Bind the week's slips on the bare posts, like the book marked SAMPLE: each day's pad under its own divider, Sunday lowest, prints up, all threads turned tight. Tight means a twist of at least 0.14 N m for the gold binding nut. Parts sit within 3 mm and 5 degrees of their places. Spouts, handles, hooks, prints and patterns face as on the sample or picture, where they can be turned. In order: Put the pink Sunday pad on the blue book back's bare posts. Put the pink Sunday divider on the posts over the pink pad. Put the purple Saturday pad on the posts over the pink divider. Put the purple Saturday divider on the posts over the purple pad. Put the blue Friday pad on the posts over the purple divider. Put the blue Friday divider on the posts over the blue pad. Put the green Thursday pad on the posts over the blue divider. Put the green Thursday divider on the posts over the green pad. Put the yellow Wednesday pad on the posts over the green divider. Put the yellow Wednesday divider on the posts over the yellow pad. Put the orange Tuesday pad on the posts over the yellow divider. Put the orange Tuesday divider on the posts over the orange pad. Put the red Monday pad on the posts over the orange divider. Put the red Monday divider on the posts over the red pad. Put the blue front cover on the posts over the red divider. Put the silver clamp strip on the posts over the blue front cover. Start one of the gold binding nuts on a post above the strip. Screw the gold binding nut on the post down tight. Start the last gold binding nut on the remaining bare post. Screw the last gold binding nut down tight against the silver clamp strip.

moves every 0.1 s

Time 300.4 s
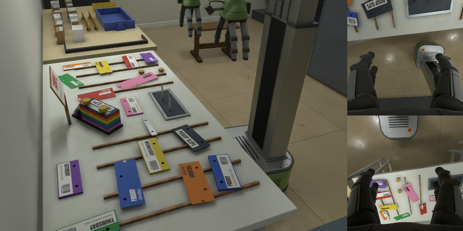C532 R518590559500600500522500402126t518426647i518574647m482574647r482426647e562546619 L545581473500600500478500598126t518574647i518426647m482426647r482574647e589544531

R501499501 L501499501
B502502500
B506508499
B511516498
B517524498
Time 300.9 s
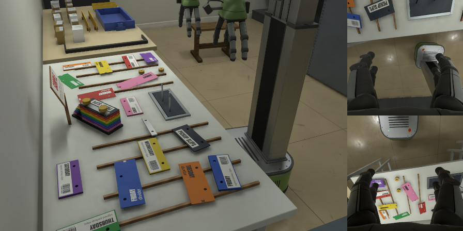C532 R516589556500600499522500402126t518426647i518574647m482574647r482426647e560545616 L543580470500600499478501598126t518574647i518426647m482426647r482574647e588544528

B523532498
B528539497
B532545496
B536550495
R500500500 B539554495
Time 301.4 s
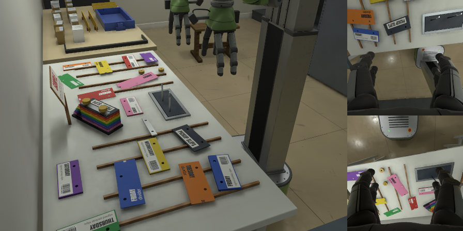C532 R504589530500600500520500402126t518426647i518574647m482574647r482426647e551546593 L530581445500600500480500598126t518574647i518426647m482426647r482574647e577544505

B540556495
B541558495
B542558495
B542557495
B540555495
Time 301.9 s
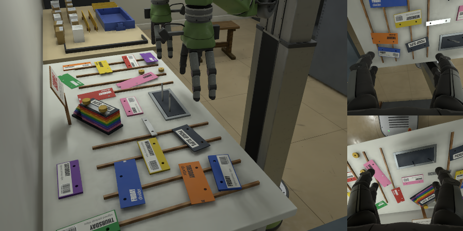C532 R488590498500600500519500402126t518426647i518574647m482574647r482426647e536546560 L513581412500600500481500598126t518574647i518426647m482426647r482574647e561544471

B537553495
B534548495
B531543496
B526537497
B521530498
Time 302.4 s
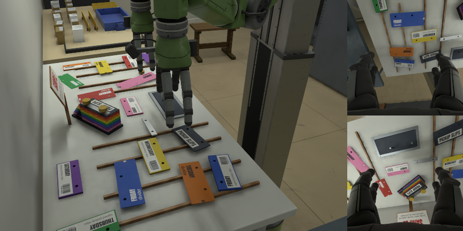C532 R476590474500600500517500401126t518426647i518574647m482574647r482426647e524546534 L499581387500600500483500599126t518574647i518426647m482426647r482574647e547544445

B515522498
B510513499
hold
hold
hold
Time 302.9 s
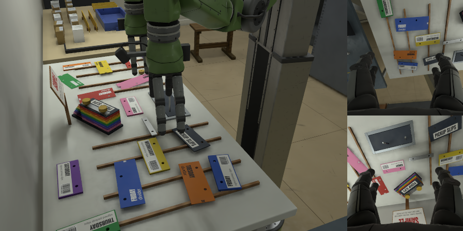C532 R473590469500600500517500401126t518426647i518574647m482574647r482426647e521546528 L497581383500600500483500599126t518574647i518426647m482426647r482574647e544544438

hold
hold
hold
hold
hold
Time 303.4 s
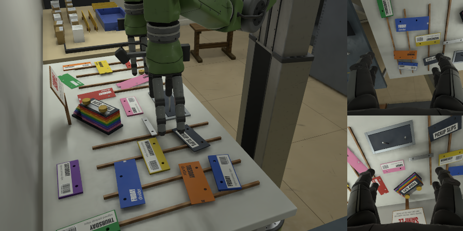C532 R473590469500600500517500401126t518426647i518574647m482574647r482426647e521545527 L496581382500600500483500599126t518574647i518426647m482426647r482574647e543544438

hold
hold
hold
R499503502500495500500t500505500i500495500m500495500r500505500 L495503501500503500500t500494500i500506500m500506500r500494500
R498508503500490500500t500511500i500489500m500489500r500511500 L488509502500508500500t500489500i500511500m500511500r500489500
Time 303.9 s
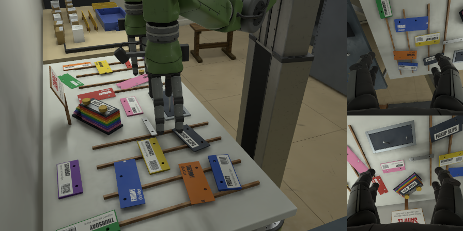C532 R473590470500600500521500402126t518429647i518571647m482571647r482429647e521546527 L495582383500600500486500599126t518571647i518429647m482429647r482571647e543545438

R496514506500482500500t500512500i500489500m500489500r500511500 L478516503500514500500t500488500i500512500m500512500r500488500
R494518509500475500500t500510499i500489499m500489499r500511499 L469521505500519500500t500491500i500511500m500511500r500489500
R492523511500468500500t500507500i500489500m500489500r500511500 L459527507500525500500t500493500i500511500m500511500r500489500e480512491
R491527513500463500500t500505500i500489500m500489500r500511500 L452533508500530501500t500495500i500511500m500511500r500489500
R491530514500460500500t500505500i500488500m500488500r500512500 L448536508499533501500t500495500i500511500m500511500r500489500
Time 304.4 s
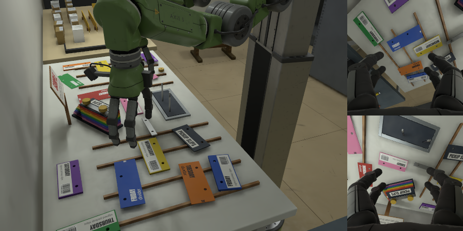C532 R469602474500600501568500427094t518443647i518553647m482553647r482447647e521549530 L475596385501600501528499596094t518557647i518447647m482447647r482553647e534551433

R491529514499459501500t500506500i500489500m500489500r500511500 L446537507499533501500t500494500i500511500m500511500r500489500
R491530513499459501500t500507500i500489500m500489500r500511500 L446538507500533501500t500493500i500511500m500511500r500489500
R491530513500459500500t500508500i500488500m500488500r500512500e499503504 L446537508500534502500t500492500i500511500m500511500r500489500e480506494
R491530513500459500500t500509500i500488500m500488500r500512500 L447536508500534502500t500491500i500512500m500512500r500488500
R491528513499460501500t500509500i500495500m500495500r500505500 L449535507499532501500t500491500i500505500m500505500r500495500
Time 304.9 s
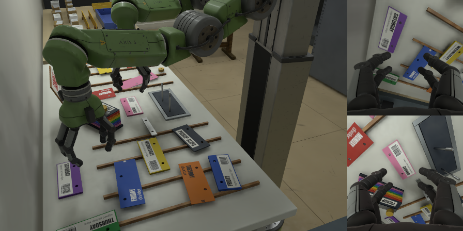C532 R464618480501600500600500492065t518455647i518536647m482536647r482464647e521551532 L447616389501600501577498564067t518545647i518463647m482463647r482537647e516555428

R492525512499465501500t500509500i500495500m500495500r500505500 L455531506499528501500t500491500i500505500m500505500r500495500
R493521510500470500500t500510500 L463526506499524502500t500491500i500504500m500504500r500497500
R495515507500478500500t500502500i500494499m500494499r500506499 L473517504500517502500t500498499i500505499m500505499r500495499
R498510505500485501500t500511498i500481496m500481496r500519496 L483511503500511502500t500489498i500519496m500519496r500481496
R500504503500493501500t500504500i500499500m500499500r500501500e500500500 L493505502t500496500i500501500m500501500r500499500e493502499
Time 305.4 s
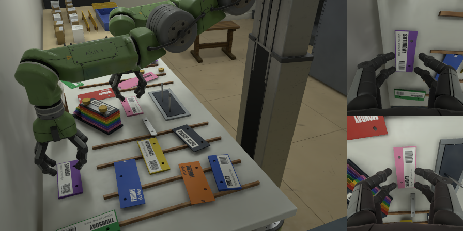C532 R461627484500600500594500534042t518467646i518525645m482525645r482475645e520554533 L432627391501600500593499536043t518533646i518475645m482475645r482526645e500551424

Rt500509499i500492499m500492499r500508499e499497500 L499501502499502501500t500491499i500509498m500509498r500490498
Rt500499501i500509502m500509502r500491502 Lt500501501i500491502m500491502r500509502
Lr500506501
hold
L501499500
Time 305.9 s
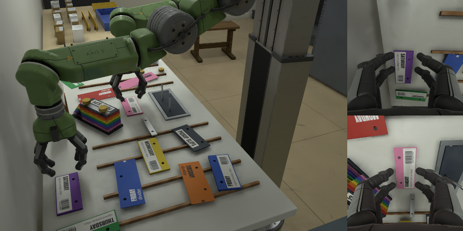C532 R461627484500600500594500534047t518468647i518531647m482531647r482469647e520553533 L431627391500600500594500535048t518532647i518468647m482468647r482531647e500552424

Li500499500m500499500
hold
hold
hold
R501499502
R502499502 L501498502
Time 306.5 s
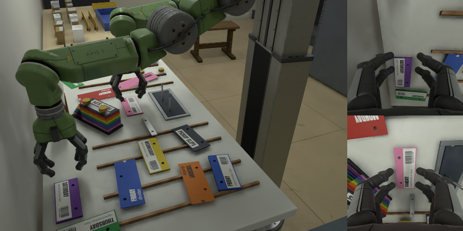C532 R461627484500600500594500534048t518468647i518532647m482532647r482468647e520553533 L431627391500600500594500535049t518532647i518468647m482468647r482532647e500552424

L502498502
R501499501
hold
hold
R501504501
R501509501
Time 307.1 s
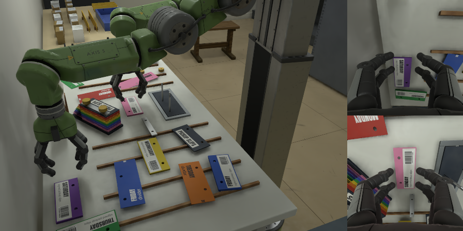C532 R461627484500600500594500534048t518468647i518532647m482532647r482468647e520553533 L432627391500600500594500535049t518532647i518468647m482468647r482532647e501552424

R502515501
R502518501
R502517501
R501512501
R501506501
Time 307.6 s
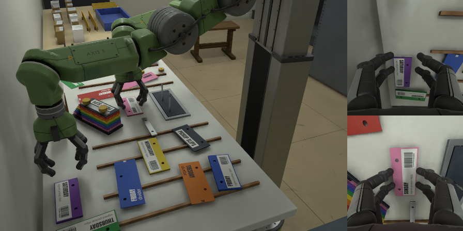C532 R461635484500600500594500534048t518468647i518532647m482532647r482468647e520556533 L432627391500600500594500535049t518532647i518468647m482468647r482532647e501552424

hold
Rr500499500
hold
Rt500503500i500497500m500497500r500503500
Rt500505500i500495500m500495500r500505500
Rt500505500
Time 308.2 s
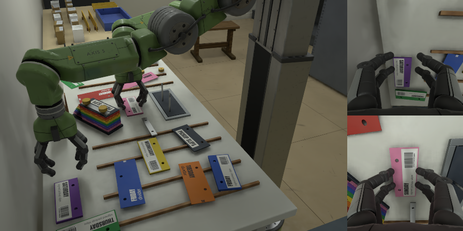C532 R461636484500600500594500534043t518471647i518530647m482530647r482470647e520556533 L432627391500600500594500535049t518532647i518468647m482468647r482532647e501552424

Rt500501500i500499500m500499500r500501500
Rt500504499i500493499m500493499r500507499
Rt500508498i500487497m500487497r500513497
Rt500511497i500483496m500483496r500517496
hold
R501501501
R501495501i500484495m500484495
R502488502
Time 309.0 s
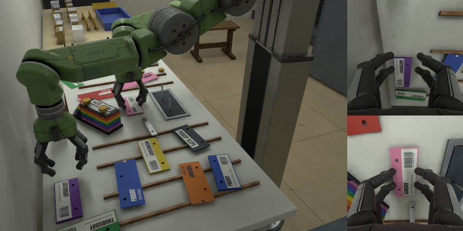C532 R461634484500600500594500534039t518473647i518529647m482529647r482470647e520556533 L432627391500600500594500535049t518532647i518468647m482468647r482532647e501552424

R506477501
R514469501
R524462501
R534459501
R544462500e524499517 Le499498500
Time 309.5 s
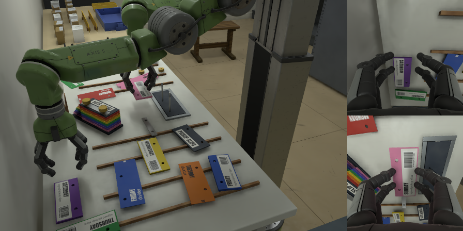C532 R472617484499600500594501534039t518473647i518528647m482528647r482470647e527551538 L432627391500600500594500535049t518532647i518468647m482468647r482532647e501552424

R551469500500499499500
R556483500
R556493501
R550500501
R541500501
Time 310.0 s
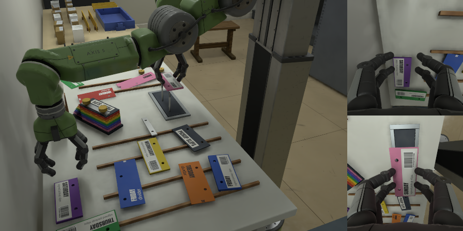C532 R499610484499600500594501535039t518473647i518528647m482528647r482470647e538552550 L432627391500600500594500535049t518532647i518468647m482468647r482532647e501552424

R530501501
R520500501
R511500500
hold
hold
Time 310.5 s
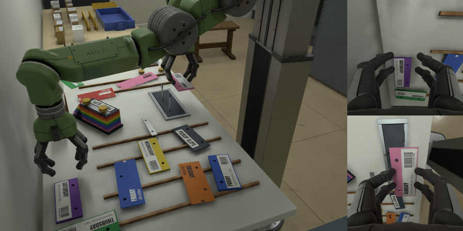C532 R506611484500600500594500535039t518473647i518528647m482528647r482470647e540552553 L432627391500600500594500535049t518532647i518468647m482468647r482532647e501552424

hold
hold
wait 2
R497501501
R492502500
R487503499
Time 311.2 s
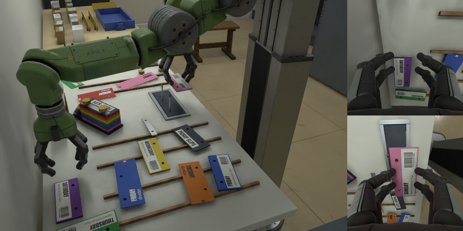C532 R503611484500600500594500535039t518473647i518528647m482528647r482470647e540552552 L432627391500600500594500535049t518532647i518468647m482468647r482532647e501552424

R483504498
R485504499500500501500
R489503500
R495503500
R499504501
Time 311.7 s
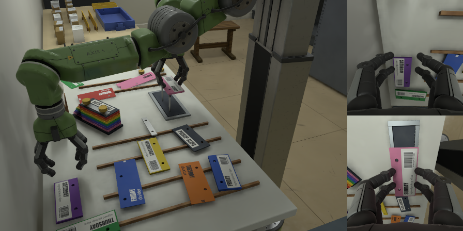C532 R497614483500600500594500535039t518473647i518528647m482528647r482470647e538553549 L432627391500600500594500535049t518532647i518468647m482468647r482532647e501552424

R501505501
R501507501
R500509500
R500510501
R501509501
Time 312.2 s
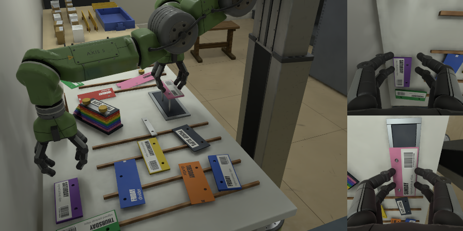C532 R497618483500600500594500535039t518473647i518528647m482528647r482470647e538555549 L432627391500600500594500535049t518532647i518468647m482468647r482532647e501552424

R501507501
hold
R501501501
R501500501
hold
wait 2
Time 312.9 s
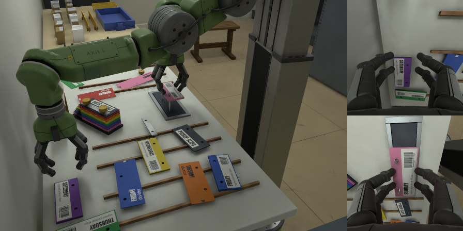C532 R497620483500600500594500535039t518473647i518528647m482528647r482470647e538556549 L432627391500600500594500535049t518532647i518468647m482468647r482532647e501552424

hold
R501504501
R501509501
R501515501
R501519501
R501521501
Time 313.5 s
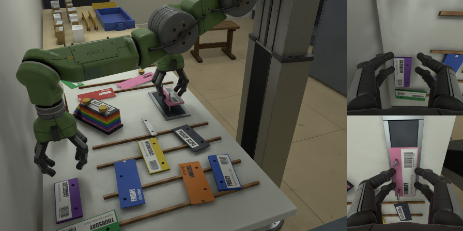C532 R497625483500600500594500535039t518473647i518528647m482528647r482470647e538558549 L432627391500600500594500535049t518532647i518468647m482468647r482532647e501552424

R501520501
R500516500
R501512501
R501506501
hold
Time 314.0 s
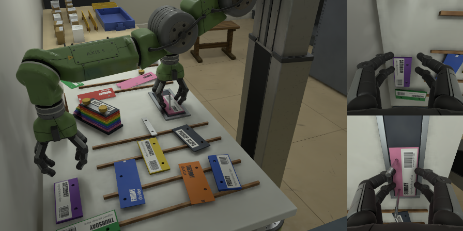C532 R497633483500600500594500535039t518473647i518528647m482528647r482470647e538561548 L432627391500600500594500535049t518532647i518468647m482468647r482532647e501552424

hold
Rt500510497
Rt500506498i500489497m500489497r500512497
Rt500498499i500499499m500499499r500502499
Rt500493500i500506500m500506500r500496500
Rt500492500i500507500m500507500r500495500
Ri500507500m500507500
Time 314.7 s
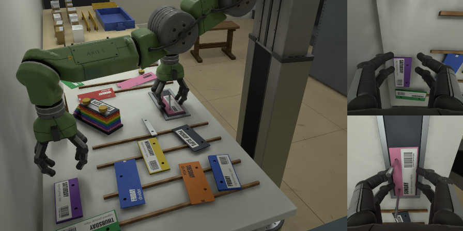C532 R497633483500600500594500535051t518466646i518533646m482533647r482467647e538561548 L432627391500600500594500535049t518532647i518468647m482468647r482532647e501552424

hold
Ri500501500m500501500r500499500
R501499501 L501499502
R501493501e500503500 L502497507500502500500e499499500
R500485500 L504494515501504500500
R500474500 L508491527501506500500
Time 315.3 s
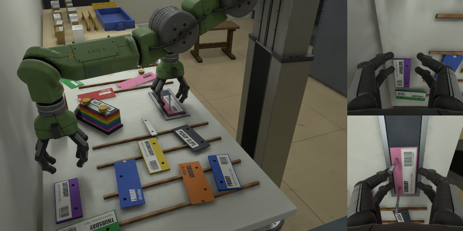C532 R497630483500600500594501535054t518465646i518535646m482535647r482465647e538561549 L432626393500600500595500533049t518532647i518468647m482468647r482532647e502552426

R500465503 L511488538501509501500e519519521
R490459509 L514485549501512501500e523521525
R478460518 L516483557501514500500
R464473528 L516481561501515500500
R455488537 L517481563502516500500
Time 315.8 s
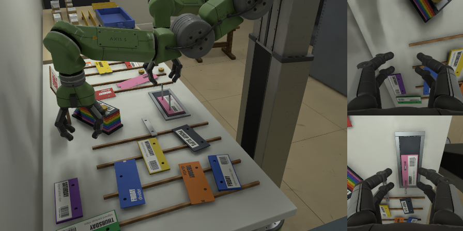C532 R489612489500600499594501535054t518465646i518535646m482535647r482465647e538554549 L439618418499600501599501512049t518532647i518468647m482468647r482532647e514560439

R452496542 L517481563502516500500
R453496545e492503493 L517482564502516500500
R456496547 L517485565502516501500
R457496549 L517489565502517501500
R459497551 L518494565502517500500
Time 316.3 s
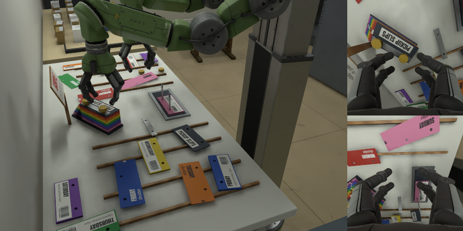C532 R465610513500600499594500535054t518465646i518535646m482535647r482465647e534554546 L448610451497600504598504483049t518532647i518468647m482468647r482532647e525562450

R460496552 L518498566502517500500
R462496554 L517503567502517501500
R465496554 L517508565502516501500
R467497556 L518513564502516501500
R469497557 L517516564502516501500
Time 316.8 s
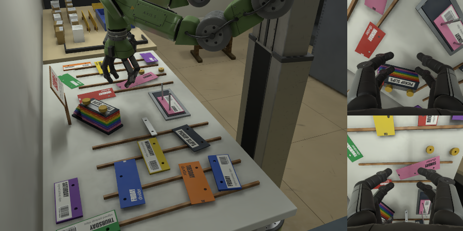C532 R446609540500600499594500535054t518465646i518535646m482535647r482465647e523552546 L457612485497600506589506455049t518532647i518468647m482468647r482532647e531563457

R472496557 L517518564502516502500
R475496555 L517519563502516502500
R480497549 L517518562502516502500
R485497540 L516517560502515502500
R490497529 L515516552502513501500
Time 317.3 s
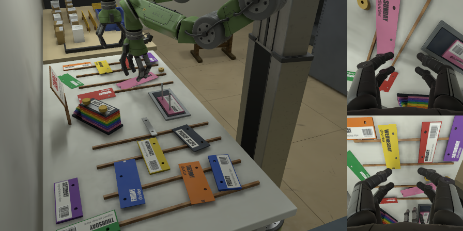C532 R434607567500600499594500535054t518465646i518535646m482535647r482465647e510549553 L465621517496600509573509432049t518532647i518468647m482468647r482532647e530564467

R494497519 L513513543502511501500
R498498509 L509509531501508501500
L506505519501505501500
L504502509501503501500
R501499498
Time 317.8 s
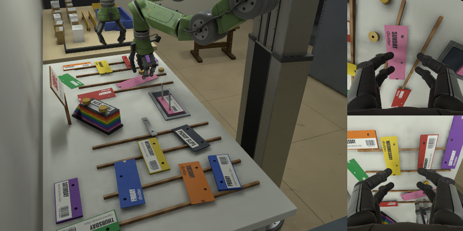C532 R432607572500600500594500535054t518465646i518535646m482535647r482465647e507548554 L469626532496599510564510423049t518532647i518468647m482468647r482532647e529564473

hold
hold
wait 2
R501499499
R501499498 L500500498
hold
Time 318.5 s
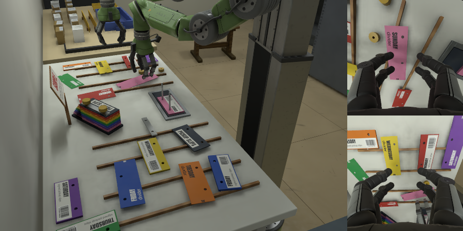C532 R432607572500600500594500535054t518465646i518535646m482535647r482465647e507548554 L469626532496599511563511423049t518532647i518468647m482468647r482532647e529564473

hold
hold
hold
B502494500
B504486500
B505483500
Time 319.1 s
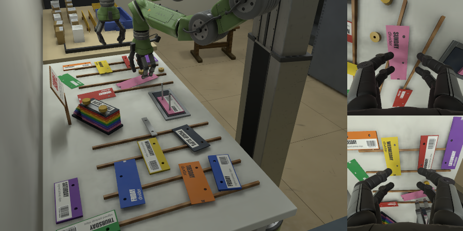C532 R431606573499600500594500535054t518465646i518535646m482535647r482465647e506548556 L468626533495599511563511423049t518532647i518468647m482468647r482532647e527564475

B503489500
Le501504499
L503498497
hold
hold
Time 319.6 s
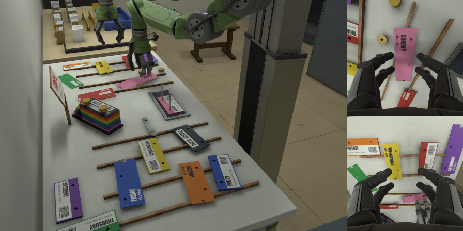C532 R430607577500600500594500535054t518465646i518535646m482535647r482465647e505548559 L466626536496599511563511423049t518532647i518468647m482468647r482532647e527565477

hold
hold
hold
hold
R502498498
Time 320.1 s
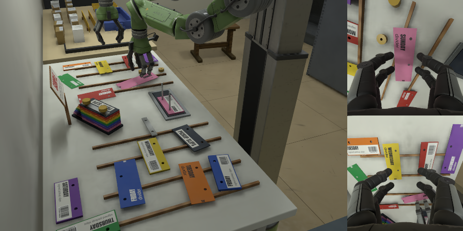C532 R429607577500600500594500535054t518465646i518535646m482535647r482465647e505548559 L466626537496599510563511423049t518532647i518468647m482468647r482532647e526565478

hold
R502498498 L502499499
L503499503501501500500
R500500501 L503500506
hold
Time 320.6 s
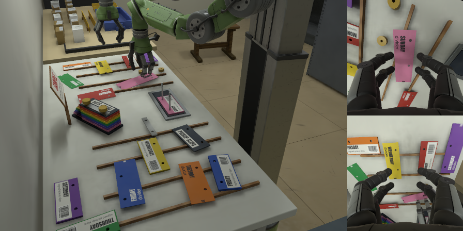C532 R430607577500600500594500535054t518465646i518535646m482535647r482465647e505548559 L467626538496599511563511423049t518532647i518468647m482468647r482532647e526565478

hold
hold
hold
hold
L501499499
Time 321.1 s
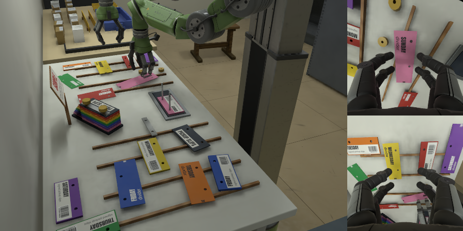C532 R430607577500600500594500535054t518465646i518535646m482535647r482465647e505548559 L467626538496599511563511423049t518532647i518468647m482468647r482532647e526565478

hold
hold
L501504500
L501509501
L501515502
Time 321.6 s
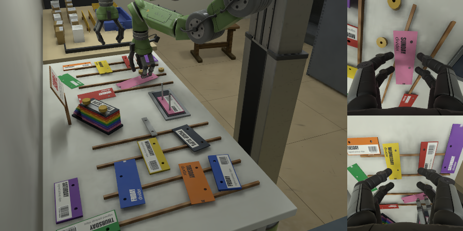C532 R430607577500600500594500535054t518465646i518535646m482535647r482465647e505548559 L467629538496599511563511423049t518532647i518468647m482468647r482532647e526565478

L501518503
L501516502
L501512501
L501506500
hold
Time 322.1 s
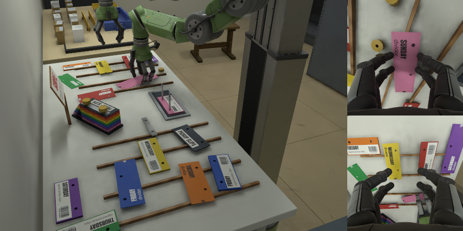C532 R429607577500600500594500535054t518465646i518535646m482535647r482465647e505548559 L467635540496599511563511423049t518533647i518468647m482467647r482532647e525566479

hold
Lt500495500i500505500m500505500r500495500
hold
Lt500495500m500501500r500495500
Lt500497499i500505499m500504499r500495499
Lt500494499i500510498m500510498r500490498
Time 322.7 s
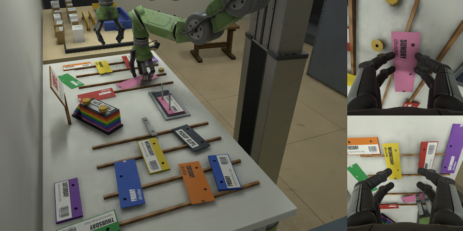C532 R430607577500600500594500535054t518465646i518535646m482535647r482465647e505548559 L467635539496599511563512423040t518527646i518471647m482470647r482529647e526566479

Lt500492498i500514497m500514497r500487497
Lt500492498i500515496m500514496r500485496
Lm500515496
L501498499499501500500
L501492498
L504484495500505501500
L510479487499513501500
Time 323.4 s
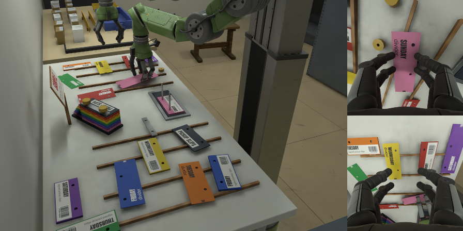C532 R429607577500600500594500535054t518465646i518535646m482535647r482465647e505548559 L467632539496599511560511421040t518527646i518471647m482471647r482529647e526566479

L517476478498524502500
L523476469497533502500
L526477464496538502500
L527478462496541502500
L527479462496542502500
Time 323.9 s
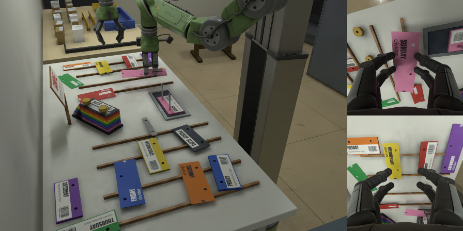C532 R430607577500600500594500535054t518465646i518535646m482535647r482465647e505548559 L478620523497600508507508401040t518527646i518471647m482471647r482529647e538567467

L527481462496542501500
L527483462496542501500
L527485462496541501500e525502479
L527487462496541500500e525502479
Re500500500 L527491462496541500500e526502480
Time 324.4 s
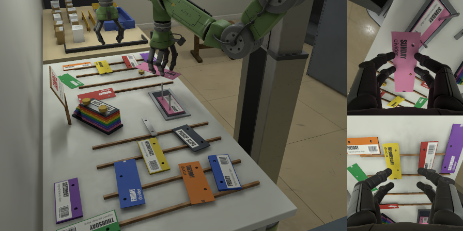C532 R430607577500600500594500535054t518465646i518535646m482535647r482465647e505549559 L492611504498600504438502421040t518527646i518471647m482471647r482529647e551568455

L525494464496539500500
L522499469497534499500
L517504477498525499500
L511508485498516499500
L506508492499508500500
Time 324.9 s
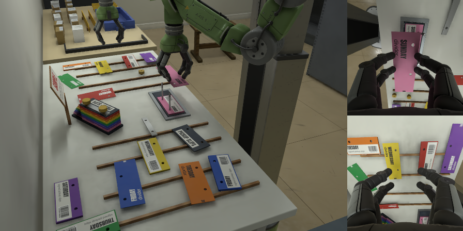C532 R430607577500600500594500535054t518465646i518535646m482535647r482465647e505549559 L501612490500600501407500463040t518527646i518471647m482471647r482529647e562569447

L502504498499503500500
hold
L501500500
hold
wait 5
L501500500
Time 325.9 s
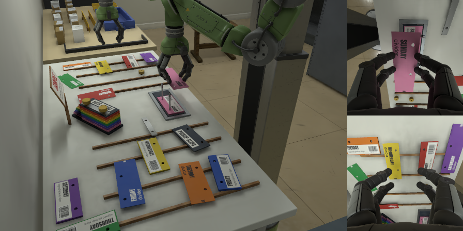C532 R429607577500600500594500535054t518465646i518535646m482535647r482465647e505549559 L502613489500600500406500466040t518527646i518471647m482471647r482529647e563570447

hold
hold
L501500500
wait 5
L499500497
L497501493
L494501489501499500500
L492501487
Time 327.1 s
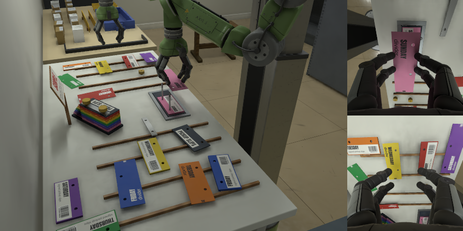C532 R430607577500600500594500535054t518465646i518535646m482535647r482465647e505549559 L500613487500600500406500465040t518527646i518471647m482471647r482529647e563570447

L493502488
L495502491
L497502495
L499503498
L501506500
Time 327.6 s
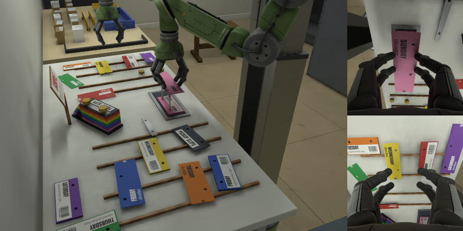C532 R430607577500600500594500535054t518465646i518535646m482535647r482465647e505549559 L497615483500600501406500465040t518527646i518471647m482471647r482529647e564571449

L502508500
L501509500
L501509500
L501509500
L501508500
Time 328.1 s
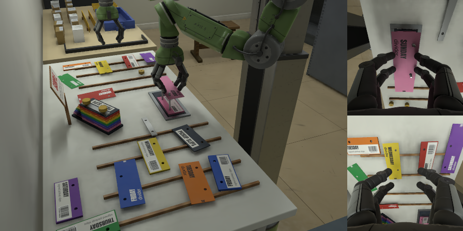C532 R430607577500600500594500535054t518465646i518535646m482535647r482465647e505549559 L497620483500600500406500465040t518527646i518471647m482471647r482529647e564572448

hold
hold
hold
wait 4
L502504499
L502508499
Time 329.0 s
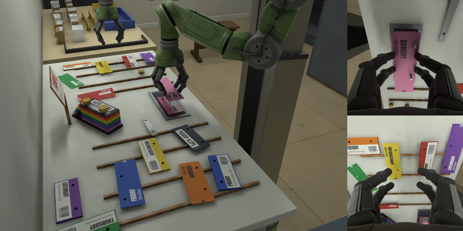C532 R430607577500600500594500535054t518465646i518535646m482535647r482465647e505549559 L497621483500600500406500465040t518527646i518471647m482471647r482529647e565573448

L501513499
L501517500
L501519500
L501519500
L501515500
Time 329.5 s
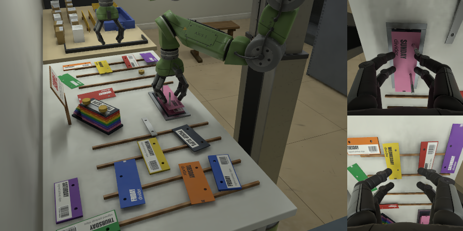C532 R430607577500600500594500535054t518465646i518535646m482535647r482465647e505549559 L497630483500600500406500465040t518527646i518471647m482471647r482529647e565575448

L501511500
hold
L501501499
hold
hold
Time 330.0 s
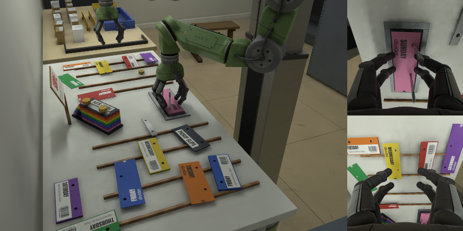C532 R430607577500600500594500535054t518465646i518535646m482535647r482465647e505549559 L497633483500600500406500465040t518527646i518471647m482471647r482529647e566575447

Lm500514496
Lt500495498i500511497m500510497r500489497
Lt500501500i500503499m500503499r500497499
Lt500505500i500497500m500497500r500502500
Lt500506500i500496500m500496500r500503500
Li500495500r500503500
Lt500502500i500497500
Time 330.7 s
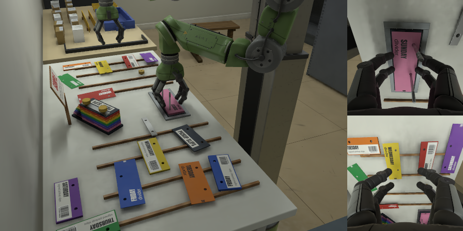C532 R430607577500600500594500535054t518465646i518535646m482535647r482465647e505549559 L497633483500600500406500465049t518533646i518468647m482468646r482532647e566575447

Li500499500r500501500
L501499500
L501493500
L501484500
L500471499
L499462496
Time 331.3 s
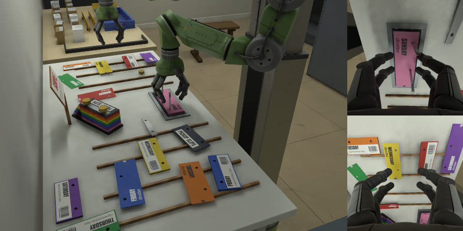C532 R429607577500600500594500535054t518465646i518535646m482535647r482465647e505549559 L497627483500600500406500465050t518533646i518467647m482467646r482533647e565574447

L492456485
L483457471
L474466456
Re500501500 L469477447e481485514
L467482444
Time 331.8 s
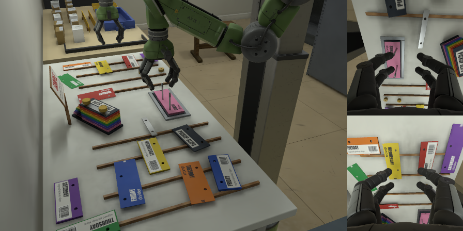C532 R430607577500600500594500535054t518465646i518535646m482535647r482465647e505549559 L487608467500600501406500465050t518533646i518467647m482467646r482533647e560568453

L467482442499499500500
L467483442
L467482442
L467482443
L467482442
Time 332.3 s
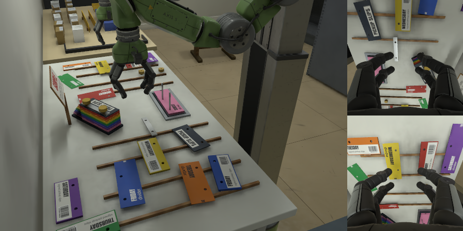C532 R429607577500600500594500535054t518465646i518535646m482535647r482465647e505549559 L470599438501600501407501464050t518533646i518467647m482467646r482533647e540563452

L467482443
L467482442
L467482442
L467482443
L467482444
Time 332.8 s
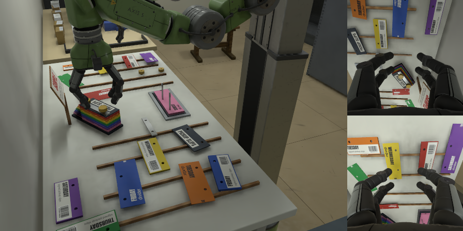C532 R429607577500600500594500535054t518465646i518535646m482535647r482465647e505549559 L452590408501600501407501464050t518533646i518467647m482467646r482533647e517554439

L468482446
L472484452
L477486461499499501500
L484490472
L490493482
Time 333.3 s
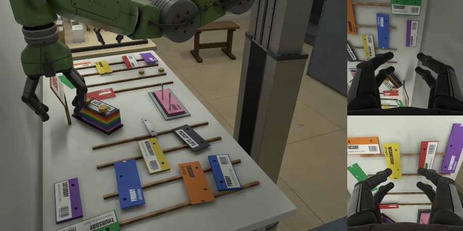C532 R429607576500600500594500535054t518465646i518535646m482535647r482465647e505549559 L439583386501600501407501463050t518533646i518467647m482467646r482533647e501544424

L496496492
L499498498
hold
hold
hold
hold
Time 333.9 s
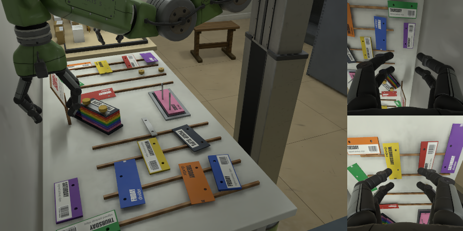C532 R429607576500600500594500535054t518465646i518535646m482535647r482465647e505549559 L437583383500600500407500463050t518533646i518467647m482467646r482533647e499544422

hold
L502498501
hold
L501499501
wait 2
B500504500
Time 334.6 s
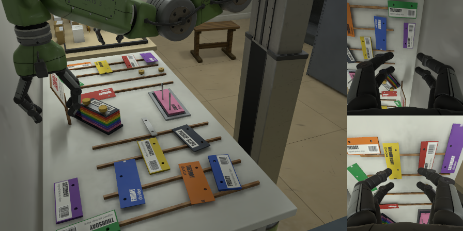C532 R430607576500600500594500535054t518465646i518535646m482535647r482465647e505549559 L437582383500600500407500463050t518533646i518467647m482467646r482533647e499544422

B501514500
B502527500
B502533500
B501529500
B501515500
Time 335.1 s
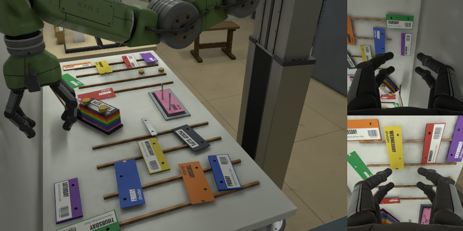C532 R431606562500600501594500535054t518465646i518535646m482535647r482465647e507549547 L439583369500600501407501463050t518533646i518467647m482467646r482533647e501544410

hold
hold
hold
hold
L503501495
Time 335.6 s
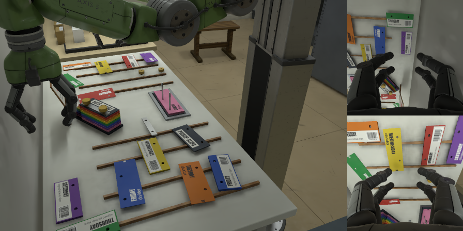C532 R431607566500600499594501535054t518465646i518535646m482535647r482465647e506549547 L438582373500600500407500464050t518533646i518467647m482467646r482533647e500544410

hold
hold
hold
hold
hold
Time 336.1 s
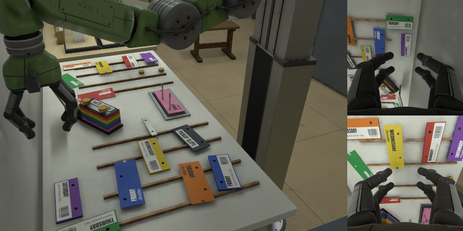C532 R431607563500600500594500535054t518465646i518535646m482535647r482465647e506549546 L438582370500600501407500463050t518533646i518467647m482467646r482533647e501544409

L501505503
L501514501
L500525500e502510502
L499534501e504511504
L499543503500501500500
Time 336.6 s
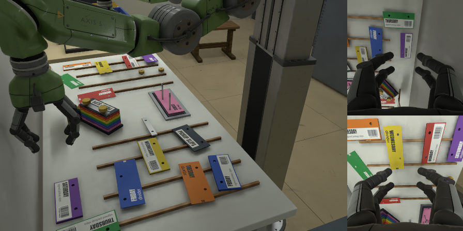C532 R431607564500600500594500535054t518465646i518535646m482535647r482465647e506549547 L438595371501600501407501463050t518533646i518467647m482467646r482533647e502547410

L498547504
L498548505499501501500
L498548505
L499545503
L499539502499500501500
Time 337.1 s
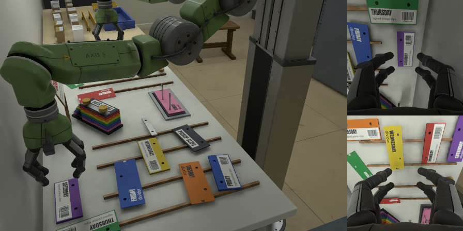C532 R431607564500600500594500535054t518465646i518535646m482535647r482465647e506549547 L436619373501600500406501465050t518533646i518467647m482467646r482533647e503554412

L500529502
L500519502
L500509501
hold
hold
hold
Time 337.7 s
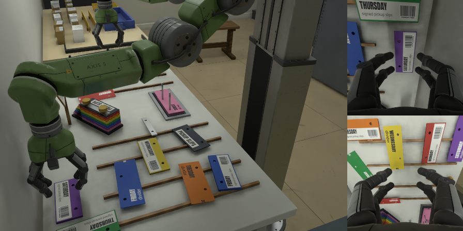C532 R431607564500600500594500535054t518465646i518535646m482535647r482465647e506549546 L436626373500600500406500465050t518533646i518467647m482467646r482533647e502555413

hold
hold
L501499501
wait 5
L502499499
hold
hold
hold
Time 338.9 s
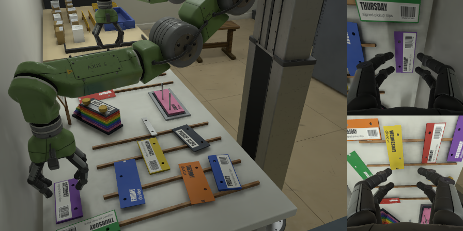C532 R431607564500600500594500535054t518465646i518535646m482535647r482465647e506549546 L436626373500600500406500465050t518533646i518467647m482467646r482533647e503555413

L501503501500501500500
L501509500
L502515500
L502519500
L502517500
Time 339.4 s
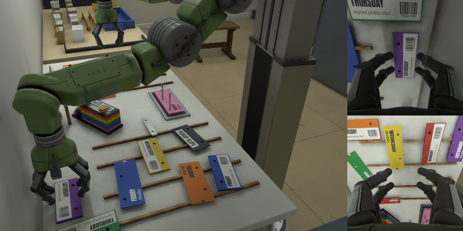C532 R431607564500600500594500535054t518465646i518535646m482535647r482465647e506549546 L436633373500600500406500465050t518533646i518467647m482467646r482533647e502555412

L501512500
L502506501
L501501501
hold
hold
Lt500495500i500505500m500505500r500495500
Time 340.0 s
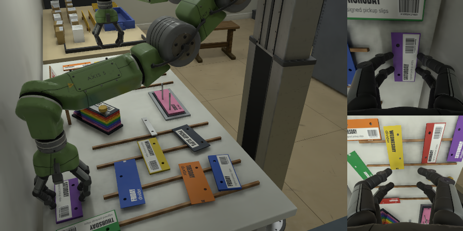C532 R431607564500600500594500535054t518465646i518535646m482535647r482465647e506549547 L436636373500600500406500465050t518533646i518467647m482467646r482533647e501555412

hold
Li500505500
Lt500499500i500501500m500501500r500499500
Lt500496499i500506499m500506499r500494499
Lt500492498i500512497m500512497r500488497
Lt500490498i500517496m500516496r500483496
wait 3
L501497501
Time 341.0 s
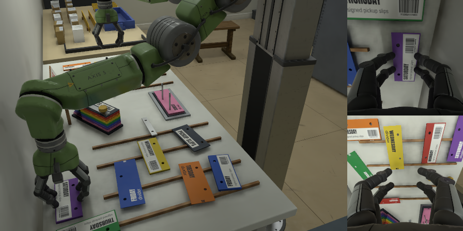C532 R431607564500600500594500535054t518465646i518535646m482535647r482465647e506549547 L436635373500600499406500465040t518526646i518471647m482471646r482529647e501555412

L501491501500499500500
L504485507500494500500
L512482517500487500500
L520482530500477500500
L526483541500468500500e531526528
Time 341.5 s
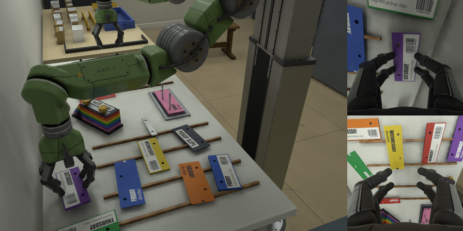C532 R431607564500600500594500535054t518465646i518535646m482535647r482465647e506549546 L440629379500600499414499449040t518527647i518471647m482471646r482530647e508561417

L531485548501462500500e535526530
L533486552501459500500
L533486553501457499500
L533486552501457499500
L533486552501457500500
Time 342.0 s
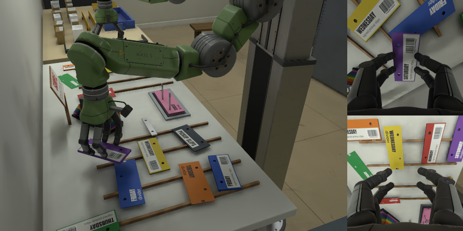C532 R431607564500600500594500535054t518465646i518535646m482535647r482465647e506549547 L456621405499600499469498405040t518527647i518471647m482471646r482530647e528571433

L534486553501457500500
L534486553502457499500
L534487553502457499500
L533488553501458499500
L533490552501458500500
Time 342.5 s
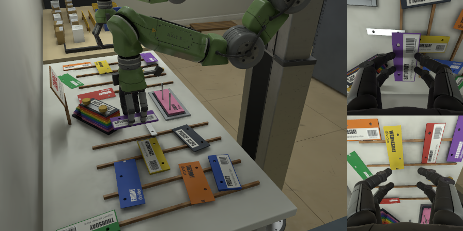C532 R431607564500600500594500535054t518465646i518535646m482535647r482465647e506549547 L473614432500600499543499410040t518527647i518471647m482471646r482530647e549568442

L533492552501457500500
L534493552502457500500e530489496
L534494553502457500500
L533496553502457500500
L533498552501457499500
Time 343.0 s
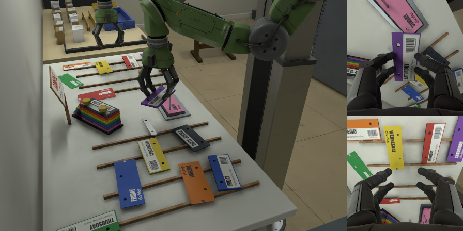C532 R431607564500600500594500535054t518465646i518535646m482535647r482465647e506549547 L490611459499600499594500465040t518527647i518471647m482471646r482530647e564562439

L533499551501458499500
L530500546501462500500
L526500539502468500500
L521500531502475500500
L515500522501482500500e495500498
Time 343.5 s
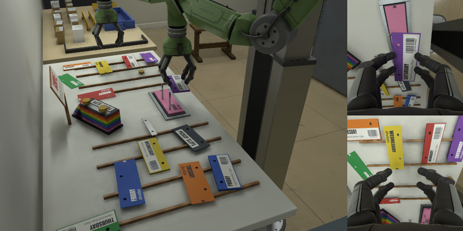C532 R431607564500600500594500535054t518465646i518535646m482535647r482465647e506549547 L504610481500600499597501525040t518527647i518471647m482471646r482530647e564556433

L509501513501489500500e496504500
L504500505
L502499501
hold
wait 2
L501500500
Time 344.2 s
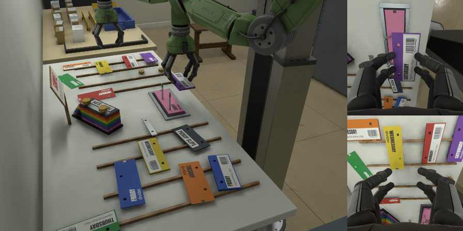C532 R431607564500600500594500535054t518465646i518535646m482535647r482465647e506549547 L506610484500600500594500535040t518527647i518471647m482471646r482530647e563557433

hold
hold
L497501499
L492502498
L486504498
L482504498
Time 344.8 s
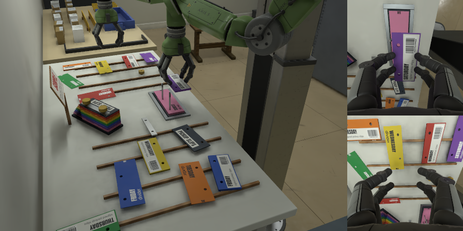C532 R431607564500600500594500535054t518465646i518535646m482535647r482465647e506549547 L502612484500600500594500535040t518527647i518471647m482471646r482530647e561558435

L484504498
L488503498
L495504499
L499504500
L501506500
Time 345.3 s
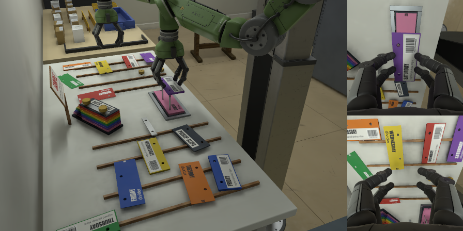C532 R431607564500600500594500535054t518465646i518535646m482535647r482465647e506549547 L497614484500600500594500535040t518527647i518471647m482471646r482530647e559559438

L501507499
L501509499
L501509500
L501508500
L501507500
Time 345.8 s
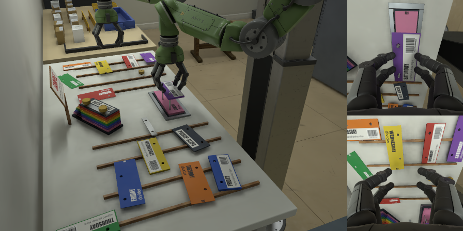C532 R431607564500600500594500535054t518465646i518535646m482535647r482465647e506549547 L497619483500600500594500535040t518527647i518471647m482471646r482530647e559561438

L501504499
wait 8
L501500500
hold
hold
L501500499
hold
hold
L501503500
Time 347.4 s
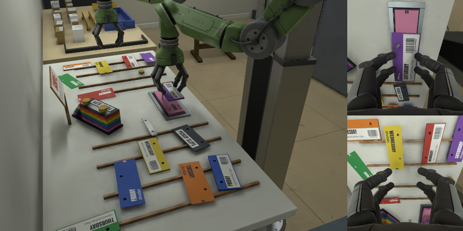C532 R431607564500600500594500535054t518465646i518535646m482535647r482465647e506549547 L497620483500600500594500535040t518527647i518471647m482471646r482530647e559561437

L501507500
L501513499
L501517499
L501519499
L501518500
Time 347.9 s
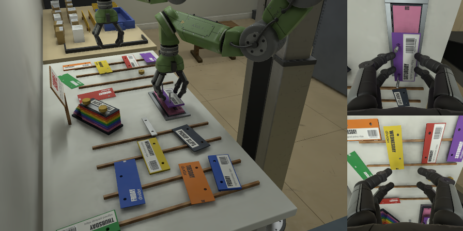C532 R431607564500600500594500535054t518465646i518535646m482535647r482465647e506549547 L497627483500600500594500535040t518527647i518471647m482471646r482530647e559563437

L501514500
L502510499
L501505500
hold
hold
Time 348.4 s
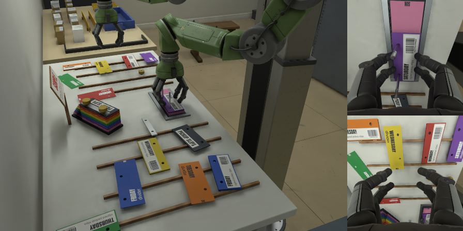C532 R431607564500600500594500535054t518465646i518535646m482535647r482465647e506549547 L497632483500600500594500535040t518527647i518471647m482471647r482530647e559564437

L501500499
Rt500502500i500498500m500497500r500502500 Lt500490497i500516496
Ri500496500m500496500r500505500 Lt500494498i500511497m500510497r500488497
Rt500506499i500490498m500490498r500510498 Lt500502499i500501499m500501499r500498499
Rt500501500i500499500m500499500r500501500 Lt500507500i500495500m500495500r500504500
Rt500501500 Lt500508500i500493500m500493500r500506500
Rt500499501
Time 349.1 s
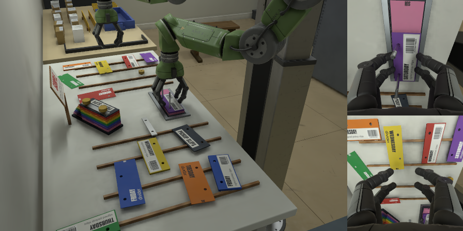C532 R431607564500600500594500535046t518468646i518531646m482530646r482470646e506549547 L497632483500600500594500535048t518532646i518468647m482468646r482532647e559564437

Lm500497500r500505500
Li500499500r500501500
R501500500 L501499500
R503503504 L501494500
R505507510499500500500 L501487500
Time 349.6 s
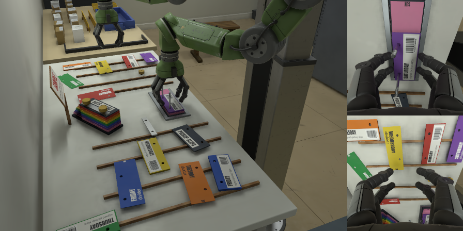C532 R431608565500600500594500535049t518468647i518532646m482532647r482468647e506550547 L497630483500600500594500535054t518535646i518465647m482465646r482535647e559564437

R508513518498501499500 L501476500
R511518526497501499500 L500468497
R514525533496502499500e501503506 L494462488e500492502
R515528538496502499500e498503515 L487463476
R514526536497502498500e496504516 L479473462
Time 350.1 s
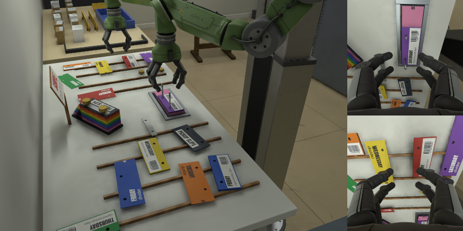C532 R437619581502600493595500532049t518468647i518532646m482532647r482468647e506551552 L493613477499600500594500534054t518535646i518465647m482465646r482535647e560560438

R512522530498501499500 L474485452
R509516521498501500500 L472491447
R506509514 L471492446
R504504507 L472493447
L474493450499500500500
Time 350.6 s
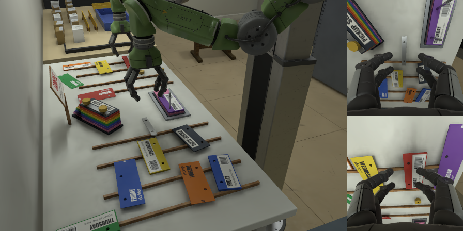C532 R441626590503599490595500531049t518468647i518532646m482532647r482468647e505553557 L479609450500600501594500535054t518535646i518465647m482465646r482535647e555560442

L478494457
R500499499500500499500 L482495465
L487497475
R501499499500500500500 L492498483
L497499491
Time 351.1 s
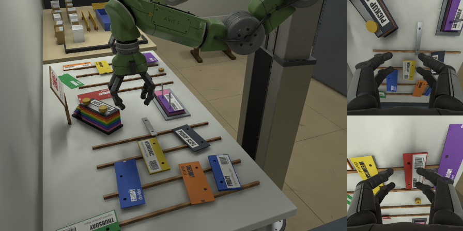C532 R441626589504599490595500531049t518468647i518532646m482532647r482468647e505553557 L471607436500600500594500535054t518535646i518465647m482465646r482535647e546559442

L500499497
R501498500
hold
B499500500
B491499500
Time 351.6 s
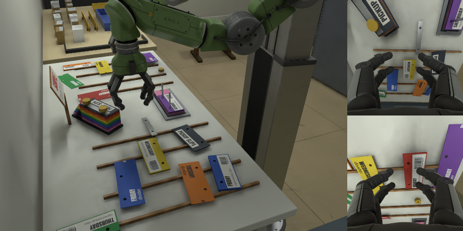C532 R441626589504599490595500531049t518468647i518532646m482532647r482468647e505553557 L471607436500600500594500535054t518535646i518465647m482465646r482535647e546559442

B476496500
B460493501
B450491501
B447490500
B452491500
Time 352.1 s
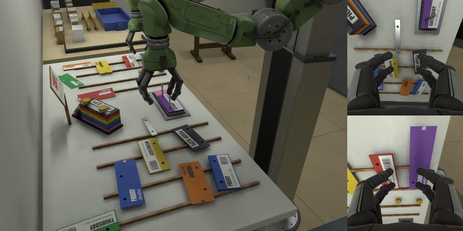C532 R463625597503599490595500531049t518468647i518532646m482532647r482468647e525553564 L494606444500600500594501535054t518535646i518465647m482465646r482535647e566559449

B464494500
B482497500
hold
hold
hold
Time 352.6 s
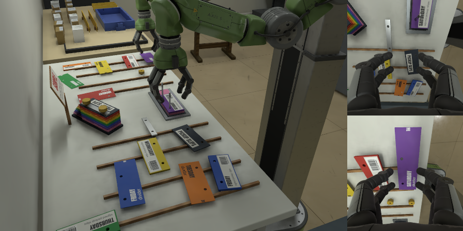C532 R467626599504599490595499531049t518468647i518532646m482532647r482468647e532553567 L498607446501600500594500535054t518535646i518465647m482465646r482535647e573560452

hold
hold
hold
hold
hold
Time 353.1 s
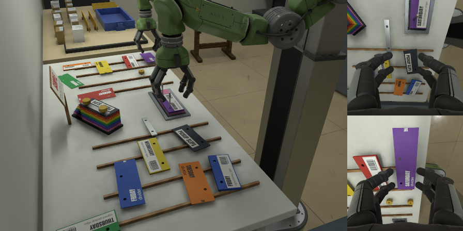C532 R469626600503599490595500531049t518468647i518532646m482532647r482468647e533553567 L499606446500600500594500535054t518535646i518465647m482465646r482535647e574559452

hold
hold
R503498501500501500500
R506497503501501500500
R505498502501501500500
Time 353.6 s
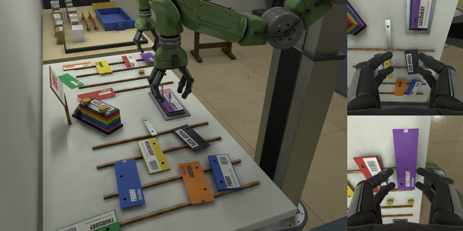C532 R469626600504600491595499530049t518468647i518532646m482532647r482468647e533553567 L499607446500600500594500535054t518535646i518465647m482465646r482535647e574559452

hold
hold
hold
hold
hold
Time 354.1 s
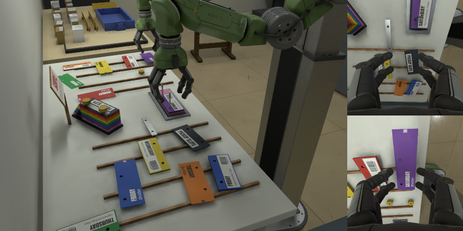C532 R469626600504600491595499530049t518468647i518532646m482532647r482468647e533553567 L498607446500600500594500535054t518535646i518465647m482465646r482535647e574559452

hold
hold
hold
R502503499
R502509499
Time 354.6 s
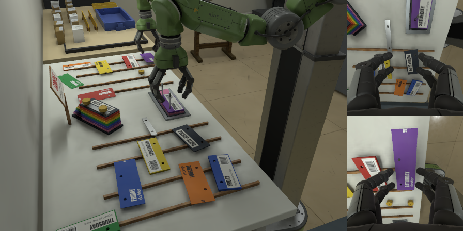C532 R470627600504600491595499530049t518468647i518532646m482532647r482468647e533553567 L499607446500600500594500535054t518535646i518465647m482465646r482535647e574559452

R503515499
R502517499
R502515498
R502511498500500501500
R502506499
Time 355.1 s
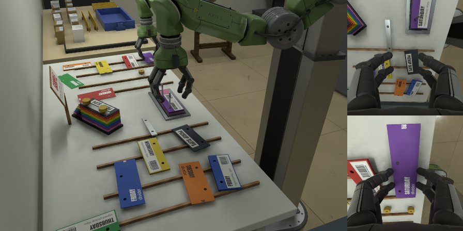C532 R470634599503600491595499530049t518468647i518532646m482532647r482468647e533556567 L499607446500600500594500535054t518535646i518465647m482465646r482535647e574559452

hold
hold
Rt500503500i500498500m500497500r500503500 Lt500498500i500503500m500502500r500497500
Rt500505500i500495500m500495500r500505500 Li500504499m500504499r500495499
Rt500505500 Lt500494499i500510498m500510498r500490498
R501500499t500505500m500496500r500504500 Lt500499500i500501500m500501500r500498500
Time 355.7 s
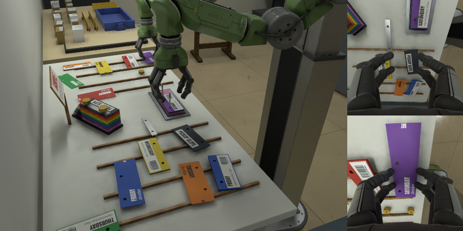C532 R470634599503600491595500530044t518470647i518531646m482529647r482470647e534556567 L499607446500600500594500535048t518533646i518469646m482469646r482531646e574559452

Rt500502500i500498500m500498500 Lr500502501
Rt500504499i500494499m500492498r500508498 Lr500504501
Rt500507498i500489498m500487497r500513497
Rt500508498i500487497m500485496r500515496
L501500499
Rt500507498 L501501494
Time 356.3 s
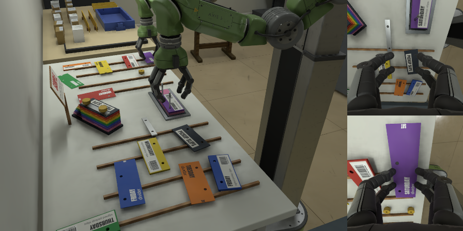C532 R470634599503600491595500530040t518473646i518529646m482529647r482471647e534556567 L499607446500600500594500535049t518533646i518468646m482468646r482532647e574560452

R501500499 L502503487500501500500
R501494499 L503505478500503500500
R501487496 L506507470500504500500
R501482484 L510510460500504500500
R501480469 L514513452500505501500
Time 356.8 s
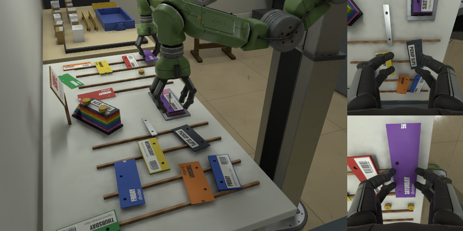C532 R470630597503600491595500530040t518473646i518529646m482529647r482471647e535556565 L501610434500600500595499530049t518533646i518468646m482468646r482532647e574561451

R503482454501499500500 L520515448500506501500
R504483443 L526516448499506500500
R506485437501499500500 L532515451499506500500
R507485435501499501500 L536515454499507500500
R509485435e513500489 L540515459499507500500e509512503
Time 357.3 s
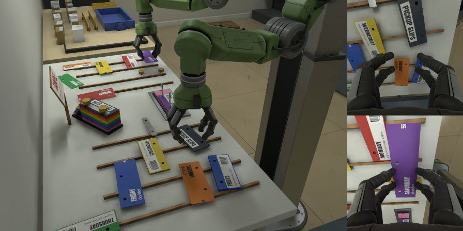C532 R472622568502600494595500531040t518473646i518529646m482529647r482471647e545556554 L514618408500600501598500519049t518533646i518468646m482468646r482532647e578566450

R511484436500500500500e518495486 L541514465499506500500
R513484437501500500500e517496489 L537512474499505500500e505505504
R515484437501499501500 L531509480499504499500
R517485437 L524507487499503499500
R518486437500499500500 L516504492
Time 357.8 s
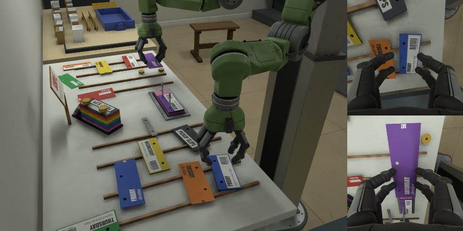C532 R478614535501600497595500532040t518473646i518529646m482529647r482471647e554555548 L531624394500600500599500511049t518533646i518468646m482468646r482532647e581569452

R519488437500499500500 L509501497
R522491438500499500500
R527494440500500500500
R532498441500500500500
R534500443500499500500
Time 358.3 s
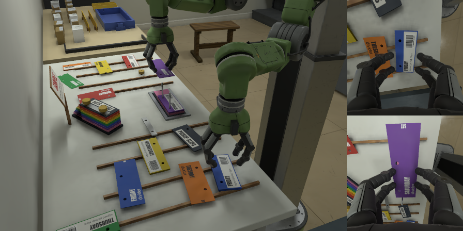C532 R491610504500600499594500533040t518473646i518529646m482529647r482471647e556555545 L533625393500600500599500511049t518533646i518468646m482468646r482532647e581569453

R534500447501499500500
R530501453
R525503462e498500489
R517506475e499498494 Le499503499
R510508486499499500500e499502496 Le500503499
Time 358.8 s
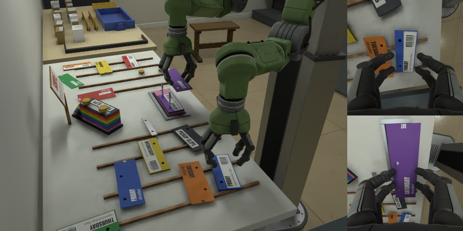C532 R504611482500600500594500534040t518473646i518529646m482529647r482471647e555556539 L533625393500600500599500511049t518533646i518468646m482468646r482532647e581569453

R505507495 L501500501
hold
hold
hold
hold
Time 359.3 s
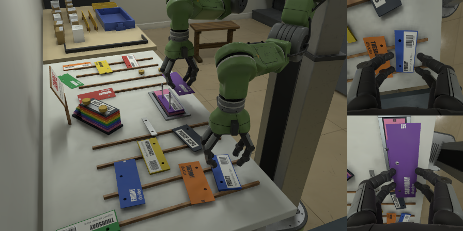C532 R505613480500600500594500535040t518473646i518529646m482529647r482471647e555557539 L533625393500600500599500511049t518533646i518468646m482468646r482532647e581570453

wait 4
R501500502 L500499502
hold
hold
L501499501
hold
R500500501
R497500503
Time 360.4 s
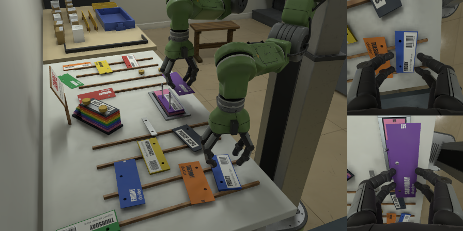C532 R505613481500600500594500535040t518473646i518529646m482529647r482471647e555557539 L533625394500600500599500511049t518533646i518468646m482468646r482532647e581570453

R492500505
R487501507499501500500
R483502509
R485502509
R489501507499500500500
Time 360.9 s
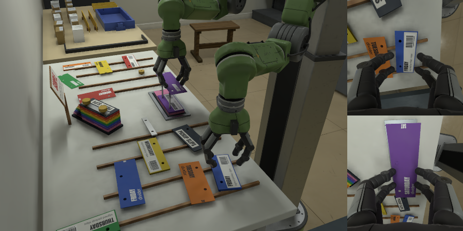C532 R499614484500600499594500534040t518473646i518529646m482529647r482471647e553557539 L533625394500600500599500511049t518533646i518468646m482468646r482532647e581570453

R494502504
R498504502
R501506501
R501507500
R501509500
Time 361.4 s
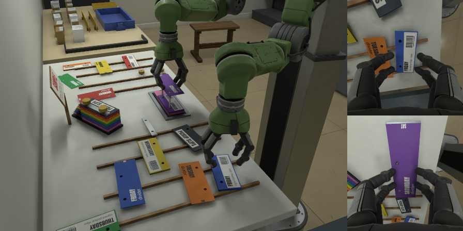C532 R497616485501600498594500534040t518473646i518529646m482529647r482471647e552558539 L533625394500600500599500511049t518533646i518468646m482468646r482532647e581570453

R501510501
R501508501
R501507501
hold
R501501501
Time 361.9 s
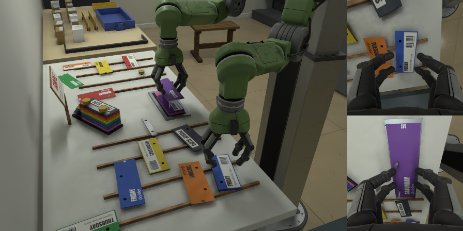C532 R497621485501600498594500534040t518473646i518529646m482529647r482471647e553560539 L533625394500600500599500511049t518533646i518468646m482468646r482532647e581570453

hold
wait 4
R501503501 L501504501
R501507500 L502509502
R501511500 L502515502
R500514501 L502518502
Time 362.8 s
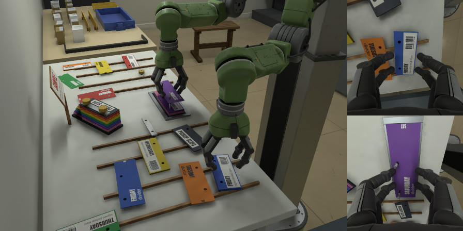C532 R497623484500600498594500534040t518473646i518529646m482529647r482471647e552561539 L533628394500600500599500511049t518533646i518468646m482468646r482532647e582571453

R501516501 L501516501
R500515501 L501512501
R501513501
R501509501 L501501501
R501504500
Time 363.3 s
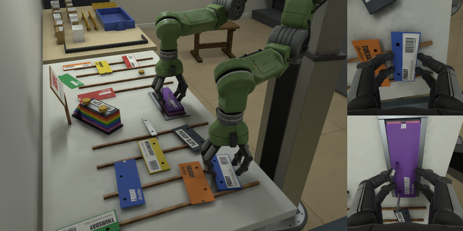C532 R497631485501600498594500534040t518473646i518529646m482529647r482471647e552563539 L533634394500600500599500511049t518533646i518468646m482468646r482532647e582572454

hold
Lm500500501
Li500499501
Lt500498500i500502500m500502500r500497500
Rt500504498i500492498m500490497r500510497 Lt500496500i500505500m500505500r500495500
Rt500497500i500500499m500499499r500501499 Lm500505500
Rt500492500i500505500m500505500r500495500 Lt500496500i500505500m500505500r500495500
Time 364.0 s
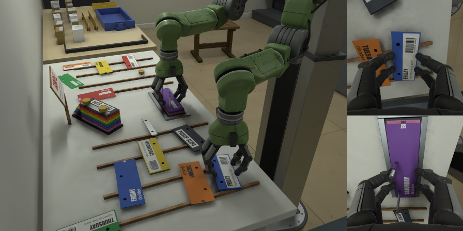C532 R497631484500600498594500534040t518472646i518529646m482529646r482470647e552563539 L533633394500600500599500511043t518529646i518471647m482470647r482530647e582572454

R501500501t500492501i500507501m500507500r500495500 L501501501t500498500m500504499r500496499
Ri500506501r500494500 Lt500495499i500509498m500509498r500490498
Rt500498500m500503500r500497500 Lt500491498i500515496m500515496r500484496
Li500516496m500516496r500483496
R500498500
R500492500
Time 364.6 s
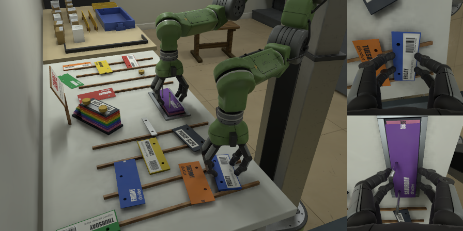C532 R497631485500600498594500534054t518465646i518535647m482535647r482465647e552563539 L533633394500600500599500511040t518527646i518471647m482471647r482530647e582572454

R501484501 L501500501
R501472501 L501495501
R501460502 L499489503
R498450508 L489482508
R496450519 L479481515500499500500
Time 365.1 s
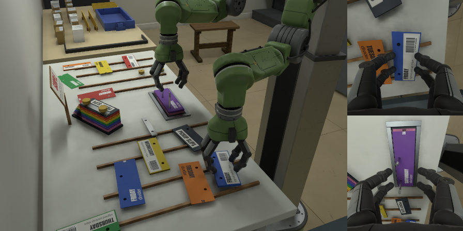C532 R497615486500600498594501534054t518465646i518535647m482535647r482465647e553558539 L531630395500600500599500511040t518527646i518472647m482471647r482530647e582571454

R490466539501500500500 L467481524500497500500
R485487556 L459483531500496500500
R482499565 L455483537500496500500
R482501564502500500500e509492512 L457482542501496501500e492494495
R485500557 L460481546501496501500e486495496
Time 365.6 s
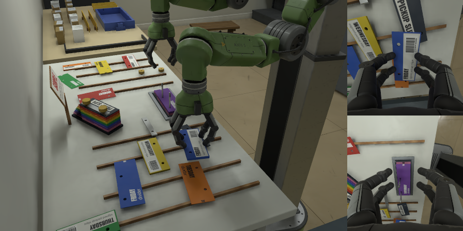C532 R489606512500600498594501534054t518465646i518535647m482535647r482465647e558553547 L511621412500600499599500517040t518527646i518472647m482471647r482530647e577567450

R488500546e503499505 L465481548501496501500
R492501534e500506503 L470481552501496500500
R495500523 L475481555501496500500
R498499512 L479482557501495501500
R500500505 L485485559501495501500
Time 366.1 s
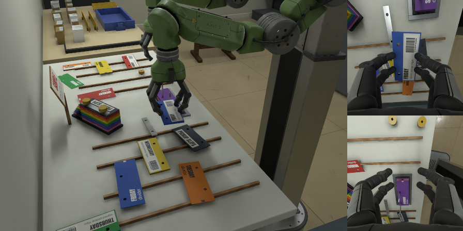C532 R485606528500600499594500534054t518465646i518535647m482535647r482465647e559554548 L496611439500600499597500524040t518527646i518472647m482471647r482530647e571562451

L497490561501496500500
L511496561501496500500
L519500558501496500500
L521500555501496500500e513501503
L520501547501496500500
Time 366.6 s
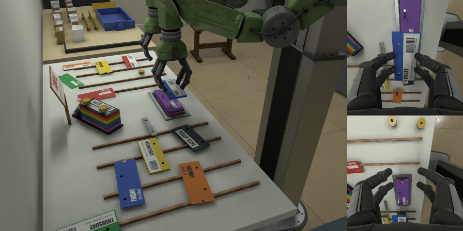C532 R485606528500600500594500534054t518465646i518535647m482535647r482465647e559554548 L500609469500600499595500531040t518527646i518472647m482471647r482530647e574559454

L517503538
L510505526501498500500
L507509514
L503507506
hold
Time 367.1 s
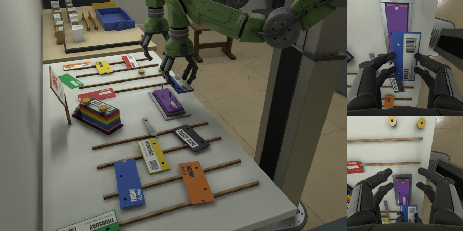C532 R485606528500600500594500534054t518465646i518535647m482535647r482465647e558554548 L505612481500600499594500535040t518527646i518472647m482471647r482530647e576560454

L501499500501500500500
hold
hold
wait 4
R501499499
hold
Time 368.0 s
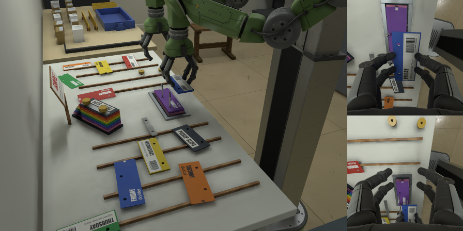C532 R485606528500600500594500534054t518465646i518535647m482535647r482465647e558554548 L505612481500600500594500535040t518527646i518472647m482471647r482530647e576560454

hold
R501500500
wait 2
L497500501
L493501501
L488502502
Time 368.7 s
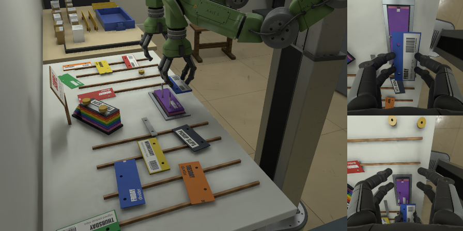C532 R485606528500600500594500534054t518465646i518535647m482535647r482465647e558554548 L503612482500600500594500535040t518527646i518472647m482471647r482530647e575560455

L485502503
L486501503
L489500503
L495502502
L500504500
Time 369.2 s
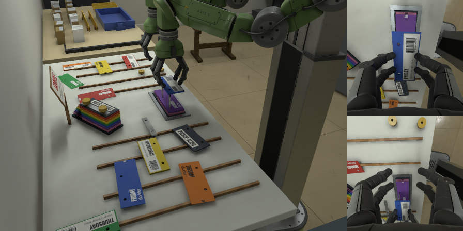C532 R485607528500600500594500534054t518465646i518535647m482535647r482465647e558554548 L497614483501600500594499535040t518527646i518472647m482471647r482530647e569560457

L501506500
L501507500
L501508500
L501509500
L501509499
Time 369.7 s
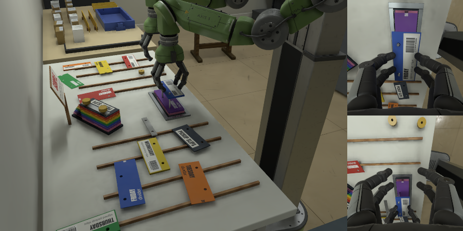C532 R485607528500600500594500534054t518465646i518535647m482535647r482465647e558554548 L497618483500600500594500535040t518527646i518472647m482471647r482530647e569562457

L501507500
L501504500
hold
hold
L501499500
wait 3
L501502500
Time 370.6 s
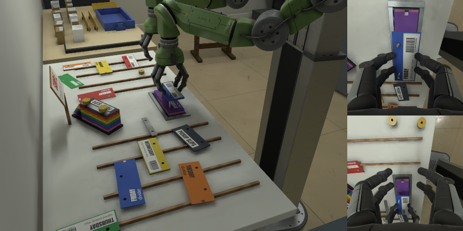C532 R485606528500600500594500534054t518465646i518535647m482535647r482465647e558554548 L497620483500600500594500535040t518527646i518472647m482471647r482530647e569562456

L501506500500499500500
L501511500
L501514500
L501516500
L501515500
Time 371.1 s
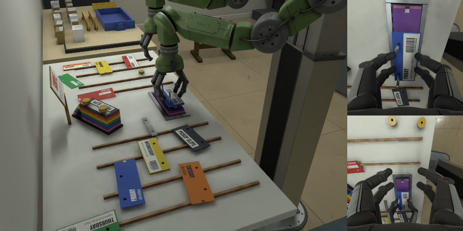C532 R485606528500600500594500534054t518465646i518535647m482535647r482465647e558554548 L497626483501600500594499535040t518527646i518472647m482471647r482530647e569564456

L501512500
L501509500500500501500
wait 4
Li500515496
Lt500494498i500511497m500511497r500487497
Lt500501500i500502499m500503499r500496499
Lt500505500i500497500m500497500r500502500
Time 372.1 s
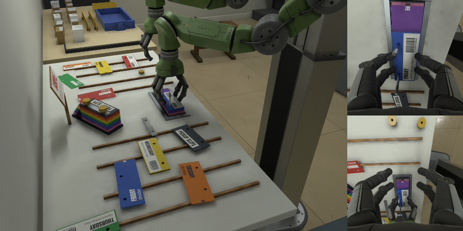C532 R485606528500600500594500534054t518465646i518535647m482535647r482465647e558554548 L497630483500600500594500535040t518527646i518472647m482471647r482530647e570565456

Lt500505500i500496500m500496500r500503500
Li500495500m500495500
Li500497500m500497500
Li500499500m500499500
L501499500
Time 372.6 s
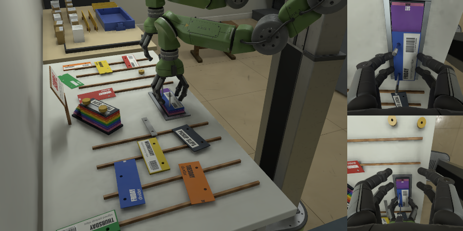C532 R485606528500600500594500534054t518465646i518535647m482535647r482465647e558554548 L497630483500600500594500535049t518532646i518467646m482467646r482533647e570565456

L501493500
L501484499
L500472498
L499464492
L495466475500501500500
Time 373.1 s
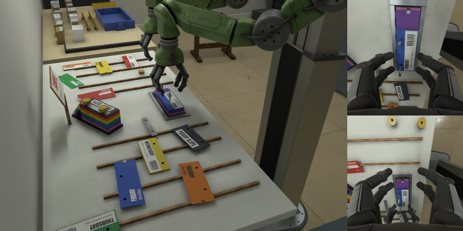C532 R485606528500600500594500534054t518465646i518535647m482535647r482465647e558554548 L497617481499600500594501535049t518532646i518467646m482467646r482533647e570562456

L491473456e497495495
L488484443500502499500e494499493
L486492436e491500492
Re500499500 L486497434499502500500e487502491
L486500434499502500500
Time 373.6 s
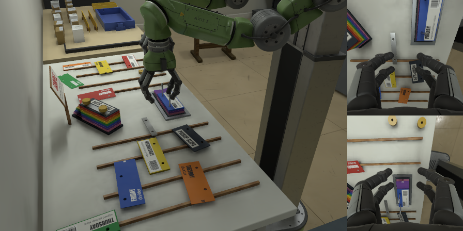C532 R485607528500600500594500534054t518465646i518535647m482535647r482465647e558554548 L489612450500600501595500532049t518532646i518467646m482467646r482533647e566561452

L486502435499502500500
L486504435
L486507435499502501500
L486510435
L486513435499502500500
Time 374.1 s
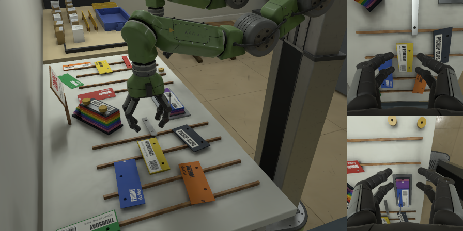C532 R485606528500600500594500534054t518465646i518535647m482535647r482465647e558554548 L482615416500600501596499530049t518532646i518467646m482467646r482533647e555561444

L486515436499502500500
L486516438498502501500
L487517440498502501500
L489515448
L491512457499501501500
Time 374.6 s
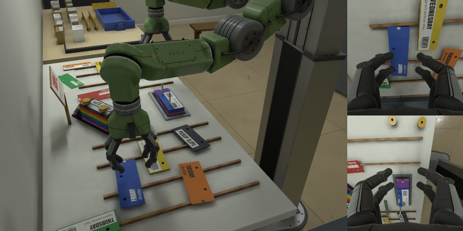C532 R485606527500600500594500534054t518465646i518535647m482535647r482465647e559554548 L475623386501600501596499527049t518532646i518467646m482467646r482533647e541558428

L494508469
L496505480
L498502491
hold
hold
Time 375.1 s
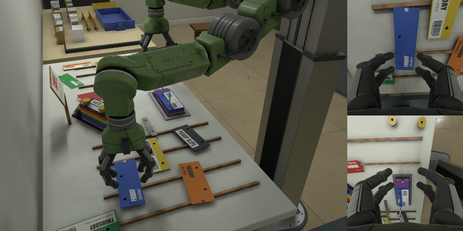C532 R485606527500600500594500534054t518465646i518535647m482535647r482465647e559554548 L473626379500600501597500526049t518532646i518467646m482467646r482533647e537555422

hold
hold
hold
hold
L501504502
L501509502
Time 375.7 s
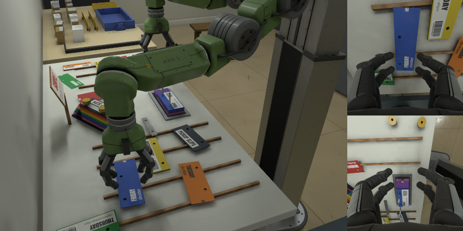C532 R485606527500600500594500534054t518465646i518535647m482535647r482465647e559554548 L473627379500600500596500526049t518532646i518467646m482467646r482533647e537556422

L500515503500501500500
L500518502
L501517501
L501512501
L500505501
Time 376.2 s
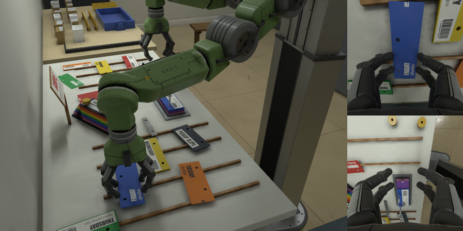C532 R485606527500600500594500534054t518465646i518535647m482535647r482465647e559554548 L473635379500600500597500525049t518532646i518467646m482467646r482533647e536557422

L501501501
hold
Lr500499499
Lt500498500
Lt500496500
Lr500500501
Lt500495500
Lt500499500m500501500
Lt500497499i500506499m500507499r500494499
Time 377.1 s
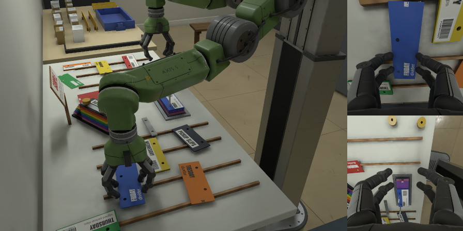C532 R485606528500600500594500534054t518465646i518535647m482535647r482465647e559554548 L473635379500600500597500525047t518530646i518467646m482467647r482533647e536557422

Lt500495499i500509499m500510499r500491498
hold
L501500501t500494499i500509498m500509498r500490498
L501495502t500493499i500510498m500510498r500489498
L502488504i500511497m500512497r500488497
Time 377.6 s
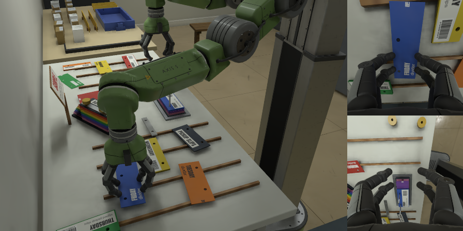C532 R485607527500600500594500534054t518465646i518535647m482535647r482465647e559554548 L473634380500600500597500525040t518527646i518471646m482471646r482530646e536557422

L504481513t500492498i500513497m500513497r500487497
L509480526500499500500
L514481541e522514526
L517482551500498500500e526515531
L518482557e528513532
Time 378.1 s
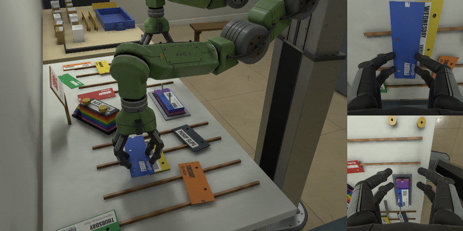C532 R485606528500600500594500534054t518465646i518535647m482535647r482465647e559554548 L479624397499600500596501527040t518527646i518471646m482471646r482530646e546562433

L518482559500498499500
L519483560
L519484560501498499500
L520484560
L520485560
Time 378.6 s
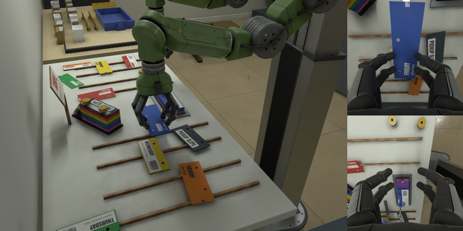C532 R485607528500600500594500534054t518465646i518535647m482535647r482465647e559553548 L489615428500600499595501530040t518527646i518471646m482471646r482530646e561564447

L519487561501498500500
L519489561
L520491561501498499500
L520493561
L519495560501498499500
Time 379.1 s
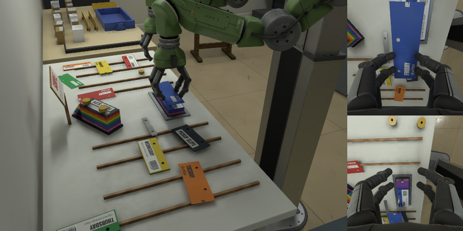C532 R485606528500600500594500534054t518465646i518535647m482535647r482465647e558553548 L498610459500600499595501532040t518527646i518471646m482471646r482530646e574561453

L518497558
L516500550502499500500e506499502
L514503540502499500500e503502502
L510507527501499500500
L505508516
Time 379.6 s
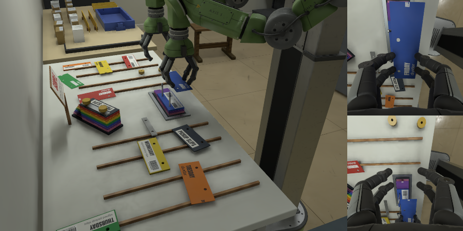C532 R485606528500600500594500534054t518465646i518535647m482535647r482465647e558554548 L505612480500600499594501534040t518527646i518471646m482471646r482530646e577560454

L502506507
hold
hold
hold
hold
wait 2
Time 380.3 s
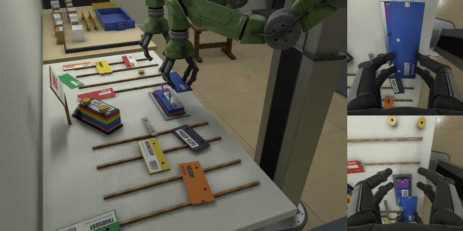C532 R485606528500600500594500534054t518465646i518535647m482535647r482465647e558554548 L505613481500600500594500534040t518527646i518471646m482471646r482530646e577561454

L498500500
L494501500
L489502500
L486502500
L487501500
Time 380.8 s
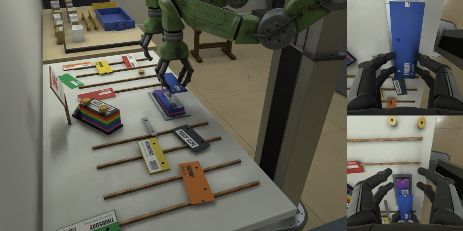C532 R485606528500600500594500534054t518465646i518535647m482535647r482465647e558554548 L500614481500600500594500534040t518527646i518471646m482471646r482530646e573561455

L491501499500499500500
L496502499
L500504500
L502506500
L501507500
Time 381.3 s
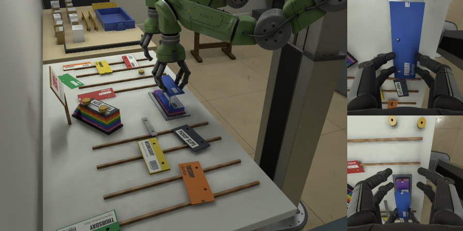C532 R485606528500600500594500534054t518465646i518535647m482535647r482465647e558554548 L498616481500600500594500535040t518527646i518471646m482471646r482530646e571561456

L501509500
L501510500
L501509500
L501507500
hold
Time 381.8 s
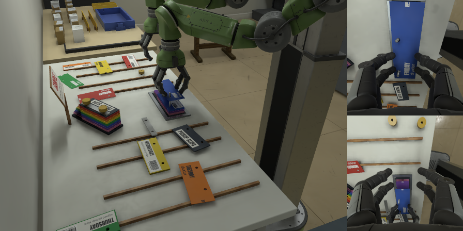C532 R485607528500600500594500534054t518465646i518535647m482535647r482465647e558554548 L498621481500600500594500535040t518527646i518471646m482471646r482530646e571563456

hold
hold
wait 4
L501504500
L500509500
L500514500
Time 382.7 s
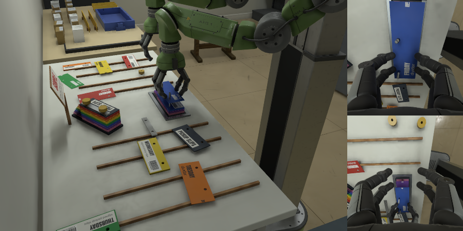C532 R485606528500600500594500534054t518465646i518535647m482535647r482465647e558554548 L498623481500600500594500535040t518527646i518471646m482471646r482530646e571564456

L501516500
L501515500
L501511501
L501506500
hold
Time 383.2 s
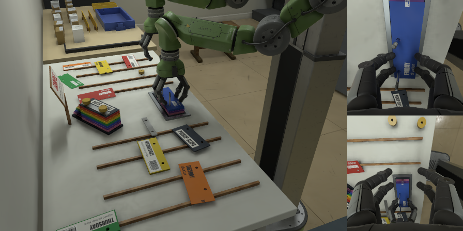C532 R485606528500600500594500534054t518465646i518535647m482535647r482465647e558554548 L498629481500600500594500535040t518527646i518471646m482471646r482530646e571566456

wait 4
Lt500495499i500509498m500509498r500490498
Lt500501500i500502500m500502500r500497500
Lt500505500i500497500m500497500r500502500
Lt500506500i500496500m500496500r500503500
Li500495500
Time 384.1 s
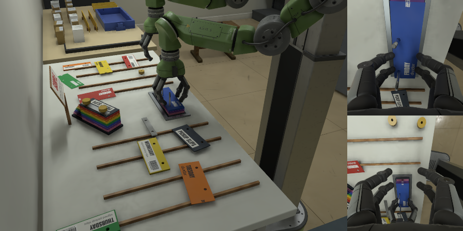C532 R485606528500600500594500534054t518465646i518535647m482535647r482465647e558554548 L498629481500600500594500535047t518532646i518469646m482469646r482532646e571566456

Lt500502500i500498500
hold
L501499500
L501493500
L501485500
L501473500
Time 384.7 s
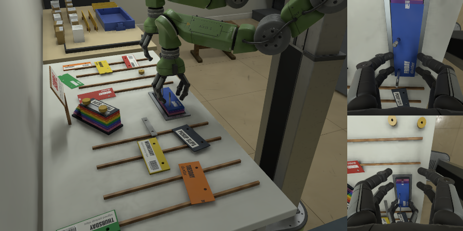C532 R485607528500600500594500534054t518465646i518535647m482535647r482465647e558554548 L498627481500600500594500535049t518533646i518467646m482467646r482533646e571565456

L501464496500502500500
L499464480500508500500
L496471462500514499500e499495495
L494486446501520498500
L494501438501523498500
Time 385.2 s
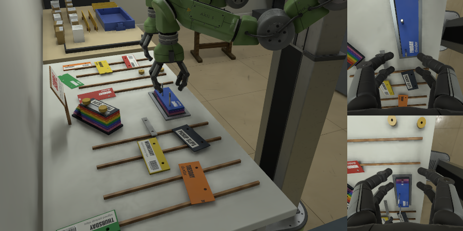C532 R485607528500600500594500534054t518465646i518535647m482535647r482465647e558554548 L496612467501600501598499517049t518533646i518468646m482467646r482533646e571561454

L494508435500525499500
L494509435500525500500
L494508435500525499500
L494508434500525499500
L493508434500525500500
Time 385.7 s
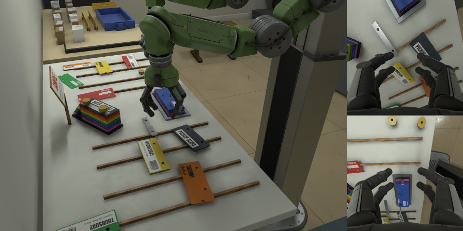C532 R485606528500600500594500534054t518465646i518535647m482535647r482465647e558554548 L493616433503600502596497473049t518533646i518468646m482467646r482533646e565565449

L493509435500525500500
L493509435500525500500
L493509434500526500500
L494508434501526500500
L493508435501525500500
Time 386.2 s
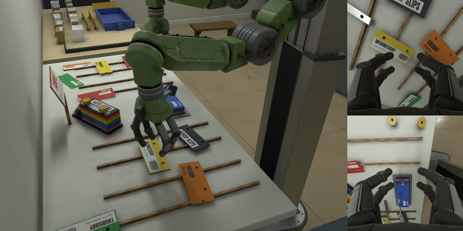C532 R485606528500600500594500534054t518465646i518535647m482535647r482465647e559554548 L489621400505600504575498433049t518533646i518468646m482467646r482533646e552565436

L493508436500524500500
L494507439500523500500
L495505447500521500500
L496504456500517500500
L497503469500512500500
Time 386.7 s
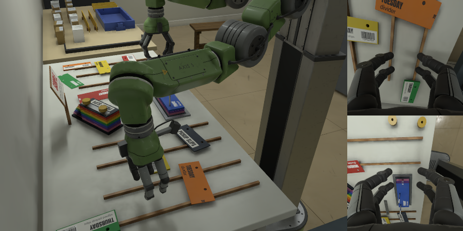C532 R485606527500600500594500534054t518465646i518535647m482535647r482465647e559554548 L486625370508600504544500410049t518533646i518468646m482467646r482533646e540558418

L498502480499508501500
L498500491499505501500
hold
hold
L501500501
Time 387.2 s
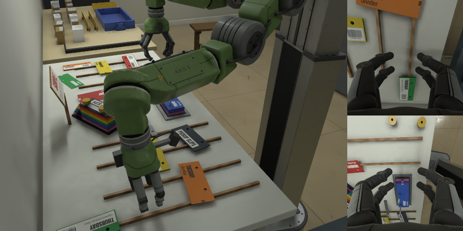C532 R485606527500600500594500534054t518465646i518535647m482535647r482465647e559554548 L485625365507600503537500407049t518533646i518468646m482467646r482533646e538555414

hold
hold
B506503500
B518507500
B531512500
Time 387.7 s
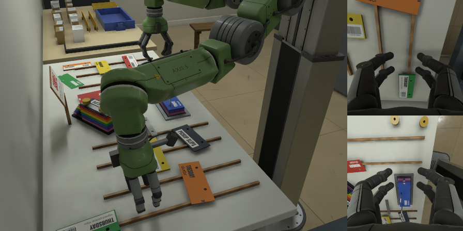C532 R482606526499600499594501534054t518465646i518535647m482535647r482465647e556554546 L482624363507600503537500407049t518533646i518468646m482467646r482533646e535555412

B541515500
L495504498 B547517500
B547517500
B543516501
B534513501
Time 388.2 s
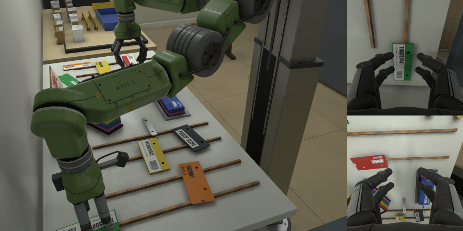C532 R458607512500600500594500535054t518465646i518535647m482535647r482465647e535554534 L459626349508600503537500407049t518533646i518468646m482467646r482533646e514555400

R506497504500500501500 B523509500
R506498504
hold
hold
hold
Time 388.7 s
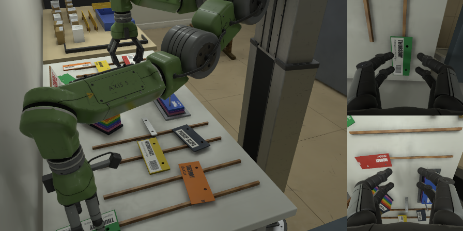C532 R457606511499600500594501534054t518465646i518535647m482535647r482465647e531554531 L458625348507600503537500407049t518533646i518468646m482467646r482533646e510556397

hold
hold
hold
hold
hold
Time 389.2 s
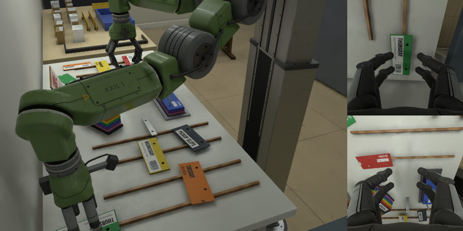C532 R456607510500600500594500534054t518465646i518535647m482535647r482465647e530554531 L456626347508600503537500407049t518533646i518468646m482467646r482533646e509555397

hold
hold
L497499502
L494499504500501500500
L493498505
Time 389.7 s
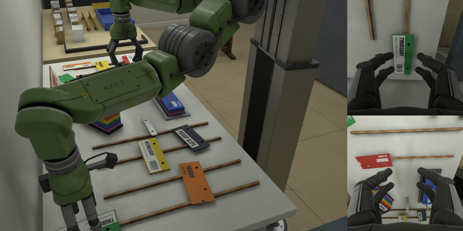C532 R456606511500600500594500534054t518465646i518535647m482535647r482465647e530554531 L455626348508600503536500407049t518533646i518468646m482467646r482533646e509555397

L493498505499501500500
hold
hold
hold
hold
hold
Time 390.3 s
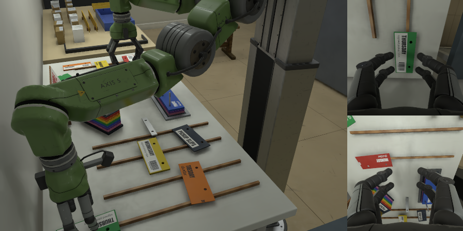C532 R456606511500600500594500534054t518465646i518535647m482535647r482465647e530554531 L453625349508600502536500407049t518533646i518468646m482467646r482533646e507554397

hold
hold
L501503501
L501508502
L502515502
L502519502
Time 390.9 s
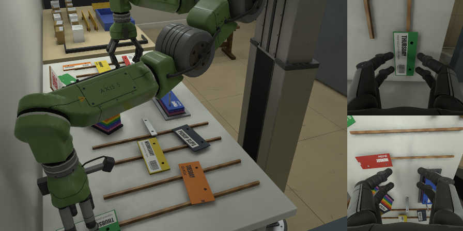C532 R456606511500600500594500534054t518465646i518535647m482535647r482465647e530554531 L454630349508600503536500407049t518533646i518468646m482467646r482533646e507555397

L502517501
L501511501
L502506502
hold
hold
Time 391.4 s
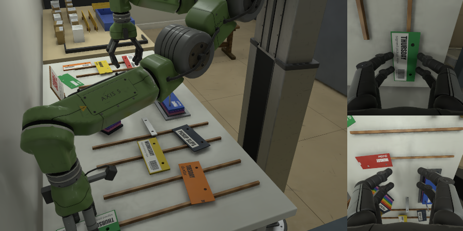C532 R456606511500600500594500534054t518465646i518535647m482535647r482465647e530554531 L454634349508600502536500407049t518533646i518468646m482467646r482533646e507555397

Lt500495500i500504500m500505500r500495500
hold
Li500504500
Lt500497500i500504500m500504500r500496500
Lt500497499i500504499m500504499r500496499
Lt500494499i500509498m500510498r500490498
Lt500491497i500515496m500516496r500484496
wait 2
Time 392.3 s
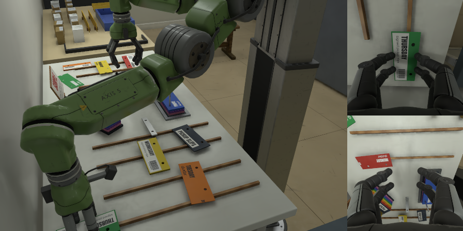C532 R456606511500600500594500534054t518465646i518535647m482535647r482465647e530554531 L454634350507600502536500407040t518527646i518471646m482471646r482530647e507555397

hold
L502497501
L502491502
L503485508501502500500
L507481520501506501500
L512482535501511501500
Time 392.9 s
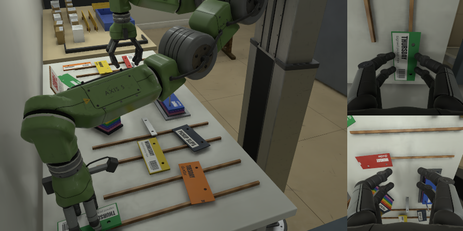C532 R456606510500600500594500534054t518465646i518535647m482535647r482465647e530554531 L455630353507600503532501405040t518527646i518471646m482471646r482530647e510558400

L517484548500515501500
L520486556501518501500
L521486560501519501500
L521486560502520500500
L521487561502520500500
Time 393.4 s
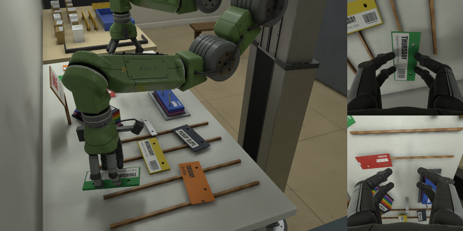C532 R456606511500600500594500534054t518465646i518535647m482535647r482465647e530554531 L465622380505600501502501400040t518527646i518471646m482471647r482530647e527568420

L521487561502520501500
L521487561502519501500
L521487561502519500500
L521487561501520500500e531500518
L521488561501520501500e531500514
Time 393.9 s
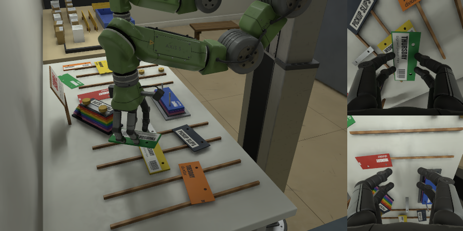C532 R456606511500600500594500534054t518465646i518535647m482535647r482465647e530554531 L475615411504600500468502405040t518527646i518471646m482471647r482530647e545569433

L521489561502520501500e530499509
L522490561502520500500
L522492561502520500500
L522493561501520500500
L521494561501520501500
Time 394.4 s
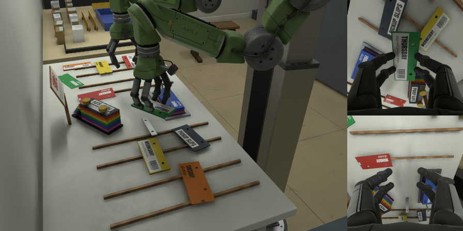C532 R456607511500600500594500534054t518465646i518535647m482535647r482465647e530554531 L486610442502600500437501423040t518527646i518471646m482471647r482530647e559567435

L522496562501520501500
L522497562501520500500
L521499562502520500500
L520500560502519500500
L519501554501517500500
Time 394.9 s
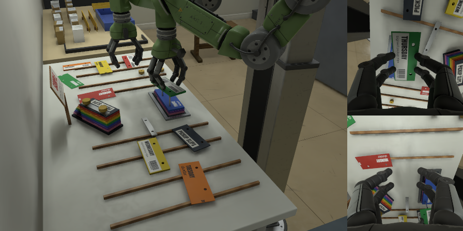C532 R456606511500600500594500534054t518465646i518535647m482535647r482465647e530554531 L497609473500600499414500449040t518527646i518471646m482471647r482530647e558566432

L517502546501515500500
L513505535501511500500
L508508523501507500500
L505507512
L502504504501501500500
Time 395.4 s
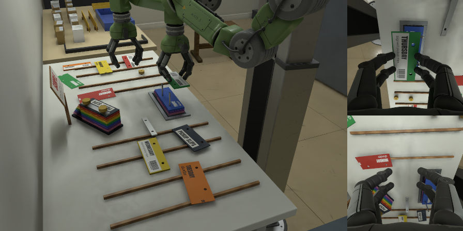C532 R456606511500600500594500534054t518465646i518535647m482535647r482465647e530554531 L502611489500600499406500465040t518527646i518471646m482471647r482530647e553567435

hold
hold
hold
hold
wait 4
L501500499
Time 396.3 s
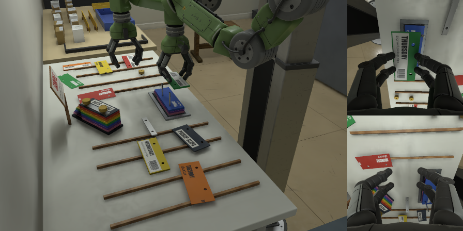C532 R456606511500600500594500534054t518465646i518535647m482535647r482465647e530554531 L502612489500600500406500465040t518527646i518471646m482471647r482530647e553567435

hold
hold
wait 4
L498500497e500503500
Re500500500 L496501493e500505500
L493501489
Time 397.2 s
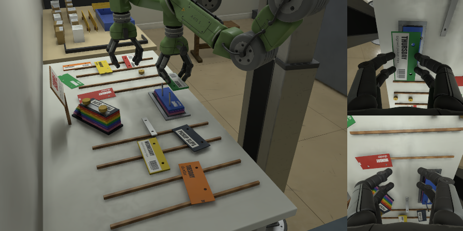C532 R456606511500600500594500534054t518465646i518535647m482535647r482465647e530554531 L501612487500600500406500465040t518527646i518471646m482471647r482530647e553568434

L491501488
L492502489
L495502492
L497502495
L499503498
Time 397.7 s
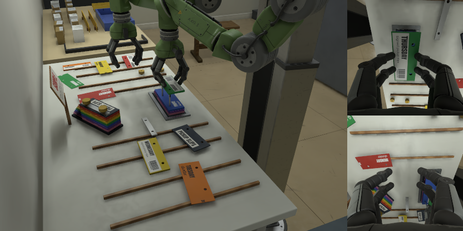C532 R456606511500600500594500534054t518465646i518535647m482535647r482465647e530554531 L497613483500600500406500465040t518527646i518471646m482471647r482530647e554569434

L501506500
L501508500
L501509500
L501509500
L501509500
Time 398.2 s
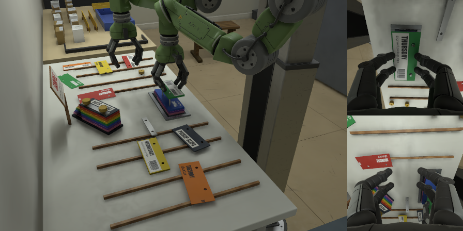C532 R456606511500600500594500534054t518465646i518535647m482535647r482465647e530554531 L497618483500600500406500465040t518527646i518471646m482471647r482530647e554571434

L501507500
hold
L501501500
hold
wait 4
L501504500e501496499
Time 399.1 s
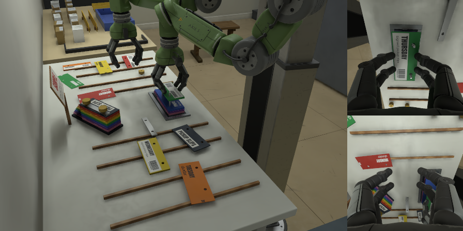C532 R456606511500600500594500534054t518465646i518535647m482535647r482465647e530554531 L497619483500600500406500465040t518527646i518471646m482471647r482530647e554571433

L501508500e501498499
L501513500
L501516500
L501514500
L501512499
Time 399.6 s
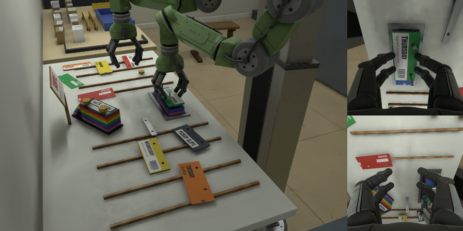C532 R456606511500600500594500534054t518465646i518535647m482535647r482465647e530554531 L497626483500600500406500465040t518527646i518471646m482471647r482530647e555572433

L501506500
hold
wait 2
Rt500502500i500497500m500498500r500503500 Lt500491498m500515496
Rt500503499i500495499m500495499r500505499 Lt500495499i500510498m500510498r500489498
Rt500502500i500498500m500498500r500502500 Lt500502500i500501499m500501499r500498499
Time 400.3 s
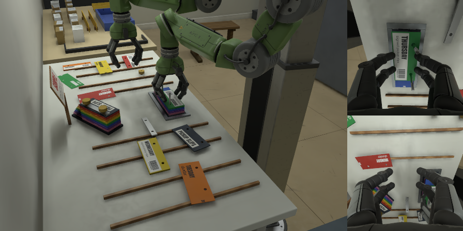C532 R456606511500600500594500534049t518467646i518532646m482532646r482468646e530554531 L497628483500600500406500465040t518527646i518471646m482471647r482530647e555572433

Rt500503499i500495499m500495499r500504499 Lt500507500i500495500m500495500r500505500
Rt500500501i500501500m500501500r500499500 Lt500509500i500493500m500493500r500506500
Li500493501
Rm500502501 Lt500503500i500497500m500497500r500503500
Li500499500
R500500500 L501499500
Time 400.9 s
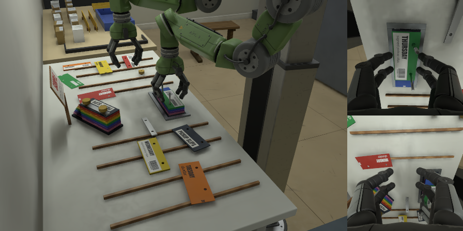C532 R456606511500600500594500534049t518467647i518532646m482533647r482468646e530554531 L497628483500600500406500465055t518535646i518465646m482465646r482535647e555572433

R497501504 L501494500
R492503509 L500486499
R484506516 L499476497
R477509523 L497469493
R470513531 L490469479
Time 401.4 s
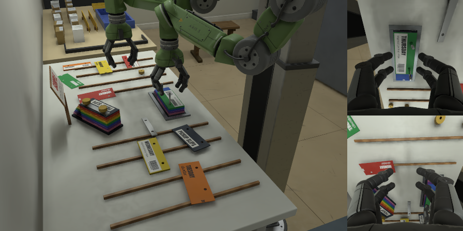C532 R450609517500600500594500534049t518467647i518532646m482533647r482467646e525554531 L497619482500600500406500465055t518535646i518465646m482465646r482535647e555570433

R465516536 L483474464
R461517540 L477482452
R458517542 L473489446
R458517542 L473493444
R458517542 L473493444
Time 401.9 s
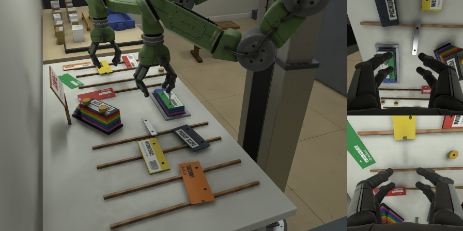C532 R429618537501600500594499535049t518467647i518532646m482533647r482467646e506555534 L485610458500600501406501465055t518535646i518465646m482465646r482535647e555568434

R460517542e458491515 L474494445e492499503
R462515539 L475494448
R467513533 L478494455
R473510527 L482495463
R481507520 L488497473
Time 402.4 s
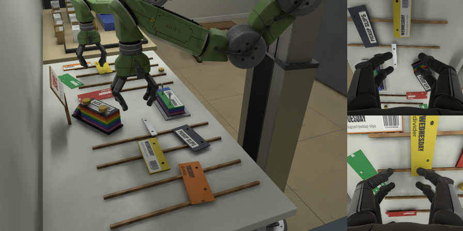C532 R411626556501600500594499534049t518467647i518532646m482533647r482467646e485550542 L472607434500600501406501465055t518535646i518465646m482465646r482535647e546566435

R488504513 L493498482
R496502505500499501500 L497498491
R499499501
hold
hold
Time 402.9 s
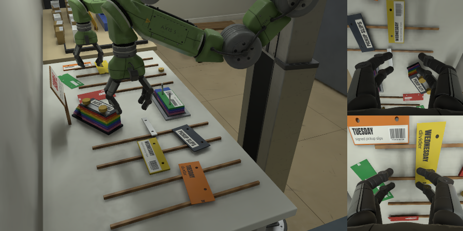C532 R407628560500600500594500535049t518467647i518532646m482533647r482467646e481549544 L470606429500600500406500465055t518535646i518465646m482465646r482535647e544566435

hold
hold
hold
R501499499
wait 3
B499497504
B496489516
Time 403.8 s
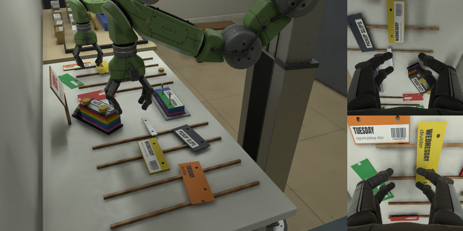C532 R407628559500600500593500536049t518467647i518532646m482533647r482467646e481549544 L470606429500600500407500464055t518535646i518465646m482465646r482535647e544566435

R501499500 B492478533
B488466549
B485457560
B484452567
B484450570
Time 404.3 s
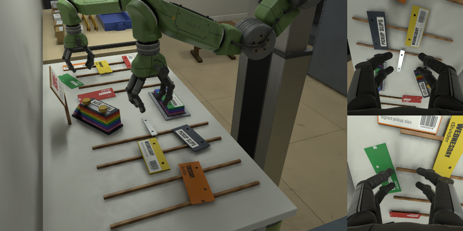C532 R398627548500600500584500554049t518467647i518532646m482533647r482467646e475549548 L486606433500600500415500447055t518535646i518465646m482465646r482535647e556566451

B484452568
B486458560
B489467548
B493479532
B496491515
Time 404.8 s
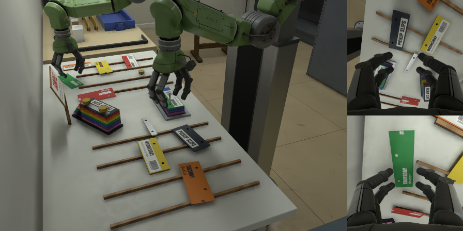C532 R392628537500600499574500568049t518467647i518532646m482533647r482467646e467549549 L499606439500600500426500433055t518535646i518465646m482465646r482535647e565566471

hold
hold
hold
hold
hold
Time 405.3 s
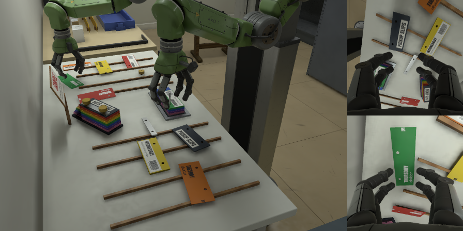C532 R392628536500600500574500568049t518467647i518532646m482533647r482467646e467549549 L499606438500600500426500433055t518535646i518465646m482465646r482535647e565566471

hold
hold
hold
hold
R501498498
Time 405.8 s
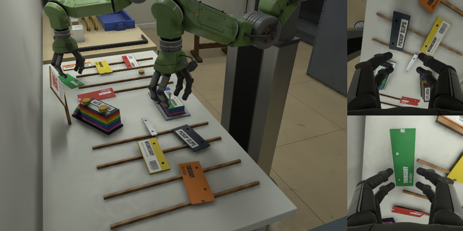C532 R392628536500600500574500568049t518467647i518532646m482533647r482467646e467549550 L499606439500600500426500433055t518535646i518465646m482465646r482535647e565566471

R499498497
hold
hold
R502500500
hold
hold
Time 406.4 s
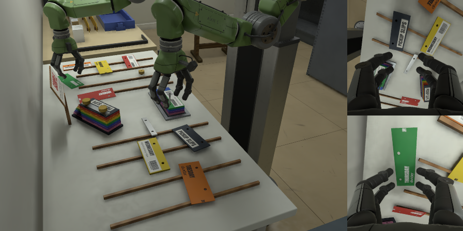C532 R392628536500600500574500568049t518467647i518532646m482533647r482467646e466548549 L499606439500600500426500433055t518535646i518465646m482465646r482535647e565566471

hold
R501499500
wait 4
R502498501
hold
hold
hold
R501504500
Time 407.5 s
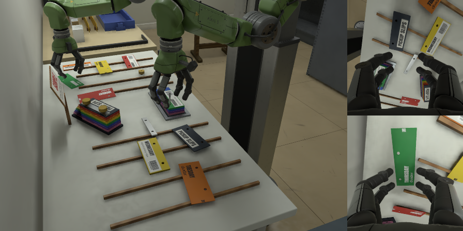C532 R392627536500600500574500568049t518467647i518532646m482533647r482467646e467548549 L499606439500600500426500433055t518535646i518465646m482465646r482535647e565566471

R501509501
R501515501
R501518501
R502517500
R501512500501500501500
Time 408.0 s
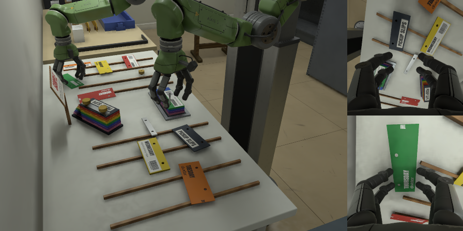C532 R392635536500600500574500568049t518467647i518532646m482533647r482467646e465550549 L499606439500600500426500433055t518535646i518465646m482465646r482535647e565566471

R501506500
hold
hold
hold
Rt500503499i500498500m500497500r500502500 Lt500498500i500502500m500502500r500497500
Rt500506499i500495500m500495500r500504500 Li500504500m500504500r500496500
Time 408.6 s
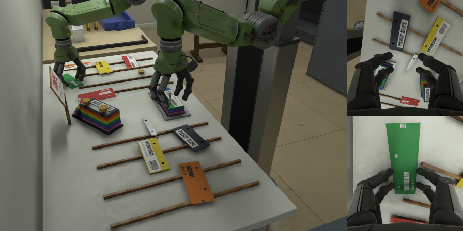C532 R392637536500600501574500568047t518469646i518532646m482532647r482468646e464550549 L499606439500600500426500433053t518535646i518465646m482466646r482534647e565566471

Rt500505500 Lt500494500i500510499m500510499r500490499
Rt500504500i500495500m500495500r500504500 Lt500500501i500501500m500501500r500499500
Rt500499500i500499500m500498500r500501500 Lt500499500
Rt500503499i500494499m500494499r500506499 Lt500501500
Rt500506498i500489497m500489497r500511497
Rt500508498i500486497m500487497r500514497
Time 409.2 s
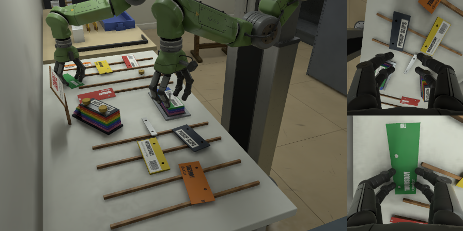C532 R392637536500600501574500568040t518473646i518529647m482529646r482470646e465550549 L499606439500600500426500433049t518532646i518468646m482468646r482532647e565566471

L500500499
L499503495501502500500
R501499500i500486496 L496507488501505501500
R501493499 L492513479502508501500
R504486498 L488518470503511502500
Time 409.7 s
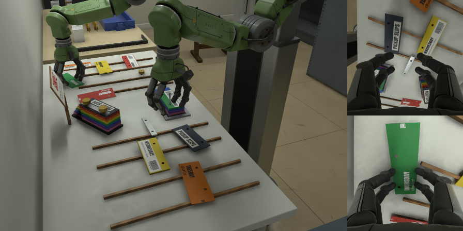C532 R392635536500600500574500568040t518473646i518529647m482529647r482470646e465550549 L496610433500600503421501439049t518532646i518467646m482468646r482532647e562568469

R513478494500501500500 L485523461504514503500
R526473489500503500500 L483526456505516503500
R539469482500504500500 L484525458504516503500
R549469477500505500500 L487521464503514504500
R555471474500505499500 L491515474501510504500
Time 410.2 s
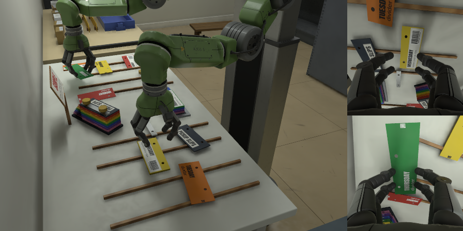C532 R409621528498600500578501563040t518473646i518529647m482529647r482470646e482554549 L488623413497599512408502461049t518532646i518467646m482468646r482532647e550569456

R557473473500505499500 L494509483500506503500
R559477473500506499500 L497504492500503501500
R560482473500506498500
R560487472500506498500
R561490471500506499500
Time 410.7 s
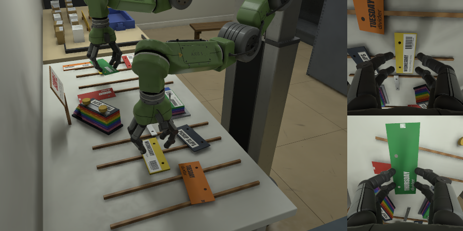C532 R439611513499600501584501555040t518473646i518529647m482529647r482470646e505555550 L486625409496599512406501465049t518532646i518467646m482468646r482532647e547569452

R562494470500506499500 L501500501
R562497471499506499500e527501511
R562499471499506499500e522501511
R562501471500506498500e517502511
R562501471500506498500
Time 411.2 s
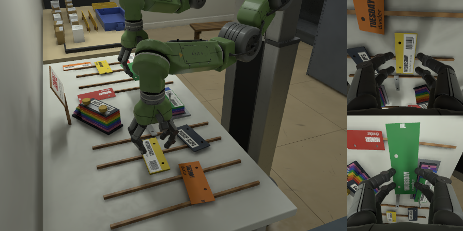C532 R470610498499600501589501546040t518473646i518528646m482529647r482470646e519556556 L486625409496599512406500465049t518532646i518467646m482468646r482532647e547569452

R562500471499506499500
R561501471499506499500
R559501472499506499500
R552502476500505499500
R544503481500504499500
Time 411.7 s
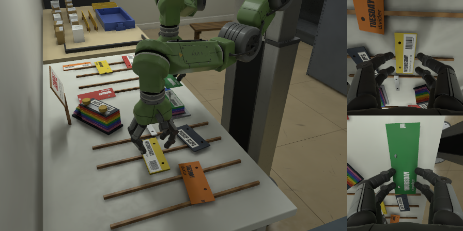C532 R499611484499600501593501537040t518473646i518528646m482529647r482470646e520559557 L486625409496599512406500465049t518532646i518467646m482468646r482532647e547569452

R530506487
R517509492499502499500
R508506497499501499500
R503502500
hold
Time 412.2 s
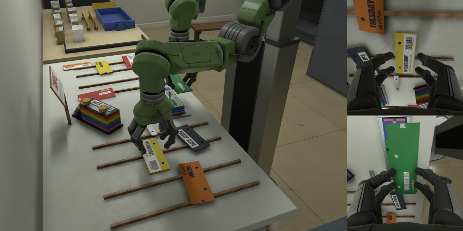C532 R505613480499600500594500535040t518473646i518528646m482529647r482470646e520561555 L486625409496599512406500465049t518532646i518467646m482468646r482532647e547569452

hold
hold
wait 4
R500500501 L500498502
hold
hold
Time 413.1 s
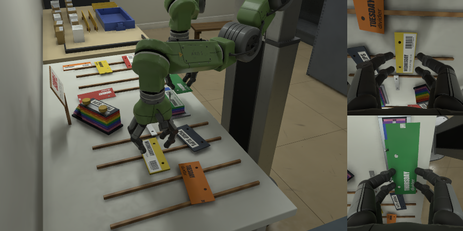C532 R505613480500600500594500535040t518473646i518528646m482529647r482470646e520561555 L486625410496599512406500465049t518532646i518467646m482468646r482532647e547569453

hold
R497500501
R493500502
R489501502
R486501502
R487501501500501500500
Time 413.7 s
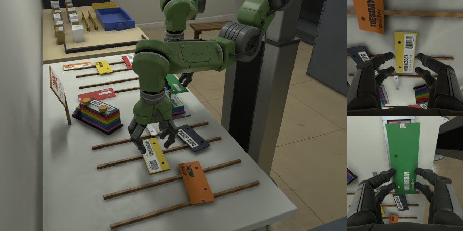C532 R501614481500600500594500535040t518473646i518528646m482529647r482470646e520561555 L486625410496599512406500465049t518532646i518467646m482468646r482532647e547569453

R491501501
R496502501
R499503501
R500505501
R500508501
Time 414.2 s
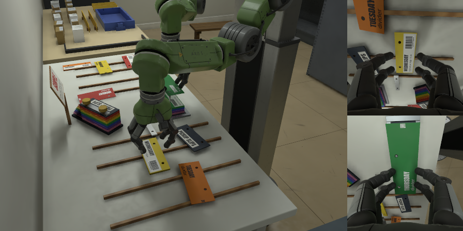C532 R498616481500600500594500534040t518473646i518528646m482529647r482470646e520562554 L486625410496599512406500465049t518532646i518467646m482468646r482532647e547569453

R500509501
R501510501
R501509501
R501507501
R500503501
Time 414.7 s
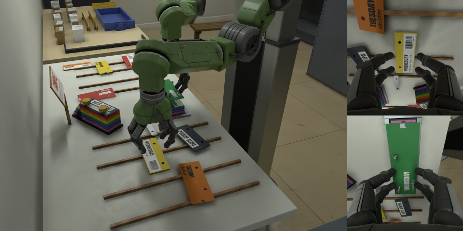C532 R498620481500600500594500534040t518473646i518528646m482529647r482470646e520563555 L486625410496599512406500465049t518532646i518467646m482468646r482532647e547569453

hold
hold
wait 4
R501503501 L500504502
R501507501 L500510503
R501511500 L499516504
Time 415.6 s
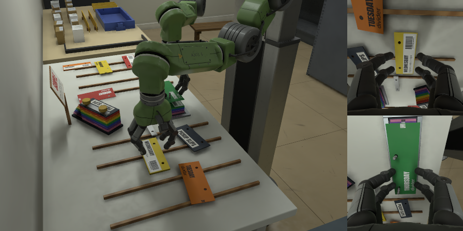C532 R498622481500600500594500534040t518473646i518528646m482529647r482470646e520564555 L486627410496599512406500465049t518532646i518467646m482468646r482532647e547569453

R500513500 L499519504
R501512501 L499517503499500501500
R500508501 L500512503
R501504501 L500506502
hold
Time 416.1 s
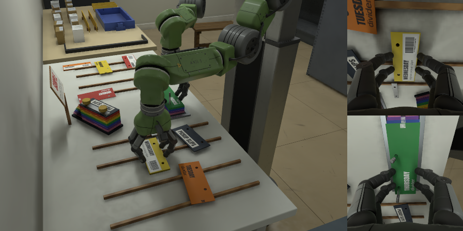C532 R498627481500600500594500534040t518473646i518528647m482529647r482470646e520566555 L486634411495599512406500465049t518532646i518467646m482467646r482532647e548571454

hold
hold
Rr500514497 Lt500498500i500502500m500502500r500497500
Rt500505499i500491498m500491498r500510498 Lt500495500i500505500m500505500r500495500
Rt500499500i500498499m500498499r500503499
Rt500495500i500503500m500503500r500498500 Lt500501500r500501500
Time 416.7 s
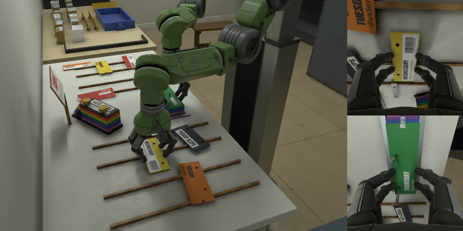C532 R498627481500600500594500534040t518472646i518528646m482529646r482470646e520566555 L485634411495599511406499465044t518529646i518469646m482469646r482530647e547571454

Ri500504500m500504500r500497500 Li500505500m500505500
Ri500505500m500505500 Lt500499500i500501500m500501500r500498500
Ri500503500m500503500 Lt500493499i500506499m500506499r500491499
Ri500501500m500501500 Lt500489498i500512497m500512497r500485497
R500499501 Lt500489497i500515496m500515496r500483495
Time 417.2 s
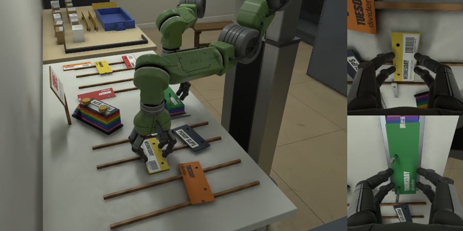C532 R498627481500600500594500534049t518468646i518533646m482533646r482467646e520566555 L485634411495599511406499465040t518526646i518470646m482470646r482529647e547571453

R500493501
R500485501 L501500502
R498474502500502500500 L501494502500499500500r500484496
R493468505500506500500 L502487504500497499500
R478472515500519500500e500488504 L503481511500487498500e500499501
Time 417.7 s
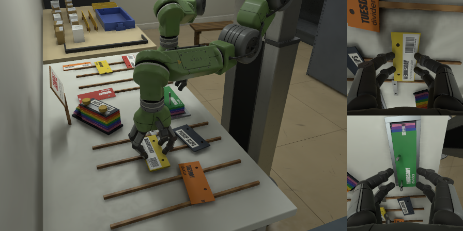C532 R496616482500600500596500528049t518468646i518533646m482533646r482467646e520563555 L486630412496599511408500462040t518526646i518470646m482470646r482529647e548571454

R463481525500532500500 L506480521500475497500
R455491532500540500500 L508481530500465496500
R452496534501542501500 L510483534500459495500
R451499536501543501500 L510484535501456495500
R451500536501544500500 L510485535501455495500
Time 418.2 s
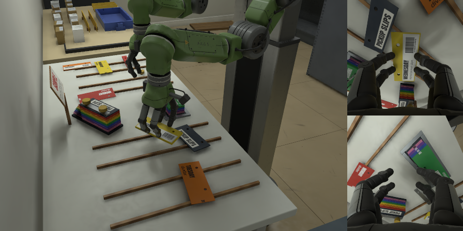C532 R472613499500600500590499457049t518468646i518533646m482533646r482467646e520562558 L490621427496600508453505412040t518526646i518470646m482470646r482529647e555571463

R453501538501544500500 L510486535501455495500
R455501539501543501500 L509485535500455496500
R457502542501544501500 L510485536500455496500
R458503544501544501500 L510486536501455496500
R460506547501544501500 L510488536501455496500
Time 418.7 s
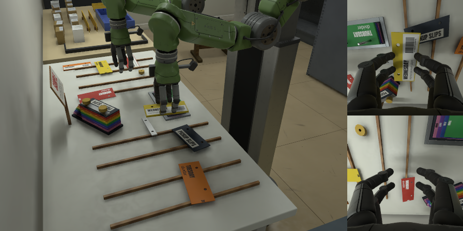C532 R449614520501600500534499406049t518468646i518533646m482533646r482467646e516564556 L495614445497600505531506405040t518526646i518470646m482470646r482529647e565567472

R462508548501544501500 L510489535500455497500
R464510549501544501500 L510490535500455497500
R465511550501544501500 L510492535500455497500
R468512551501543501500e482503503 L510494535500455498500e508493503
R470512552501543501500 L511495535500455498500
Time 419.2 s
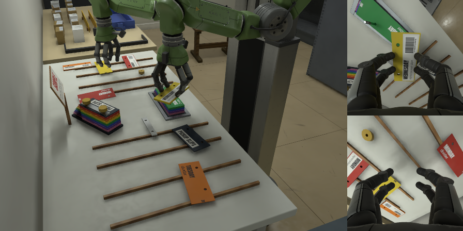C532 R431619546501600500458500409049t518468646i518533646m482533646r482467646e508567557 L500610463499600502590502457040t518526646i518470646m482470646r482529647e575561475

R472511553501543501500 L511496535500455499500
R474510553501542501500 L511498535500455499500
R478510547501537501500 L509500532499459499500
R482508538501531501500 L508502527499465499500
R487505528501523501500 L506506518500475499500
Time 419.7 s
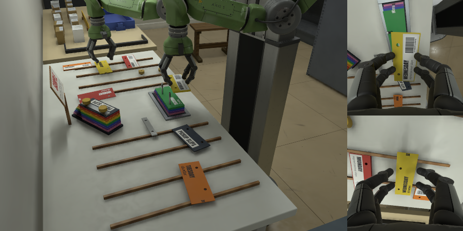C532 R420624569500600500412500453049t518468646i518533646m482533646r482467646e497568561 L504610479500600499597500526040t518526646i518470646m482470646r482529647e581556475

R492503518501515501500 L505509510501485500500
R497501509501507501500 L503506505501493500500
R500500503
R501499500500501500500
hold
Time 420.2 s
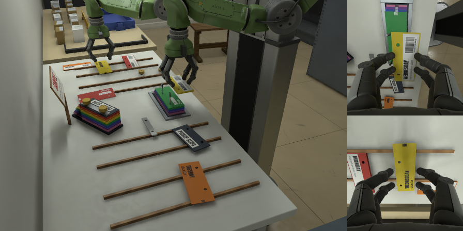C532 R418625573500600500407500463049t518468646i518533646m482533646r482467646e494568563 L505612481500600500594500535040t518526646i518470646m482470646r482529647e581556474

R501499500500500500500
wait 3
L501500499
R502498499 L502500499
L502500499
hold
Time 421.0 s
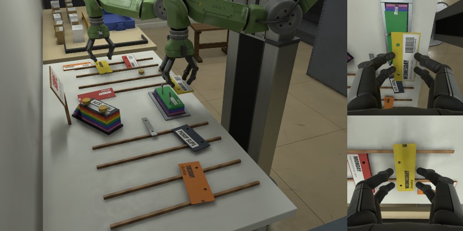C532 R418625572500600500407500462049t518468646i518533646m482533646r482467646e495568562 L505612481500600500594500535040t518526646i518470646m482470646r482529647e582556474

hold
hold
L498500501
L493500502
L488501503
L486501504500499501500
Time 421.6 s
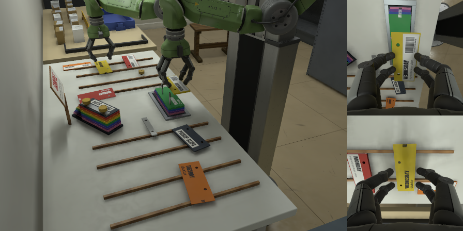C532 R418625572500600500407500462049t518468646i518533646m482533646r482467646e494568562 L501613482500600500594500535040t518526646i518470646m482470646r482529647e578557475

L487501504
L490501504
L496502502
L500504500
L502506499
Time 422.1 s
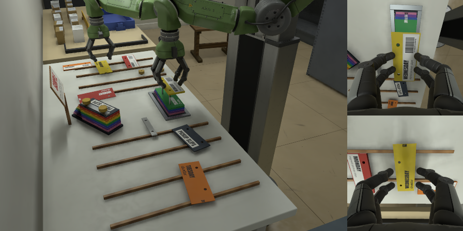C532 R418625572500600500407500462049t518468646i518533646m482533646r482467646e495568562 L498614483500600500594500535040t518526646i518470646m482470646r482529647e574557475

L501508500
L501509500
L501509500
L501508500
L501507500
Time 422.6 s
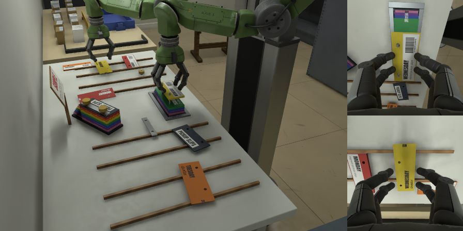C532 R418625572500600500407500462049t518468646i518533646m482533646r482467646e494568562 L497619483500600500594500535040t518526646i518470646m482470646r482529647e574559475

hold
hold
hold
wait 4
R501504499 L501503500
R501510499 L501507500
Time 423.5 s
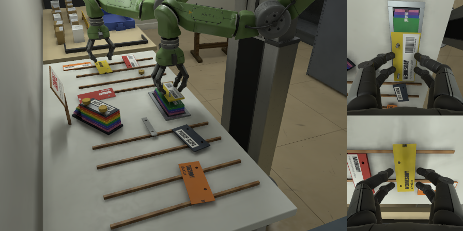C532 R418626572500600500407500463049t518468646i518533646m482533646r482467646e495568562 L497620483500600500594500535040t518526646i518470646m482470646r482529647e574559475

R501516499 L501511500
R501519500 L501512500
R501517500 L501511500
R501512500 L501508500
R502506500 L501504500
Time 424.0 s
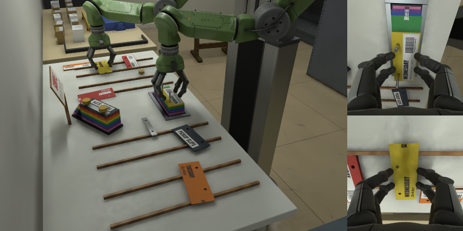C532 R418635572500600500407500462049t518468646i518533646m482533646r482467646e494570562 L497626483500600500594500535040t518526646i518470646m482470646r482529647e574561475

hold
R502500500
R501500500
Rt500502500i500498500m500498500r500503500
Rt500504500i500500501m500500501r500500501 Lt500495498i500511497m500511497r500489497
Lt500501500i500503499m500503499r500497499
Rt500504500 Lt500506500i500498500m500498500r500503500
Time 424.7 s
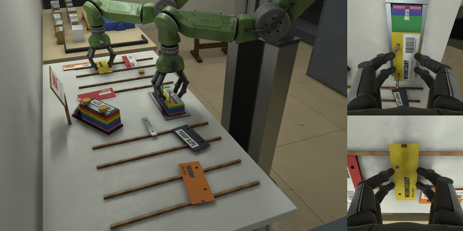C532 R418635572500600500407500462046t518470646i518533647m482533647r482467647e495570562 L497626483500600500594500535040t518527646i518471646m482471646r482530647e574561475

Rt500501500i500497499m500497499r500503499 Lt500506501i500496501m500497501r500503500
Rt500504499i500491498m500491498r500509498 L501500500m500496501r500503500
Rt500504499i500490498m500490498r500510498 L501499500
Rt500506499i500489498m500489498r500511498 L501493500i500499500m500499500r500501500
R502500500t500506499i500490498m500490498r500512498 L501486500
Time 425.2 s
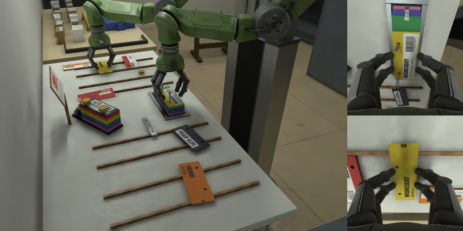C532 R418634572500600500407500463040t518473646i518529646m482529646r482470646e494570562 L497624483499600500594500535050t518533647i518467647m482467647r482532646e574561475

R502494499500499500500t500507498i500488497m500488497r500513497 L502475498
R503487496500497500500t500508498i500487497m500487497r500514497 L503469493
R509481485500488500500 L505472477500501500500
R517480472500478500500 L509481459500502500500
R525482458500467500500 L512494445500503499500
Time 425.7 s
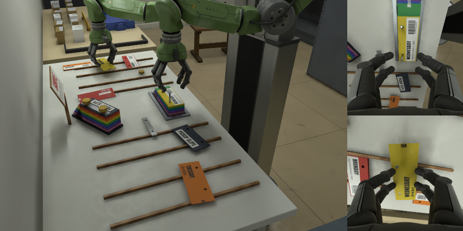C532 R422627564500600500418500443040t518473646i518529646m482529646r482470646e498570561 L499612471499600501594501534050t518533647i518467647m482467647r482532646e576557475

R531484448500459500500 L512504440499503499500
R535485445500455500500 L512510438499503500500
R536484445499454500500 L512510438499503500500
R538485447499454499500 L512509438499503500500
R539485448500455499500 L512509439499503500500
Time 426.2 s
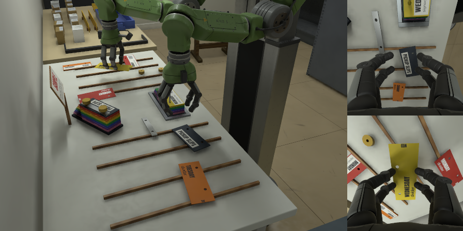C532 R441620536499600501484501401040t518473646i518529646m482529646r482470646e513568557 L505617439500600501596500528050t518533647i518467647m482467647r482532646e574560475

R541485449500455499500 L511510438499503500500
R543485450499454499500 L511510438498503500500
R545485450499454499500e513488505 L511510438498503500500e480511478
R545486451499454499500e508487504 L512509439499503500500e481509474
R546488453500454499500e504490502 L511509440499503500500
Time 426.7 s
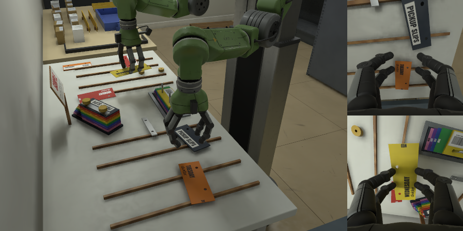C532 R463612510499600501562501421040t518473646i518529646m482529646r482470646e521563559 L511622408500600501597500523050t518533647i518467647m482467647r482532646e564564465

R548490455500454499500e501493501 L510509443
R552494458499454499500e501493501 L509507450498502500500
R554498463499455499500 L508505460
R556500466499455499500 L506503472499502500500
R555500468499456499500 L504502482
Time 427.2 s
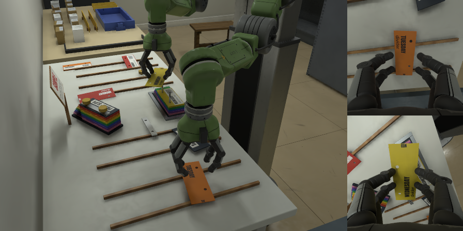C532 R490610490499600501600501491040t518473646i518529646m482529646r482470646e521560559 L514625386500600501598500520050t518533647i518467647m482467647r482532646e557563451

R549501472500460499500 L501500491
R541503476500467499500
R528507484499478498500
R516509491499487498500
R507507497499494499500
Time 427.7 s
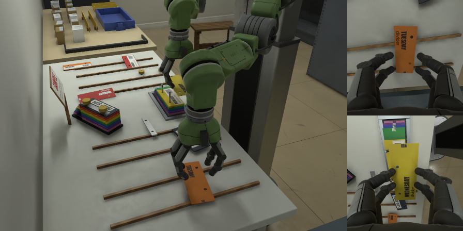C532 R505613480500600501594500535040t518473646i518529646m482529646r482470646e520561555 L514625385500600500598500520050t518533647i518467647m482467647r482532646e557563449

hold
hold
hold
hold
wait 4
R500500503 L500499502
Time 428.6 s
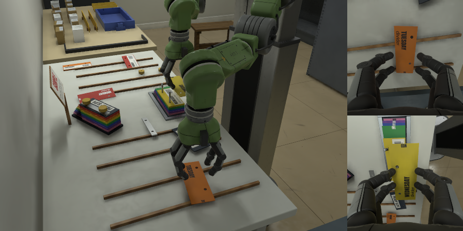C532 R505613480500600500594500535040t518473646i518529646m482529646r482470646e520561555 L514625385500600500598500520050t518533647i518467647m482467647r482532646e557563449

hold
hold
R500499501
hold
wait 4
R496500504
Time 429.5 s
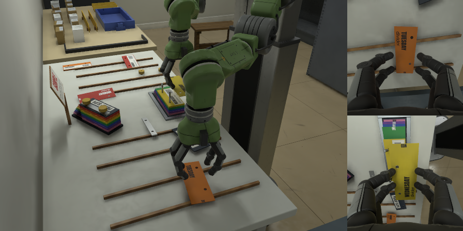C532 R505613481500600500594500535040t518473646i518529646m482529646r482470646e520561556 L514625385500600500598500520050t518533647i518467647m482467647r482532646e557563450

R491501507
R485501510
R482501512
R484501512
R488501509501501501500
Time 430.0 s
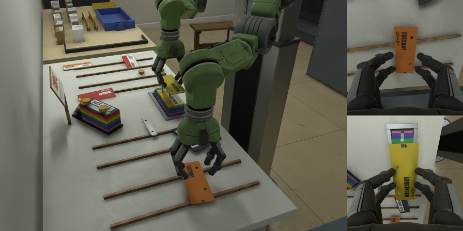C532 R497614486500600500594500535040t518473646i518529646m482529646r482470646e521561558 L514625385500600500598500520050t518533647i518467647m482467647r482532646e557563450

R494502505
R498504502
R500506501
R501508501
R501509501
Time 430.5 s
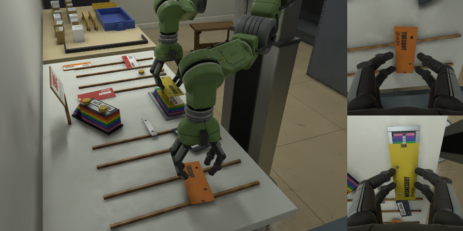C532 R496617486499600501594500534040t518473646i518529646m482529646r482470646e521562559 L514625385500600500598500520050t518533647i518467647m482467647r482532646e557563450

R501509501
R500508501
R500507501499500500500
hold
R501501501
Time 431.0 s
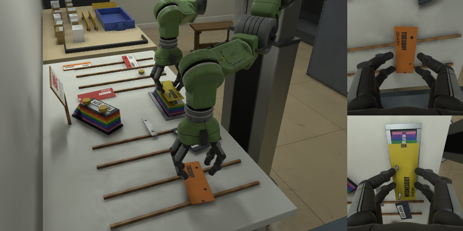C532 R496621486499600500594500534040t518473646i518529646m482529646r482470646e521563559 L514625385500600500598500520050t518533647i518467647m482467647r482532646e557563450

hold
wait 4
R500504501
R500509501
R500511502
R500510501
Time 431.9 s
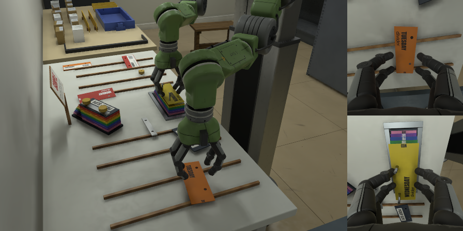C532 R496624486500600500594500534040t518473646i518529646m482529646r482470646e521564559 L514625385500600500598500520050t518533647i518467647m482467647r482532646e557563450

R500506501
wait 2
R501500501
Rt500502499i500494498m500494498r500508498
Rt500492500i500506500m500506500r500495500
Rt500484500i500514500m500514500r500487500
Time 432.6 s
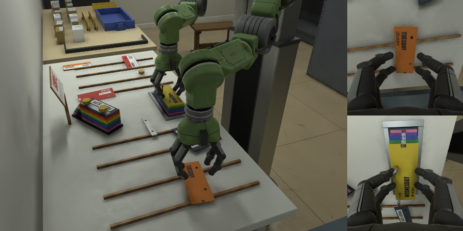C532 R496626486499600500594500534044t518470646i518530646m482530646r482469646e521565559 L514625385500600500598500520050t518533647i518467647m482467647r482532646e557563450

Rt500484501i500517501m500516501r500485500
Ri500512500r500489500 L500499501
Ri500505500m500505500
hold
R500498501
R500493501
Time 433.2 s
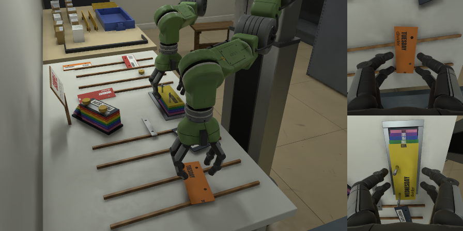C532 R496625486499600500594500534072t518456647i518544646m482544647r482456646e521565559 L514625385500600500598500520050t518533647i518467647m482467647r482532646e556563449

R499485502
R495475504500502500500
R487469508500504500500
R471474516500510500500
R455484524500515500500
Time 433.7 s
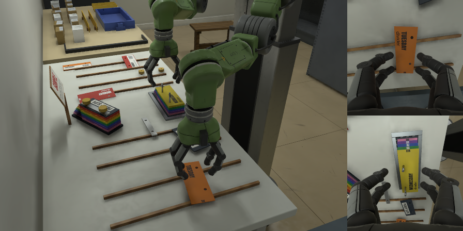C532 R490614489499600499596501528072t518456647i518544646m482544647r482456646e521561560 L514625385500600500598500520050t518533647i518467647m482467647r482532646e556563449

R445492529501519500500e498493495 Le500501500
R442496531501520500500e494495492
R442497533501520500500e491497491
R443497534500520501500e487499490
R444497536500520501500e483499490
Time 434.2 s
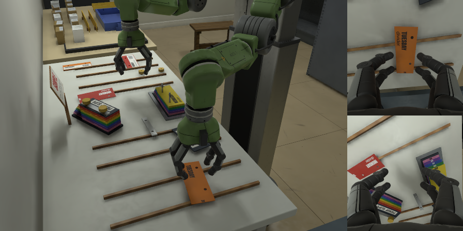C532 R461611505501600500600499493072t518456647i518544646m482544647r482456646e518559556 L514625385500600500598500520050t518533647i518467647m482467647r482532646e557563449

R445498537501520501500e479499490
R446498539501520501500e475499492
R447500540501520501500e472498494
R448503543501520501500
R450506544501520501500
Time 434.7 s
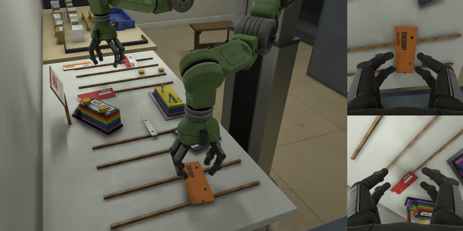C532 R433611525501600500591499459072t518456647i518544646m482544647r482456646e505558553 L514625385500600500598500520050t518533647i518467647m482467647r482532646e557564450

R452509545500520501500
R454511546500520501500
R455513547501520501500
R456513549501520501500
R458513550501519502500
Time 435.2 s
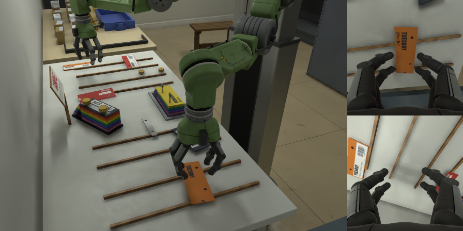C532 R410617549501600500571499430072t518456647i518544646m482544647r482456646e486558556 L514625385500600500598500520050t518533647i518467647m482467647r482532646e557564450

R459513551501519502500
R461513550501519501500
R464512548500519501500
R469510543500516501500
R475508536501513502500
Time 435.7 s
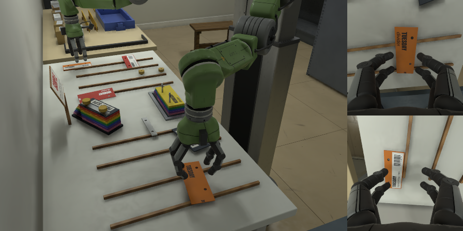C532 R390624574501600500545499411072t518456647i518544646m482544647r482456646e466552566 L514625385500600500598500520050t518533647i518467647m482467647r482532646e557564450

R482505525501510502500
R488503516500507501500
R495501508
hold
R501499499501500501500
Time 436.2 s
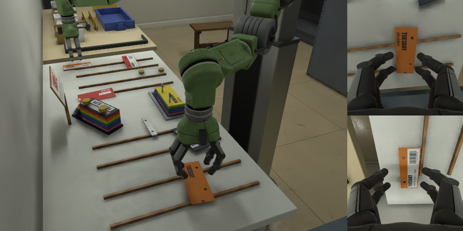C532 R385626582501600500536499407072t518456647i518544646m482544647r482456646e459548570 L514625385500600500598500520050t518533647i518467647m482467647r482532646e557564450

hold
hold
hold
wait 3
R502499499
hold
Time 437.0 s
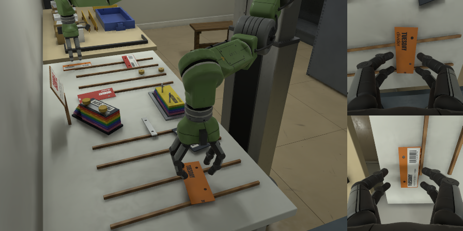C532 R385626582500600500536500407072t518456647i518544646m482544647r482456646e460548569 L514625385500600500598500520050t518533647i518467647m482467647r482532646e557564450

hold
hold
R502500504500502500500t500494500i500506500m500506500r500494500
R502502508499505500500t500489500i500511500m500511500r500489500
R502503511499507500500t500484500i500516500m500516500r500484500
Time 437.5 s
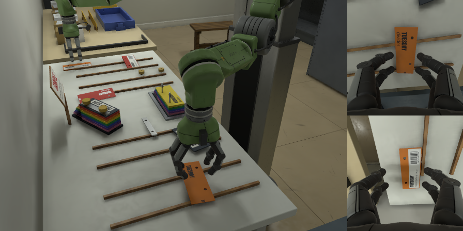C532 R385627584500600500531500405086t518449647i518551647m482551647r482449647e460548570 L514625385500600500598500520050t518533647i518467647m482467647r482532646e557564450

R502504513500508500500t500483500i500518500m500518500r500482500
R502504514500509500500t500482500i500519500m500519500r500481500
R502504514499509500500t500489501i500515500m500515500r500485500
R502504514499509500500t500494501
R502504514500509500500t500495499
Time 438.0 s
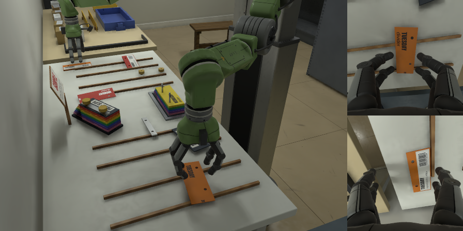C532 R385629591500600499516498401126t518428648i518574647m482574647r482426647e458547574 L514625385500600500598500520050t518533647i518467647m482467647r482532646e557564450

R502505513500508500500t500497499
R502507511500507500500
R502509508500505500500
R502510505500503500500
R502510502
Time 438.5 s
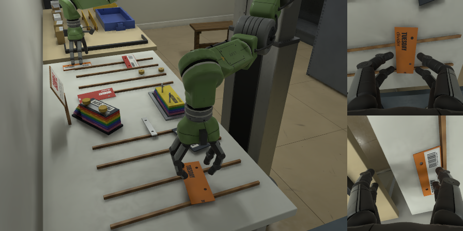C532 R386634596501600498506498400126t518426647i518574647m482574647r482426647e456545577 L514625385500600500598500520050t518533647i518467647m482467647r482532646e557564450

R501508500
R501504499500500501500
hold
R502500501
R501500504
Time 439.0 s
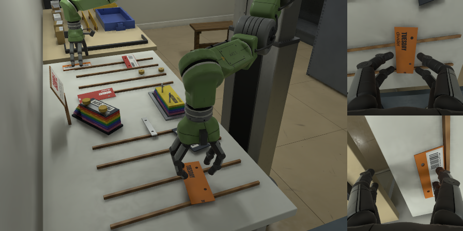C532 R385636596500600498506498400126t518426647i518575647m482575647r482426647e454544578 L514625385500600500598500520050t518533647i518467647m482467647r482532646e557564450

R500499505m500499500
R499499506
R499500505i500498500m500498500
R499499505
hold
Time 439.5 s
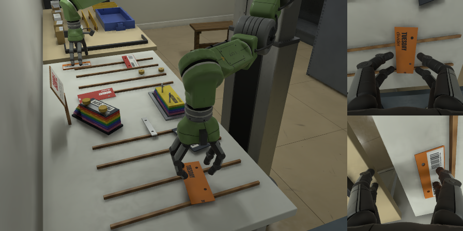C532 R384636598500600498506498400126t518426647i518574646m482574646r482426647e451539580 L514625385500600500598500520050t518533647i518467647m482467647r482532646e557564450

hold
R502499500
Ri500499501
hold
R501497500t500505500i500493501m500494501r500505500
R501494500t500511500i500488500m500488500r500511500
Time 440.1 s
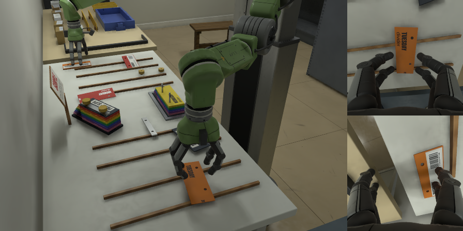C532 R384636599500600498506498400126t518429647i518571647m482571647r482429647e451539580 L514625385500600500598500520050t518533647i518467647m482467647r482532646e557564450

R502490499t500512500i500488500m500488500r500511500e508515496
R502487497t500510499i500490499m500489499r500510499e511518495
R502487496500498500500t500507500i500489500m500489500r500510500e509513495
R502489493500496500500t500506500i500489500m500488500r500511500e506508494
R502491490500495500500t500505500i500488500m500487500r500511500e505506493
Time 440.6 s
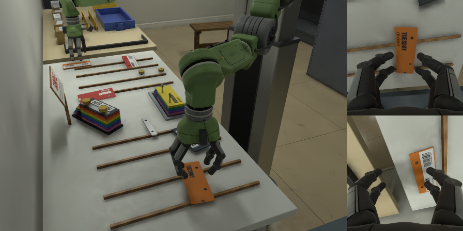C532 R384631597500600498510498401093t518443647i518553647m482552647r482446647e455546578 L514625385500600500598500520050t518533647i518467647m482467647r482532646e557564450

R502494489501495500500t500506500i500489500m500488500r500511500e504504493
R502495488501494500500t500507500i500488500m500488500r500511500
R503496488500494500500t500508500i500488500m500488500r500511500
R502496488500494500500t500509500i500488500m500489500r500511500
R501495488500494500500t500509500i500495500m500495500r500510500
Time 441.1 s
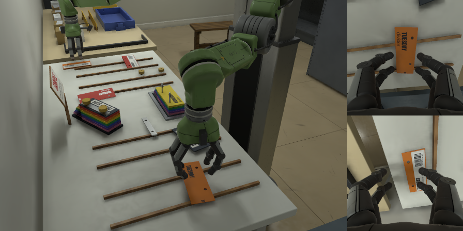C532 R384629591500600499520499402065t518455647i518536647m482535647r482462647e458549574 L514625385500600500598500520050t518533647i518467647m482467647r482532646e557563450

R502496488500494500500t500509500i500495500m500496500r500505500
R502496488500494500500t500510500r500504500
R502496489500494500500t500501499i500495499m500496499r500504499
R502496488500494500500t500504499i500490498m500490498r500511498
R501496488500494501500t500504500i500500499m500500501r500501500
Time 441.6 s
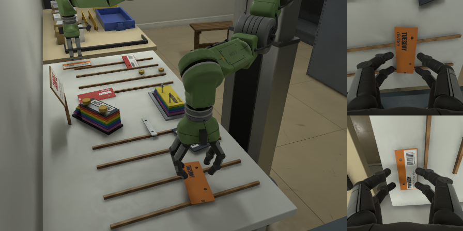C532 R385627584500600499531499405049t518463646i518528646m482528645r482471646e459550571 L514625385500600500598500520050t518533647i518467647m482467647r482532646e557563450

R502497489501494500500t500504500i500498500m500498500r500502500
R502497493501496500500t500503501i500505501m500505501r500495501
R501497496500498500500t500501500
Rr500497500
R501499500
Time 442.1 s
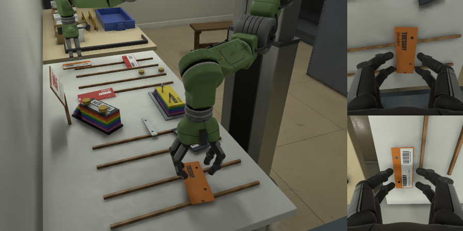C532 R385626582500600500536500407048t518467646i518532646m482532647r482468647e460551569 L514625385500600500598500520050t518533647i518467647m482467647r482532646e557563450

hold
hold
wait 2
R501502501
R501505502
R501509502
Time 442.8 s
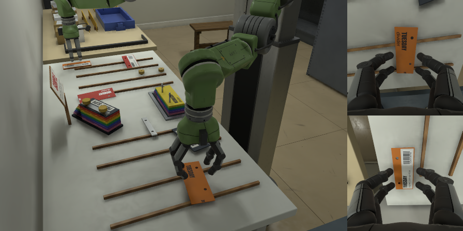C532 R385628582500600500536500407049t518467646i518532646m482532647r482467646e460551570 L514625385500600500598500520050t518533647i518467647m482467647r482532646e557563450

R500512503
R500514502
R500514501
R501511500
R502508500
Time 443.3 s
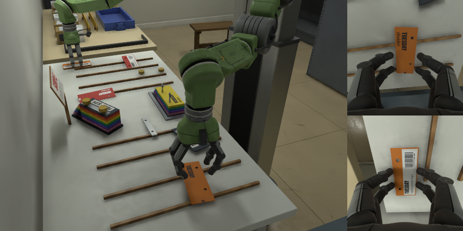C532 R384635583501600500536500407049t518467646i518532646m482532647r482467646e457549570 L514625385500600500598500520050t518533647i518467647m482467647r482532646e557563450

hold
hold
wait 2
Rt500502500i500498500m500497500r500503500
Rt500505500i500495500m500495500r500505500
hold
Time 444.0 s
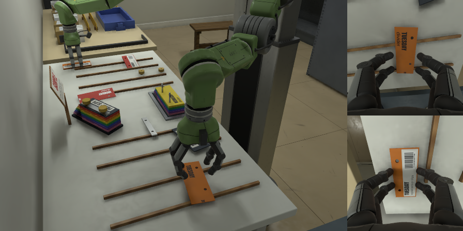C532 R384636583500600500536500407046t518469646i518531646m482532647r482469646e457549571 L514625385500600500598500520050t518533647i518467647m482467647r482532646e557563450

Rt500505500m500495500r500505500
Rt500502500
Rt500505499i500491498m500491498r500509498
Rt500508497i500486496m500485496r500515496
Ri500484496m500484496r500516496
Rt500508498
hold
R502500500
R502495500
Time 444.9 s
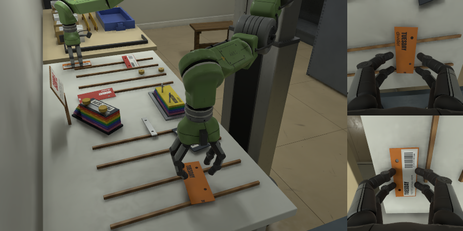C532 R384635583500600500536500407040t518473646i518529647m482529647r482471647e457549570 L514625385500600500598500520050t518533647i518467647m482467647r482532646e557563450

R504488498500499500500
R510479492500496500500
R520476484500493500500
R531474475500489500500
R540474468500486500500
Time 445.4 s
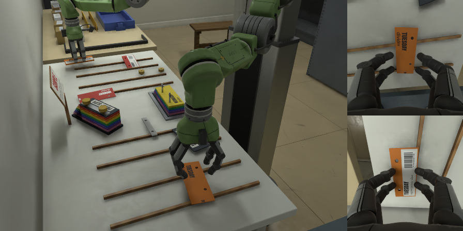C532 R391626577500600500544500410040t518473646i518529647m482529647r482470647e468558566 L514625385500600500598500520050t518533647i518467647m482467647r482532646e557563450

R545474463500484500500
R547475462500483499500
R547477461500483499500
R547479461500483499500
R548483460499482499500
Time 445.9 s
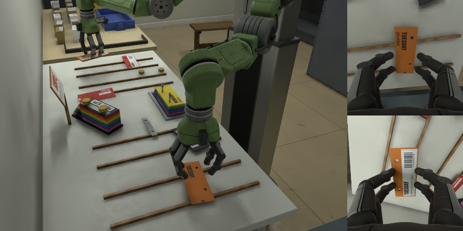C532 R415614558498600501568502427040t518473646i518529647m482529647r482470647e491566559 L514625385500600500598500520050t518533647i518467647m482467647r482532646e557563450

R549486460499482498500
R550489460500482498500
R550492459500482499500
R550496459500481499500
R550498459499481499500
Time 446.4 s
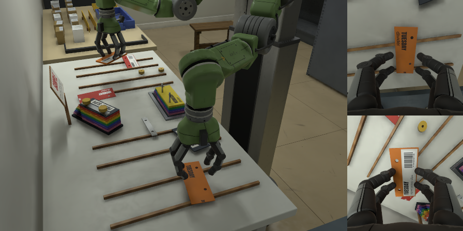C532 R440609536499600501588501452040t518473646i518529647m482529647r482470647e512567556 L514625385500600500598500520050t518533647i518467647m482467647r482532646e557563450

R550499459499481499500
R550500459499482499500
R550500459500482499500
R550501459500482499500
R550501459499481499500
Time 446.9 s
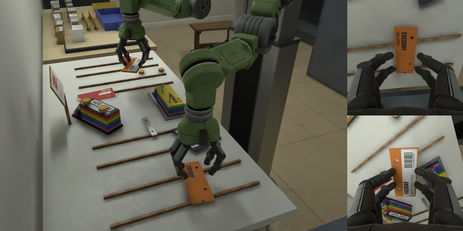C532 R465609515499600501599501483040t518473646i518529647m482529647r482470647e524567561 L514625385500600500598500520050t518533647i518467647m482467647r482532646e556563449

R550500460499481499500
R551500460499481499500
R550500459499482499500
R549500460499482499500
R547500462499483499500
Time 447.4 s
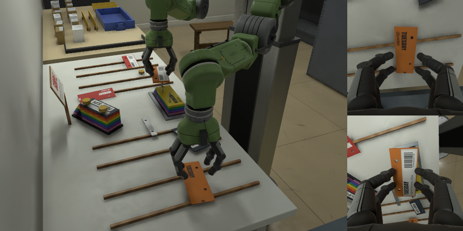C532 R490609494499600501599501516040t518473646i518529647m482529647r482470647e522568561 L514625385500600500598500520050t518533647i518467647m482467647r482532646e556563449

R542501467499485499500
R534503473499488499500
R523506482499492499500
R513508490499495499500
R506506496
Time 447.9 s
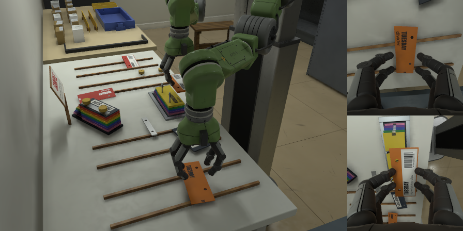C532 R505611481499600500594501534040t518473646i518529647m482529647r482470647e520569554 L514625385500600500598500520050t518533647i518467647m482467647r482532646e557563450

hold
hold
hold
hold
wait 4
R499500502
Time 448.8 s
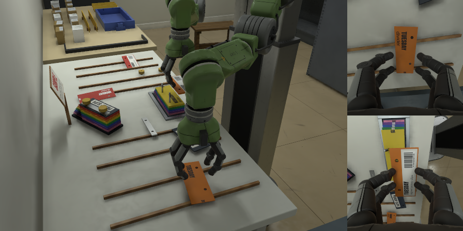C532 R506612481500600500594500535040t518473646i518529647m482529647r482470647e520570554 L514625385500600500598500520050t518533647i518467647m482467647r482532646e557563450

hold
hold
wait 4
R496500503
R492500504
R487501505
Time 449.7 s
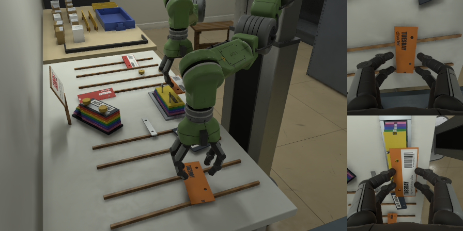C532 R504612482500600500594500535040t518473646i518529647m482529647r482470647e520570555 L514625385500600500598500520050t518533647i518467647m482467647r482532646e556563449

R484501505
R486502505501501500500
R489501504
R494502503
R498503501
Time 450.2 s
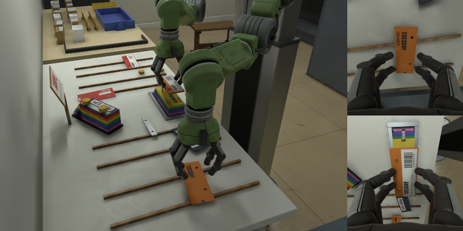C532 R497613483500600501594500534040t518473646i518529647m482529647r482470647e520570554 L514625385500600500598500520050t518533647i518467647m482467647r482532646e557563450

R501506501
R501507501
R501509501
R500509501
R501509501
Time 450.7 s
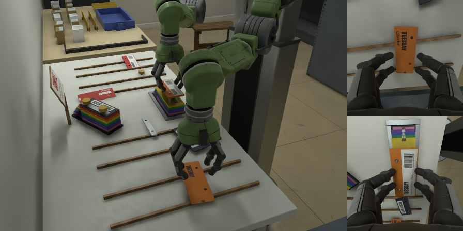C532 R497617483500600501594500534040t518473646i518529647m482529647r482470647e520571555 L514625385500600500598500520050t518533647i518467647m482467647r482532646e557563450

R500507501
hold
R500501501499500500500
hold
hold
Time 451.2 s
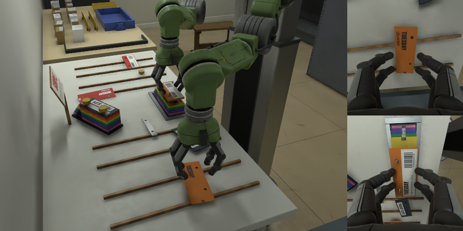C532 R497620483500600500594500534040t518473646i518529647m482529647r482470647e520572555 L514625385500600500598500520050t518533647i518467647m482467647r482532646e557563450

hold
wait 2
R501504502 L500504502
R501508502 L501509502
R501510501 L501516502
R500509501 L500519502
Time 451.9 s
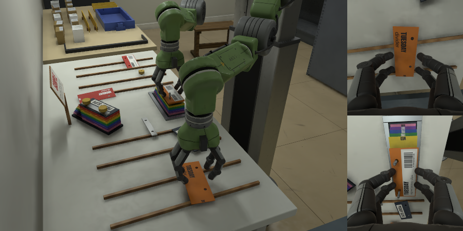C532 R498623483500600500594500534040t518473646i518529647m482529647r482470647e520573556 L514630385500600500598500520050t518533647i518467647m482467647r482532646e557564450

R500506501 L500517502
L500512501
L501506501
L501502501
hold
hold
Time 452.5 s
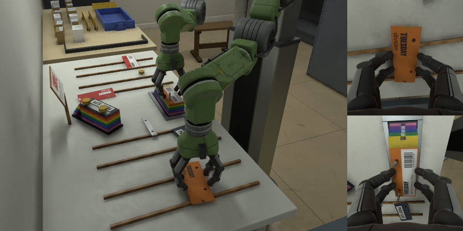C532 R498624483500600500594500534040t518473646i518529647m482529647r482470647e520573556 L514635385500600500598500520050t518533647i518467647m482467647r482532646e556565449

R500500501t500508497i500487496m500486496r500515496 Lt500495500i500505500r500495501
Rt500503499i500493498m500493498r500508498 Lr500495500
Rt500497500i500501500m500501500r500500499 Lt500494500i500501500
Rt500495500i500504500m500504500r500497500 Lt500498499i500504499m500504499
Rt500494500i500505500 Lt500495498i500509498m500511498r500492498
Rt500496500i500504500 Lt500492498i500514497m500515497r500487497
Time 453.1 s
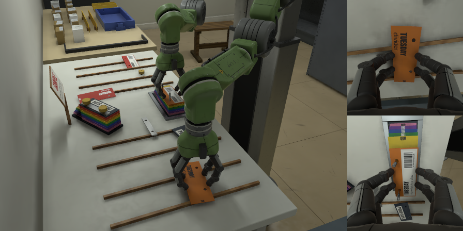C532 R497624483500600500594500534046t518469646i518531646m482531647r482469647e520573556 L514634385500600500598500520041t518527646i518471646m482470646r482529646e556565449

Lt500492498i500514497m500514497r500486497
Lt500491498i500515496m500514497r500485496
R501496501
R501489501t500501500
R496480503 L501497502
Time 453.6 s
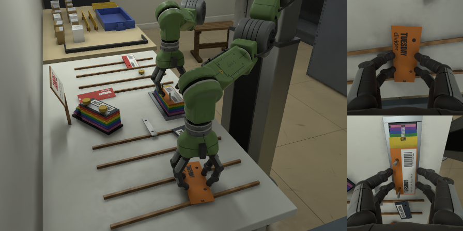C532 R497621483500600500594500534049t518467646i518533646m482532647r482468647e520573556 L514634385500600500598500520040t518527646i518471646m482471646r482529647e556565449

R489472507 L501491503500501500500
R476473515501499500500 L499484509499507500500
R461482526 L497480521499516500500
R450491534502500501500 L496480535500527500500
R446495539 L495482546500536500500
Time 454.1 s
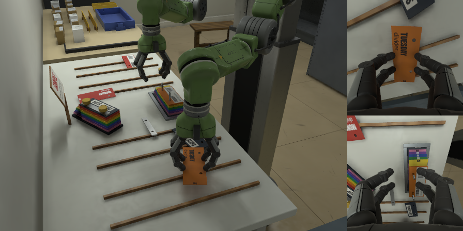C532 R480612495500600501594500535049t518468646i518533646m482532647r482468647e520568557 L513626395500600499600500492040t518527646i518471646m482471646r482529647e559565456

R446496541502500501500 L494484552500542500500
R449496544503500501500 L494485553501544499500
R453496548503500502500 L494485553501544499500
R458497552 L494485553501544500500
R464501557502500502500 L494485554501544500500
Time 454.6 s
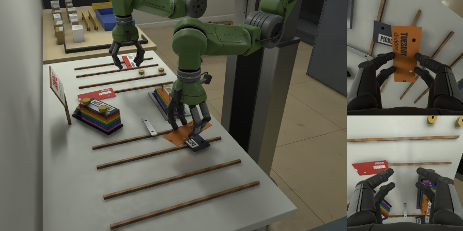C532 R455610519499600504594500534049t518468646i518533646m482532647r482468647e519565557 L510619422500600499565500424040t518527646i518471646m482471646r482529647e568566471

R470505560503500502500 L494486554501543500500
R477510562 L493487554501544500500e516501511
R484514563503500501500e504503502 L494489553501544500500e514502508
R491517565e511501503 L494490553501544499500
R497517566503500502500e513500502 L494491553501544499500
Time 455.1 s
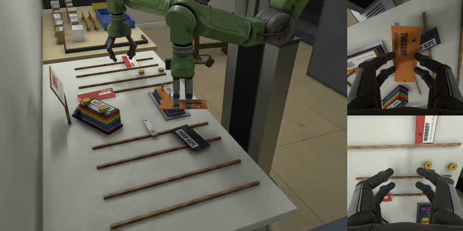C532 R446616551498600507594499534049t518468646i518533646m482532647r482468647e521566559 L507612450500600499493499400040t518527646i518471646m482471646r482529647e577566477

R502517565e513503500 L494493553501544500500e504498500
R505516564503500501500e507502499 L494495554501544500500e505502497
R506513558503500501500 L494495553501543500500
R507512550 L494497553501544500500
R505509538 L494499550501541500500
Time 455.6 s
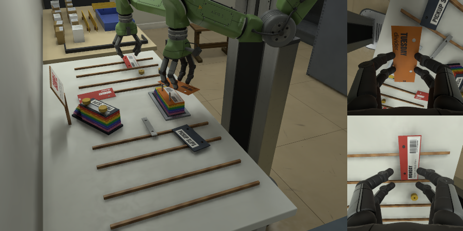C532 R448623581497600509594500534049t518468646i518533646m482532647r482468647e525567558 L503610477500600499425499434040t518527646i518471646m482471646r482529647e579566475

R504507527502500501500 L494502545501536500500
R503504516 L496505534501528499500
L498508522501518500500
L499508511501510500500
hold
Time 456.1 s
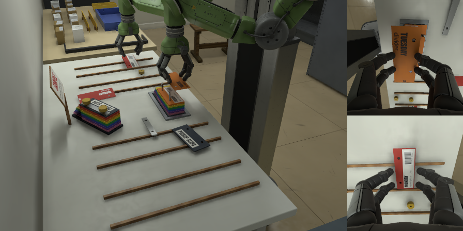C532 R449625587496599511594500535049t518468646i518533646m482532647r482468647e525567558 L502613490500600499406500466040t518527646i518471646m482471646r482529647e575568475

hold
L501500500
hold
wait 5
L501500499
R501499499
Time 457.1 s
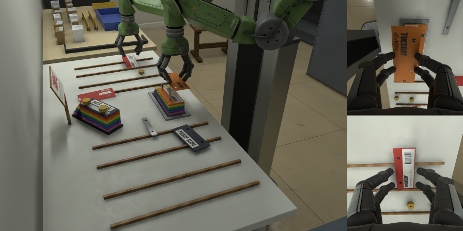C532 R449625587496599511594500534049t518468646i518533646m482532647r482468647e525567558 L502613490500600500406500465040t518527646i518471646m482471646r482529647e575568475

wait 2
R501500500
hold
L499500498
L496500495
L492501493500499500500
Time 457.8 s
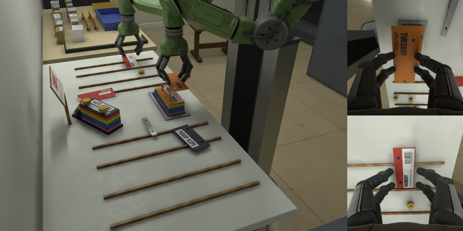C532 R449625586496599511594500534049t518468646i518533646m482532647r482468647e525567558 L500613488500600500406500465040t518527646i518471646m482471646r482529647e574568475

L490502492
L491501492
L493501494500499501500
L497502497
L500504499
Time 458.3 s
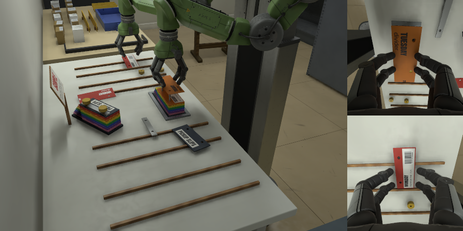C532 R449625586496599511594500534049t518468646i518533646m482532647r482468647e525567558 L497615485500600500407500464040t518527646i518471646m482471646r482529647e571569475

L501506500
L501508500
L501509500
L501509500
L501508500
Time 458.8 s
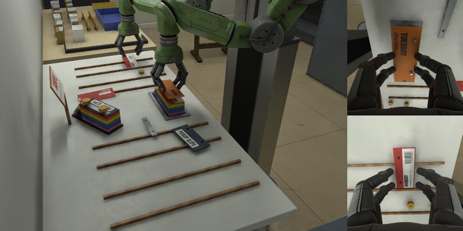C532 R449625586496599511594500534049t518468646i518533646m482532647r482468647e525567558 L497619486500600500407500464040t518527646i518471646m482471646r482529647e572570475

L501507500
L501504500
hold
hold
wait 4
R501502500 L501503500
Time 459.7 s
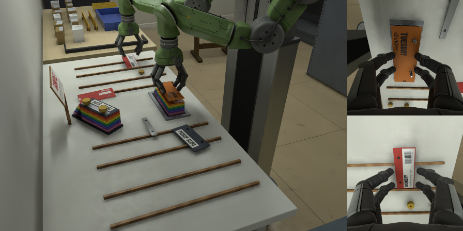C532 R449625586496599511594500534049t518468646i518533646m482532647r482468647e525567558 L497621486499600500407499464040t518527646i518471646m482471646r482529647e572571475

R501506500 L501506500
R501511501 L501507499
R500514501500499500500 L501506499
R500514502
R500514501 L500501500
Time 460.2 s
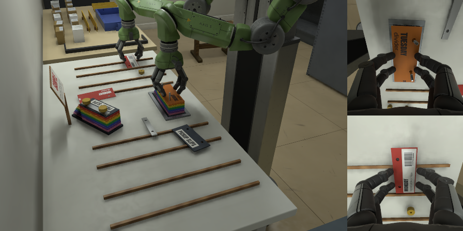C532 R449631587496599511594500535049t518468646i518533646m482532647r482468647e525569558 L497624485499600500407499464040t518527646i518471646m482471646r482529647e573572475

R500512501
R500508501 L501500500
R501503501
hold
hold
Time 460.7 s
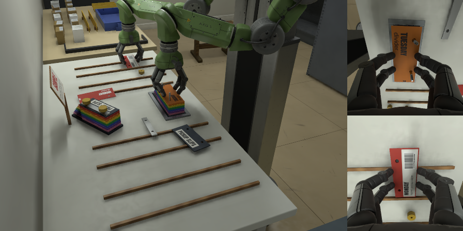C532 R449634587496599511594500535049t518468646i518533646m482533647r482467647e525569558 L497624485499600500407499464040t518527646i518471646m482471646r482529647e573572475

hold
Rt500504500i500495500m500495500r500505500 Lt500493498i500513497m500512497r500487497
Lt500499500i500505499m500505499r500494499
Rm500499500r500505500 Lt500506500i500497500m500497500r500503500
Rt500501500i500499500m500499500r500502500 Lt500508500i500494500m500494500r500506500
Rt500503500i500494499m500493499r500507499 Lt500509500i500493500m500493500r500506500
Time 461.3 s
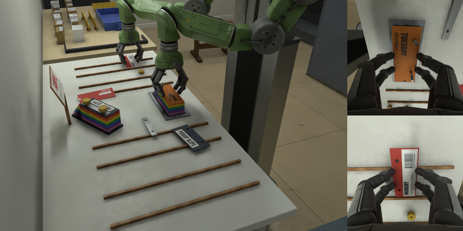C532 R449634587496599511594500535042t518471646i518529646m482530647r482469647e525569558 L497624485499600500407499464049t518533646i518468646m482468646r482532647e573572475

Rt500508498i500488497m500487497r500513497 Lt500505500m500495500
Rt500510498i500484496m500483496r500517496 Lt500501500i500498500m500498500r500502500
hold
L501496500
L501491500
R500498499 L500483497
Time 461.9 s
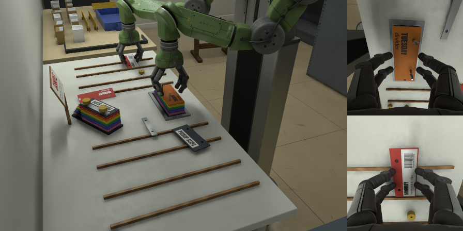C532 R449634587496599511594500535040t518473646i518529646m482529647r482470647e525569558 L497622485499600500407499464054t518535646i518465646m482465646r482535647e572571475

R500491498 L501476493
R497485490 L502474481
R494482477499500500500 L503479464
R490483460 L504485450500499499500
R487485445t500508498i500487497m500498500r500502500 L504489443
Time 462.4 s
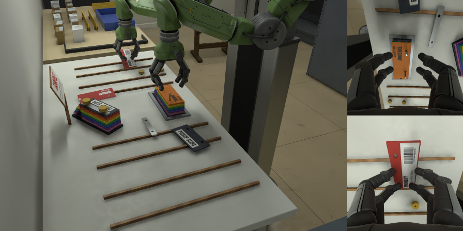C532 R446627579496599510594500535040t519473646i518528646m482514643r482485643e524568559 L497611472499600500407500463054t518535646i518465646m482465646r482535647e572568475

R486487436498500499500t500505498i500491498m500505501r500495501 L504491442500499500500
R488488433t500503499i500493499m500508502r500492502 L504492443
R492486433497500499500t500497501i500504502m500511503r500490503 L504493449499499500500
R498485433t500496502i500506502 L503494458
R505484434497500500500 L503495468
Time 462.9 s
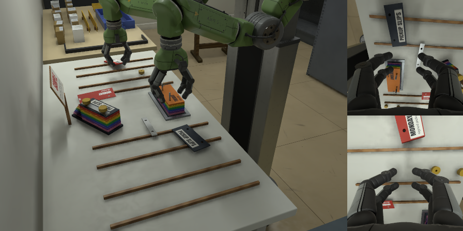C532 R441621545498600509594499535033t519475646i518524646m482524646r482476646e517567558 L499607445500600501408500462054t518535646i518465646m482465646r482535647e567567473

R512483434 L502496478e494496495
R517483435497500499500r500499500 L502498488e497495497
R522483437e490497488 L501499495
R527484439
R530484440497500500500
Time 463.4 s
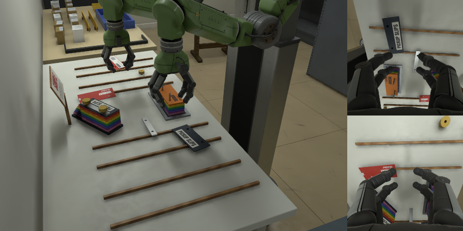C532 R450613513498600506594500535036t519474647i518526647m482526646r482474647e512565553 L499607438500600500408500462054t518535646i518465646m482465646r482535647e566566471

R537487446497500499500
R549493456
R558497467498500499500
R564498474497500499500
R566499479
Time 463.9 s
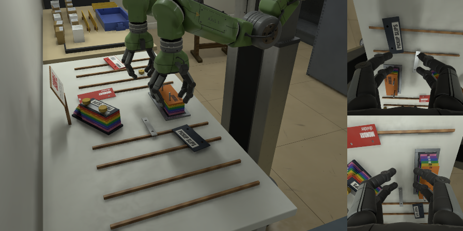C532 R475609491498600503594501535036t519474647i518526647m482526646r482474647e516566552 L499607438500600500408500462054t518535646i518465646m482465646r482535647e566566471

R566500481498500498500 L501499501
R560501483
R551501486498500499500
R539504489
R525507493
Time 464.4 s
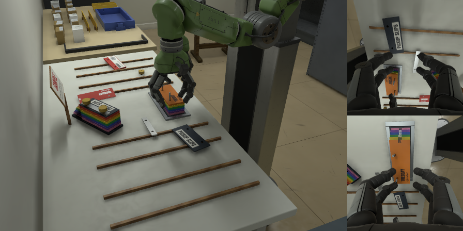C532 R503610482499600501594501535036t519474647i518526647m482526646r482474647e520568554 L499606438500600500408500462054t518535646i518465646m482465646r482535647e566566471

R513507497
R506504500
hold
hold
hold
hold
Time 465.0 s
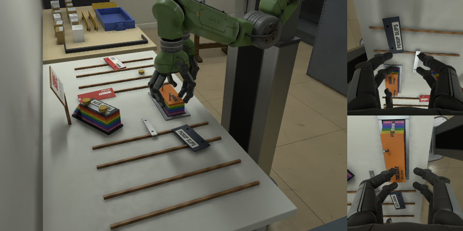C532 R506612481499600500594500535036t519474647i518526647m482526646r482474647e520570554 L499606438500600500408500462054t518535646i518465646m482465646r482535647e566566471

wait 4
L500499502
R500500502
hold
hold
hold
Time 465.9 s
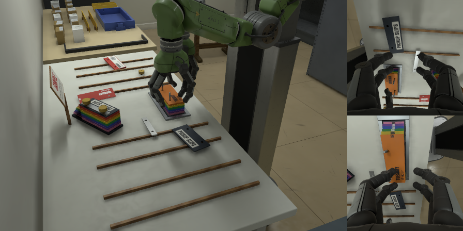C532 R506612482500600500594500535036t519474647i518526647m482526646r482474647e520570554 L499606439500600500408500462054t518535646i518465646m482465646r482535647e566566471

R496499504500499500500t500495500i500506500m500506500r500494500
R489499509t500494500m500507500
R480500516500499500500r500494500
R472500523501498500500i500503500
R463500530501497500500
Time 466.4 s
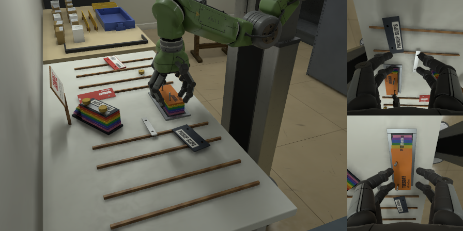C532 R496612489500600501593500537048t519468647i518532647m482532646r482468647e521569558 L499606439500600500408500462054t518535646i518465646m482465646r482535647e566566471

R456500535502497501500
R452500538502497501500
R451500541502497502500
R454502545502496502500
R458504548503496502500
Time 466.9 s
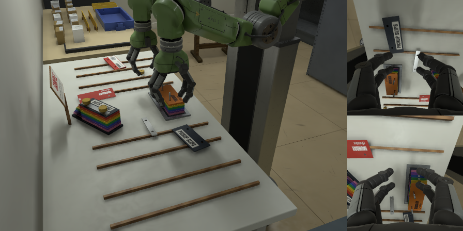C532 R472613510499600503590499543049t519468647i518532647m482533646r482467647e524567562 L499606439500600500408500462054t518535646i518465646m482465646r482535647e566566471

R461506550502496501500
R462508552502497501500
R463509553503497502500
R464509553503496502500
R466509554503496501500
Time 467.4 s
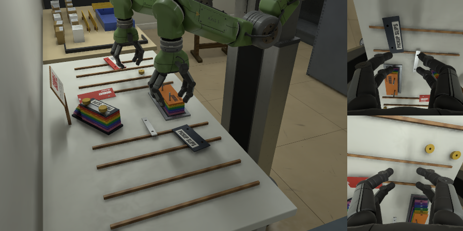C532 R452617537498600506587499549049t519468647i518532647m482533646r482467647e525566561 L499606439500600500408500462054t518535646i518465646m482465646r482535647e566566471

R467509555503497501500
R468509556503497502500
R470510556503496502500
R473509556502496501500
R476508555502497501500
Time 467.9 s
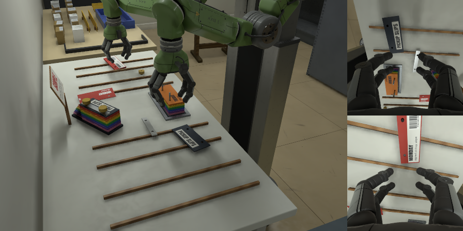C532 R437622566497600508584498554049t519468647i518532647m482533646r482467647e517567559 L499606439500600500408500462054t518535646i518465646m482465646r482535647e566566471

R480507549503497501500
R484506539
R488503528502498501500
R493502519
R497500510
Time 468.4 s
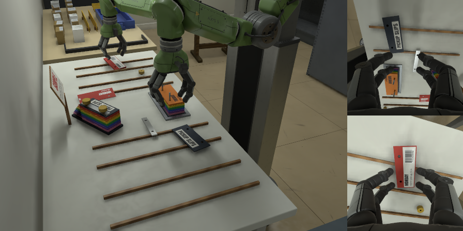C532 R430625582496599511583497556049t519468647i518532647m482533646r482467647e508567561 L499606439500600500408500462054t518535646i518465646m482465646r482535647e566566471

hold
hold
hold
hold
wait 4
R501499499
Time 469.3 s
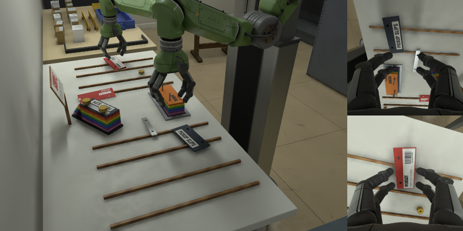C532 R430625582496599511583497556049t519468647i518532647m482533646r482467647e508567561 L499606439500600500408500462054t518535646i518465646m482465646r482535647e566566471

hold
hold
hold
R501504500
R501509501
R501515502
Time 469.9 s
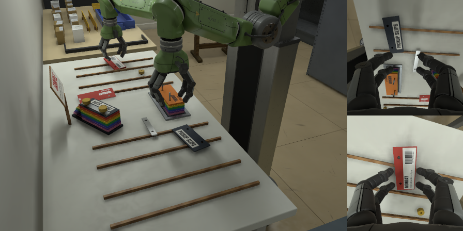C532 R430627582496599511583497556049t519468647i518532647m482533646r482467647e508568561 L499606439500600500408500462054t518535646i518465646m482465646r482535647e566566471

R500518502
R500516502
R501512502
R501506501
R501502500
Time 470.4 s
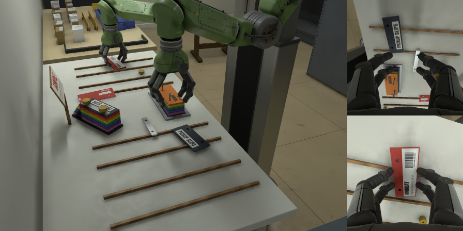C532 R430634583496599511583497556049t519468647i518533647m482533646r482467647e508570562 L499606439500600500408500462054t518535646i518465646m482465646r482535647e566566471

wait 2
Ri500497500m500497500r500503500
Ri500495500m500495500r500505500
Rr500501500
Ri500495500m500495500r500499500
Rt500502500i500498500m500498500r500503500
Rt500507498i500492498m500493498r500510498
Rt500509498i500489497m500489497r500514497
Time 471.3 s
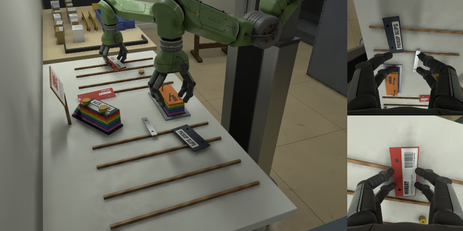C532 R430634583496599511583497556042t519471646i518529646m482529646r482470646e508570562 L499606439500600500408500462054t518535646i518465646m482465646r482535647e566566471

Rt500509498i500487497m500487497r500514497
R501500500t500507499i500486497m500486497r500515497
R501494500i500485496m500485496r500516496
R501486500
R500473500t500508498
R501463499
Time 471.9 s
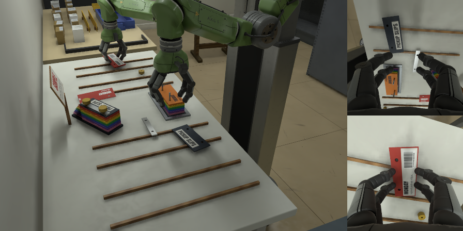C532 R430628583496599511583497556040t519473646i518528646m482528646r482470647e508568561 L499606439500600500408500462054t518535646i518465646m482465646r482535647e566566471

R502453494500501500500
R503450484
R504463465499502500500
R507481447498503500500
R512494438498503499500
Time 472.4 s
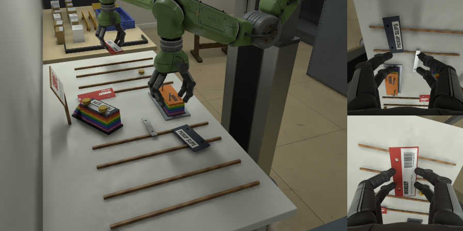C532 R431609570495599510584498554040t519473646i518528646m482528646r482470647e509563560 L499606439500600500408500462054t518535646i518465646m482465646r482535647e566566471

R516498437498503499500
R521500437498503499500
R525500439498504499500
R529500441497504499500
R532500443497503499500
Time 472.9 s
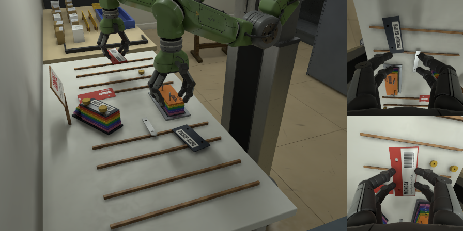C532 R442609538497600508587499549040t519473646i518528646m482528646r482470647e515564557 L499606439500600500408500462054t518535646i518465646m482465646r482535647e566566471

R536501445497503499500
R538500446497503499500
R541500448498503499500
R544500450498503499500
R547500453497504499500
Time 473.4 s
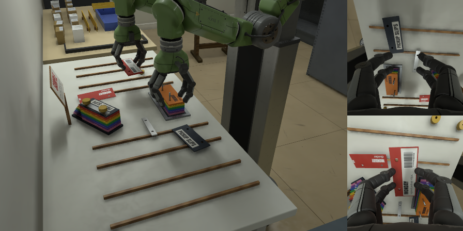C532 R461609510498600506590499544040t519473646i518528646m482528646r482470647e518566556 L499606439500600500408500462054t518535646i518465646m482465646r482535647e566566471

R549500456497504499500
R552500460497503499500
R554500463498503499500
R556500467498503499500
R555500471498503499500
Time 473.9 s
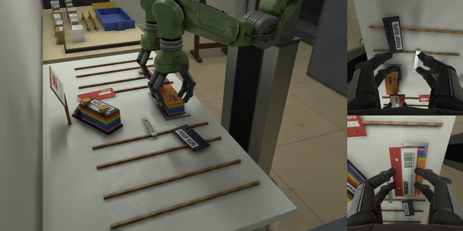C532 R487609490498600503592501539040t519473646i518528646m482528646r482470647e519568555 L499606439500600500408500462054t518535646i518465646m482465646r482535647e566566471

R550502478498503498500
R541503484498503498500
R528506490
R516508494
R507506498
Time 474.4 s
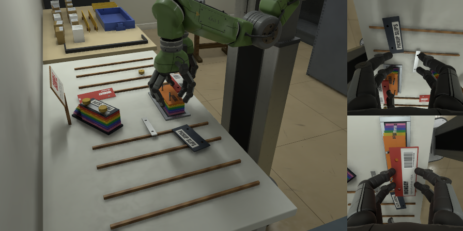C532 R505611481500600501594500535040t519473646i518528646m482528646r482470647e520571553 L499606439500600500408500462054t518535646i518465646m482465646r482535647e566566471

R503502500
hold
R501499501499500500500
hold
hold
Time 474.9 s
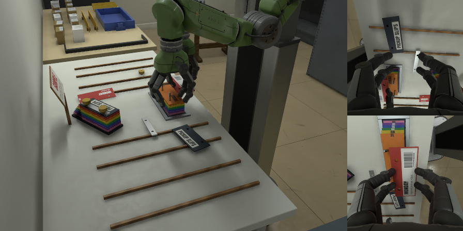C532 R506612481500600500594500535040t519473646i518528646m482528646r482470647e520572554 L499606439500600500408500462054t518535646i518465646m482465646r482535647e566566471

hold
hold
hold
R500500501
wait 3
R497500502
R492501503
R487501504
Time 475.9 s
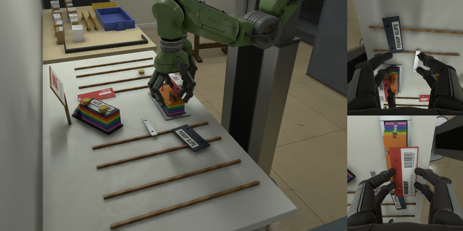C532 R503612482500600500594500535040t519473646i518528646m482528646r482470647e520572554 L499606439500600500408500462054t518535646i518465646m482465646r482535647e566566471

R484502504
R485502503500501500500
R489501503
R495502502
R499504501
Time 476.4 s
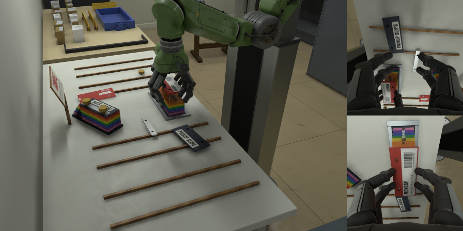C532 R498614483500600500594500534040t519473646i518528646m482528646r482470647e520572554 L499606439500600500408500462054t518535646i518465646m482465646r482535647e566566471

R501506500
R501507500
R501509501
R500509501
R501508501
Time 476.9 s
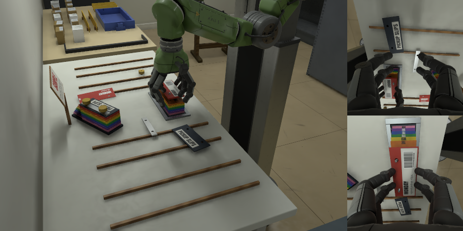C532 R498618483500600500594500535040t519473646i518528646m482528646r482470647e520573554 L499606439500600500408500462054t518535646i518465646m482465646r482535647e566566471

R501506501
R501504501
hold
hold
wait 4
R501502501
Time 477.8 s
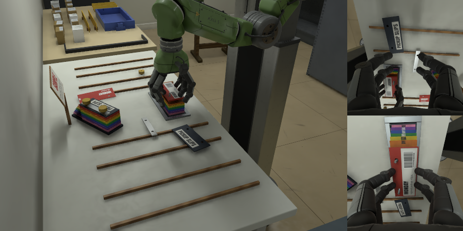C532 R498620483500600500594500535040t519473646i518528646m482528646r482470647e520574555 L499606439500600500408500462054t518535646i518465646m482465646r482535647e566566471

R501504501
R500505501
R500505500
hold
R501501501
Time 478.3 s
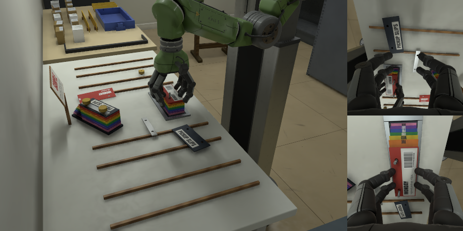C532 R497622483500600500594500535040t519473646i518528646m482528646r482470647e520575555 L499606439500600500408500462054t518535646i518465646m482465646r482535647e566566471

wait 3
Rt500505499i500490498m500490498r500512497
Rt500499500i500498499m500498499r500504499
Rt500495500i500503500m500503500r500498500
Ri500504500m500504500
Ri500505501m500505501r500497500
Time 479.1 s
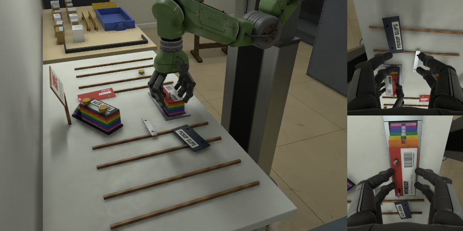C532 R498622483500600500594500535045t519469646i518530646m482530646r482469647e520575555 L499606439500600500408500462054t518535646i518465646m482465646r482535647e566566471

R501498501i500503500m500503500r500498500
R500492501i500501500m500501500
R498485501500498500500
R489478503501492500500
R477476507502484501500
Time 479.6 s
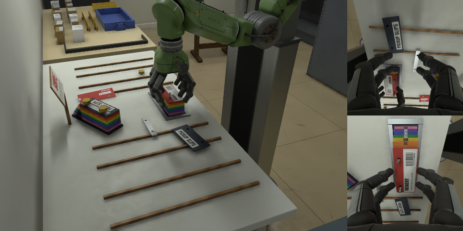C532 R496617483500600500592500539049t519468646i518533647m482533646r482467647e519573554 L499606439500600500408500462054t518535646i518465646m482465646r482535647e566566471

R459482510504472501500
R446492514505462501500
R437500516506457500500
R435505516507456499500
R435509516507455499500
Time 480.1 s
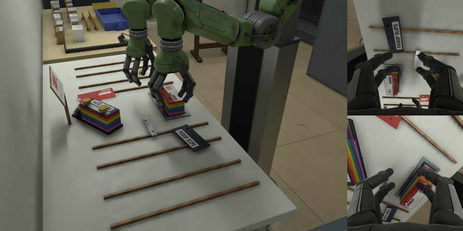C532 R468613490498600509550494586049t519468646i518533647m482533646r482467647e513566547 L499606439500600500408500462054t518535646i518465646m482465646r482535647e566566471

R436512516507456499500
R438517516507457498500
R441519515506460497500
R448520513505465497500
R457517510505471498500
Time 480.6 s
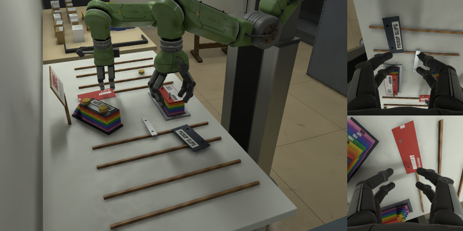C532 R437622498495598517480482596049t519468646i518533647m482533646r482467647e498562538 L499606439500600500408500462054t518535646i518465646m482465646r482535647e566566471

R470513507504479499500
R481509504502486500500
R492505502500493500500
R498501501500497500500
hold
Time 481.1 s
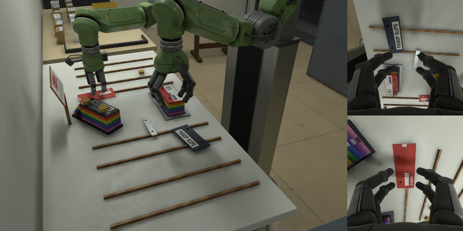C532 R427626501493598520459479589049t519468646i518533647m482533646r482467647e492561536 L499606439500600500408500462054t518535646i518465646m482465646r482535647e566566471

hold
hold
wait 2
R501504501
R500509502
R500515503
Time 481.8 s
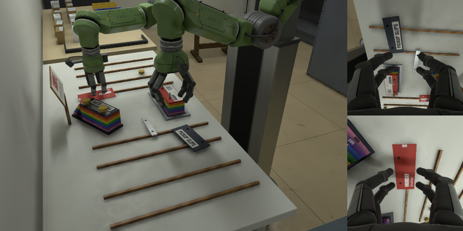C532 R427628501493598520459479589049t519468646i518533647m482533646r482467647e492561536 L499606439500600500408500462054t518535646i518465646m482465646r482535647e566566471

R499518504499500501500
R499517504
R500512503
R500506502
R501502501500500500500
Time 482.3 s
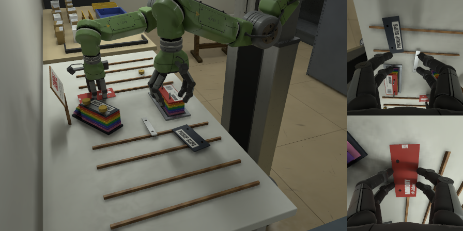C532 R427635502492598519459479589049t519468646i518533647m482533646r482468647e492563536 L499606439500600500408500462054t518535646i518465646m482465646r482535647e566566471

Rt500500501
hold
Rt500502501i500497500m500497500r500503500
R501501502t500505500i500495500m500495500r500505500
hold
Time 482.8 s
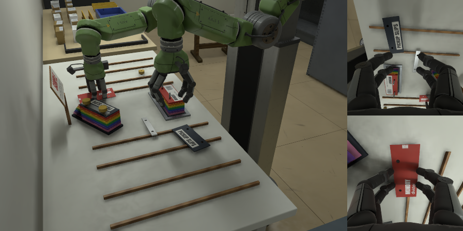C532 R427635502492598519459479589045t519470647i518531647m482531647r482469647e492563537 L499606439500600500408500462054t518535646i518465646m482465646r482535647e566566471

Rt500501500i500499500m500499500r500501500
Rt500502499i500495499m500495499r500505499
Rt500506499i500490498m500490498r500510498
Rt500508498i500486497m500487497r500514497
Rm500487497
R501500501
R502495501
R504487500500502500500
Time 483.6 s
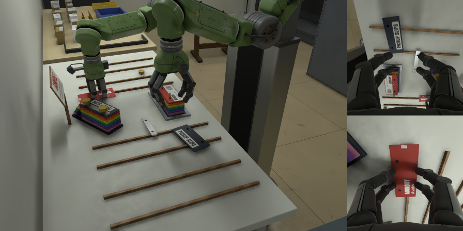C532 R427634502493598520459479589040t519473646i518529647m482529646r482470647e492563537 L499606439500600500408500462054t518535646i518465646m482465646r482535647e566566471

R512476497499507501500
R523470495498513502500
R536468492496520503500
R547467488495527503500
R555470486494532503500
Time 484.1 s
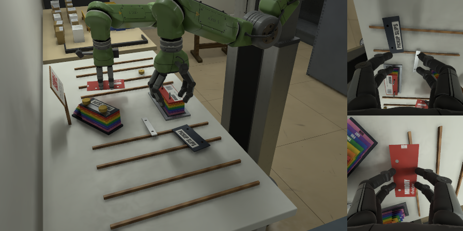C532 R440620498493598516486483598040t519473646i518529647m482529646r482470647e501563541 L499606439500600500408500462054t518535646i518465646m482465646r482535647e566566471

R560474485494536503500
R562481484494537502500
R563485483494538501500
R564491484494539501500
R565496484494539500500
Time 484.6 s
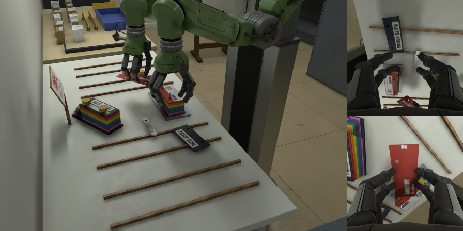C532 R472610490496600508549495587040t519473646i518529647m482529646r482470647e514565548 L499606439500600500408500462054t518535646i518465646m482465646r482535647e566566471

R564499484495538499500
R562500485495537499500
R555501487496533499500
R545503489496527498500
R531506492497518498500
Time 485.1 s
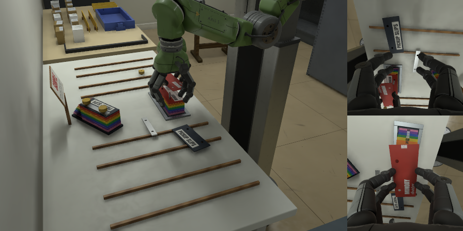C532 R501611482498600501590501544040t519473646i518529647m482529646r482470647e520571552 L499606439500600500408500462054t518535646i518465646m482465646r482535647e566566471

R518509496498511498500
R508507499
hold
R501500501500500500500
hold
hold
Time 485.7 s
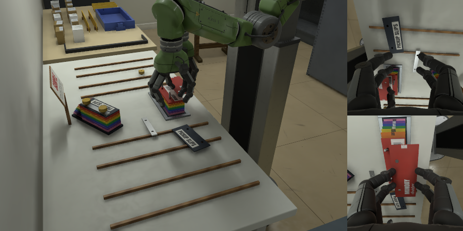C532 R505613481500600500594500535040t519473646i518529647m482529646r482470647e520573553 L499606439500600500408500462054t518535646i518465646m482465646r482535647e566566471

hold
hold
R496500502
R492500504
R488501505
R485501506
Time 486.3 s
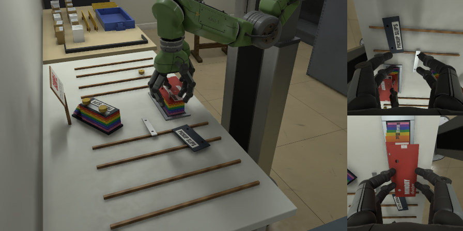C532 R501614482500600500594500535040t519473646i518529647m482529646r482470647e520573553 L499606439500600500408500462054t518535646i518465646m482465646r482535647e566566471

R486501506
R489501505
R495502503
R499503501
R501505501
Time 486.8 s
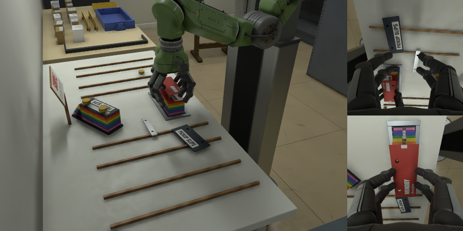C532 R497615483500600500594500535040t519473646i518529647m482529646r482470647e520573554 L499606439500600500408500462054t518535646i518465646m482465646r482535647e566566471

R501508501
R501509501
R500509500
R501509501
R501507501
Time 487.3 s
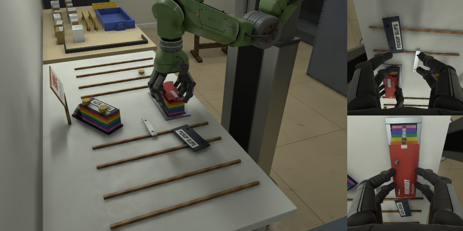C532 R497620483500600500594500535040t519473646i518529647m482529646r482470647e520575555 L499606439500600500408500462054t518535646i518465646m482465646r482535647e566566471

R501504501
hold
hold
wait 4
R500501501
R500503501500501500500
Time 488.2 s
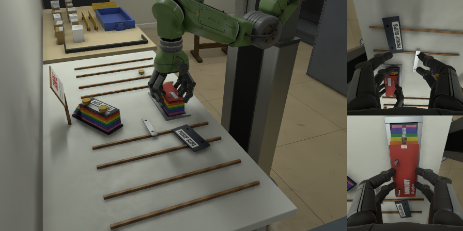C532 R497621483500600500594500535040t519473646i518529647m482529646r482470647e520575555 L499606439500600500408500462054t518535646i518465646m482465646r482535647e566566471

R500503501
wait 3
Rt500506498i500489497m500489497r500512497 Li500501500m500501500r500498500
Rt500500499i500495499m500496499r500505499 Lt500496500i500507499m500507499r500493499
Rt500494500i500503500m500503500r500497500 Lt500498500i500502500m500502500r500498500
Rt500492500i500506500m500506500r500495500 Lt500497500i500504500m500503500r500496500
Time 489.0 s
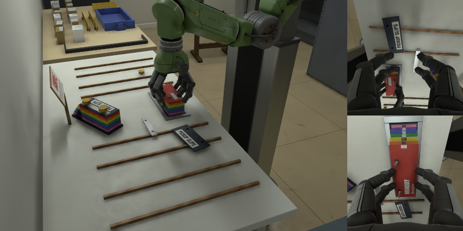C532 R497622483500600500594500534040t519472646i518529646m482529646r482470647e520575555 L499606439500600500408500462048t518533646i518469646m482469646r482531646e566566471

Ri500507500m500507500r500494500 Lt500500501i500499501m500499501r500501501
Ri500505500m500505500r500496500 Lr500501500
Ri500502500m500502500
hold
R501496501 L500501499500499500500
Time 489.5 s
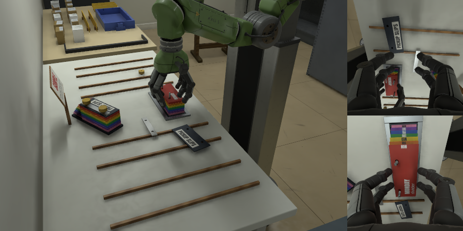C532 R497622483500600500594500534053t519465646i518535646m482535646r482465647e520575555 L499606439500600500408500462049t518533647i518468647m482467647r482532646e566566471

R501491501 L499505496500497500500t500500499
R497484503 L497510490500494500500
R491477506 L494515485500491500500
R480477513 L492521480500489500500
R467483521 L491526475500487500500
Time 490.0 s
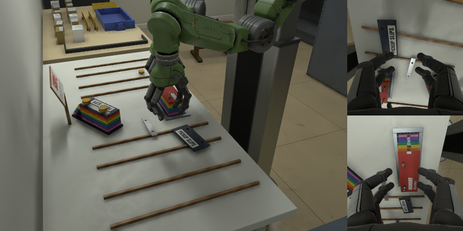C532 R491612487500600499594500534053t519465646i518535646m482535646r482465647e520573555 L496614431500600501414501449049t518533646i518468647m482467647r482532646e562568469

R457489528 L490526474499486500500
R451491531 L491523477499487501500
R451492532 L493518482499490501500
R453493531 L496512488499493501500
R458494528 L498507493499496501500
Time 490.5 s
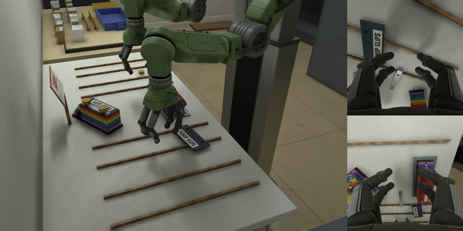C532 R467608502501600499594500534053t519465646i518535646m482535646r482465647e518569556 L492625421500600500425500434049t518533646i518468647m482467647r482532646e556570464

R464494523
R473495517
R482496512
R490498508
hold
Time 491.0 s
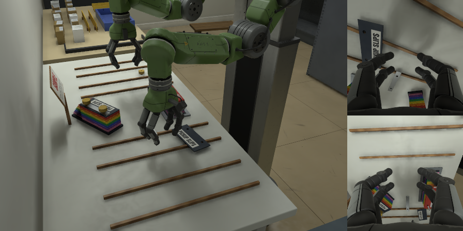C532 R456606509500600500594500534053t519465646i518535646m482535646r482465647e514567554 L492625421500600500425500434049t518533646i518468647m482467647r482532646e556570464

hold
hold
hold
B499500499
R500499501 B493504494
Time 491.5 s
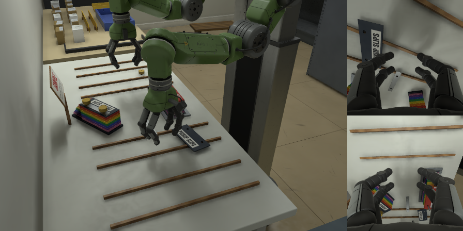C532 R456607509500600500594500534053t519465646i518535646m482535646r482465647e514567554 L492625421500600500425500434049t518533646i518468647m482467647r482532646e556570464

B482512486
B469522476
B458529467
B452533462
B451533461
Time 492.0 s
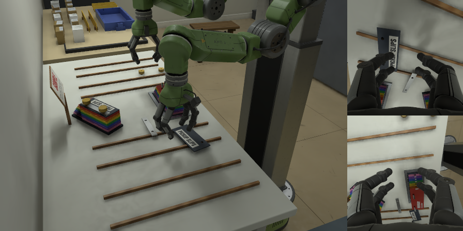C532 R478606520500600500597501524053t519465646i518535646m482535646r482465647e537567557 L505625428499600500418499442049t518533646i518468647m482467647r482532646e571571464

B454532464
B461527468
B471520477
B484510487
hold
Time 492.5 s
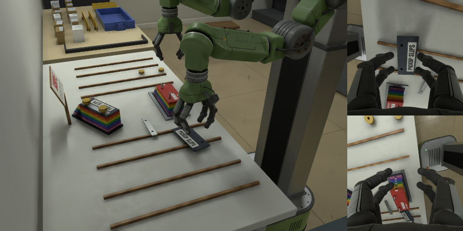C532 R497606525499600500599501515053t519465646i518535646m482535646r482465647e562567558 L516625431499600500414499449049t518533646i518468647m482467647r482532646e586570462

hold
hold
hold
hold
hold
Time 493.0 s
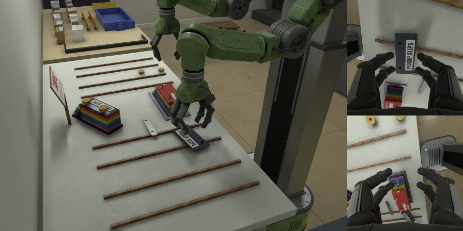C532 R495606526500600500599500516053t519465646i518535646m482535646r482465647e561567558 L514625432500600500414500449049t518533646i518468647m482467647r482532646e585570462

hold
hold
hold
hold
L498500502
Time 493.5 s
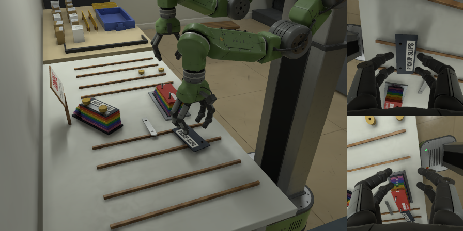C532 R495606526500600500599500516053t519465646i518535646m482535646r482465647e562567558 L514625432500600500414500449049t518533646i518468647m482467647r482532646e585570462

L496499504
L497499503500501499500
hold
L501500500500500500500
hold
hold
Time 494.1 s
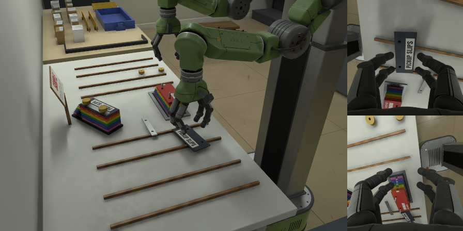C532 R495606526500600500599500516053t519465646i518535646m482535646r482465647e562567558 L513625433500600500414500450049t518533646i518468647m482467647r482532646e584570462

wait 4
L501499500
hold
hold
hold
L501504500
L501509500
L501515501
L500518501
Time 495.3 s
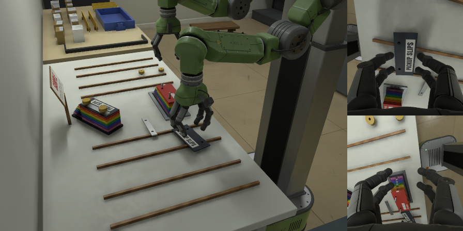C532 R496606526500600500599500516053t519465646i518535646m482535646r482465647e562567558 L513629433500600500414500450049t518533646i518468647m482467647r482532646e584571462

L500517501
L501513500
L501506500
hold
L501500501
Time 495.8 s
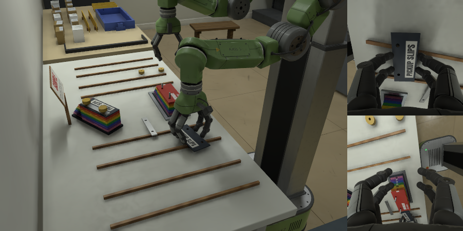C532 R496606526500600500599500516053t519465646i518535646m482535646r482465647e562567558 L513634433500600500414500450049t518533646i518468647m482467647r482532646e584572462

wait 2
Li500499500
Rt500505500i500495500m500495500r500506500 Lt500496500i500505500m500505500r500495500
Rt500510500i500489500m500489500r500511500
Rt500511500i500488500m500488500r500512500 Lt500496500m500505500
Rt500504500i500496500m500496500r500503500 Lt500496500i500505500m500505500r500495500
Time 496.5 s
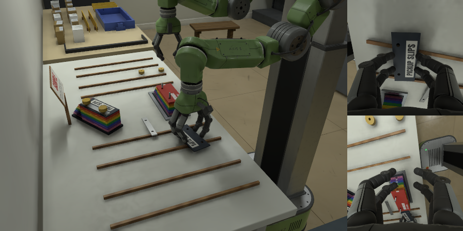C532 R496606526500600500599500516034t519475646i518525647m482525646r482475647e562567558 L513634433500600500414500450043t518529646i518471647m482471647r482530647e584572462

Rt500504500i500494499m500494499r500506499 Li500506499m500506499r500495499
Rt500501500i500498500m500498500r500502500 Lt500494499i500511498m500510498r500490498
Rt500501500i500498500m500498500 Lt500492498i500515496m500514496r500485496
Rt500504499i500494499m500494499r500507499 Lt500493498
Rt500500501i500501500m500501500r500501500
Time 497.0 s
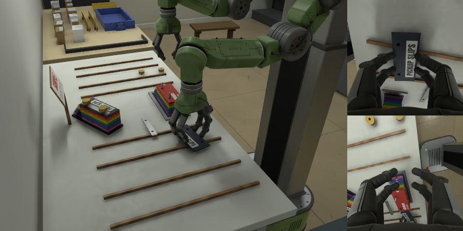C532 R496606526500600500599500516027t519478646i518521646m482521646r482480646e562567558 L513634433500600500414500450040t518527646i518471647m482471647r482530647e584572462

Rt500503500i500495499m500495499r500505499
Rt500500501i500501501m500500501r500499501
Rt500502500i500497500m500497500r500503500
R500501503500499500500i500501501m500501501r500498501
R499504508500497500500
R497508515500493500500 L500498500
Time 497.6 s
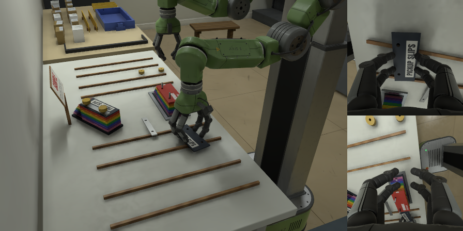C532 R495607527500600500598500517024t519479647i518520647m482520646r482480647e562567559 L513634433500600500414500450040t518527646i518471647m482471647r482530647e584572462

R495512523500489500500 L500492501500499500500
R493517533500485500500t500499500 L500484504500493500500
R491522542500482500500 L499480510500483500500
R490525547500480501500 L498480517500472500500
R489525548500479501500 L497482522500464500500
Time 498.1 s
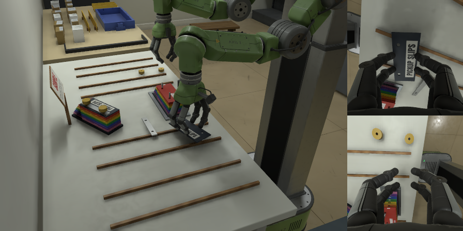C532 R491617545500600499590500544026t519479647i518521647m482521647r482479647e565569561 L512627436500600500427500432040t518527646i518471647m482471647r482530647e585570463

R490523544501480501500 L497484524500459500500
R491520537501483500500 L497485524500457500500
R493515528501487500500 L496485524500457500500
R496510520500491501500 L496485524500457500500
R498505512500495501500 L497485524501457500500
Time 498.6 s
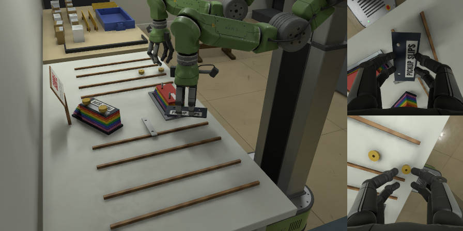C532 R486626562501600499575500567026t519479647i518521647m482521647r482479647e563571562 L510619449500600499494499400040t518527646i518471647m482471647r482530647e585566466

L498486524501456500500
L497487524501457500500
L496488524500457500500
R501500500 L496489523500457500500
L497491524500456500500e497493504
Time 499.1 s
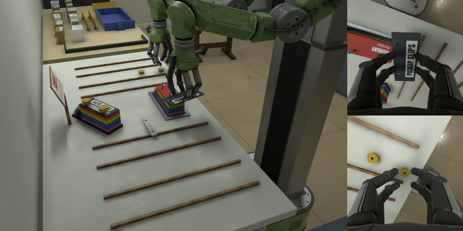C532 R486627564500600500574500568026t519479647i518521647m482521647r482479647e563571562 L508613461500600499565499424040t518527646i518471647m482471647r482530647e584560468

L497493524501457500500
L497494524501457500500
L497495523500457500500
L497496524500457501500
L497498522500460501500
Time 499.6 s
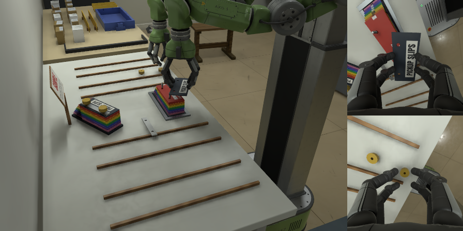C532 R486627564500600500574500568026t519479647i518521647m482521647r482479647e563571562 L506610474500600499600500491040t518527646i518471647m482471647r482530647e583555471

L498500520501464500500
L498504515501472500500
L499507510500482501500
L500508505500491501500
hold
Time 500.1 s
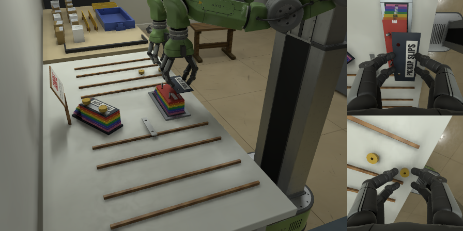C532 R486627564500600500574500568026t519479647i518521647m482521647r482479647e563571562 L505612481500600499594500534040t518527646i518471647m482471647r482530647e581554472

hold
L501499499500500500500
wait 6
R501499499
hold
R501499499
hold
hold
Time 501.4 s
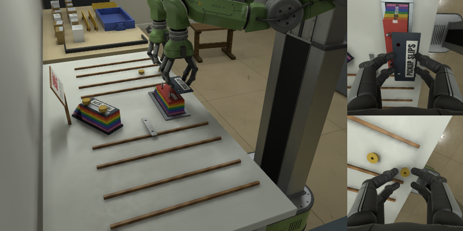C532 R486627563500600500574500568026t519479647i518521647m482521647r482479647e563571562 L505613481500600500594500535040t518527646i518471647m482471647r482530647e581554472

L498500501
L493500502
L488501503
L486501504
L487501504
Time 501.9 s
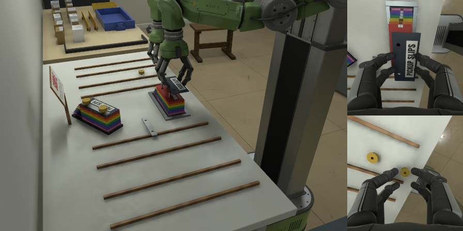C532 R486627563500600500574500568026t519479647i518521647m482521647r482479647e563571562 L500613482500600500594500535040t518527646i518471647m482471647r482530647e577553473

L491501503
L496502501
L499503500
L501505500
L501507500
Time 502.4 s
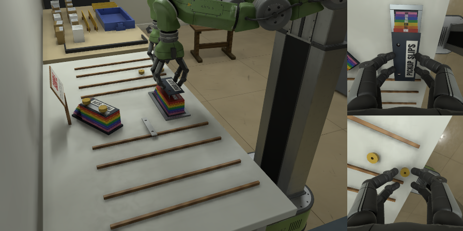C532 R486627563500600500574500568026t519479647i518521647m482521647r482479647e563571562 L497615483500600500594500535040t518527646i518471647m482471647r482530647e574553474

L501510500
L501510499
L501508500
L502506500
L502504500
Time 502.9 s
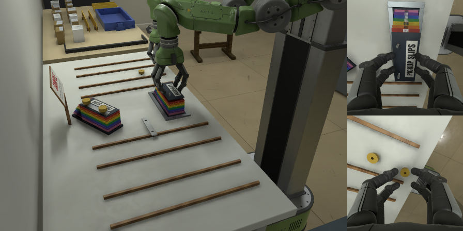C532 R486627563500600500574500568026t519479647i518521647m482521647r482479647e563571562 L497620483500600500594500535040t518527646i518471647m482471647r482530647e574555474

hold
hold
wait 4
L501501500
L500502500
hold
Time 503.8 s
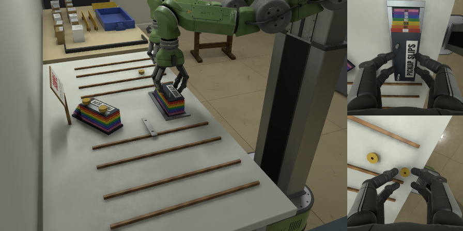C532 R486627563500600500574500568026t519479647i518521647m482521647r482479647e563571562 L497621483500600500594500535040t518527646i518471647m482471647r482530647e574555474

L501500499
hold
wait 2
L501499500500499500500
hold
hold
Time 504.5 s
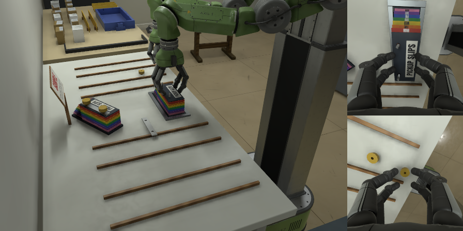C532 R486627563500600500574500568026t519479647i518521647m482521647r482479647e563571562 L497621483500600500594500535040t518527646i518471647m482471647r482530647e574555474

hold
Lt500494499i500513497m500512497r500487497
Lt500500499i500505498m500505498r500494498
Lt500506500i500497499m500497499r500502499
Lt500508500i500494500m500494500r500505500
L501500500i500492500m500492500r500505500
Li500495501m500495501
Li500498500m500498500
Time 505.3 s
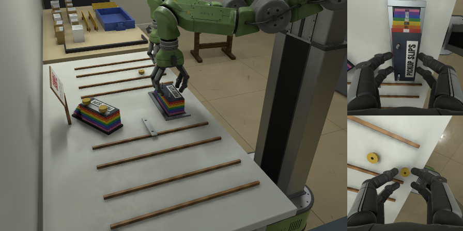C532 R486627563500600500574500568026t519479647i518521647m482521647r482479647e563571562 L497621483500600500594500535054t518535646i518465647m482465647r482535646e574555474

hold
L501496500
L501489499
L499481495
L494475488
L487477474499500499500e485492494
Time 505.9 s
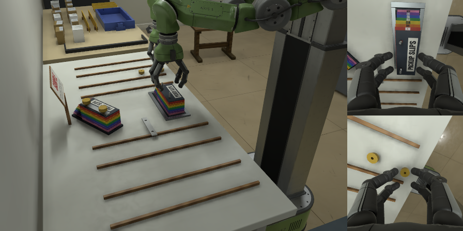C532 R486627563500600500574500568026t519479647i518521647m482521647r482479647e563571562 L496615481500600500594500535054t518535646i518465647m482465646r482535646e573553473

Re499501500 L478484458497500499500e475493490
Re499499500 L474498450496500498500e470496487
L473514450496500499500
L478527458497500499500
L484531468497500500500
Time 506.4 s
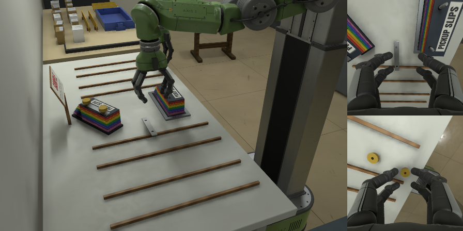C532 R486627563500600500574500568026t519479647i518521647m482521647r482479647e563571562 L483617458503600495594499535054t518535646i518465647m482465646r482535646e559551467

R502499500 L490528478
L494521486498501501500
L497513492
hold
hold
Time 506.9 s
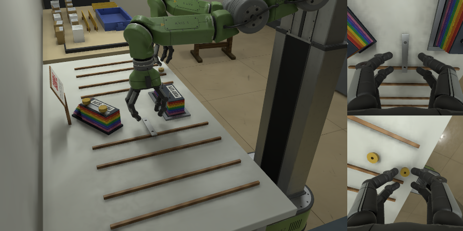C532 R486627563500600500574500568026t519479647i518521647m482521647r482479647e563571562 L480626451503600492594500535054t518535646i518465647m482465646r482535646e554552464

hold
hold
hold
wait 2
Lt500495500i500506500m500505500r500495500
Lt500489500i500511500m500511500r500489500
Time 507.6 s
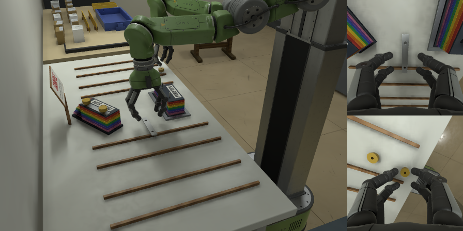C532 R486627563500600500574500568026t519479647i518521647m482521647r482479647e563571562 L480626451503600492594500535050t518533646i518467647m482467646r482533646e554552464

Lt500488500i500512500m500512500r500488500
Lt500488500i500512500m500512500r500488500
Lt500498500i500502500m500501500r500499500
Lt500496499i500507498m500507498r500494498
Lt500498500i500502500m500502500r500498500
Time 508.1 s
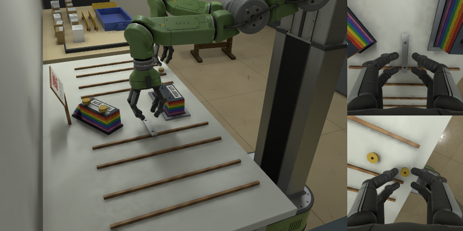C532 R486627563500600500574500568026t519479647i518521647m482521647r482479647e563571562 L480626451503600492594500535026t518521646i518480646m482479646r482522646e554552464

Lt500496500i500504500m500504500r500496500
Lt500497501i500502501m500503501r500498501
Lt500501500i500501500m500500501r500500501
Lt500496499i500506499m500506499r500495499
Lt500499500i500501500m500502500r500498500
L501502500t500498500i500503499m500503499r500497499
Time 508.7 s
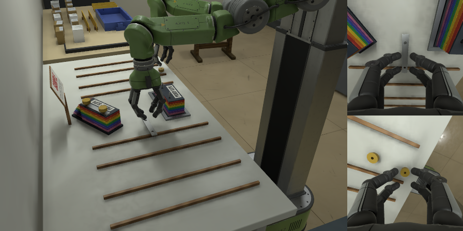C532 R486627563500600500574500568026t519479647i518521647m482521647r482479647e563571562 L480626451503600492594500535016t518516646i518485646m482484646r482517646e554552464

L501507499t500501501i500498501m500499501r500500501
L501513499m500499500
L502518499
L502518499
L502514499
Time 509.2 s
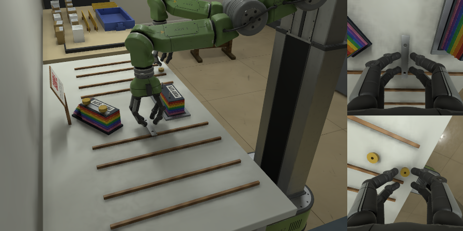C532 R486627563500600500574500568026t519479647i518521647m482521647r482479647e563571562 L480633451503600492594500535018t518517647i518483647m482483646r482517647e553554464

L501509499
hold
hold
hold
Lt500496500i500503500m500502501r500496500
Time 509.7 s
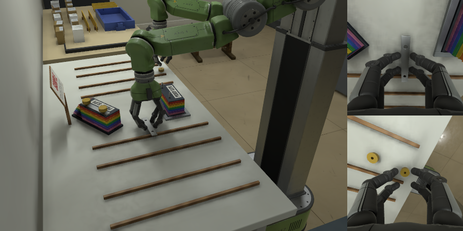C532 R486627563500600500574500568026t519479647i518521647m482521647r482479647e563571562 L480636451503600492594500535018t518517647i518483647m482483646r482517647e553554464

Lt500494500i500506500m500504501r500494500
Lm500505500
Lt500499500i500501500m500503500r500499500
Lt500496498i500506497m500506497r500494497
Lt500493497i500510496m500509496r500490496
Li500510496
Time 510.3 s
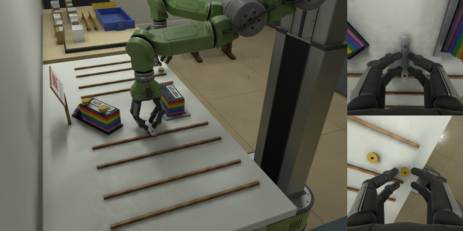C532 R486627563500600500574500568026t519479647i518521647m482521647r482479647e563571562 L480635451503600492594500535009t518512647i518487646m482487646r482512646e553554464

Li500507498
L502500500t500497499i500507498m500507498r500492497
L502495500t500496498i500508496m500508497r500490496
L503487501t500495498i500510496m500510496r500489496
L504474505i500511495m500511495r500488495
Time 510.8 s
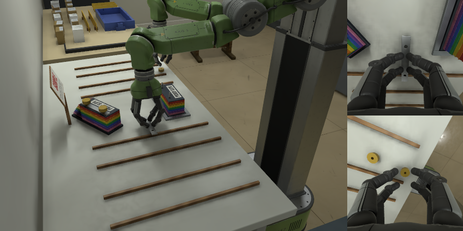C532 R486627563500600500574500568026t519479647i518521647m482521647r482479647e563571562 L480633451503600492594500535003t518509645i518490646m482489646r482511646e553554464

L509464511
L516458521502500501500
L523456530503499501500
L529463539503499500500
L532472544504499500500
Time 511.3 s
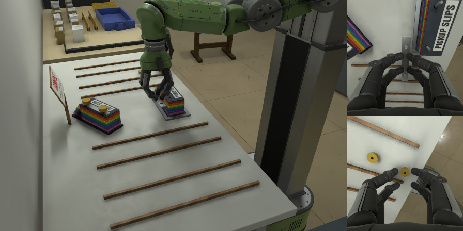C532 R486627563500600500574500568026t519479647i518521647m482521647r482479647e563571562 L489613463501600495594501535003t518509645i518490646m482490645r482511646e565552469

L530486542504500500500
L526496535503500500500
L518505524502500500500
L510509514
L504507506
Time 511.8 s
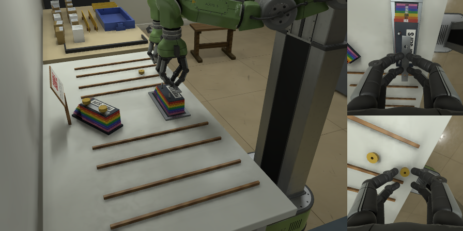C532 R486627563500600500574500568026t519479647i518521647m482521647r482479647e563571562 L499612479500600499593501535003t518509645i518490646m482490645r482511646e577553472

L502503501501500499500
hold
hold
hold
hold
hold
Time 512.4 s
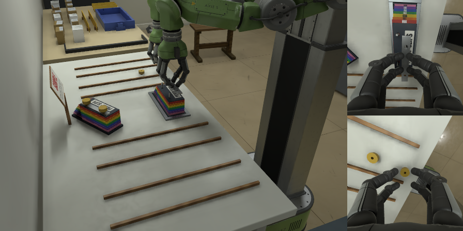C532 R486627563500600500574500568026t519479647i518521647m482521647r482479647e563571562 L500613479500600500594500535003t518509645i518490646m482490645r482511646e576553472

L498499502
L494500503
L490501505500500501500
L487501507
L489501507
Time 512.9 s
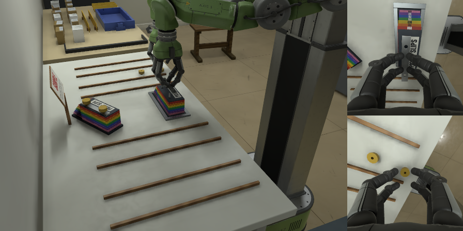C532 R486627563500600500574500568026t519479647i518521647m482521647r482479647e563571562 L495613482500600500593500535003t518509645i518490646m482490645r482511646e572552473

L492500505
L497502502
L499503500
L501507499
L501508499
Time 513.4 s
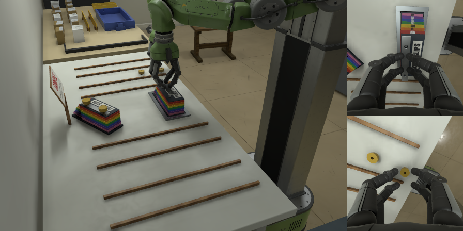C532 R486627563500600500574500568026t519479647i518521647m482521647r482479647e563571562 L493616482500600500594500535003t518509645i518490646m482490645r482511646e570552474

L501509500
L501509500
L502509500
L501507500
L501504500
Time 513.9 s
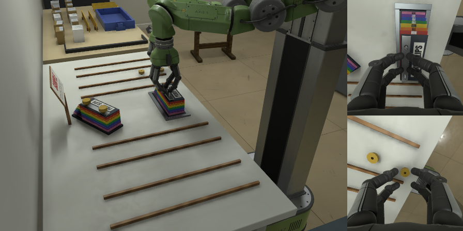C532 R486627563500600500574500568026t519479647i518521647m482521647r482479647e563571562 L493620483500600500593500535003t518509645i518490646m482490645r482511646e570554474

hold
hold
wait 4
R501504499
R501509499
R501515499
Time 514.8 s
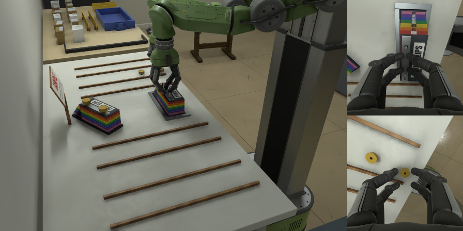C532 R486629563500600500574500568026t519479647i518521647m482521647r482479647e563571562 L493620483500600500593500535003t518509645i518490646m482490645r482511646e570554474

R501518500
R501517500
R501512500
R501506499
hold
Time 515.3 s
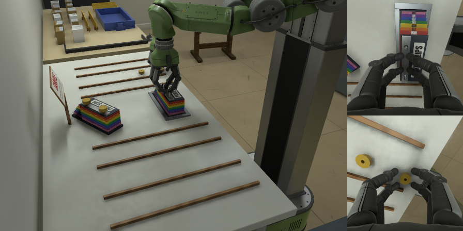C532 R486636563500600500574500568026t519479647i518521647m482521647r482479647e563573562 L493620483500600500593500535003t518509645i518490646m482490645r482511646e570554474

hold
R501499500
Rt500503500i500497500m500497500r500504500 Li500510496m500510496
Rt500505500i500495500m500495500r500506500 Lt500498498i500506497m500506497r500492496
R501499500i500495500m500495500 Lt500504500i500499500m500499500r500500499
Rt500505500i500495500m500495500r500506500 Lt500508501i500494501m500494501r500505500
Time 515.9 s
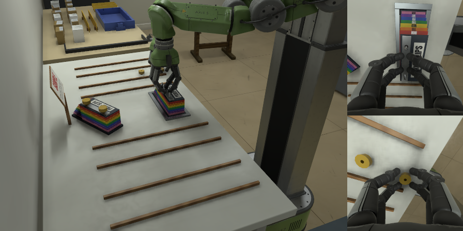C532 R486636563500600500574500568017t519483647i518516647m482516647r482484647e563573562 L493620483500600500593500535005t518510645i518490645m482489645r482511646e570554474

Rt500505500i500495500m500495500r500506500 Lt500508502i500492502m500493502r500506501
Rt500505500i500495500m500495500r500506500 Li500493501m500494501r500506501
Rt500505500i500494500m500495500r500506500
Rt500505500i500494500m500495500r500506500 Li500499500m500499500r500501500
Rt500505500i500494500m500495500r500506500
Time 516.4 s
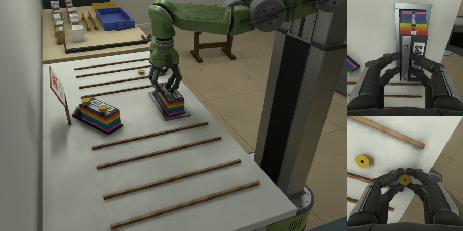C532 R486636563500600500574500568002t519491647i518509647m482510647r482493647e563573562 L493620483500600500593500535019t518517647i518483647m482483647r482517647e570554474

Rt500505500i500494500m500495500
Rt500501500i500497499m500498499r500503499 L501499499
Rt500506497i500490495m500490496r500511495 L501493499
R501499500t500512494i500482490m500482491r500518490 L502487498
R501493499501499500500t500515493i500479489m500478489r500523488 L505482489
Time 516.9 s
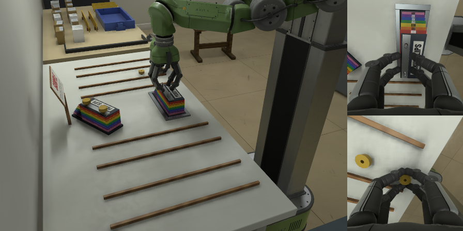C532 R486636563500600500574500568000t519494646i518505646m482507646r482495647e563573562 L493617482500600500594500535019t518517647i518483647m482483647r482517647e570553474

R502487497501498500500r500521488 L510480478
R503482488500493500500m500482491r500519490 L516484464
R505479477500488500500t499511494 L520491451
R508478463500480500500r500518490 L523495444
R509478452500473500500r500519490 L524496442
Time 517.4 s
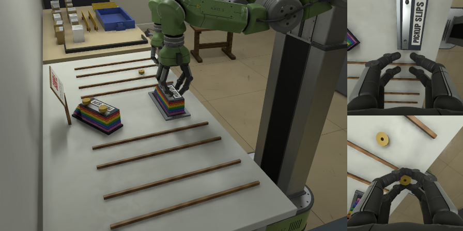C532 R488627552500600501557500582000t519496646i518503645m482504646r482498646e564571562 L502611460499600500593501535019t518517647i518483647m482483647r482517647e578553468

R510479446500469500500 L524496442
R510479444499468500500r500518490 L523496441
R511479443499468499500m500482490 L523495442
R511480442499467499500 L524495442
R510481442499467500500 L524495442
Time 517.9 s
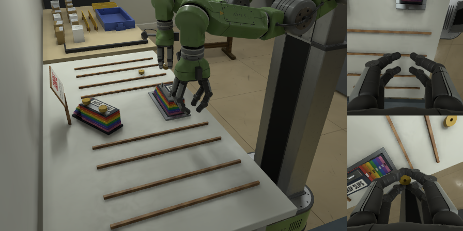C532 R493616522500600501502499600000t519496646i518503645m482504646r482498646e561567558 L514609429499600501593500535019t518517647i518483647m482483647r482517647e584553461

R510484442499467500500 L523495442
R511486440499466499500r500519489 L523496443
R511488440499466499500 L522496447
R511491442499467500500 L519496454
R510494445499468500500r500518489 L515496462
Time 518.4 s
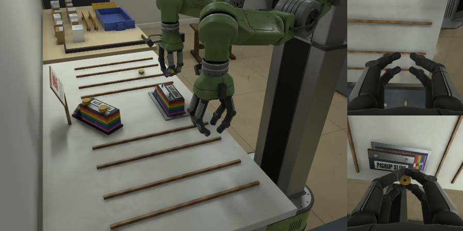C532 R499610492500600501445499584000t519496646i518503645m482504646r482498646e553562546 L524607402499600501594500535019t518517647i518483647m482483647r482517647e583552452

R509499453499472500500r500519489 L511497474
R507501462499478500500r500518489 L508497484
R504506476499486500500 L504498493
R502508487498492500500
hold
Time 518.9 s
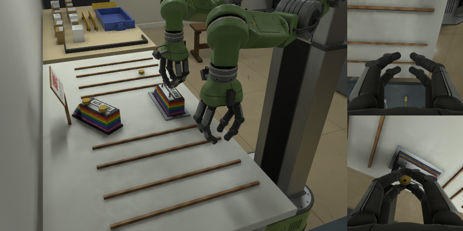C532 R501613476500600501423500564000t519496646i518503645m482504646r482498646e549560536 L527607395500600500594500535019t518517647i518483647m482483647r482517647e582552449

R501501500499499500500r500519490 L501499502
hold
R500500501r500518490
hold
Rr500519489
Rr500518489
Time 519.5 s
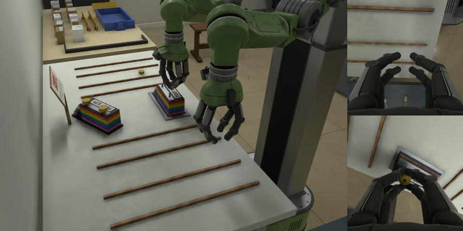C532 R501613476500600500423500564000t519496646i518503645m482504646r482498646e549560536 L527607395500600500593500535019t518517647i518483647m482483647r482517647e583552449

hold
Rr500519489
hold
Rr500518490
hold
R500499502r500519490 L500499502
R500499503r500518490
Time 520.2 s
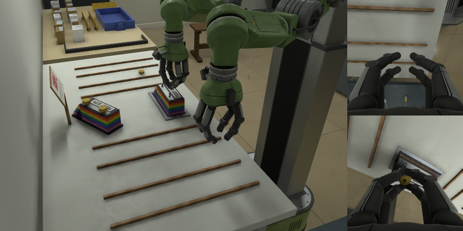C532 R501613477500600500423500564000t519496646i518503645m482504646r482498646e549560536 L527607395500600500593500535019t518517647i518483647m482483647r482517647e583552449

Rr500519490
Rr500518490
Rr500519489
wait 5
R499500499
R497501496
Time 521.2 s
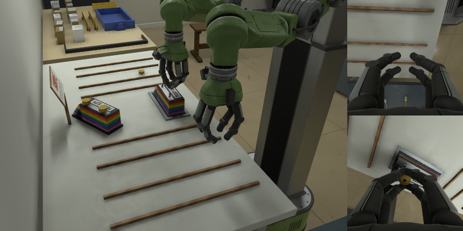C532 R500613477500600500423500564000t519496646i518503645m482504645r482498646e549560536 L527607395500600500593500535019t518517647i518483647m482483647r482517647e583552449

R494501493
R493502492
R493501493
R495501495
R498502498
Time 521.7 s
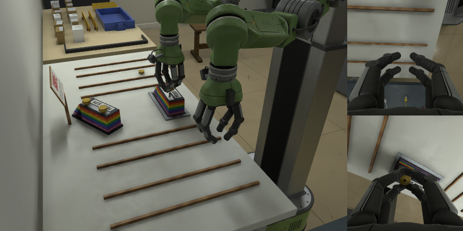C532 R497614472500600500423500564000t519496646i518503645m482504645r482498646e545559532 L527607395500600500593500535019t518517647i518483647m482483647r482517647e583552449

R500504500
R501506501
R501507501
R501507501
R500506501
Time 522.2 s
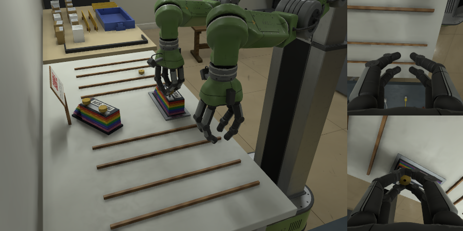C532 R497617472500600500423500564000t519496646i518503645m482504645r482498646e545560532 L527607395500600500593500535019t518517647i518483647m482483647r482517647e583552449

R500504501r500518490
Rr500519489
hold
hold
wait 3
R501500501500516500500
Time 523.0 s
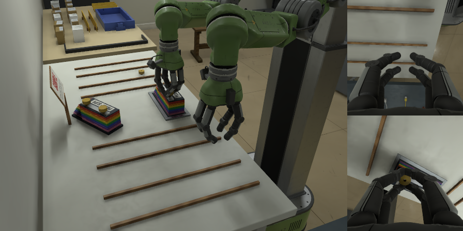C532 R497618472500600500424500565000t519496646i518503645m482504645r482498646e545560532 L527607395500600500593500535019t518517647i518483647m482483647r482517647e583552449

R501500501500533500500
R501500501500548500500t499511495i500484492m500484492r500517491
R500500501500556500500t499512494i500483491m500483491r500518490
R500500501500561500500m500482491r500519490
R500500501500561500500r500518490
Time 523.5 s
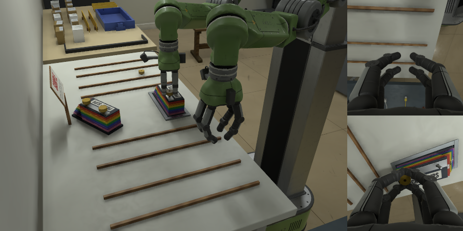C532 R497618472500600500507500600000t519495646i518503645m482505646r482498646e545562532 L527607395500600500593500535019t518517647i518483647m482483647r482517647e583552449

R501500501500561501500m500482490r500519489
R500500501500561501500
R500500501500561500500
R500500502500562500500r500517490
R501500502500562500500r500518490
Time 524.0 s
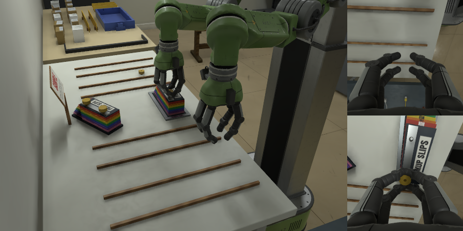C532 R497618472500600500592500539000t519495646i518503645m482505646r482499646e545565532 L527607395500600500593500535019t518517647i518483647m482483647r482517647e583552449

R501500502500561500500r500517490
R500500501500561500500
R500500501500561500500
R501500502500561500500
R501500502500561500500r500518490
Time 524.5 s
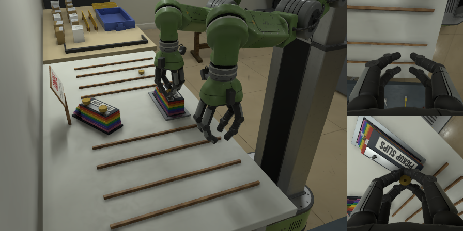C532 R497618472500600500577500437000t519495646i518502645m482506646r482499645e545567532 L527607395500600500593500535019t518517647i518483647m482483647r482517647e583552449

R501500501500561500500
R501500501500561500500
R501500501500561500500r500517490
R500500501500562500500i500483491r500518490
R500500502500561500500r500517490
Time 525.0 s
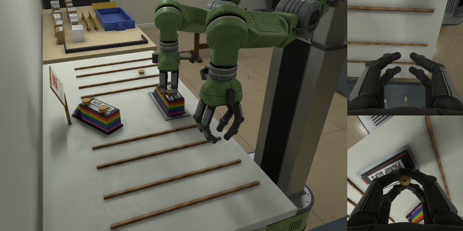C532 R497618472500600500479500402000t519494646i518502645m482506646r482499645e545569531 L527607395500600500594500535019t518517647i518483647m482483647r482517647e583552449

R501500502500561500500
R501500501500561500500r500518490
R501500501500560500500r500517490
R501500501499553500500
R501500501500543501500
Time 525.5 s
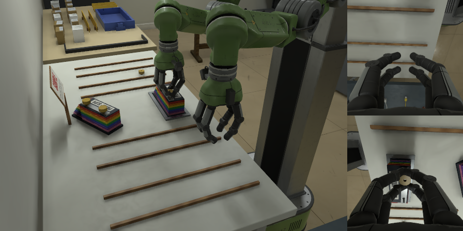C532 R497619472500600500406500467000t519494647i518502645m482506646r482499645e544570531 L527607395500600500594500535019t518517647i518483647m482483647r482517647e583552449

R501500501500526500500
hold
Rm500480490
hold
Ri500484491r500516491
R501500501500498500500t500509495i500490494m500487493r500509494
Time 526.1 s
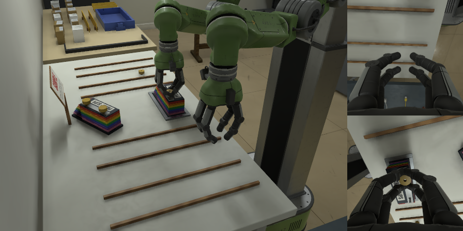C532 R497619472500600500402500481000t519494646i518502645m482506646r482500645e544570531 L527607395500600500593500535019t518517647i518483647m482483647r482517647e583552449

R501500501500497500500t500499498i500503499m500499498r500496499
R501500501500494500500t500492500i500512501m500508500r500487501
R501499501500489500500t499491501i500513502m500509501r500486502
R500499501499478501500t499491502i500514503m500510502r500485503
R500499501499467501500t500496501m500505501r500490502
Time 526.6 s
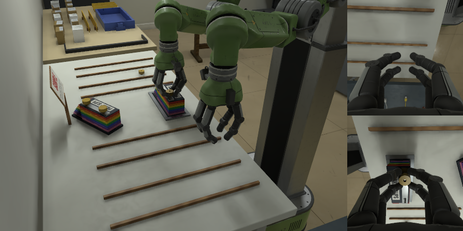C532 R497619472500600500409500458013t518485647i518514647m482514647r482485646e545570531 L527607395500600500593500535019t518517647i518483647m482483647r482517647e583552449

R501499502500455500500t500499500i500503500m500502500r500497500
R501499501500447500500r500501500
R500499501500443500500i500499500
R500499501500443500500
R500500502500443500500
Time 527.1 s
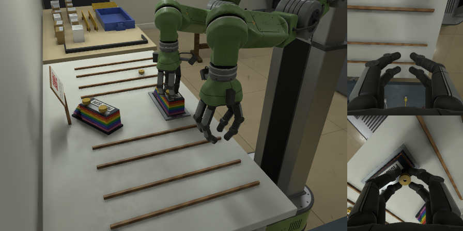C532 R497619472500600500482500402014t518485647i518516647m482515646r482485647e545569532 L527607395500600500593500535019t518517647i518483647m482483647r482517647e583552449

R500499501500442500500
R501499501500442500500
R501500501500442500500
R501500502500442500500
R500499501500442500500
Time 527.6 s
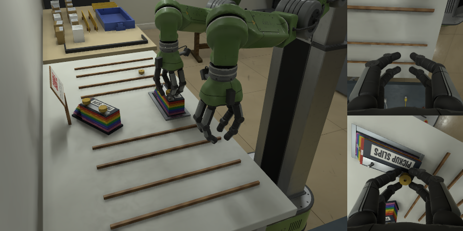C532 R497619472500600500576500435014t518485647i518515647m482515646r482485647e545568532 L527607395500600500593500535019t518517647i518483647m482483647r482517647e583552449

R501499501500443500500
R500499501500442500500
R501499502500442500500
R501499502500442500500
R501500501500442500500
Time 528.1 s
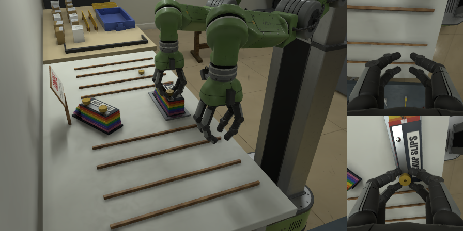C532 R497619472500600500595500532014t518485647i518515647m482515646r482485647e545566532 L527607395500600500593500535019t518517647i518483647m482483647r482517647e583552449

R500500501500442500500
R501499501500442500500
R500499501499442500500
R500499501499443500500
R501500502500442500500
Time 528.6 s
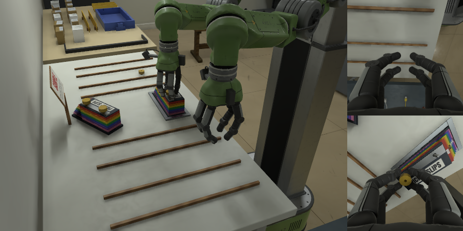C532 R497619472500600500521500598014t518485647i518515647m482515646r482485647e545564532 L527607395500600500593500535019t518517647i518483647m482483647r482517647e583552449

R501499502500442500500
R501499501500442500500
R500499501500443500500
R500499501500442500500
R500499501500442500500
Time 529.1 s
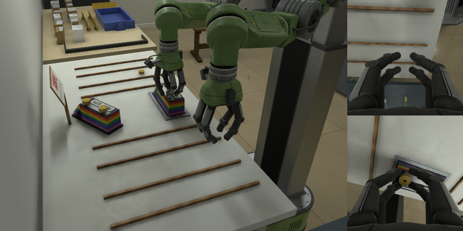C532 R497619472500600500426500568014t518485647i518515647m482515646r482485647e545561532 L527607395500600500593500535019t518517647i518483647m482483647r482517647e583552449

R501500501500444500500
R501500501500450500500
R501499501500460499500
R501499502499476499500
R500499502499491500500
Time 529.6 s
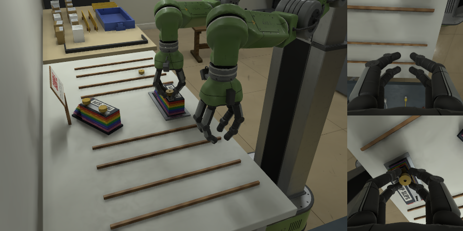C532 R497619472500600500400500506014t518485647i518515647m482515646r482485647e545559532 L527607395500600500593500535019t518517647i518483647m482483647r482517647e583552449

hold
hold
R501499501500501500500t500503500i500497500m500498500r500503500
R501498501500503500500t500505500i500495500m500495500r500505500
R501498501500506500500i500495500
R500499501500511500500t500505500i500495500m500495500r500505500
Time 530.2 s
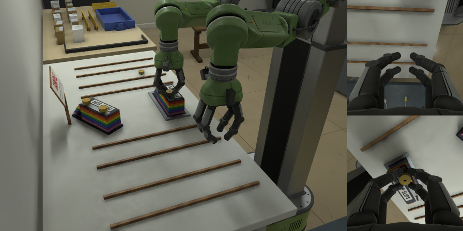C532 R497618472500600500400500510006t518489647i518512647m482512647r482489647e545559533 L527607395500600500593500535019t518517647i518483647m482483647r482517647e583552449

R500499501500522500500t500505500i500494500m500495500r500505500
R500499501500533500500t500505500i500494500m500495500r500505500
R501499502500545500500t500505500m500495500r500502500
R501499501500553500500t500503499i500495498m500496499r500504499
R501500501500557500500t500509496i500488494m500489495r500512495
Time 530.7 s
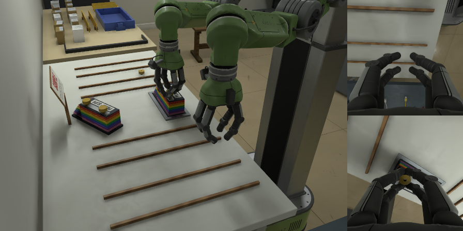C532 R497618472500600500426500568000t518493648i518507647m482507647r482493647e545561532 L527607395500600500593500535019t518517647i518483647m482483647r482517647e583552449

R501500501500558500500t500514493i500481490m500482491r500519491
R500500502500558501500t500515492i500479489m500480489r500520489
R500499501500558501500
R500499501500558500500
R500499501500558500500
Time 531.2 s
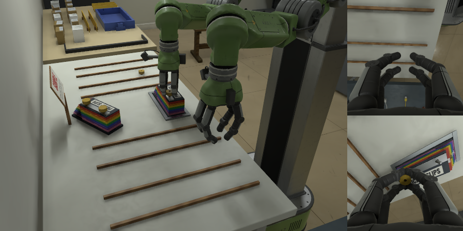C532 R497618472500600500521500598000t519494647i518505646m482506646r482496646e545564532 L527607395500600500593500535019t518517647i518483647m482483647r482517647e583552449

R500499502500558500500
R501499501500558500500
R501499501500557500500
R501499501500558500500
R501499501500558500500
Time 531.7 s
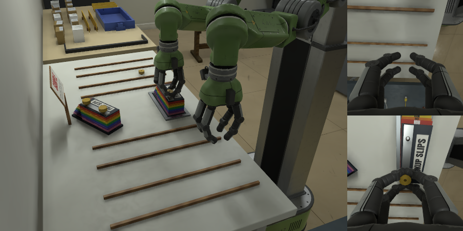C532 R497618472500600500595500532000t519494647i518505646m482506646r482496646e545566532 L527607395500600500593500535019t518517647i518483647m482483647r482517647e583552449

R501499501500558500500
R501499501500558500500
R501499501500558500500
R501499501500558500500
R501499501500558500500
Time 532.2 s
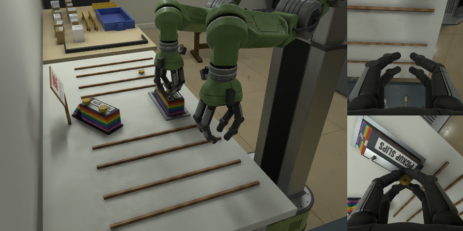C532 R497619472500600500576500435000t519494647i518505646m482506646r482496646e545568532 L527607395500600500593500535019t518517647i518483647m482483647r482517647e583552449

R501499501500558500500
R501499501500558500500
R501499501500558500500
R501499501500558500500
R501499501500558500500
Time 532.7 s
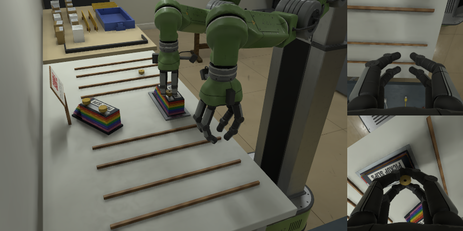C532 R497619472500600500483500402000t519494647i518505646m482506646r482496646e545569531 L527607395500600500593500535019t518517647i518483647m482483647r482517647e583552449

R501499501500558500500
R501500502500558500500
R500499501500556500500
R500499501500550501500
R501499502500541501500
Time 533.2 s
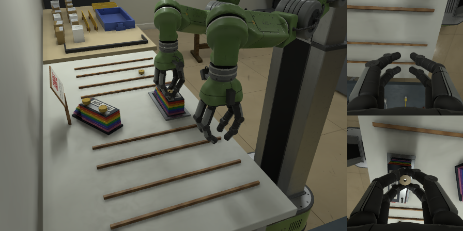C532 R497619472500600500408500461000t519494647i518505646m482506646r482496646e544570531 L527607395500600500593500535019t518517647i518483647m482483647r482517647e583552449

R501499502500524500500
hold
hold
hold
Rt500507497i500490496m500490496r500509496
R500499501500498500500t500499500i500501500m500501500r500499500
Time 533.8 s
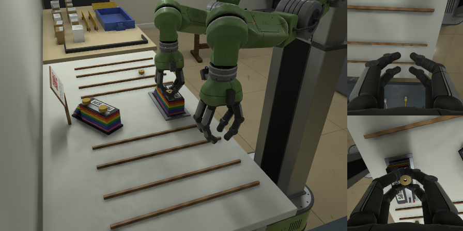C532 R497619472500600500402500481000t519494647i518505647m482507646r482496646e544570531 L527607395500600500593500535019t518517647i518483647m482483647r482517647e583552449

R500499501500494500500t500494500i500506500m500506500r500493500
R501500501499489500500t500491500i500509500m500508500r500490500
R501500501499478500500i500509500
R501499501500467500500r500493501
R500499502500455500500i500503500r500497501
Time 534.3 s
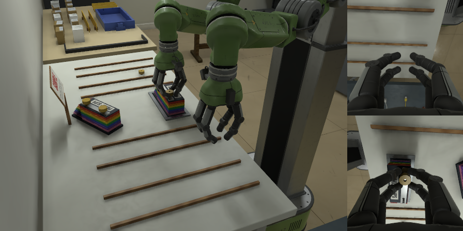C532 R497619472500600500412500452013t519485647i518514647m482514647r482486646e544570531 L527607395500600500593500535019t518517647i518483647m482483647r482517647e583552449

R501499502500447500500
R501499501500443500500
R501499501499442500500
R500500501499443500500
R500500502500443500500
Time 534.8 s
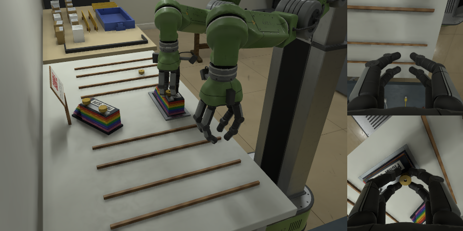C532 R497619472500600500492500400014t519485647i518515647m482515647r482484647e545569532 L527607395500600500593500535019t518517647i518483647m482483647r482517647e583552449

R500499501500442500500
R501499501500442500500
R501499501500442500500
R501499501500442500500
R501499501500442500500
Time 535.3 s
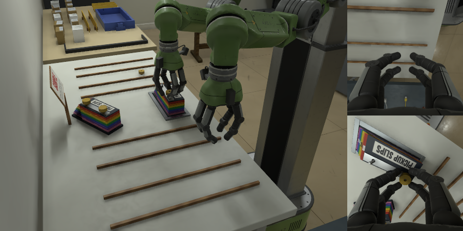C532 R497619472500600500582500443014t519485647i518515647m482515647r482484647e545568532 L527607395500600500593500535019t518517647i518483647m482483647r482517647e583552449

R501500501500443500500
R500499501499443500500
R500499502499443500500
R501500502500442500500
R501499501500442500500
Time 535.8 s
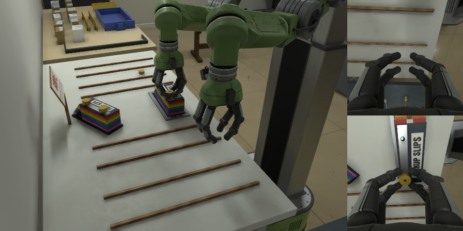C532 R497619472500600500591500541014t519485647i518515647m482515647r482484647e545566532 L527607395500600500593500535019t518517647i518483647m482483647r482517647e583552449

R501499501500442500500
R500499501500442500500
R500499501500443500500
R500500501499442500500
R501500502499442500500
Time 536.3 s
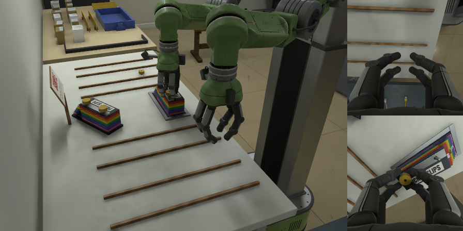C532 R497619472500600500511500599014t519485647i518515647m482515647r482484647e545563532 L527607395500600500593500535019t518517647i518483647m482483647r482517647e583552449

R501499502500442500500
R501499501500443500500
R501499501500443500500
R500499501499442500500
R500499501499443500500
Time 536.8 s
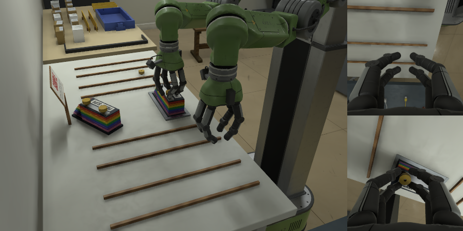C532 R497619472500600500420500560014t519485647i518515647m482515647r482484647e545561532 L527607395500600500593500535019t518517647i518483647m482483647r482517647e583552449

R500500502500450500500
R501499501500460500500
R501499501500477500500
R501499501500491500500
hold
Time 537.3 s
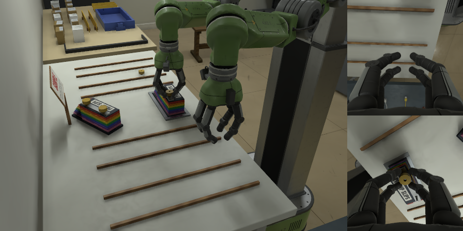C532 R497619472500600500400500507014t519485647i518515647m482515647r482484647e545559532 L527607395500600500593500535019t518517647i518483647m482483647r482517647e583552449

hold
R500499501500502500500t500503500i500497500m500497500r500504500
R500499501500503500500t500506500i500495500m500495500r500506500
R500499501500506500500i500495500m500495500
R501499502500511500500t500506500i500495500m500495500r500506500
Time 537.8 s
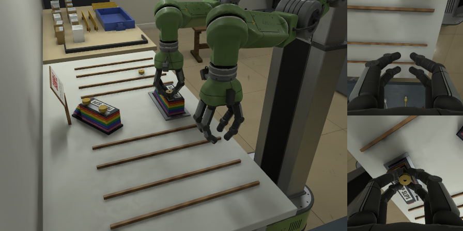C532 R497619472500600501401500511006t519490647i518512647m482511647r482489647e545559532 L527607395500600500593500535019t518517647i518483647m482483647r482517647e583552449

R501499502500522500500t500506500i500495500m500495500r500506500
R501499501500533500500i500495500m500495500r500506500
R500499501500545500500t500502499i500499499m500498499r500502499
R500499501500552501500t500507497i500490496m500490496r500510496
R500500502500556501500t500513494i500483492m500483492r500517491
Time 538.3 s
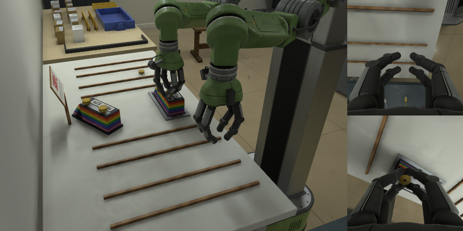C532 R497618472500600501427500568000t519494647i518507646m482507647r482494647e545561532 L527607395500600500593500535019t518517647i518483647m482483647r482517647e583552449

R501499501500558500500t499516492i500479489m500478489r500522488
R501499501500558500500i500480490r500521489
R501499501500558500500
R501499501500558501500i500481490r500520489
R501499501500558501500
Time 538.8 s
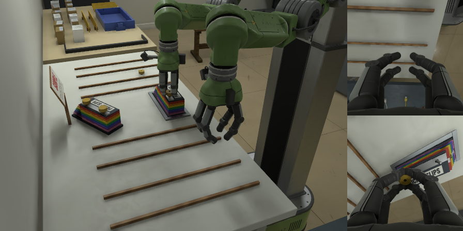C532 R497619472500600500522500598000t519495647i518506646m482506646r482496646e545564532 L527607395500600500593500535019t518517647i518483647m482483647r482517647e583552449

R501499501500558500500
R501499501500558500500
R500499502500558500500
R500499501500558500500
R500499501500558500500
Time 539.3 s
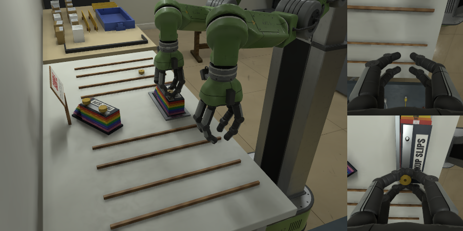C532 R497619472500600500595500531000t519495647i518506646m482506646r482496646e545566532 L527607395500600500593500535019t518517647i518483647m482483647r482517647e583552449

R501499501500558500500
R501499501500557500500
R501499501500558500500
R500499501500558500500
R500499501500558500500
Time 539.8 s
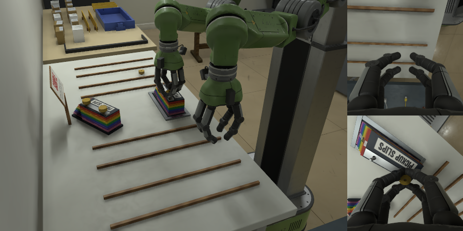C532 R497619472500600500575500434000t519495647i518506646m482506646r482496646e545568532 L527607395500600500593500535019t518517647i518483647m482483647r482517647e583552449

R501499501500558500500
R501499501500558500500
R501500501500558500500
R501500502500558500500
R501499502500557500500
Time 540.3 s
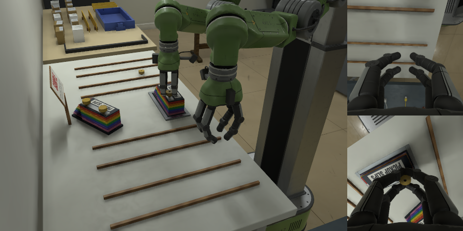C532 R497619472500600500482500402000t519495647i518506646m482506646r482496646e545569532 L527607395500600500593500535019t518517647i518483647m482483647r482517647e583552449

R501499501500558500500
R501500501500558500500
R501499501500556500500
R500499502500550500500
R500499501500541500500
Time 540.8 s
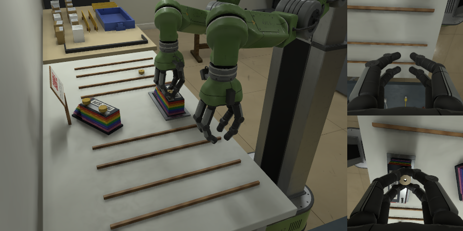C532 R497619472500600500408500461000t519495647i518506646m482506646r482496646e545570531 L527607395500600500593500535019t518517647i518483647m482483647r482517647e583552449

R501499501500524500500
hold
Rt500512494i500484492m500483491r500517491
Rt500510495i500487494m500485493r500514493
Rm500486493
R501499502500499500500t499506497i500492496m500491496r500508496
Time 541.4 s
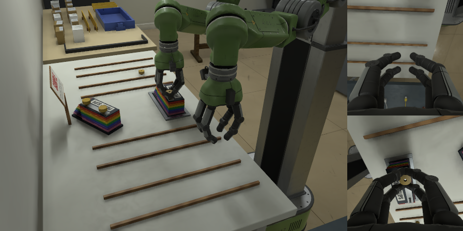C532 R497619472500600500402500482000t519495647i518506646m482506646r482495646e545570531 L527607395500600500593500535019t518517647i518483647m482483647r482517647e583552449

R501499501500497500500t499497499i500502499m500501499r500498499
R500500501500494500500t499491500i500508500m500507500r500490500
R500500501500489500500t500491500i500509501m500508500r500490500
R500499502500479500500m500507500
R501499502499467500500
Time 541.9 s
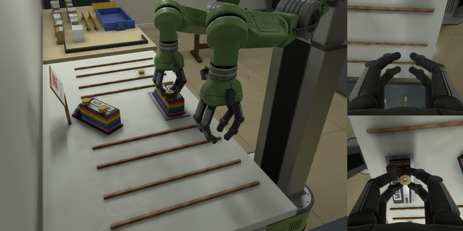C532 R497619472500600501407500464012t518486647i518514647m482513646r482486646e544570531 L527607395500600500593500535019t518517647i518483647m482483647r482517647e583552449

R501499501499455500500
R501499501500447500500
R500499501500443500500
R500499501500442500500
R500499501500442500500
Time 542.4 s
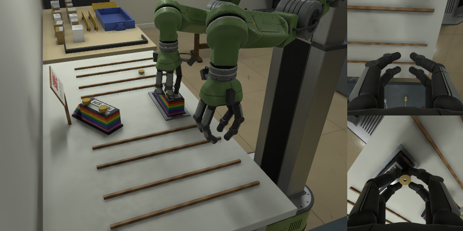C532 R497619472500600500472500404014t519485647i518515647m482515646r482485647e545569531 L527607395500600500593500535019t518517647i518483647m482483647r482517647e583552449

R501500502500442500500
R501499501500443500500
R501499501500443500500
R501500501500442500500
R501500502500442500500
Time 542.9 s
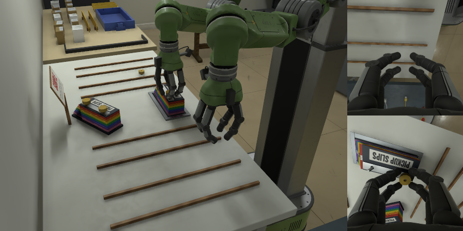C532 R497619472500600501568500427014t519485647i518515647m482515646r482485647e545568532 L527607395500600500593500535019t518517647i518483647m482483647r482517647e583552449

R500499501499442500500
R500499501500442500500
R500499501500442500500
R501499501500442500500
R501500502500443500500
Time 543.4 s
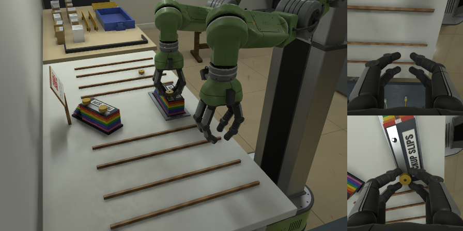C532 R497619472500600500598500522014t519485647i518515647m482515646r482485647e545566532 L527607395500600500593500535019t518517647i518483647m482483647r482517647e583552449

R501499501500442500500
R501499501500442500500
R501499501500443500500
R500500502500442500500
R500499502500442500500
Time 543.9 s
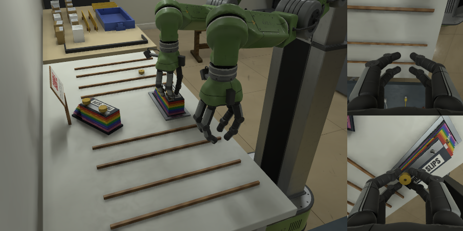C532 R497619472500600501531500595014t519485647i518515647m482515646r482485647e545564532 L527607395500600500593500535019t518517647i518483647m482483647r482517647e583552449

R501499501499442499500
R501499501499443499500
R500500502500442500500
R500500501500442500500
R501499501499442500500
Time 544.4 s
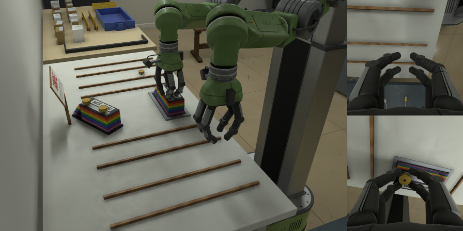C532 R497619472500600501434500575014t519485647i518515647m482515646r482485647e545561532 L527607395500600500593500535019t518517647i518483647m482483647r482517647e583552449

R501499501499443500500
R501499502500450500500
R500499501500460500500
R500499501500476500500
hold
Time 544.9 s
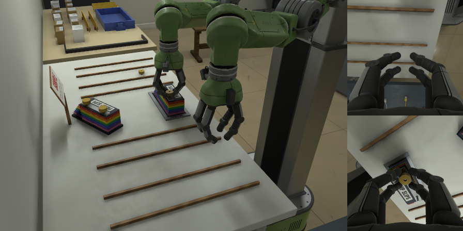C532 R497619472500600500400500507014t519485647i518515647m482515646r482485647e545559532 L527607395500600500593500535019t518517647i518483647m482483647r482517647e583552449

hold
hold
R501499501500501500500t500505500i500494500m500496501r500505500
R501499501500503500500
R501499501500506500500t500505500m500496500r500505500
R500499501499511500500t500505500i500494500m500494500r500505500
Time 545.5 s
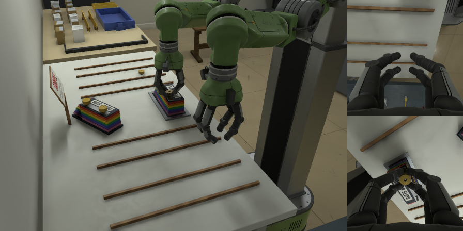C532 R497619472500600501401500510004t519490647i518510647m482512647r482489647e545559532 L527607395500600500593500535019t518517647i518483647m482483647r482517647e583552449

R500499501499522500500t500505500i500494500m500494500r500505500
R501499501500533500500t500505500r500505500
R501499501500545500500t500502499i500496498m500496498r500503499
R500500501500553500500t500508496i500487494m500488494r500511495
R500500502500557500500t500514493i500480490m500481490r500518491
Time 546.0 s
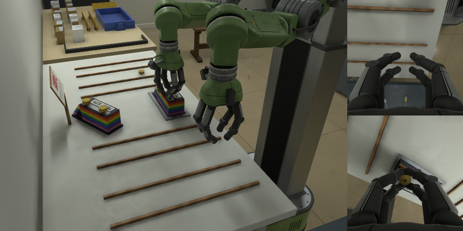C532 R497619472500600500427500568000t519493647i518506647m482507647r482494646e545561532 L527607395500600500593500535019t518517647i518483647m482483647r482517647e583552449

R501499501500558500500t500515493i500478489m500479489r500520490
R501499501500558501500
R501499501501558500500
R501499501500558500500
R500499501500558500500
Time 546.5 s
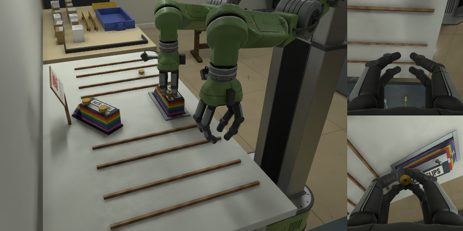C532 R497619472500600500521500598000t519494647i518505647m482506646r482496646e545564532 L527607395500600500593500535019t518517647i518483647m482483647r482517647e583552449

R500499501500558500500
R500499501500558500500
R501499501500558500500
R501499501500558500500
R501500501500558500500
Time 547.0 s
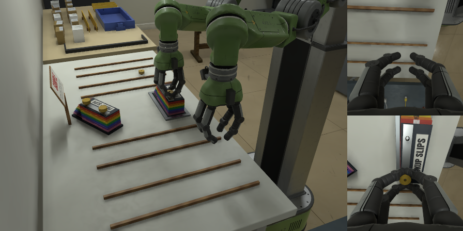C532 R497619472500600500595500531000t519494647i518504647m482506646r482496646e545566532 L527607395500600500593500535019t518517647i518483647m482483647r482517647e583552449

R500500501500558500500
R501499501500558500500
R501499501500558500500
R500500501500558500500
R500499501500558500500
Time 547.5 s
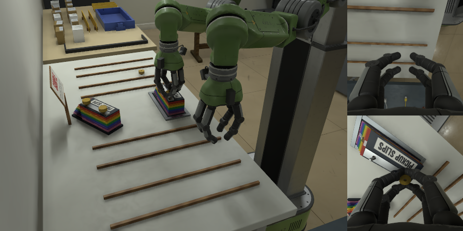C532 R497619472500600500575500434000t519494647i518504647m482506646r482496646e545568532 L527607395500600500593500535019t518517647i518483647m482483647r482517647e583552449

R501499502500558500500
R501499501500558500500
R501500501500557500500
R501500501500558500500
R500499502500558500500
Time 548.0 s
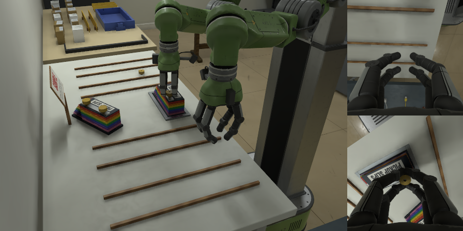C532 R497619472500600500482500402000t519494647i518504647m482506646r482496646e545569531 L527607395500600500593500535019t518517647i518483647m482483647r482517647e583552449

R500499502500558500500
R501500501500558500500
R501500501500557500500
R501499501500550500500
R501499501500541500500
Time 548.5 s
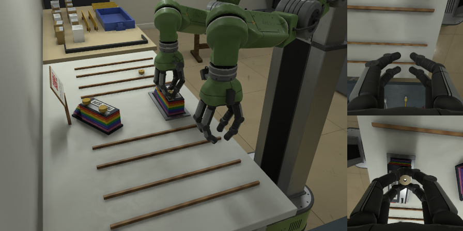C532 R497619472500600500408500462000t519494647i518504647m482506646r482496646e544570531 L527607395500600500593500535019t518517647i518483647m482483647r482517647e583552449

R501499501500524500500
Rt499513494i500482491m500482492r500515492
Rt499511495i500485492m500485493r500512494
hold
Rt500508497i500490495m500489495r500509496
R500500501500499501500t500503499i500497498m500496499r500502499
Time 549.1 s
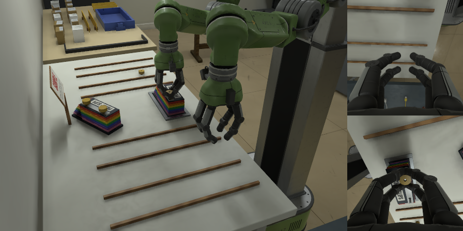C532 R497619472500600500402500482000t519494647i518505647m482507647r482495646e544570531 L527607395500600500593500535019t518517647i518483647m482483647r482517647e583552449

R500500501500498501500t500497500i500504500m500503500r500496501
R501500502500494500500t500492500i500509500m500508500r500491501
R501500502500489500500i500509500r500491501
R500499501499478500500t500494500i500508500m500506500r500491500
R500499501499466500500r500496500
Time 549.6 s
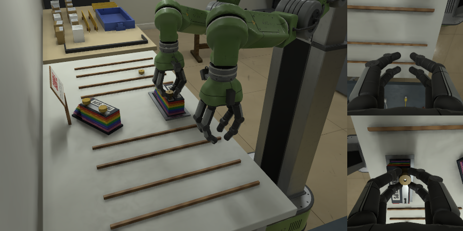C532 R497619472500600500409500458013t519486647i518514647m482514647r482486647e545570531 L527607395500600500593500535019t518517647i518483647m482483647r482517647e583552449

R500499501500454500500i500502500
R501499502500446500500
R501499501500442500500
R501499501500441500500
R501499501500440500500
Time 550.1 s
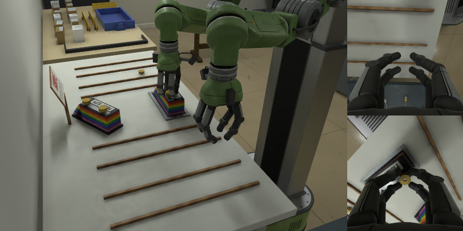C532 R497619472500600500484500401014t519485647i518515647m482515647r482485647e545569532 L527607395500600500593500535019t518517647i518483647m482483647r482517647e583552449

R501500502500440500500
R500499501500441500500
R500500501500441500500
R500499501500441500500
R501499501500440500500
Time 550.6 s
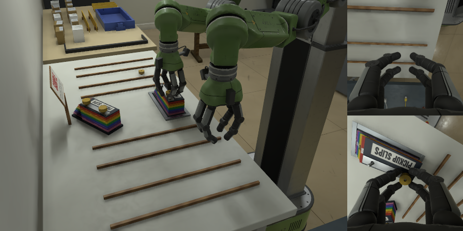C532 R497619472500600500578500438014t519485647i518515647m482515647r482485647e545568532 L527607395500600500593500535019t518517647i518483647m482483647r482517647e583552449

R501499501500440500500
R501500502500441500500
R500499501500441500500
R500499501500441500500
R501499501500440500500
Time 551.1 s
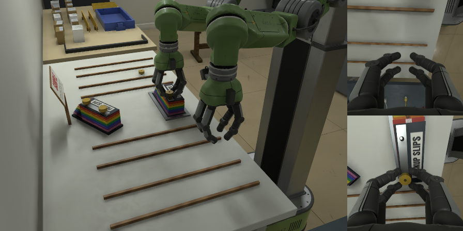C532 R497619472500600500592500538014t519485647i518515647m482515647r482485647e545566532 L527607395500600500593500535019t518517647i518483647m482483647r482517647e583552449

R501499501499442500500
R501499501500448500500
R501500502500458500500
R500499501500476500500
R500499502500491500500
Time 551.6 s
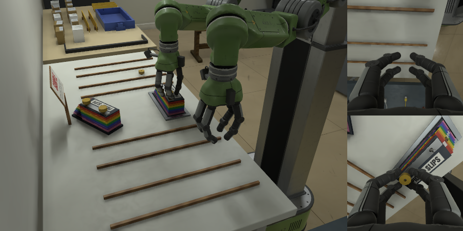C532 R497619472500600500545500589014t519485647i518515647m482515647r482485647e545564532 L527607395500600500593500535019t518517647i518483647m482483647r482517647e583552449

hold
R501500501
Rt500504500i500497500m500497500r500503500
R501499501499502500500t500506500i500495500m500495500r500506500
R500499501499503500500i500495500m500495500
R500499502500506500500t500506500i500494500m500495500r500506500
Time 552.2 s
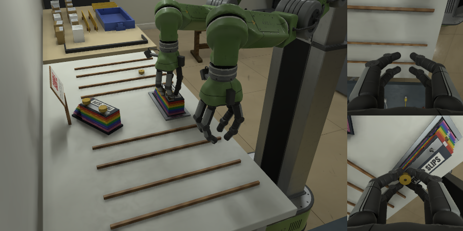C532 R497619472500600500547500588006t519490647i518512647m482511647r482489647e545565532 L527607395500600500593500535019t518517647i518483647m482483647r482517647e583552449

R501499502500511500500t500506500i500494500m500494500r500506500
R501499501500522500500i500494500r500506500
R501500501500534500500t500504498i500494498m500495498r500506497
R500500501500546500500t500511494i500485492m500485492r500516492
R501500501500554500500t500517489i500476485m500476485r500524485
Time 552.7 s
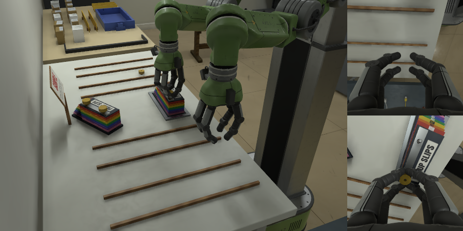C532 R497619472500600500582500557000t519494647i518506647m482507647r482494646e545566532 L527607395500600500593500535019t518517647i518483647m482483647r482517647e583552449

R501499501500558500500t499521487i500472481m500471481r500528481
R500498501500559500500t499522486i500470479m500469479r500530479
R500498501500559500500t499524485i500467477m500467477r500533477
R501498501500559500500r500532477
R501498501500559500500m500466477
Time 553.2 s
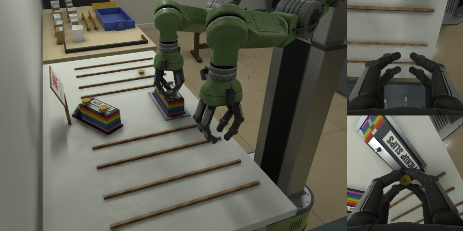C532 R497619472500600500590500457000t519495646i518505645m482506645r482496645e545568532 L527607395500600500593500535019t518517647i518483647m482483647r482517647e583552449

R500498501500559500500t500524485
R500498501500559500500
R501498501500559501500
R501498501500559500500
R501498502500559500500
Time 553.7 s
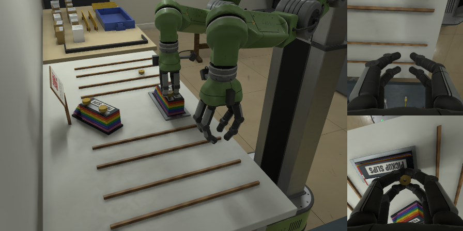C532 R497619472500600500508500400000t519495646i518505645m482506645r482496645e545569532 L527607395500600500593500535019t518517647i518483647m482483647r482517647e583552449

R500498502500560500500
R500499501500559500500
R501499501500559500500
R501498502500558500500r500532477
R501499502500552500500
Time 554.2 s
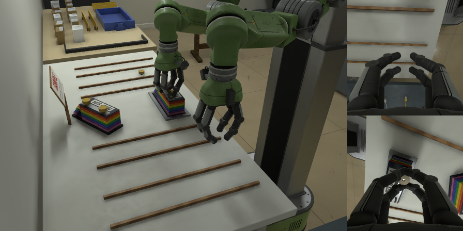C532 R497619472500600500417500444000t520497645i518503644m482506646r482497645e544570531 L527607395500600500593500535019t518517647i518483647m482483647r482517647e583552449

R501499502500541500500
R501499501500524501500r500531478
R501499501t498524485
R501499501500502500500
Rm500466476
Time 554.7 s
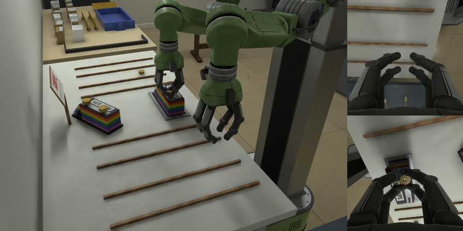C532 R497619472500600500402500480000t520495646i518503644m482506646r482498644e545570531 L527607395500600500593500535019t518517647i518483647m482483647r482517647e583552449

hold
Rt499525484i500469479m500466476r500530479
R501499501500499500500t499516490i500480487m500477485r500518488
R501499501499497500500t499496497i500502498m500499496r500496499
R501499501499494500500t499483500i500519502m500516500r500479503
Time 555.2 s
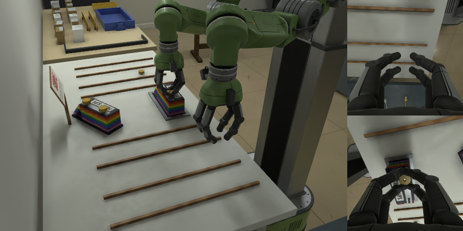C532 R497619472500600500403500477000t519492645i518504643m482507645r482498643e545571531 L527607395500600500593500535019t518517647i518483647m482483647r482517647e583552449

R501499501500489500500t499482501i500521503m500518501r500477504
R501499501500479500500i500521504m500517503r500477504
R501500501500468500500i500510501
R500499502500457500500r500495500
R500499502500449501500m500501500r500499500
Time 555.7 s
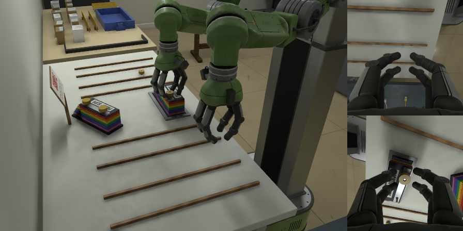C532 R497619472500600500428500431033t518475647i518525647m482524647r482474647e545570531 L527607395500600500593500535019t518517647i518483647m482483647r482517647e583552449

R500500502500445500500i500499500r500501500
R501499501500443500500
R501499501499443500500r500501500
R501500501499444500500
R500499501500444500500
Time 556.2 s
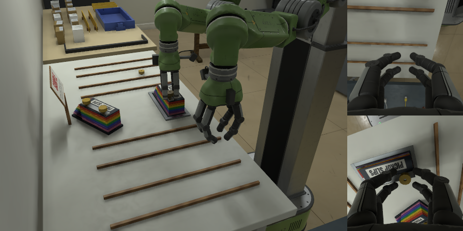C532 R497619472500600499520499402033t518475647i518524647m482524647r482475647e545569532 L527607395500600500593500535019t518517647i518483647m482483647r482517647e583552449

R500499501500444500500
R501499501500444500500
R501499501500444500500
R500499499500444501500
R500500496499444501500
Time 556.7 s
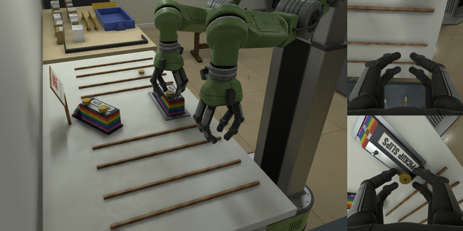C532 R497619471500600500593500465033t518475647i518524647m482524647r482475647e545567531 L527607395500600500593500535019t518517647i518483647m482483647r482517647e583552449

R502500494499443500500
R505501493500444500500
R506500495500452501500
R506500497500461500500
R504499499500477500500
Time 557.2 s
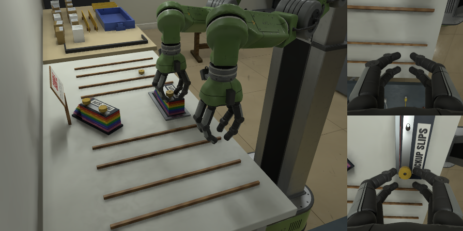C532 R499619468500600500588500547033t518475647i518524647m482524647r482475647e545566530 L527607395500600500593500535019t518517647i518483647m482483647r482517647e583552449

hold
hold
hold
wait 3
R501500502t500506500i500494500m500494500r500506500
R502499502t500511500i500490500m500490500r500511500
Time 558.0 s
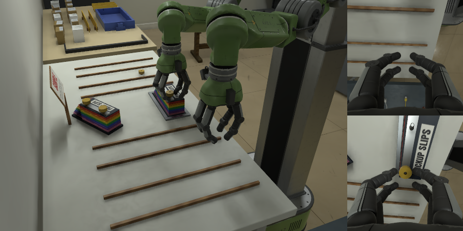C532 R499619468500600500587500549028t518478647i518522647m482522647r482477647e545565530 L527607395500600500593500535019t518517647i518483647m482483647r482517647e583552449

Rt500507498i500490497m500490497r500510497
R501499501t500516493i500477490m500477490r500522490
R500500501500506500500t500525487i500465481m500468482r500531482
R499499500500513500500t500527486i500464480m500471483r500528484
R498498499500517500500t500524489i500467483m500481490r500519491
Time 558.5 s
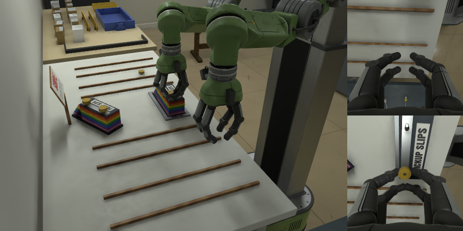C532 R499620469500600500592500539019t518483646i518518646m482505641r482495640e545566530 L527607395500600500594500535019t518517647i518483647m482483647r482517647e583552449

R498498499499518500500t500520492i500472487m500486494r500514494
R498498499499518500500t500522490i500468484m500483491r500517491
R498498500500518500500t500524488i500465481m500479488r500520488
R498498500500517500500t500526487i500463480m500478486r500522487
R498498501500516500500i500464480
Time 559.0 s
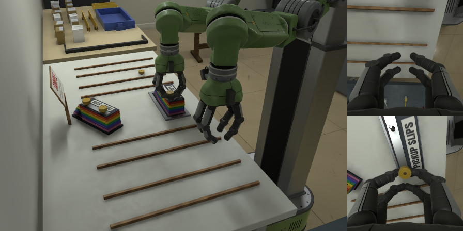C532 R497619468500600500600500509018t517483646i518517646m482505641r482495641e544566529 L527607395500600500593500535019t518517647i518483647m482483647r482517647e583552449

R499498501500511500500
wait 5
R501498501
hold
hold
R500498501500506500500
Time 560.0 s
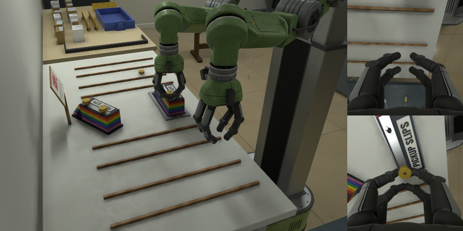C532 R497619468500600500600500502018t517483646i518517646m482505641r482495641e544566529 L527607395500600500593500535019t518517647i518483647m482483647r482517647e583552449

R500498501500512500500t502526487i499464480
R499498501500515500500i499464480
R499498502500515500500i498464480
R499498502500515500500i498464480
R499498502500514500500i498464480
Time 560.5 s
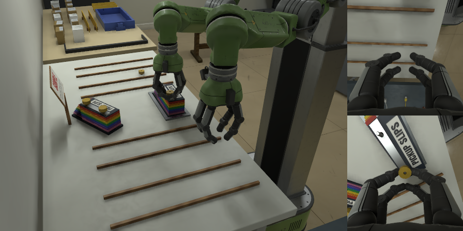C532 R496619468500600499598499479018t518483646i518517646m482505641r482495641e543566529 L527607395500600500593500535019t518517647i518483647m482483647r482517647e583552449

R499498502500509500500i498464480
Ri498464480
Ri498464480
R501499501i498464480
Rt501520492i498472487m500483491r500517491
Rt500507498i499490497m500494498r500506498
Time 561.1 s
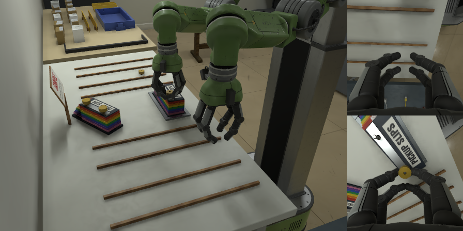C532 R496619468500600499596500472019t518482646i518517646m482505642r482495641e543566529 L527607395500600500593500535019t518517647i518483647m482483647r482517647e583552449

Rt500499500i500501500m500501500r500499500
hold
Rt500499499i500502499m500501499r500499499
Rt500499500i500502500m500502500r500498500
Rt500496499i500505500m500507501r500493501
Rt501495500m500512503r500489503
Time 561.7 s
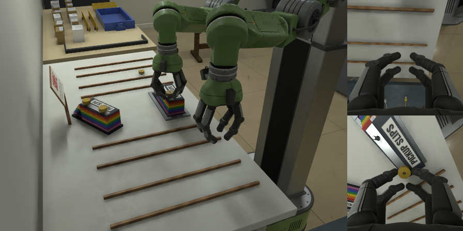C532 R496619468500600499596499472028t518477646i518522646m482510643r482489642e543566529 L527607395500600500593500535019t518517647i518483647m482483647r482517647e583552449

Ri500503501m500513504r500488504
Rt501499500m500510503r500490503
R500498501t500501501m500506502r500493502
R500492501m500504501
R500485503500499500500
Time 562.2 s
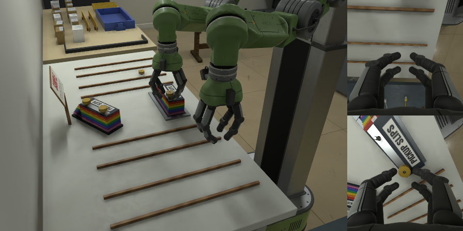C532 R496617468500600499596499472032t518476647i518524647m482523646r482477646e543566529 L527607395500600500593500535019t518517647i518483647m482483647r482517647e583552449

R497479511500495501500
R494477522500490500500
R488485539500482500500
R482495552500475500500
R480503561501471500500
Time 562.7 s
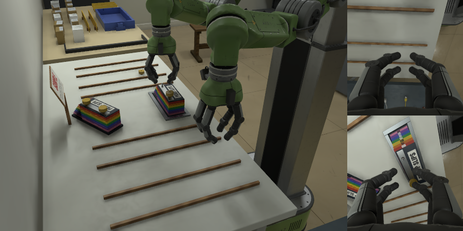C532 R490610485500600499600500501031t518476647i518524647m482524647r482477646e544566536 L527607395500600500593500535019t518517647i518483647m482483647r482517647e583552449

R479505562501469500500
R479508562501469500500
R479511562501469500500
R479513561501470500500
R480514561500470501500
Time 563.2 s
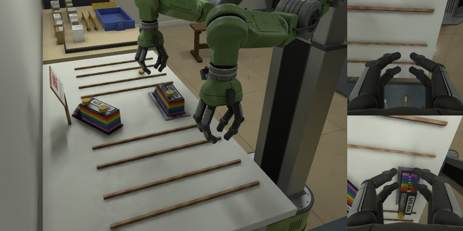C532 R479615517501600499585500553031t518476647i518524647m482524647r482477646e546567550 L527607395500600500593500535019t518517647i518483647m482483647r482517647e583552449

R480515560500470501500
R480517560501470501500
R480517559501471501500
R481516556501472501500
R483514549501475500500
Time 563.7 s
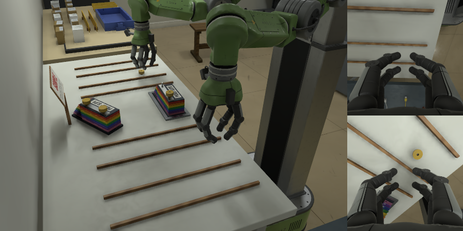C532 R469624547500600499548500588031t518476647i518524647m482524647r482477646e545567558 L527606395500600500593500535019t518517647i518483647m482483647r482517647e583552449

R487511540500480500500
R490507529500485501500
R494505519501490501500
R497502510501495501500
hold
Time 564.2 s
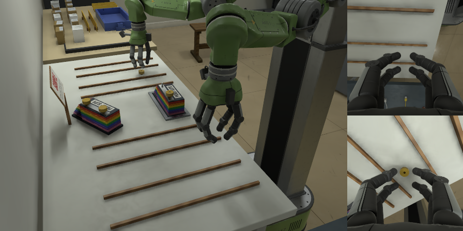C532 R464627558500600499529500596031t518476647i518524647m482524647r482477646e542566561 L527606396500600500593500535019t518517647i518483647m482483647r482517647e583552449

hold
hold
hold
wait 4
R501500499
hold
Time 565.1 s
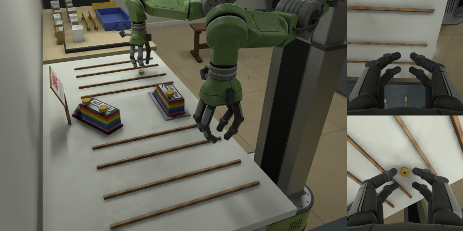C532 R465627558500600500530500596031t518476647i518524647m482524647r482477646e542566561 L527606395500600500593500535019t518517647i518483647m482483647r482517647e583552449

R501500500
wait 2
R501504500t500502499i500498499m500499499r500501500
R500509500t500507498i500491498m500491498r500508498
R500515499t500503500i500498500m500498500r500501500
R500518499t500504499i500494499m500494499r500506499
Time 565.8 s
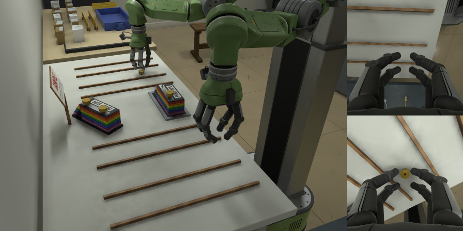C532 R464631557500600500530500596022t518481646i518519646m482519645r482481645e541567561 L527606395500600500593500535019t518517647i518483647m482483647r482517647e583552449

R501517500t500498501i500502501m500502501r500498501
R501512500
R500506501t500498501i500503501
hold
hold
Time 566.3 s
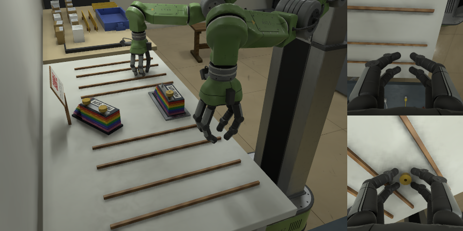C532 R464637557500600500530500595025t518479647i518520646m482520646r482479646e541568561 L527606395500600500593500535019t518517647i518483647m482483647r482517647e583552449

R501499500
Rt500503500i500498500m500498500r500502500
Rt500506500i500495500m500496500r500504500
hold
Rt500506500i500495500m500496500r500504500
Rt500506500i500495500m500496500r500504500
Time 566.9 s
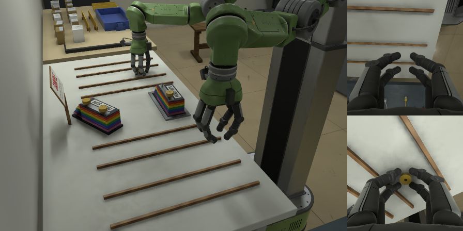C532 R464636557500600500530500596013t518486647i518515647m482516646r482483646e541568561 L527606395500600500593500535019t518517647i518483647m482483647r482517647e583552449

Rt500505500i500495500m500496500r500504500
Rt500505500i500495500m500496500r500504500
Rt500505500i500495500m500496500r500504500
Rt500505500i500495500m500496500r500504500
Rt500505500i500495500m500496500r500504500
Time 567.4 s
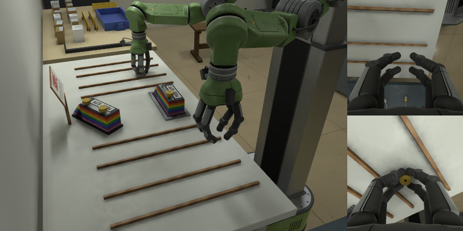C532 R464636557500600500530500596000t518494647i518509647m482511646r482489646e541568561 L527606395500600500593500535019t518517647i518483647m482483647r482517647e583552449

Ri500495500m500495500r500504500
Rm500500501r500504500
Rt500501499m500501500r500505500
Rr500505500
Rt500507497i500490496m500491497r500506497
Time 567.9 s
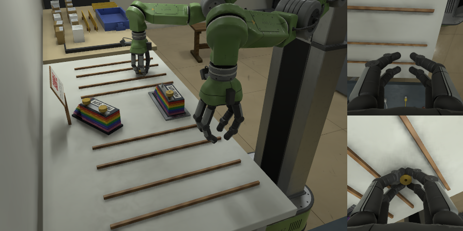C532 R464636557500600500530500595000t518494647i518507648m482511647r482494647e541568561 L527606396500600500593500535019t518517647i518483647m482483647r482517647e583552449

Rt500513494i500483492m500483493r500513493
Rt500516492i500478488m500478490r500517490
Rm500481490
R501499500
R501492500
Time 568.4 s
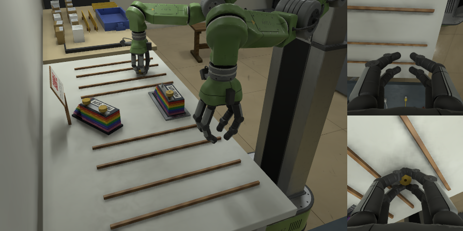C532 R464636557500600500530500595000t519498646i518504646m482503645r482497644e541569561 L527606395500600500593500535019t518517647i518483647m482483647r482517647e583552449

R502486498500499500500
R507481487500494500500t499510495i500484492m500488494r500511495
R514480475500488500500i500483491r500511494
R521480462500482500500t499511494m500486493r500512493
R525480452500477500500t499512494i500481490m500485492r500514493
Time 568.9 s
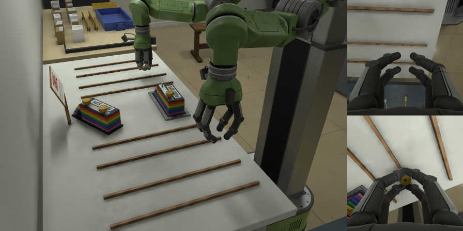C532 R470627545500600500510500599000t519498646i518504646m482503645r482497644e546567559 L527606396500600500593500535019t518517647i518483647m482483647r482517647e583552449

R527480446500474500500r500514493
R529481444500474499500
R529481444499474499500i500481489
R529481445499474499500
R528481445499474499500t499511494
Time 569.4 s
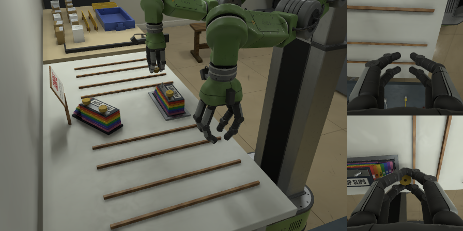C532 R485617516500600500464499593000t519498646i518504646m482503645r482497644e552565553 L527607395500600500593500535019t518517647i518483647m482483647r482517647e582552449

R527482447499475500500
R524484453499477500500
R520489462499482499500
R514497474499488499500
R508503485499493500500
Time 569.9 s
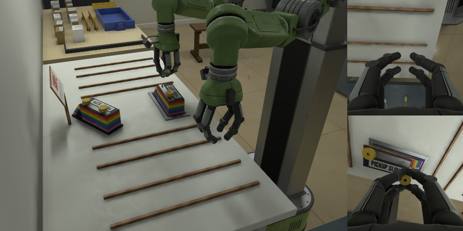C532 R495612496500600500436500577000t519498646i518504646m482503645r482497644e552562547 L527607395500600500593500535019t518517647i518483647m482483647r482517647e583552449

R504504494499496500500t499510495i500484492m500488494r500512494
Rt499508496i500487494m500491496r500509496
hold
Ri500486493
Ri500487493r500508496
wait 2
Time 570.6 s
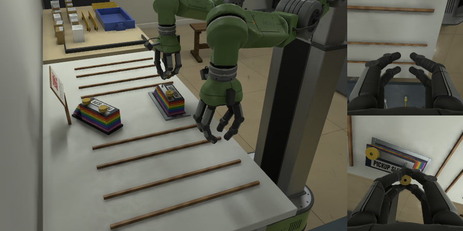C532 R495613495500600499435500576000t519498646i518504646m482503645r482497645e552562546 L527607395500600500593500535019t518517647i518483647m482483647r482517647e583552449

Ri500486493m500490495r500509496
Rr500509495
R500499502i500487494m500491496r500508496
hold
Rm500491495
hold
Rt499507496
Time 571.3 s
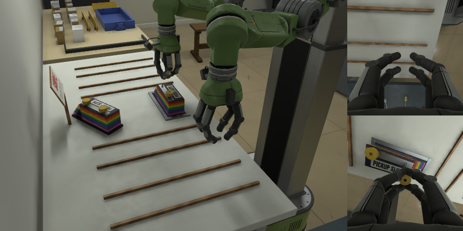C532 R495613495500600499435500576000t519498646i518504647m482503645r482497645e552562546 L527607395500600500593500535019t518517647i518483647m482483647r482517647e583552449

Rt499508496
R498500499i500486493r500509496
R495501497m500490495r500510495
R492501494i500485492
R491501492t499509496
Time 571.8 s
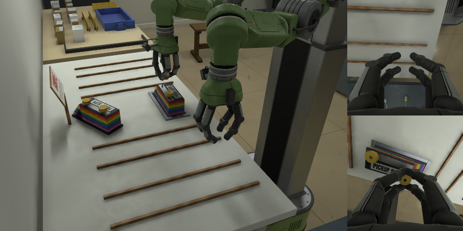C532 R493613494500600500435500576000t519498646i518504646m482503644r482497645e550562545 L527606395500600500593500535019t518517647i518483647m482483647r482517647e583552449

R492501493500500500500m500489495r500511495
R494502495t499508496i500486493m500491496r500509496
R497502498i500487494r500508496
R499504500t499507496i500488494m500492496
R501506502
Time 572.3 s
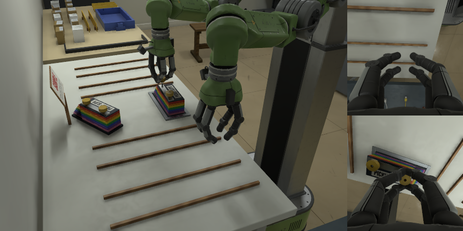C532 R490615491500600500435500576000t519498646i518504647m482503645r482497645e547561542 L527607395500600500593500535019t518517647i518483647m482483647r482517647e583552449

R501507501t499507496i500487493m500491496
R501507501t499508496i500486493m500490495r500509496
R501506501
R500503501
R500501501t499509496i500485493r500510495
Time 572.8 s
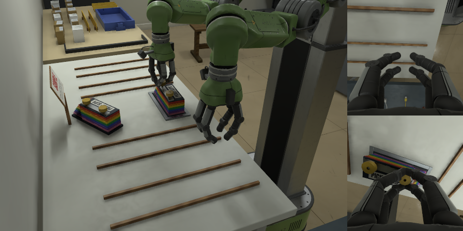C532 R490618491500600500435500576000t519498646i518504646m482502645r482496645e547563543 L527607395500600500593500535019t518517647i518483647m482483647r482517647e583552449

Rt499508496i500486493m500491495
Rt499509496m500490495
hold
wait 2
R501500501501515500500m500491495
R501500501501531500500
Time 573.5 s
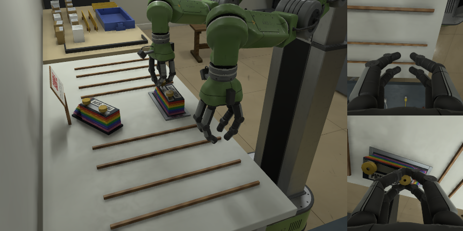C532 R490618491500600500440500580000t519497646i518504646m482503645r482496645e547563542 L527607395500600500593500535019t518517647i518483647m482483647r482517647e583552449

R501500501500545500500
R500499501500552500500t499508496i500488494m500492496r500508496
R500500501500556500500i500487494m500491496
R500500501500557500500t499510495i500485493m500489495r500510495
R501500501500557500500t499511494i500483491m500487493r500512494
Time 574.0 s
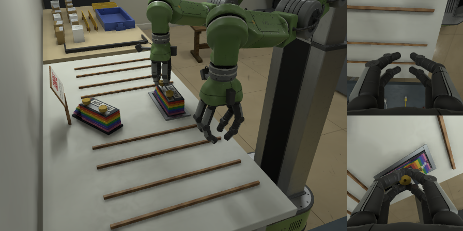C532 R490618491500600500527500596000t519497646i518503646m482503645r482497644e547566542 L527607395500600500593500535019t518517647i518483647m482483647r482517647e583552449

R500500501500557500500
R500500501500557500500
R500500501500557500500t499512494i500482490m500485492r500514493
R500500501500557500500t499513493i500481489m500484491r500514492
R500500501500557500500
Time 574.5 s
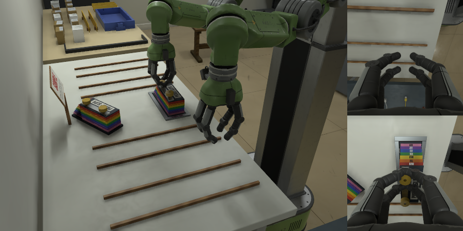C532 R490618491500600500596500527000t519497646i518503646m482503645r482497644e547568542 L527607395500600500593500535019t518517647i518483647m482483647r482517647e583552449

R500500502500557500500
R500500502500556500500
R501500502500556500500t499514493
R501500501500557500500
R501500501500557500500t499513493
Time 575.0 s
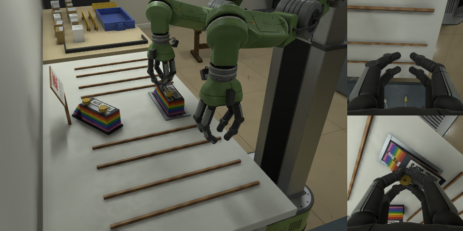C532 R490618491500600500574500433000t519497646i518503646m482504645r482497644e546571542 L527607395500600500593500535019t518517647i518483647m482483647r482517647e583552449

R501500501500557500500
R501500501500557500500t499515493
R501500501500557500500
R501500501500557500500
R501500501500557501500
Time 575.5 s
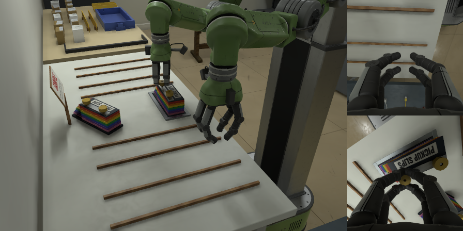C532 R490618491500600500482500402000t519496647i518503646m482504645r482497644e546572541 L527607395500600500593500535019t518517647i518483647m482483647r482517647e583552449

R501500501500557501500
R501500501500557500500
R501500501500557500500
R501500501500556500500
R501499501500549500500
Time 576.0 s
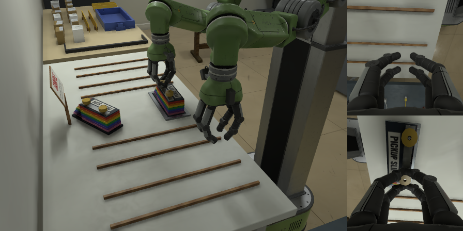C532 R490619491500600500407500464000t519496647i518503646m482504645r482497644e546574541 L527607395500600500593500535019t518517647i518483647m482483647r482517647e583552449

R501499501500540500500
R501500501500524501500
hold
hold
Rt499513493i500484492m500486493r500511495
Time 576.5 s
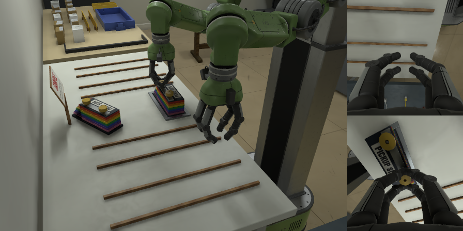C532 R490619491500600500400500501000t519496647i518503646m482504645r482498644e546574541 L527607395500600500593500535019t518517647i518483647m482483647r482517647e583552449

Rt499514493r500512495
R501500501500499500500t499508495i500490495m500491495r500506497
R501500501500497500500t499497498i500502499m500502499r500496500
R501500501500494500500t499490499i500511501m500510501r500488502
R501499501500489500500t499487501i500513501m500512502r500487503
R500499501500478500500t500488501i500514502m500512503r500487503
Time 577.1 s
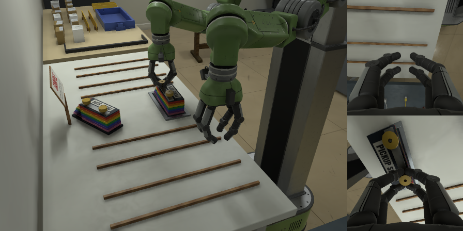C532 R490619491500600500400500492005t518488646i518510646m482510646r482490646e546574541 L527607395500600500593500535019t518517647i518483647m482483647r482517647e583552449

R500499501500467500500t500496500i500508500m500506501r500494501
R500499501500456500500i500502500m500502500r500498500
R501499501500448500500t500502500i500499500m500499500r500501500
R501500501500443500500
R501499501500442500500
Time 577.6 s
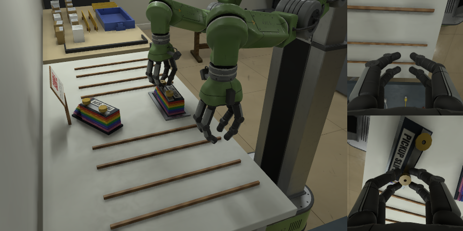C532 R490619491500600500436500423015t518485646i518516646m482515647r482484647e546573541 L527607395500600500593500535019t518517647i518483647m482483647r482517647e583552449

R501499501500442499500i500499500
R500500501500443499500
R500500501500443500500
R500499501499443500500
R501499501499442500500
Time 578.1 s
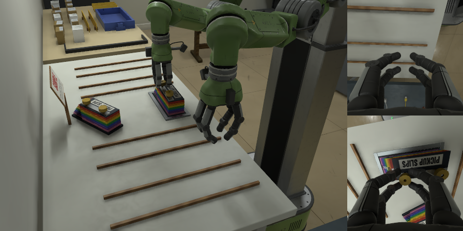C532 R490619491500600500533500406014t518485646i518515646m482515647r482485647e546572541 L527607395500600500593500535019t518517647i518483647m482483647r482517647e583552449

R501499501500443500500
R501500501500443500500
R500499501500443500500
R501499501500442500500
R501499501500442500500
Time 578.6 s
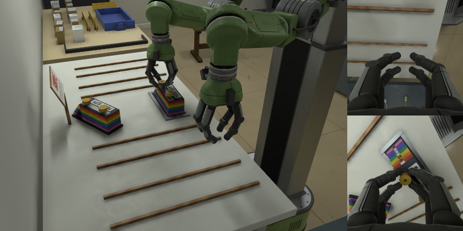C532 R490619491500600500598500480014t518485646i518515646m482515647r482485647e547570542 L527607395500600500593500535019t518517647i518483647m482483647r482517647e583552449

R501500501499442500500
R501500501499443500500
R500499501500443500500
R500499501500443500500
R501499501500442500500
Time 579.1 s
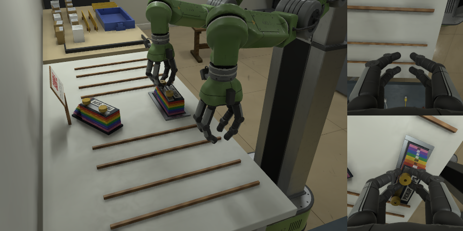C532 R490619491501600500568499574014t518485646i518515646m482515647r482485647e547567542 L527607395500600500593500535019t518517647i518483647m482483647r482517647e583552449

R501499501499443500500
R501500501499443500500
R501500502500442500500
R500499502500442501500
R500499501499443500500
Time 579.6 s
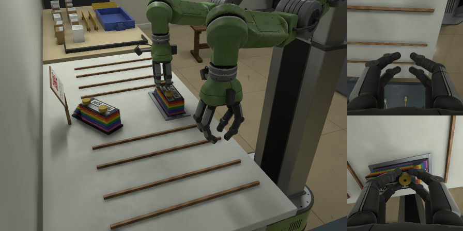C532 R490619491500600501472499596014t518485646i518515646m482515647r482485647e547564542 L527607395500600500593500535019t518517647i518483647m482483647r482517647e583552449

R500499501499443500500
R501499501500444500500
R501500501500450500500
R501500501500460500500
R501500501500476500500
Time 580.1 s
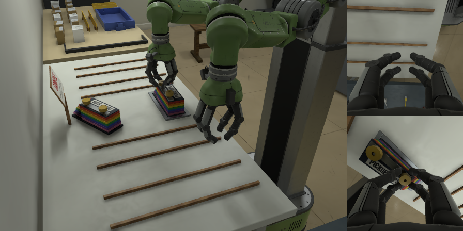C532 R490619491500600500407500536014t518485646i518515646m482515647r482485647e547562542 L527607395500600500593500535019t518517647i518483647m482483647r482517647e583552449

hold
hold
hold
R501499501500501500500t500505500i500495500m500494500r500505500
R501498501500503500500
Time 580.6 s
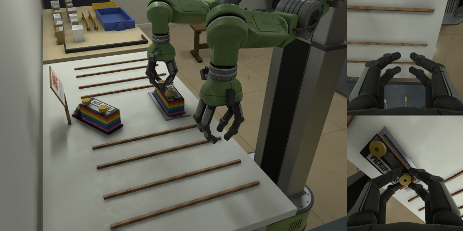C532 R490619491500600500404500529010t518487647i518513647m482513647r482487647e547561542 L527607395500600500593500535019t518517647i518483647m482483647r482517647e583552449

R500498501500506500500t500505500m500494500r500506500
R500499501500511500500t500505500i500495500m500494500r500506500
R501499501500522500500t500505500i500495500m500494500r500506500
R501499501500533500500t500499500i500495500m500499499r500501499
R500499501500544500500t500501499i500499499m500496498r500503499
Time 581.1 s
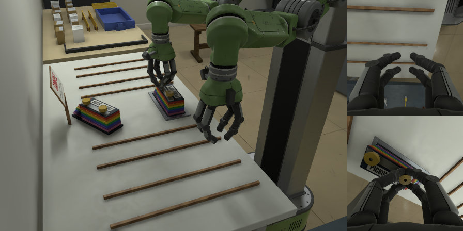C532 R490618491500600500422500563000t518492647i518507647m482508647r482493647e547562542 L527607395500600500593500535019t518517647i518483647m482483647r482517647e583552449

R500500502500553500500t500507497i500491496m500489495r500510496
R500500501500557501500t500513494i500485492m500481491r500517492
R501499501500557501500t500515493i500481490m500478489r500521489
R501499501500557500500i500482491
R501499501500558500500
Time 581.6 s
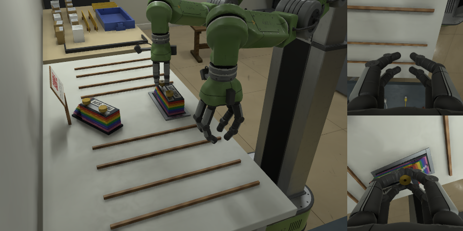C532 R490618491501600500512500599000t519494646i518505645m482506646r482495646e547565542 L527607395500600500593500535019t518517647i518483647m482483647r482517647e583552449

R501499501500558500500r500519490
R501499501500557501500
R501499501500558500500
R500500501500558500500
R500500501500558500500
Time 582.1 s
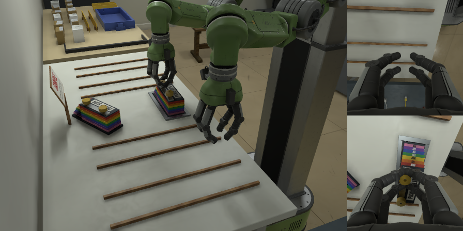C532 R490618491500600500591500541000t519494646i518505646m482506646r482495646e547568542 L527607395500600500593500535019t518517647i518483647m482483647r482517647e583552449

R501499501500557500500
R501499501500557500500
R500499501500557500500
R500499501500558500500
R501499501500558500500
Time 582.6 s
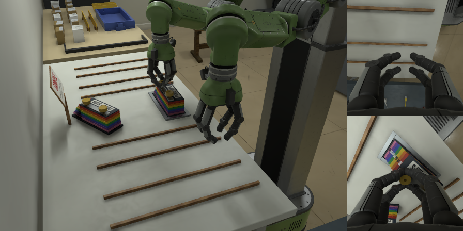C532 R490618491500600500582500443000t519494646i518505646m482506646r482495646e547570542 L527607395500600500593500535019t518517647i518483647m482483647r482517647e583552449

R501500501500557500500
R500500501500557500500
R500499501500558500500
R501499501500558500500
R501500501500557500500
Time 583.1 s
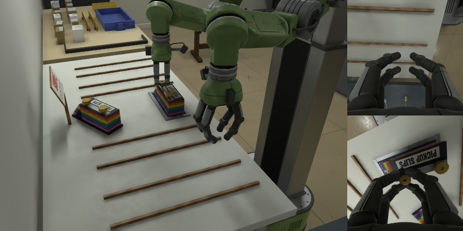C532 R490618491500600500493500400000t519494646i518505646m482506646r482495646e546572541 L527607395500600500593500535019t518517647i518483647m482483647r482517647e583552449

R501500501500557500500
R501499501500557500500
R501499501500558500500
R501500501500558500500
R501500501500556500500
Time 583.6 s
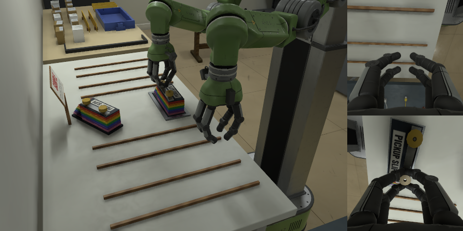C532 R490619491500600501411500454000t519494646i518505646m482506646r482495646e546574541 L527607395500600500593500535019t518517647i518483647m482483647r482517647e583552449

R501499501500550500500
R501499501500540500500
R501500501500524500500
Rt500511495i500486493m500482491r500516492
R501499501t500509496i500488494m500485493r500513493
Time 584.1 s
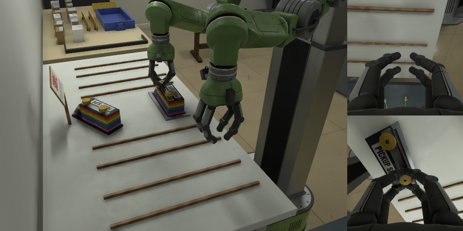C532 R490619491500600501400500500000t519494646i518505646m482506647r482495646e546574541 L527607395500600500593500535019t518517647i518483647m482483647r482517647e583552449

hold
Rt500507497i500492496m500490495r500509495
R501500501499499500500t500502499i500498499m500497498r500502499
R501500501499497500500t500496501i500504501m500504500r500496501
R501499501500494500500t500491501i500509501m500509500r500491501
R500499501500489500500t500492500
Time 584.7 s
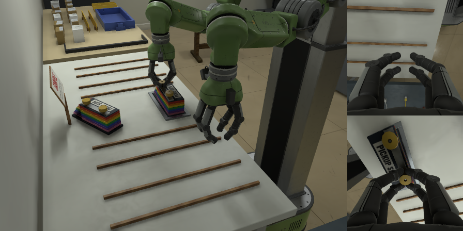C532 R490619491501600500400501494006t519488647i518510646m482511646r482490647e546574541 L527607395500600500593500535019t518517647i518483647m482483647r482517647e583552449

R500499501500479500500i500508500r500493500
R500500501500468500500i500504500
R501499501500456501500i500501500
R501499501500447500500
R501499501500443500500
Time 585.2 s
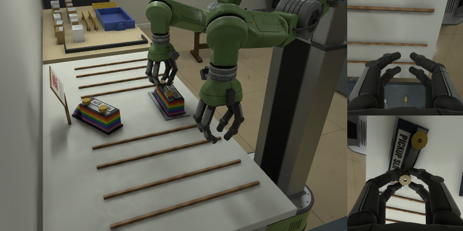C532 R490619491500600501429501430014t519485646i518515647m482515647r482485647e546573541 L527607395500600500593500535019t518517647i518483647m482483647r482517647e583552449

R500500501499443500500
R500500501499443500500
R501499501500443500500
R501499501500443500500
R501499501500443500500
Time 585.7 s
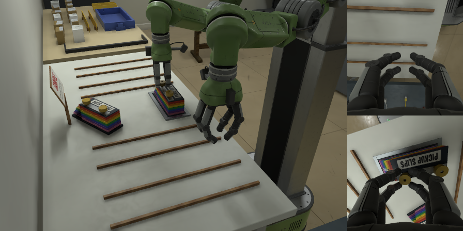C532 R490619491500600500523500403014t519485646i518515647m482515647r482485647e546572541 L527607395500600500593500535019t518517647i518483647m482483647r482517647e583552449

R501500501500443500500
R500499501500442500500
R500500501500443500500
R500499501500443500500
R501499501500443500500
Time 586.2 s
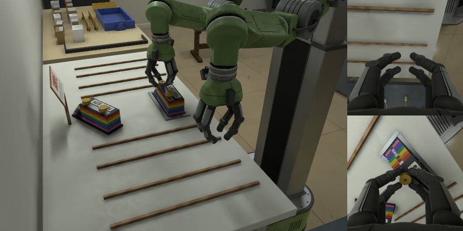C532 R490619491500600500595500469014t519485646i518515647m482515647r482485647e546570542 L527607395500600500593500535019t518517647i518483647m482483647r482517647e583552449

R501499501500442500500
R501499501499442500500
R501500501499443500500
R501500502500443500500
R500499501500443500500
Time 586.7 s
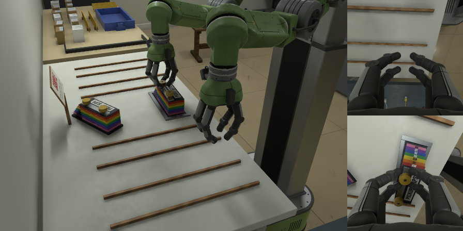C532 R490619491500600500575500566014t519485646i518515647m482515647r482485647e547568542 L527607395500600500593500535019t518517647i518483647m482483647r482517647e583552449

R501499501500443500500
R501499501500443500500
R501499501499442500500
R501500501499442500500
R500500501499443500500
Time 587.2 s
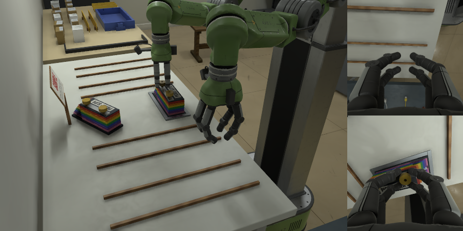C532 R490619491500600500483500598014t519485646i518515647m482515647r482485647e547565542 L527607395500600500593500535019t518517647i518483647m482483647r482517647e583552449

R500500501500443500500
R500499501500442500500
R501499501500444500500
R501499501500451500500
R501499501499460500500
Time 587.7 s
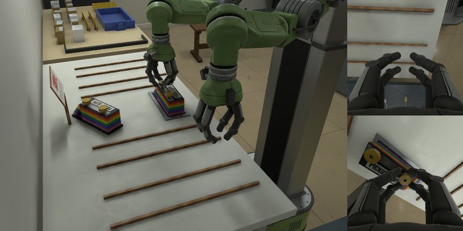C532 R490619491500600501410500543014t519485646i518515647m482515647r482485647e547562542 L527607395500600500593500535019t518517647i518483647m482483647r482517647e583552449

R501499501499476500500
hold
hold
hold
R500499501500501500500t500504500i500495500m500495500r500505500
R500499501500503500500
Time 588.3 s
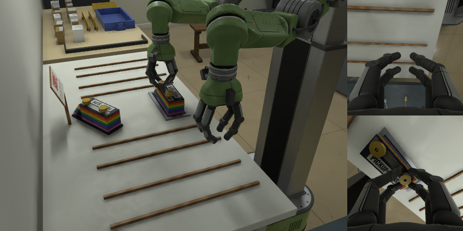C532 R490618491500600500405500531010t519487646i518513647m482513647r482486647e547562542 L527607395500600500593500535019t518517647i518483647m482483647r482517647e583552449

R501499501500506500500t500504500i500495500m500495500r500505500
R501499501500511500500t500504500i500495500m500495500r500505500
R501499501500521500500t500504500i500495500m500495500r500505500
R501499501500533500500t500504500i500495500m500495500r500505500
R501500501500545500500t500504501i500496500m500495500r500505500
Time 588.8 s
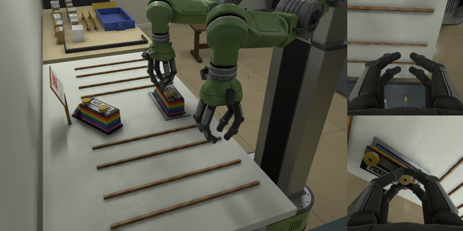C532 R490618491500600500423500564000t519492647i518507647m482508647r482493647e547563542 L527607395500600500593500535019t518517647i518483647m482483647r482517647e583552449

R500500501500552501500t500503499i500495498m500494498r500505498
R500500502500556500500t500509496i500487494m500486494r500513494
R501499501500557500500t500513492i500480489m500479488r500520489
R501499501500558500500t500514493i500480489m500479488r500520489
R501499501500558500500i500480489m500479488r500520489
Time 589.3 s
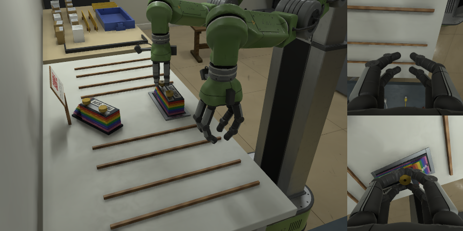C532 R490619491500600500513500599000t519494646i518505646m482506647r482495646e547566542 L527607395500600500593500535019t518517647i518483647m482483647r482517647e583552449

R501499501500557500500m500479489
R500499501500557500500
R500499501500558500500
R500499501501558500500
R500499501501557500500
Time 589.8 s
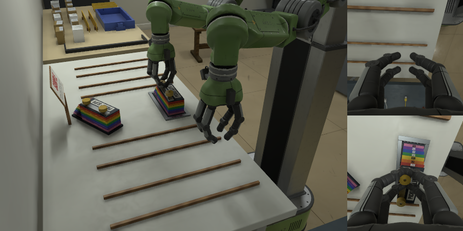C532 R490619491500600500592500540000t519494646i518504646m482506647r482495646e547568542 L527607395500600500593500535019t518517647i518483647m482483647r482517647e583552449

R501499501500557500500
R501499501500557500500
R501499501500558500500
R501499501500558500500
R500499501500557500500
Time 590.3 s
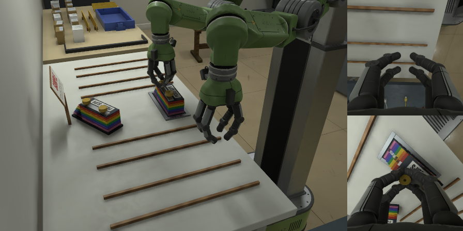C532 R490619491500600500581500442000t519494646i518504646m482506647r482495646e547571542 L527607395500600500593500535019t518517647i518483647m482483647r482517647e583552449

R500499501500557500500
R501499501500557500500
R501499501500558500500
R501499501500558500500
R501499501500557500500
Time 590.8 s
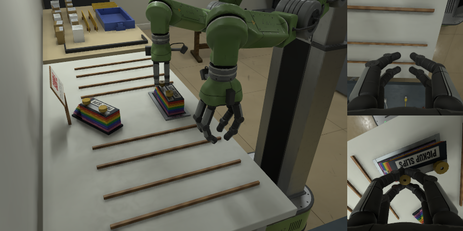C532 R490619491500600500492500400000t519494646i518504646m482506647r482495646e546572542 L527607395500600500593500535019t518517647i518483647m482483647r482517647e583552449

R501499501500557500500
R501499501500557500500
R501499501500558500500
R501499501500558500500
R501499501500556500500
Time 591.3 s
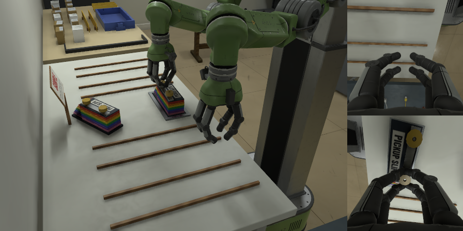C532 R490619491500600500411500455000t519494646i518504646m482506647r482495646e546574541 L527607395500600500593500535019t518517647i518483647m482483647r482517647e583552449

R501499501500550500500
R501499501500540500500
R501499501500524500500
Rt499511495i500483492m500482491r500517492
Rt499509496i500486493m500485493r500514493
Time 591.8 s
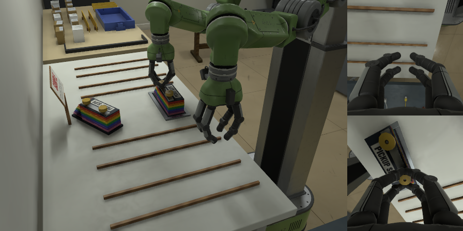C532 R490619491500600500400500501000t519494646i518505646m482506647r482495646e546574541 L527607395500600500593500535019t518517647i518483647m482483647r482517647e583552449

hold
hold
R501499501500499500500t500505497i500492495m500490495r500508495
R501499501500497500500t500498499i500502499m500501498r500498499
R501499501500494500500t500492500i500509500m500508499r500491500
R501499501500489500500i500510501m500508500r500491501
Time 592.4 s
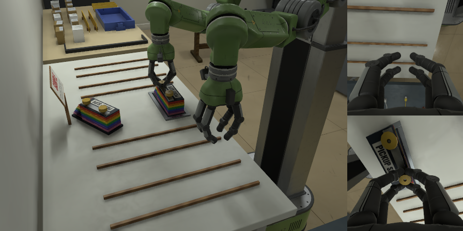C532 R490619491500600500400500495003t519489646i518509646m482510646r482491646e546574541 L527607395500600500593500535019t518517647i518483647m482483647r482517647e583552449

R501499501500479500500i500509501m500507501r500491501
R501500501499467500500
R501499501499455500500i500502500r500498500
R500499501500448500500
R500499501500444500500
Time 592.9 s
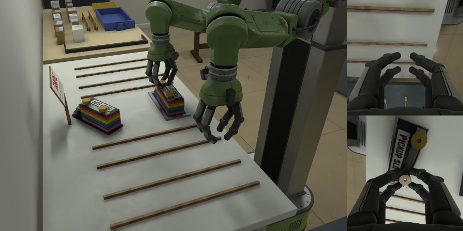C532 R490619491500600500428500430014t519486646i518515647m482515647r482484647e546574541 L527607395500600500593500535019t518517647i518483647m482483647r482517647e583552449

R501500501500443500500
R501500501500442500500
R501499501500442500500
R500499501499442500500
R500499501499443500500
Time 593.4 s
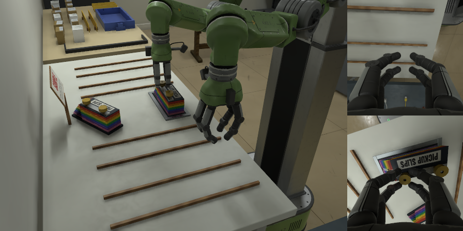C532 R490619491500600500523500403014t519486646i518515647m482515647r482484647e546572541 L527607395500600500593500535019t518517647i518483647m482483647r482517647e583552449

R501500501500443500500
R501499501500443500500
R501499501500443500500
R500499501500443500500
R500500501500442500500
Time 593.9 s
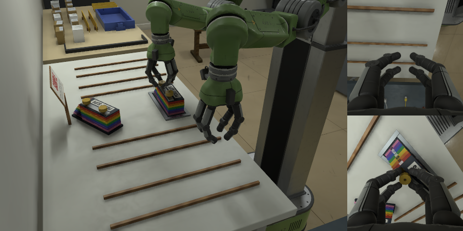C532 R490619491500600500595500469014t519486646i518515647m482515647r482484647e546570542 L527607395500600500593500535019t518517647i518483647m482483647r482517647e583552449

R501500501500442500500
R501499501499442500500
R501499501499443500500
R501500502500443500500
R500499501500443500500
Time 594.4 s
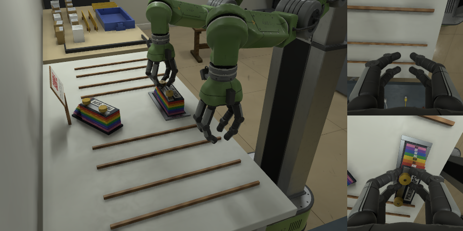C532 R490619491500600500576500566014t519486646i518515647m482515647r482484647e547568542 L527607395500600500593500535019t518517647i518483647m482483647r482517647e583552449

R501499501500442500500
R501499501499442500500
R501499501499442500500
R501500501500443500500
R500500501500443500500
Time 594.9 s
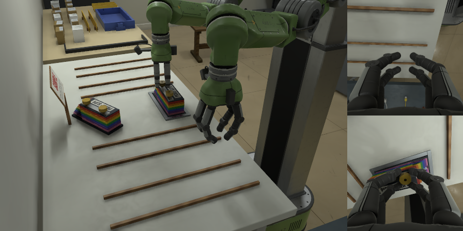C532 R490619491500600501483499598014t519485646i518515647m482515647r482484647e547565542 L527607395500600500593500535019t518517647i518483647m482483647r482517647e583552449

R500500501500443500500
R500499501499443500500
R501499501499444500500
R501499502500450500500
R501499501500460500500
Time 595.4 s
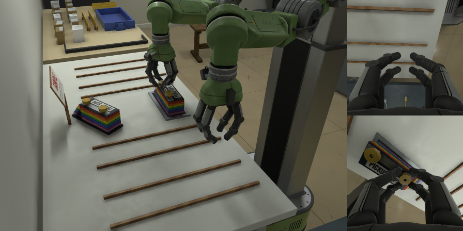C532 R490619491500600501409500542014t519486646i518515647m482515647r482484647e547562542 L527607395500600500593500535019t518517647i518483647m482483647r482517647e583552449

R501499501500477500500
R501500501500491500500
hold
hold
R500499501499502500500t500502500i500497500m500497500r500503500
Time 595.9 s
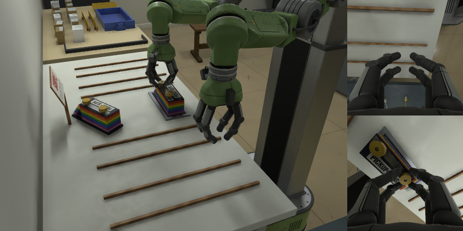C532 R490619491500600500404500529014t519486646i518515647m482515647r482485647e547562542 L527607395500600500593500535019t518517647i518483647m482483647r482517647e583552449

R500499501499503500500t500505500i500495500m500494500r500505500
R500499501500506500500i500495500r500505500
R501499501500511500500t500505500i500495500m500494500r500505500
R501499501500521500500t500505500i500495500m500494500r500505500
R501500501500533500500t500505500i500495500m500494499r500505500
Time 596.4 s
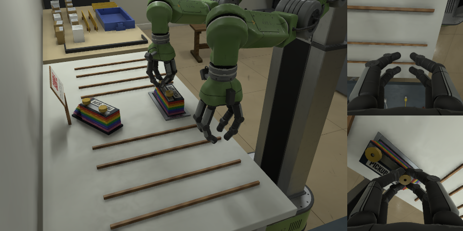C532 R490619491500600500414500551000t519493647i518509647m482507647r482491647e547562542 L527607395500600500593500535019t518517647i518483647m482483647r482517647e583552449

R501500501500545500500t500502500m500498499
R501499501500552500500t500505498i500491496m500491496r500509496
R500499501500556500500t500511494i500484492m500482491r500516492
R500499501500558500500t500515492i500480489m500477488r500520489
R501499501500558500500
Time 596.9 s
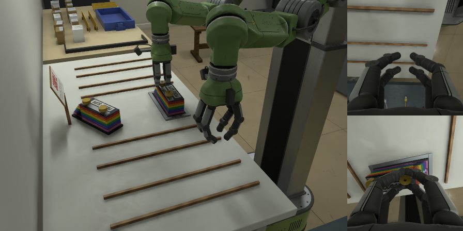C532 R490619491500600500492500600000t519495646i518505646m482506647r482495646e547565542 L527607395500600500593500535019t518517647i518483647m482483647r482517647e583552449

R501499501500558500500m500479489
R501499501501557500500
R500499501501557500500
R501499500500557501500
R500499501500558501500
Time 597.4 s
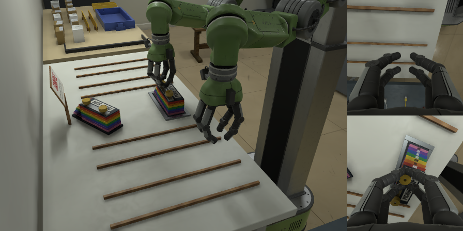C532 R490619491500600500581500558000t519495646i518505646m482505647r482495646e547568542 L527607395500600500593500535019t518517647i518483647m482483647r482517647e583552449

R500499501500558500500
R501499501500558500500
R501499501500557500500
R501499501500557500500
R501499501500558500500
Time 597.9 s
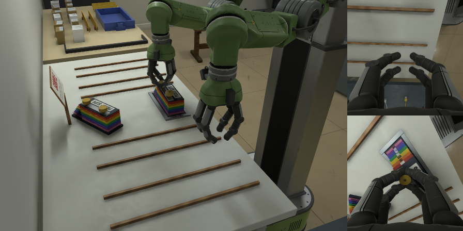C532 R490619491500600500592500460000t519495646i518505646m482505647r482495646e547570542 L527607395500600500593500535019t518517647i518483647m482483647r482517647e583552449

R501499501500558500500
R501499501500557500500
R500499501500557500500
R500499501500557500500
R501499501500558500500
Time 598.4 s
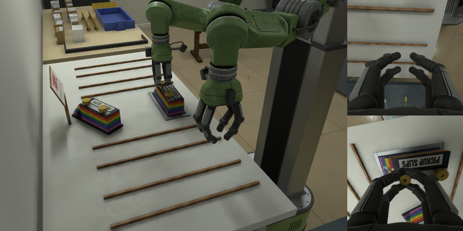C532 R490619491500600500513500401000t519495646i518505646m482505647r482495646e546572541 L527607395500600500593500535019t518517647i518483647m482483647r482517647e583552449

R501499501500558500500
R501500501500558500500
R501499501500557500500
R501499501500557500500
R501499501500558500500
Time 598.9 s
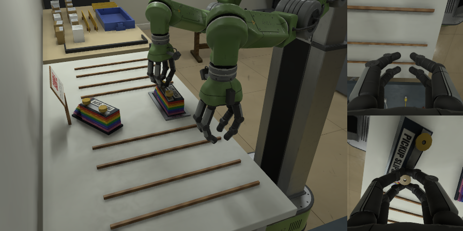C532 R490619491500600500422500437000t519495646i518505646m482505647r482495646e546573541 L527607395500600500593500535019t518517647i518483647m482483647r482517647e583552449

R501499501500557500500
R501499501500550500500
R501499501500540501500
R501499501500523501500
R501499501500509500500
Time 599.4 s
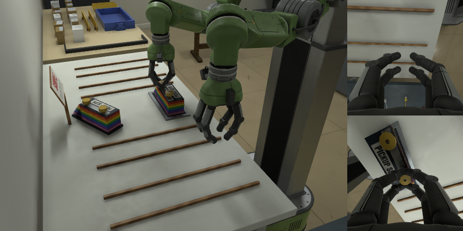C532 R490619491500600500400500501000t519495646i518505646m482505647r482495646e546574541 L527607395500600500593500535019t518517647i518483647m482483647r482517647e583552449

hold
hold
R501499501500498500500t499513493r500518490
R501499501500497500500t499507496i500488494m500486493r500512494
R501499501500494500500t499498499i500500498m500499498r500500498
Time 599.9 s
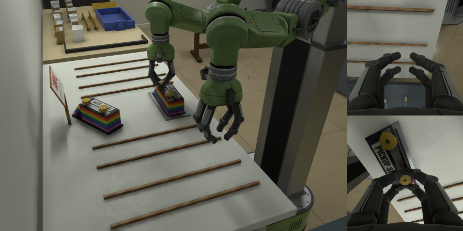C532 R490619491500600500400500499000t519494646i518506646m482506647r482494646e546574541 L527607395500600500593500535019t518517647i518483647m482483647r482517647e583552449

R501499501500489500500t500491501i500508501m500508500r500491501
R501499501499478500500t500491501i500509501m500509500r500491501
R501499501499466500500i500508501
R500500501500454500500
R500500501500445500500
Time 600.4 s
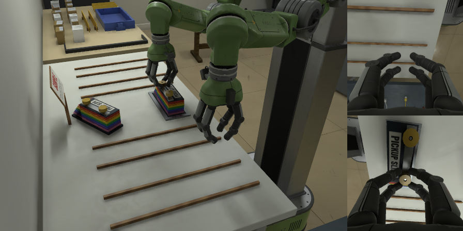C532 R490619491500600500417500445013t519485647i518515647m482514647r482486647e546574541 L527607395500600500593500535019t518517647i518483647m482483647r482517647e583552449

R501499501500440500500m500501500
R501499501500440500500
R501499501500440500500
R501500501499440500500
R500500501499439500500
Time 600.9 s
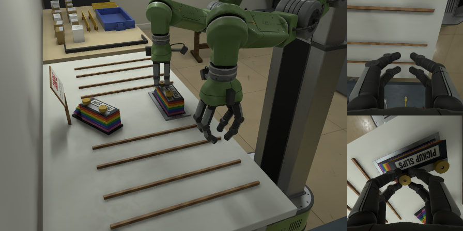C532 R490619491500600500509500400014t519485647i518515647m482515647r482485647e546573542 L527607395500600500593500535019t518517647i518483647m482483647r482517647e583552449

R500499501500440500500
R501499501500440500500
R501499501500440500500
R500500501500439500500
R500499501500440500500
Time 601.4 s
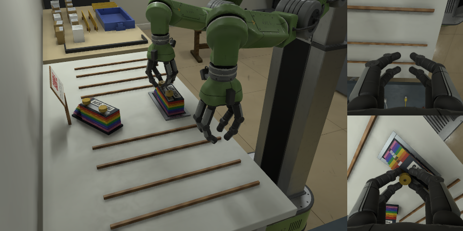C532 R490619491500600500592500461014t519485647i518515647m482515647r482485647e546571542 L527607395500600500593500535019t518517647i518483647m482483647r482517647e583552449

R501499501500440500500
R501499501500440500500
R501499501499440500500
R501499501499441500500
R501500501500448500500
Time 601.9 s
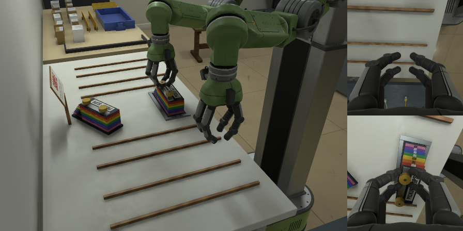C532 R490619491500600500579500562014t519485647i518515647m482515647r482485647e547568542 L527607395500600500593500535019t518517647i518483647m482483647r482517647e583552449

R501500501500458500500
R500500501500475500500
R500499501
hold
hold
R500499501500501500500t500503500i500497500m500497500r500503500
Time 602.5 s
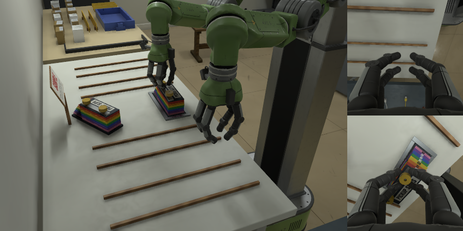C532 R490619491500600500557499582014t519485647i518515647m482515647r482485647e547567542 L527607395500600500593500535019t518517647i518483647m482483647r482517647e583552449

R500499501500503500500t500505500i500495500m500495500r500506500
R500499501500506500500t500505500
R501499501499511500500t500505500i500495500m500495500r500506500
R501499501500522501500t500505500i500495500m500495500r500506500
R501499502500535501500t500505500i500495500m500495500
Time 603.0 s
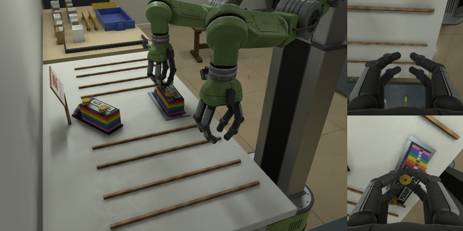C532 R490619491500600500571500571001t519492647i518509647m482509647r482492647e547568542 L527607395500600500593500535019t518517647i518483647m482483647r482517647e583552449

R500499501500547500500t500504500i500495500m500495500
R501500501500555500500t500509495i500487494m500486493r500514493
R501500501500559500500t500519489i500474484m500473483r500527483
R500500501500561500500t500525483i500465474m500464474r500536473
R500499501500561500500i500467476m500466475
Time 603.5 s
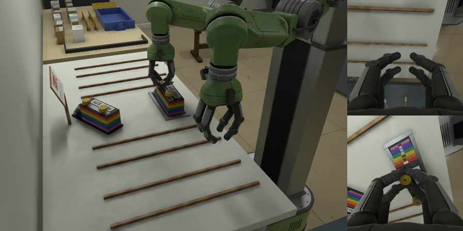C532 R490619491500600500598500482000t519495646i518505646m482506646r482496646e547570542 L527607395500600500593500535019t518517647i518483647m482483647r482517647e583552449

R500499501500561500500t499525484i500466476m500465476r500535475
R501499501500560500500
R501498501500560500500
R500499501500560500500
R500499501500561500500
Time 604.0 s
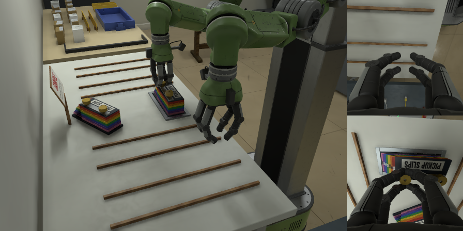C532 R490619491500600500531500405000t519496646i518505645m482505646r482498645e546572541 L527607395500600500593500535019t518517647i518483647m482483647r482517647e583552449

R501499501500561501500
R501499501500561500500r500532477
R501499501500561500500
R501499501500560500500
R501499500500560500500
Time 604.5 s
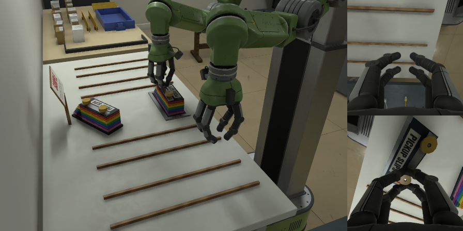C532 R490619491500600500430500429000t519495646i518505645m482506646r482499645e546574541 L527607395500600500593500535019t518517647i518483647m482483647r482517647e583552449

R500499501500559500500m500465475
R501499501500553500500
R502499501500543500500i500469478
R502499501500526500500t499523485m500462474
R501499501
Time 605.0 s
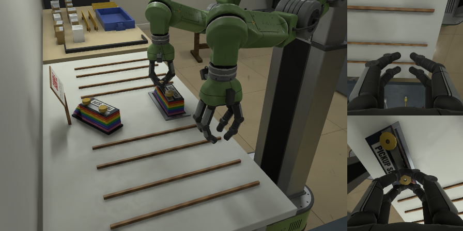C532 R490619491501600500400501502000t519496646i518503645m482508647r482500644e546574541 L527607395500600500593500535019t518517647i518483647m482483647r482517647e583552449

hold
Rt499522487i500472481m500466477r500527481
Rt500521488i500474483m500467479r500525483
Rt500518490i500477486m500470482r500522486
Rt500515491i500481488m500473484r500519488
R500499501500498501500t499502496i500497496m500489492r500502496
R501499501499496501500t499486500i500515502m500508498r500483502
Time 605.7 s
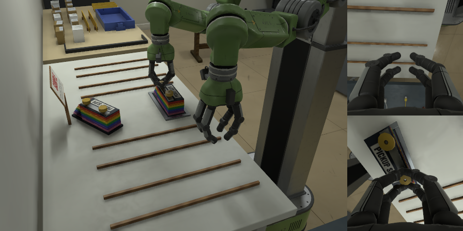C532 R490619491500600500400500502000t519495645i518502644m482509647r482499644e546574541 L527607395500600500593500535019t518517647i518483647m482483647r482517647e583552449

R501499501499492500500t499481501i500523503m500515499r500476503
R501498501500484500500t500479503i500526504r500476504
R501499501500473500500t500489501i500517502m500511501r500483502
R500500502500462500500t500497500i500506500r500494500
R498500504500452500500i500499500r500499500
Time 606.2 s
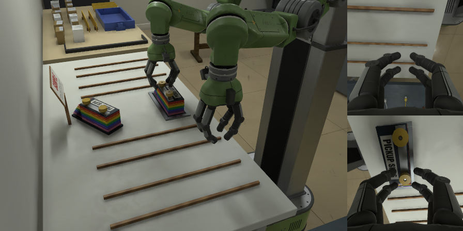C532 R490619491500600500406500465036t518474647i518527647m482524647r482474647e546574541 L527607395500600500593500535019t518517647i518483647m482483647r482517647e583552449

R495500505500450500500i500498500
R493501506500455500500t500501500r500501500
R493501505500468500500
R495500504500484500500
R497499503
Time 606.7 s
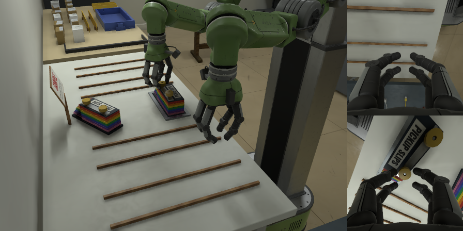C532 R487619493500600500447500415033t518476646i518525647m482524647r482475647e545573541 L527607395500600500593500535019t518517647i518483647m482483647r482517647e583552449

hold
hold
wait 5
Rt500505500i500494500m500494500r500505500
Rt500510500i500489500m500490500r500511500
Rt500506498i500491497m500491497r500509497
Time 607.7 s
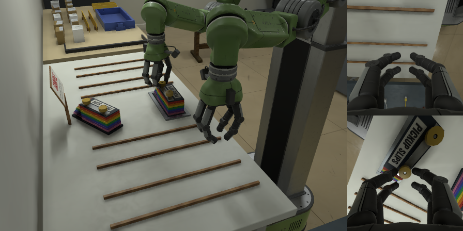C532 R486619493500600500447500415025t518480647i518521647m482520647r482479647e544573542 L527607395500600500593500535019t518517647i518483647m482483647r482517647e583552449

R500499502500501501500t500499500i500499500m500499500r500501500
R501499502500507501500m500497500r500503500
R502499503500513500500t500509498i500487497m500491498r500509498
R502499503499517500500t500520492i500472488m500476489r500525489
R502499503499518500500t500528487i500461478m500466480r500534480
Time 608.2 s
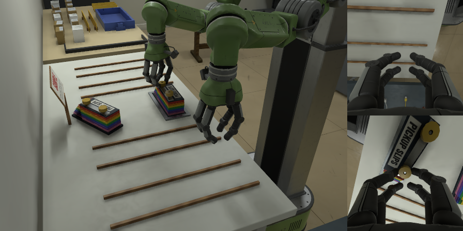C532 R487619494500600500435500424021t518481646i518519647m482508643r482492643e545573542 L527607395500600500593500535019t518517647i518483647m482483647r482517647e583552449

R502499503500517500500m500474484r500526484
R502499503500517500500t500527487i500462478
R502499503500517500500t500524489i500465482m500480489r500520489
R503499503500516500500t501520491i500471486m500484492r500516492
R502499502500510500500t501523490i500468484m500481490r500519490
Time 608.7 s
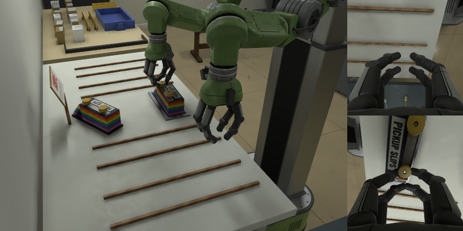C532 R487619495500600500415500448018t518483646i518517646m482505642r482495642e546574543 L527607395500600500593500535019t518517647i518483647m482483647r482517647e583552449

R502499501500504500500t501525488i500465481m500478487r500522487
Rt501526487i500463479m500477485r500523485
Rt501525488i500464480m500477486r500523486
Rt501519492i500472487m500483491r500517491
Rt500507498i500490497m500494498r500506498
Rt500499500i500501500m500501500r500499500
Rt500499500i500501500m500501500r500499500
Rt500498500i500501500m500501500r500499500
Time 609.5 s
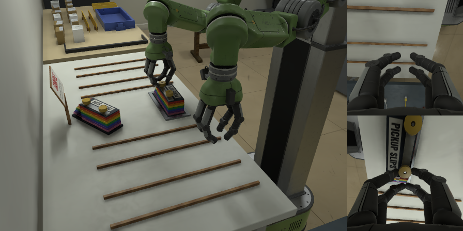C532 R488619495500600500413500450022t518481646i518520647m482507643r482493643e546574543 L527607395500600500593500535019t518517647i518483647m482483647r482517647e583552449

Rt500498500i500501500m500502500r500498500
Rt500495500i500504500m500507501r500493501
Rt501495500i500505500m500512502r500488502
Rt501497500m500513503r500488503
R500499501i500501500m500510502r500490502
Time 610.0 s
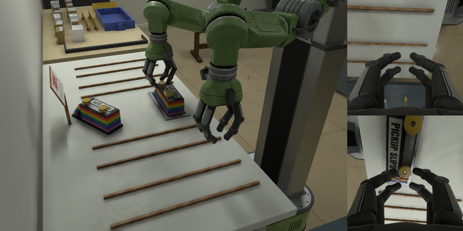C532 R488619495500600500413500451033t518476646i518525647m482518645r482481645e546574543 L527607395500600500593500535019t518517647i518483647m482483647r482517647e583552449

R500498501m500507502r500494502
R500492501r500496501
R501485503
R504477512
R506474524
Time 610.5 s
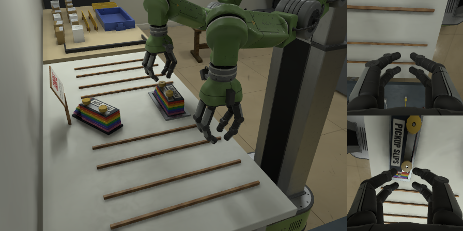C532 R488612498499600500413499451032t519476646i518524647m482523647r482477646e546573543 L527607395500600500593500535019t518517647i518483647m482483647r482517647e583552449

R510477540
R513484552
R514491553
R512497547
R508500534
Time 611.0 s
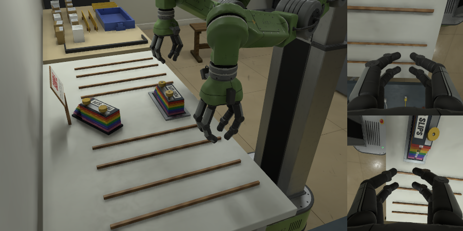C532 R494606521499600499413499451032t519476646i518524647m482523647r482476646e557572555 L527606396500600500593500535019t518517647i518483647m482483647r482517647e583552449

R505501523
R503501511
hold
R501500501
hold
R501500500t500499500i500502500m500502500r500498500
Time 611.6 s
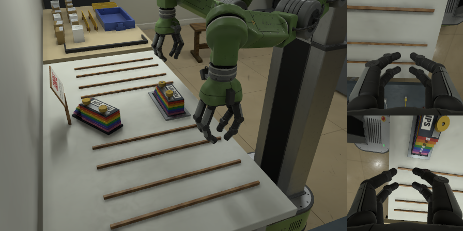C532 R495607525500600500413500451032t519476646i518524647m482523647r482476646e560572557 L527607395500600500593500535019t518517647i518483647m482483647r482517647e582552449

R500501495500499500500
R498501488500498500500e494496496 Le499501500
R495503479500496500500e489495492
R492505469499494500500
R490507460499492500500
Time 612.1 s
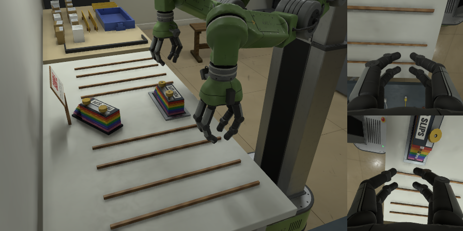C532 R493608517500600500416500446035t519475646i518526647m482525647r482475646e555571554 L527607395500600500593500535019t518517647i518483647m482483647r482517647e582552449

R489506455500491500500
R490505458500491501500
R491504464499492501500
R494503474499494500500
R497502483499496500500
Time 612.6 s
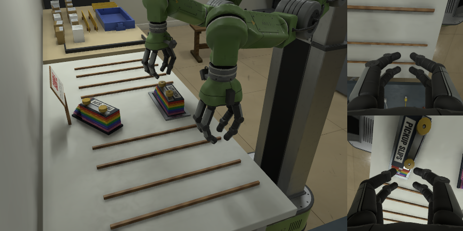C532 R488611497500600501424501435035t519475646i518526647m482525647r482475646e545570543 L527607395500600500593500535019t518517647i518483647m482483647r482517647e583552449

R499505493
R500509499
R500512501
R500512501
R500511501
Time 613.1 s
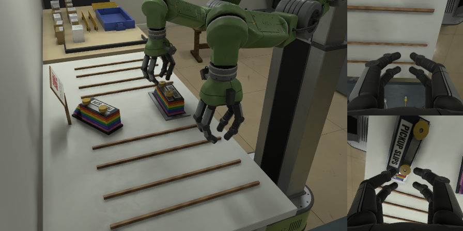C532 R487616494500600500426500433035t519475646i518526647m482525647r482475646e545571542 L527606395500600500593500535019t518517647i518483647m482483647r482517647e583552449

R501510502
R501506501
R501502501e502496502
hold
hold
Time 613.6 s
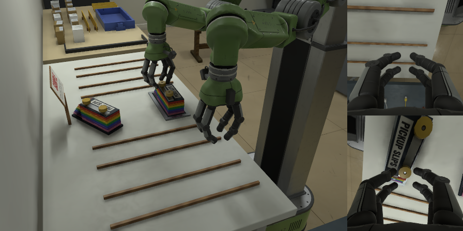C532 R487619494500600500426500433035t519475646i518526647m482525647r482475646e546571543 L527607395500600500593500535019t518517647i518483647m482483647r482517647e583552449

hold
hold
hold
R500499501500493500500
R499499500500487500500
R499500499500484500500
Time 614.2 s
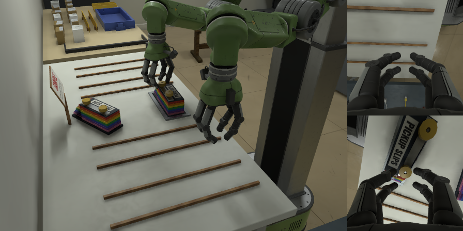C532 R487619494500600500434500425035t518475646i518526647m482525647r482475646e545571542 L527607395500600500593500535019t518517647i518483647m482483647r482517647e583552449

R499499499500485500500
R499499500500490500500
hold
R501500501499499500500
hold
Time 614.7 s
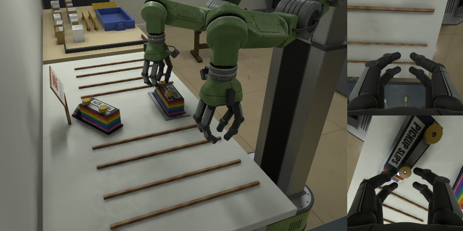C532 R486619494500600500444500417035t518475646i518526647m482525647r482475646e545571542 L527607395500600500593500535019t518517647i518483647m482483647r482517647e583552449

R501499501
hold
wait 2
R500500501t500505500i500494500m500494500r500505500
Rt500511500i500488500m500489500r500511500
R500499501501500501500t500503499i500494498m500494498r500505499
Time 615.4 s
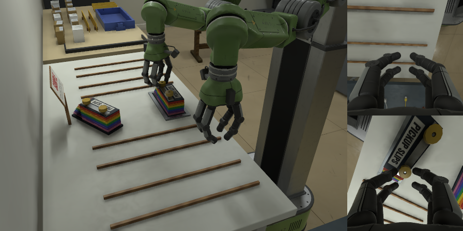C532 R486619494500600500443500417026t519479646i518522647m482521647r482478647e545571542 L527607395500600500593500535019t518517647i518483647m482483647r482517647e583552449

R500499501501501501500t500511496i500482493m500482493r500518494
R501499501500506500500t500520490i500470485m500473486r500527486
R502499502499512500500t500526487i500464480m500468482r500532481
R502499503499515500500t500525488i500465481m500479488r500522487
R502499503500515500500t500527487i500464481m500479488r500521488
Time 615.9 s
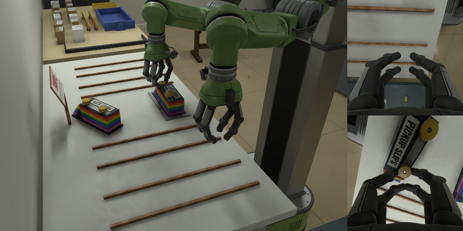C532 R486619494500600500433500426020t518482645i518518645m482504640r482494640e545571542 L527607395500600500593500535019t518517647i518483647m482483647r482517647e583552449

R503498502500515500500t500524490i500468484m500482491r500518491
R503498502500515500500t500517493i500477490m500490496r500510496
R503499502500516500500t500515494i500478491m500492497r500509497
R502499502500516500500t501517494i500476490m500490496r500511495
R502499502500515500500t501519492i500472487m500486493r500515492
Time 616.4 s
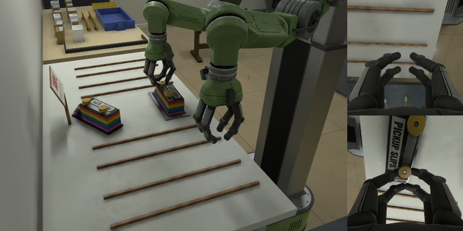C532 R487619495500600500415500447019t517482646i518517646m482505642r482494642e546572543 L527607395500600500593500535019t518517647i518483647m482483647r482517647e583552449

R502499502500514500500t501522490i500469485m500483490r500518490
R502499502500509500500t501525487i500466482m500480487r500521487
R501499501499504500500t501526487i500466481m500479486r500522486
R501499501m500479487
Ri499466481r500522487
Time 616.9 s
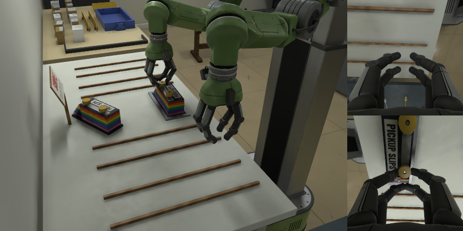C532 R488619495500600500409500459018t518483646i518517646m482504641r482494642e547572543 L527607395500600500593500535019t518517647i518483647m482483647r482517647e583552449

R501499501500501500500
R501499501500505500500
R502499501500509500500
R502499501500511500500
R502499501500510500500
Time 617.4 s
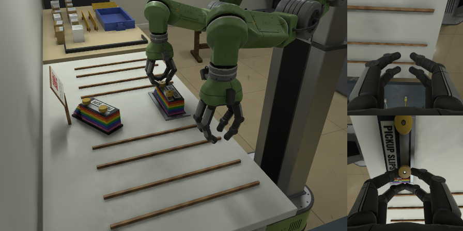C532 R488619495500600500405500468018t518483646i518517645m482504641r482494642e547573543 L527607395500600500593500535019t518517647i518483647m482483647r482517647e583552449

R501499501500507500500
Ri499465481
Ri499466481
Ri499466481
Rt501520491i499473487m500484491r500517491
Rt500507498i500490497m500494498r500506498
Rt500499500i500501500m500501500r500499500
Rt500499500i500501500m500501500
Rt500499500i500502500m500501500r500499500
Rt500499500i500502500m500502500r500498500
Rt500497500i500504500m500503500r500497500
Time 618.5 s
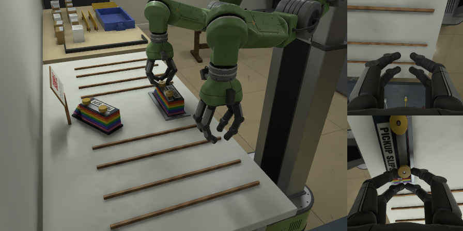C532 R488619495500600500404500473024t517479646i518519646m482507642r482492642e547573543 L527607395500600500593500535019t518517647i518483647m482483647r482517647e583552449

Rt501496499i500503500
hold
Rt501500500i500501500m500510502r500492502
R501498501i500501500m500512503r500490503
R501493502t500501501m500512504r500489504
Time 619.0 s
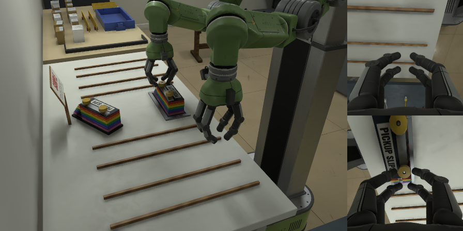C532 R488619495500600500404500473030t518477646i518523646m482515643r482484644e547573543 L527607395500600500593500535019t518517647i518483647m482483647r482517647e583552449

R502486504m500508503
R503480514500498500500i500501501r500496502
R506478526500496500500t500499500r500498500
R510480541500495500500i500501500m500502500r500498500
R512484551500494500500
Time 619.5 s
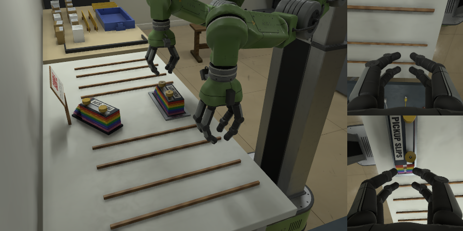C532 R491610505500600500405499469031t518476646i518524647m482523646r482477646e550572548 L527607395500600500593500535019t518517647i518483647m482483647r482517647e583552449

R512489551500494500500
R510493544501495500500
R507497532501496499500
R505499521501497499500
R503500510
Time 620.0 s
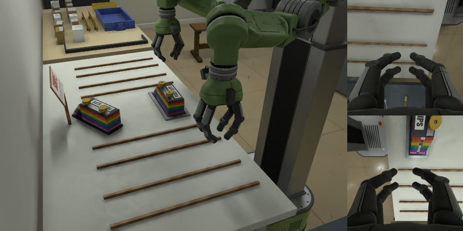C532 R495606524500600499408500461032t518476646i518524646m482524646r482476646e560571557 L527606396500600500593500535019t518517647i518483647m482483647r482517647e582552449

Re507485504
L501499501
R501500501
hold
hold
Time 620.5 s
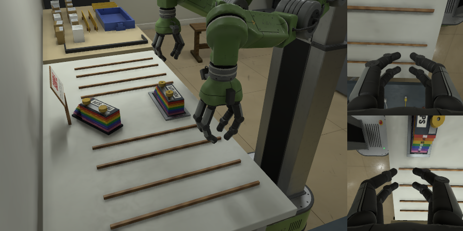C532 R495606525500600500408500461032t518476646i518524646m482524646r482476646e560570558 L527606395500600500593500535019t518517647i518483647m482483647r482517647e583552449

hold
hold
hold
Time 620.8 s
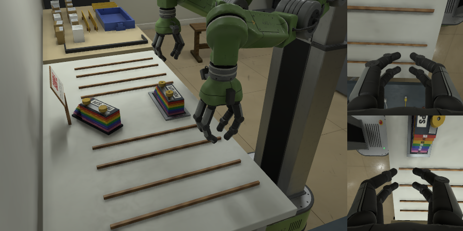C532 R495607525500600500408500461032t518476646i518524646m482524646r482476646e560570558 L527606395500600500593500535019t518517647i518483647m482483647r482517647e582552449

hold
R501499501
done
